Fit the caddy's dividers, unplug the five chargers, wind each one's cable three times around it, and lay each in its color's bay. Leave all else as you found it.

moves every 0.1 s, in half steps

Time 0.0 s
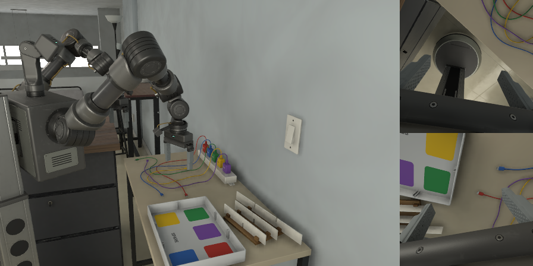C517 R479615522500600500427500569110e459512472 L404599599500600500573500432110e352508630

hold
R500498500 L500498500
R500490500e500490500 L500490500e500492500
R500480500e500480500 L500480500e500480500
R500470500e502470501 L500470500e500470500
R497464500e502464501 L497464500e500462500
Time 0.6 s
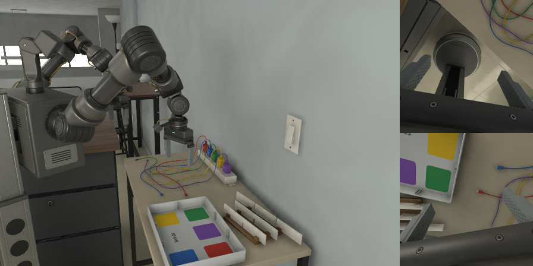C517 R479611522500600500427500569110e459509472 L405594599500600500573500432110e351505630

R497456500e498456499 L500456500e500456500
R500446500e496450499 L500446500e497452498
R500444500e494450498 L500444500e497450498
R500450500e498454499 L497450500e497452500
R500452500e498454499 L499452502e498454499
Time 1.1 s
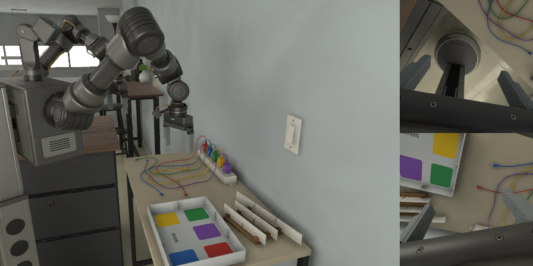C517 R479598522500600500427500569110e458497471 L404582599500600500573500432110e351493630

R500456500e500456500 L500456500e500456500
R500454500e500454500 L500456500e500456500
R500454500e500454500 L500454500e500454500
R500456500e502456501 L500456500e500456500
R500458500e502458501 L500458500e502458501
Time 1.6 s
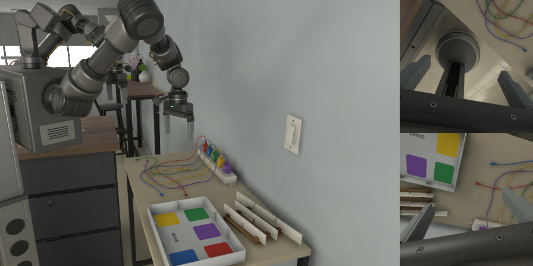C517 R479587522500600500427500569110e458486471 L404571599500600500573500432110e351482629

R500456500e500456500 L498456499e500456500
R500456500e500454500 L500456500e500454500
R500452500e500454500 L500454500e500454500
R497454500e500454500 L499456502e502456501
R499454502e500456500 L497454500e500456500
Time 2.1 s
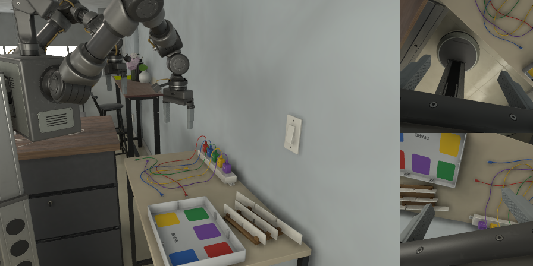C517 R479576522500600500427500569110e458475471 L404559599500600500573500432110e351471630

R500458500e502456501 L500456500e500456500
R500456500e500456500 L500456500e500454500
R500456500e500456500 L500456500e500456500
R500456500e500456500 L500456500e500456500
R500456500e500456500 L500456500e500456500
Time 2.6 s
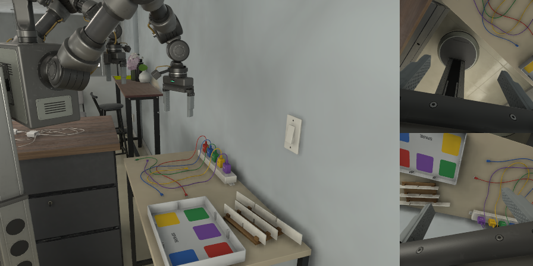C517 R479565522500600500427500569110e458464471 L405548599500600500573500432110e351459630

R498456499e500456500 L500456500e500456500
R499456502e500456500 L497456500e500456500
R499456502e500456500 L498456499e500456500
R500456500e500456500 L500456500e500456500
R500456500e500456500 L500458500e502456501
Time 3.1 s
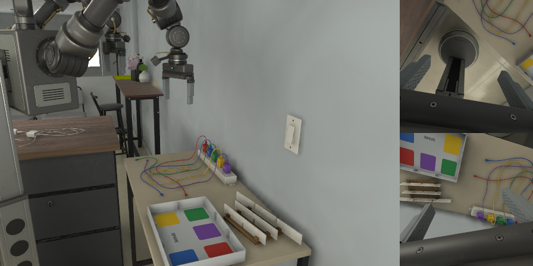C517 R479555522500600500427500569110e458452471 L404538599500600500573500432110e351448629

R500462500e504460501 L499462502e503458502
R500472500e508466503 L500472500e505464504
R498482499e506476502 L500482500e505476504
L500492500
hold
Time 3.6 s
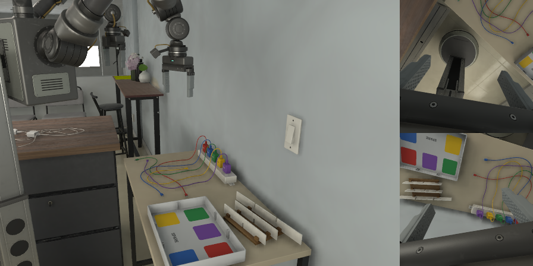C517 R479548522500600500427500569110e459445472 L404532599500600500573500432110e352441630

hold
hold
hold
R502498501
R506502499503500500500
R514506495507500500500
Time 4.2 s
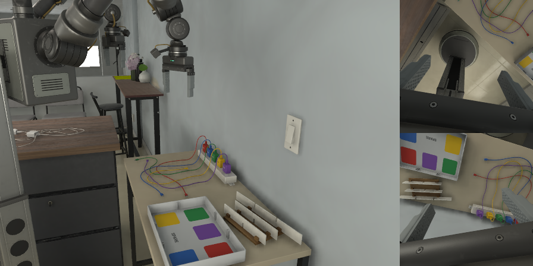C517 R479549522500600501427500569110e459446471 L404532599500600500573500432110e352441630

R522512491513500500500e512536454
R530520487516500499500e516552442
R534528485518500499500e518566433
R538538483521500498500e519578429
R535546487523500500500e518592426
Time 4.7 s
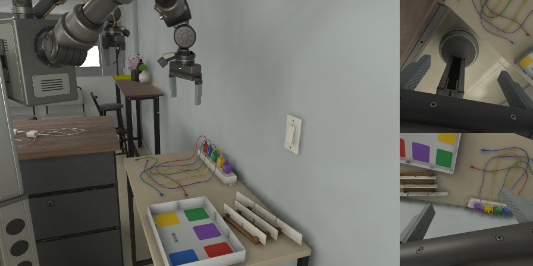C517 R486554519500599515427490568110e463459457 L404532598500600500573500432110e352441630

R533558490523498500500e519608429
R528568493522498501500e518620436
R523578500522496501500e517630445
R514586508522494501500e514636458
R503592520519492502500e511638468
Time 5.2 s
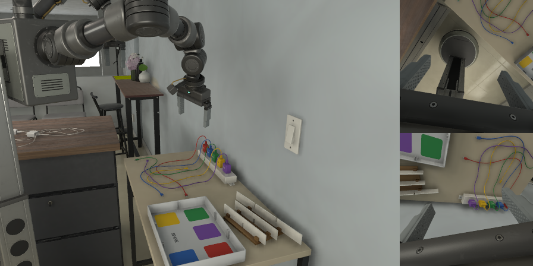C517 R493572518498594534425476562110e467489442 L404532598500600500573500432110e351441630

R494590528516490502500e510636483
R487588538516488502500e507628498
R481580546514486501500e504618508
R477574548512486501500e502608517
R475562549510488503500
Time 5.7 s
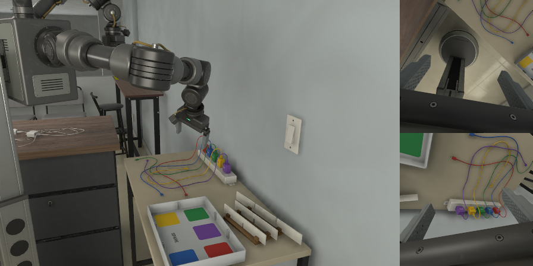C517 R490593527492589545420467550110e469521442 L404532599500600500573500432110e352441630

R475552544509488502500
R479538534507490500500
R485524524
R490512513502498501500
hold
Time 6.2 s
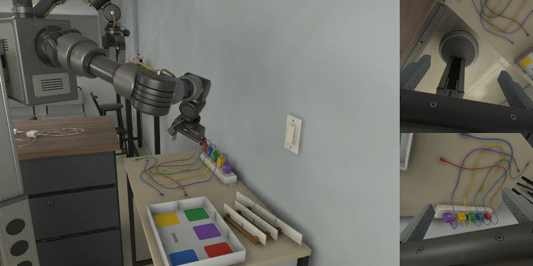C517 R485602535488586549417464543110e469534446 L404532599500600500573500432110e352441630

R499500502
hold
hold
R514500505496488492500 L499502502500480500500
R530502513493472482500 L499504504498458499500
R546506525486454472500 L498510509498432499500
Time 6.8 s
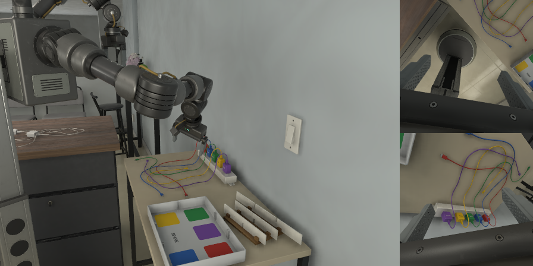C517 R488603536488588546412469536110e470537450 L404532598500600500581500442110e352442631

R555508534483440467500e544524594 L499514512498412499500
R553512543478428466500e554498608 L499520514497400498500
R547514543477422465500e554476611 L497524518498392496500
R534518538474418468500e546466605 L494530521497390498500
R520522530474418471500e538462596 L492536524497390498500
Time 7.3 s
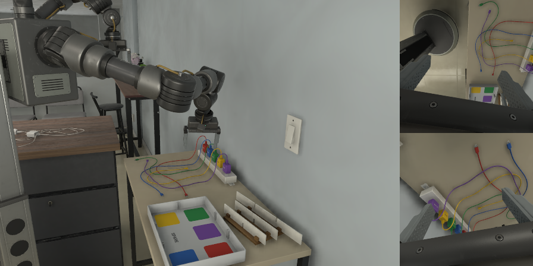C517 R500606545493597524402498479110e482536474 L404538602503600499597498523110e353448639

R501528518472420477500e529462584 L491542526494390498500
R487532508472422481500e523458572 L493546530494390498500
R481528498477436488500e515470554 L493550532494390498500
R482520494483454492500e509476534 L492554534494390498500
R486512492491476496500 L491556536493390500500
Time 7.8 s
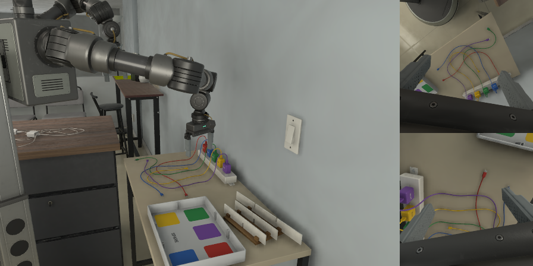C517 R498613548500600501430501428110e487528490 L402550610506600498538500592110e353460649

L491560536491390498500
L491562538491390498500e493554542
L490566540491390498500e491554538
L490566543490392500500e489556537
L490566543490392500500
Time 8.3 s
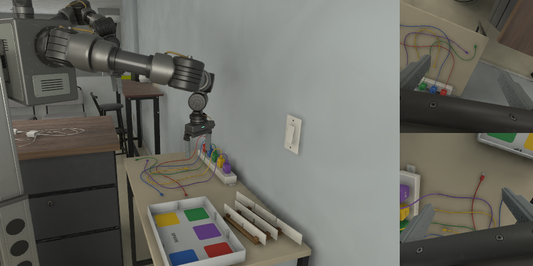C517 R497614547501600500433500426110e487527491 L400566620509600497447507585110e351474660

R500500500 L490566543490390500500
L489568542488390499500
L490566540488390499500
L490566540487390500500e478560529
L491564538487392500500e478556526
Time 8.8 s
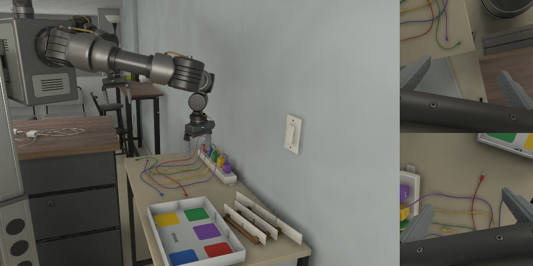C517 R497614547500600500433500426110e487527491 L398582630512599497401512505110e347490669

L492562537486392499500e472560527
L493558532484392501500e472558524
L491556531484390501500e472558521
L494552528484390501500e474556518
L495548526484392501500e476552515
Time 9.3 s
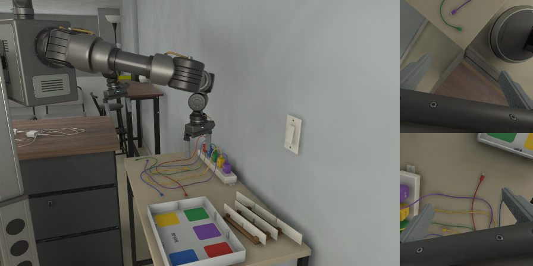C517 R497614547500600500433500426110e487528491 L396597638515599496438506422110e340505674

L496542522482394501500e476546512
L496538519482392501500e474546511
L496532515482394501500e476540509
L497528510482398501500
L498522506484418501500
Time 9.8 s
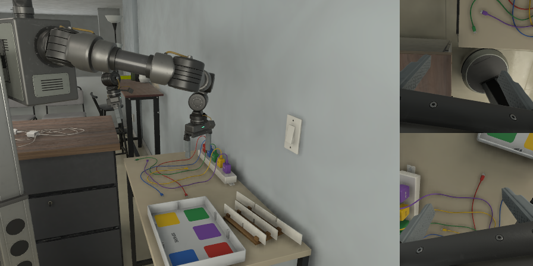C517 R497614547500600500433500426110e487527491 L395606643518598495525491404110e335516676

L499514504490442500500
L500506503494468501500
hold
L500500500500498500500
hold
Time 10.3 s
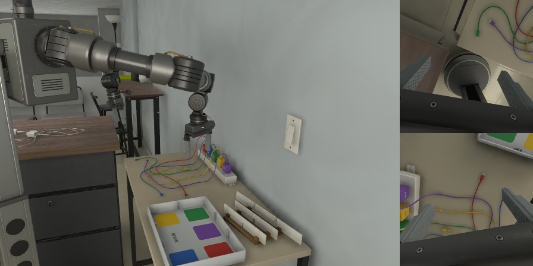C517 R497614547500600500433500426110e487527491 L395608644518598495550487415110e334519677

hold
B500500498
B500500492
B500500483
B500500472
R501500496 B500500462
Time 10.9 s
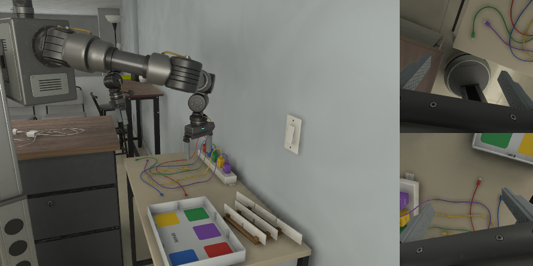C517 R497614540501600500430500429110e485527484 L400608641518598494546486412110e340519677

L502500497 B500500454
R501500496 L502500497 B500500446
R500500497 B500500440
B500500434
R498500499 B501500429
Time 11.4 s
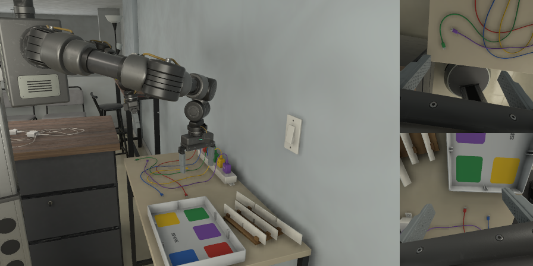C517 R496614509500600500418500443110e472527453 L420608627517598491529487405110e371520672

L500498497 B501500424
R500500497 B500500422
B500500421
B500500420
B500500420
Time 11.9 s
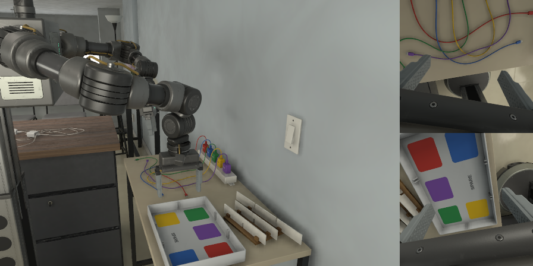C517 R483614463500600500405500469110e443527416 L444608598514598487501487401110e411519655

L499500502 B500500422
B500500425
B500500430
B500500435
B501500443
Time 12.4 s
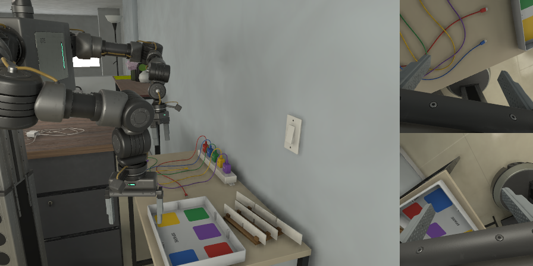C517 R455614421500600500400500500110e407527391 L459608562509598483471487405110e442519630

R500498503 B501500450
L499500504 B500500458
B500500466
R500498503 B500500475
B500500485
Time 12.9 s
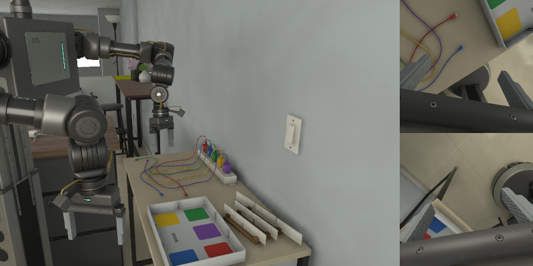C517 R438614405500600500401500515110e386527382 L462608543506598482457487411110e456519613

R502500504 L500500503 B501500494
B508500498
B521500498
B536500496
B547500494
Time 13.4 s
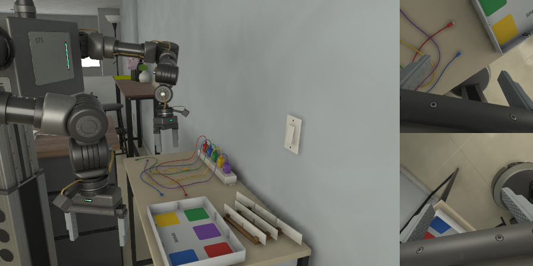C517 R443613402501600499401501516110e392527380 L469607540507598482455487412110e466519609

B554500492
R507504498 B558500492
B558500492
B552500492
B543500493
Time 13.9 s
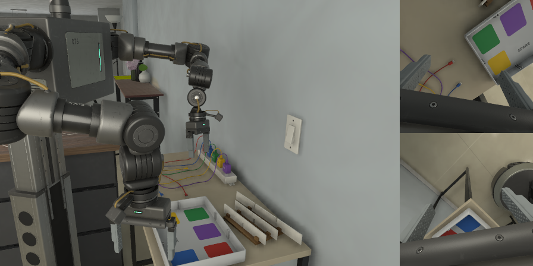C517 R469614394500600500402500519110e417527373 L498609531505598482453487413110e497519600

B531500495
B518500497
B507500501
B501500512
B502500527
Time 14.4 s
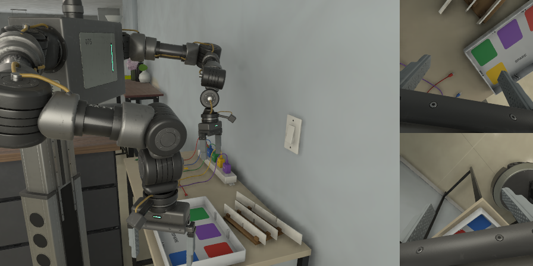C517 R479614391500600500402500519110e426527371 L509608528506598482453487413110e506519598

R502498504 L501500506 B504500542
L508504506 B506500554
R511502506 B507500563
B508500569
L496498502 B508500572
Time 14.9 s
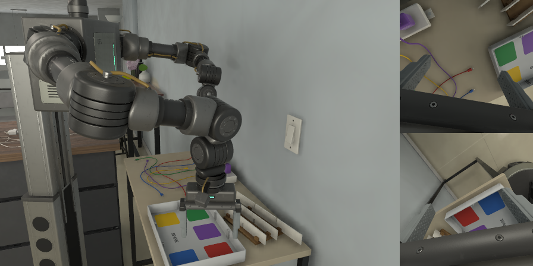C517 R508614414500600500400500498110e460527383 L509609554509598483472487405110e491519622

B508500573
B508500571
B507500566
B507500559
B506500548
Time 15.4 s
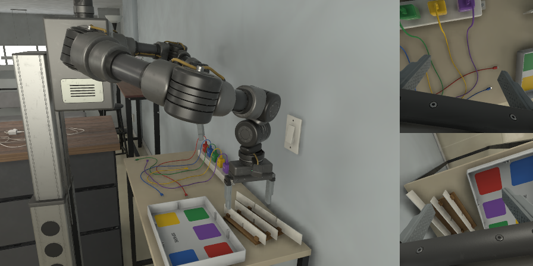C517 R535614449500600500404500473110e497527407 L500609585513598486497486401110e466519646

B504500536
B502500522
R496500495 L498498496
R498500493 L499498494
hold
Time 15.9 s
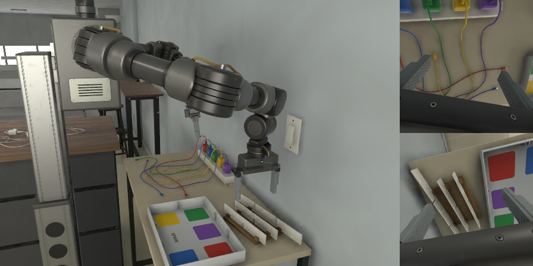C517 R541614461500600500406500466110e506527415 L496608594514598487504486401110e457520652

L501500498
hold
hold
hold
hold
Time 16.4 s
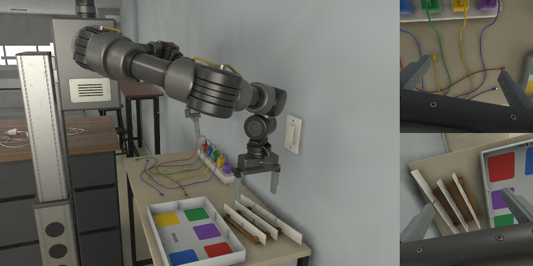C517 R541613460500600500406500466110e506527415 L496608593514598487504487401110e458520651

hold
R516518512501496498460e509498514
R534538528502492494460e517504530
R558562546504488491460
R575580559507484488460
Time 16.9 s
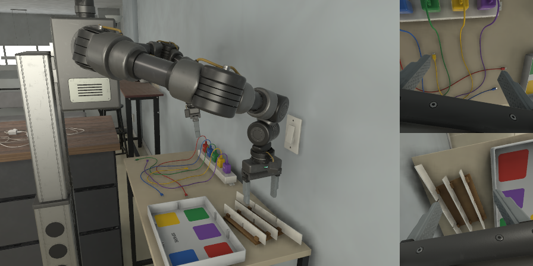C517 R545618463503600501407503463084e509529421 L496608593514598487504487401110e458519651

R582590567508482486460
R582588564506482485465
R564572551504484488500
R545550537503488490500
R524526521
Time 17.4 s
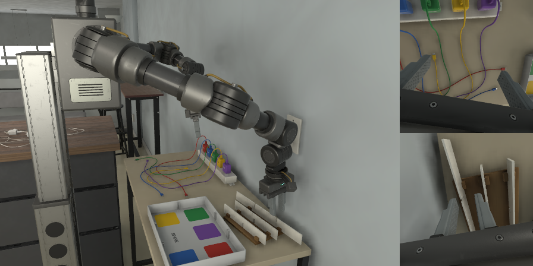C517 R564639479512599507415514450028e514541440 L497608593514598487504487401110e458519651

hold
hold
hold
hold
R491506518500500503500
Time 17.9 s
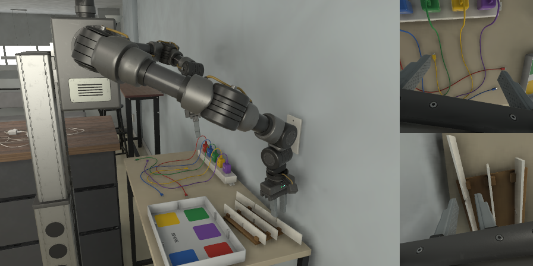C517 R565640479513599508415516449028e514541442 L496608593514598487504487401110e458519651

R483512540499500504500
R471518561496500505500
R467522567495500506500
R469530561
R478538546498500503500
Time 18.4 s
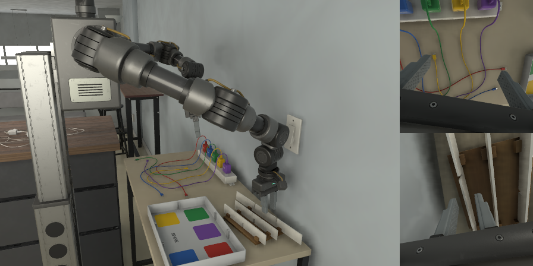C517 R559645493509599506415511449028e514546452 L496608593514598487504487401110e458519651

R489542524
R500538510
R502524501
hold
hold
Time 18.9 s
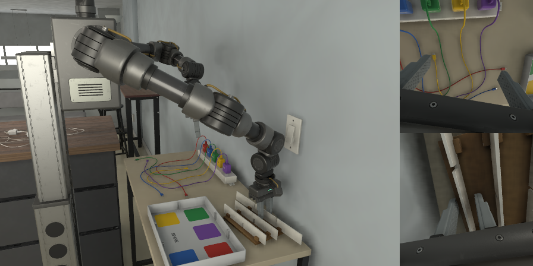C517 R558653496508600505415510449028e513550459 L496608593514598487504487401110e458519651

R500498500500500500472
hold
hold
hold
hold
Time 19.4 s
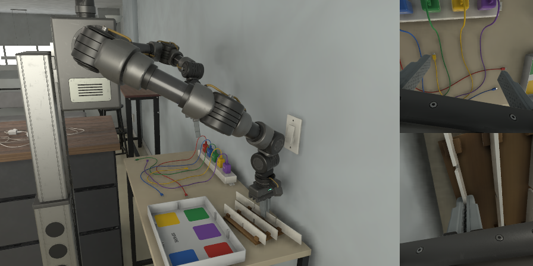C517 R558653496508600505415510449003e513550459 L496608593514598487504487401110e458519651

R500500500
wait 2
R498480499
R497458498
R489428494
R473414490500502503500
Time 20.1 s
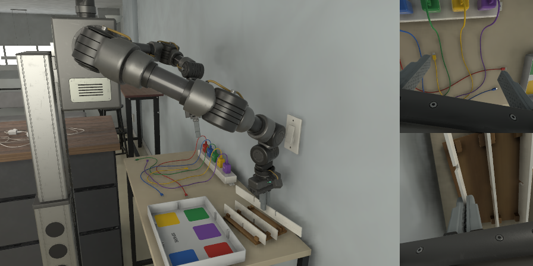C517 R557643495509599505415510449003e514546454 L496608593514598487504487401110e458519651

R438428479500504503500
R401462468499506504500
R380488460498508506500
R377496457498512506500e473504427
R374500458497514508500e472504434
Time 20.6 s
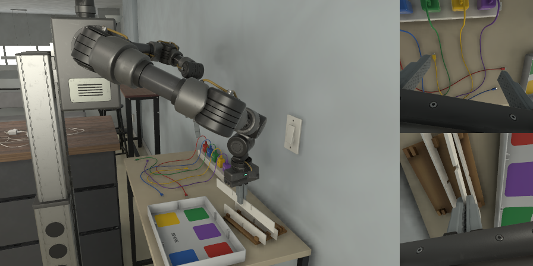C517 R535635488507600504411508454003e510543433 L496608593514598487504487401110e458519651

R373502459497514508500e472508441
R373502459497512508500e470510447
R374504458497512508500e469512451
R381512458498512506500e469514459
R391520462498510506500
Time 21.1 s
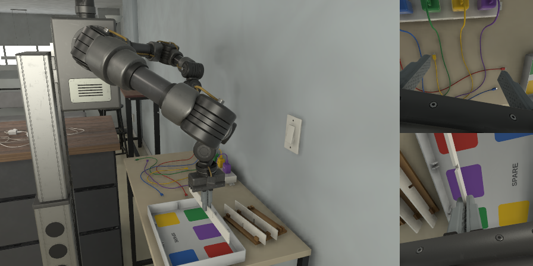C517 R502637477502600501406502465003e503545420 L496608593514598487504487401110e458520651

R416526472499508504500
R445528483
R474518491
hold
R500500500
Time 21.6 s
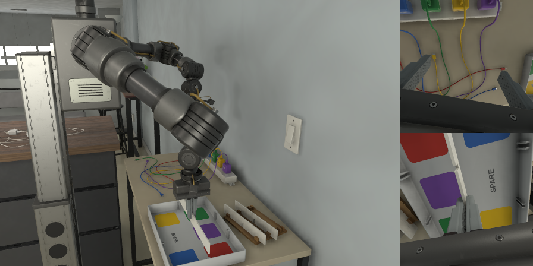C517 R492641474500600501405500467003e498549416 L496608593514598487504487401110e458520651

hold
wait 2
R499508502502500501500
R499514502503500502500
R499516502
R500512500
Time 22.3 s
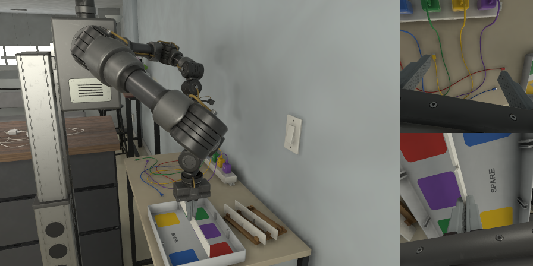C517 R492643474499600502405500467003e497550416 L496608593514598487504487401110e458520651

R498510499
R500508497498500499500
R501508498
R500508500497500498500
R500508500
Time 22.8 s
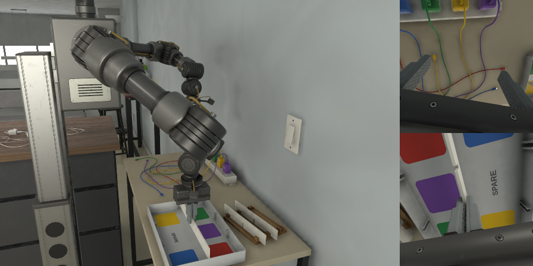C517 R492646474500600501405500467003e497551417 L496608593514598487504487401110e458520651

R499510502
R500508500497500500500
R500506500496500499500
hold
hold
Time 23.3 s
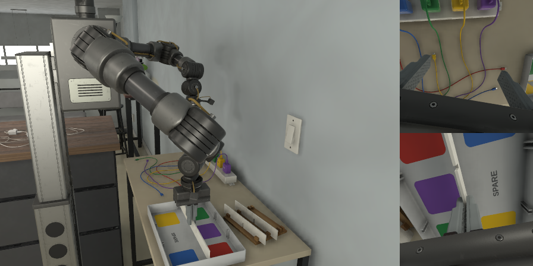C517 R492647474499600501406500467003e497552417 L496608593514598487504487401110e458520651

R498494499
R498490499
hold
hold
R500504500
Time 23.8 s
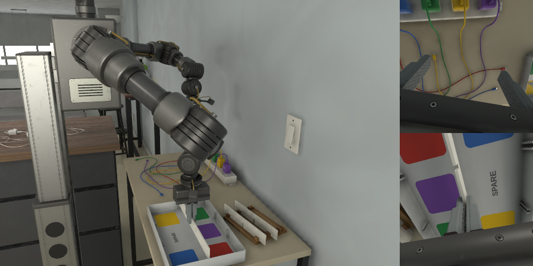C517 R492646474500600500406500467003e497552418 L496608593514598487504487401110e458520651

R500510500
hold
hold
hold
R500510500
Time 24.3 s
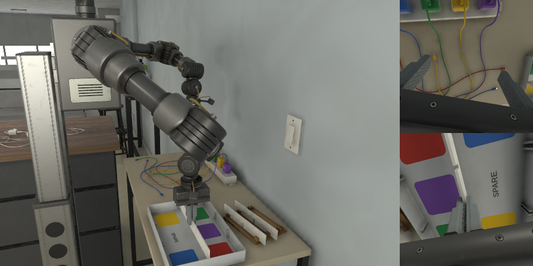C517 R492647474500600500406500467003e497552418 L496608593514598487504487401110e458520651

R500520500
R500528500
R498528499
R500522500
R500514500
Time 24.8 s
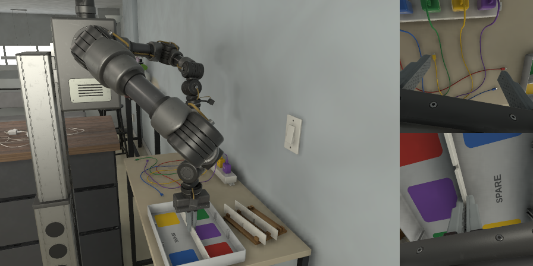C517 R492653474500600500406500467003e496555418 L496608593514598487504487401110e458520651

R500508500
R499506502
hold
hold
R499504502502500501517
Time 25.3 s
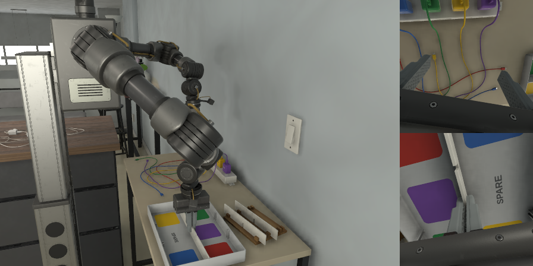C517 R492654474500600499406500467003e495556419 L496608593514598487504487401110e458520651

R499498502
R499476502
R503446500502500501515
R516412499500496500500
R534396501500494500500e540426497
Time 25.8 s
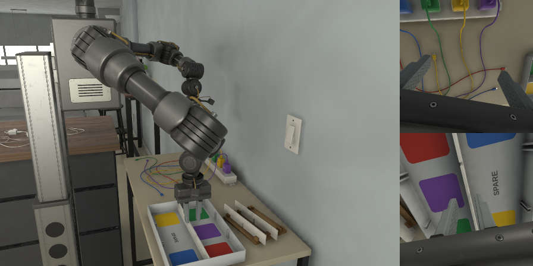C517 R494642474500600500406500466028e498551417 L496608593514598487504487401110e458520651

R576416502500486500500e545420507
R614454501500480500500e536438509
R638486499499478502500
R641502499500482500500
R637520501500486500500
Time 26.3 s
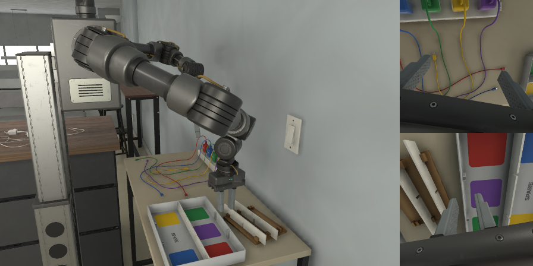C517 R523634474500600500412500452028e506539421 L496608593514598487504487401110e458520651

R627534501500490500500
R600534500
R572528501500498497500
R537516501
hold
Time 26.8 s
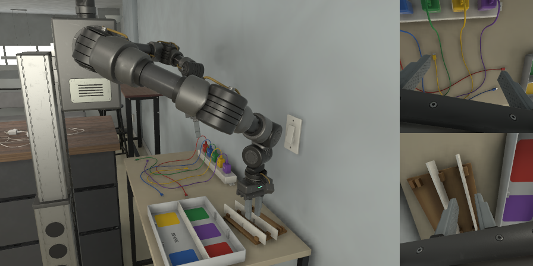C517 R543640474500600500414500449028e511541432 L497608593514598487504487401110e458520651

hold
R498500499
hold
R497508508
R490522517
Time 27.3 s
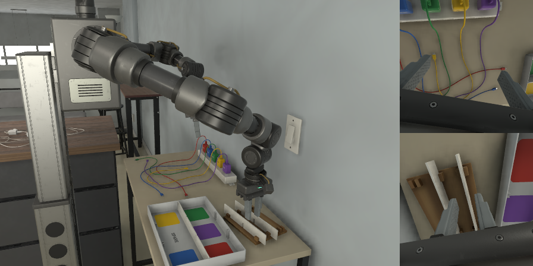C517 R542641475500600500414500449028e511541432 L496608593514598487504487401110e458520651

R485536524
R486544522
R491546516
R494544508
R499530502
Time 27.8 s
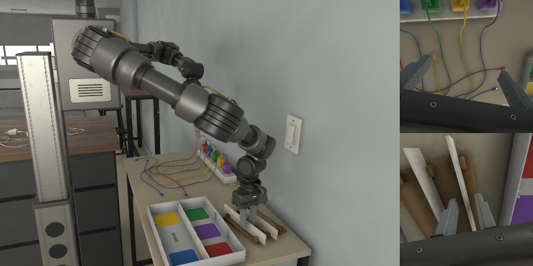C517 R540652478500600500414500449028e510548438 L496608593514598487504487401110e458520651

R500514500
hold
hold
R500500500500498500472
R500500500
R500500500500500500500
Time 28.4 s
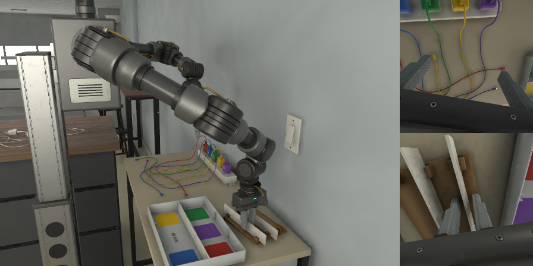C517 R540653478500600500415500448021e509549438 L496608593514598487504487401110e458520651

hold
hold
hold
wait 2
R500480500e505482494
R497456500
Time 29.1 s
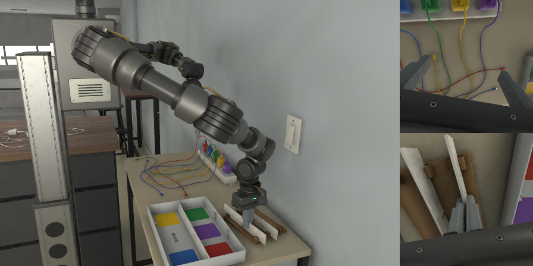C517 R540652478500600500414500448003e510548438 L496608593514598487504487401110e458520651

R492426501500498500500
R475414506500492500500
R442432514500466500500
R407466520500436500500
R392492521500414503500
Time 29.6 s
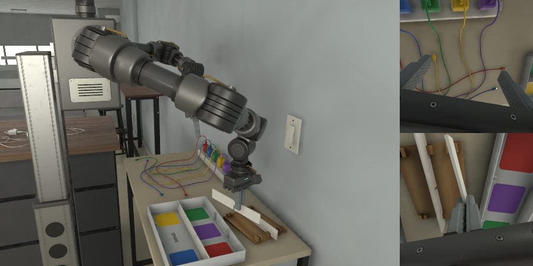C517 R529636481501600500428501431003e510540430 L496608593514598487504487401110e458520651

R393498522500404503500
R399500521499400502500e502502507
R400502522499400502500e505506516
R400508522499402502500e504516521
R404514520500412500500e501524526
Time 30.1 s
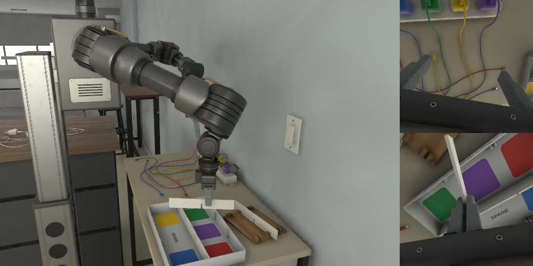C517 R504637486500600500504500400003e510542432 L496608593514598487504487401110e458520651

R426524515502440501500
R453530509502468501500
R478522506500488500500
R492510501500496500500
hold
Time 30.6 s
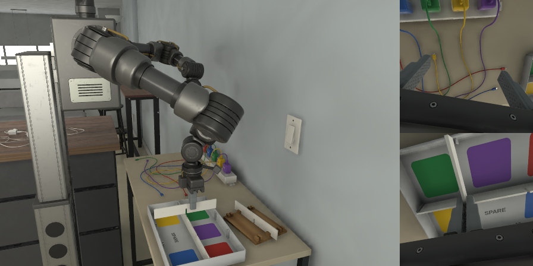C517 R493642489501600500534500406003e509547435 L496608593514598487504487401110e458519651

hold
hold
R499506502498502506500
R499512502496502509500
R499516502497502508500
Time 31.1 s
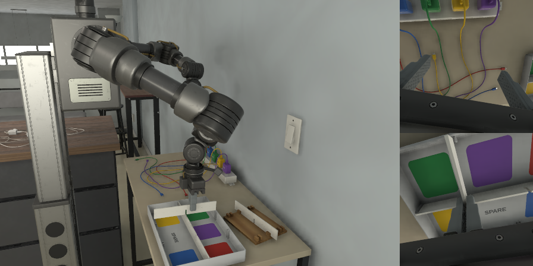C517 R493643489497600498533500405003e509547436 L496608593514598487504487401110e458520651

R499514502
R500510500501500498500
R500506500
R500506500501500496500
R502506501501500496500
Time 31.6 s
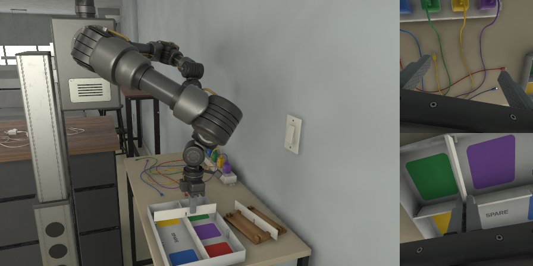C517 R493646489498600499533500405003e509549437 L496608593514598487504487401110e458519651

R502508501501500496500
R500510500501500496500
hold
hold
hold
R500496500
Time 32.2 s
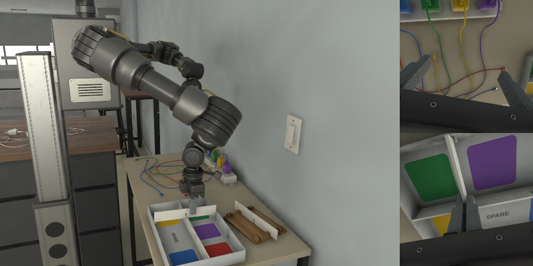C517 R493647489498600499533499405003e508550437 L496608593514598487504487401110e458520651

R500492500
R501492498502500497500
R500498500
R500506500
R500510500
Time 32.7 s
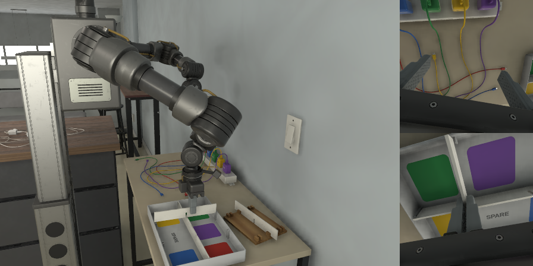C517 R493646489500600500533500405003e508550436 L496608593514598487504487401110e458519651

R500508500
hold
hold
hold
R500506500
R500514500
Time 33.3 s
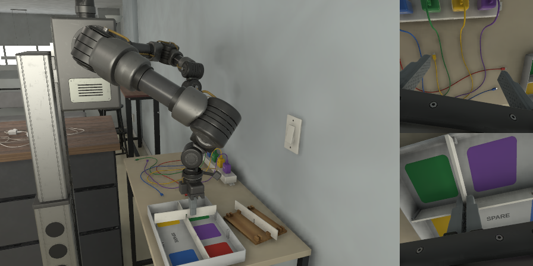C517 R493648489500600500533500406003e508550436 L496608593514598487504487401110e458519651

R498518499
R498516499
hold
R500508500
hold
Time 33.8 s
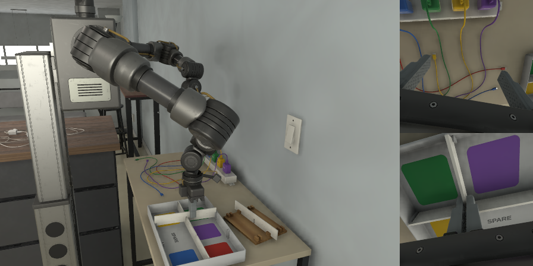C517 R493650489500600500533500406003e507552436 L496608593514598487504487401110e458519651

hold
R500500500
R500496500
R500494500
R498498499
R497504500
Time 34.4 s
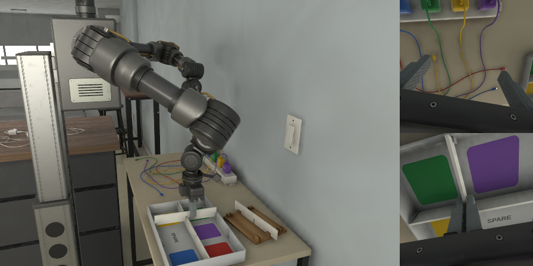C517 R493649489500600500533500405003e507552436 L496608593514598487504487401110e458520651

R497510500
hold
R498508499
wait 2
R498500499
R498496499
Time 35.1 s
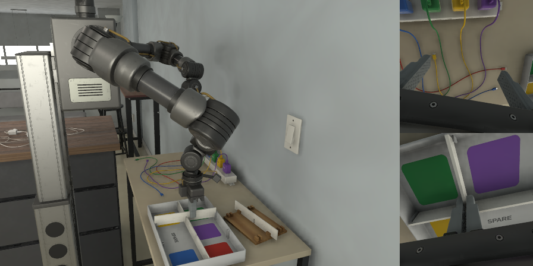C517 R493650489500600500533500406003e507552436 L496608593514598487504487401110e458520651

R500494500
R499498502
R500504503
R499510502
R500508500
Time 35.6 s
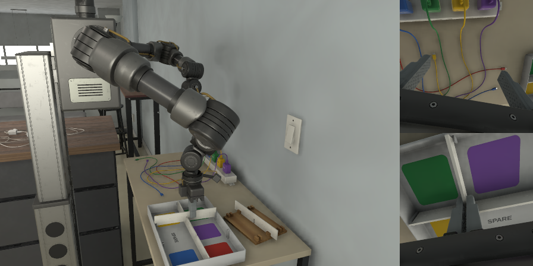C517 R493650489500600500533500406003e507552436 L496608593514598487504487401110e458519651

hold
hold
R500500500
R500496500
R500494500
R501498498
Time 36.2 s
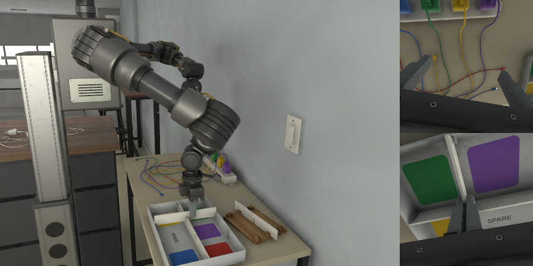C517 R493649489500600500533500405003e507552436 L496608593514598487504487401110e458520651

R500504497
R498510499
R500508500
hold
hold
R500500500
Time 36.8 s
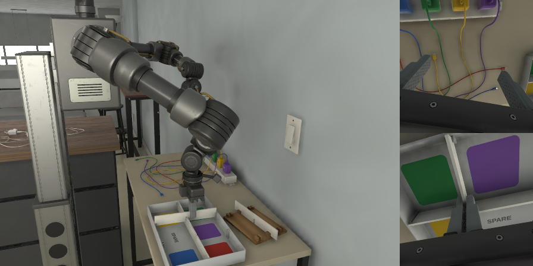C517 R493650489500600500533500406003e507552436 L496608593514598487504487401110e458519651

R500496500
R500494500
R502498501
R500504503
R499510502
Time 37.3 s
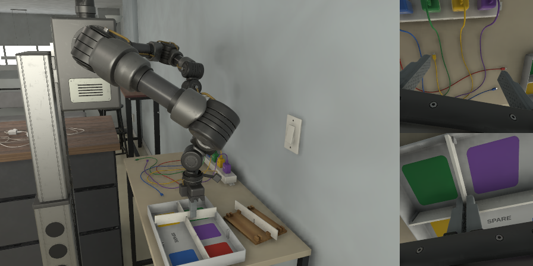C517 R493649489500600500533500406003e507552436 L496608593514598487504487401110e458519651

R500508500
hold
hold
R500500500
hold
R500504500
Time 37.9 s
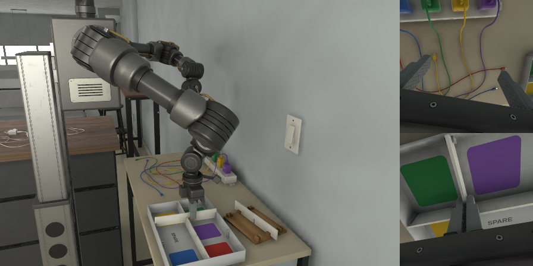C517 R493651489500600500533500405003e507552436 L496608593514598487504487401110e458519651

R500512500
R500516500
R500514500
R500510500
R500508500
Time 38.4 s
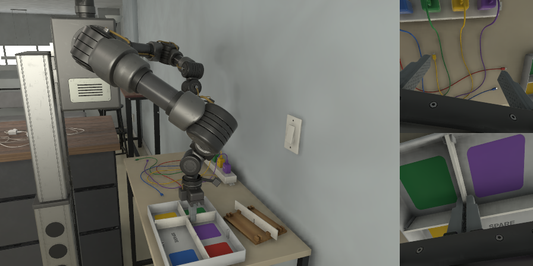C517 R493654489501600500533500405003e506554436 L496608593514598487504487401110e458519651

R500508500
hold
hold
R500480500e512482507
R500454500
R502438501
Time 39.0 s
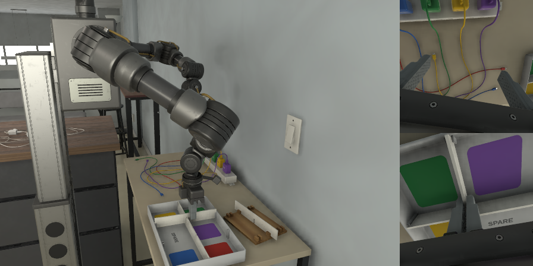C517 R493650489500600500533500406003e507551436 L496608593514598487504487401110e458520651

R500444500
R498466499
R498486499
hold
hold
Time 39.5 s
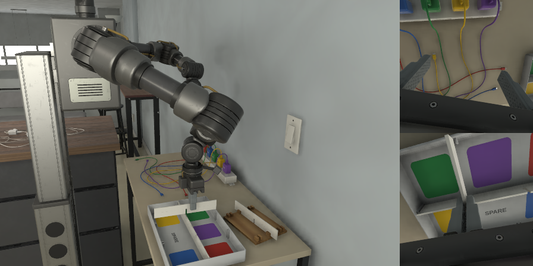C517 R493642489500600500533500405003e509547436 L496608593514598487504487401110e458519651

hold
R500504500499500502500
R499510502499500504500
R499514502499500504500
R500512500
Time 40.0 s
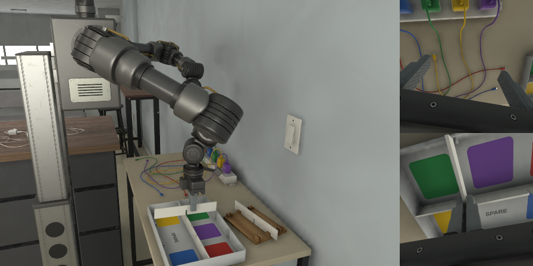C517 R493644489498600499533500405003e509548436 L496608593514598487504487401110e458519651

R500510500
R500506500501500496500
R500506500
R500506500501500496500
R500508500502500497500
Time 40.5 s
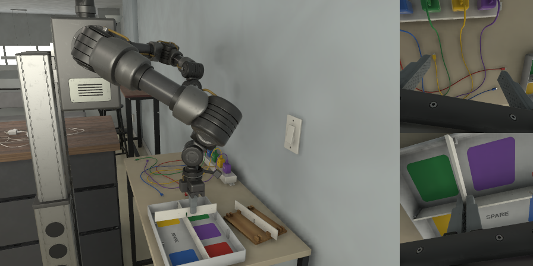C517 R493646489500600500533500405003e508549436 L496608593514598487504487401110e458519651

R500510500502500497500
hold
hold
hold
R500506500
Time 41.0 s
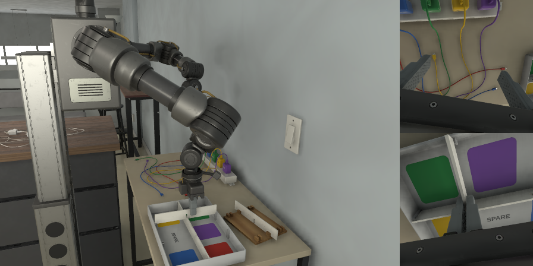C517 R493647489502600501533500405003e508550435 L496608593514598487504487401110e458519651

R500514500
R500518500
R500516500
R499510502
hold
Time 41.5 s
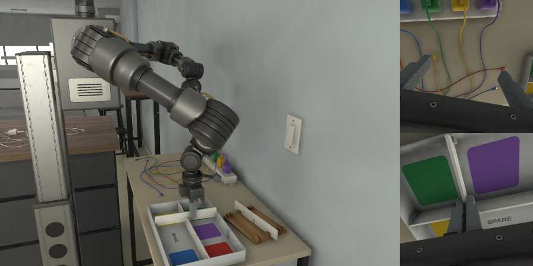C517 R493650489501600500533500406003e507552436 L496608593514598487504487401110e458519651

hold
R500502500501500498500
R500496500
R497496500
R496498499
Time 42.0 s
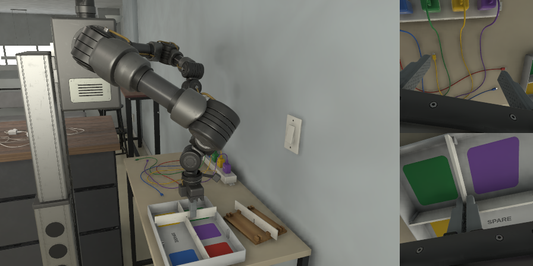C517 R493649489502600501533500406003e507552435 L496608593514598487504487401110e458520651

R496504499
R497510500
hold
R498504499
hold
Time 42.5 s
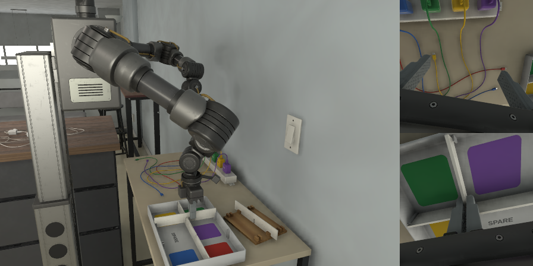C517 R493651489502600501533500406003e506553435 L496608593514598487504487401110e458519651

hold
hold
R498508499
R498514499
R498516499
R497514500
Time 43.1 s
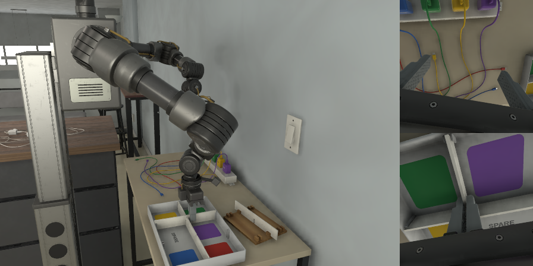C517 R493653489502600501533500406003e506554435 L496608593514598487504487401110e458519651

R497510500
R498506499
R498504499
hold
hold
R498502499499500502517
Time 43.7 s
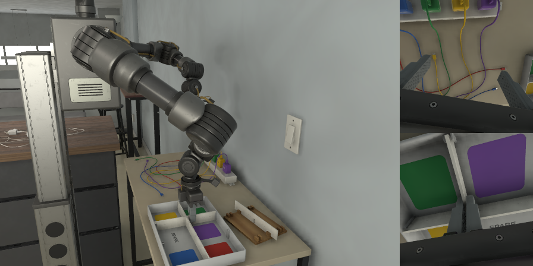C517 R493654489503600501533500406003e505554435 L496608593514598487504487401110e458519651

R498498499
R498480499
R502454501
R504420501500504500500
R514400498500514500508e529438494
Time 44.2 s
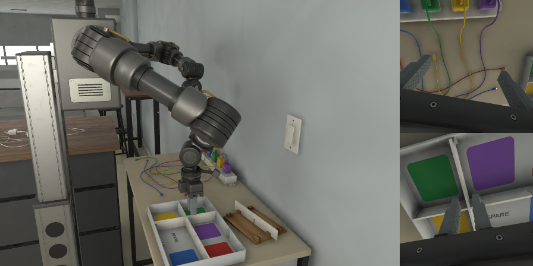C517 R493646489502600501532500405020e507550435 L496608593514598487504487401110e458519651

R545416494499542502500e526438489
R578446489500574503500e514448481
R598474486500594503500e506464479
R605488484500600503500
R609494485499602502500
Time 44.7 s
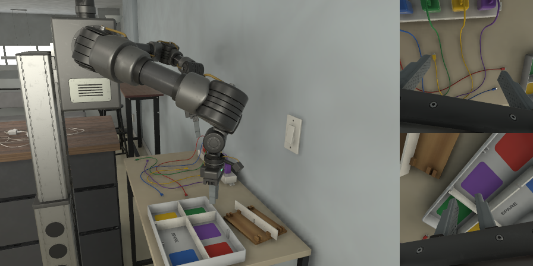C517 R514633486500600500464500407028e511539431 L496608593514598487504487401110e458519651

R612498484500598500500
R618506484500584500500
R620518483500568500500
R618528484500546500500
R612534484500528500500
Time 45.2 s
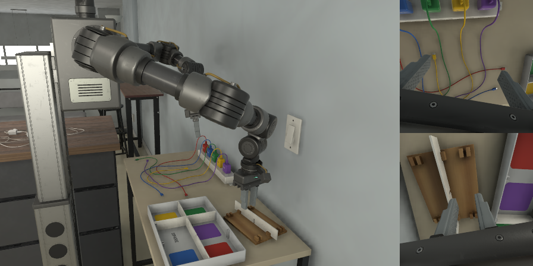C517 R543637481499600500417499444028e513539436 L496608593514598487504487401110e458520651

R587530488500514497500
R558522493500508497500
R530512497
hold
hold
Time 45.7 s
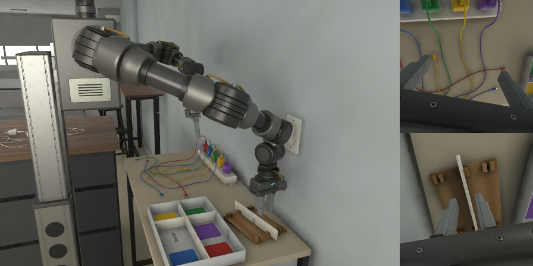C517 R553640480500600500414500449028e515541445 L496608593514598487504487401110e458519651

hold
hold
R493512512
R485526524
R482540527
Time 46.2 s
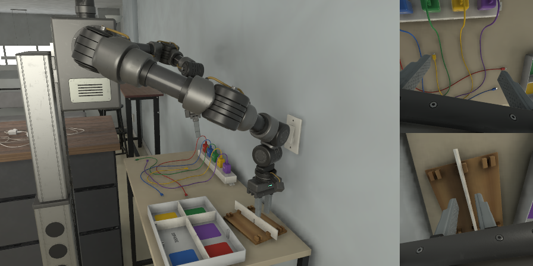C517 R552644483500600500414500449028e514543446 L496608593514598487504487401110e458520651

R487546520
R493546512
R496540505
R498524499
hold
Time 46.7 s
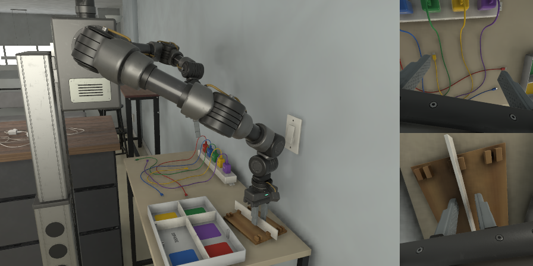C517 R550653485500600500414500449028e513549451 L496608593514598487504487401110e458520651

R500500500
R500498500500500500472
hold
hold
hold
hold
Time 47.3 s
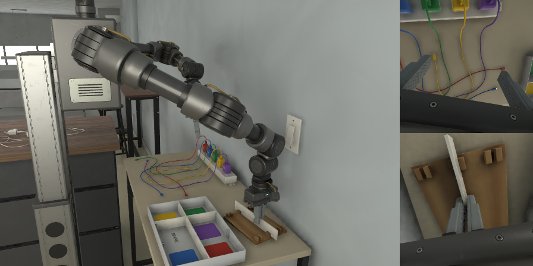C517 R550653485500600500414500449005e513549451 L496608593514598487504487401110e458520651

hold
hold
hold
R500480500
R497456500e511468478
R491426496500498500500
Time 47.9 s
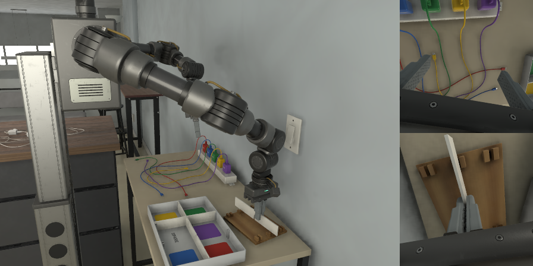C517 R550647485500600500414500448003e514546449 L496608593514598487504487401110e458520651

R474412488500492500500
R440432473500468500500
R407466457499440502500
R390490447500416503500
R390498447500402503500
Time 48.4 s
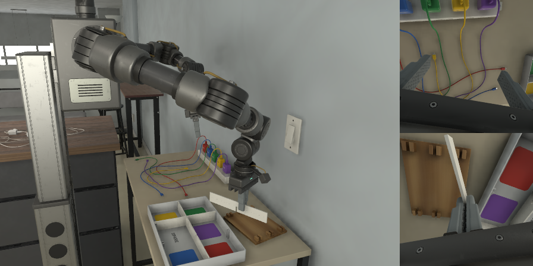C517 R532636476500600500445500417003e511537430 L496608593514598487504487401110e458520651

R393502449500396503500
R393502452499396502500
R395506453502402501500e467488440
R399514454502412501500
R424524465502440501500
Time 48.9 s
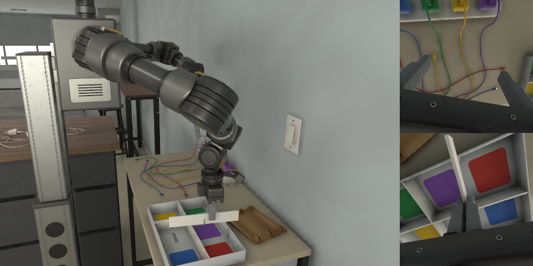C517 R506638464500600500524500403003e503535414 L496608593514598487504487401110e458520651

R451530475500468500500
R478522489500488500500
hold
hold
hold
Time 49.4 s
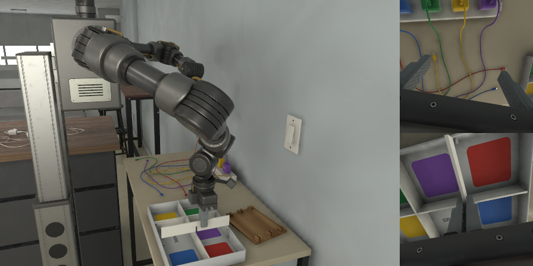C517 R502641462500600500533500405003e500537411 L496608593514598487504487401110e458520651

hold
R500508500498500506500
R500514500496500509500
R499516502497500508500
R499514502
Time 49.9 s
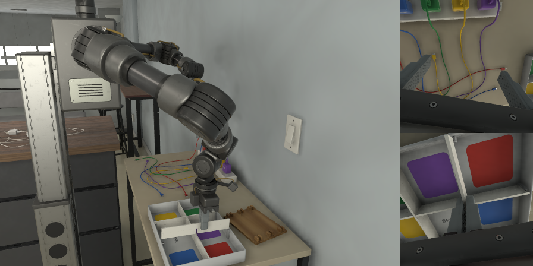C517 R502644462496600498533500405003e501538413 L496608593514598487504487401110e458520651

R500510500501500498500
R501508498501500496500
R501506498501500496500
R502506501502500497500
R502508501502500497500
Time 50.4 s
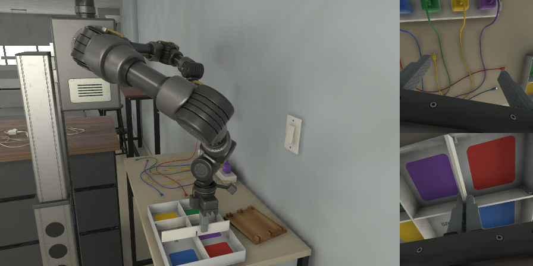C517 R502646462498600499533500405003e500540413 L496608593514598487504487401110e458520651

R500510500501500496500
hold
R497502500
hold
hold
hold
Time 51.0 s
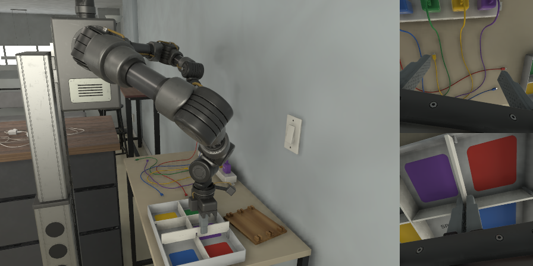C517 R502647462500600500533500405003e500540413 L496608593514598487504487401110e458520651

R500506500
R500512500
R500516500
R500516500
R500512500
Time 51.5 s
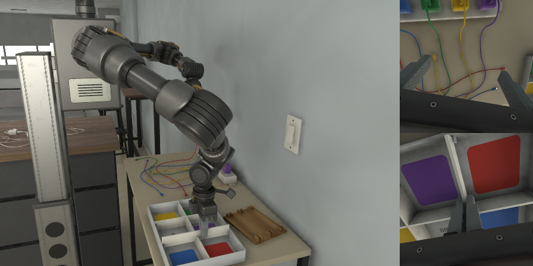C517 R502650462500600500533500405003e500542414 L496608593514598487504487401110e458520651

hold
hold
hold
R500506500
R500514500
R498516499
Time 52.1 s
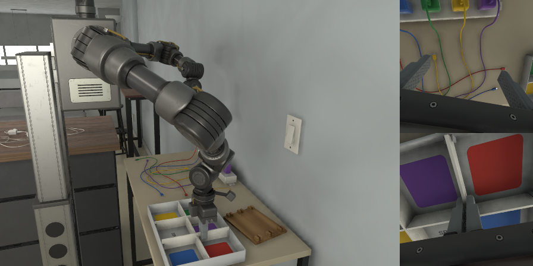C517 R502652462500600500533500405003e499543414 L496608593514598487504487401110e458520651

R500512500
R500510500
R499506502
hold
R500504500
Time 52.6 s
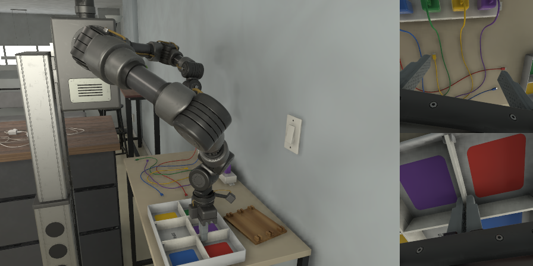C517 R502654462500600499533499405003e499544415 L496608593514598487504487401110e458520651

hold
hold
R498502499500500500517 L520510493502494501460
R498498499 L546524485506488502460
R500480500 L578540473509480502460
R503458500 L599552465512474504464
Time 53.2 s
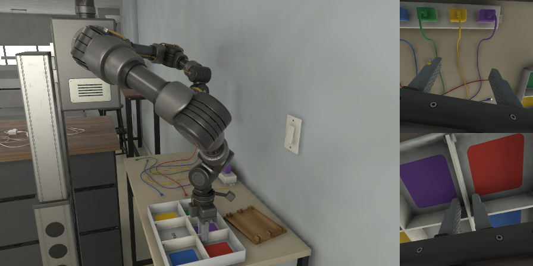C517 R502651462500600499533499406020e499544414 L507614590514599493514491401070e463522644

R500430500 L610558460512472504500
R500414500 L606554462513472502500
R500422500 L584544471512478501500
R500442500e507462490 L560530480507484500500
R497470500 L532516491
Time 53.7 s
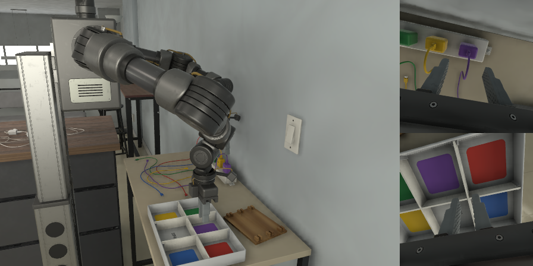C517 R502635462500600500533500406020e500534410 L528625582511599503532499405056e476530614

L512506497501496498500
R499498502
hold
hold
hold
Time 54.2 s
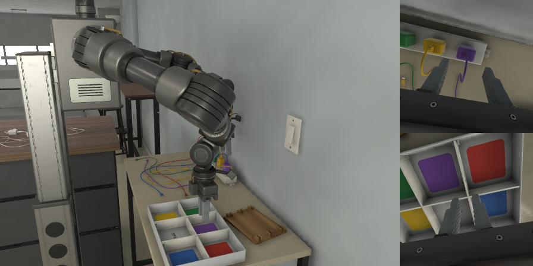C517 R502634462500600499533499406020e501533410 L529625582511599504533500406056e476531612

hold
L503522502
L505544504
L506558502
L509558502501500498500
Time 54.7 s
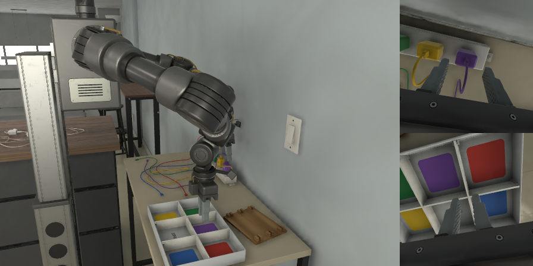C517 R502634462500600499533499406020e501533410 L530634582511599504533500406056e476535608

L506554502
L505544504
L503526502
hold
hold
L500498500500500500472
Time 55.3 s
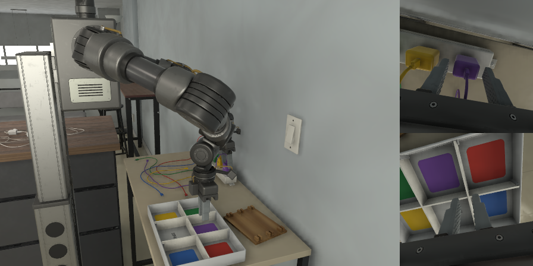C517 R502634462500600499533499406020e501533410 L531642583512599504533500406056e475542602

hold
hold
hold
hold
hold
R498482506507484500516 L498494499e507488500
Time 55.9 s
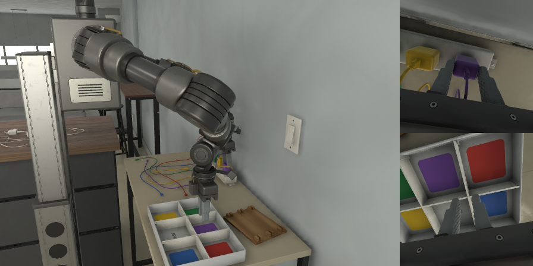C517 R502634462500600500534500406020e501533410 L531641583512599504533500406039e475542602

R499460512516466502500 L498484499e506482509
R497432520523444502500 L498464499
R494408531532428501500 L498440499500506500500
R493386542537420498500 L492420494500532500500
R491376551539420495500 L480424493500562500500
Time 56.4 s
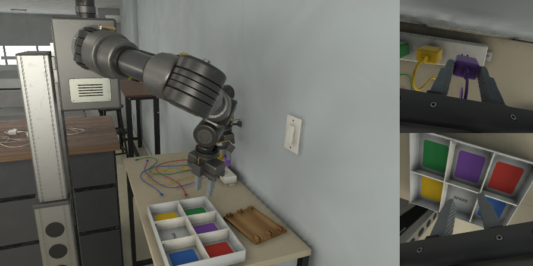C517 R501613470494597522577519439036e495523400 L530630582512599503520500402039e476534608

R494372561537424491500 L474436491500594500500e502432557
R498370566538426486500 L473446490499614502500e501430548
R498372569538432483500 L468450486500624503500e502432534
R495372569539436482500 L463448482500626503500e499432524
R494374568538438479500 L459440481500626500500e501424518
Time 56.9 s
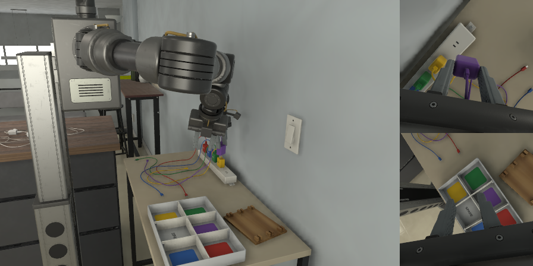C517 R501581486486587547599516500036e491512396 L522616579509599492428500430039e476517619

R494374571538440476500 L456438482500626500500e500420510
R496374575539444475500 L454434481500626500500e499420502
R497374578542446471500 L454430481499626502500e498414489
R497374578544446468500 L454424481500626503500
R494376578546446462500e515474516 L454418481502626501500
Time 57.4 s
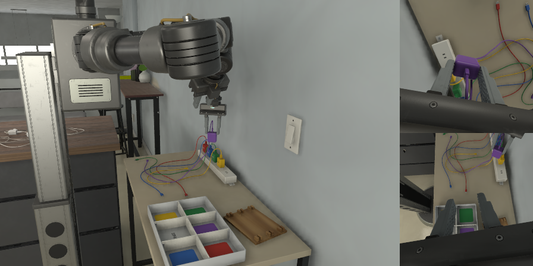C517 R499550504479572566587482547036e494505398 L511599574496599489405500531039e476496618

R494376581550446457500e519476522 L453412479500628500500e491416476
R493380580553446453500e520482523 L454406481500628500500e486414472
R492390577555448447500 L456402482500628500500e481406463
R493402572558452443500 L459396484500626500500e472392451
R493422562559458442500 L460392483501626498500e459386451
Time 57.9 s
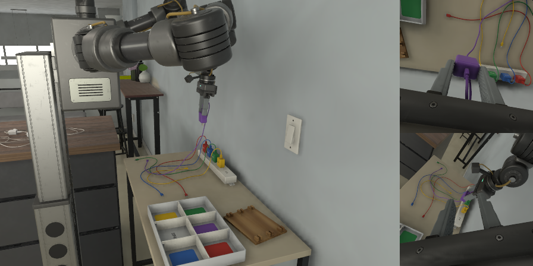C517 R498525521473551581546433558036e499501403 L501578570489599497473500596039e472472610

R493440550558464443500 L463384482502626494500e445382456
R495460534548474453500 L468378483502626487500e431378463
R496476522533484467500 L470374487504624481500e415378473
R498488513518492483500 L473368490507624478500e398380478
R497496508 L476364492512622474500
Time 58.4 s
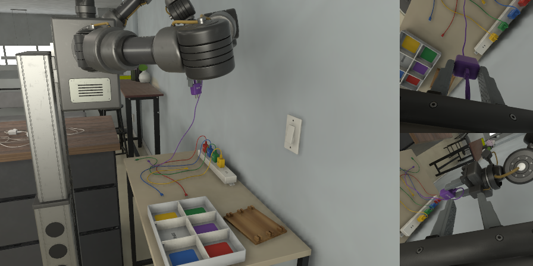C517 R497515529470532590507407535036e501505405 L493547566505600507572492569039e453442602

L482362491517620470500
R499500502500500500500 L484360491523620470500e384424518
R500500500 L488358493527618470500e398446538
L492360494533616470500e418468556
L497364498539618472500e433482559
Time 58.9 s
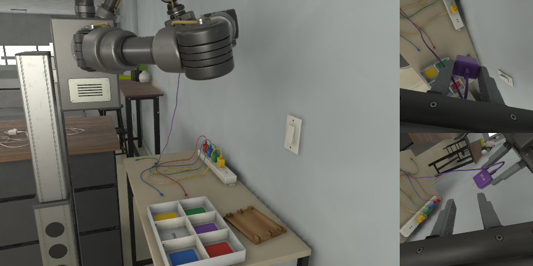C517 R496515529469531590507406534036e501505405 L489512564538593505589465471039e426424608

L498376499542612477500e455496559
L500400500540596483500e466500545
L501434498532574487500e471500531
L499472494505542486500e482510547
L494504491474512488500e497528578
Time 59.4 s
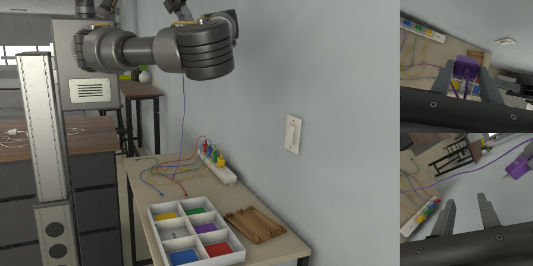C517 R497515529469531590507406534036e501506405 L489491563553584492538468414039e417424619

L490526493444496498500e510556616
L491534496424490511500e520582636
L491536498421490528500
L492536497429490541500
L494530491446494545500
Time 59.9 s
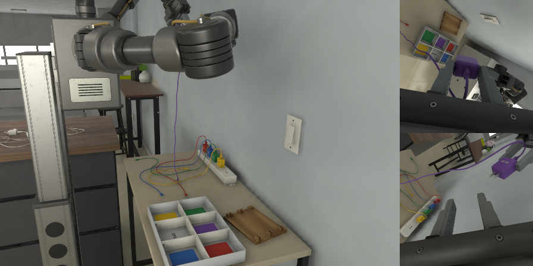C517 R497515531470531590507407535036e501505405 L486499562541576449555435447039e422443648

L497520488464496538500
L498508489482498524500
L498502493
hold
hold
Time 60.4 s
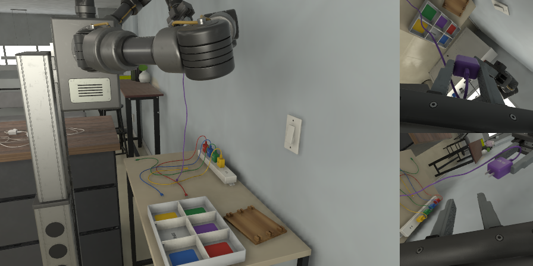C517 R497515529470531590507406534036e501505405 L486501560531575441565438455039e426451654

R499500502
hold
hold
hold
hold
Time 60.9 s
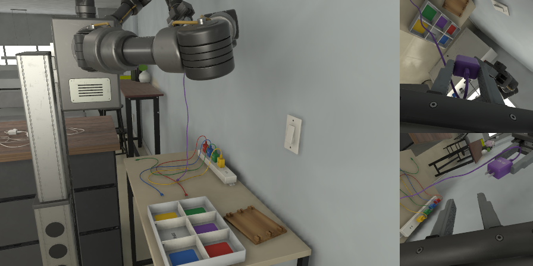C517 R497515529469531590507406535036e501505405 L486501560531575441565438455039e426451654

hold
hold
hold
hold
hold
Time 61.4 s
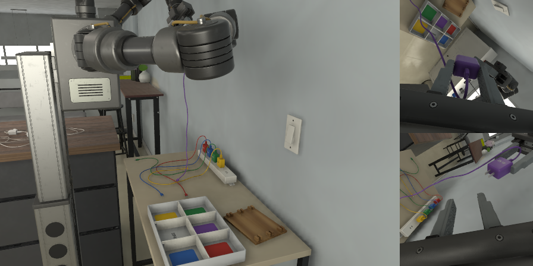C517 R497515530470531590507406535036e500505405 L486501560531575441564438455039e426451654

hold
hold
hold
hold
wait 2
L500504500492482517500
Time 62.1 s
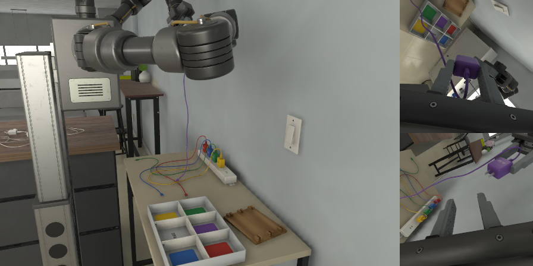C517 R497515530470531590507406535036e501505405 L486501560531575441564438455039e426451654

L500508500485462536500
L501512498479438557500e514498488
L501512496476424572500e518498486
L500514493473416580500e522506491
L500514493465418579500
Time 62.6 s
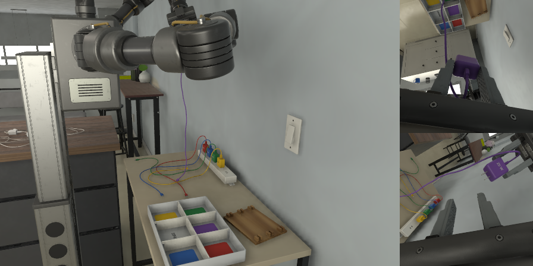C517 R497515530470531590507406535036e501505405 L486504560524578442597476507039e430452652

L500518493447426573500
L501520496425438563500
L500522500405452553500e487668603
L500522503397462550500
L499520502405468563500
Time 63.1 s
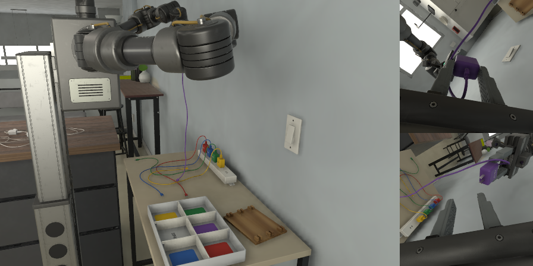C517 R497515530470531590507406535036e500505405 L487509558522543412577548542039e431482669

L498520499416474582500
L499520494432482597500e493608520
L500520493442488607500e496580509
L500518497450492610500e498560503
L499520502452494614500
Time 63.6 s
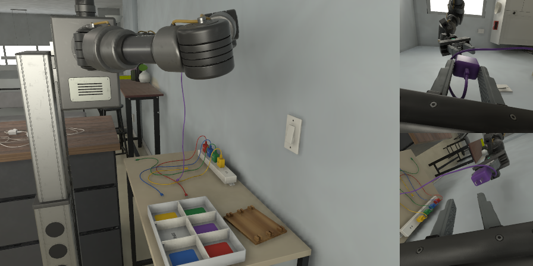C517 R497516529470531590507406534036e500505405 L487514557520505402504600506039e429509674

L499516504454498613500
L500518503457500613500
L500518500458500616500e493542500
L500514497459498614500e490534500
L500512497460498615500e490526500
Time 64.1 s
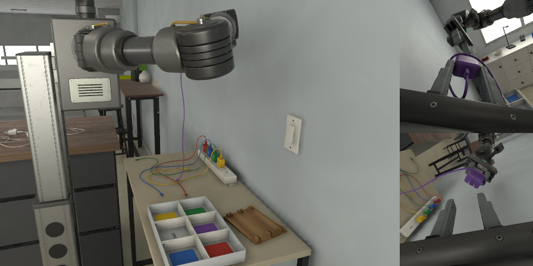C517 R497515530469531590507406535036e501505405 L487518558524491403426563476039e428521674

L500512500460500615500e490524500
L500512503460500615500e492514501
L500512503460500615500e492510501
L500512500460500615500e493502502
L500512497460502615500e497498500
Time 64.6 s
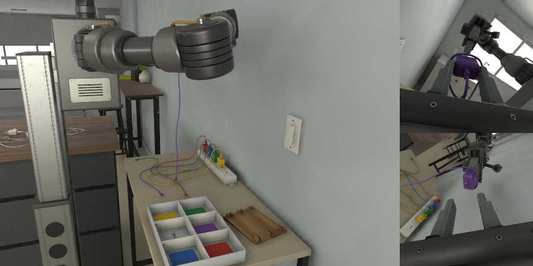C517 R497515530470531590507406535036e501505405 L487521558537489408416454471039e425525675

L501512498460500615500e498490503
R499502502 L500510500458502616500e499490502
R494506518 L500510500446506605500e498514499
R487512538 L500510500435508589500
R479518557 L502510501435510563500
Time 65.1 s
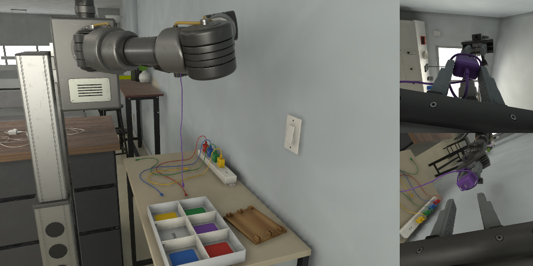C517 R496516531469531590507406534036e503506408 L487524558542491410482402501039e425527674

R477522568 L500508503442510537500
R479522564 L500506503464506515500
R481518551 L500502500484502505500
R485514539
R487512530501502498464
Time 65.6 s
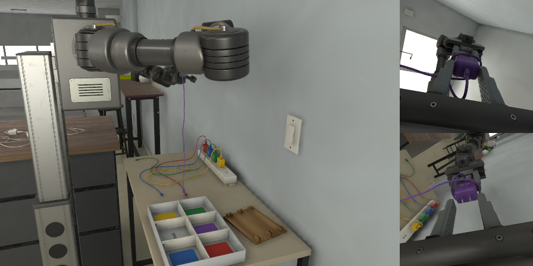C517 R491521547469531590507406535036e512508421 L487525558542471414507406535039e424539671

R493508520
R496502509500500500500
hold
hold
hold
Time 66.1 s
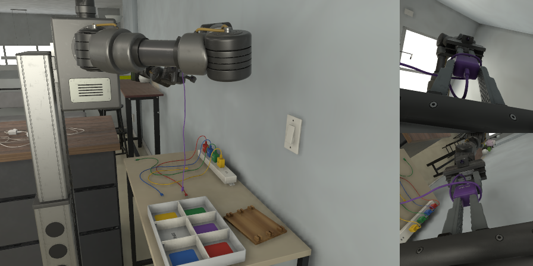C517 R490522550470531590507406534013e513509424 L487525558542471414507406535039e424539671

hold
hold
hold
hold
hold
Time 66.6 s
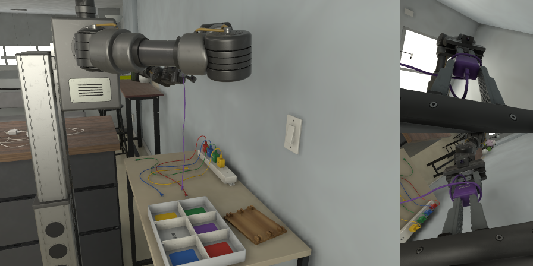C517 R490522550470531590507406534013e513509424 L487525558542471414507406535039e424539671

hold
hold
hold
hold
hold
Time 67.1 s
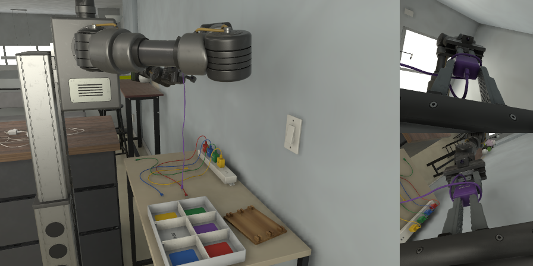C517 R490522550470531590507406534013e513509424 L487525558542471414507406535039e424539671

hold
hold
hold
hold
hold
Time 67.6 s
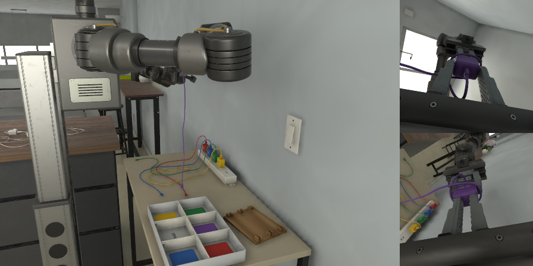C517 R490522550470531590507406534013e513509424 L487525558542471414507406535039e424539671

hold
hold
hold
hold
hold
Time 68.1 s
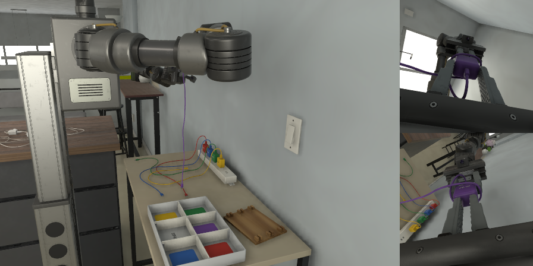C517 R490522550470531590507406534013e513509424 L487525558542471414507406535039e424539671

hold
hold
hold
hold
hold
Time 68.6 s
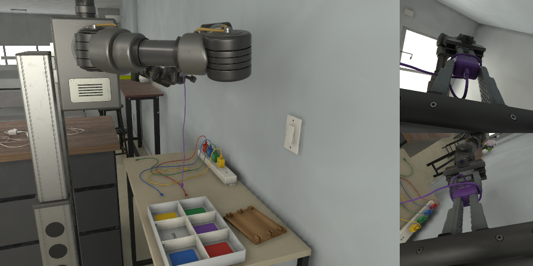C517 R490522550470531590507406534013e513509424 L487525558542471414507406535039e424539671

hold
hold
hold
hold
L500500500500500500510
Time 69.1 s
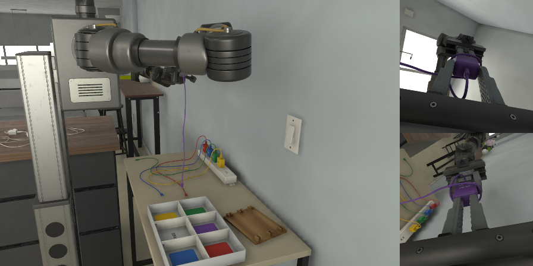C517 R490522550470531590507406534013e513509424 L487525558542471414507406535039e424539671

hold
hold
hold
L496502505
L488506519
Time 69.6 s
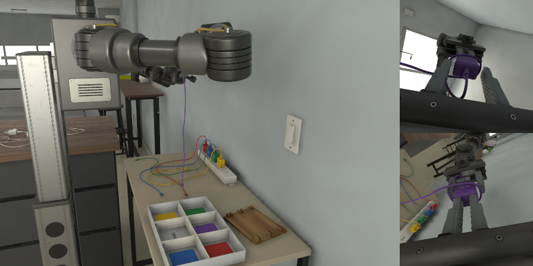C517 R490522550470531590507406535013e513509424 L487525559542471414507406535049e424539671

R500500500504502505500 L479510537506500499517
R500504500514504518500 L473508555522498494500
R498508499525504539500 L471498561543496483522
R497510498535506569500e474608475 L476480552569498465500
R501512496532506594500 L485470536584502445500
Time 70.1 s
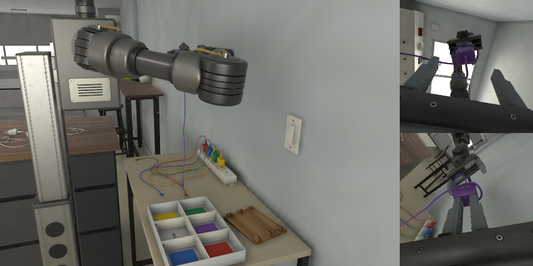C517 R489524550467504594540410518013e510522421 L481524572541495409490401501085e410525680

R504510495508502609500 L497478520576508419500e489418512
R502504497483496612500 L504490508559516402500e506460502
R502498501467490613500 L506498505548522393500e514484498
R499498504463488612500 L506500505545520391500e515492496
R498500503460488613500 L503500502542516389500e510500497
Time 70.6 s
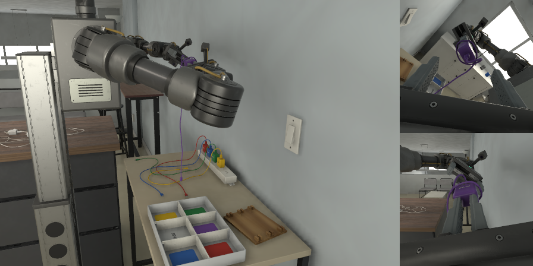C517 R490525549468490594593476528013e507533420 L482522574533509406423444468085e410513681

R497500500457490610500 L498502499537512388500
R500498497454490611500 L498504496532510384500e496512502
R500498497452492609500 L498506499530508384500
R500496500453494612500 L500506500531506383500
R499496502456496612500e503484500 L500504503532504384500e499508502
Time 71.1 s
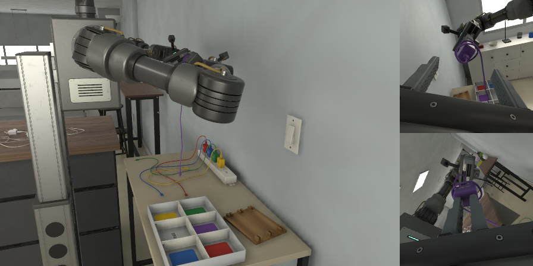C517 R490524549468497595559578522013e508531420 L482523573532504405418552474085e410516681

R499498502459496614500 L499502502535504384500
R500500500460496615500 L500500500538504383500
R500500497460496615500 L500500497540502385500
R501500498460496615500e500498500 L500498497540502385500e500496503
R500500500462498614500 L500500500538502386500
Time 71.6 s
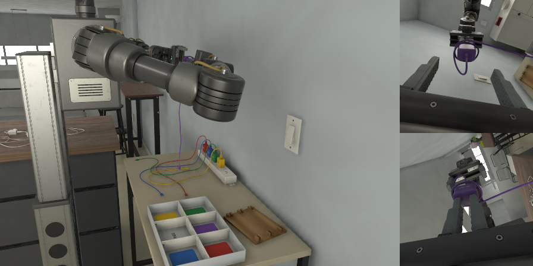C517 R490524549468498595466594491013e508530420 L482524573532503405501600503085e410517681

R500500500460498615500 L499500502540504385500
R499498502462498617500e500498500 L499500502540504385500e500498503
R500498500462496614500 L500498500538502386500
R498498499462496614500 L501500498538502386500
R500500500460498615500 L501502498538502386500e499500502
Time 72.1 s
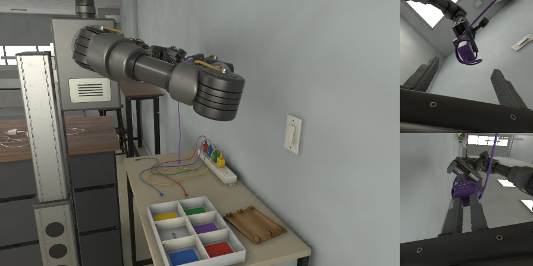C517 R490524549468498595406517469013e508530420 L482524573532502405582549529085e410517681

R500500500460498615500 L498500499538504383500
R500500500460498615500 L500500500538502383500
R498500499459498614500e503494500 L500502500537502385500e500502497
R498498499459498614500 L500502500537502385500
R500498500459498614500 L500500500537502385500
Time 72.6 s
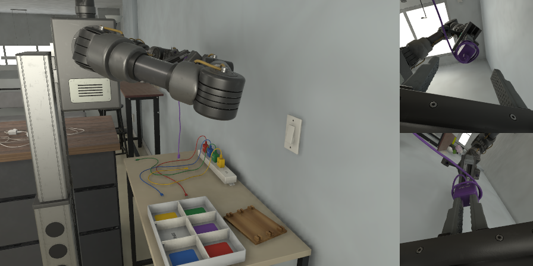C517 R490524549468500595439423479013e508529420 L482524573532501405582450527085e410517681

R500500500466496615500e499506502 L498496499542502389481e502490501
R499504502483494615500 L498486499556506399500
R499508502503492605500 L503476490567510418460
R498510499519490582500 L511480466565512447500
R500508497525492554500 L518490446552508471500
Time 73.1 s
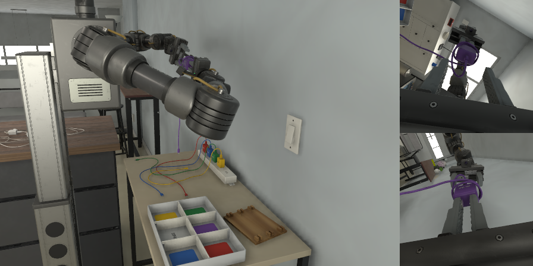C517 R489525550469480593514402484013e505541421 L483521571531521407531406489057e415507680

R502504497518496526500 L518502446528504489500
R503502500 L516508459e547478481
L509510472
L504508478
L504506481
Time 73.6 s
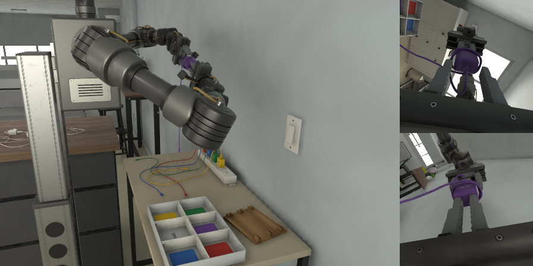C517 R490526550470469590526406477013e503547422 L486522560530531410526406477045e427501675

L504506481
L506504485
L504504488500500500483
hold
L499500502
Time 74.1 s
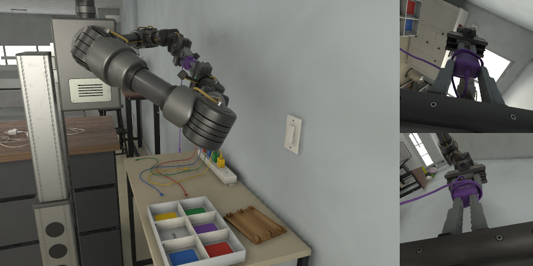C517 R490526549470469590526406476013e503547422 L487523558530531410526406477040e431502673

hold
hold
hold
hold
hold
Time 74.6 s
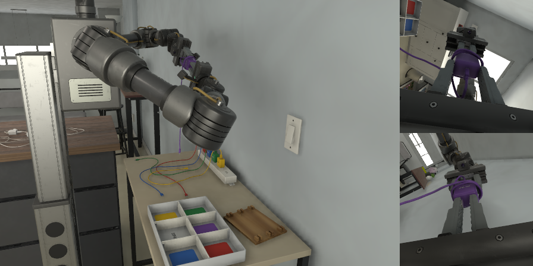C517 R490526550470469590526406476013e503547422 L487523558530531410526406477039e430502673

hold
hold
hold
R498500499500500500515
hold
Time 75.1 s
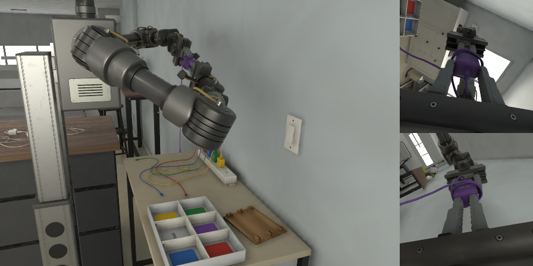C517 R490526550470469590526406476013e503547422 L487523558530531410526406477039e430502673

hold
hold
hold
hold
R502502494
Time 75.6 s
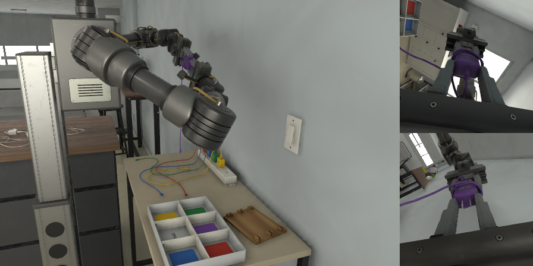C517 R490526550470469590526406476028e503547422 L487523558530531410526406477039e430502673

R510508473
R518514453499500494540 L498500499495498504500
R523510447496498472540 L498502499477496510500
R523502457494496448540 L498504499458492526500
R521492478491494428540e522414481 L502510501444486548500
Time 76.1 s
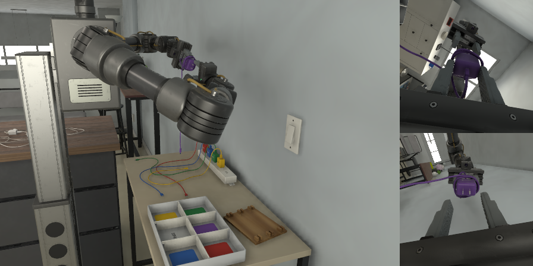C517 R494528539463479590503402479053e501540414 L487524557531517407538408495039e429508675

R521490496490492417539 L506516505441482568500
R522496501491490413500 L510528503447478583500
R524508498491488413500 L514536495455474589500e501540496
R525516494492484414500 L517544488457470590500
R526522492492480414500 L522550484455466589500
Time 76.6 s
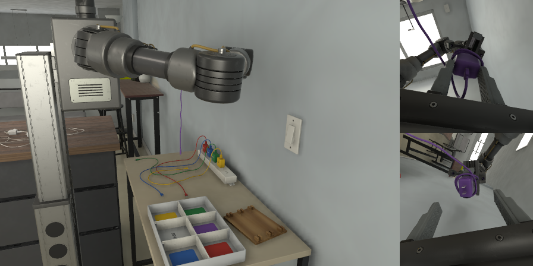C517 R500529539453519586438424482085e508520416 L490532557545505411583463541039e428523674

R528526493492476414500 L524554485452464587500
R527528498491474416500e522418534 L525556486446464585500e519562474
R524528501491472416500e518416539 L526556489441464581500e519568469
R520530500490470417500 L525556486437466577500e518576463
R518532496489466419500 L528556483433466575500
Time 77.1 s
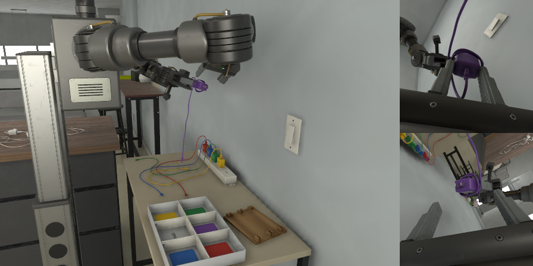C517 R506536538461557573408480466085e513501424 L497546553567505426564546561039e432539667

R516534495486464419500 L529556482431466571500
R518536496485462421500 L530556480428464566500
R517540498482460424500 L532556481423464562500
R513546500480458427500e507442560 L530554480419464557500e494610415
R510550500478458426500 L531552479416464555500e490606407
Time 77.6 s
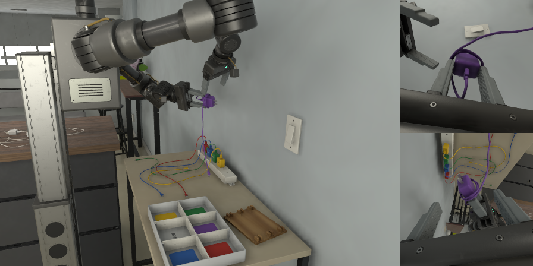C517 R511547537487584553429530436085e515486437 L505560548584505445508597522039e433565651

R508552499476458429500 L530548477415466549500
R508550499478462436500 L527542478417468543500
R508544499483470450500 L522532481432472534500
R507532498489480464500 L517520488452480521500
R504518498493490482500 L510510493476488509500
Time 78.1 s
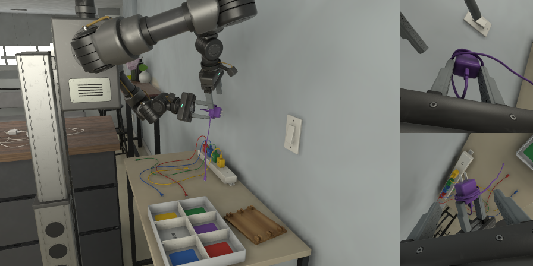C517 R513557537514591540464542417085e517479451 L510568544592506462480592466039e428585629

hold
hold
hold
hold
L498498499
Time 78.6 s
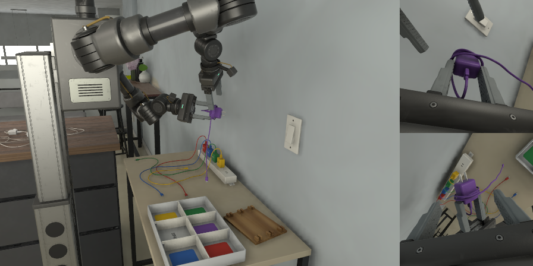C517 R513557537515591539467542416085e517479453 L511569544593505464480591463039e427586627

L498498499
L498498499
hold
hold
hold
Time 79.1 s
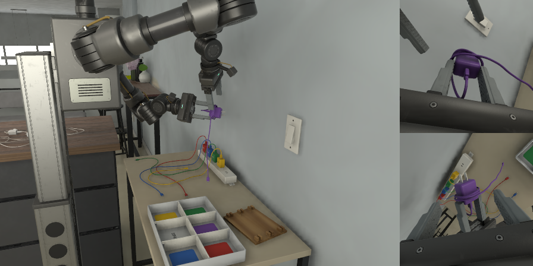C517 R513557537515591539467542416085e517479453 L510569544593505464480591463039e427586626

hold
L500498500
hold
hold
hold
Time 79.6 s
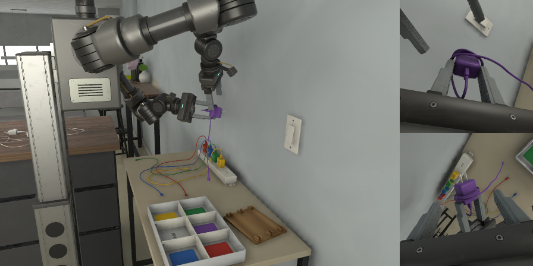C517 R513557537515591539467542416085e517479453 L510569544593505464480591463039e427586626

hold
L499500502481500516500
L499498502461496531500e515492504
L500498500437492540500
L501498498419488541500
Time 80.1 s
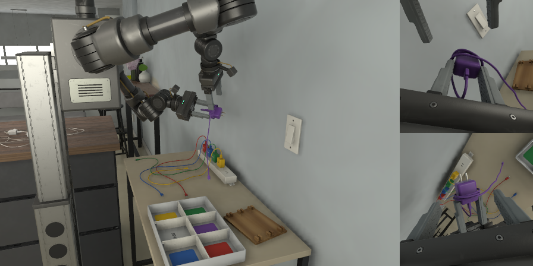C517 R513557537515591539467542416085e517479453 L510568544592513464465569436039e429585626

L500498500404486540500
L497500500401486538500e490506500
L497500500399486534500
L500500500401488531500
L500500500418490523500
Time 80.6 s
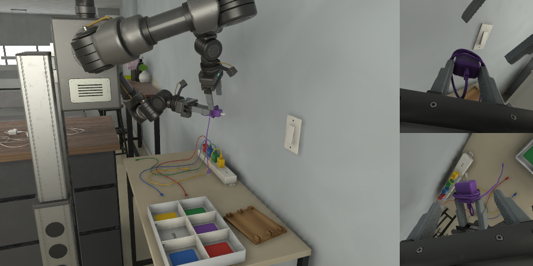C517 R513557537515591539467542416085e517479453 L510568544592512464464495407039e426588625

L500500500438494516500
L498500499464496508500
hold
hold
hold
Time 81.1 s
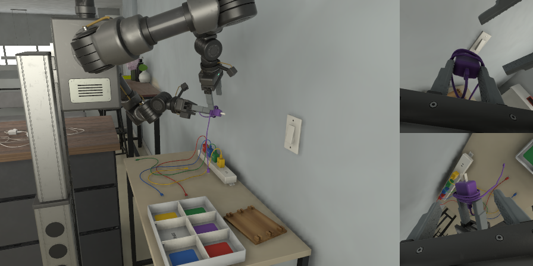C517 R513557537515591539467542416085e517479453 L510569544593508464469465412039e423590624

hold
hold
hold
L500498500482498514500e512492504
L502498501460496530500
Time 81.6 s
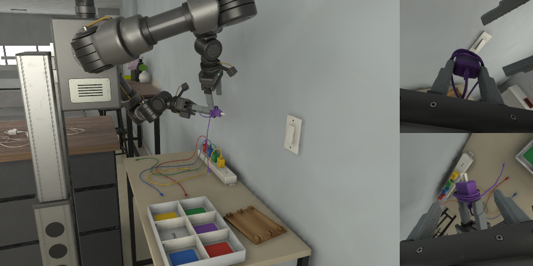C517 R513557537515591539467542416085e517479453 L510568544593511464472457414039e424589624

L502498501432490544500
L500500500414484548500
L498498499401480548500
L498498499396480544500e493506492
L499498502394478540500e491506496
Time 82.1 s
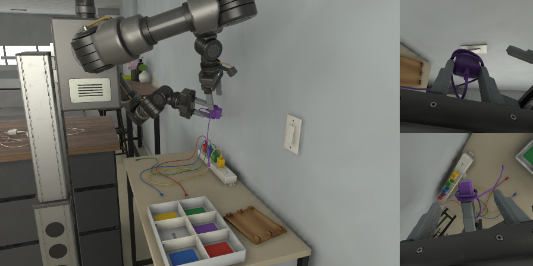C517 R513557537515591539467542416085e517479453 L510568544591520464509405470039e425590622

L499500502395478539500
L500500500394478540500
R500502500 L500500500393480539500
R501516506 L500500500390482530500e472514494
R502534514 L500502500392484516500
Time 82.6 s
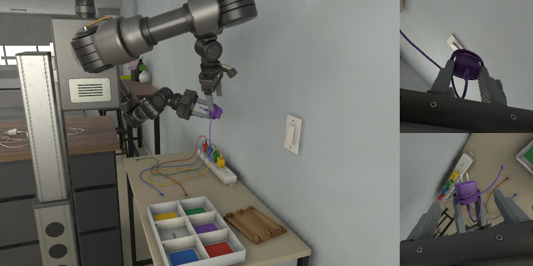C517 R513559538515591539467542416085e517480453 L510568543592514463535427559039e420592620

R506548522 L499504502410490507500
R508554523 L499502502432496501500
R508548523 L499502502461498498500
R507538518501500498460
R504522508501500498460 L500500500497500500500
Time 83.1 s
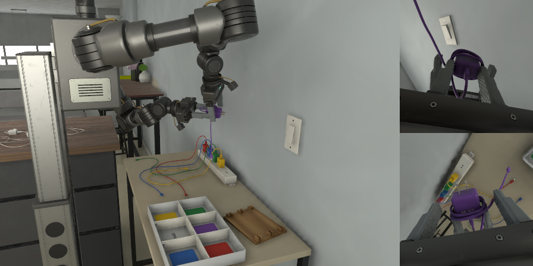C517 R515571543515591539467542416084e521489459 L510569544593500463533457584039e412596617

R499510502500500500460
R500500500500500500460
R500498500500500500473
hold
L498500499
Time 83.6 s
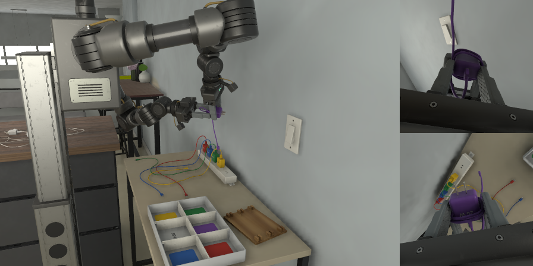C517 R515571543515591539467542416049e521490460 L511569544593500463533458584039e413596618

hold
hold
hold
hold
hold
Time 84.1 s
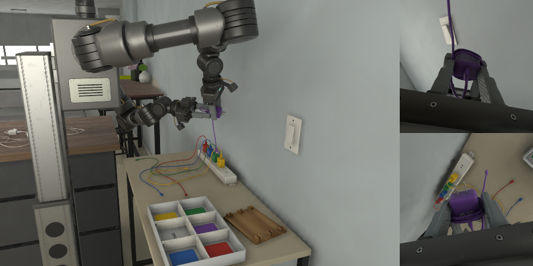C517 R515571543515591539467542416049e521490459 L510569544593500463533458584039e413596618

hold
hold
hold
hold
hold
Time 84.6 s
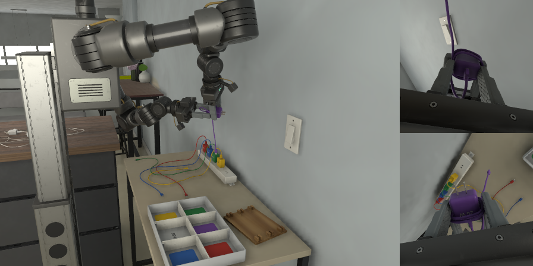C517 R515571543515591539467542416049e521490460 L510569544593500463533458584039e413596618

hold
hold
L499500502500500500513
hold
hold
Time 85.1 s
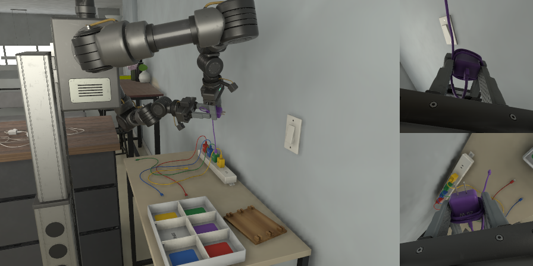C517 R515571543515591539467542416049e521490460 L510569544593500463533458584049e413596618

hold
L494500501
L477498508e486500512
R501500498 L458500519504500498504
R515500494e498496489 L459506537525500496500
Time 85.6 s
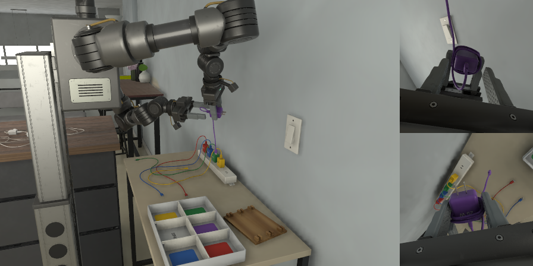C517 R515571543515591539467542416049e521490460 L505569546593501463533455583056e410596620

R526502485 L475516554554502495500
R530512467496500502500 L510528563575504497500
R521528448490502503500 L539542562586508502500
R512542431485502506500 L554554561587512508500
R500550420484504508500 L551560561585516514500e582402597
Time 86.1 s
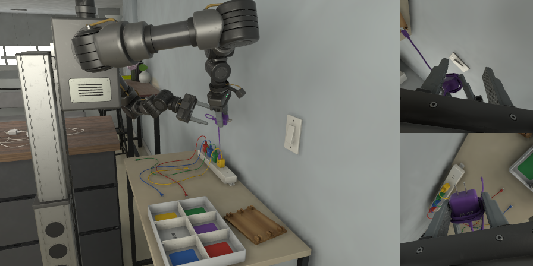C517 R520577531513594533464535413049e520492453 L511579561590526465538415536056e415586638

R489556414481504508500 L547566563581520519500
R481558413480504507500 L541568566576524522500
R478558413478502509500e498518473 L536574565572526527500
R478558413478504509500e498518476 L532576564570530530500e584410518
R479558414480504510500e498522476 L527576560565534534500e579428495
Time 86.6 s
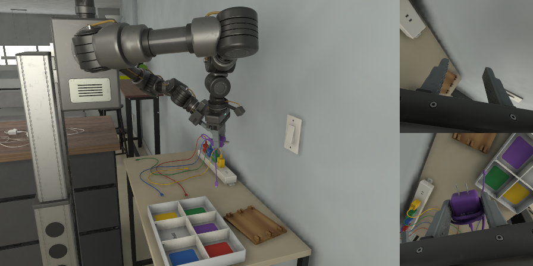C517 R516592510507599516460517410047e520498445 L521596577575561475554422470056e435560653

R481556416480504510500 L521574558561536536500
R482552421481504508500 L515574556558540539500
R483544430482502507500 L510572553554542541500
R487536445486502505500 L505568549549542545500
R490526460489502504500 L501564548543542545500
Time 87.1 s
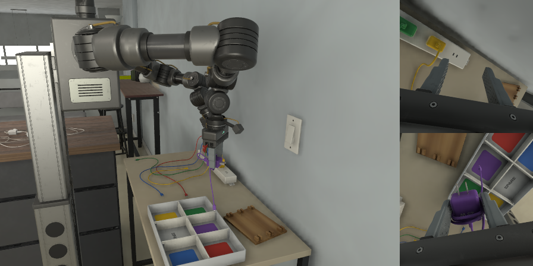C517 R512603493501600502457502410047e519504439 L524614590542590490554466423056e453547646

R494514478 L496560545538544546500
L494556541532542544500
L494542531525534536500
L495528524518524526500
L496512512510512513500
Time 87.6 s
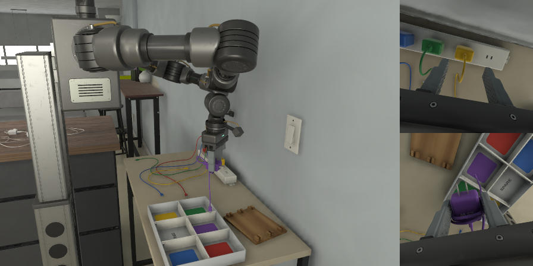C517 R511605491500600500456500410047e519505439 L523625598512599503534499406056e467540630

hold
hold
L499500502500500500500
hold
hold
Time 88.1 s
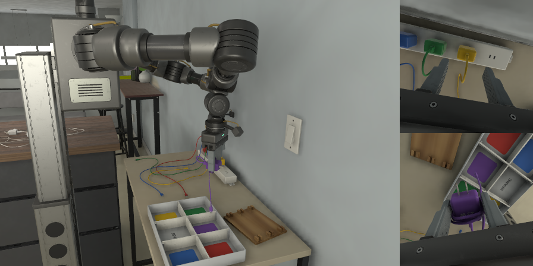C517 R511605491500600500456500410047e519505439 L523625599511599504533500406056e467540628

hold
R498524499 L501512498
R498550499 L503522500
R500574497 L502530501
R502586494e501554508 L504530501
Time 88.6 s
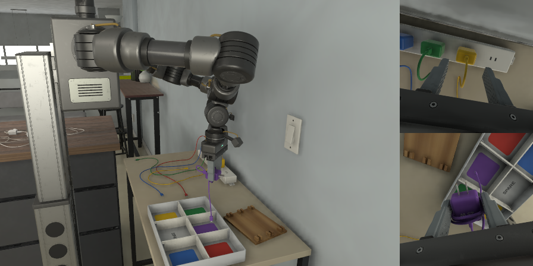C517 R511615491500600500457500410047e519512440 L524630599511599504533500406056e467542627

R502592484e497556498 L504530501
R501590476 L504530501
R499586464 L503530502
R497582458 L503530500
R494576455 L503526500
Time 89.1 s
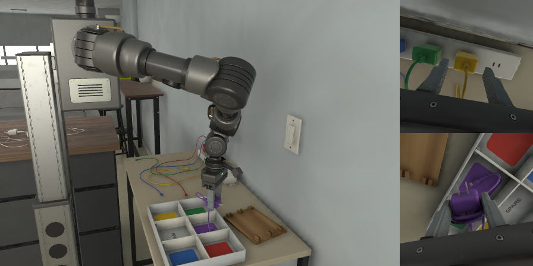C517 R511637483500600500457500410047e517526437 L525637599511599504533500406056e467545623

R491572458e474558465 L502522501
R491564468e475554474 L502520501
R491558478 L502520501500502500472
R494548488 L502512501
R495540494
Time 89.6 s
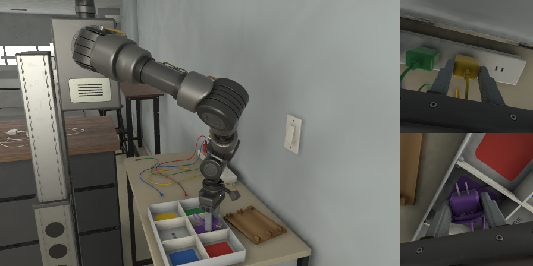C517 R509652477500600500457500410047e512538432 L525641599511599504532500405040e467548621

R497524498
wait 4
L500502500
hold
hold
R498502499500500500517 L500496500
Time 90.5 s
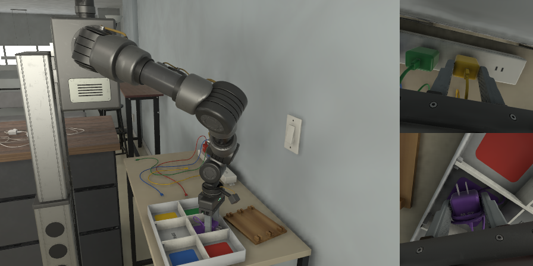C517 R509654477500600500457500410047e511540433 L525641599511599504532500405039e467548621

L500486500
L502466501
L500444500500504500500e508462523
L493422492501530498500e505450536
R497494500 L484422485501562498500e498452546
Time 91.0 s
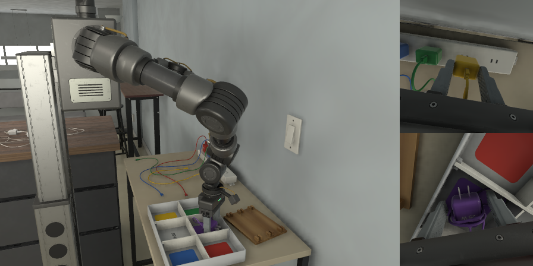C517 R509654476500600500457501410064e511540432 L524631598512599503520500402039e468542625

R500478500 L477434480500594500500e495454546
R502456501 L477444478499614502500e498450539
R502438501502494501500 L473448472499626502500e503444530
R499428504504484501500 L469446469499626502500
R497418508514458501500 L464440468500626500500
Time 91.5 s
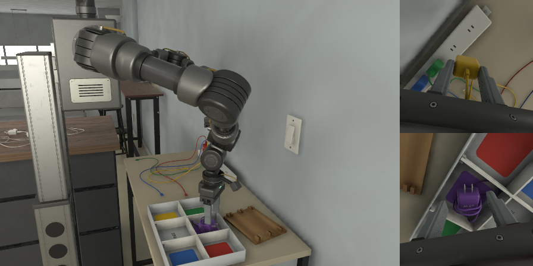C517 R509641477500600503464502407064e512533429 L518617592509599491428500430039e468529634

R495412516523432502500 L462436464500626500500
R493402522530412500500e481432438 L461432463500628500500
R493394530534408495472e479430444 L462430461500626500500e515420486
R491384538536406489500 L461424463500626500500e518404479
R489374544538406486500 L459418464500626500500e516398472
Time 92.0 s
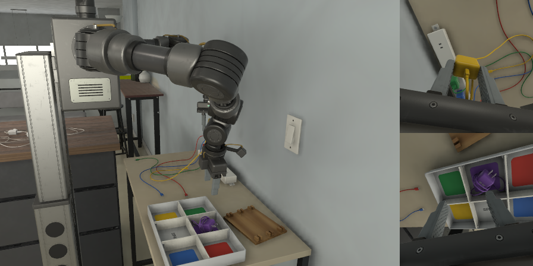C517 R508615484493596527537527411054e507517415 L508599583497599488405501532039e471511633

R488366546539408482500 L458412466502626501500
R487362550538412479500 L459408464502626501500
R487364553539418475500 L462402464500626500500
R487364553540422470500 L465398466500626500500e494382448
R488364556543424467500 L467392470500624497500e483370447
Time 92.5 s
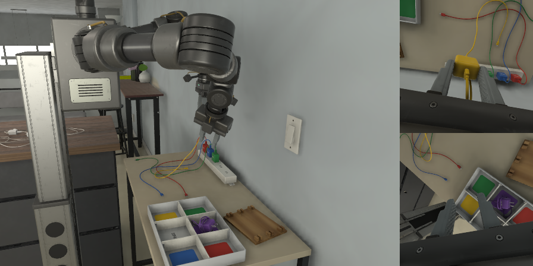C517 R505584495486587548587534464036e500504405 L499578575489599497474500597039e472486623

R485362556542426464500 L469386471500624493500e469372454
R485362559543428460500 L470378473502624487500e457378467
R486362562547430455500 L471372476504626481500e444380475
R486366562550432450500 L476370479508622476500e429382484
R486368562551432446500 L480364480510622473500e416386489
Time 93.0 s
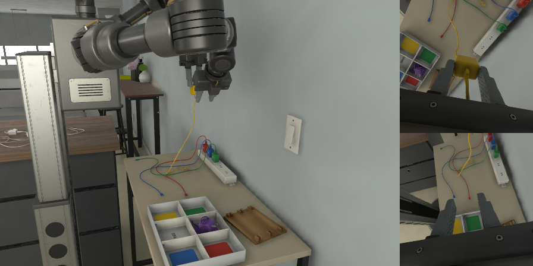C517 R501550510479571567595499531036e497495402 L492547569505600506572492569039e460455615

R485378559552436441500 L485362484517620470500e406394494
R487388558554440438500 L488360486523620470500e399404501
R487402553557446435500 L491360488529618469500e403422509
R490414550558450433500 L493358490533618470500
R489432544557454431500 L495364494539616472500
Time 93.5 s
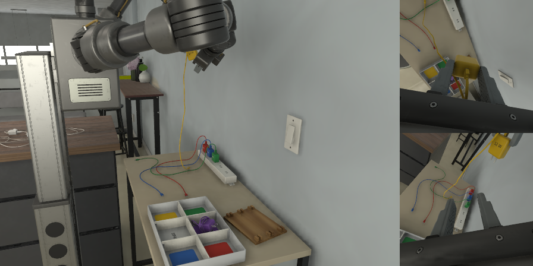C517 R498522524473546584546429554036e497493403 L489509565540592503585464461039e436433616

R491448538556460432500e506516502 L498372496544614475500
R494466525544470445500 L501402498540596483500
R498478516532480461500 L500432497530576487500
R500490507518490479500 L499472494502542487500
R502498504 L496504495474512488500
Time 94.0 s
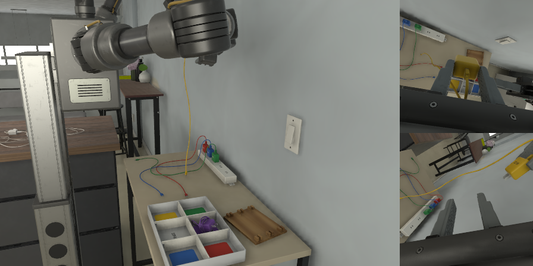C517 R496515529470531590506406534036e498496404 L489491563553584491538467414039e421427623

L494528495444494498500
L491534496427490510500e514586631
L491536496424490528500e522600624
L490534493429490541500e526604605
L494528491445494543500e529588572
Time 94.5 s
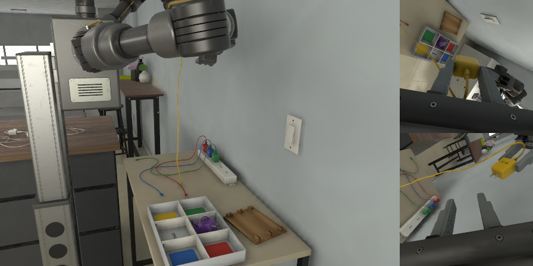C517 R496515530470531590507406534036e498496404 L486499562541576449555435447039e426447650

R501500496 L497520490464496538500e521562541
L499510492482498524500
hold
hold
hold
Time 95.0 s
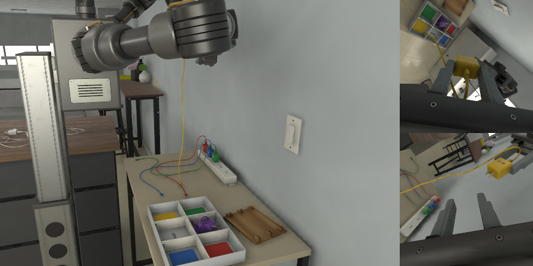C517 R496515529470531590507406534036e498496404 L486501561531574441564438456039e429455655

hold
hold
hold
hold
hold
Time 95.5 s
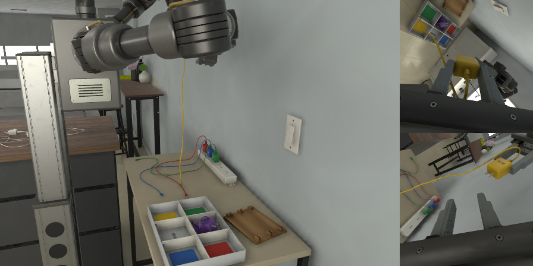C517 R497515529470531590507406534036e498496404 L486501561531574441564438456039e429455655

hold
hold
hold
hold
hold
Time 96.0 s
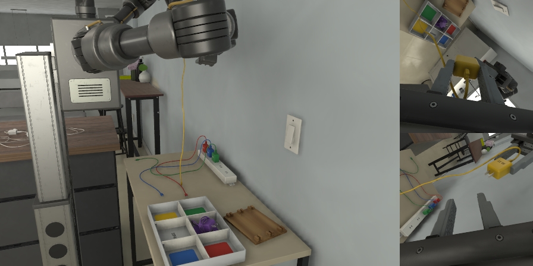C517 R496515529470531590507406534036e498496404 L486501561531574441564438456039e429455655

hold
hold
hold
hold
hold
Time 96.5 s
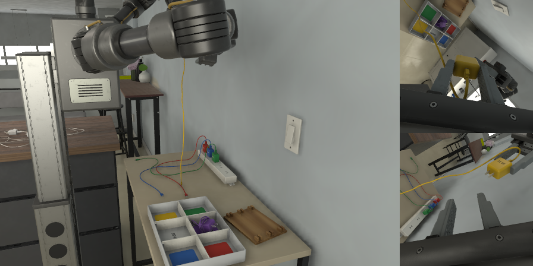C517 R496515529470531590507406534036e498496404 L486501561531574441564438456039e429455655

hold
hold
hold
L500502497492482517500
L500506497483462535500
L501512496474440558500
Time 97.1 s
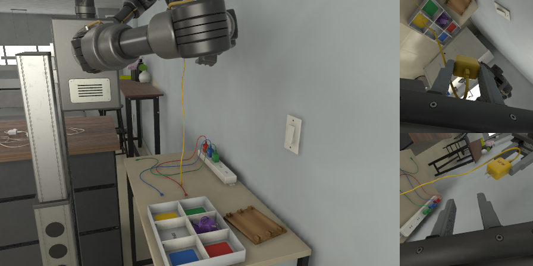C517 R496515529470531590507406534036e498496404 L486502561530575441575443467039e430456655

L502514494470426573500
L502514494467420580500e522514497
L500514493463420582500
L500518493445430576500
L499520494425442563500
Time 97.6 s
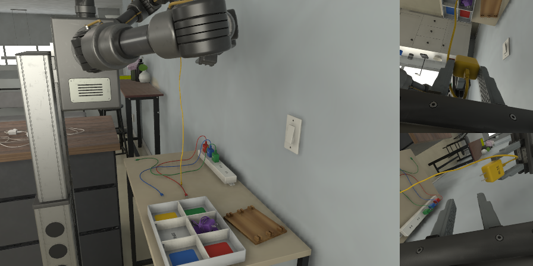C517 R496515529470531590507406534036e498496404 L487505558521571433594505534039e435464658

L500522497406456554500
L499522502396466552500e469692581
L500522503403472565500e471672556
L500520500417478583500e480636527
L499520494432486599500
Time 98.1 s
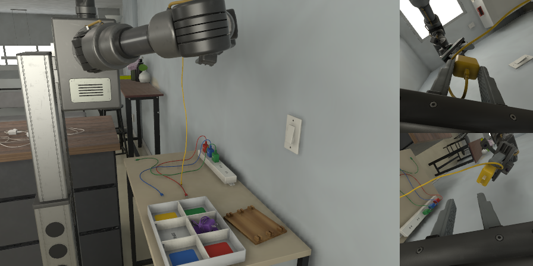C517 R496515530470531590507406535036e498496404 L487511559521517404557578526039e430504674

L500520493445494606500
L500518497451498611500
L499518502454500613500e493556500
L498518503456500615500e490548500
L499518502459502614500e490544500
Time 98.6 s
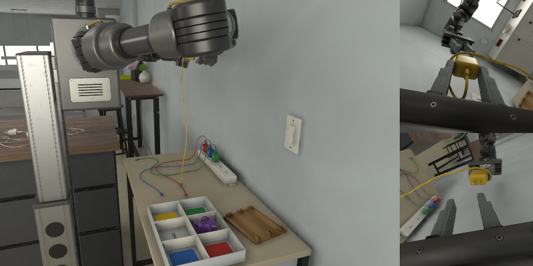C517 R497515529470531590507406534036e498496404 L487516558521494402466593487039e428521674

L500516500462502614500e491538498
L501514498460502615500e488534499
L501512498460502615500e487528500
L500512500460502615500e489518502
L500512503463502615500
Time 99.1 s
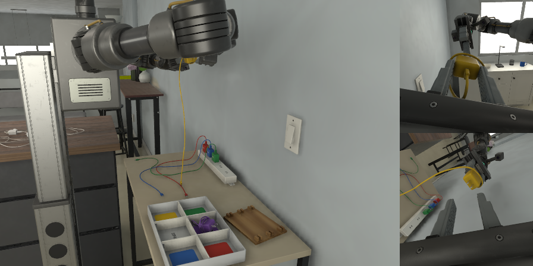C517 R497515529470531590507406534036e498496404 L487519558530486406406515468039e426529674

L502512501463502615500
L500512500462502617500
L501512498461502618500e495494504
L500512500462502617500e496484505
R499502502 L500510500460502613500e499484504
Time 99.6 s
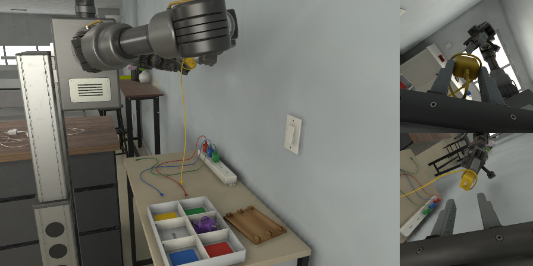C517 R496515529470531590507406534036e498496404 L487523558540492409441422481039e424528674

R494506518 L498510499448506606500e498512499
R487512538 L500510500436508592500
R481520558 L502510501433510565500
R478524569 L500508503441510535500
R479522564 L500506503464506515500
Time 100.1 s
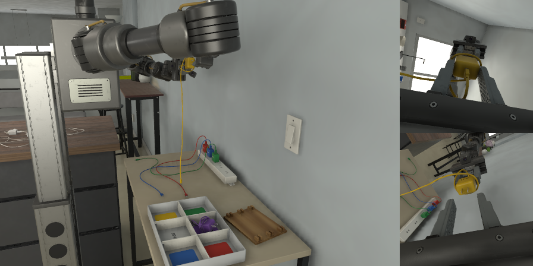C517 R493519539470531590507406534036e505496413 L487525558542476412504404528039e423539672

R482518554e533496555 L500502500
R484512541 L500498497497500500500
R486510532500500500464 L498498496
R493508520
hold
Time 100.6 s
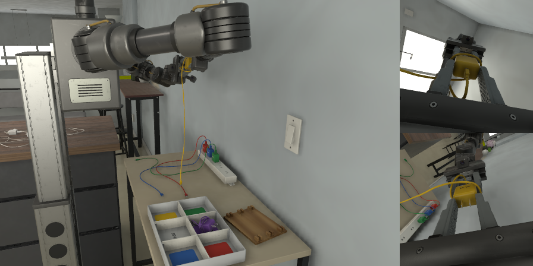C517 R490522549470531590507406535023e512496423 L487525558542471414507406535039e423543671

hold
hold
hold
hold
hold
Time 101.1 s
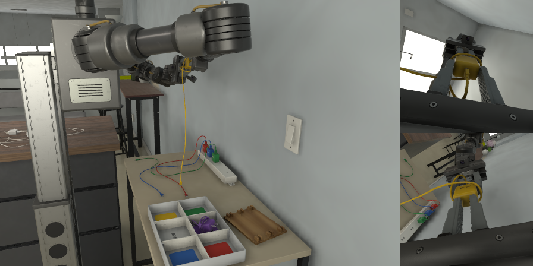C517 R490522550470531590507406535013e512496423 L487525558542471414507406535039e423543671

hold
hold
hold
hold
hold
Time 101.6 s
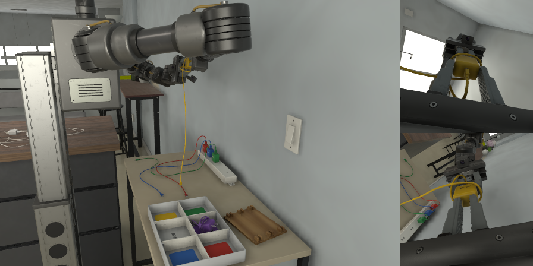C517 R490522550470531590507406535013e512496423 L487525558542471414507406535039e423543671

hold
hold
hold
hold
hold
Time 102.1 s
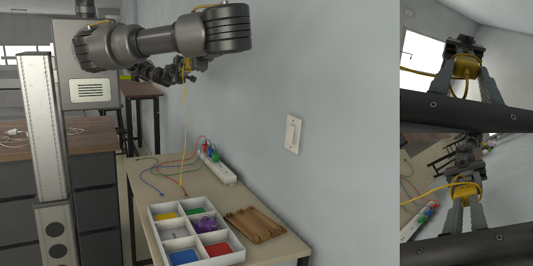C517 R490522550470531590507406535013e512496423 L487525558542471414507406535039e423543671

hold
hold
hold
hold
L499500502500500500510
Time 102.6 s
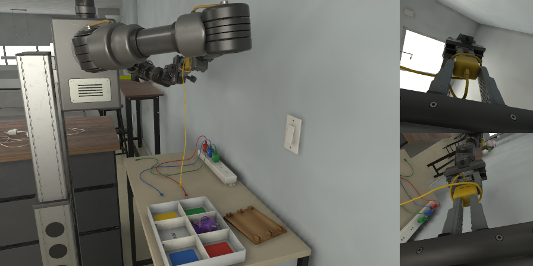C517 R490522550470531590507406535013e512496423 L487525558542471414507406535039e423543671

hold
hold
L498500499
L496502505
L488506519
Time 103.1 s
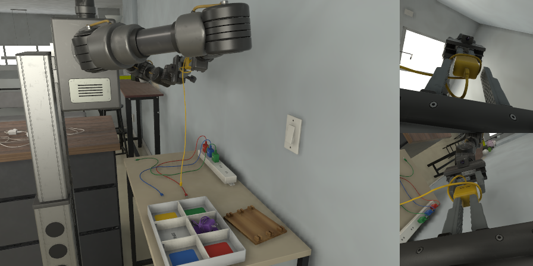C517 R490522550470531590507406535013e512496423 L487525558542471414507406535049e422543671

R498500499505502506500 L480510540507500498517
R497504500516504519500 L472508557522498494500
R497508500527506540500 L470496560546496482530
R498512499536506572500 L477478550574498465500
R502512497532504597500e492624491 L488470536586504442500e473378532
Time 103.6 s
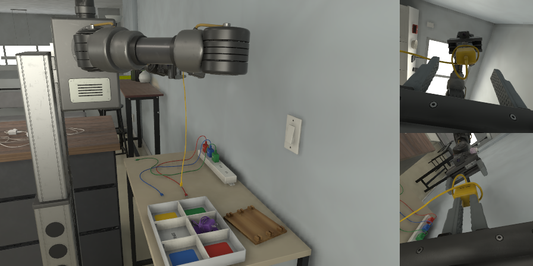C517 R489524550468508594533408520013e511511421 L481525571541492409494400507085e409528680

R505508494505502609500e493580500 L500480520573510417500e496422512
R502504497480494613500e497534500 L507492508556518399500
R499500502466490612500 L505500504548520393500
R498500506462488614500 L502498504544518388500
R498498503459488614500e500498500 L500500503540516387500
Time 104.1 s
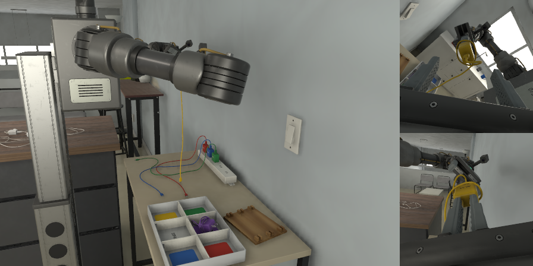C517 R490525550469490594593477528013e510522420 L482522574533509406423445468085e410517681

R498498499457488613500 L501502498537514385500
R500498497454490611500e501480498 L500504497534510385500e500506500
R501498498451492611500 L500506497531506383500
R500496500453494612500 L499504502531506383500
R499498502454496613500e501486496 L499504502532506384500
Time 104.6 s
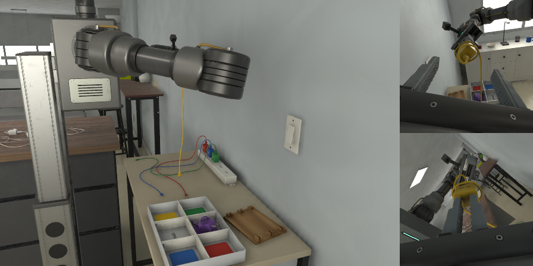C517 R490524549468496595564573525013e510519420 L482523573532504405415545473085e410520681

R499498502458496611500 L499502502534504385500
R500500500462496614500 L500502500537502385500e501498498
R500500497462498617500 L501500498540502385500
R500500497462498614500e500498497 L501498498540502385500
R500498500462496614500 L498500499538504386500
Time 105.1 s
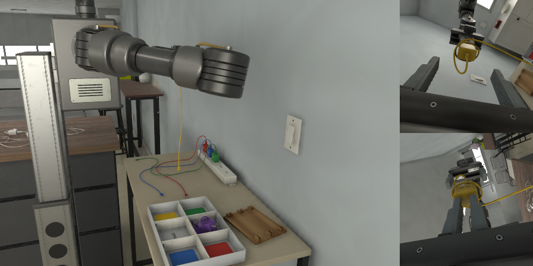C517 R490524549469497595473596494013e510518420 L482524573532503405493600500085e410520681

R500498500462496614500 L499500502538504386500
R499500502462496614500e500500500 L499500502538502386500e500496500
R500500500460498615500 L500500500540502385500
R500500500460498615500 L500500497540502385500
R500500497460498615500e499500502 L501500498538504386500
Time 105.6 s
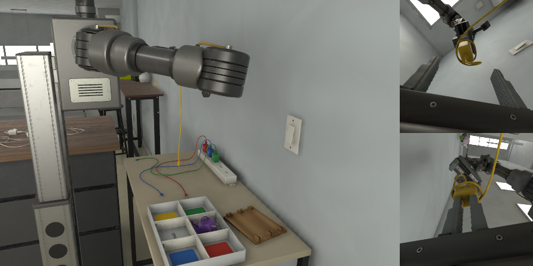C517 R490524550468498595411535471013e510518420 L482524574532503405572565526085e410520681

R498500499460496615500 L500500500537504385500
R500498500459496614500 L499500502537502385500e501496498
R499498502459498614500 L499502502535502384500
R500498500459500614500e500494500 L500502500537502385500
R500500500460500613500 L500502500537500385500
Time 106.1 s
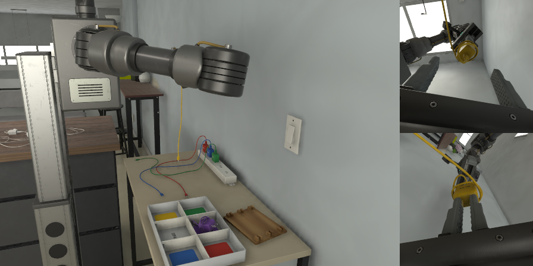C517 R490524549468500595434428478013e510517420 L482524574531501405586457528085e410521681

R500500500467496613500e500510503 L500496497543502390481
R497504500487492613500 L500484497556508402500
R500508500506490605500e494576511 L504476488567510421461
R501510498520490580500 L512480464564510448500
R501508498523492550500 L518490446550508473500e578426476
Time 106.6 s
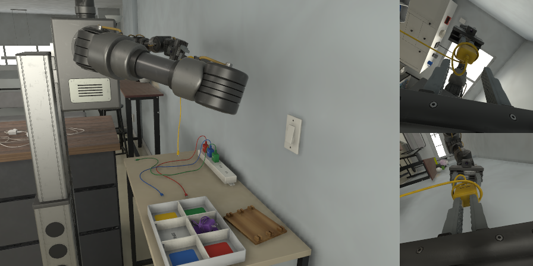C517 R490525550468479592516403483013e509529422 L483521571531521407530405488046e415511680

R501504498515496524500 L517502448527504490500e569454472
R500500500507500508500 L513510460
L509512472
R495500504 L506508479
L504506481
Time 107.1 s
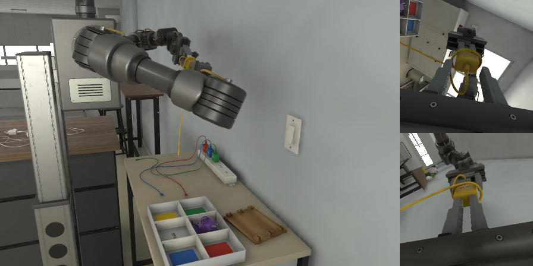C517 R490526550470469590526406476013e509535424 L486522561530531410526406476046e428505675

L504506481
L505504484
L503502490500500500482
hold
L499500502
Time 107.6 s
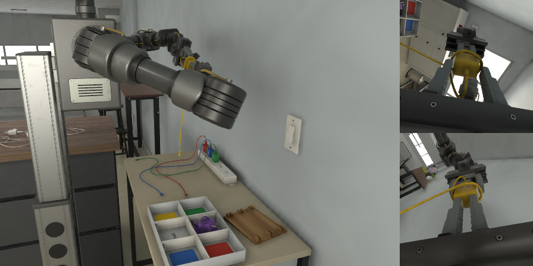C517 R490526549470469590526406477013e509535424 L487523557530531410526406477046e431506673

hold
hold
hold
hold
hold
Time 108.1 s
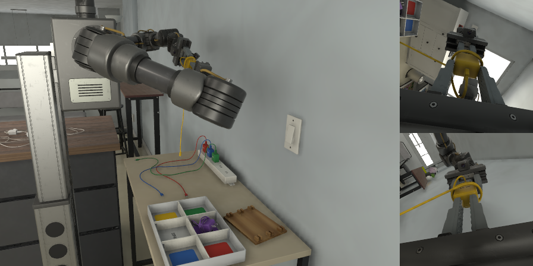C517 R490526549470469590526406476013e509535424 L487523558530531410526406477039e431506673

hold
hold
hold
hold
R500500500500500500515
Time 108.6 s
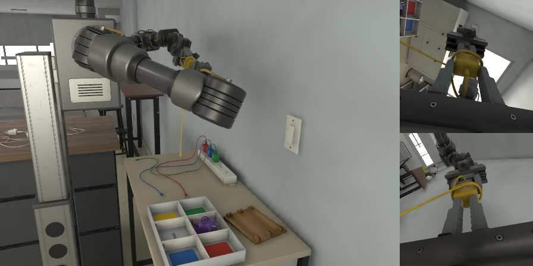C517 R490526550470469590526406477013e509535424 L487523558530531410526406477039e431506673

hold
hold
hold
R502502491
R510510470
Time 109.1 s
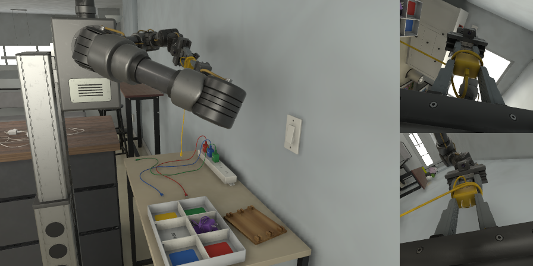C517 R490526549470469590526406477028e508535423 L487523558530531410526406477039e431506673

R519514452499498492540 L498500499492500501500
R523508447494498471540 L498502499472498507500
R523498457493496447540 L500506500451494518500
R520488480489494429529 L500510503432492537500
R518486499489492419500 L504516505429488557500e475604496
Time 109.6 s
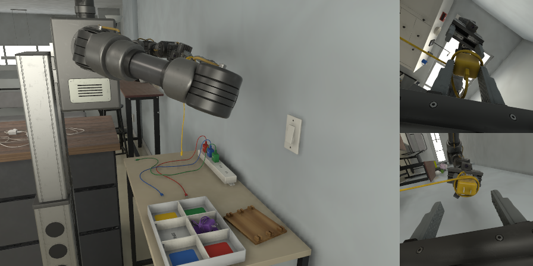C517 R495527539461484591496402481085e505524414 L487524557531508405538408504039e427521675

R519492504489490414500e517408508 L509526504441486575500e485572494
R521504498489488414500e516410512 L514534495453484589500
R525516494489484414500e514416518 L518542486457480593500
R526524492491480413500e513420522 L522550484456478592500
R526526495491476416500e513422530 L524556485451476588500
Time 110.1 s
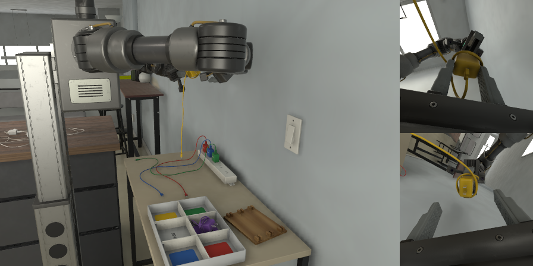C517 R501529539454525585432428484085e509504417 L491533556547495412583466545039e426536672

R526528499491472416500e512422534 L526556489445474586500
R523532500490470417500e509422542 L526558489442474584500
R521532498488468416500 L525556486437474580500
R520532497487466420500 L526556482432476577500
R518534496486462422500 L528556479429476574500
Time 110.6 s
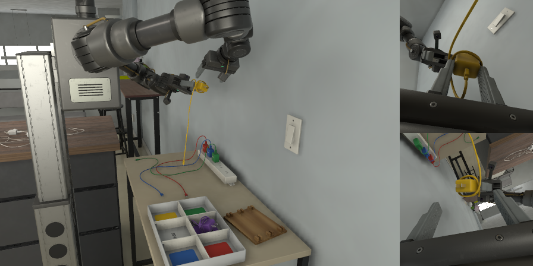C517 R507537538465562570407486465085e511485427 L497548553568495427564552556039e427554663

R516538495485460424500 L533558480425474569500
R518544496482458424500e498432559 L533558480422474564500e495596421
R516548499479456424500 L533558480419474561500
R512552501478456426500 L531552479418474556500
R508554499477456428500 L530548477413474552500
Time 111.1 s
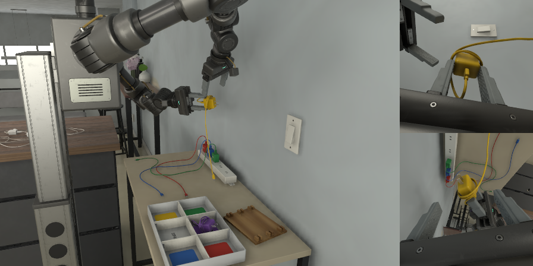C517 R511548538492586550433533433085e511470442 L506562548585495447512599510039e425577643

R510552497478460436500 L527542478416476545500
R508544496483468450500 L522534481430480533500
R507532498490478467500e501490546 L515522486452486521500
R504518498494490485500 L508510493476492509500
hold
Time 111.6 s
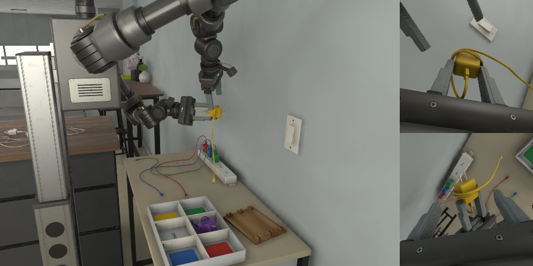C517 R512557537515591540466542416085e512466456 L510569544593495463489591460039e420591624

hold
hold
hold
hold
hold
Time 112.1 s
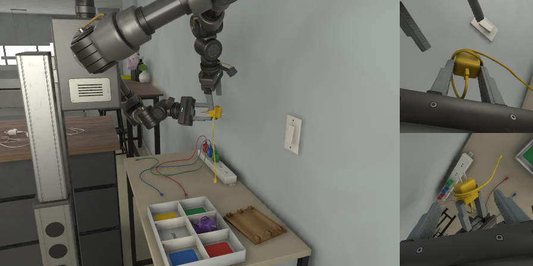C517 R513558537515591539467542415085e512466456 L510569544593495464489590459039e420591624

hold
L500498500
hold
hold
hold
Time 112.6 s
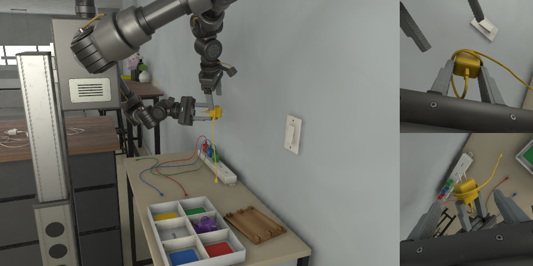C517 R513558537515591539467542416085e512466456 L510569544593495463489590459039e420591624

hold
hold
hold
hold
hold
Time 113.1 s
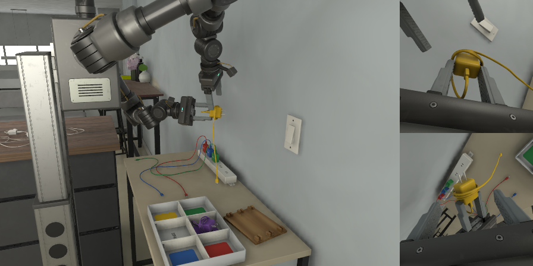C517 R513558537515591539467542416085e512466456 L510569544593495463489590459039e420591624

L498500499476502512500e504498501
L498498499451502525500
L500498500421502535500
L500498500401502541500
L499500502389504544500e486506495
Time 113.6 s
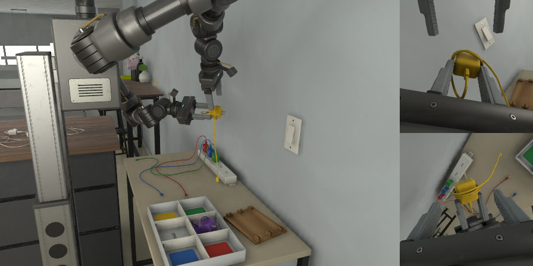C517 R513558537515591539467542416085e512466456 L511569543593498464471557423039e419592622

L497500500385504546500
L499500502386504544500
L500500500386502544500e486510489
L500500500386502544500
L500498500383502545500
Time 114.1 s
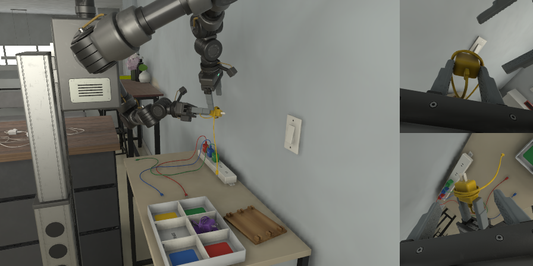C517 R513558537515591539467542416085e512466456 L510569544593498463466456417039e415594620

L498500499383502545500e484510488
L498498499385502543500
L500500500386502544500
L500500500386502544500
L500500500385502543500e488506489
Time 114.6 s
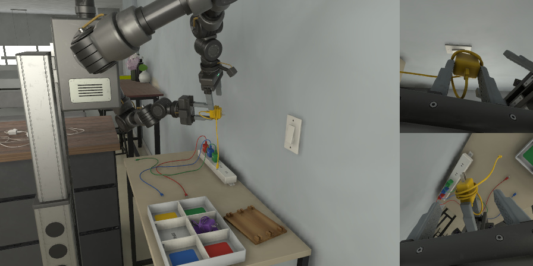C517 R513558537515591539467542416085e512466456 L510569543593498463493401486039e411597616

R500502500 L498500499383502545500
R502516507 L499498502385502546500
R504532515 L500498500391502545500
R506546522501500498500 L502500501408502538500
R509552524 L502500501433500529500
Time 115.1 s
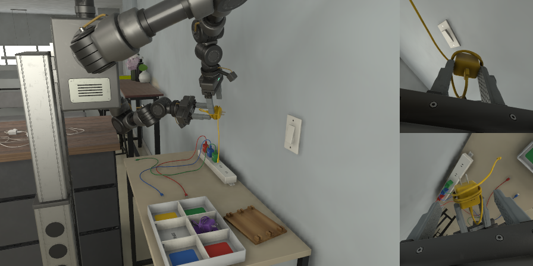C517 R513562539515591539467542416085e514470459 L510569543593500463528436572039e408598613

R509550522 L499500502462500517500
R507540518500500500460
R501522508500500500460 L500498500497500500500
R500506503500500500460
R498500499500500500460
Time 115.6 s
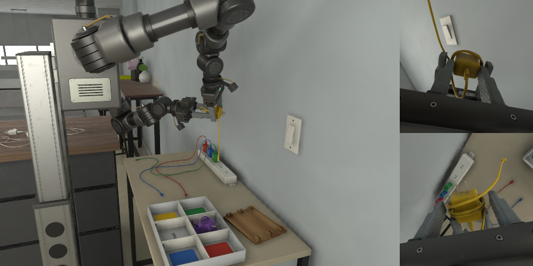C517 R515571543515591539467542416063e517477464 L510569544593500463534458584039e408599612

R498498499500500500473 L498500499
hold
R500500500
hold
hold
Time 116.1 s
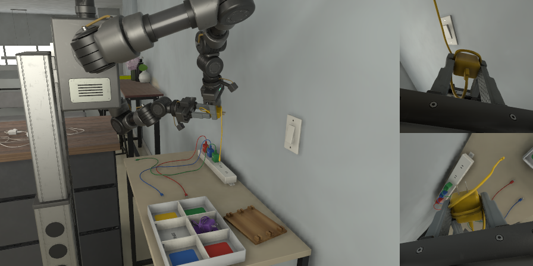C517 R515571543515591539467542416046e517477464 L510569543593500463534458584039e408599612

hold
hold
hold
hold
hold
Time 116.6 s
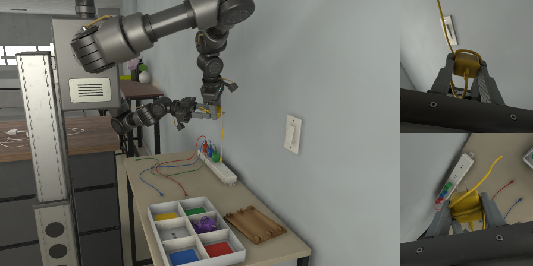C517 R515571543515591539467542416046e517477464 L510569543593500463534458584039e408599612

hold
hold
hold
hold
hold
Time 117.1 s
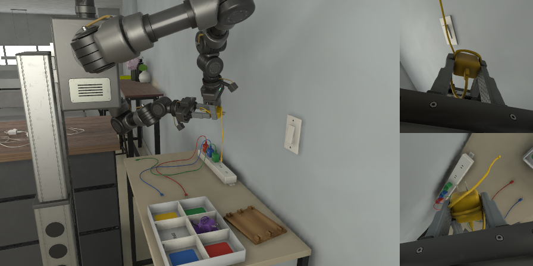C517 R515571543515591539467542416046e517477464 L510569543593500463534458584039e408599612

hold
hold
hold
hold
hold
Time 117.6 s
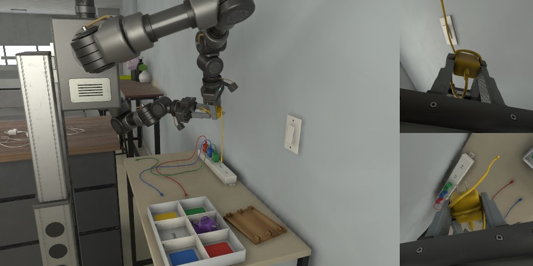C517 R515571543515591539467542416046e517477464 L510569543593500463534458584039e408599612

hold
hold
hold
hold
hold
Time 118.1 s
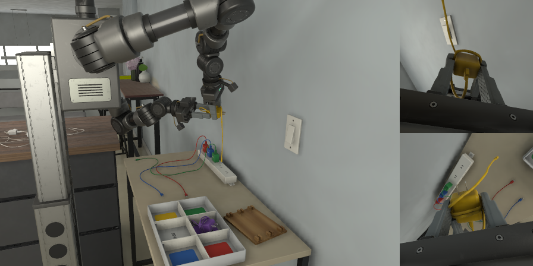C517 R515571543515591539467542416046e517477464 L510569543593500463534458584039e408599612

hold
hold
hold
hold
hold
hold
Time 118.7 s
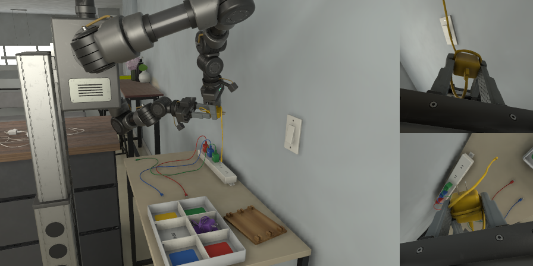C517 R515571543515591539467542416046e517477464 L510569543593500463534458584039e408599612

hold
R500498500500500500539
hold
hold
hold
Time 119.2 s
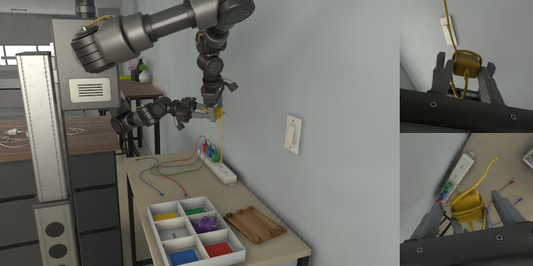C517 R515571543515591539467542416085e517477464 L510569543593500463534458584039e407599612

hold
hold
R497494498
R496482492
R494464485e486468482
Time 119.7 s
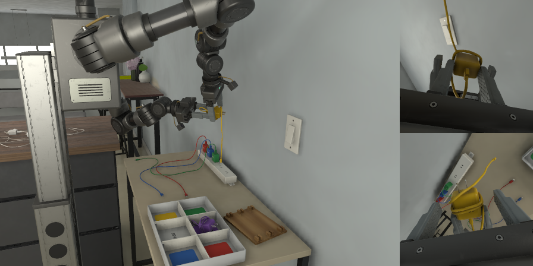C517 R514569542515591539467542416085e517476463 L510569544593500463534458584039e407599612

R491446476e479454472
R489442474e477454468 L500498500509500494500
R491450478 L498500499529500484500
R495470486 L500500500556498472500e506496512
R500486493 L502500501582498461500
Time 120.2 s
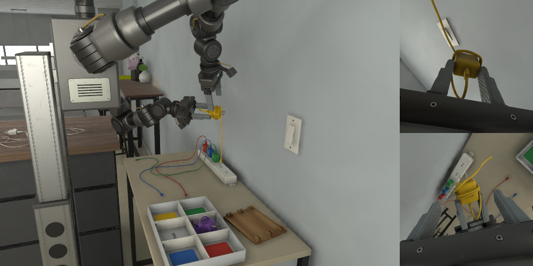C517 R512558537515591539467542416085e512466456 L510569543593498463526433570039e408598613

R501496498 L502502501597496455500
L499502502601496453500
L497500500605494451500
L498500499605492454500e514492515
L500500500605492454500
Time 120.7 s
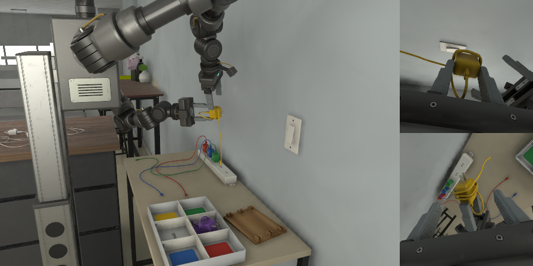C517 R513557537515591539467542416085e512466456 L510569544593493464492400500039e410597616

L500500500605490454500
L500500500605490454500
L500500500604488456500
L498498499605488457500e518490513
L498500499604488456500
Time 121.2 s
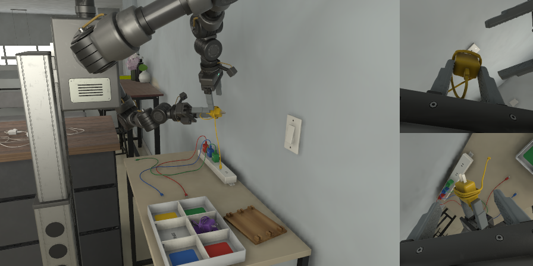C517 R513557537515591539467542416085e512466456 L510569543592489464462456418039e413595620

L500500500605488457500
L502500501607486455500
L500500500604484456500e516492509
L498500499604484456500
L500498500597486461500
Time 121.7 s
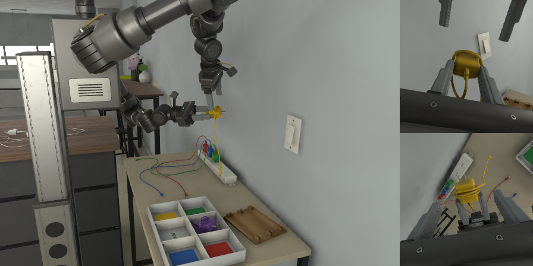C517 R513558537515591539467542416085e512466456 L510570543592486464475550417039e417592623

L500498500579488469500
L500500500551492479500
L498500499526496489500
hold
hold
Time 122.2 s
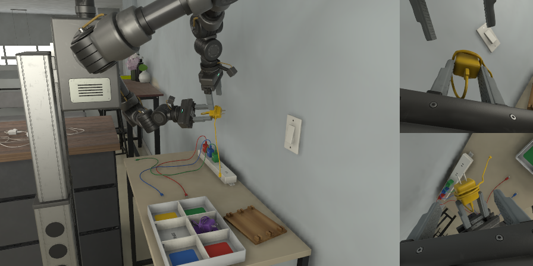C517 R513557537515591539467542416085e512466456 L510569543592486464486576437039e419592623

L500500500
hold
hold
hold
hold
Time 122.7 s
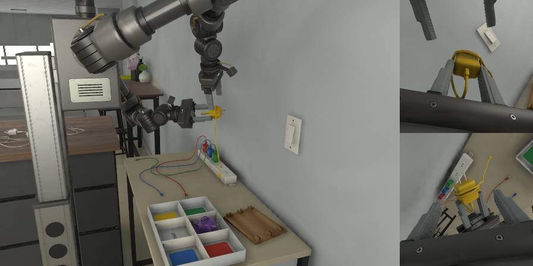C517 R513557537515591539467542416085e512466456 L510569543592486464486576436039e419592623

L500500500477504508500
L500500500450508517500
L500500500424512528500e489506494
L500500500406514534500
L499498502397516537500
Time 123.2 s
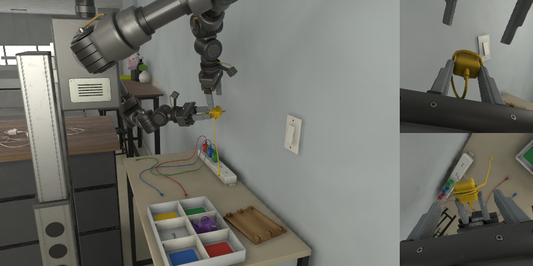C517 R513557537515591539467542416085e512466456 L511570544592485464469526409039e416593622

L497500500395518539500e484510491
L500498500394518540500
L500500500394518540500
L500500500393518542500
L498500499394518540500e486506492
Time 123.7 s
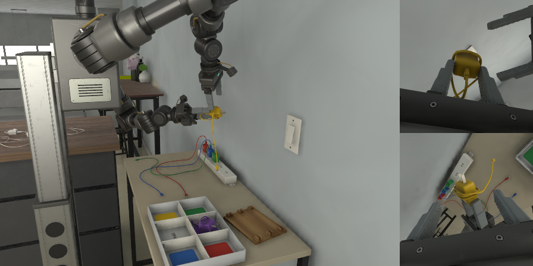C517 R513557537515591539467542416085e512466456 L510570544592485464463435434039e412596619

L498498499394518540500
L500498500394518540500
L500500500394518540500
L499500502394518540500
L499500502393518542500e485508486
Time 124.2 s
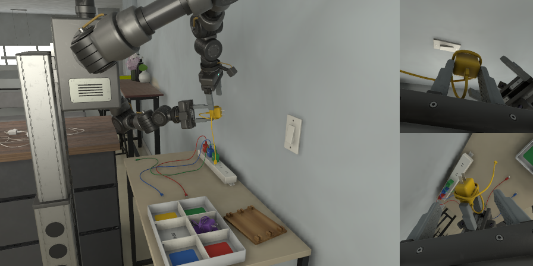C517 R513558537515591539467542416085e512466456 L510570544592485464491402518039e408598615

R499502502 L500498500392518544500
R501516508 L500498500397514550500
R504532515 L500498500405512556500e498504486
R507548520 L500498500423508552500
R509554524 L502498501446504542500
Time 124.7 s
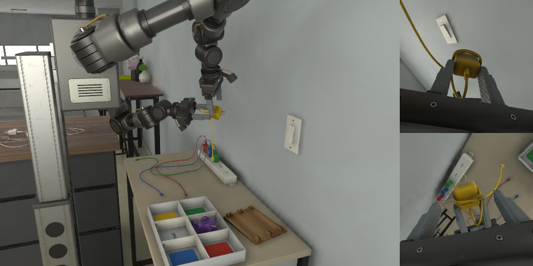C517 R514564540515591539467542416085e514470459 L510569543593496463530448580039e406599612

R508550523 L500498500471500526500
R507538518500500500460
R503520510501500498460
R500508503501500498460
R498500499500500500465
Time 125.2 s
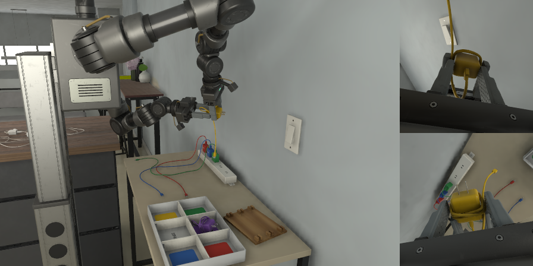C517 R515571543516591539467542416050e517477464 L510569544593500464533458584039e407599611

R498500499
hold
hold
hold
hold
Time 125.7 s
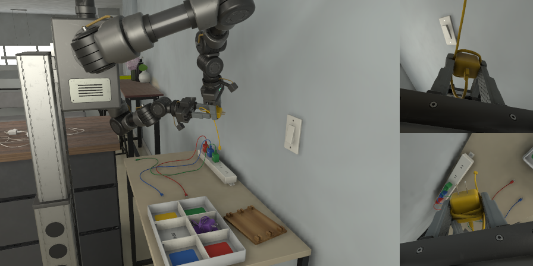C517 R515571543515591539467542416047e517477464 L510569544593500464533458584039e407599611

hold
R498498499
hold
hold
hold
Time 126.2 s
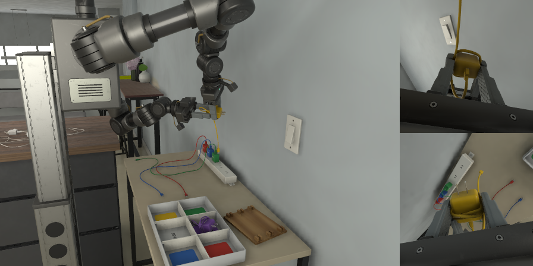C517 R515571543515591539467542416047e517477464 L510569543593500464533458584039e407599611

hold
hold
hold
hold
hold
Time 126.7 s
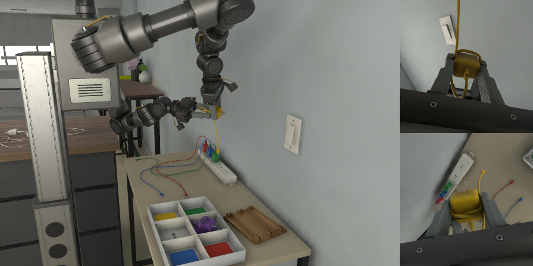C517 R515571543515591539467542416047e517477464 L510569543593500464533458584039e407599611

hold
hold
hold
L500500500500500500513
hold
hold
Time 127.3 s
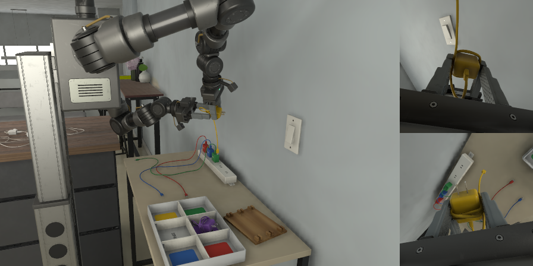C517 R515571543515591539467542416047e517477464 L510569544593500464533458584053e407599611

hold
L497500500
L478500509
R502498501 L458500519503500500504
R514498495 L455506539522500497500
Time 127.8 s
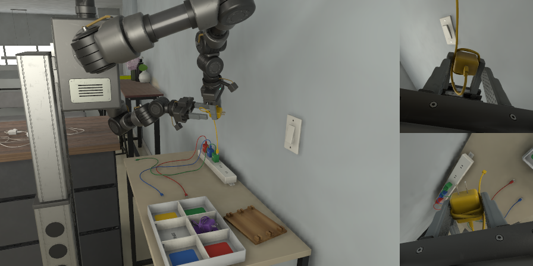C517 R515571543515591539467542416047e517477464 L507569545593501463533457584053e403600612

R525500486e499500482 L471512561549502495500e484478578
R516514472495502504500 L502528577572506497500e519458607
R497530460488502506500 L532542584586508502500e548438619
R469546451482502511500 L545554587590512507500e564420624
R450554447478502513500 L544560588586516512500e570402623
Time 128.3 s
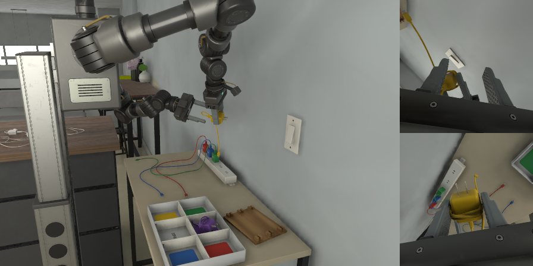C517 R515576535512594533465535413047e517478462 L508577563591522465537418543056e408588637

R434556445476504515500 L537566591580520517500e572388614
R427554445475504516500 L531568591576522522500e572382597
R422556444475502516500 L525572589572526527500e573386573
R422558444474502515500 L524574588570530530500e574398548
R425556443475502514500e512554534 L519576584565534534500e572412527
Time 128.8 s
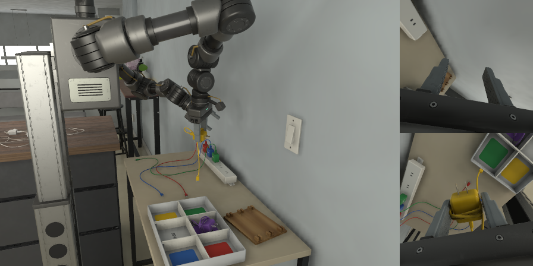C517 R497590522500599512459511409047e519483470 L516594585577558473553418477056e425562658

R427554445476502515500e513564530 L516576582561536536500e574424508
R430550450478502516500 L511574576557540538500
R438544456480502513500 L505570569553542540500
R449536464483502510500 L500568563549542542500
R462526474487502508500 L497566560545542544500
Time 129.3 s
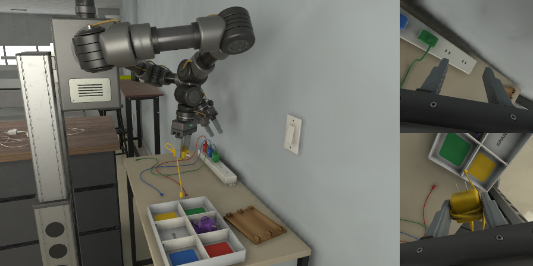C517 R481602510489599494457490410047e521496478 L519612604547587487556459427056e442547656

R478514486 L493562552539544545500
L492554544533544545500
R500500497 L493542532527536538500
L495528524520524527500e552474451
R498500499 L495514514511512516500e528480473
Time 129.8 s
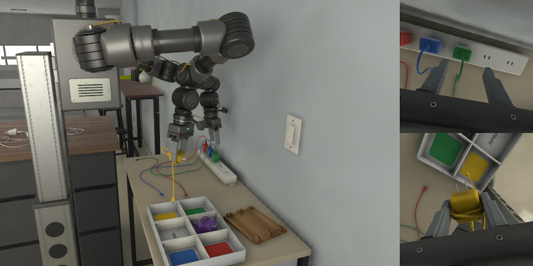C517 R479604508487599491457487411047e522499479 L518624614516599501536496407056e458541643

L498504506e514486488
Le502498497
hold
hold
hold
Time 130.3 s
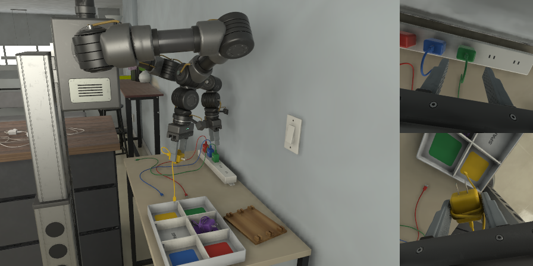C517 R478604508487599491457487411047e522499479 L517625615511599504533500406056e460539641

hold
R500500500 L498502499
R502500501
L500502500
hold
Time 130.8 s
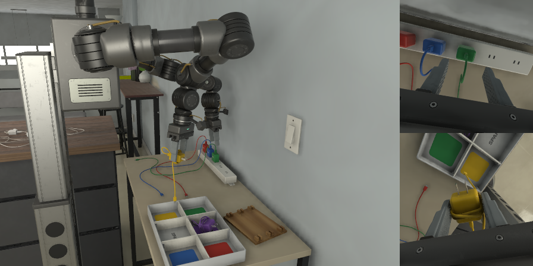C517 R479605508487599491457487411047e522499479 L517626615511599504533500406056e460539641

hold
hold
R498522499500500497500e504532498 L500510500
R498548496502500494500e506566492 L500522500
R498576493505500494500e505590486 L502528501
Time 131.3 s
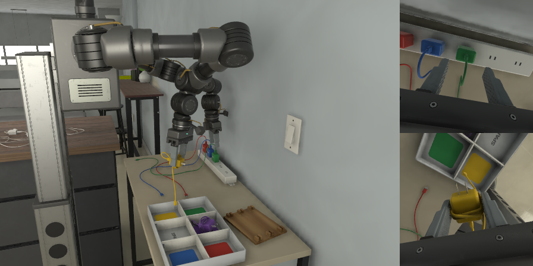C517 R478611508489599492457488410047e522505478 L517629615511599504533500406056e460541641

R497588490506500492500e501608476 L504528501
R493594482507500490500e494614468 L504528501
R491590476508500489500e487614455 L502530501
R489586464506500489500e482608441 L502528501
R487582460506500492500 L500528500
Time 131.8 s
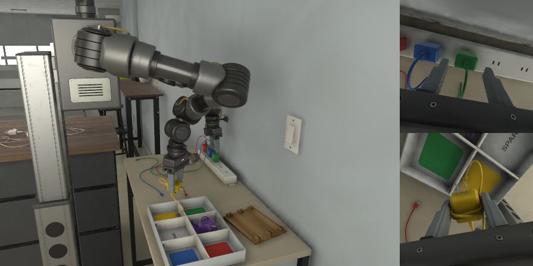C517 R477633502497600498456496410047e520532469 L518636615511599504533500406056e460544638

R487576458505500494500e470588427 L503524500
R487570460505500494500e467578427 L503524500
R487566468 L502522501
R490558477 L502520501501500498472
R492550487
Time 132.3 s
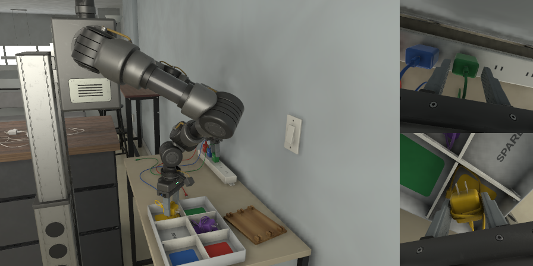C517 R474650494500600500456500410047e513550454 L519641615511599504533500406044e460547635

R496540495
R498524499
hold
hold
hold
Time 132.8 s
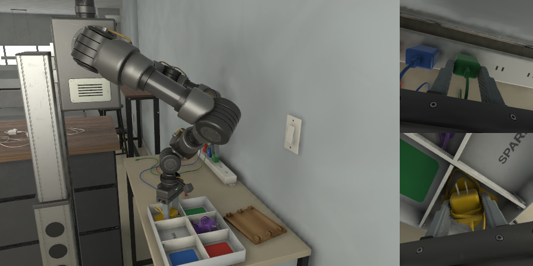C517 R473654494500600500456500410047e511554452 L519642616511599504533500406039e460547635

hold
hold
L502500501
hold
hold
R500500500500500500517 L503492500
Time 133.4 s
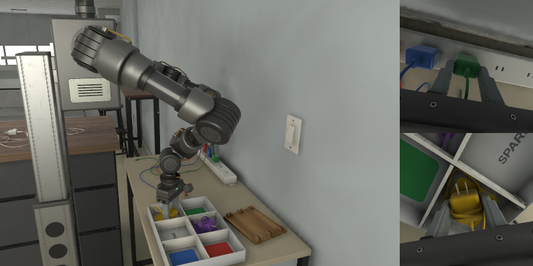C517 R474654494500600500456500410047e511554452 L519642616511599504533500406039e460547635

L503484500
L503464500
L501440498500506500500
L496416489501532498500
R495496496 L487416478501562496500
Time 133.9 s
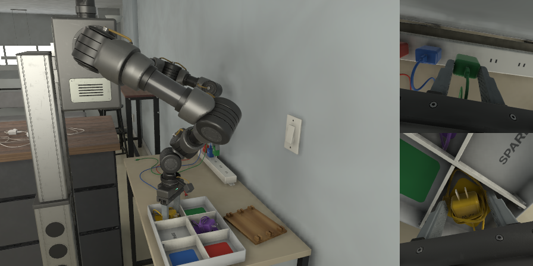C517 R474654494500600500456500410064e511553452 L519630614512599503520500402040e461542639

R498478499 L480434470500594500500
R502456501 L480446470499614502500e502446527
R505438506503494500500 L477450465500626503500
R505430506509486502500 L473446457500628500500
R510428513520466503500 L469442449500626500500
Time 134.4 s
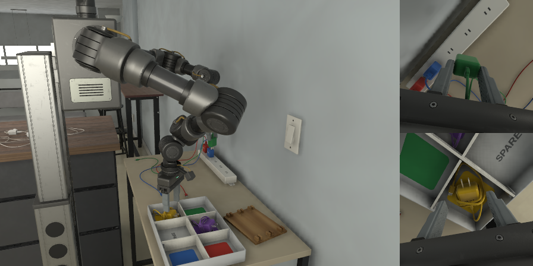C517 R474641495499600504462504407064e514547452 L513616605509599491428500430039e460530645

R517426520535444504500 L467438447502626501500
R526422529543428500500 L468432443502626501500e526428482
R530412533545422497500 L468428443500626503500e530412473
R534398538546418489500 L467422445499626502500e530398467
R533384540546416482472 L466420449499626502500e527392460
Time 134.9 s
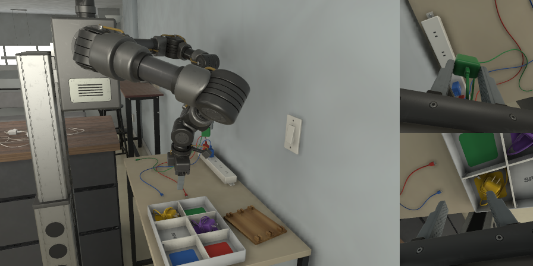C517 R480622501490594533517534407064e511532426 L506601593497599488402500521039e466511641

R534372541546414475500 L466414449500626500500e525398451
R534366541546416469500 L466408449500626500500e519402444
R535362539545420464500 L467400447500626500500
R533360535545424461500e480434460 L470396450500626500500
R532360537543428457500e481436468 L473392452500626497500e492376434
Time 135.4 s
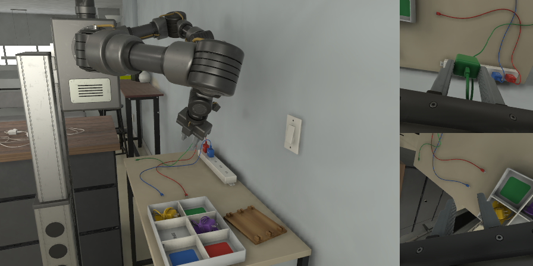C517 R490585512482579559583545466036e506515412 L497575579489599498484500599039e470486628

R531358539543430453500e482442474 L473386457500626493500e477366438
R528360536545434451500e484452478 L475378461502626487500e460370450
R526358535545434447500e484458481 L476374462504624481500e448382463
R525358536547436441500e486462485 L481368466508624476500e433384472
R521362536549438435500e490468490 L484366471512622474500e420390480
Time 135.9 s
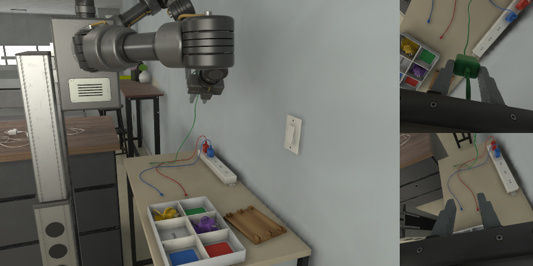C517 R497550520476562574595501530036e502503407 L491544570508599507579490561039e460455616

R519368534552440431500e490474493 L488362476516620472500e408394489
R514376531553442427500 L490358480523620470500e401402495
R507392528552446424500 L492358484529618469500e404422505
R501406526552450421500 L494360485533618470500
R494426521552456421500 L497366490538616473500
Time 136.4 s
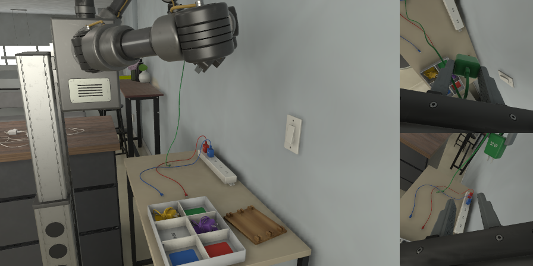C517 R499522527472543586550430551036e500498405 L489509565540592504585465461039e436432616

R490444517551460423500 L499374494542612477500
R489464512541470439500 L501400496539596482500
R491478506531480456500 L501432496531576486500
R496490502517490478500 L498474496504542488500
R500498500506496492500 L496504495474512488500e491528576
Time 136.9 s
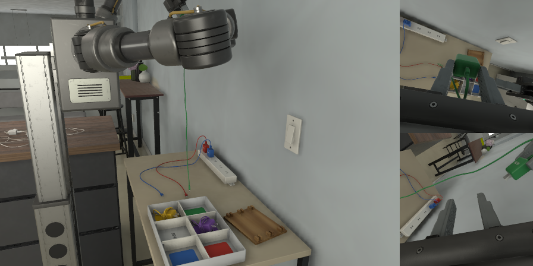C517 R496515529470531590507406534036e499501404 L489491563553584492538468414039e421427622

L494526495442494497500
L491534496426490509500
R500500507 L490538497421490528500
L492536494429490541500e526604605
L494528491446494545500e524582568
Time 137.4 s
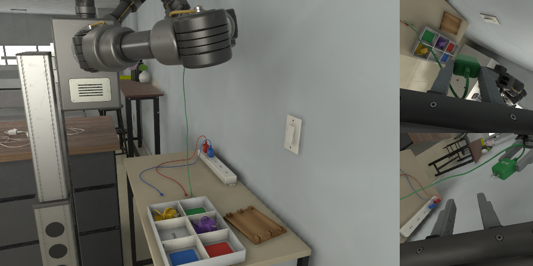C517 R496515530470531590507406535036e499501404 L487498562544576453552435444039e426447650

L497518488464496538500
L497508490482498524500
hold
hold
hold
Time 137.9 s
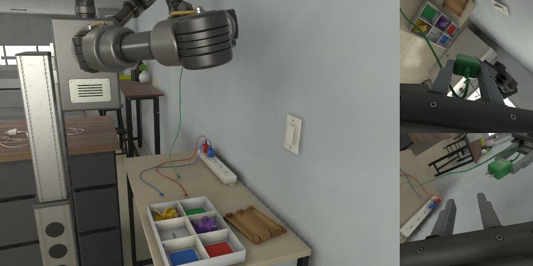C517 R496515529470531590507406534036e499501404 L486501561531574441564438456039e429455655

hold
hold
hold
hold
hold
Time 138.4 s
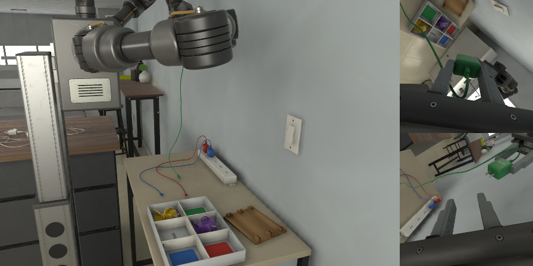C517 R497515529470531590507406534036e499501404 L486501561531575441564438455039e429455655

hold
hold
hold
hold
hold
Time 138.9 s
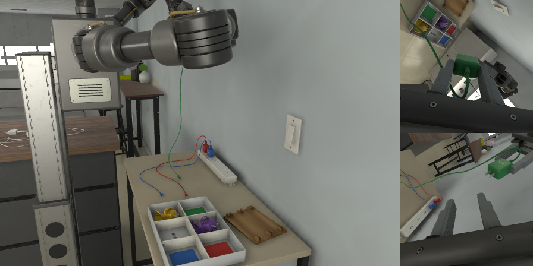C517 R497515529470531590507406535036e499501404 L486501561531575441564438455039e429455655

hold
hold
hold
L500500500
hold
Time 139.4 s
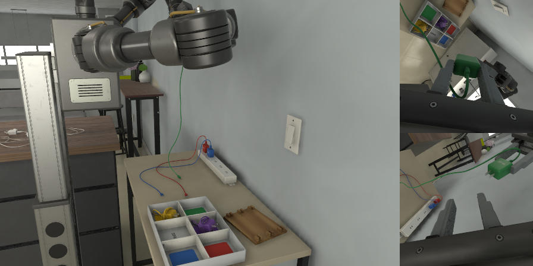C517 R497515529470531590507406535036e499501404 L486501561531575441564438455039e429455655

hold
hold
hold
hold
hold
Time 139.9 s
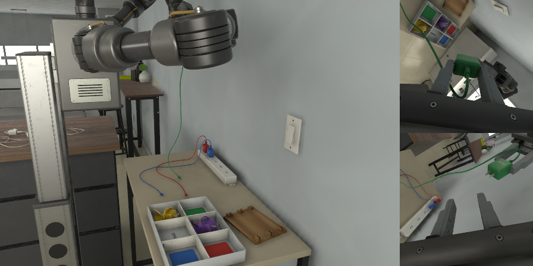C517 R497515529470531590507406535036e499501404 L486501561531575441564438455039e429455655

hold
hold
L500504497501482518500
L501506496501462538500
L500510493498436559500
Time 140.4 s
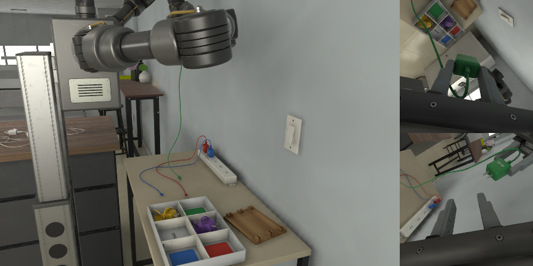C517 R496515530470531590507406535036e499501404 L486502561527580446581450468039e431453652

L502512491494418571500
L502512491489408574500e530484460
L502514494480406573500
L501516496457414563500
L500520497432424554500
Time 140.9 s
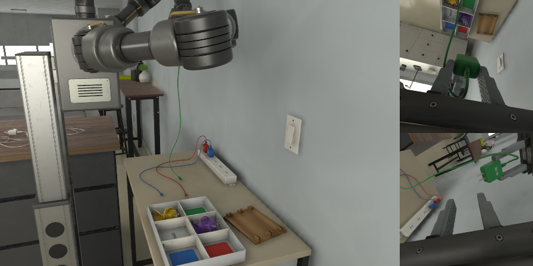C517 R497515528470531590507406534036e499501404 L487505557516582445591509541039e438454647

L499522502411438545500
L499522504399450544500e470688620
L498520503405454556500
L498518499418458576500
L498518493433464592500
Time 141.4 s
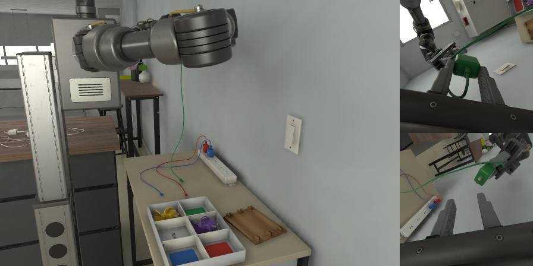C517 R496515530470531590507407535036e499501404 L487511558520534408545580539039e433493671

L500520493444468603500e488586516
Re498494499 L500520497449474607500e489570512
L499520502447476610500e488572509
L499518504446480607500e485576506
L499518504446482607500e481576506
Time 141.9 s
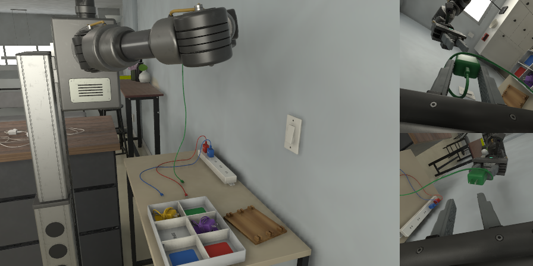C517 R497515529470531590507406535036e499500404 L487515558520511403462593502039e430513674

L500518500448486609500e483566502
L500516497451488611500e484554501
L501514498453490615500e486542499
L501512498456492615500e487532500
L502514501458492616500e489520502
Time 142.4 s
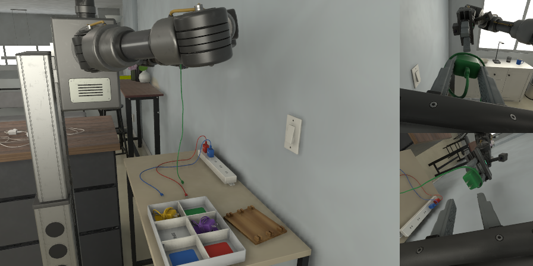C517 R497515529470531590507406534036e499500404 L487519558531494405405505469039e426526674

L499514502459494614500e489518502
L500512503458494616500e490508503
L500512500456496615500e493504502
L501512498456496615500e498496503
R499500502 L500510497453498612500
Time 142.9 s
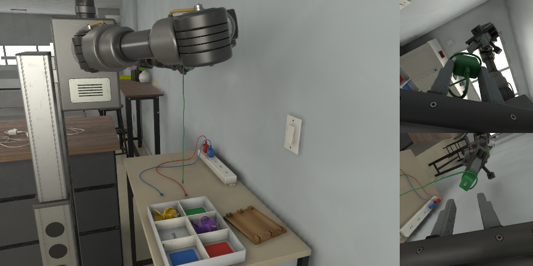C517 R496515529470531590507406534036e499500404 L487523558541496409450416481039e424528675

R494506518 L500510500443504602500
R488512536 L500510500431508591500
R481520558 L502512501432510564500
R478524569 L500508503441510535500
R479522564 L500506503464506515500
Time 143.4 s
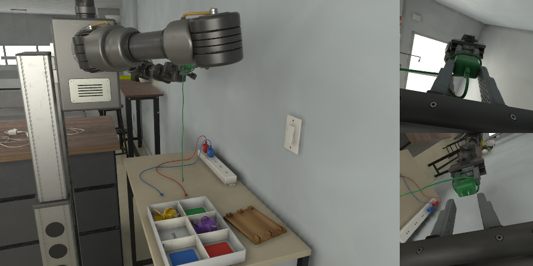C517 R493519541470531590507406535036e506501413 L487525558541474413506405531039e422542671

R481518551 L500502500484502505500
R483514540501500498500e525500544
R486512532501500498464e519498537
R492506521
hold
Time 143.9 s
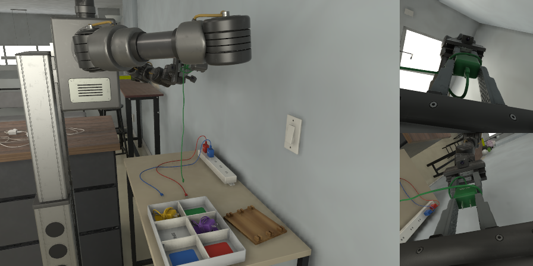C517 R490522550470531590507406534022e512501423 L487525558541471414507406534039e422545670

hold
hold
hold
hold
hold
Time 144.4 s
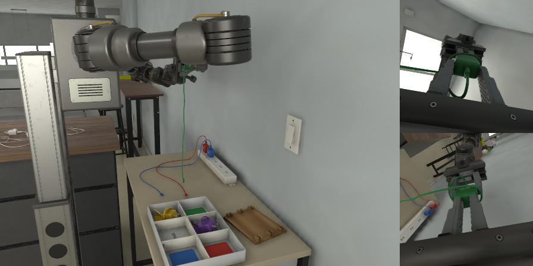C517 R490522549470531590507406534013e512501423 L487525558541471414506406534039e422545670

hold
hold
hold
L497500500
hold
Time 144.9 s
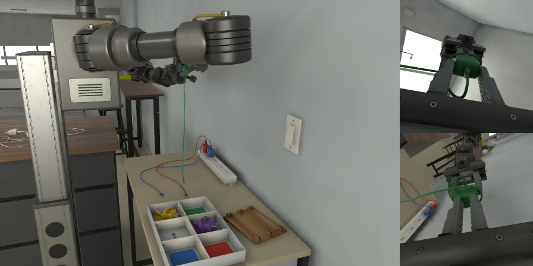C517 R490522550470531590507406534013e512501423 L487525558541471414506406534039e422545670

hold
hold
L499500502500500500510
hold
hold
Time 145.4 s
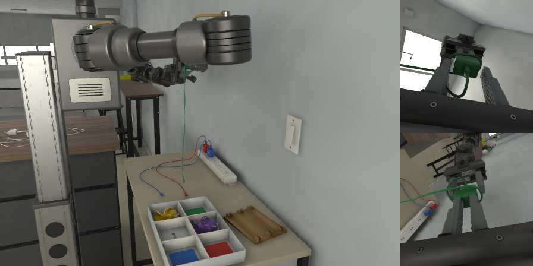C517 R490522550470531590507406534013e512501423 L487525558542471414506406535049e422545670

L498500499
L494504508
L486508525e475486516
R500502500507502508500 L477510543510498497517
R500504500516504522500 L471506558528496493500
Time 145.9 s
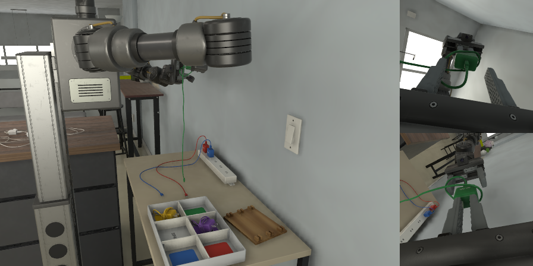C517 R490523550469528591510406532013e512502423 L484527564542474413505405531066e417542673

R498508499525506549500 L471496558551496479522
R500510497531508579500 L478480549573500457500
R501510496520508600500e485600486 L490478533577504431500
R504506495494504611500 L501486516564508408500
R501502498473498612500 L505496506551514396500
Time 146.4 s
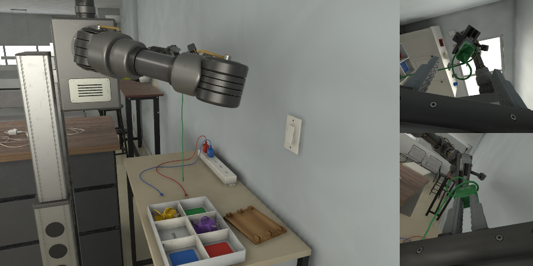C517 R490524549468494595575437521013e509523420 L481523573537503407453414479085e407522681

R500500503463494612500 L506498505546516392500e517488498
R498498503460492613500 L502498504544514388500e514486498
R499498502460492613500 L500500500542510389500
R498498499459494614500e502494501 L500502497538506386500
R500500497457496613500 L500502497534504385500
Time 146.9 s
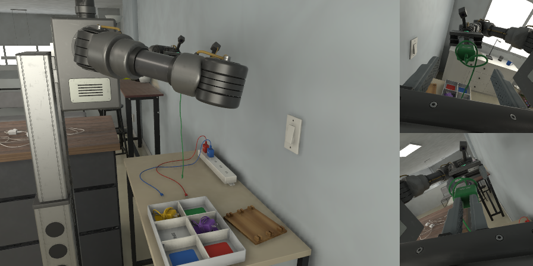C517 R490524549468496595589534531013e509523420 L482524573532504405405500468085e410521681

R500498497456496612500 L500502500534504385500
R500498500457496613500e501490498 L500502503535504384500e497506500
R499500502459498614500 L499502502537502385500
R499500502459498614500 L500502500537502385500
R500498500460498613500e500498500 L501500498538502386500e502496501
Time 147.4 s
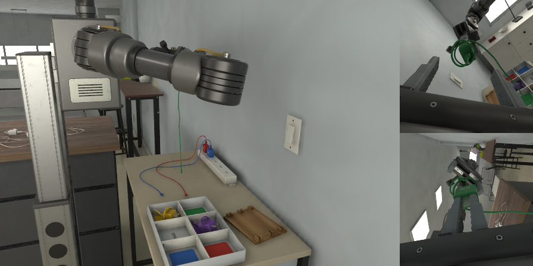C517 R490524549468499595517598507013e509522419 L482524574532501405451586485085e409523681

R501498498462498614500 L501500498538502386500
R500500500462500614500e500500500 L500500500538500386500
R500500500462500614500 L499500502538500386500
R497500500462498614500e500500500 L497498500538502386500
R498500499462498614500 L498500499540502385500
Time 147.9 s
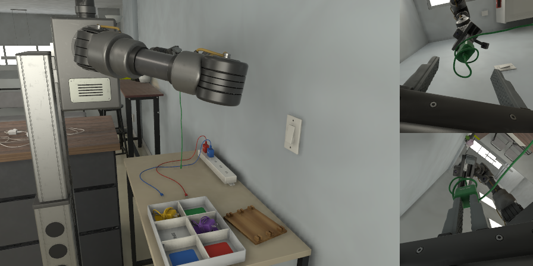C517 R490524549468499595435573479013e509522419 L482524574532501405537592514085e409522681

R500500500462498614500e500498500 L500500500538502386500e502496501
R500500500462498614500 L500500500538502386500
R500498500462498614500 L500500500538502386500
R500498500462498614500e501494498 L500500500537502388500
R500498500462500614500 L500500500538500386500
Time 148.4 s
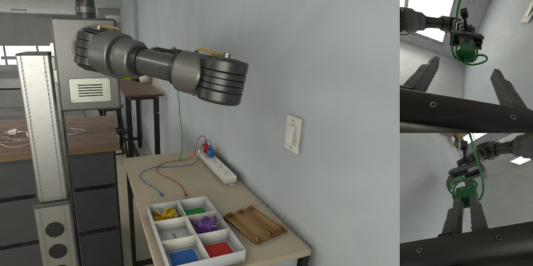C517 R490524549468499595410468469013e510522419 L482524573531501405595503532085e409523681

R500500500460500613500 L500500500537500385500e500498500
R498500499460498613500 L498500499537500385500
R498500499462498614500 L498500499538502386500
R500502500470496616500 L498494499546504392481
R499504502489492614500e494554505 L501482498561508403500e514446501
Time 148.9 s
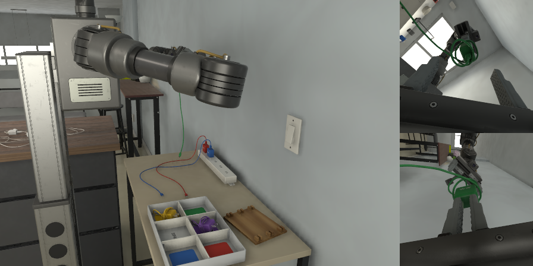C517 R490524549468496595480403489013e509523419 L482523573531504405553416514085e409522681

R500508500509490597500 L506476485567510428460
R500510500522490574500 L514482458562510454500
R501508498522494544500 L519494444544508478500
R501504498514498521500 L517504448523504492500
L513510462
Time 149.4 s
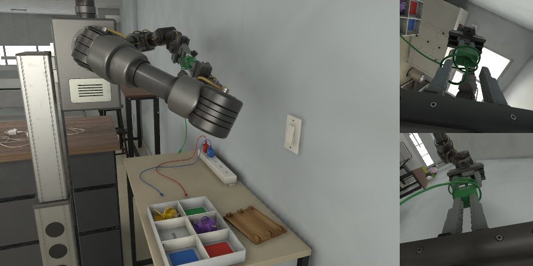C517 R490526549470469590527407476013e506540423 L485521563530531410526406476045e424507677

L508510473
L506508479
L504506481
L506506482
L505506484
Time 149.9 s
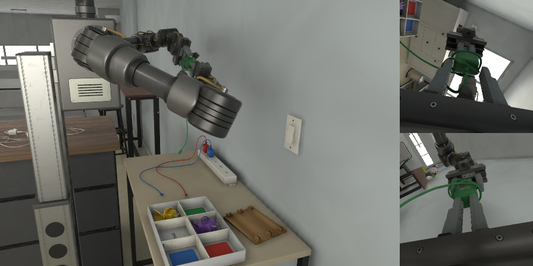C517 R490526549470469590526406477013e506540422 L487523559530531410526406477045e430508674

L501504488500500500490
L499504494500500500490
L497502498500500500490
L498502496499500502490
L499502494499500502490
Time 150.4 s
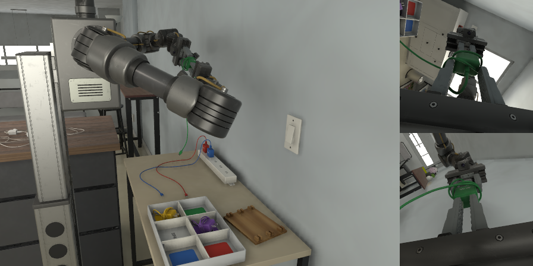C517 R490526549470469590526406477013e506540422 L487523559531531410526406477040e431508674

L500502493500502500490
L499500494500502500490
L499500494
hold
hold
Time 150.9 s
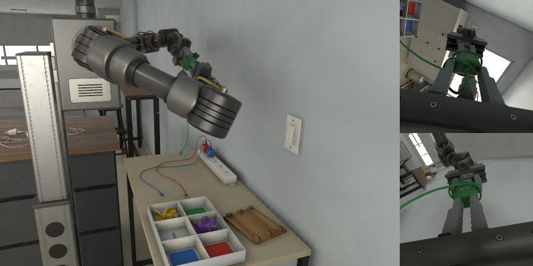C517 R490526549470469590526406477013e506540422 L487523558531531410526406477040e431508674

hold
R498498503500500500515 L498500499
R500500500 L496498502
R506506482
R514512458499498494540 L498498503496500502500
R523510447496498475540 L499502502480496510500
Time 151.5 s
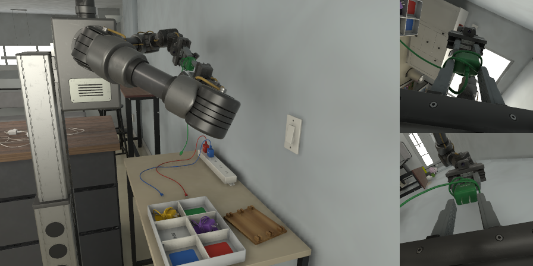C517 R491527546470470590525406477042e504539419 L487523559530530410526406477040e430508674

R523504452495496454540e496436459 L500506500462492521500
R522494471491496433529 L502512501446486542500e471578508
R520490493489494422500 L504516505440482563500e476572502
R520494503488490413500 L508524503446478582500
R522504501489488414500 L512534497454476588500
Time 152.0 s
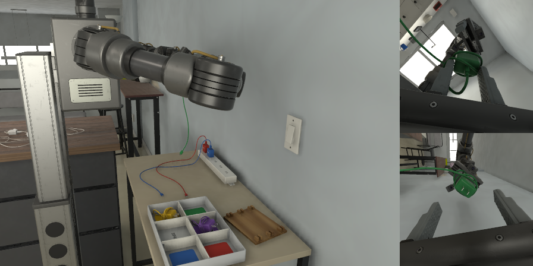C517 R496527539457493590479404483085e506521414 L487526559534507406557419515040e425524675

R525514494491484413500 L517542488457472590500
R527522490492482414500 L520550483455468589500
R528526493491478416500e517420530 L522554484452466587500e509552482
R527528498490474417500e517416538 L524556488449464584500
R523528500490470417500e514416541 L524556488443466582500
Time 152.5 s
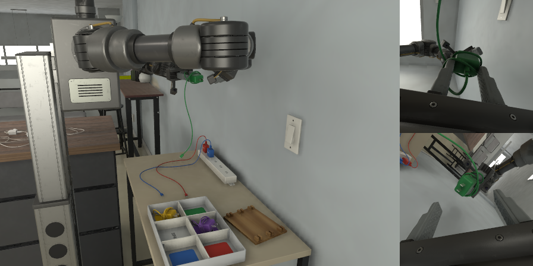C517 R504532538455538581418447479085e510502420 L493539556556505417583501556040e427537671

R520528500490468417500 L524554488438466579500
R520530497490466417500 L525556484433466575500
R519534494487464420500 L527556480431466571500
R518538493485462421500 L530556477428464569500
R517540498483460422500e502432557 L531556479426464565500e499602424
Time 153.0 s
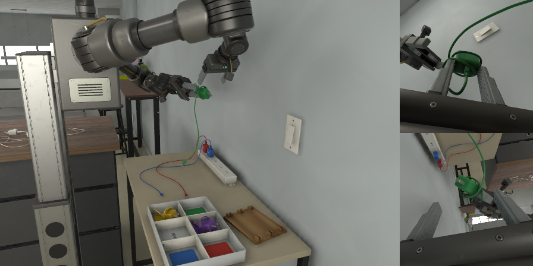C517 R509540537472572564411506454085e513485430 L499553552575505434539577550040e428559659

R513544500481458426500 L530556480421466558500e492604414
R510548503478456426500 L530552480416464555500
R509552502476456429500 L530548477414464551500
R508552499478458433500 L528544476418466546500
R508546496481466446500 L524536478429472534500
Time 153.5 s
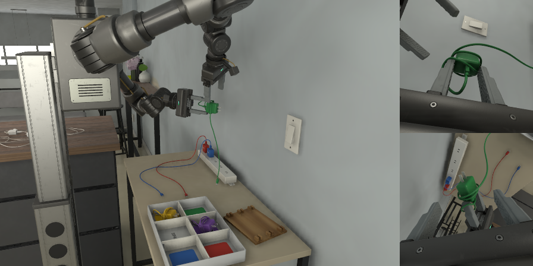C517 R512553537504590544451540423085e514473447 L507566546589505455488599488040e424584635

R508536496487476460500 L518524483446478525500
R505520496493488480500 L510512490469488511500
R503508500
hold
R499500502 L499498502500500500500
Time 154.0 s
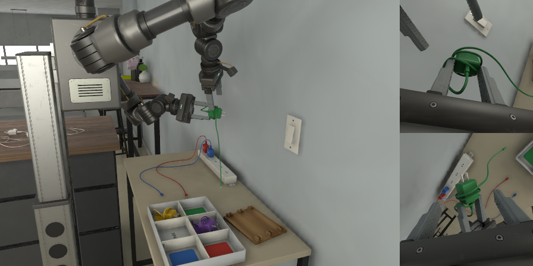C517 R513557537515591539467542416085e514472454 L509569544593505463480590462040e421590624

hold
hold
hold
hold
hold
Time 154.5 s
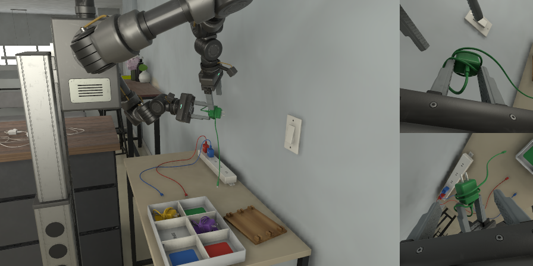C517 R513557537515591539467542416085e514472454 L509569544593505463480590462040e421590624

hold
hold
hold
hold
hold
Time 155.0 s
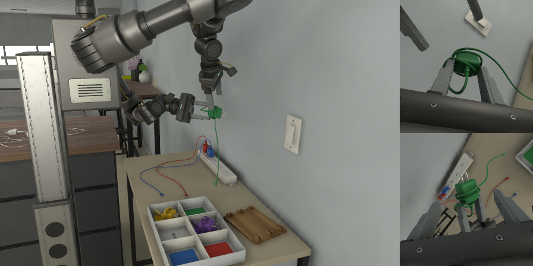C517 R513557537515591539467542416085e514472454 L509569544593505463480590462040e421590624

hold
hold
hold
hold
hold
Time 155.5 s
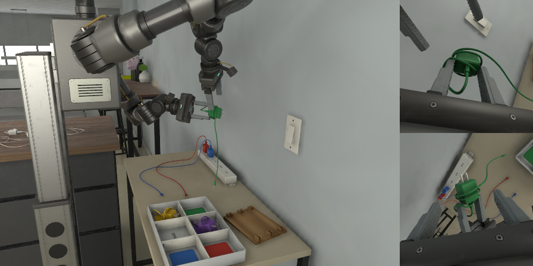C517 R513557537515591539467542416085e514472454 L509569544593505463480590462040e421590624

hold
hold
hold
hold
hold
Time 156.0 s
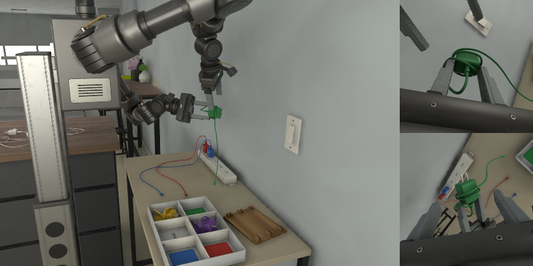C517 R513557537515591539467542416085e514472454 L509569544593505463480590462040e421590624

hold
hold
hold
L500500500473498502500e496500499
L501500498445498506500
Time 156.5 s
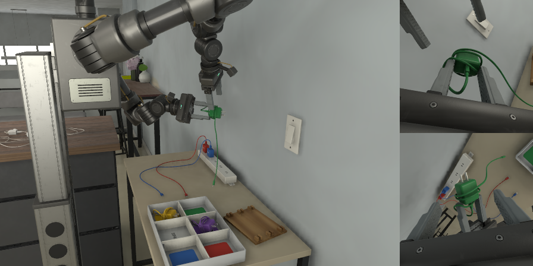C517 R513557537515591539467542416085e514472454 L509569544593504463480588457040e421590624

L500500500415500516500
L500500500397502527500
L499500502387504537500
L498500499386506542500e484510491
L498500499383506545500
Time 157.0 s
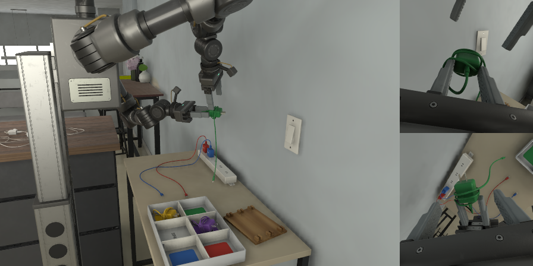C517 R513557537515591539467542416085e514472454 L509569544593495463465519408040e415593622

L500498500383506545500
L500498500385506543500e487508490
L499498502385506543500
L500500500386506544500
L500500500383506545500
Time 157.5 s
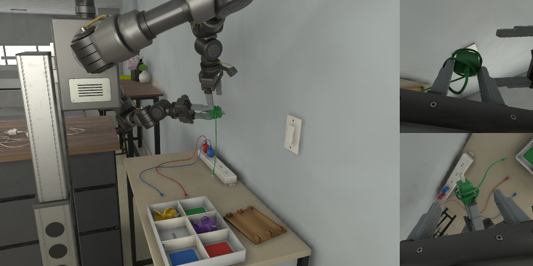C517 R513557537515591539467542416085e514472454 L509569544593495463476417449040e412596619

L498500499385506543500e487508488
L500500500383506545500
L500498500383506545500
R499504502 L499498502385506546500
R501516508 L499500502387506547500e488506486
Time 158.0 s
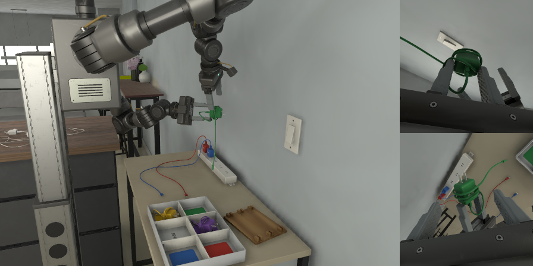C517 R513558537515591539467542416085e514472454 L509569544593496464509407535040e408598615

R504532515 L500498500389504547500
R506548522e514528531 L500498500409502541500
R508554523 L500500500433500532500
R509550522 L502500501463500519500
R507538518501500498460
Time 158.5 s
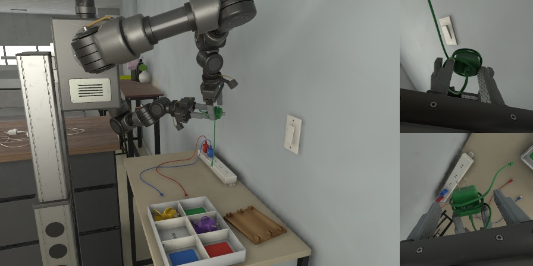C517 R514568542515591539467542416085e518479460 L509569544593500464533457584040e406599612

R503522510501500498460
R500508503500500500460
R498500499
R498498499500500500464
hold
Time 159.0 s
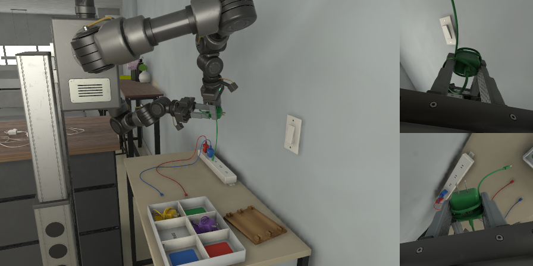C517 R515571543515591540467542416046e519482462 L509569544593500463533458584040e406599612

hold
hold
hold
hold
hold
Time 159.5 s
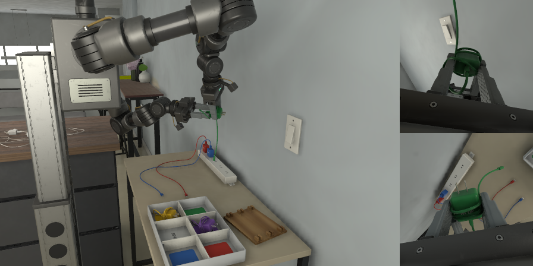C517 R515571543515591540467542416046e519482462 L509569544593500464533458584040e406599612

hold
hold
hold
hold
hold
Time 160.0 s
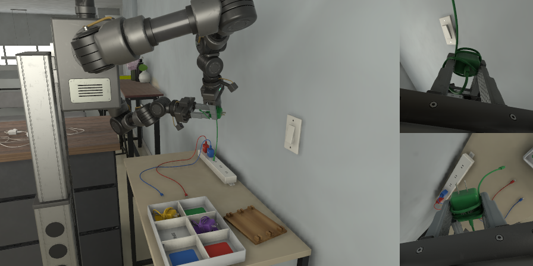C517 R515571543515591540467543416046e519482462 L509569544593500464533458584040e406599612

hold
hold
L499500502500500500510
L499500502500500500507
hold
L500500497
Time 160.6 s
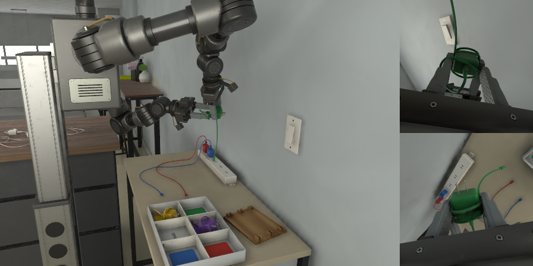C517 R515571543515591539467542416046e519482462 L509569544593500464533458584047e406599612

L498500499e502498504
L492500501e497498508
L484500505500500500497
L478500509500500500490
L477500508504500498507
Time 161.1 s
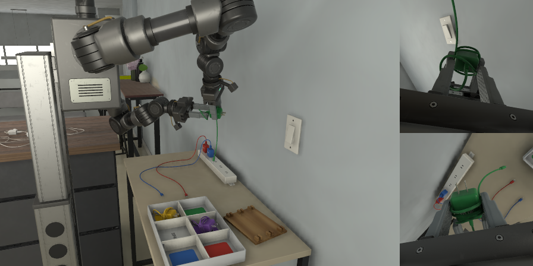C517 R515571543515591540467542416046e519482462 L507569545593500464533458584037e404599614

L480500507515500494500
L486500505532500487519
L492496501560500477500
L494494498581500469500
L497492498596500462500
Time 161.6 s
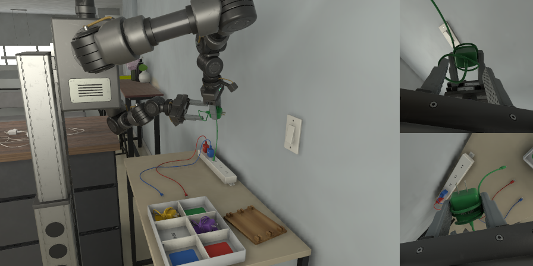C517 R515571543515591540467542416046e519482462 L503568546593500464524426562056e402599615

L498494499603500460500e511496508
L498494499605500461500
L500494497602500462500
L500494497595500464500
L500494497581500469500
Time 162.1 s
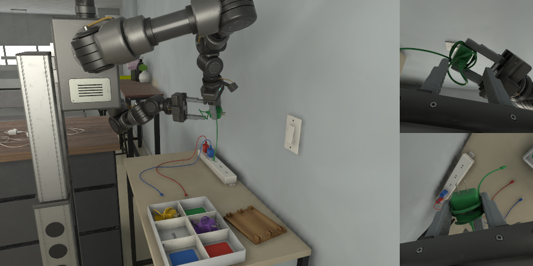C517 R515571543515591540467542416046e519482462 L503567545593500464493402482056e404599615

L498496499550500480500
hold
hold
L500500500500500500500
hold
hold
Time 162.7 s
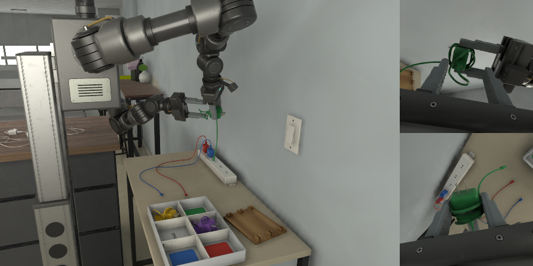C517 R515571543515591540467542416046e519482462 L503567545593500464485409460056e404599615

L489500502
L471500506500502500484
L457506510e462500517
L453514512500500500460e454500518
L463524509500500500472e458502513
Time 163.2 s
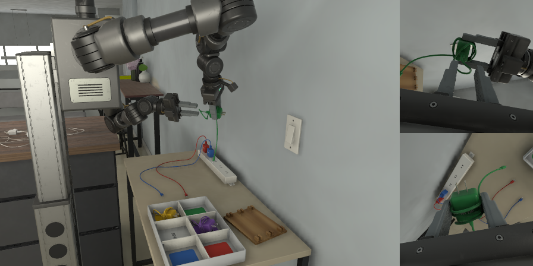C517 R515571543515591540467542416046e519482462 L495569547593500463485409460021e398599618

L479532502e468502509
L493532500e481500506
L500524497e489498504
L501516498
L501506498
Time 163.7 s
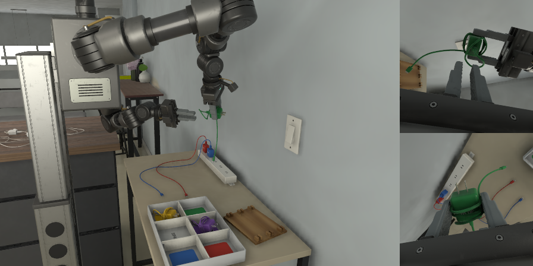C517 R515571543515591540467542416046e519482462 L494574547593500463484409460014e393599619

L514502495
L532500487
L546500482
L550500480
L545500484
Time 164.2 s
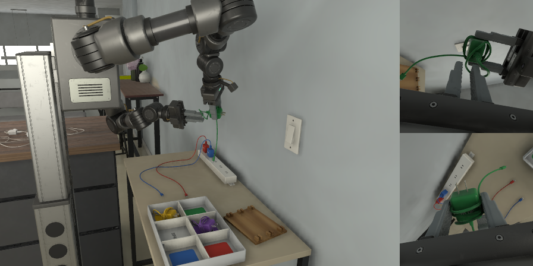C517 R515571543515591540467542416046e519482462 L503575544593500463484409460014e400599616

L535500487
L520498493
L508498496
hold
L500500500500500500486
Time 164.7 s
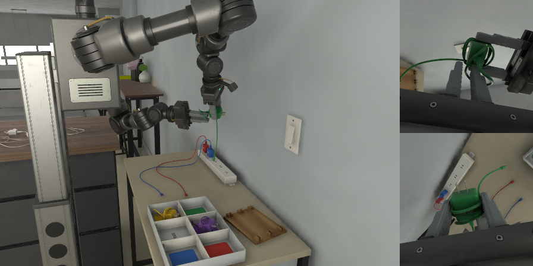C517 R515571543515591540467542416046e519482462 L506575542593500463485409460014e405599614

hold
hold
hold
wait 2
L500504503
L502510507
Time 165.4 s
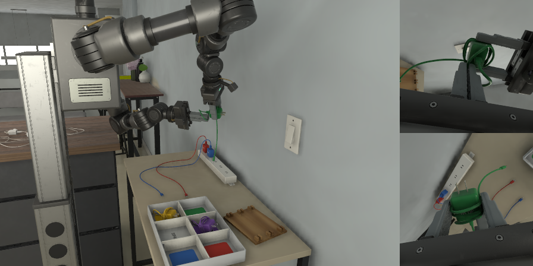C517 R515571543515591540467542416046e519482462 L507575542593500463485409460002e405599614

L505510514
L505508516
L507504518
L506500515
L503498510
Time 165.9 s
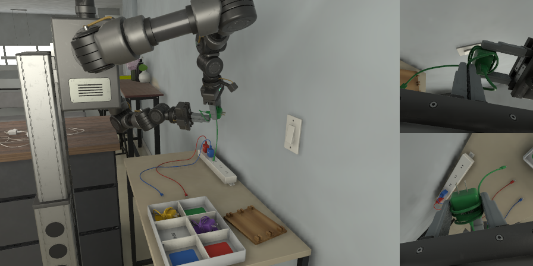C517 R515571543515591539467542416046e519482462 L508576546593500463484409460002e405598618

hold
hold
hold
L508500499
L517502498500498500500
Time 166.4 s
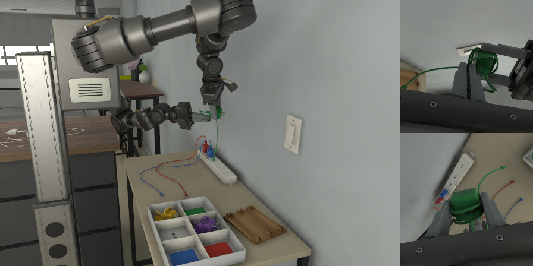C517 R515571543515591540467542416046e519482462 L509576546593500463484409460002e405597618

R500500500 L522500494
L518500489
L512500487
L505502486e512500491
L500500490
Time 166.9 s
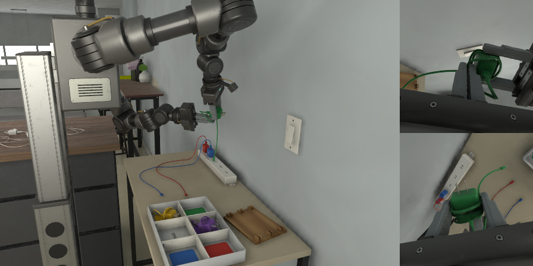C517 R515571543516591539467542416046e519482462 L512577544593500464485410460002e409598615

hold
hold
hold
L501502498500502500510
L501502498498502499507
L500502500
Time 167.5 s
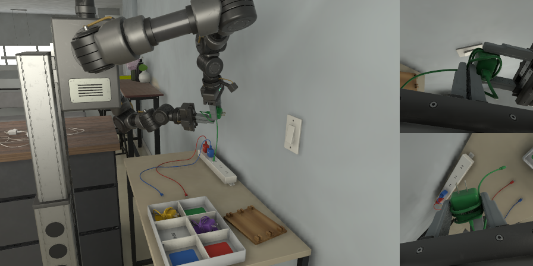C517 R515571543515591539467542416046e519482462 L513577543593500463485409461008e409597616

L496498499
L489498502
L481498506
L469498511
L462496517500500500500
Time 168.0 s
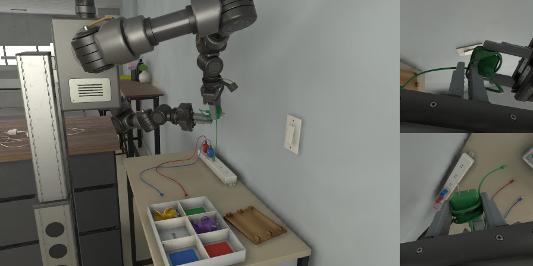C517 R515571543515591540467542416046e519482462 L509577545593500463484409461008e406598617

L472498514
hold
L499500502
hold
hold
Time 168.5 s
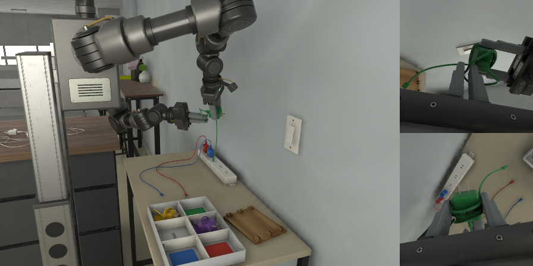C517 R515571543515591539467542416046e519482462 L506577546593500463484409461009e403598619

hold
hold
L499498502500500500495
L502498501499500502500
L508496506486500505500
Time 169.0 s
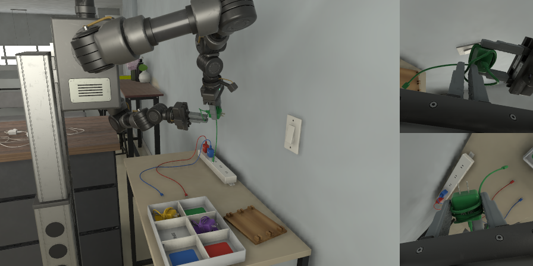C517 R515571543515591539467542416046e519482462 L506576547593500463485409461004e403598619

L516496509474500511500
L522498507472500511500
L524500501478500509500
L525502494486500505490
L524502491496500502500
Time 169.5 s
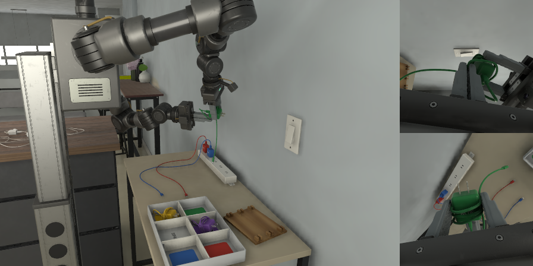C517 R515571543515591539467542416046e519482462 L511576547593500463491403479002e407597618

L514502491503500500500
L502502494508500496500
L488500499514500495500
L480498503516500495500
L476494505518500493500
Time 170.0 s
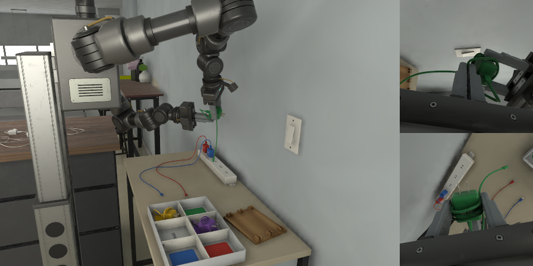C517 R515571543515591540467542416046e519482462 L511576546593500463489405471002e407597618

L479494502518500493518e491500508
L487496500512500494500e495498506
L496500502e499498504
L499500502
L496500502
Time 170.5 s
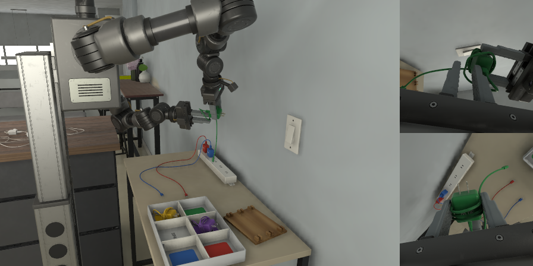C517 R515571543515591540467542416046e519482462 L508576547593500463485408463020e406597619

L482500507
L466500512500500500504
L450498517507500498500
L443494519518500493516
L452490514543500483500
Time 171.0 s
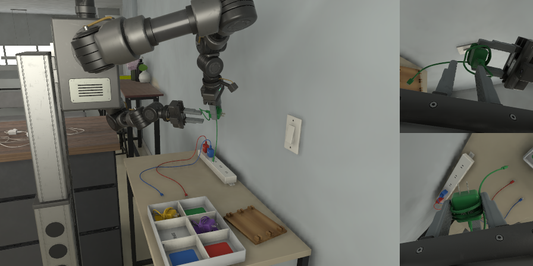C517 R515571543515591540467542416046e519482462 L499575550593500463484410459038e398597623

L468486506569500472512
L483482500589500465500
L494482495603498460500e504502495
L499484494607498458500
L503486492610500458500
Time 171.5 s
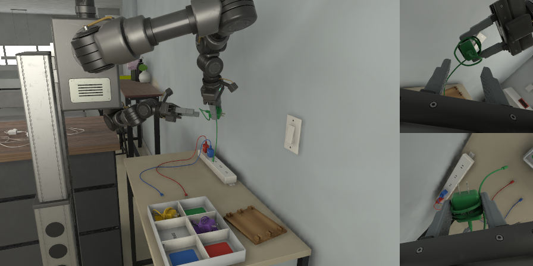C517 R515571543515591540467542416046e519482462 L495572550593500464466461414050e395597623

L506490495610500458500
L509492494606500460500
L508496496570500473500
L504500498531500489500
hold
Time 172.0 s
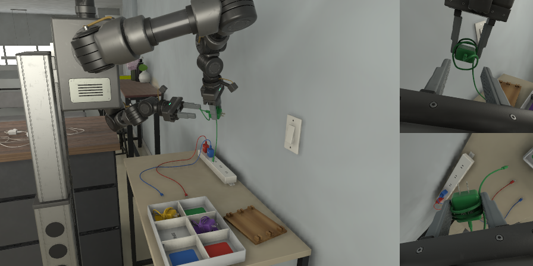C517 R515571543515591540467542416046e519482462 L497570549593500463467543416050e398598621

hold
hold
L506512505497500500488
L516526509497500500484
L526528505
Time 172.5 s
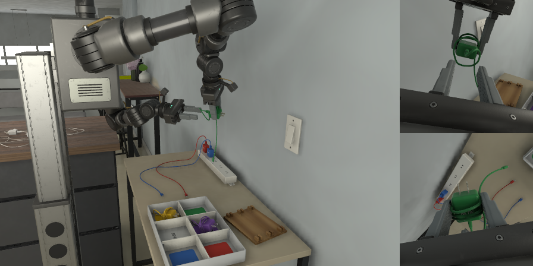C517 R515571543515591540467542416046e519482462 L498573550593500463467542415034e398597623

L536524499
L542512491
L541506486e541496489
L536500485e538498489
L530498487e531498489
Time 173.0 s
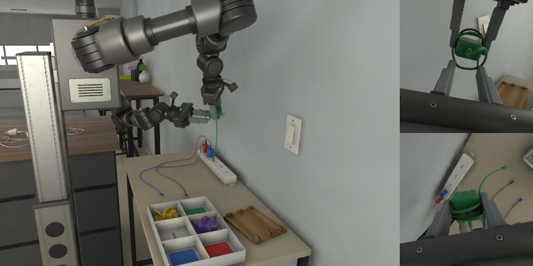C517 R515571543515591540467542416046e519482462 L508576547593500463467542415034e406596621

L524498491e526498489
L520500493500500500512e520498490
L514500495e514498495
hold
hold
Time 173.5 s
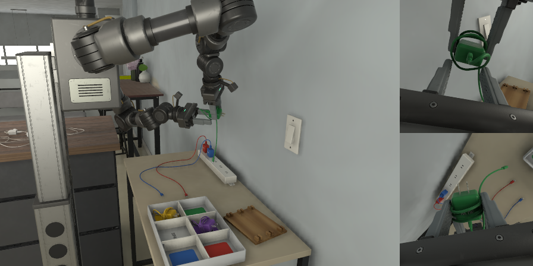C517 R515571543515591540467542416046e519482462 L512575546593500463467542415046e410596620

L500496500
L498490496
L496484495
L494480491500500500497
L496478492500500500496
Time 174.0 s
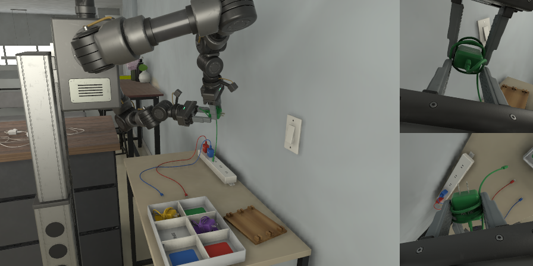C517 R515571543515591540467542416046e519482462 L511572545593500463467542416046e411596618

L498484493500500500509
hold
hold
hold
hold
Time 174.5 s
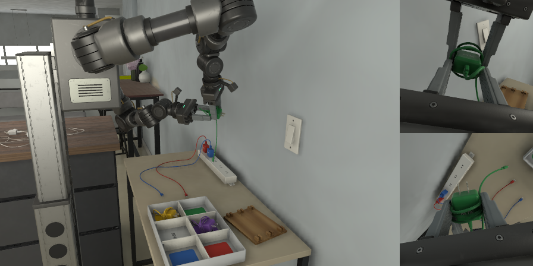C517 R515571543515591540467542416046e519482462 L511571544593500463467542416045e411596617

hold
hold
L498502496500500500509
L498504493
hold
L497504500
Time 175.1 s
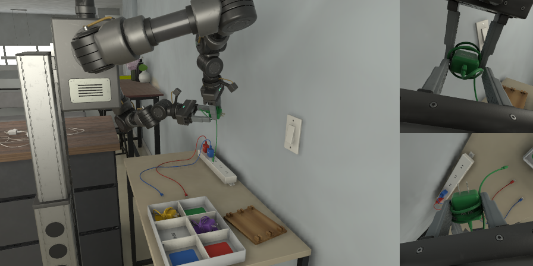C517 R515571543515591539467542416046e519482462 L511572543593500463467542415054e411597617

L490508507
L482514514501500498496
L481518518
L487520520500500500478
L494514518
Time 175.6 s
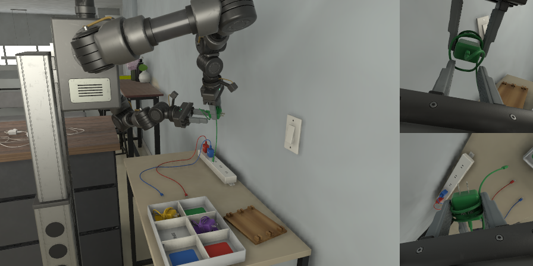C517 R515571543515591540467542416046e519482462 L508575547593500463467543416036e406597620

L502504514
hold
L504498501
L511500496
L520498490
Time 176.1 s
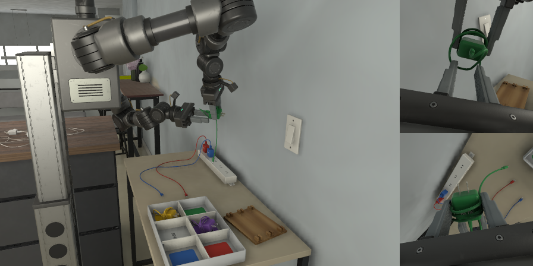C517 R515571543515591540467542416046e519482462 L509576548593500463467542416029e407596622

L524500485
L521502486
L513502490
hold
L489500504
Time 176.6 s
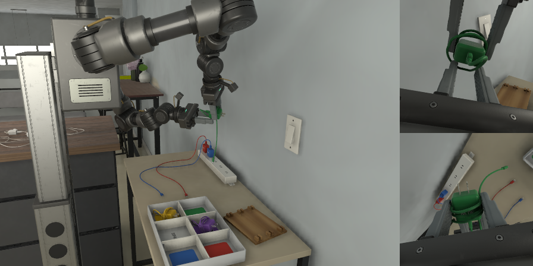C517 R515571543515591540467542416046e519482462 L513576546593500463467542416029e410596619

L476502512
L457502520
L448502523e454500528
L458500516e467498520
hold
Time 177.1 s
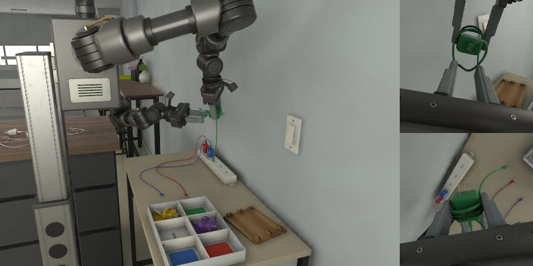C517 R514571543515591540467542416046e519482462 L503576550593500463467542416029e402596623

hold
hold
hold
hold
hold
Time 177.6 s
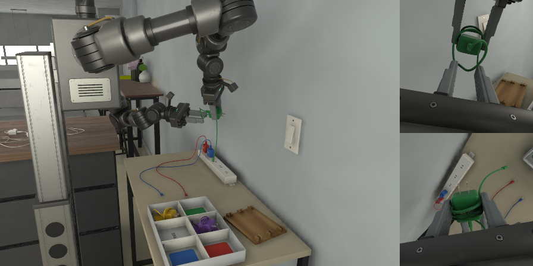C517 R515571543515591540467542416046e519482462 L504576550593500463467542416029e402596624

L499508504
L497516508
L490516510
L484510511500500500471
L481500508
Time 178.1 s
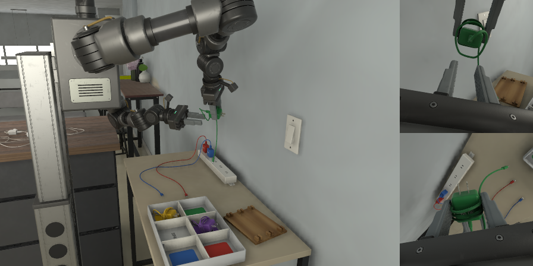C517 R515571543515591540467542416046e519482462 L501579552593500464467542416029e400596625

L484494505
L488486499
L494482495
L498484496
hold
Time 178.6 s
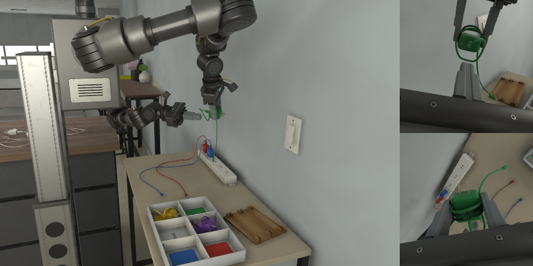C517 R515571543515591540467542416046e519482462 L499576552593500464467542416000e398596625

L500498500
hold
hold
hold
L500500500500500500540
L502498501500500500540
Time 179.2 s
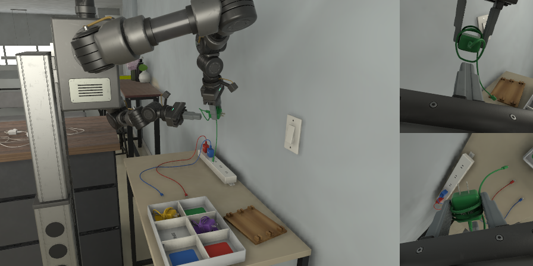C517 R515571543515591540467542416046e519482462 L499576552593500464467542416000e398596625

L503490500500500500540
L502482497500500500540
L509478492500500500530
L520480487
L526486485
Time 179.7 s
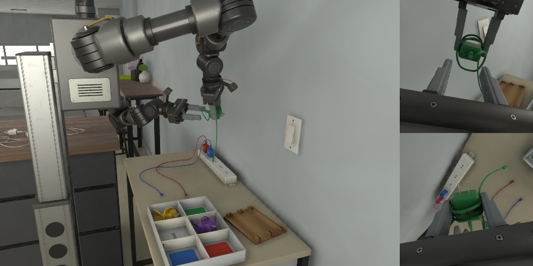C517 R515571543515591540467542416046e519482462 L502572550593500464467542416046e402596623

L528496486
L522500487
L517502488
L512502487
L512502487
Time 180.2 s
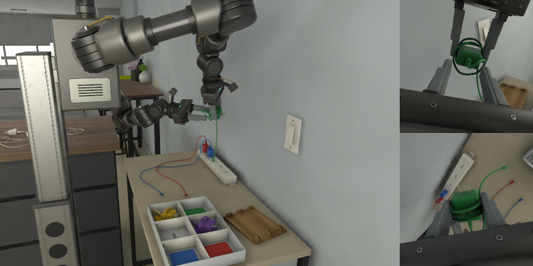C517 R515571543515591539467542416046e519482462 L507572547593500464467542416046e407597620

L514500488
L516498492
L516498492
L515498494
hold
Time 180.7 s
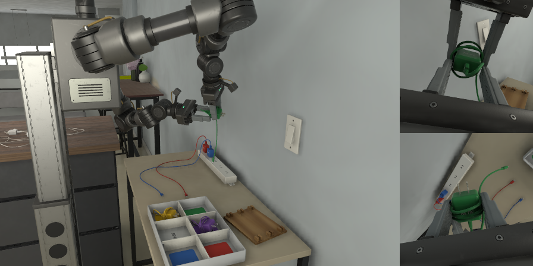C517 R515571543515591539467542416046e519482462 L511572545593500464467542416046e410597617

L503498500
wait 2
L503500500500500500496
hold
L501496498
L500494497
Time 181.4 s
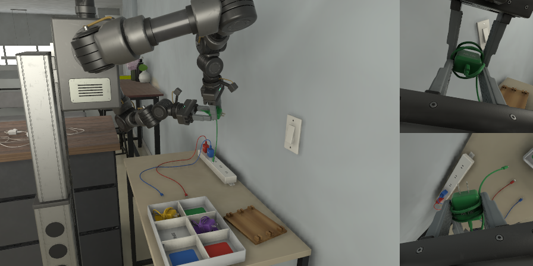C517 R515571543515591539467542416046e519482462 L511571544593500463467542416042e411596617

L498490496
L498490496
L500492497
hold
hold
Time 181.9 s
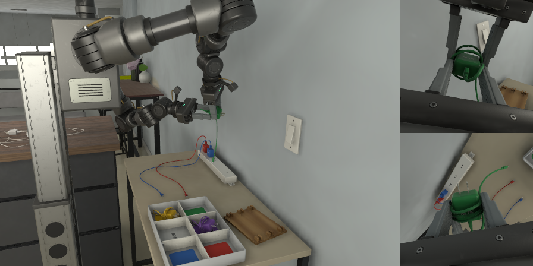C517 R515571543515591539467542416046e519481462 L511570544593500463467542416042e411596617

L501498498500500500490
L501498498500500500490
L500498500501500498490
L498498499501500498490
L498498499500500500490
L501498498500500500490
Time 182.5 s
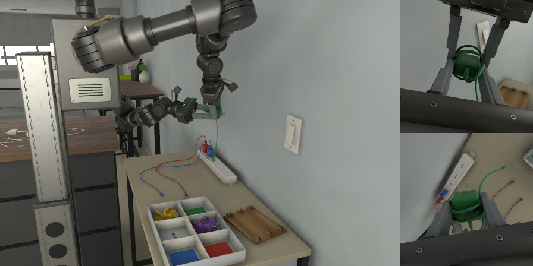C517 R515571543515590540467543416046e519482462 L511570544593501464467543416040e412597616

hold
hold
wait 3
R499502502500500500514
hold
hold
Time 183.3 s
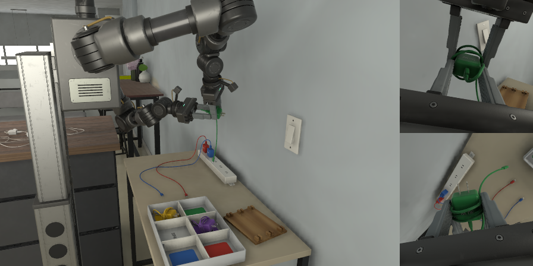C517 R515571543516590540467543416046e519482461 L511570544593501464467543416040e412596616

hold
hold
hold
hold
hold
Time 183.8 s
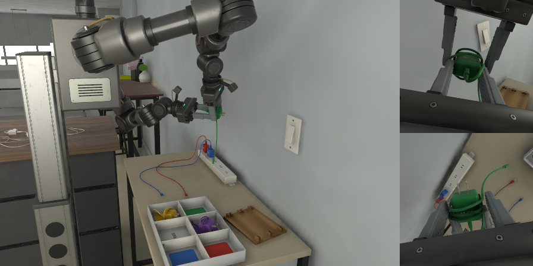C517 R515571543515590540467543416060e519482462 L511570544593500464467543416040e412596616

L498500499
hold
R497500500
R495504504
R494506505
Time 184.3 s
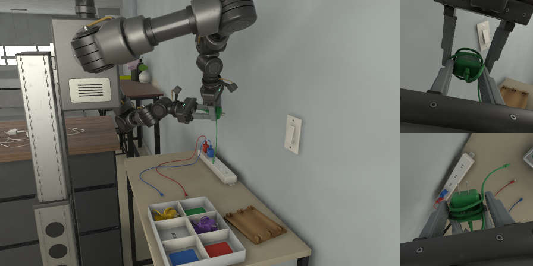C517 R514571543516590540467543416060e519482462 L511570544593500464467543416040e412597616

hold
hold
hold
R499502502499500502476
hold
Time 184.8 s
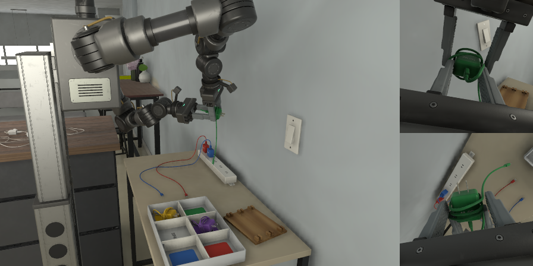C517 R514572543516590540466543416058e519482463 L511570544593501464467543416040e411597616

hold
hold
hold
hold
hold
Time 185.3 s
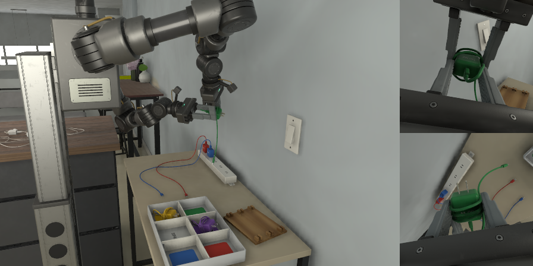C517 R514572543515591539466542416046e519482463 L511570544593501464467543416040e411597616

hold
hold
L501496496498502499512
hold
L498500499
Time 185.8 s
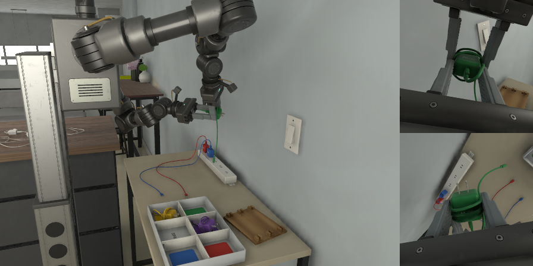C517 R514572543515591539466542416046e519482463 L511570544593500464467542416041e411597616

L493504502500502497514
L483512512e486496525
L471514518e473498530
L459508521
L456502519
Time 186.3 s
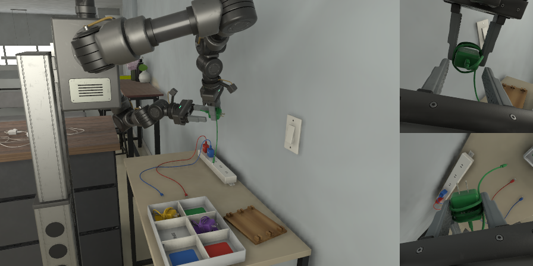C517 R514572544515591539466542416046e519482463 L507572546593499463467543416055e406597620

L468500513
L486500505
hold
hold
hold
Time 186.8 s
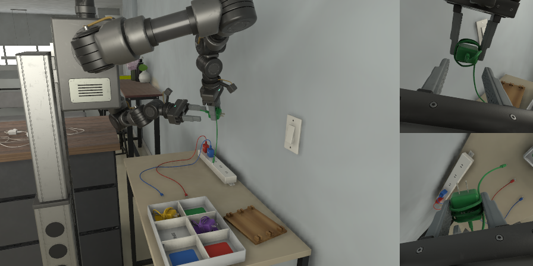C517 R514572544515591539466542416046e519482463 L502572548593499463467543416055e402597622

hold
L498498499500500500497
hold
L496500502
L478500509
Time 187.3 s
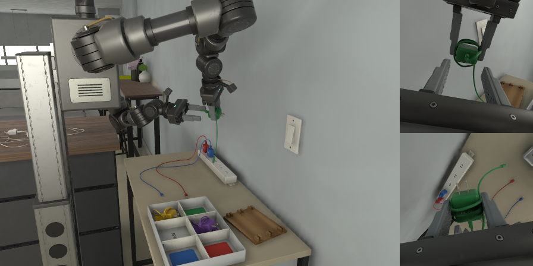C517 R514572544515591539466542416046e519482463 L502572548593499463467543416052e402597622

L460502520498500503505
R510500497 L455508539495498516500
R519500492 L465516559492496534500
R521506486497500500500 L494524571488494546500
R517514480494500501500 L523532572486492555500
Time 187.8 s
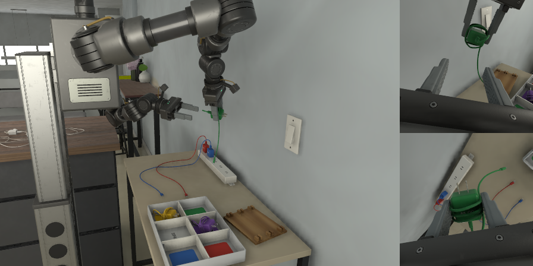C517 R517572542515591539466542416046e519483461 L494575559592515465462531413057e397593632

R507520478492502501500 L537534573487490550500
R500522477489504502500 L534534568490488543500
R491524476488504503500 L526534565491488538500
R485524474488502503500 L522534567491488538500e590344600
R477528470486502502500 L522540574493486540500e584342581
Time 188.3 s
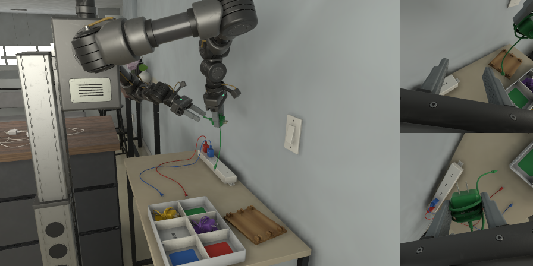C517 R516578536514594530464533413046e520484462 L502583576584545470463509408057e418564660

R473530470485504504500 L524548581493484542500e570360553
R468536466481504506500 L525556589492480547500e556386532
R462540464478504506500 L527564600491476551500e548410513
R456544459476506505500 L526572612493470555500e544430505
R456544459476506505500 L520578616495466556500
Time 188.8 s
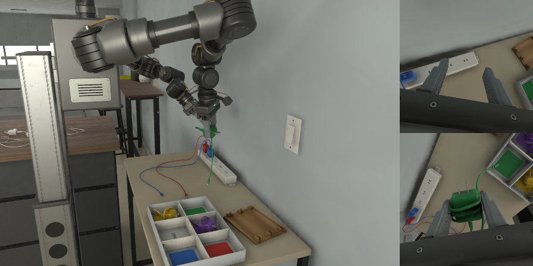C517 R509586529511598516460519410046e520486470 L508595596568570479478493403057e431538668

R459540461478504506500e498514549 L518580612498464556500
R465534466481504506500 L514584604501462556500
R473526472485504504500 L510584596503462555500
R478522479488504503500 L505582584506460552500
R485516484492502501500 L498572566509464544500
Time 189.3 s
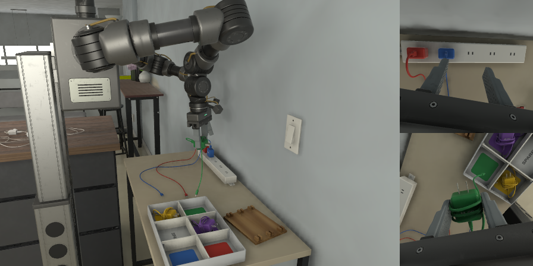C517 R500596520508600498456502410046e520490480 L512618625528596497518491402057e444535660

L495554544509472534500
L494532525506482522500
L497514510
R497498500
hold
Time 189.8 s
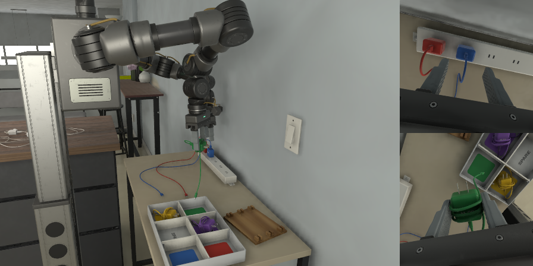C517 R499597519508600496456500410046e520491481 L511626631511599503533499406057e452537653

L498500499
hold
hold
hold
hold
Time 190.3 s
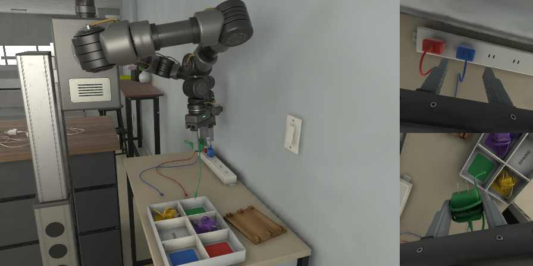C517 R499597519508600496456500410046e520491481 L511626631512599503533499405057e452537653

hold
hold
R500522500 L502510501
R498548499 L503518502
R500574497 L504524501
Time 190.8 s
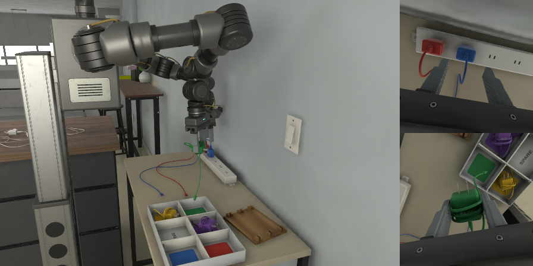C517 R499601519508600496456500410046e521495482 L511627632512599503533499405057e452538652

R502586494 L504524501
R505590486e508592483 L503526502502500501500
R508590479500500500500e504596471 L503524502
R509588472e502592461 L503524500
R510584467e496592452 L503524500
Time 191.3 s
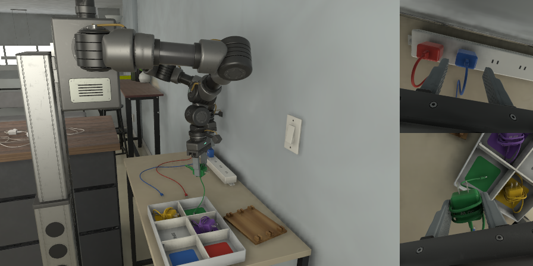C517 R500623515507600496456500410046e522517478 L513633632511599504533500405057e453541649

R509582462 L502526501
R509580459e488578446 L503524502
R505576461e484576445 L502522501
R499570464 L502518501
R496562472 L502516501
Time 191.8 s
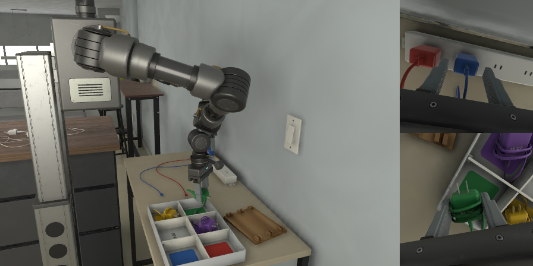C517 R502643506507600496456500410046e519536465 L513639632511599504533500405057e453544647

R493556480 L502516501500500500472
R494550488
R496540495 L500504500
R498522499
hold
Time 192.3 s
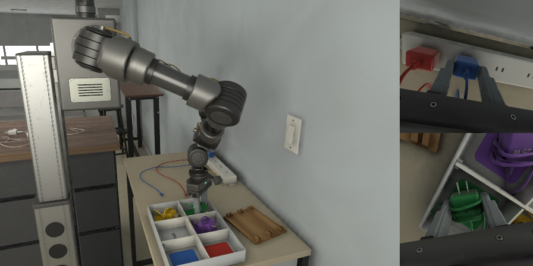C517 R500653503507600496456500410046e516544462 L514642632511599504533500405040e454545646

hold
hold
hold
hold
hold
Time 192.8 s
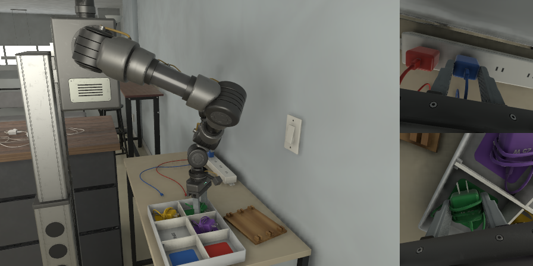C517 R500654503507600496456500410046e516544462 L513642632511599504533500405039e454545646

hold
R500504500500500500518 L500494500
L500484500
L500464500
R500502500 L500440497500506500500e500462523
L495414486500530500500e500444530
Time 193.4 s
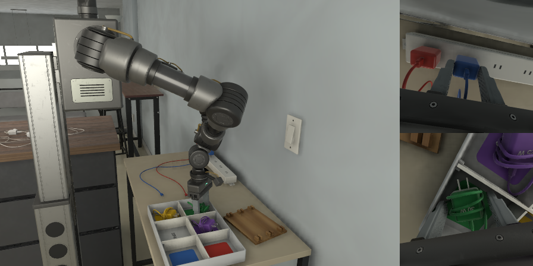C517 R501655503506600496456499410064e516545462 L514638633510599503531500405040e453543648

R495492496 L489410472501562498500e495440534
R497476498 L483432460500594500500e495450526
R502456501 L487446455500614500500e501452518
R504440505502494501500 L485450451499624502500e507450510
R500432503504484501500 L479448444499626502500e513450502
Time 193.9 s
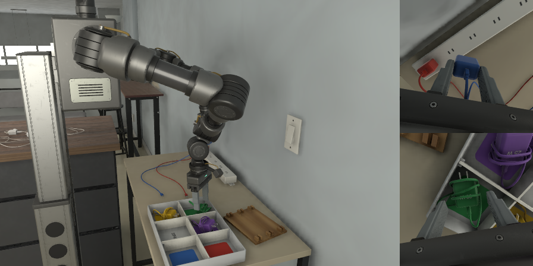C517 R501645503507600497458501409064e518539461 L510619622510599493445500416039e453530654

R498422503510460503500 L475440436500626500500e519448494
R495414506519434504500 L473434430500626500500e521444488
R496404509525414504500 L471430428500626500500e527440480
R498398513527408500472 L471430428500626500500e533436473
R498384519531404496500 L473424427500628500500e537416461
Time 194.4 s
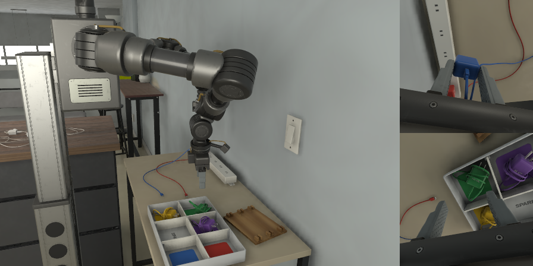C517 R500622506501598518519518403062e520522447 L503603604499599488401501510039e459515651

R497376520532406491500 L471420428499626502500e540408447
R496366522534408485500 L473412430499626502500e537404441
R496362522537408481500 L473406430500626500500e532400434
R498360523538410476500 L473402432500626500500e525384424
R498358526539414472500 L474396435501626498500e514384425
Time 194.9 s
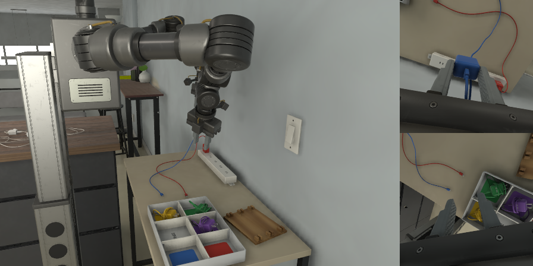C517 R499588511491589544584531454036e514503426 L496580587489599496463500593039e467490636

R498356526540418467500 L476390439501626496500e501388428
R497356528542420464500 L479386442500626493500e488390436
R496358529543422460500 L480380447502624487500e472386444
R496362529544424455500 L482376451503622482500e457386455
R496366529547428451500 L485370456507622478500
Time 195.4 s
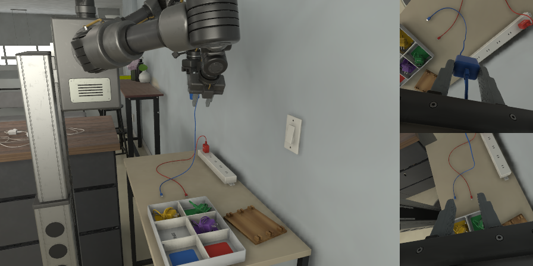C517 R499553518482574565597500526036e504492412 L491551574501600506564495576039e463462621

R497370530550432447500 L487364460510622473500
R497380530552436444500 L491360466517622470500
R497390530553440440500e482498481 L492358471521620468500
R496404529554444438500e486500485 L494360478529618469500
R496418529554448435500 L498360483533616470500
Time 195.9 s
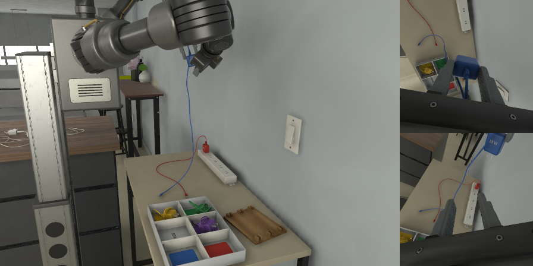C517 R497525525475551582557439555036e498490405 L489516566534594506593467481039e441436617

R494436528555454434500 L500364487538616473500
R496452525554460435500 L500374493541612476500
R498466519544470448500 L501400496539598482500
R499478512531480463500 L501434498531576486500
R498490506517490480500 L500474497504542488500
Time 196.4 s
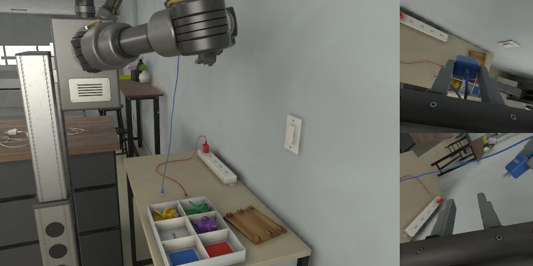C517 R496515529470532590508407536036e498495404 L489491564551586496541471413039e423427621

L496504495474512488500
L492526494444494498500
R501500506500500500500 L489534494427490510500
L491536496424490528500
L492534494429490541500
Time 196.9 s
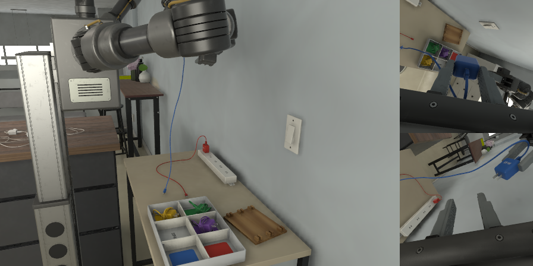C517 R496515530470531590506406534036e498496404 L487497562546577457549437439039e426443646

L494528491445492543500e523586570
L497520490464496538500e517558540
L497510490482498524500
hold
L497500498499500502500
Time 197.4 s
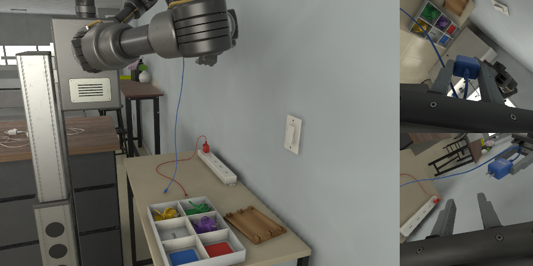C517 R496515529470531590506406534036e498496404 L486501561531574441565438456039e430456656

hold
hold
hold
hold
hold
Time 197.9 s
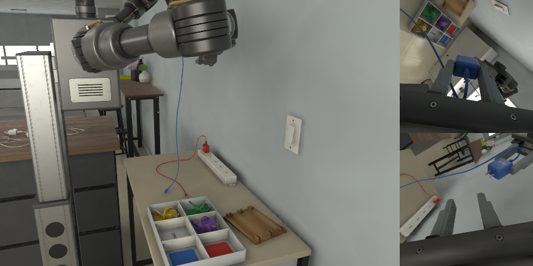C517 R496515530470531590506406534036e498496404 L486501561531574441564438456039e430457656

hold
hold
hold
hold
hold
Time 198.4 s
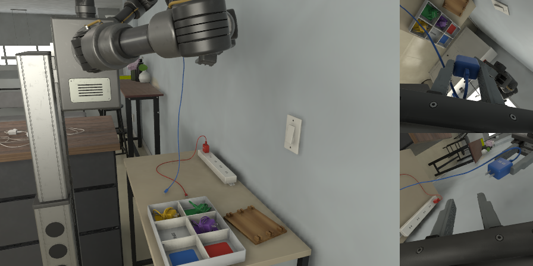C517 R496515530470531590506406534036e498496404 L486501561531574441564438456039e430456656

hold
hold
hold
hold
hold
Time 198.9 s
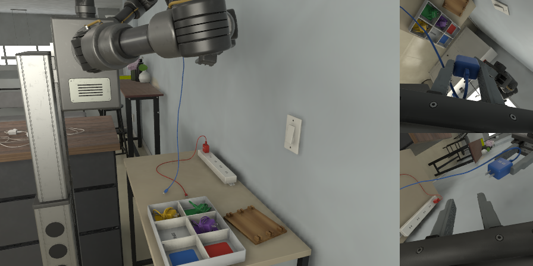C517 R496515529470531590506406534036e498496404 L486501561531574441564438456039e430456656

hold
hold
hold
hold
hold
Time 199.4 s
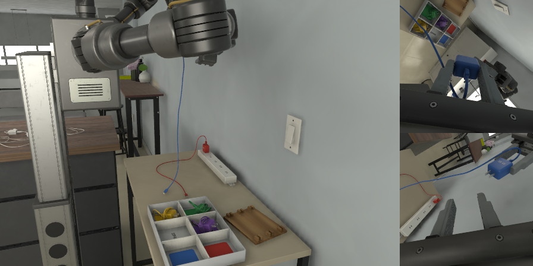C517 R496515529470531590506406534036e498496404 L486501561531574441564438456039e430456656

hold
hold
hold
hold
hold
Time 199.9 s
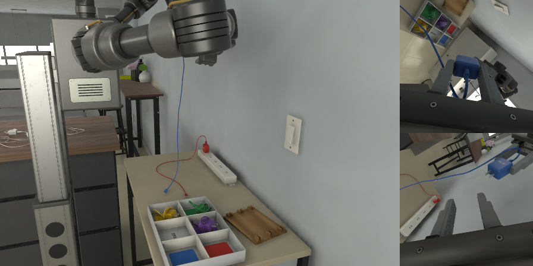C517 R496515529470531590506406534036e498496404 L486501561531574441564438456039e430456656

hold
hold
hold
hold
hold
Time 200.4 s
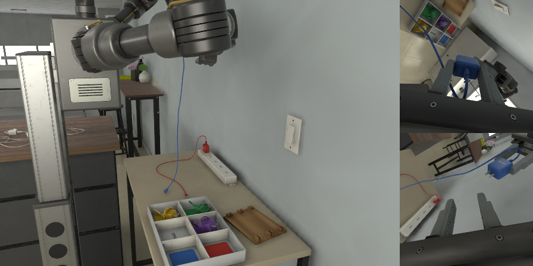C517 R496515530470531590506406534036e498496404 L486501561531574441564438456039e430456656

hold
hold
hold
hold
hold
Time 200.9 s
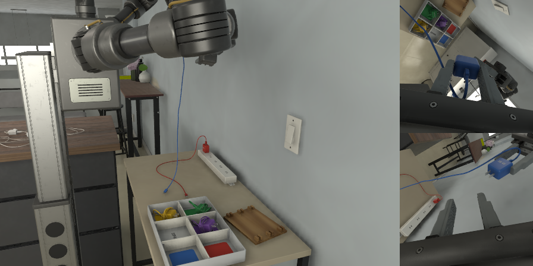C517 R496515530470531590506406534036e498496404 L486501561531574441564438456039e430456656

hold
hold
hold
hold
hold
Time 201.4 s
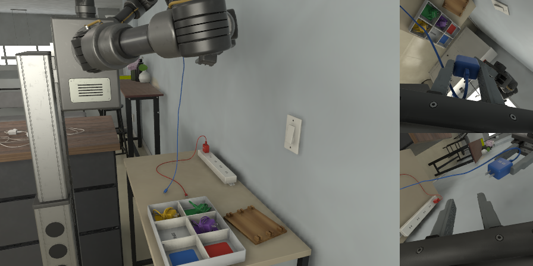C517 R496515529470531590506406534036e498496404 L486501561531574441564438456039e430456656

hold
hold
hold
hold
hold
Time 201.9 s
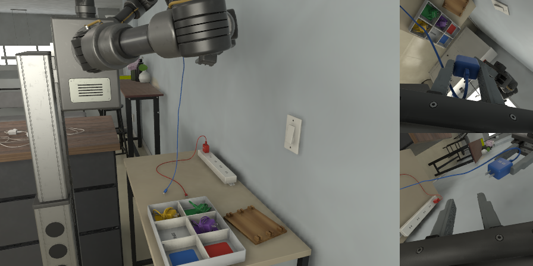C517 R496515529470531590506406534036e498496404 L486501561531574441564438456039e430456656

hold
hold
L500500500500496503500
L500502500501482518500
L500504497499462537500
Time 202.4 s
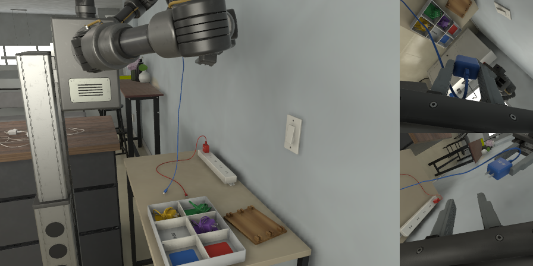C517 R496515530470531590506406534036e498496404 L486501561529577443573443461039e431456655

L502508494497438558500
L502512491493420570500
L502514491486408575500
L500514493477406573500e527512488
L499516494455416566500e517560538
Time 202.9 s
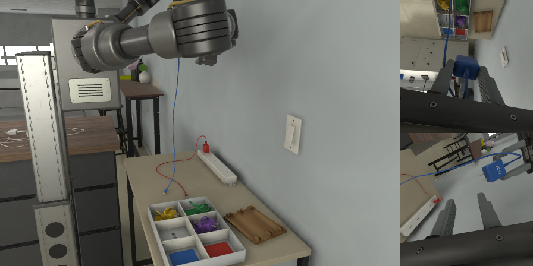C517 R496515529470531590507406534036e498496404 L487504558517585450596497528039e438453647

L500520497431426555500e502614587
L500522500409440547500e484666618
L499522504398452546500e467692613
L499522504404456558500
L498520499418460576500
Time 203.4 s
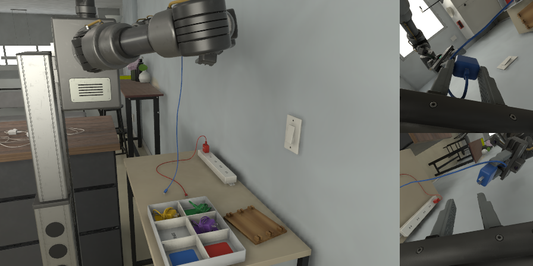C517 R496515530470531590506406535036e498496404 L487509559520544412565561545039e434490669

L499518494434466593500
L500518493444472603500
L499518494448478609500e491572508
L499520502448480609500e484568508
Re498494499 L499520504447482610500e484572505
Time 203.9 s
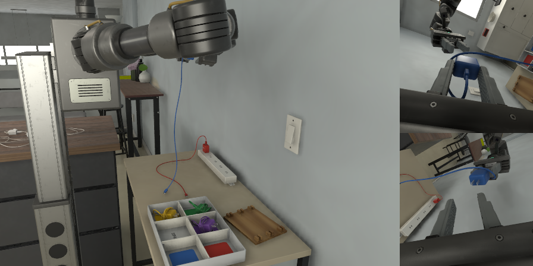C517 R496515529470531590507406534036e498496404 L487515558520511403472596505039e431512674

L499520504447484610500e484570501
L500516500450488610500
L500516497453490612500
L500514497454492613500
L500514500456494615500e484530501
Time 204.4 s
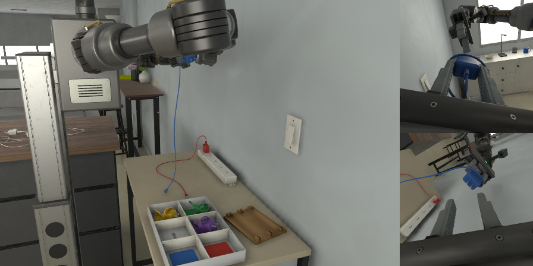C517 R496515529470531590506406534036e498495404 L487519558529493404408526471039e426527674

L500512503459494614500e487518500
L500512503459494614500e489512502
L500512500459496614500e493506502
L501512498458496616500e496500502
L501510498458498616500e498494503
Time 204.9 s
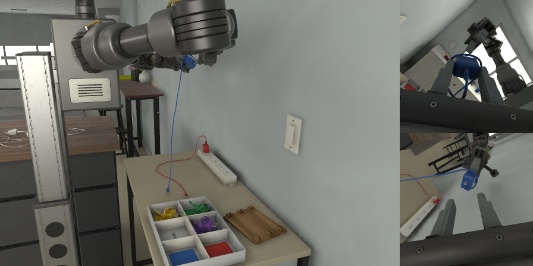C517 R496515530470531590506406534036e498495404 L487522558540494408434429476039e424530674

R499500502 L500510500454498613500e496498502
R494506518 L500512500443504605500e494526495
R487512538 L500512500431508591500e490554490
R481520558 L500512500430510563500
R479524567 L500508503441508535500
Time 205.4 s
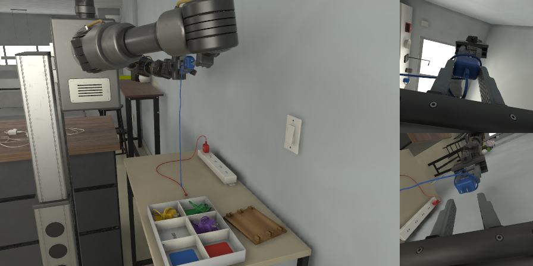C517 R494517536470531590506406534036e503495410 L487524558542483411499402519039e422538672

R480522563 L500504503464506515500
R481518551
R484514541 L500498497497500500500
R487510533500500500464
R493506520 L498500499
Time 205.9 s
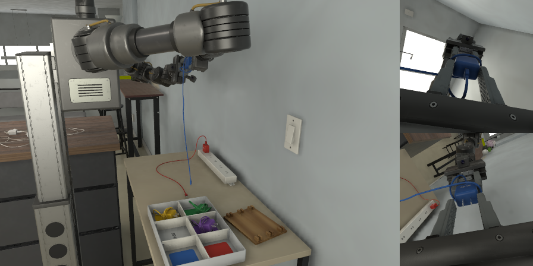C517 R490522549470531590506406535028e511496422 L487525558542471414507406534039e422545670

hold
R499500502
hold
hold
hold
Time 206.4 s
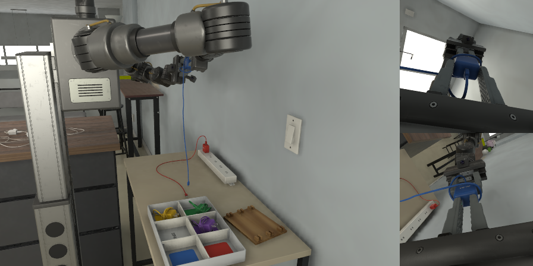C517 R490522550470531590506406534013e512496423 L487525558541471414507406534039e421545670

hold
hold
R500500500
hold
hold
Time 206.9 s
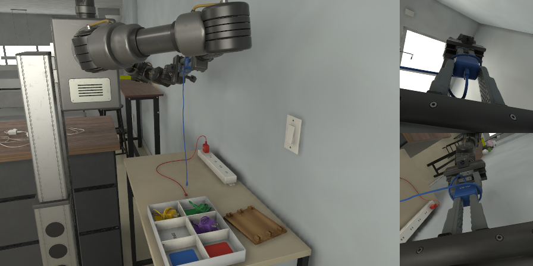C517 R490522550470531590506406534013e512496423 L487525558542471414507406534039e421545670

hold
hold
hold
hold
hold
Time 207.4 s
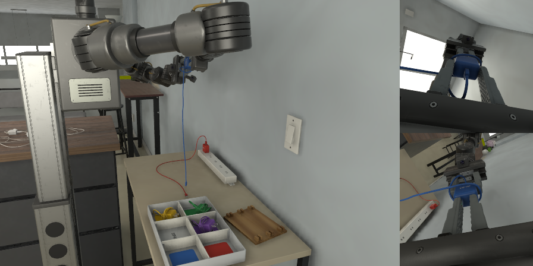C517 R490522550470531590506406534013e512496423 L487525558542471414507406534039e421545670

hold
hold
hold
hold
hold
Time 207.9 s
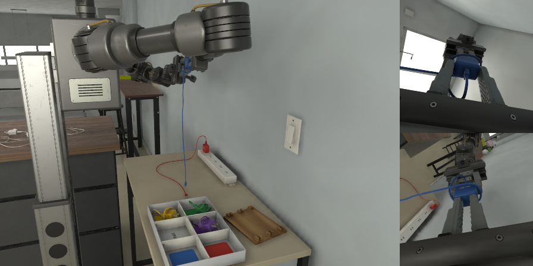C517 R490522550470531590506406534013e512496423 L487525558542471414507406534039e421545670

hold
hold
hold
hold
hold
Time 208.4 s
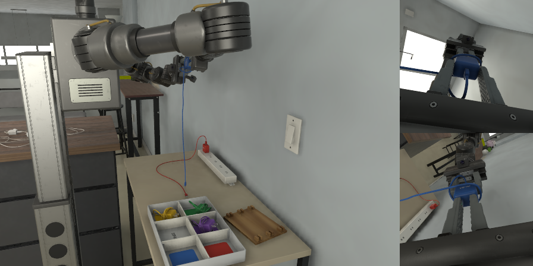C517 R490522550470531590506406534013e512496423 L487525558542471414507406534039e421545670

hold
L500498500500500500510
L500498500500500500504
hold
hold
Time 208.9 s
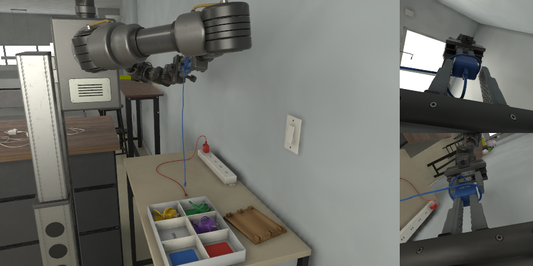C517 R490522550470531590507406535013e512496423 L487525558542472414507406534043e422545670

hold
L502502501
L508502503
L512504507
L513504510
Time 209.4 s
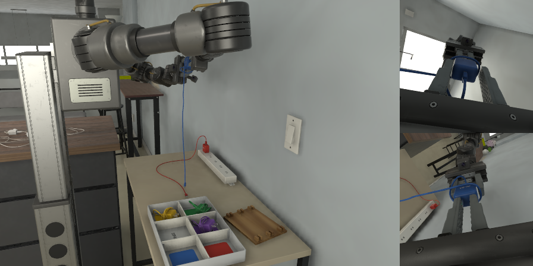C517 R490522550470531590506406535013e512496423 L489525559541471414507406534043e422545670

L504508518
L494508525
L490508523
hold
hold
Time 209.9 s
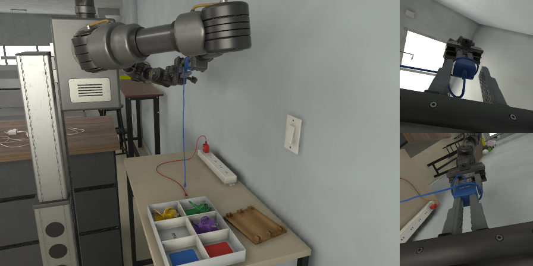C517 R489522550470531590506406535013e512496423 L488527563542471414506406534043e418545672

hold
hold
hold
hold
hold
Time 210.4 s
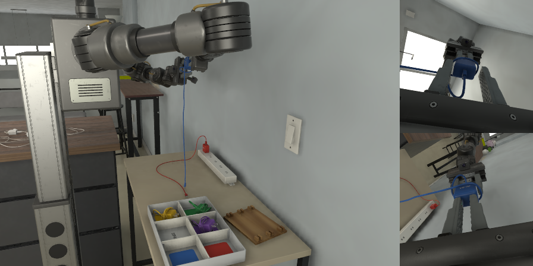C517 R490522550470531590506406535013e512496423 L488527563542471414507406534043e418545672

hold
R501502498511502516500 L482498527516498495523
R501506498523506535500e498566483 L465496549537496488540
R498512499533508565500 L463480555566498469540
R497512498534506591500 L473468540583502447540
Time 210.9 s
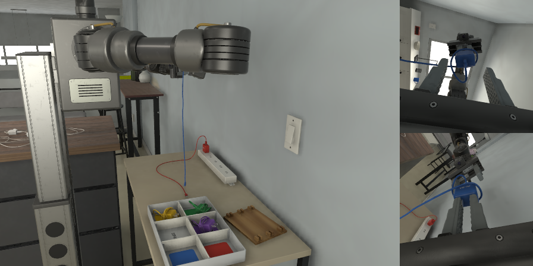C517 R489524550467507594536409519013e511507421 L483525572541493409492400504066e410532679

R501510496511504608500 L488472523576506422526
R505504496484498614500e497544500 L497488508558514403500e504458505
R503500500467492613500 L502498501548518393500
R499500504463490612500 L500500500546518389500
R498500503460490613500e500498500 L499502502543514387500
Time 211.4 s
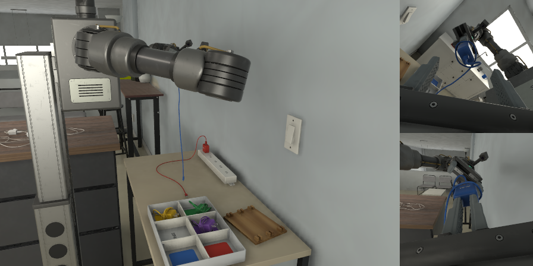C517 R490525549468491594594482530013e510520420 L482522573532507406420449469085e410521681

R497498500458490611500 L497502500538510386500
R498498499456492612500 L498504499535508384500
R500498497453494612500e501484498 L500504497532506384500e494508501
R500498500456494612500 L500504500531506386500
R500498500457496613500e501484498 L500504503534504385500
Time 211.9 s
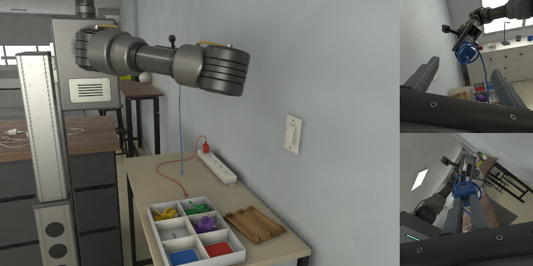C517 R490524549468496595561576523013e510517420 L482523573531503405416548474085e410522681

R499498502459496614500 L499502502537502385500
R500498500459496614500 L500500500537502385500
R498500499462496614500 L498500499538502386500e500498500
R500500497462498614500 L501500498538502386500
R500500500462498614500e501496498 L501500498538502386500
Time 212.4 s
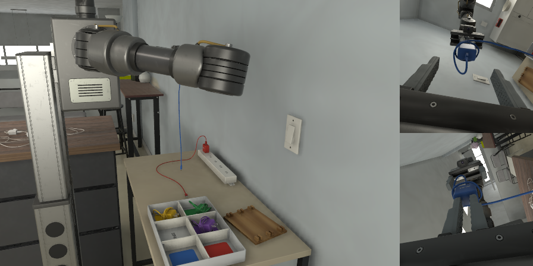C517 R490524549468497595478597495013e510517420 L482524573532502405488599498085e409523681

R500500500462498614500 L500500500538502386500
R499500502462496614500 L499500502540502385500
R499500502462496614500e500500500 L499500502538502386500e499496502
R500498500462496614500 L498500499538502386500
R501498498460498615500 L498500499540502385500
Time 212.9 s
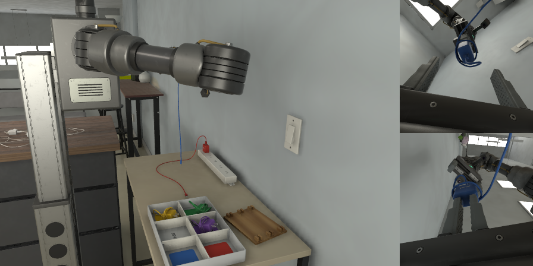C517 R490524549468498595407520469013e511517420 L482524573532502405580552528085e409523681

R500500497459498614500e499498502 L500500500538502386500
R498500499460498613500 L500500500537502385500
R499498502462498614500e502494501 L500502500537502385500e499500502
R499498502462498614500 L500502500537500385500
R500498500460498615500 L500500500537500385500
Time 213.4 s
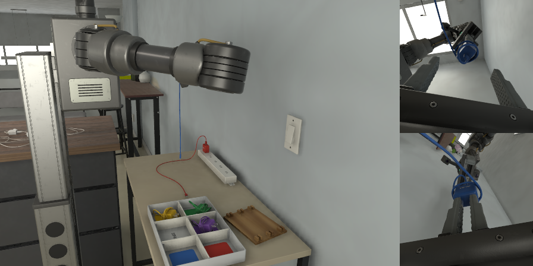C517 R490524549468499595437426478013e511516420 L482524574532500405584453528085e409523681

R498500499462498614500e500502497 L498498499540502387481
R498504499480494613500 L500488497553506400500
R500506500500490610500 L503478492566510412461e523428502
R500510500517490588500 L509478472566510439500e556416492
R503508500524490561500 L516486452555510467500
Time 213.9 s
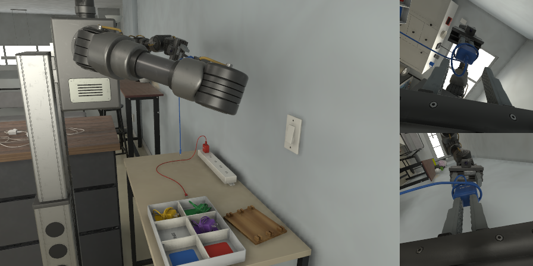C517 R489525550469477592517403482013e510527422 L483520570531522407530405487047e414513680

R501506498519496532500 L513494460534506488500
L508498483
R499500502
hold
hold
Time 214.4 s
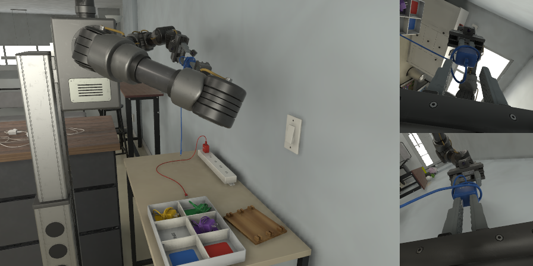C517 R490526550470469590526406477013e509535424 L484520567530531410526406477046e422507677

hold
hold
R502500497 L503500492
hold
hold
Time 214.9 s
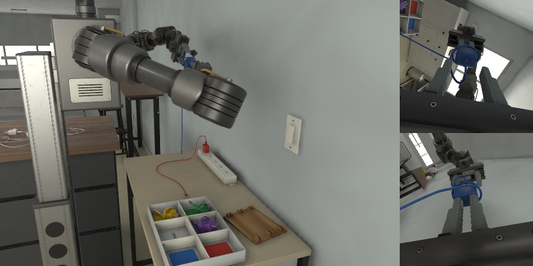C517 R490526549470469590526406477013e509535424 L484520566530531410527406477046e423507677

hold
hold
hold
hold
L504504488501500498500
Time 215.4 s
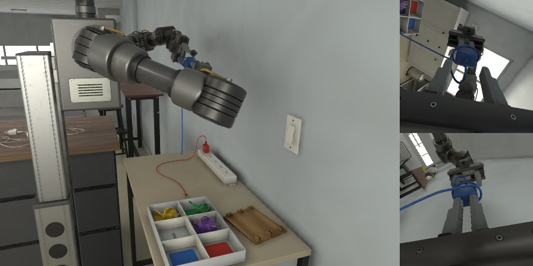C517 R490526549470469590526406477013e509535424 L484520566530531410527406477046e423507677

L508508476
L509510472
L509510472
L508508476
L506506479
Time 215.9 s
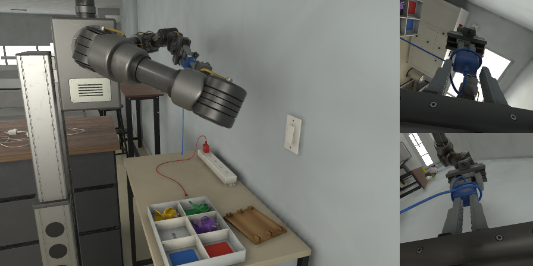C517 R490526549470469590526406477013e509535424 L486522560530531410526406476046e429509674

L504504485
L502504491
L501502496
hold
hold
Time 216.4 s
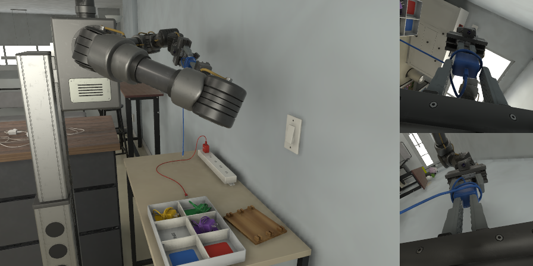C517 R490526550470469590526406477013e509535424 L487523558530531410526406477046e432509673

L500500500500500500482
hold
L499500502
hold
hold
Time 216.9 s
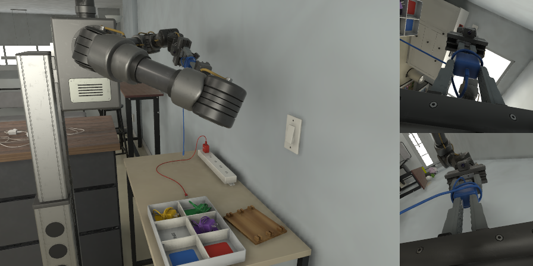C517 R490526550470469590526406476013e509535424 L487523558530531410526406476040e432509673

hold
hold
hold
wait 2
L498498503
hold
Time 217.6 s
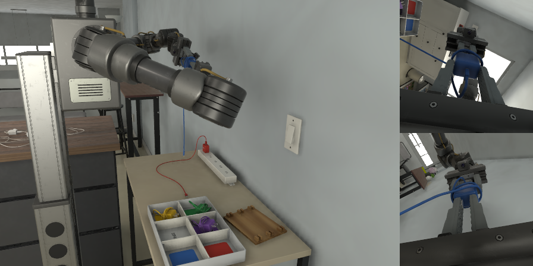C517 R490526550470469590526406476013e509535424 L487523558530531410526406476039e432509673

hold
hold
R501500498500500500515
R502502494
R509508474
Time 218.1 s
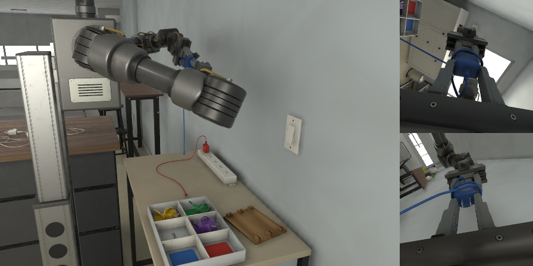C517 R490526549470469590526406476028e509535424 L487523558530531410526406476039e431509673

R515514454500500497540 L497498500496498499500
R521510446497498478540e483460450 L498500499478496503500
R522502454492496454540 L500504497456496509500
R519490474489494432529 L500510500432496521500
R516486495487494420500 L502514507419494537500e463630492
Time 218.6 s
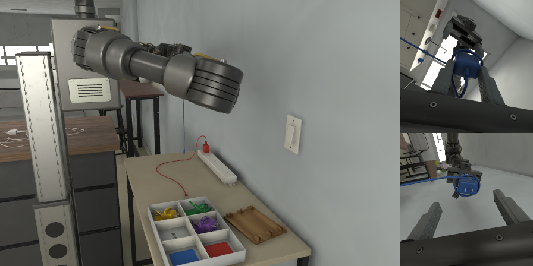C517 R495527539460486591494402482085e506524414 L487524557531503405536407509039e427523674

R518488503489490414500 L505522506429490561500
R520498500489488414500 L510528500447490583500
R522510494489484414500 L516538489456490592500
R526518492491482416500e512414524 L522546484454488593500
R526524495492478414500 L525554484450484593500e502556477
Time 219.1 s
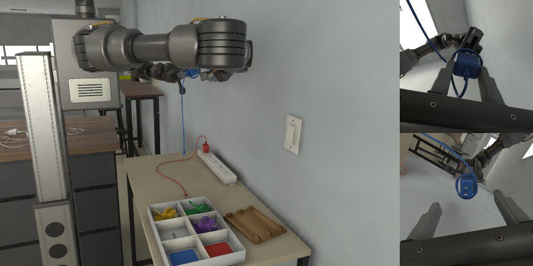C517 R501529538454526585430430484085e509504417 L491533556546488412581466548039e423542671

R527530498491474416500 L525556486447482590500e502560471
R523530500490470417500 L526558489443482585500e501566466
R523530500490468417500 L527556488439482581500
R520534497487466418500 L528558483435482579500
R521536496486464419500 L529558482431482575500
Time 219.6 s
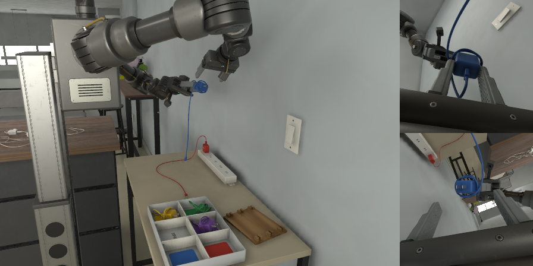C517 R506536538463560571407483467085e511485426 L497546553566488426570544555039e423559662

R519540494486460422500 L530558480426480572500
R518542496485458424500 L533558480422480567500e492588421
R516548499481456426500 L534558478417480563500
R513552500478456426500e498440576 L534556478415482559500
R510556500477456428500 L531552479413482552500
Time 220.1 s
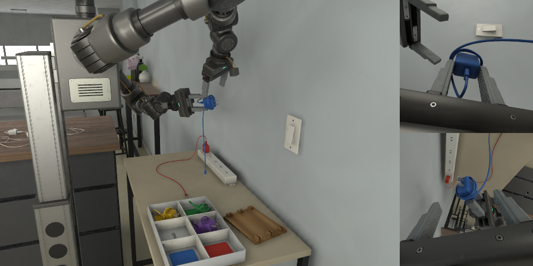C517 R511548537493587549436534431085e511470441 L506562548585488449516599504039e420581642

R510554497479458432500 L528546479414482548500
R510546497483466447500 L523536480427484537500
R508536496486476462500 L518526483445488526500
R507522498493488480500 L510514490468492513500
R503510500
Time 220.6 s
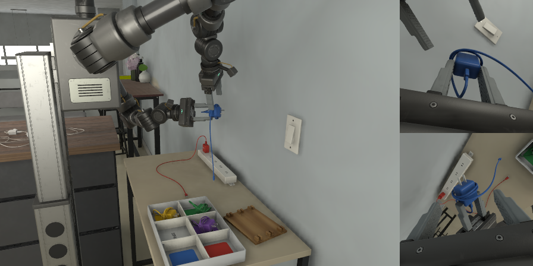C517 R513557537515591540467543416085e511465455 L510569544593488464495590456039e415594622

hold
R497500500500500500500
hold
L500500500
R500498500
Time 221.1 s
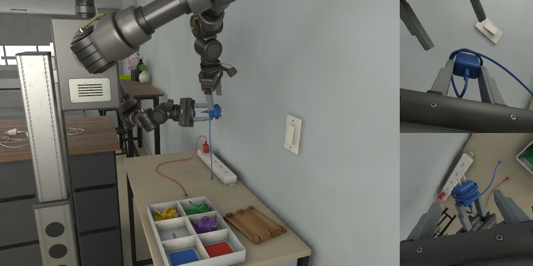C517 R513558537515590540467543416085e512465455 L510569544593488464495590457039e415594621

hold
hold
hold
hold
hold
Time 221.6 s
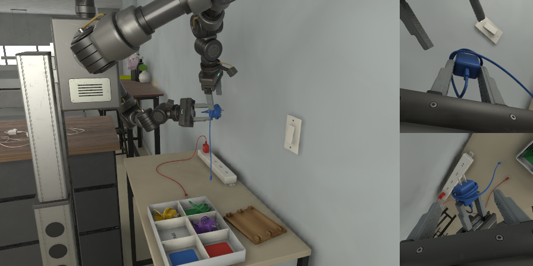C517 R513557537515590540467543416085e512465455 L510569544593488464495590457039e415594621

hold
hold
hold
hold
hold
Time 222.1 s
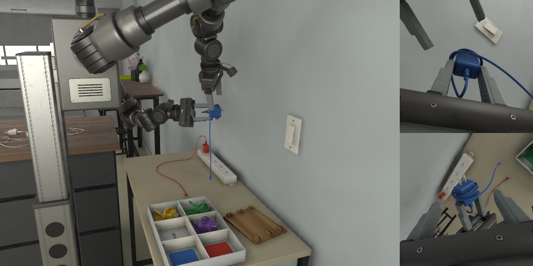C517 R513557537515590540467543416085e512465455 L510569544593488464495590457039e415594621

hold
hold
hold
hold
hold
L500498500495502524500
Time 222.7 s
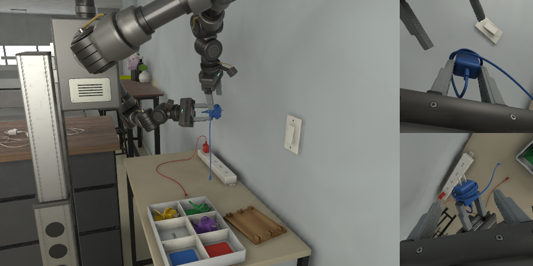C517 R513557537515590540467543416085e512465455 L510569544593488464495590457039e415594621

L500496497484502548500e532486504
L501494498459498564500
L500496497434492568500
L498498499411486561500
L497498500399484547500e502502497
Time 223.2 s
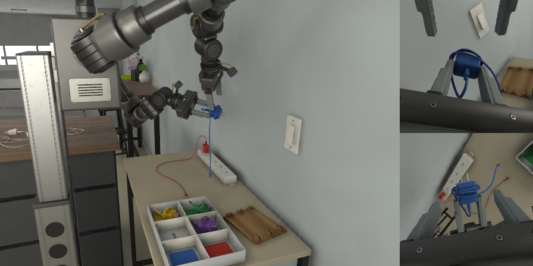C517 R513557537515590540467543416085e512465455 L511568544591519464460553425039e422592620

L499500502392482536500
L499500502393482529500
L499502502409486524500
L498500499434490515500e479508494
L500500500462494507500
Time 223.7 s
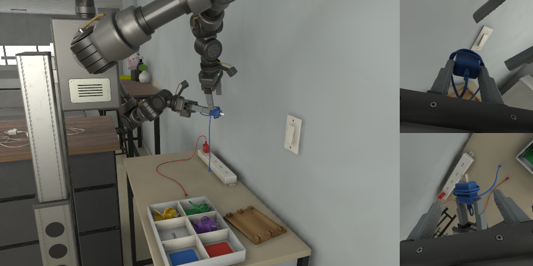C517 R513557537515590540467543416085e511465455 L510568544592512463467473409039e417594618

L500500500485498504500
L500500500
hold
L500500500
hold
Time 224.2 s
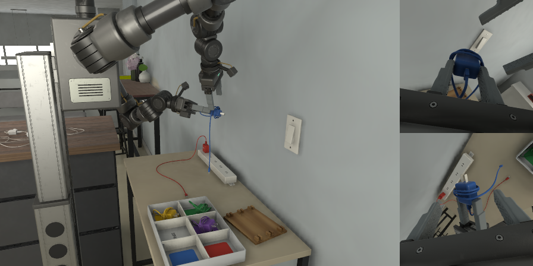C517 R513557537515590540467543416085e512465455 L510569544592511463469466411039e417594618

hold
hold
L500500500478496509500
L500500500453494519500
L498500499424490531500
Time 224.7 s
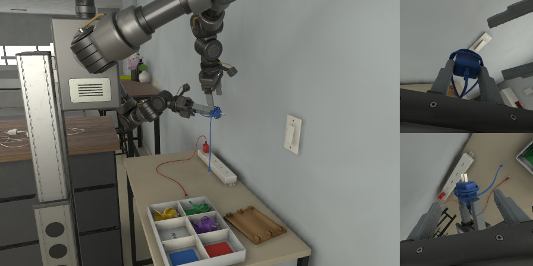C517 R513557537515590540467543416085e512465455 L511569544592512464475446419039e416595617

L498498499408488536500
L498498499397486540500
L500500500396488542500e492506491
L500500500394488540500
L499500502394486540500e490506490
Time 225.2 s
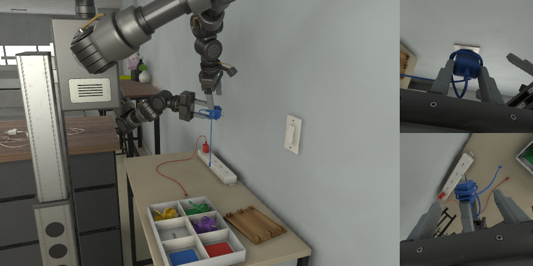C517 R513557537515590540467543416085e511465455 L510569544592512463510401491039e413597614

L499500502394486540500
R499502502 L500498500395486539500
R500516507 L500500500393488532500
R504534515 L498502499392490526500
R506548522498502499500e517528538 L500502500410494517500e472508494
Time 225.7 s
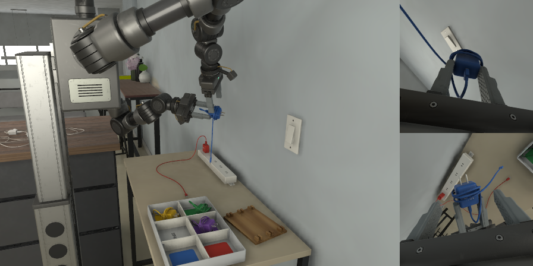C517 R513562539515591540467543416085e513468458 L510569543593506463532438572039e408599609

R508554526e519532542 L500502500433498509500
R508548523e516532535 L500502503462500504500
R507540518500500500460e513530522 L499500502
R503522510500500500460
R502508501500500500460
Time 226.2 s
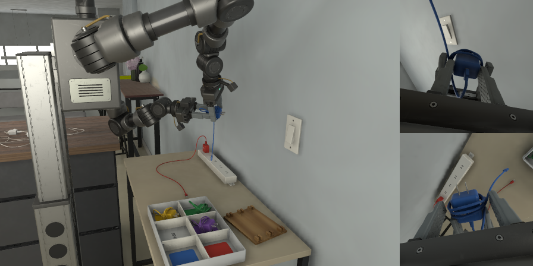C517 R515571543516591539467542415063e516475465 L510569544593500463533458584039e405600609

R498500499500500500466
hold
hold
hold
hold
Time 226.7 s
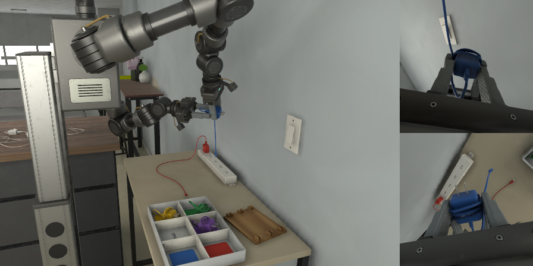C517 R515571543516591539467542415048e516475465 L510569544593500463533457584039e405600609

hold
hold
hold
hold
hold
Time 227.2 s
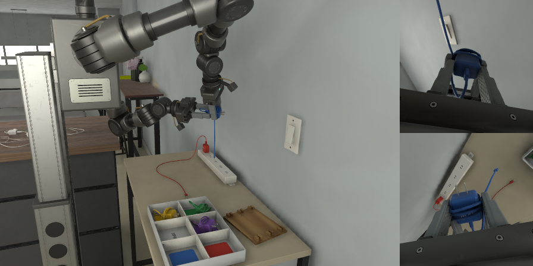C517 R515571543516591539467542415048e516475465 L510569544593500463533457584039e405600609

hold
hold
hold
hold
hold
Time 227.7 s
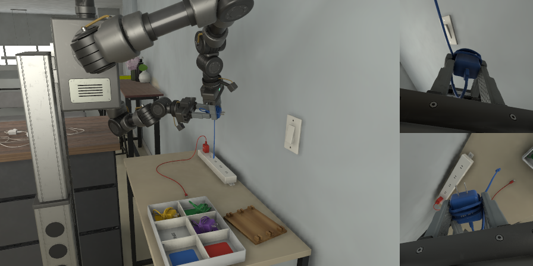C517 R515571543516591539467542415048e516475465 L510569544593500463533457584039e405600609

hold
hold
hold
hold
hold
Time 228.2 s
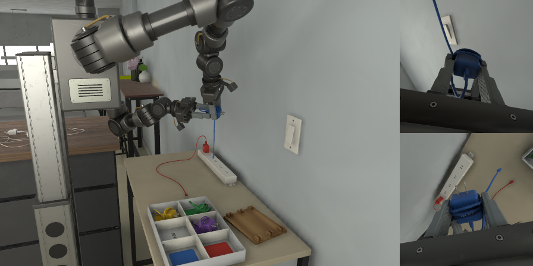C517 R515571543516591539466542415048e516475465 L510569544593500463533457584039e405600609

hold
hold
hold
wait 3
L500500500500500500513
hold
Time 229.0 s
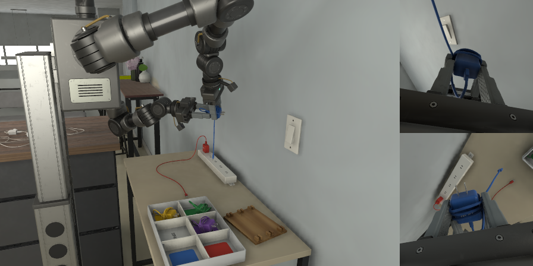C517 R515571543516591539466542416048e516475465 L510569544593500464533457584039e405600609

hold
hold
L493500502
L472500511
R508498496 L454502528507500500504
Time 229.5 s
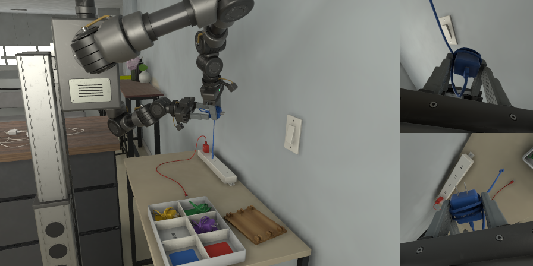C517 R515571543516591539467542415048e516475465 L509569544593500463533457584052e403600610

R527498488 L457508557532502497500
R538504466499500502500 L477518588559504495500
R523520427494502508500 L506534612580506497500
R496534389489502512500 L526546625588508503500
R472542368485502514500e495534404 L530552630584512508500
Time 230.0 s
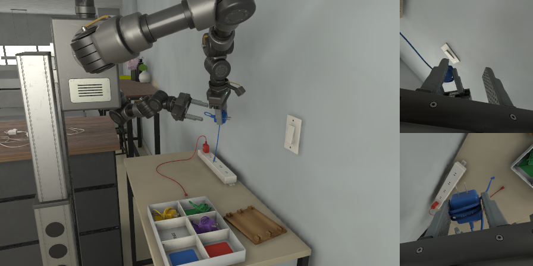C517 R519575530512593535465537414047e517478452 L505575566592517464535422552056e401590637

R458544363485502514500 L523558632579514515500
R451544363484502515500e485550394 L513562635574518518500
R451542365484502515500e477548395 L510566636572522521500
R454542368484502515500e470556394 L509568634566526525500
R456544366484502515500e462552398 L507572633566528529500
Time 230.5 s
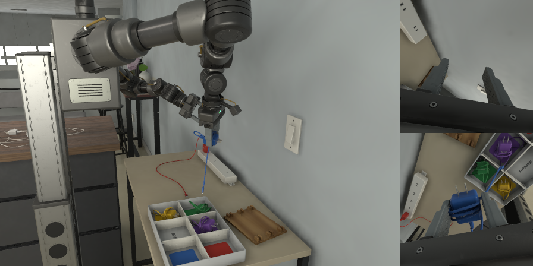C517 R509584500502597524460523411047e512490426 L509589596583547470548413495056e407561666

R456544366484502515500e453552399 L502572630563532533500
R456542366484502515500e445550403 L498574622562536534500
R456540366484502515500 L495576616558540539500
R457536377485500514500 L492574607554542541500
R466530406489500512500 L492570594549544545500
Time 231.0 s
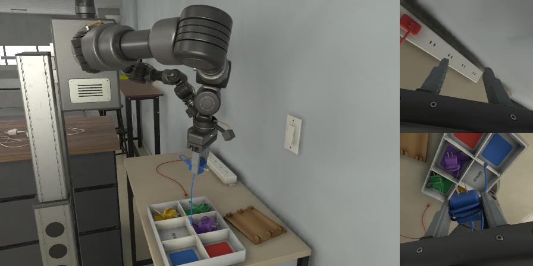C517 R497596464489599510457505410047e497502402 L509609630554583484557450435056e418546671

R478520436491500508500e465526461 L490568583545546547500e590466473
R491510468 L488564569539546547500e599468462
L488558556533544545500
L490544540527534538500
L495528524518524526500
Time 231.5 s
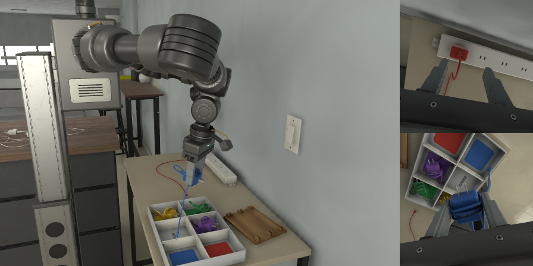C517 R494599455485599506457499410047e493505397 L507624647517599500538494408056e439539663

L496514509
hold
hold
hold
hold
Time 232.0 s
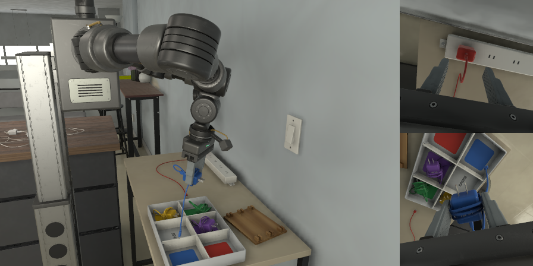C517 R494598455485599507457500410047e493505397 L506625648511599503533499406056e442539660

hold
L501500498
L502500497
hold
R499498502
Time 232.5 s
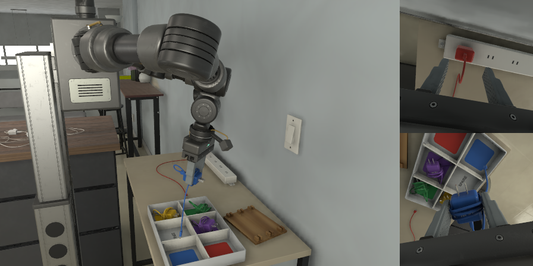C517 R494599455485599507457500410047e493505397 L506626648511599503533499406056e443539660

hold
hold
hold
hold
hold
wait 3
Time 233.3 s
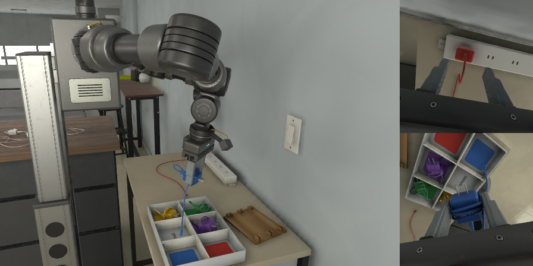C517 R494598456485599507457500410047e493505397 L506626648512599503533499406056e443539660

hold
hold
hold
hold
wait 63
R500522500498500499500 L500510503
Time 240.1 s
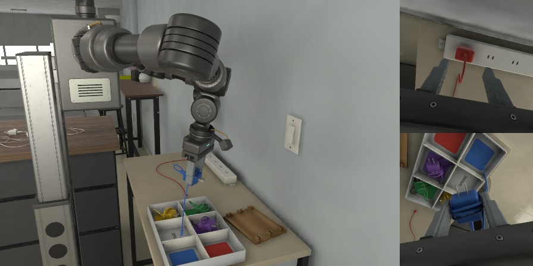C517 R494598456485599507457500410047e493505397 L506626648512599503533499406056e443539660

R498546499498500496500 L500518503502500501500
R500570497496500495500 L500526503
R501582496498500493500e509552512 L502524501
R501588488496500492500 L502526501
R499588482497500490500 L503524500
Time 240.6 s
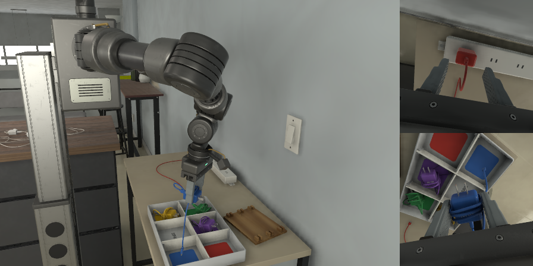C517 R494615455489599504457499410047e496515400 L507631648511599504533500406056e444542658

R499586474496500489500 L500524500
R497586470496500489500 L499524502
R498584466496500489500 L500524503
R498578463497500490500e475546486 L503524502
R495572464499502492500 L504520501
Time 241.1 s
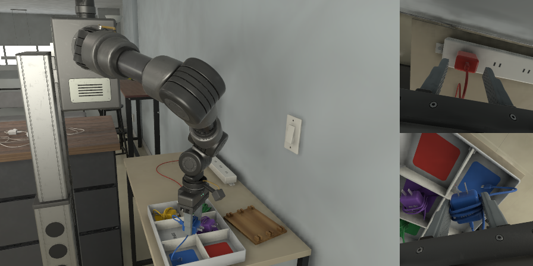C517 R494637447498600500457499410047e493526400 L507637649511599504533500406056e444545656

R493566467 L503518500
R491560476500500497500 L500518500
R492552484 L500518500500498500472
R494546491 L500512503
R496538495
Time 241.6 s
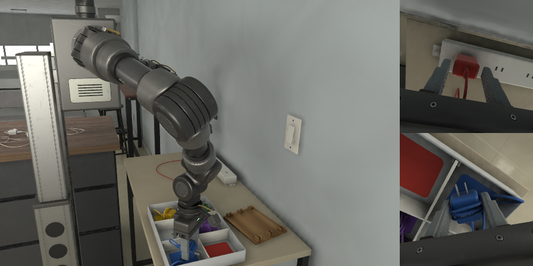C517 R492652441500600500456500410047e491534400 L508642649511599504534500406044e445547654

R498522496
hold
R500504500
hold
hold
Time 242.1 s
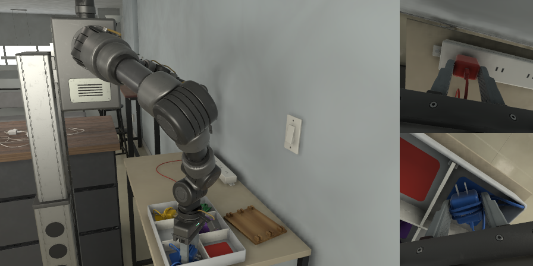C517 R492654441500600500456500410047e491536400 L508642649511599504534500406039e445547653

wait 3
L499498502
hold
hold
R500504500501500498517 L499490502
L499482502
L499462502
L500438497503506500500
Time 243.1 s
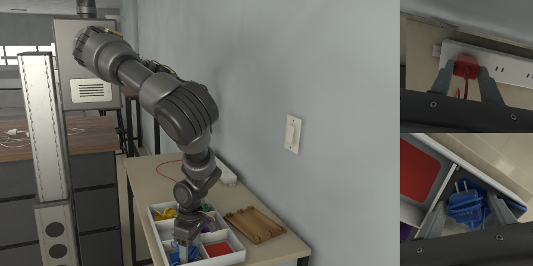C517 R492655441500600500456500410064e491536400 L508641649511599503534500406039e445547655

L495416484501530498500
R495494496 L491418466501562498500
R498478499 L488434453500594500500e496452525
R502458501 L491446446499614502500
R502440504502496501500 L488450436499624502500
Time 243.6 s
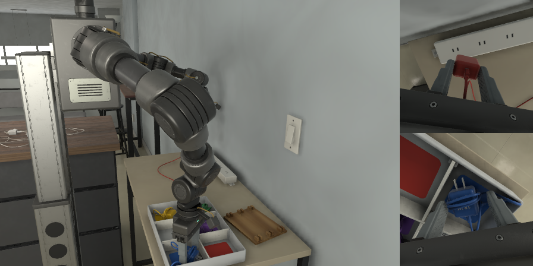C517 R492650441500600501456501410064e490533399 L506623641512599498476501403039e443536661

R501430506504486501500 L484446428499626502500
R500422513512460501500 L480440420500628500500e529440494
R499416522522434501500 L479436414499628502500e538424486
R501408536528416499500 L479432412499626502500e549414475
R502398547532410497472 L479428412499624502500e554404465
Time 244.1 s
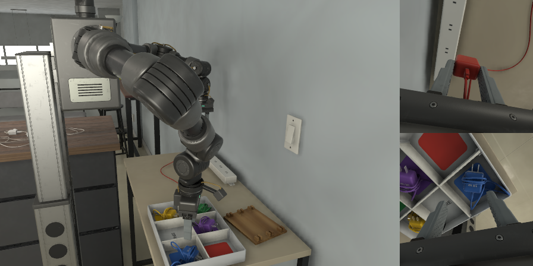C517 R492630446497599513495513401064e483522390 L501608621503599488403500477039e450520659

R504388558536410492500 L479424412500626500500e551406459
R504380568537410488500 L479420412500626500500e551402446
R505378574535416484500 L477412410499626502500e549398435
R505376579534420481500 L479406412499626502500e545400427
R507378580536424479500 L481402416500626500500e537392418
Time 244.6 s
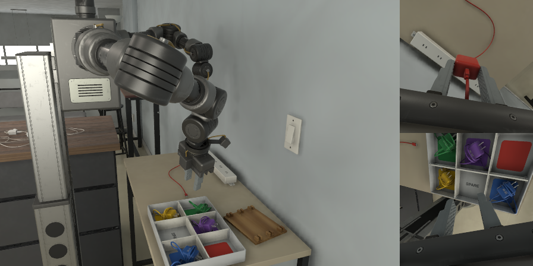C517 R493601462490592537564534432036e477513385 L496587599491599492435500576039e462496645

R506380582535428477500 L481398418500626500500e525382414
R506380585536432475500 L482390424500626497500e509378414
R506382585536436472500 L483386427500626493500
R505380589537436468500 L486378432502626487500
R504380591538438466500 L486372439504626481500
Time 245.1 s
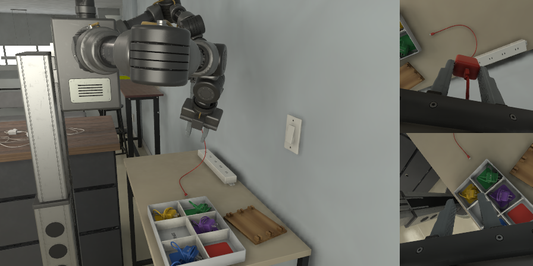C517 R495572482483582555596526490036e481507388 L492560580494600504537498593039e464467625

R506382592541440463500e532468521 L488368446507624478500
R506382592543442460500e531468526 L490366450509622474500
R506384592544442455500e534470531 L494364458516620472500
R506386592547442451500e534476531 L495360464521620468500
R504388591549442445500 L496358472529618469500
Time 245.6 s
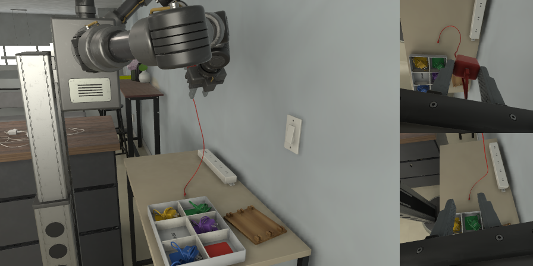C517 R496543505477566572589484543036e490500395 L489526568524597507596475513039e446440617

R503392590553444440500 L497358478533618470500
R502404584554446435500 L499364484539618472500
R503418575558452433500 L501372488541614476500
R501436561556458432500 L502402494540596483500
R500452550554462435500e518514513 L502432497531576486500
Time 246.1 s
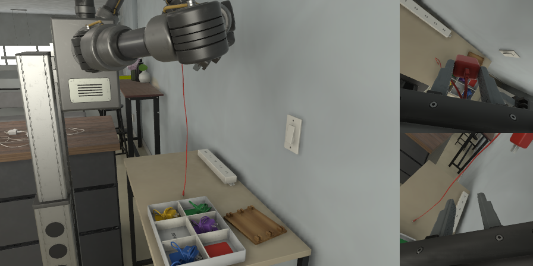C517 R497520524473543586538423551036e497498402 L489494564549587500555469423039e425427619

R500468533543472447500e512510511 L499474494504542488500
R500480523532480461500 L495504494473514490500
R500490513517490480500 L492526494444494498500
R498496509 L490534497427490510500
L490536497422488527500
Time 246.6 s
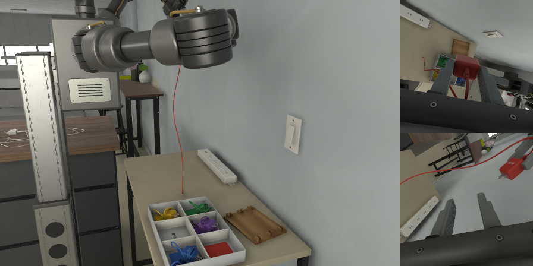C517 R497515529470531590507406534036e499500404 L488495562552580471542446427039e424437639

L492534494429490541500
L494526491446492545500
L498520489464496538500
L498510489480498523500
hold
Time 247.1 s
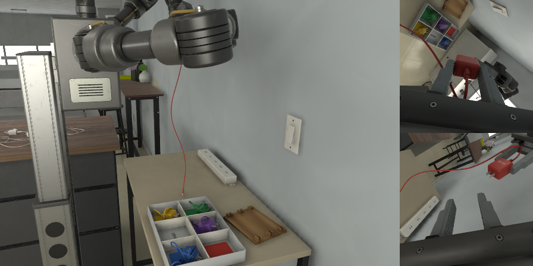C517 R497515530470531590507406534036e499500404 L487501561532574441564438455039e430457655

hold
hold
hold
hold
hold
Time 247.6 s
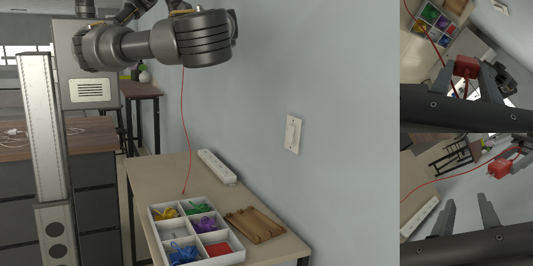C517 R496515530470531590507406534036e499500404 L486501561531574441565438456039e430457656

L501500498e497494498
hold
hold
L499500502
hold
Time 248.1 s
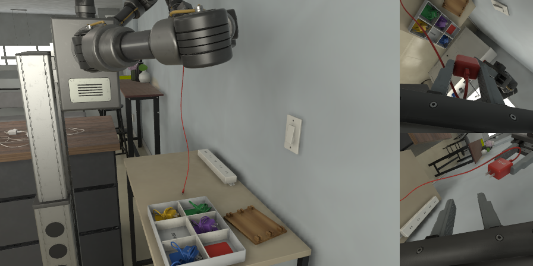C517 R496515529470531590507406534036e499500404 L486501561531574441565438456039e430456655

hold
hold
hold
hold
hold
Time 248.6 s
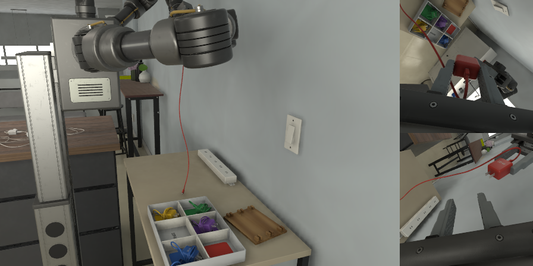C517 R496515529470531590507406534036e499500404 L487501561531574441565438456039e430456655

hold
L500500500
hold
hold
hold
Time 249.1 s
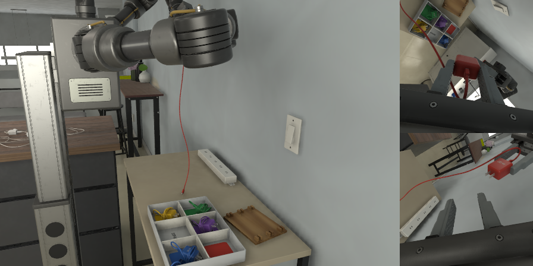C517 R497515529470531590507406534036e499500404 L487501561531574441565438456039e430456655

hold
hold
R500500500
hold
hold
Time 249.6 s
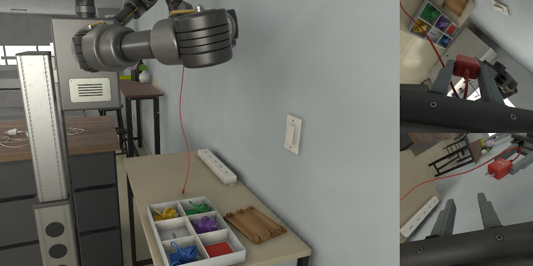C517 R497515529470531590507406534036e499500404 L487501561531574441565438456039e430456655

hold
hold
hold
hold
hold
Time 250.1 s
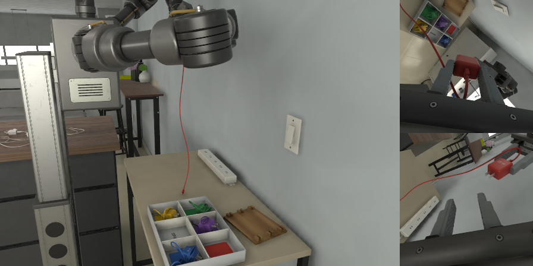C517 R497515529470531590507406534036e499500404 L487501561531574441565438456039e430456655

hold
hold
hold
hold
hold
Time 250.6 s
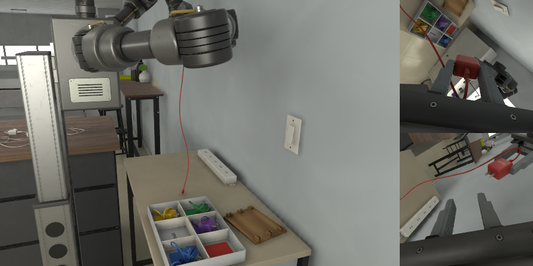C517 R497515529470531590507406534036e499500404 L487501561531574441565438456039e430456655

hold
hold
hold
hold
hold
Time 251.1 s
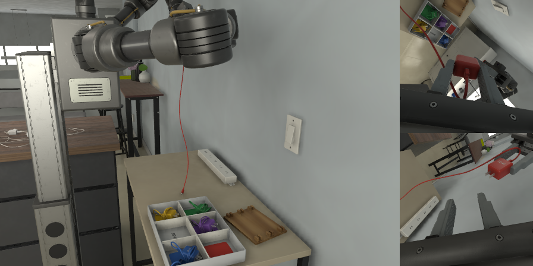C517 R497515529470531590507406534036e499500404 L487501561531574441565438456039e430456655

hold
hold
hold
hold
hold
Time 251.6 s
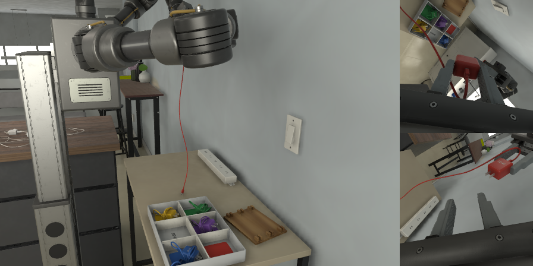C517 R497515529470531590507406534036e499500404 L487501561531574441565438456039e430456655

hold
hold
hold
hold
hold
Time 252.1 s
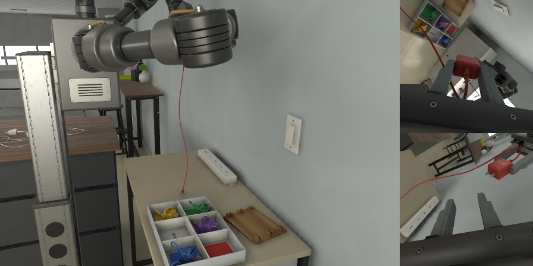C517 R497515529470531590507406534036e499500404 L487501561531574441565438456039e430456655

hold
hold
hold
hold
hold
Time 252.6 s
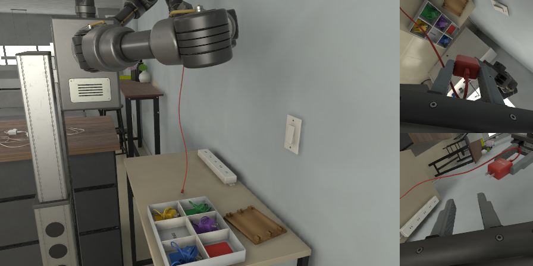C517 R497515529470531590507406534036e499500404 L487501561531574441565438456039e430456655

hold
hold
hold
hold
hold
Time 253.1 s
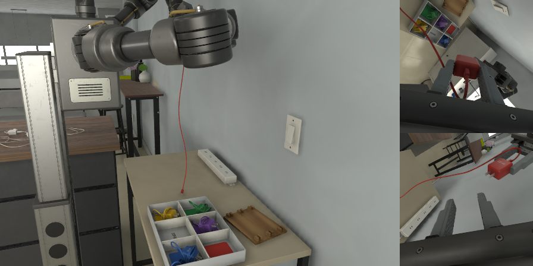C517 R497515529470531590507406534036e499500404 L487501561531574441565438456039e430456655

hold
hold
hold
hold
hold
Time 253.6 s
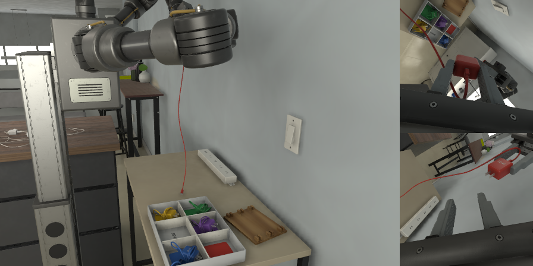C517 R497515529470531590507406534036e499500404 L487501561531574441565438456039e430456655

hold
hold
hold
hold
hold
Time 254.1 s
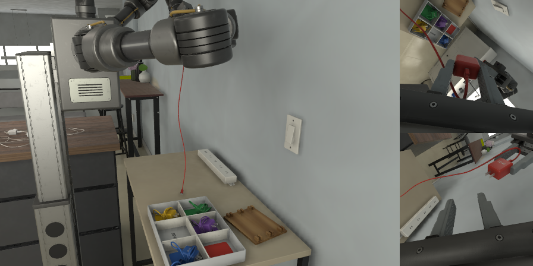C517 R497515529470531590507406534036e499500404 L487501561531574441565438456039e430456655

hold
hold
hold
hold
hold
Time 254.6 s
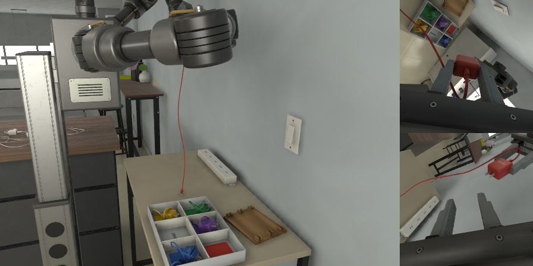C517 R497515529470531590507406534036e499500404 L487501561531574441565438456039e430456655

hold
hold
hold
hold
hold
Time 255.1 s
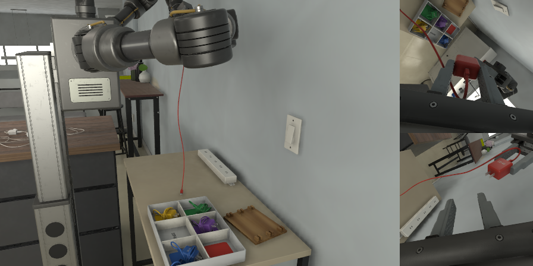C517 R497515529470531590507406534036e499500404 L487501561531574441565438456039e430456655

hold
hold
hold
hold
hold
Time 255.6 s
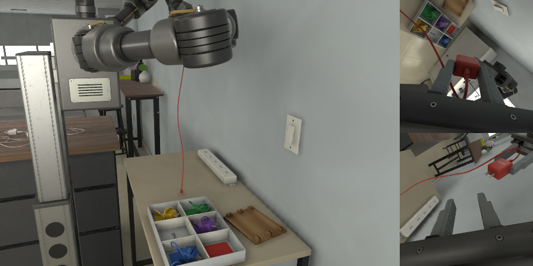C517 R497515529470531590507406534036e499500404 L487501561531574441565438456039e430456655

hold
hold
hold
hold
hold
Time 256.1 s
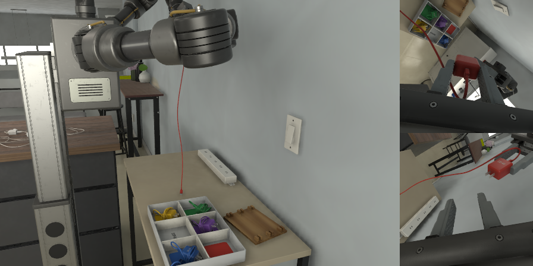C517 R497515529470531590507406534036e499500404 L487501561531574441565438456039e430456655

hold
L498502499501482518500
L498506499498462539500
L499510494494438558500
L502512491489420572500
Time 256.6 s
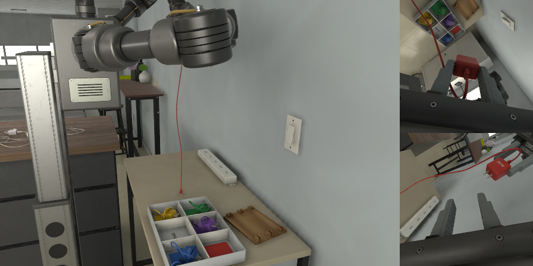C517 R496515530470531590507406534036e499500404 L486502561526580446585455475039e433454651

L502512491485410576500
L500514493476408575500e527512488
L499518494455418566500e514560538
L500520497431428555500
L499522502409442547500
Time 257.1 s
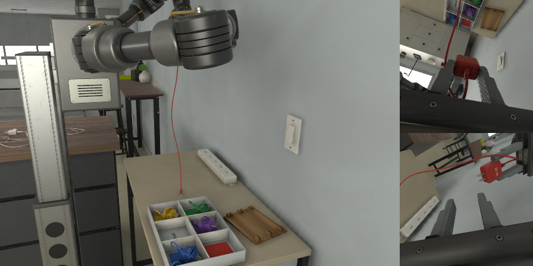C517 R497515528470531590507406534036e499501404 L487506558517576437588517544039e438463655

L499520504398452546500
L499520504405458559500
L500520500418462579500e471642548
L499520494434468593500
L499520492444472603500
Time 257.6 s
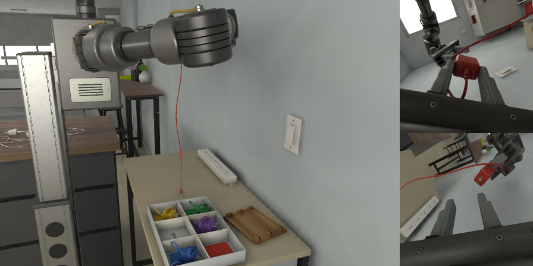C517 R497515530470531590507406535036e499500404 L487511559520527406538587532039e432502673

L499520494449478607500
L499520502447482610500e489568504
L501520506447484610500e485566504
L499518504450486610500
L500516500451488611500
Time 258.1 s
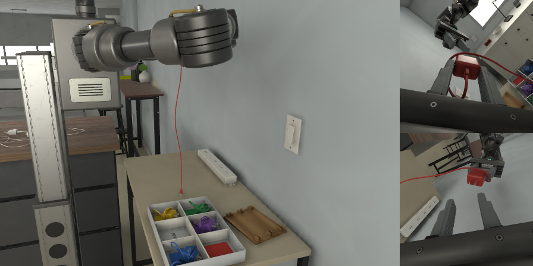C517 R497515530470531590507406534036e499500404 L487516558522502402446584490039e429520674

L500514497454492613500
L500514497456494615500e484540501
L500514500458494616500e487526500
L502514501458494616500e489518502
L500512503458494616500e489514502
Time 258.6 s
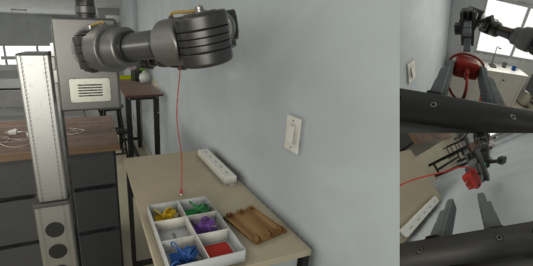C517 R497515529470531590507406534036e499501404 L487520558532492406405494468039e425529674

L500510500459496614500e493504502
L498512499458496616500
L501512498458496616500
R499500502 L500512500454498613500
R494506518 L500512500444504603500
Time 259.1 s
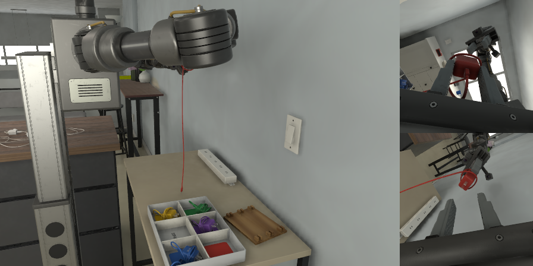C517 R497515529470531590507406534036e499501404 L487523558541495409450415481039e424530674

R487512538 L500510500433508589500e490550490
R481520558 L500510500432512564500e492570481
R478524569 L500508503441510535500e491576476
R480522563 L500506503464504515500
R481516551
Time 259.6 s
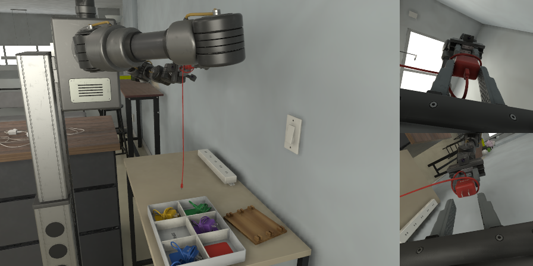C517 R492520543469531590507406535036e508501416 L487525558542473413507406533039e421544670

R483514540 L500498497497500500500
R486512532501500498464
R493508520
hold
hold
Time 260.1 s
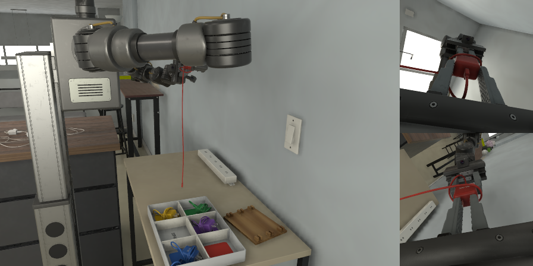C517 R490522550470531590507406534013e512503423 L487525558542472414507406534039e422545670

hold
hold
hold
hold
hold
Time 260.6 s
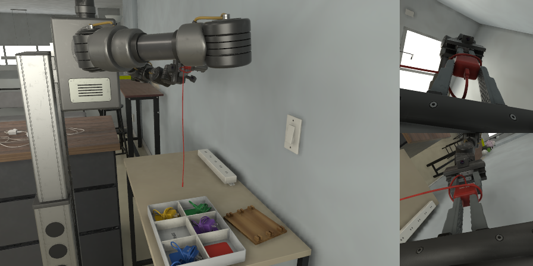C517 R490522549470531590507406534013e512503423 L487525558542472414507406534039e422545670

hold
hold
L497498500
hold
L497498500
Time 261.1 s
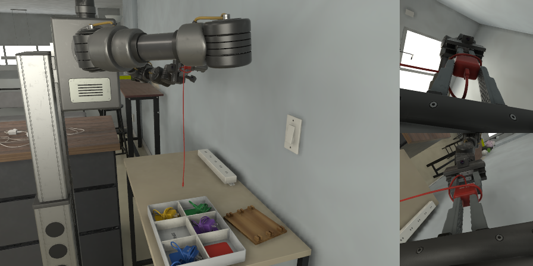C517 R490522550469530590507406534013e512503423 L487525558542472414507406534039e421545670

R500500500
hold
hold
hold
hold
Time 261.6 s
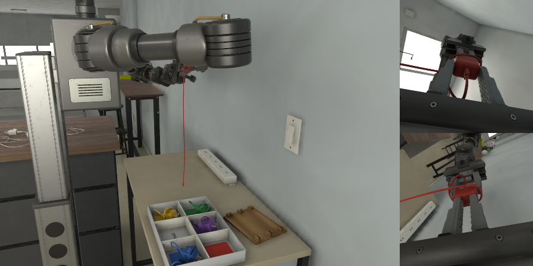C517 R490522550469530590507406534013e512503423 L487525558542472414507406534039e421545670

hold
hold
hold
R500500500498502499500 L498500499500502500510
L500500500500502500504
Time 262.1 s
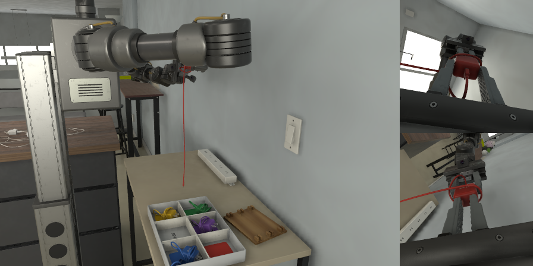C517 R490522550470530590507406534013e512503423 L487525558542472414507406534039e421545670

R500500500497502500500 L503500502
L509502504500500500500
L511504508
L510506513
L500508523
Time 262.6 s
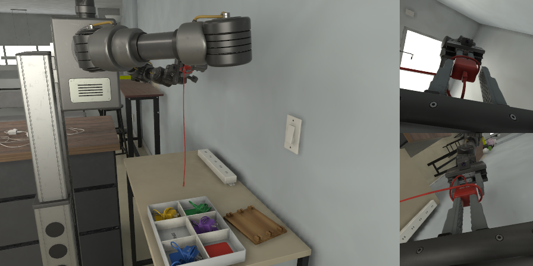C517 R490522550470532590507407535013e512502423 L489526560541472413507406534043e421545670

R500500500503500502500 L487510533503500500523
R498502499512502514500 L472506547516498495500
R498506499523506532500e491560478 L463498555535496487540
R498510499532508564500 L467480550563496467528
R500512497531508591500 L477470538581500446500
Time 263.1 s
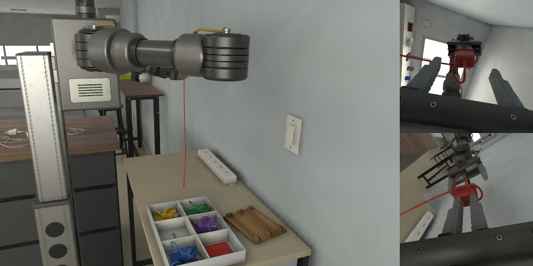C517 R489523550468513594529407522013e511513420 L483526571541488410496401512086e409532679

R504510495509506607500 L490474520575506421500
R504504495483500612500 L497490508558514401500e508460503
R502498501467494613500 L500500500546518392500
R499500504462492614500e502496501 L499500502544516388500
R498500503462492614500 L499500502542512389500
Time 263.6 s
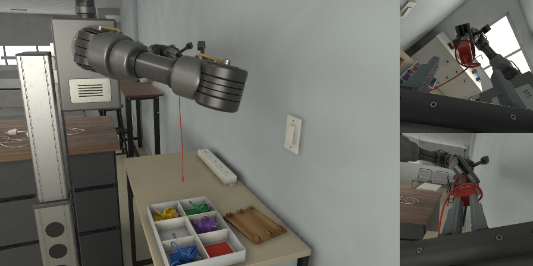C517 R490524549469494595589463526013e509525420 L482523573533505406431433472085e409521681

R498498499460492613500 L497500500538510386500
R500498497457494613500e501490498 L500504497537506385500
R500498497456496612500 L501504498532504384500
R500498500457496613500 L500504500532504384500e498506499
R499500502459498614500 L499504502535504384500
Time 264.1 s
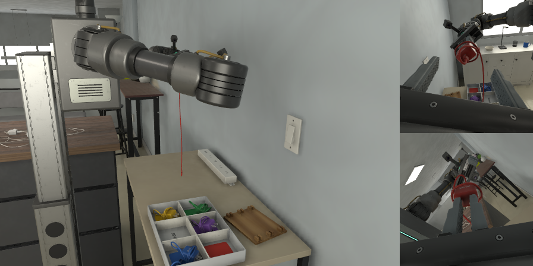C517 R490524549469497595575561526013e509523419 L482523573531503405409530471085e409523681

R499498502460498613500e502492501 L499502502537502385500
R500498500462498614500 L500500500537502385500
R498498499462498614500 L501498498537502385500
R498500499462498617500e500498500 L501500498538502383500e502494501
R500500500462498617500 L500500500538500386500
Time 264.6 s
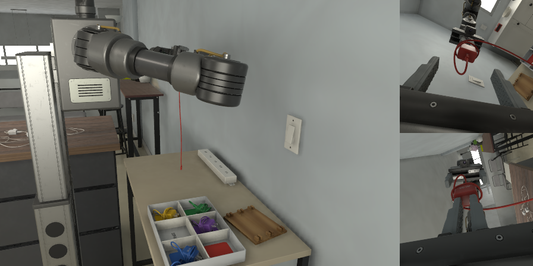C517 R490524549469499595479598494013e509522419 L482524573531501405488599497085e410523681

R500500500462498617500 L499500502538500386500
R500500500462498614500 L497500500538502386500
R498500499462498614500e500498500 L498500499538502386500
R500498500462498614500 L500500500538502386500
R500498500462500614500 L500500500537502385500e499496502
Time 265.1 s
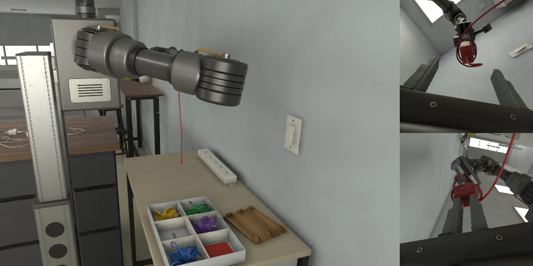C517 R490524549469499595409529470013e509522419 L482524573531502405575561526085e409523681

R500500500462500614500 L500500500537502385500
R498500499462500614500e500494500 L500500500537500385500
R498500499462498614500 L500502500537500385500
R500498500460498615500 L500500500538500383500
R500498500462500614500 L500500500537500385500
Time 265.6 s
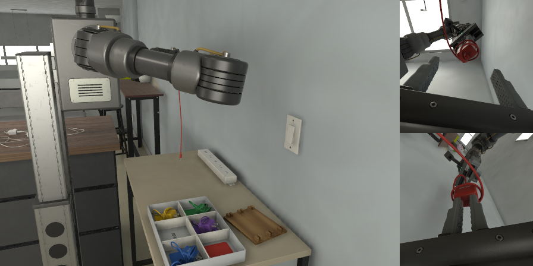C517 R490524549469500595429433477013e509522419 L482524574532500405588462529085e409523681

R500498500464500613500e500504500 L498500499540502387481e503490500
R499504502482494614500 L500488497552506399500
R499508502500492610500 L500476493565510414460
R500510500517490588500 L509478472565510441500
R501508498525492559500e486580519 L516486452555508467500
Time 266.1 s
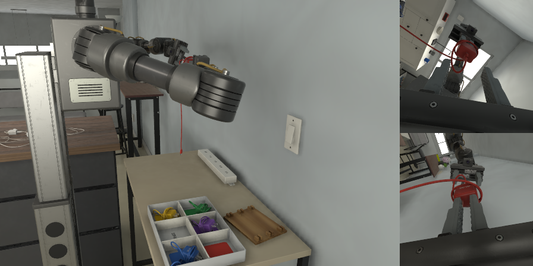C517 R490525550469482593513402485013e508533421 L482521572530518407532406492045e414514680

R502506497520496530500 L513494460535504487500
L506498482
hold
hold
hold
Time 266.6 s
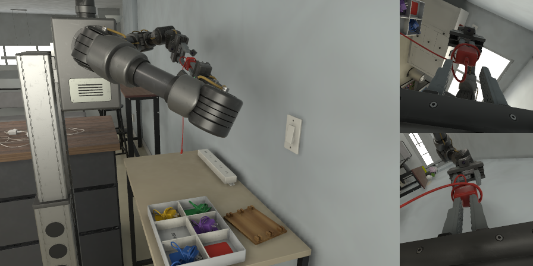C517 R490526550470470591526406477013e506539422 L484520567530531410526406476045e422507678

hold
L504500495
L505500494
hold
hold
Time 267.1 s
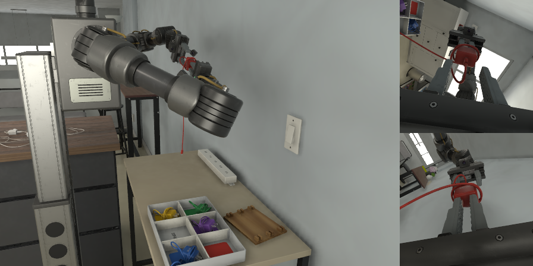C517 R490526549470470591526406477013e506539422 L484520566530531410526406477045e422507677

hold
hold
hold
L504504485
L506508475
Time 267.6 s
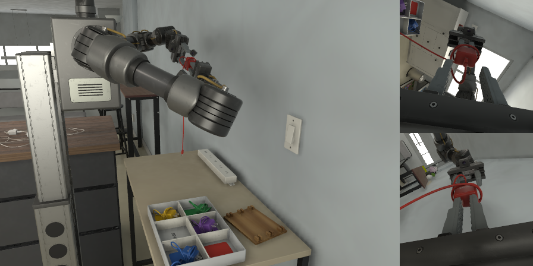C517 R490526550470470591525406477013e506539422 L484520565530531410526406477045e423507677

L509510472
L508510473
L507508478
L504506481
L505504486
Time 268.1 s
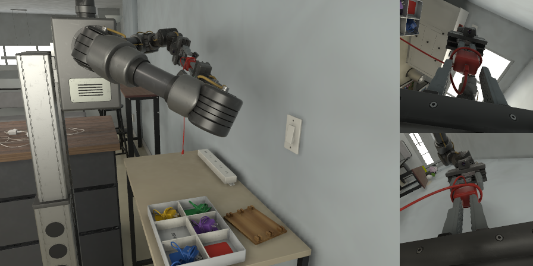C517 R490526549470470591525406477013e506539422 L486523559530531410526406477045e430509674

L503504490
hold
hold
hold
L500500500500500500483
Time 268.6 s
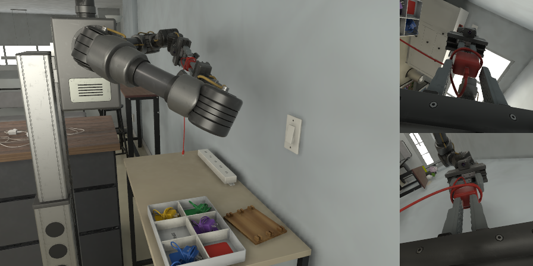C517 R490526549470470591525406477013e506539422 L487523558530531410526406477045e431509673

hold
L500500500
hold
hold
hold
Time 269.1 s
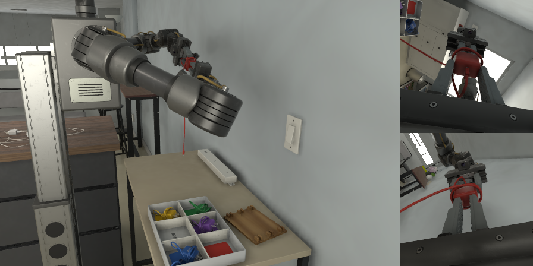C517 R490526549470470591525406477013e506539422 L487523558530531410526406477040e431509673

hold
L499498502
L498498503
hold
hold
hold
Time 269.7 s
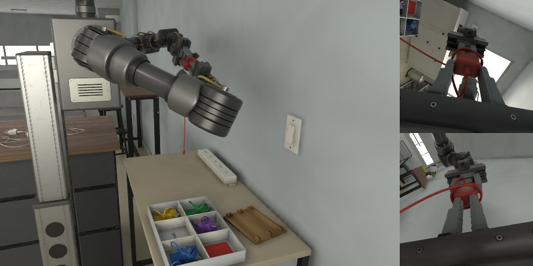C517 R490526550470470591525406477013e507539423 L487523558530531410526406477040e431509673

R500500497500500500515 L498498503
R502502494
R508508473 L498498503
R514512455500500497540 L497500500494500501500
R519508449497498478540 L498502499478498506500
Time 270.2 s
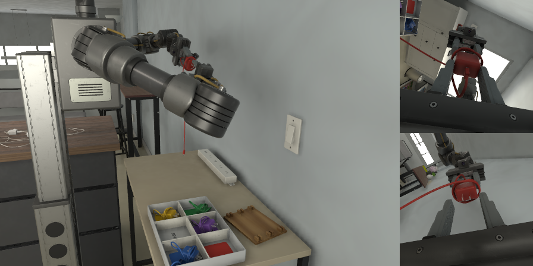C517 R492528544470471591524406477049e504539418 L486523559530529409527406479040e430509674

R521500456494496455540 L498504499458494516500
R521490476491494433529 L502508501439492534500e467594507
R518488493487494420500 L504514505430490553500e470596500
R519492502489490414500 L508524503440486573500
R522502501491488413500e522414514 L512534497452482587500
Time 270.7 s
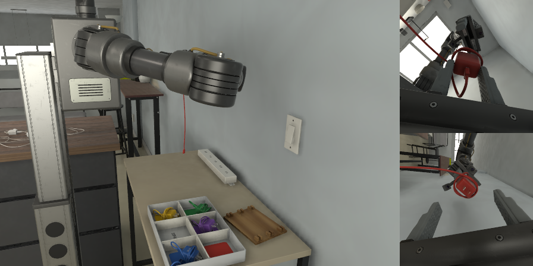C517 R497526540455502590465408484085e506522413 L487527559535497406563427526040e424529674

R525512496491484413500 L517540488457480593500
R526522492491480416500 L519548484457476590500
R528526493491476416500 L524554485453474589500
R527528498491474416500 L524556488448472586500e505562474
R523530500491472416500 L525558486442472584500e507566468
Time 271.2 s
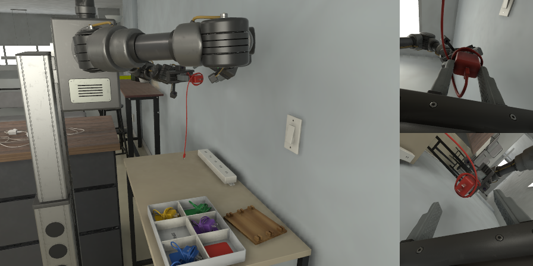C517 R504532538456542579415453477085e510502420 L493540556557497418582506557040e424543670

R520530500490468417500 L525556486439474581500e506572462
R520532497489466419500 L526556482434474578500e503582452
R521534496486464419500 L529556482431474575500
R518538496483462422500 L530558480428472569500
R515542496482458424500e502432557 L533558480425472566500
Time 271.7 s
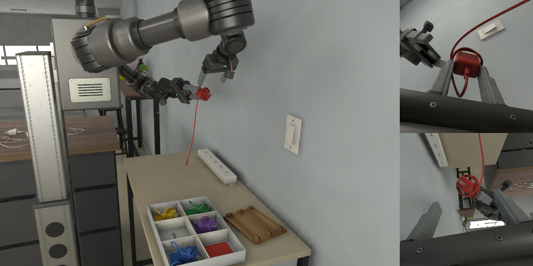C517 R508541538475575562413511451085e513485431 L500554551576497435540581543040e425563658

R513546500481456426500 L531556479420472563500
R513550500480456427500 L531552479417472557500
R511554498477458428500 L530550477413472552500
R510552497478460433500 L528546476415474546500e478580393
R510546497481466446500 L523536480428478536500e481560406
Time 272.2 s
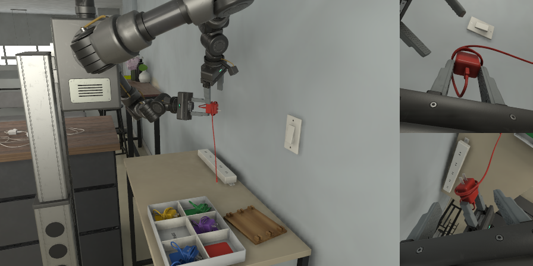C517 R511553537507590543455541421085e514473447 L508567546590497457493597478040e421586634

R507538498486476462500 L516524485446482525500e485542426
R504522498493488480500 L509514492469490514500
L504504495
R500500500
R499500502500500500500 L500498500
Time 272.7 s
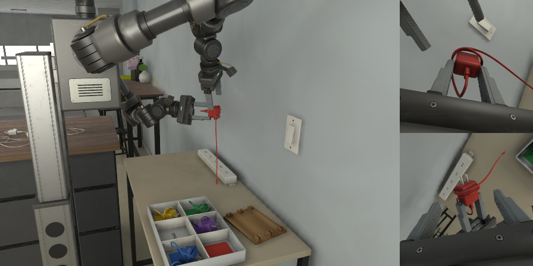C517 R512557537515591539467542416085e515472454 L509569544593498463486590459040e419591624

hold
hold
hold
hold
hold
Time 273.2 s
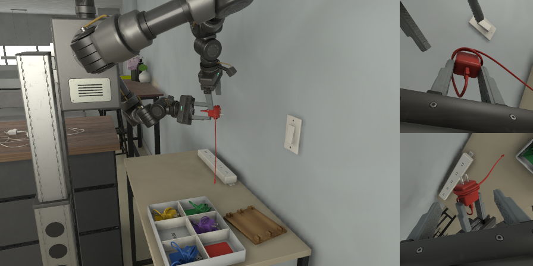C517 R512557537515591539467542416085e515472454 L509569544593498463486590460040e419591624

hold
hold
hold
hold
hold
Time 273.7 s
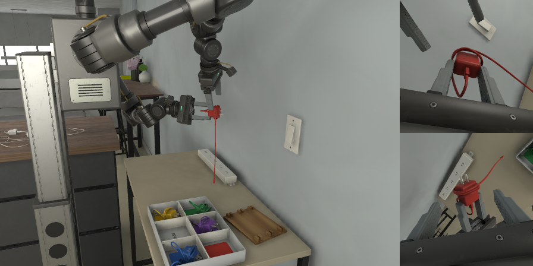C517 R512557537515591539467542416085e515472454 L509569544593498463486590460040e419591624

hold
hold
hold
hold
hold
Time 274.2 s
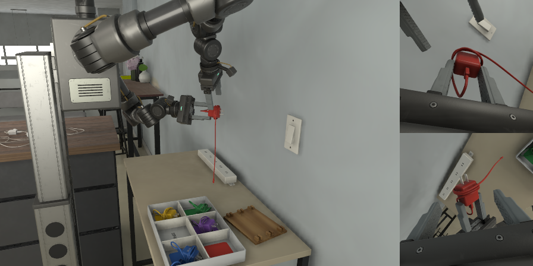C517 R512557537515591539467542416085e515472454 L509569544593498463486590460040e419591624

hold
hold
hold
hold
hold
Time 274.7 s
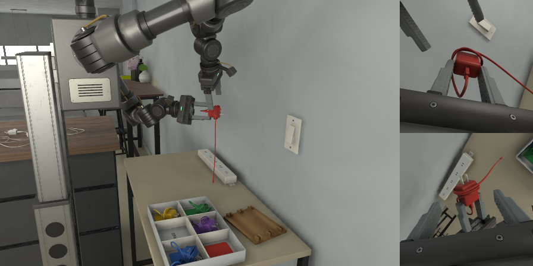C517 R512557537515591539467542416085e515472454 L509569544593498463486590460040e419591624

L500500500497500498500
L501502498478500493500
L504502498454502491500
L501502498427508500500
L500500500410514517500
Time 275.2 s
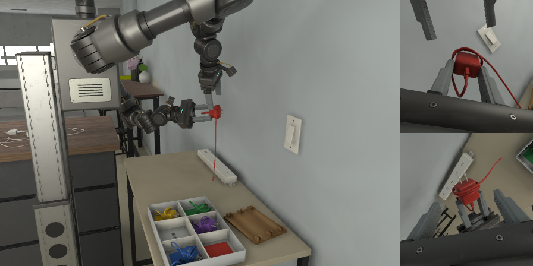C517 R512557537515591539467542416085e515472454 L510570544592483464485570430040e415593622

L500500500401518531500e482510487
L500500500401518538500
L499500502403518542500
L498498499405518543500e490506493
L498496499420514540500
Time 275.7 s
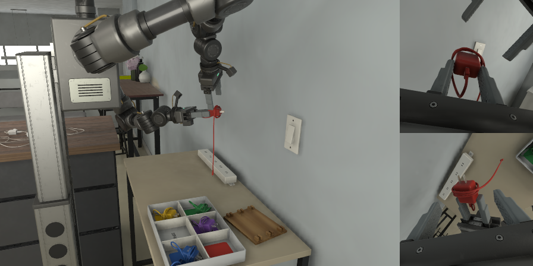C517 R512557537515591539467542416085e515472454 L510569544592484464462488408039e411596619

L500498500441510531500
L500500500470506517500
L500500500488502506500
hold
hold
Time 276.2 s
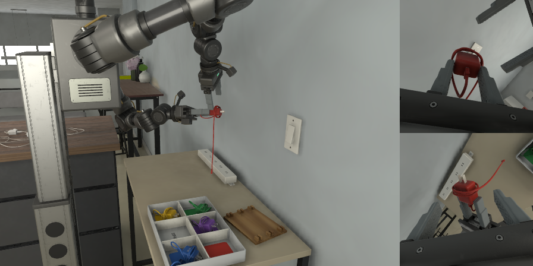C517 R512557537515591539467542416085e515472454 L510569544592487464462466414040e411596618

hold
hold
hold
hold
L500500500476504505500
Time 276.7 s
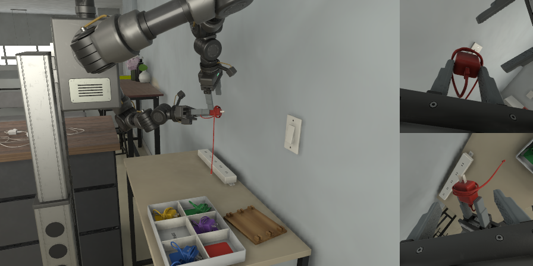C517 R512557537515591539467542416085e515472454 L510569544592487464462465414040e411596618

L500500500450508513500
L498500499423512522500
L499500502404516530500
L500500500395518536500e484508485
L500500500393518539500
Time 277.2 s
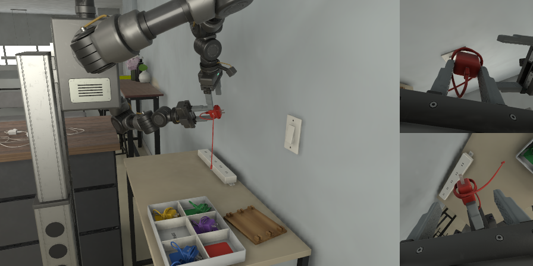C517 R512557537515591539467542416085e515472454 L510570544592483464468415458039e407598615

L500500500394520540500
L499500502394520540500
L499498502397520540500e487506488
R500502500 L498498499396520542500
R502516507 L500498500400516550500
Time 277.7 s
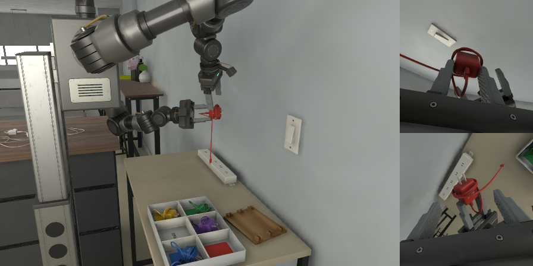C517 R512558537515591539467542416085e515472454 L510569544592484464506416554039e403600611

R506532512 L500498500407512557500e499504484
R508548519 L500496500426508555500
R510554523 L500496500447504543500
R509550522e513532530 L500498500472502524500
R507538518500500500460
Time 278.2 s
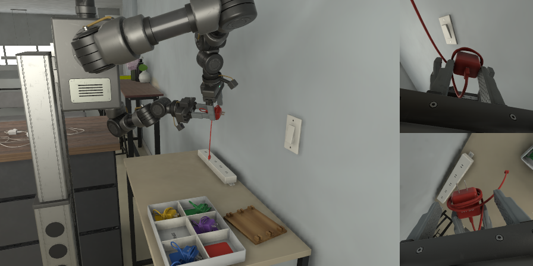C517 R514568542515591539467542416085e518480460 L510569544593499464533457584039e404601608

R503520510500500500460 L499500502499500502500
R499508504500500500460
hold
R498500499500500500464
hold
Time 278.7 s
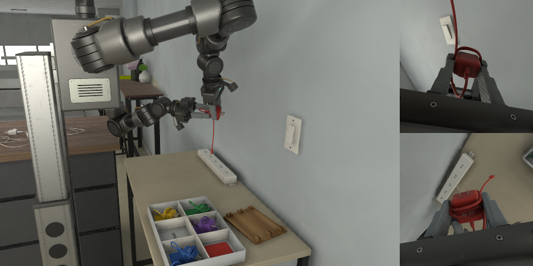C517 R515571543515591539467542416047e519482462 L510569544593500463533458584040e404600608

hold
hold
hold
hold
hold
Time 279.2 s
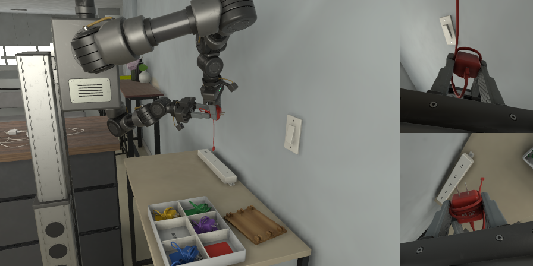C517 R515571543515591539467542416047e519482462 L510569544593500463533458584040e404600608

hold
hold
hold
hold
hold
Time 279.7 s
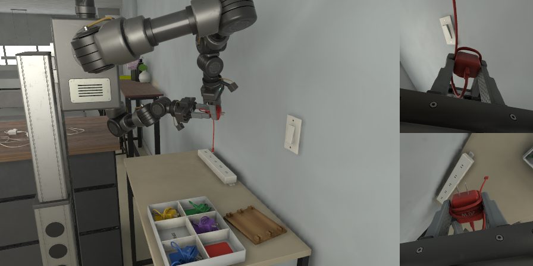C517 R515571543515591539467542416047e519482462 L510569544593500463533458584040e404600608

hold
hold
hold
hold
hold
hold
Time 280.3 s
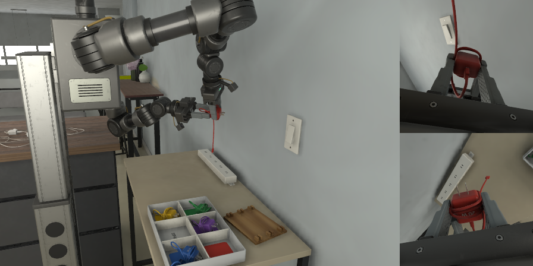C517 R515571543515591539467542416047e519482462 L510569544593500463533458584040e404600609

L500498500500500500513
hold
hold
hold
L489500504
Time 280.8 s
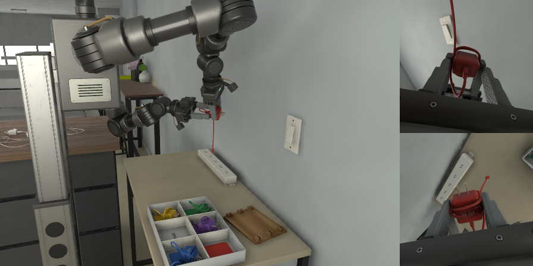C517 R515571543515591539467542415047e519482462 L510569544593500463533458584053e404600609

L472500511
R511498496 L447500527
R528498489 L423500545
R539506465497502500500 L416500565
R540520427492502504500 L423500579
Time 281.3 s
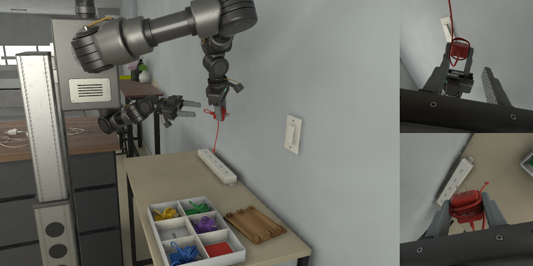C517 R519572540515591539466541415047e519483458 L496569552593500463533458584053e391600617

R528532396486502505500 L439500577
R515540381482504507500e490510427 L458500559
R505544374481504508500e486508429 L476500535
R501544373481504508500 L490500517
R501544373481504508500
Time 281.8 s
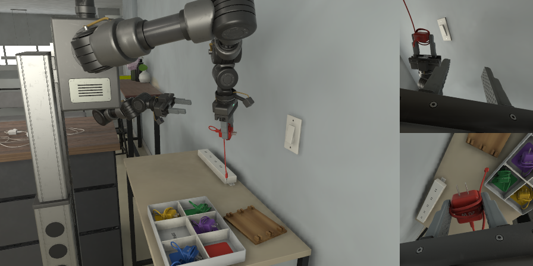C517 R523582508510597524462526411047e516487439 L486569565593500463534458584053e379593633

R501544373480504507500
R501544373480504507500e477532428 L501500498
R500544374480504507500e476536432
R500542377481504508500e471542428
R502540378481504508500e471540438
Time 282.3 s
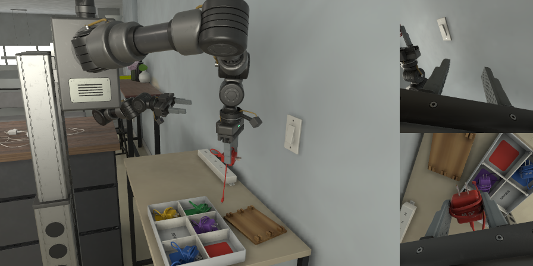C517 R523593477503600508457509410047e510495420 L486569565593500463533458584053e379593633

R501536396482502507500e474532448
R501526423486502505500e483516470
R499516454
hold
hold
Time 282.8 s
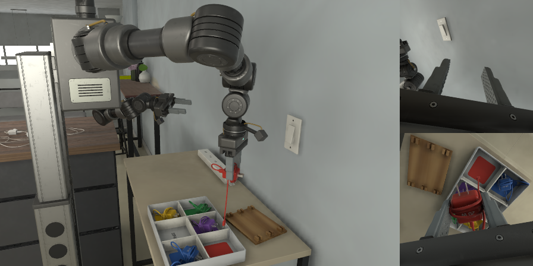C517 R523598463500600501456501410047e505500412 L486569565593500463533458584053e379593633

R499498502
hold
hold
hold
hold
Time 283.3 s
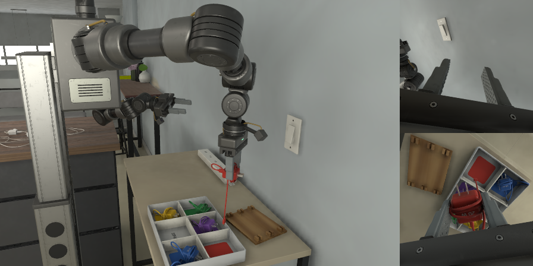C517 R523598463501600500456501410047e505500412 L486569565593500463533458584053e379593632

R499498502
hold
hold
hold
hold
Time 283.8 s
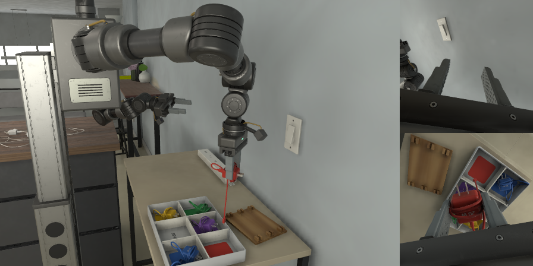C517 R523598463501600500456501410047e505500412 L486569565593500463533458584053e379593632

R502522501
R502546501499500502500e510532510
R500570500e510556507
R501582498e508560509 Le499500502
R499588492e506556509
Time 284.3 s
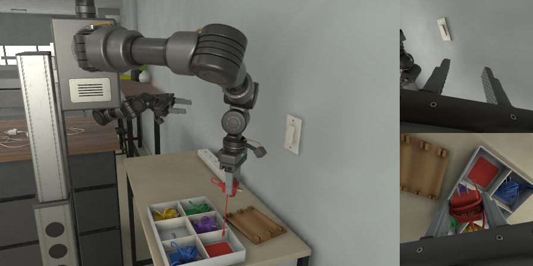C517 R523613463499600500456500410047e507509414 L487569565593500463533458584053e379593633

R495588486e502550507
R492586481e499548504
R489584474
R489582469
R488582466
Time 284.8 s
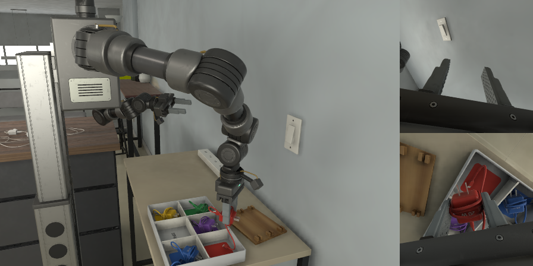C517 R521634457500600500456500410047e507521415 L486569565593500463533458584053e379593632

R487576468e481554488
R487566470e481550488
R488560476
R492554484
R494546491
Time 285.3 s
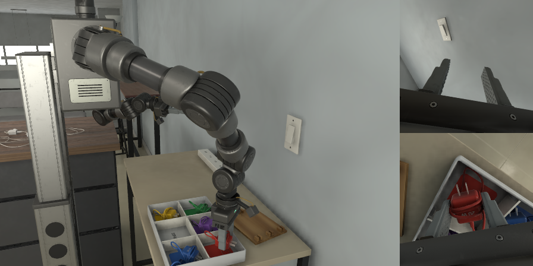C517 R519650451500600500456500410047e503533414 L486569565593500463533458584053e379594633

R496536495
R498522496
R498510499
hold
hold
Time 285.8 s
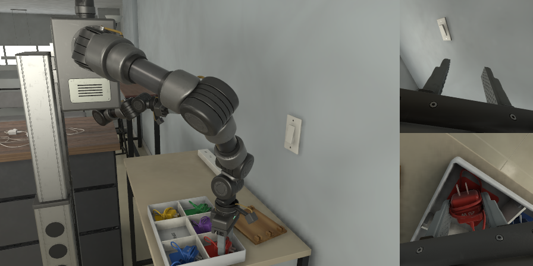C517 R518654450500600500456500410047e503536415 L486569565593500463533458584053e379593632

hold
hold
hold
hold
hold
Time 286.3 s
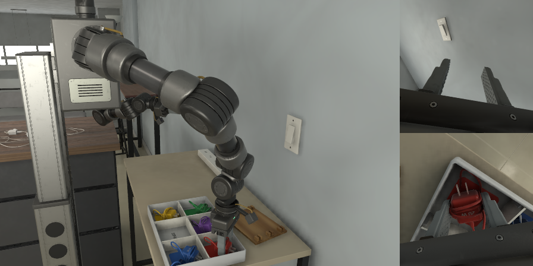C517 R518654450500600500456500410047e503536415 L486569565593500463533458584053e379594632

hold
hold
hold
hold
R500500500500500500517
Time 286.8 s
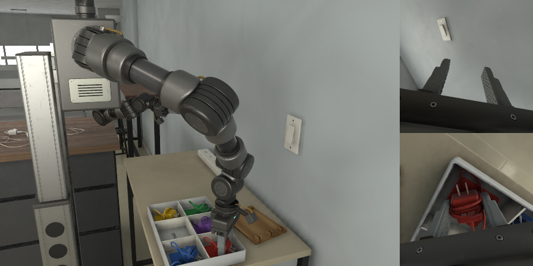C517 R518654450500600500456500410047e503536415 L486569565593500463533458584053e379594632

hold
hold
hold
hold
hold
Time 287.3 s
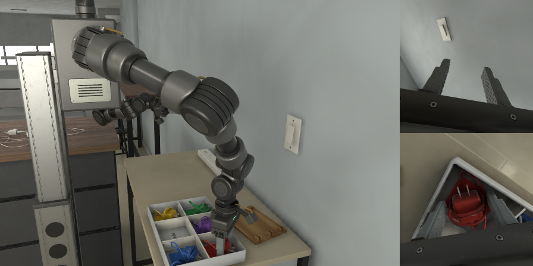C517 R518654450500600500456500410064e503536415 L486569565593500463533458584053e379594632

R500492500
R500474500
R500456500
R499444502
R501434506500500500526
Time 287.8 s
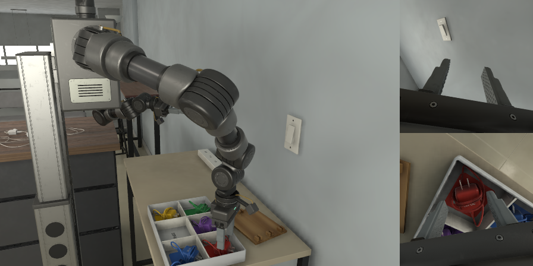C517 R518645450500600500456500410064e502531412 L486569565593500463533458584053e379594632

R503424510e502450487
R504410518e504446491
R505396526
R505386534499500502500
R505384534
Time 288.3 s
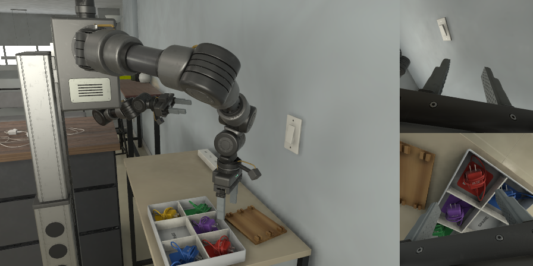C517 R520621456500600500456500410090e503518408 L486569565593500463533458584053e379593632

R506396529
R503422522
R502450514
R501476508
hold
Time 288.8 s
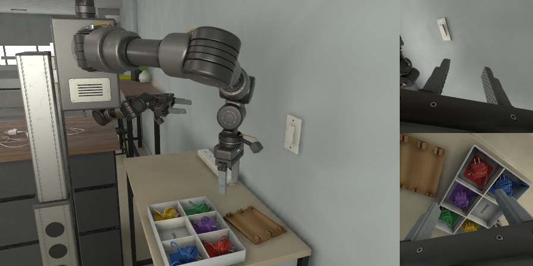C517 R520606460500600500456500410090e504510409 L486569565593500463533458584053e379593632

hold
hold
R490504517e512496514
R478508539
R465514569
R455522589500500500495
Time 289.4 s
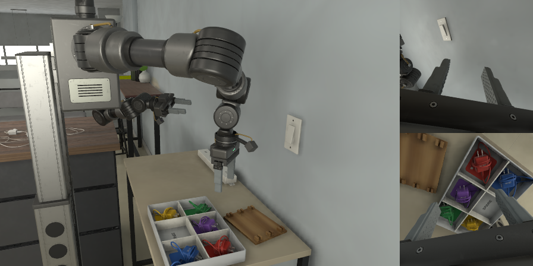C517 R517608467500600500456500410090e508510415 L486569565593500463533458584053e379593632

R448534601
R447544600e547538603
R449560594e540548613
R451570588e529560607
R456576582
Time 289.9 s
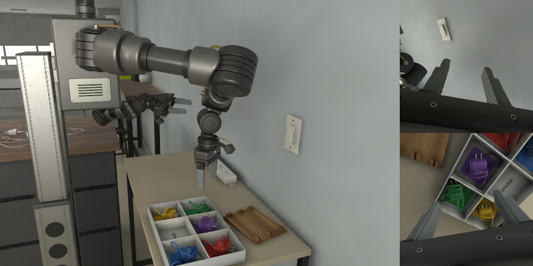C517 R504620491500600500456500410085e519521441 L486569565593500463533458584053e379593632

R461572575
R468558559
R477540540
R490520520
hold
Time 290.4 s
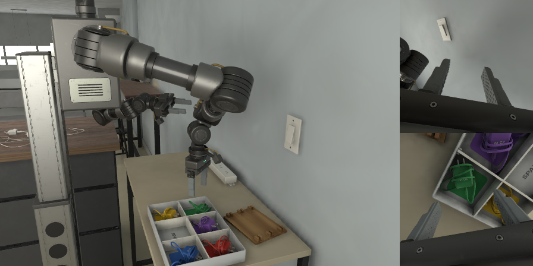C517 R497633504500600500456500410085e519533456 L486569565593500463533458584053e379593632

R500500500
hold
hold
R506486482
R512470461
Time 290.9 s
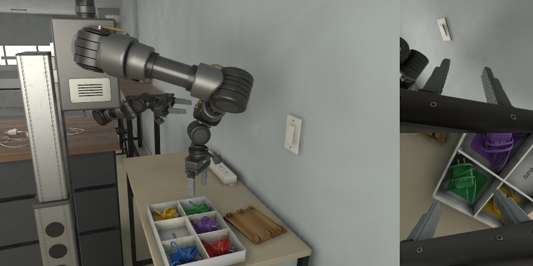C517 R498632504500600500456500410085e519533455 L486569565593500463533458584053e379593632

R521448433
R526434412e492432404
R532424399e480426387
R530422397e468428380
R530424397
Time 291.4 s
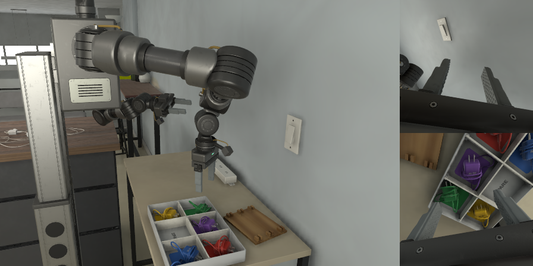C517 R504616483500600500456500410085e515518430 L487569565593500463533458584053e379593633

R530428404
R522442424
R514460448
R509480474
hold
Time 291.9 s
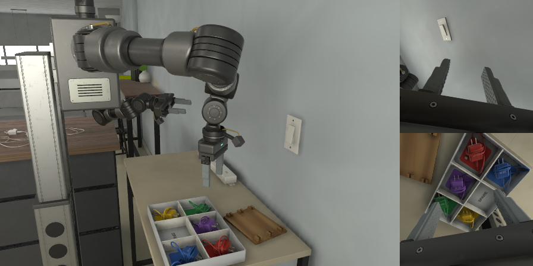C517 R509603466500600500456500410085e505509411 L486569565593500463533458584053e379593633

hold
hold
hold
R498500499
hold
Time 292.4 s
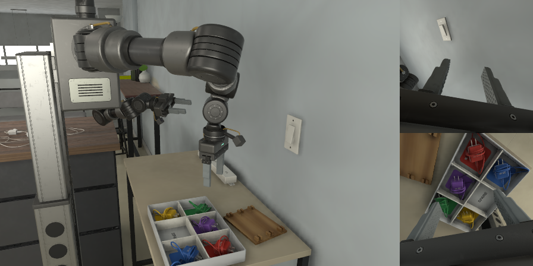C517 R509603466500600500456500410085e505509411 L486569565593500463533458584053e379593632

hold
hold
hold
hold
hold
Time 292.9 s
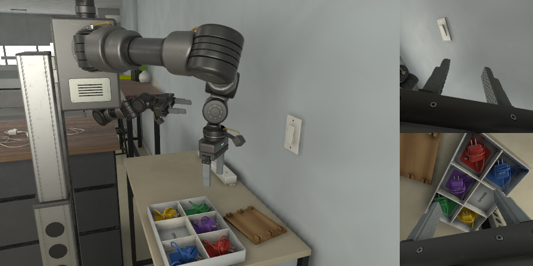C517 R509603466500600500456500410085e505509411 L486569565593500463533458584053e379593632

hold
hold
hold
hold
hold
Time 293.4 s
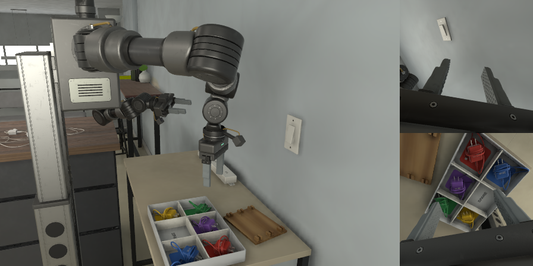C517 R509603466500600500456500410085e505509411 L486569565593500463533458584053e379593632

done
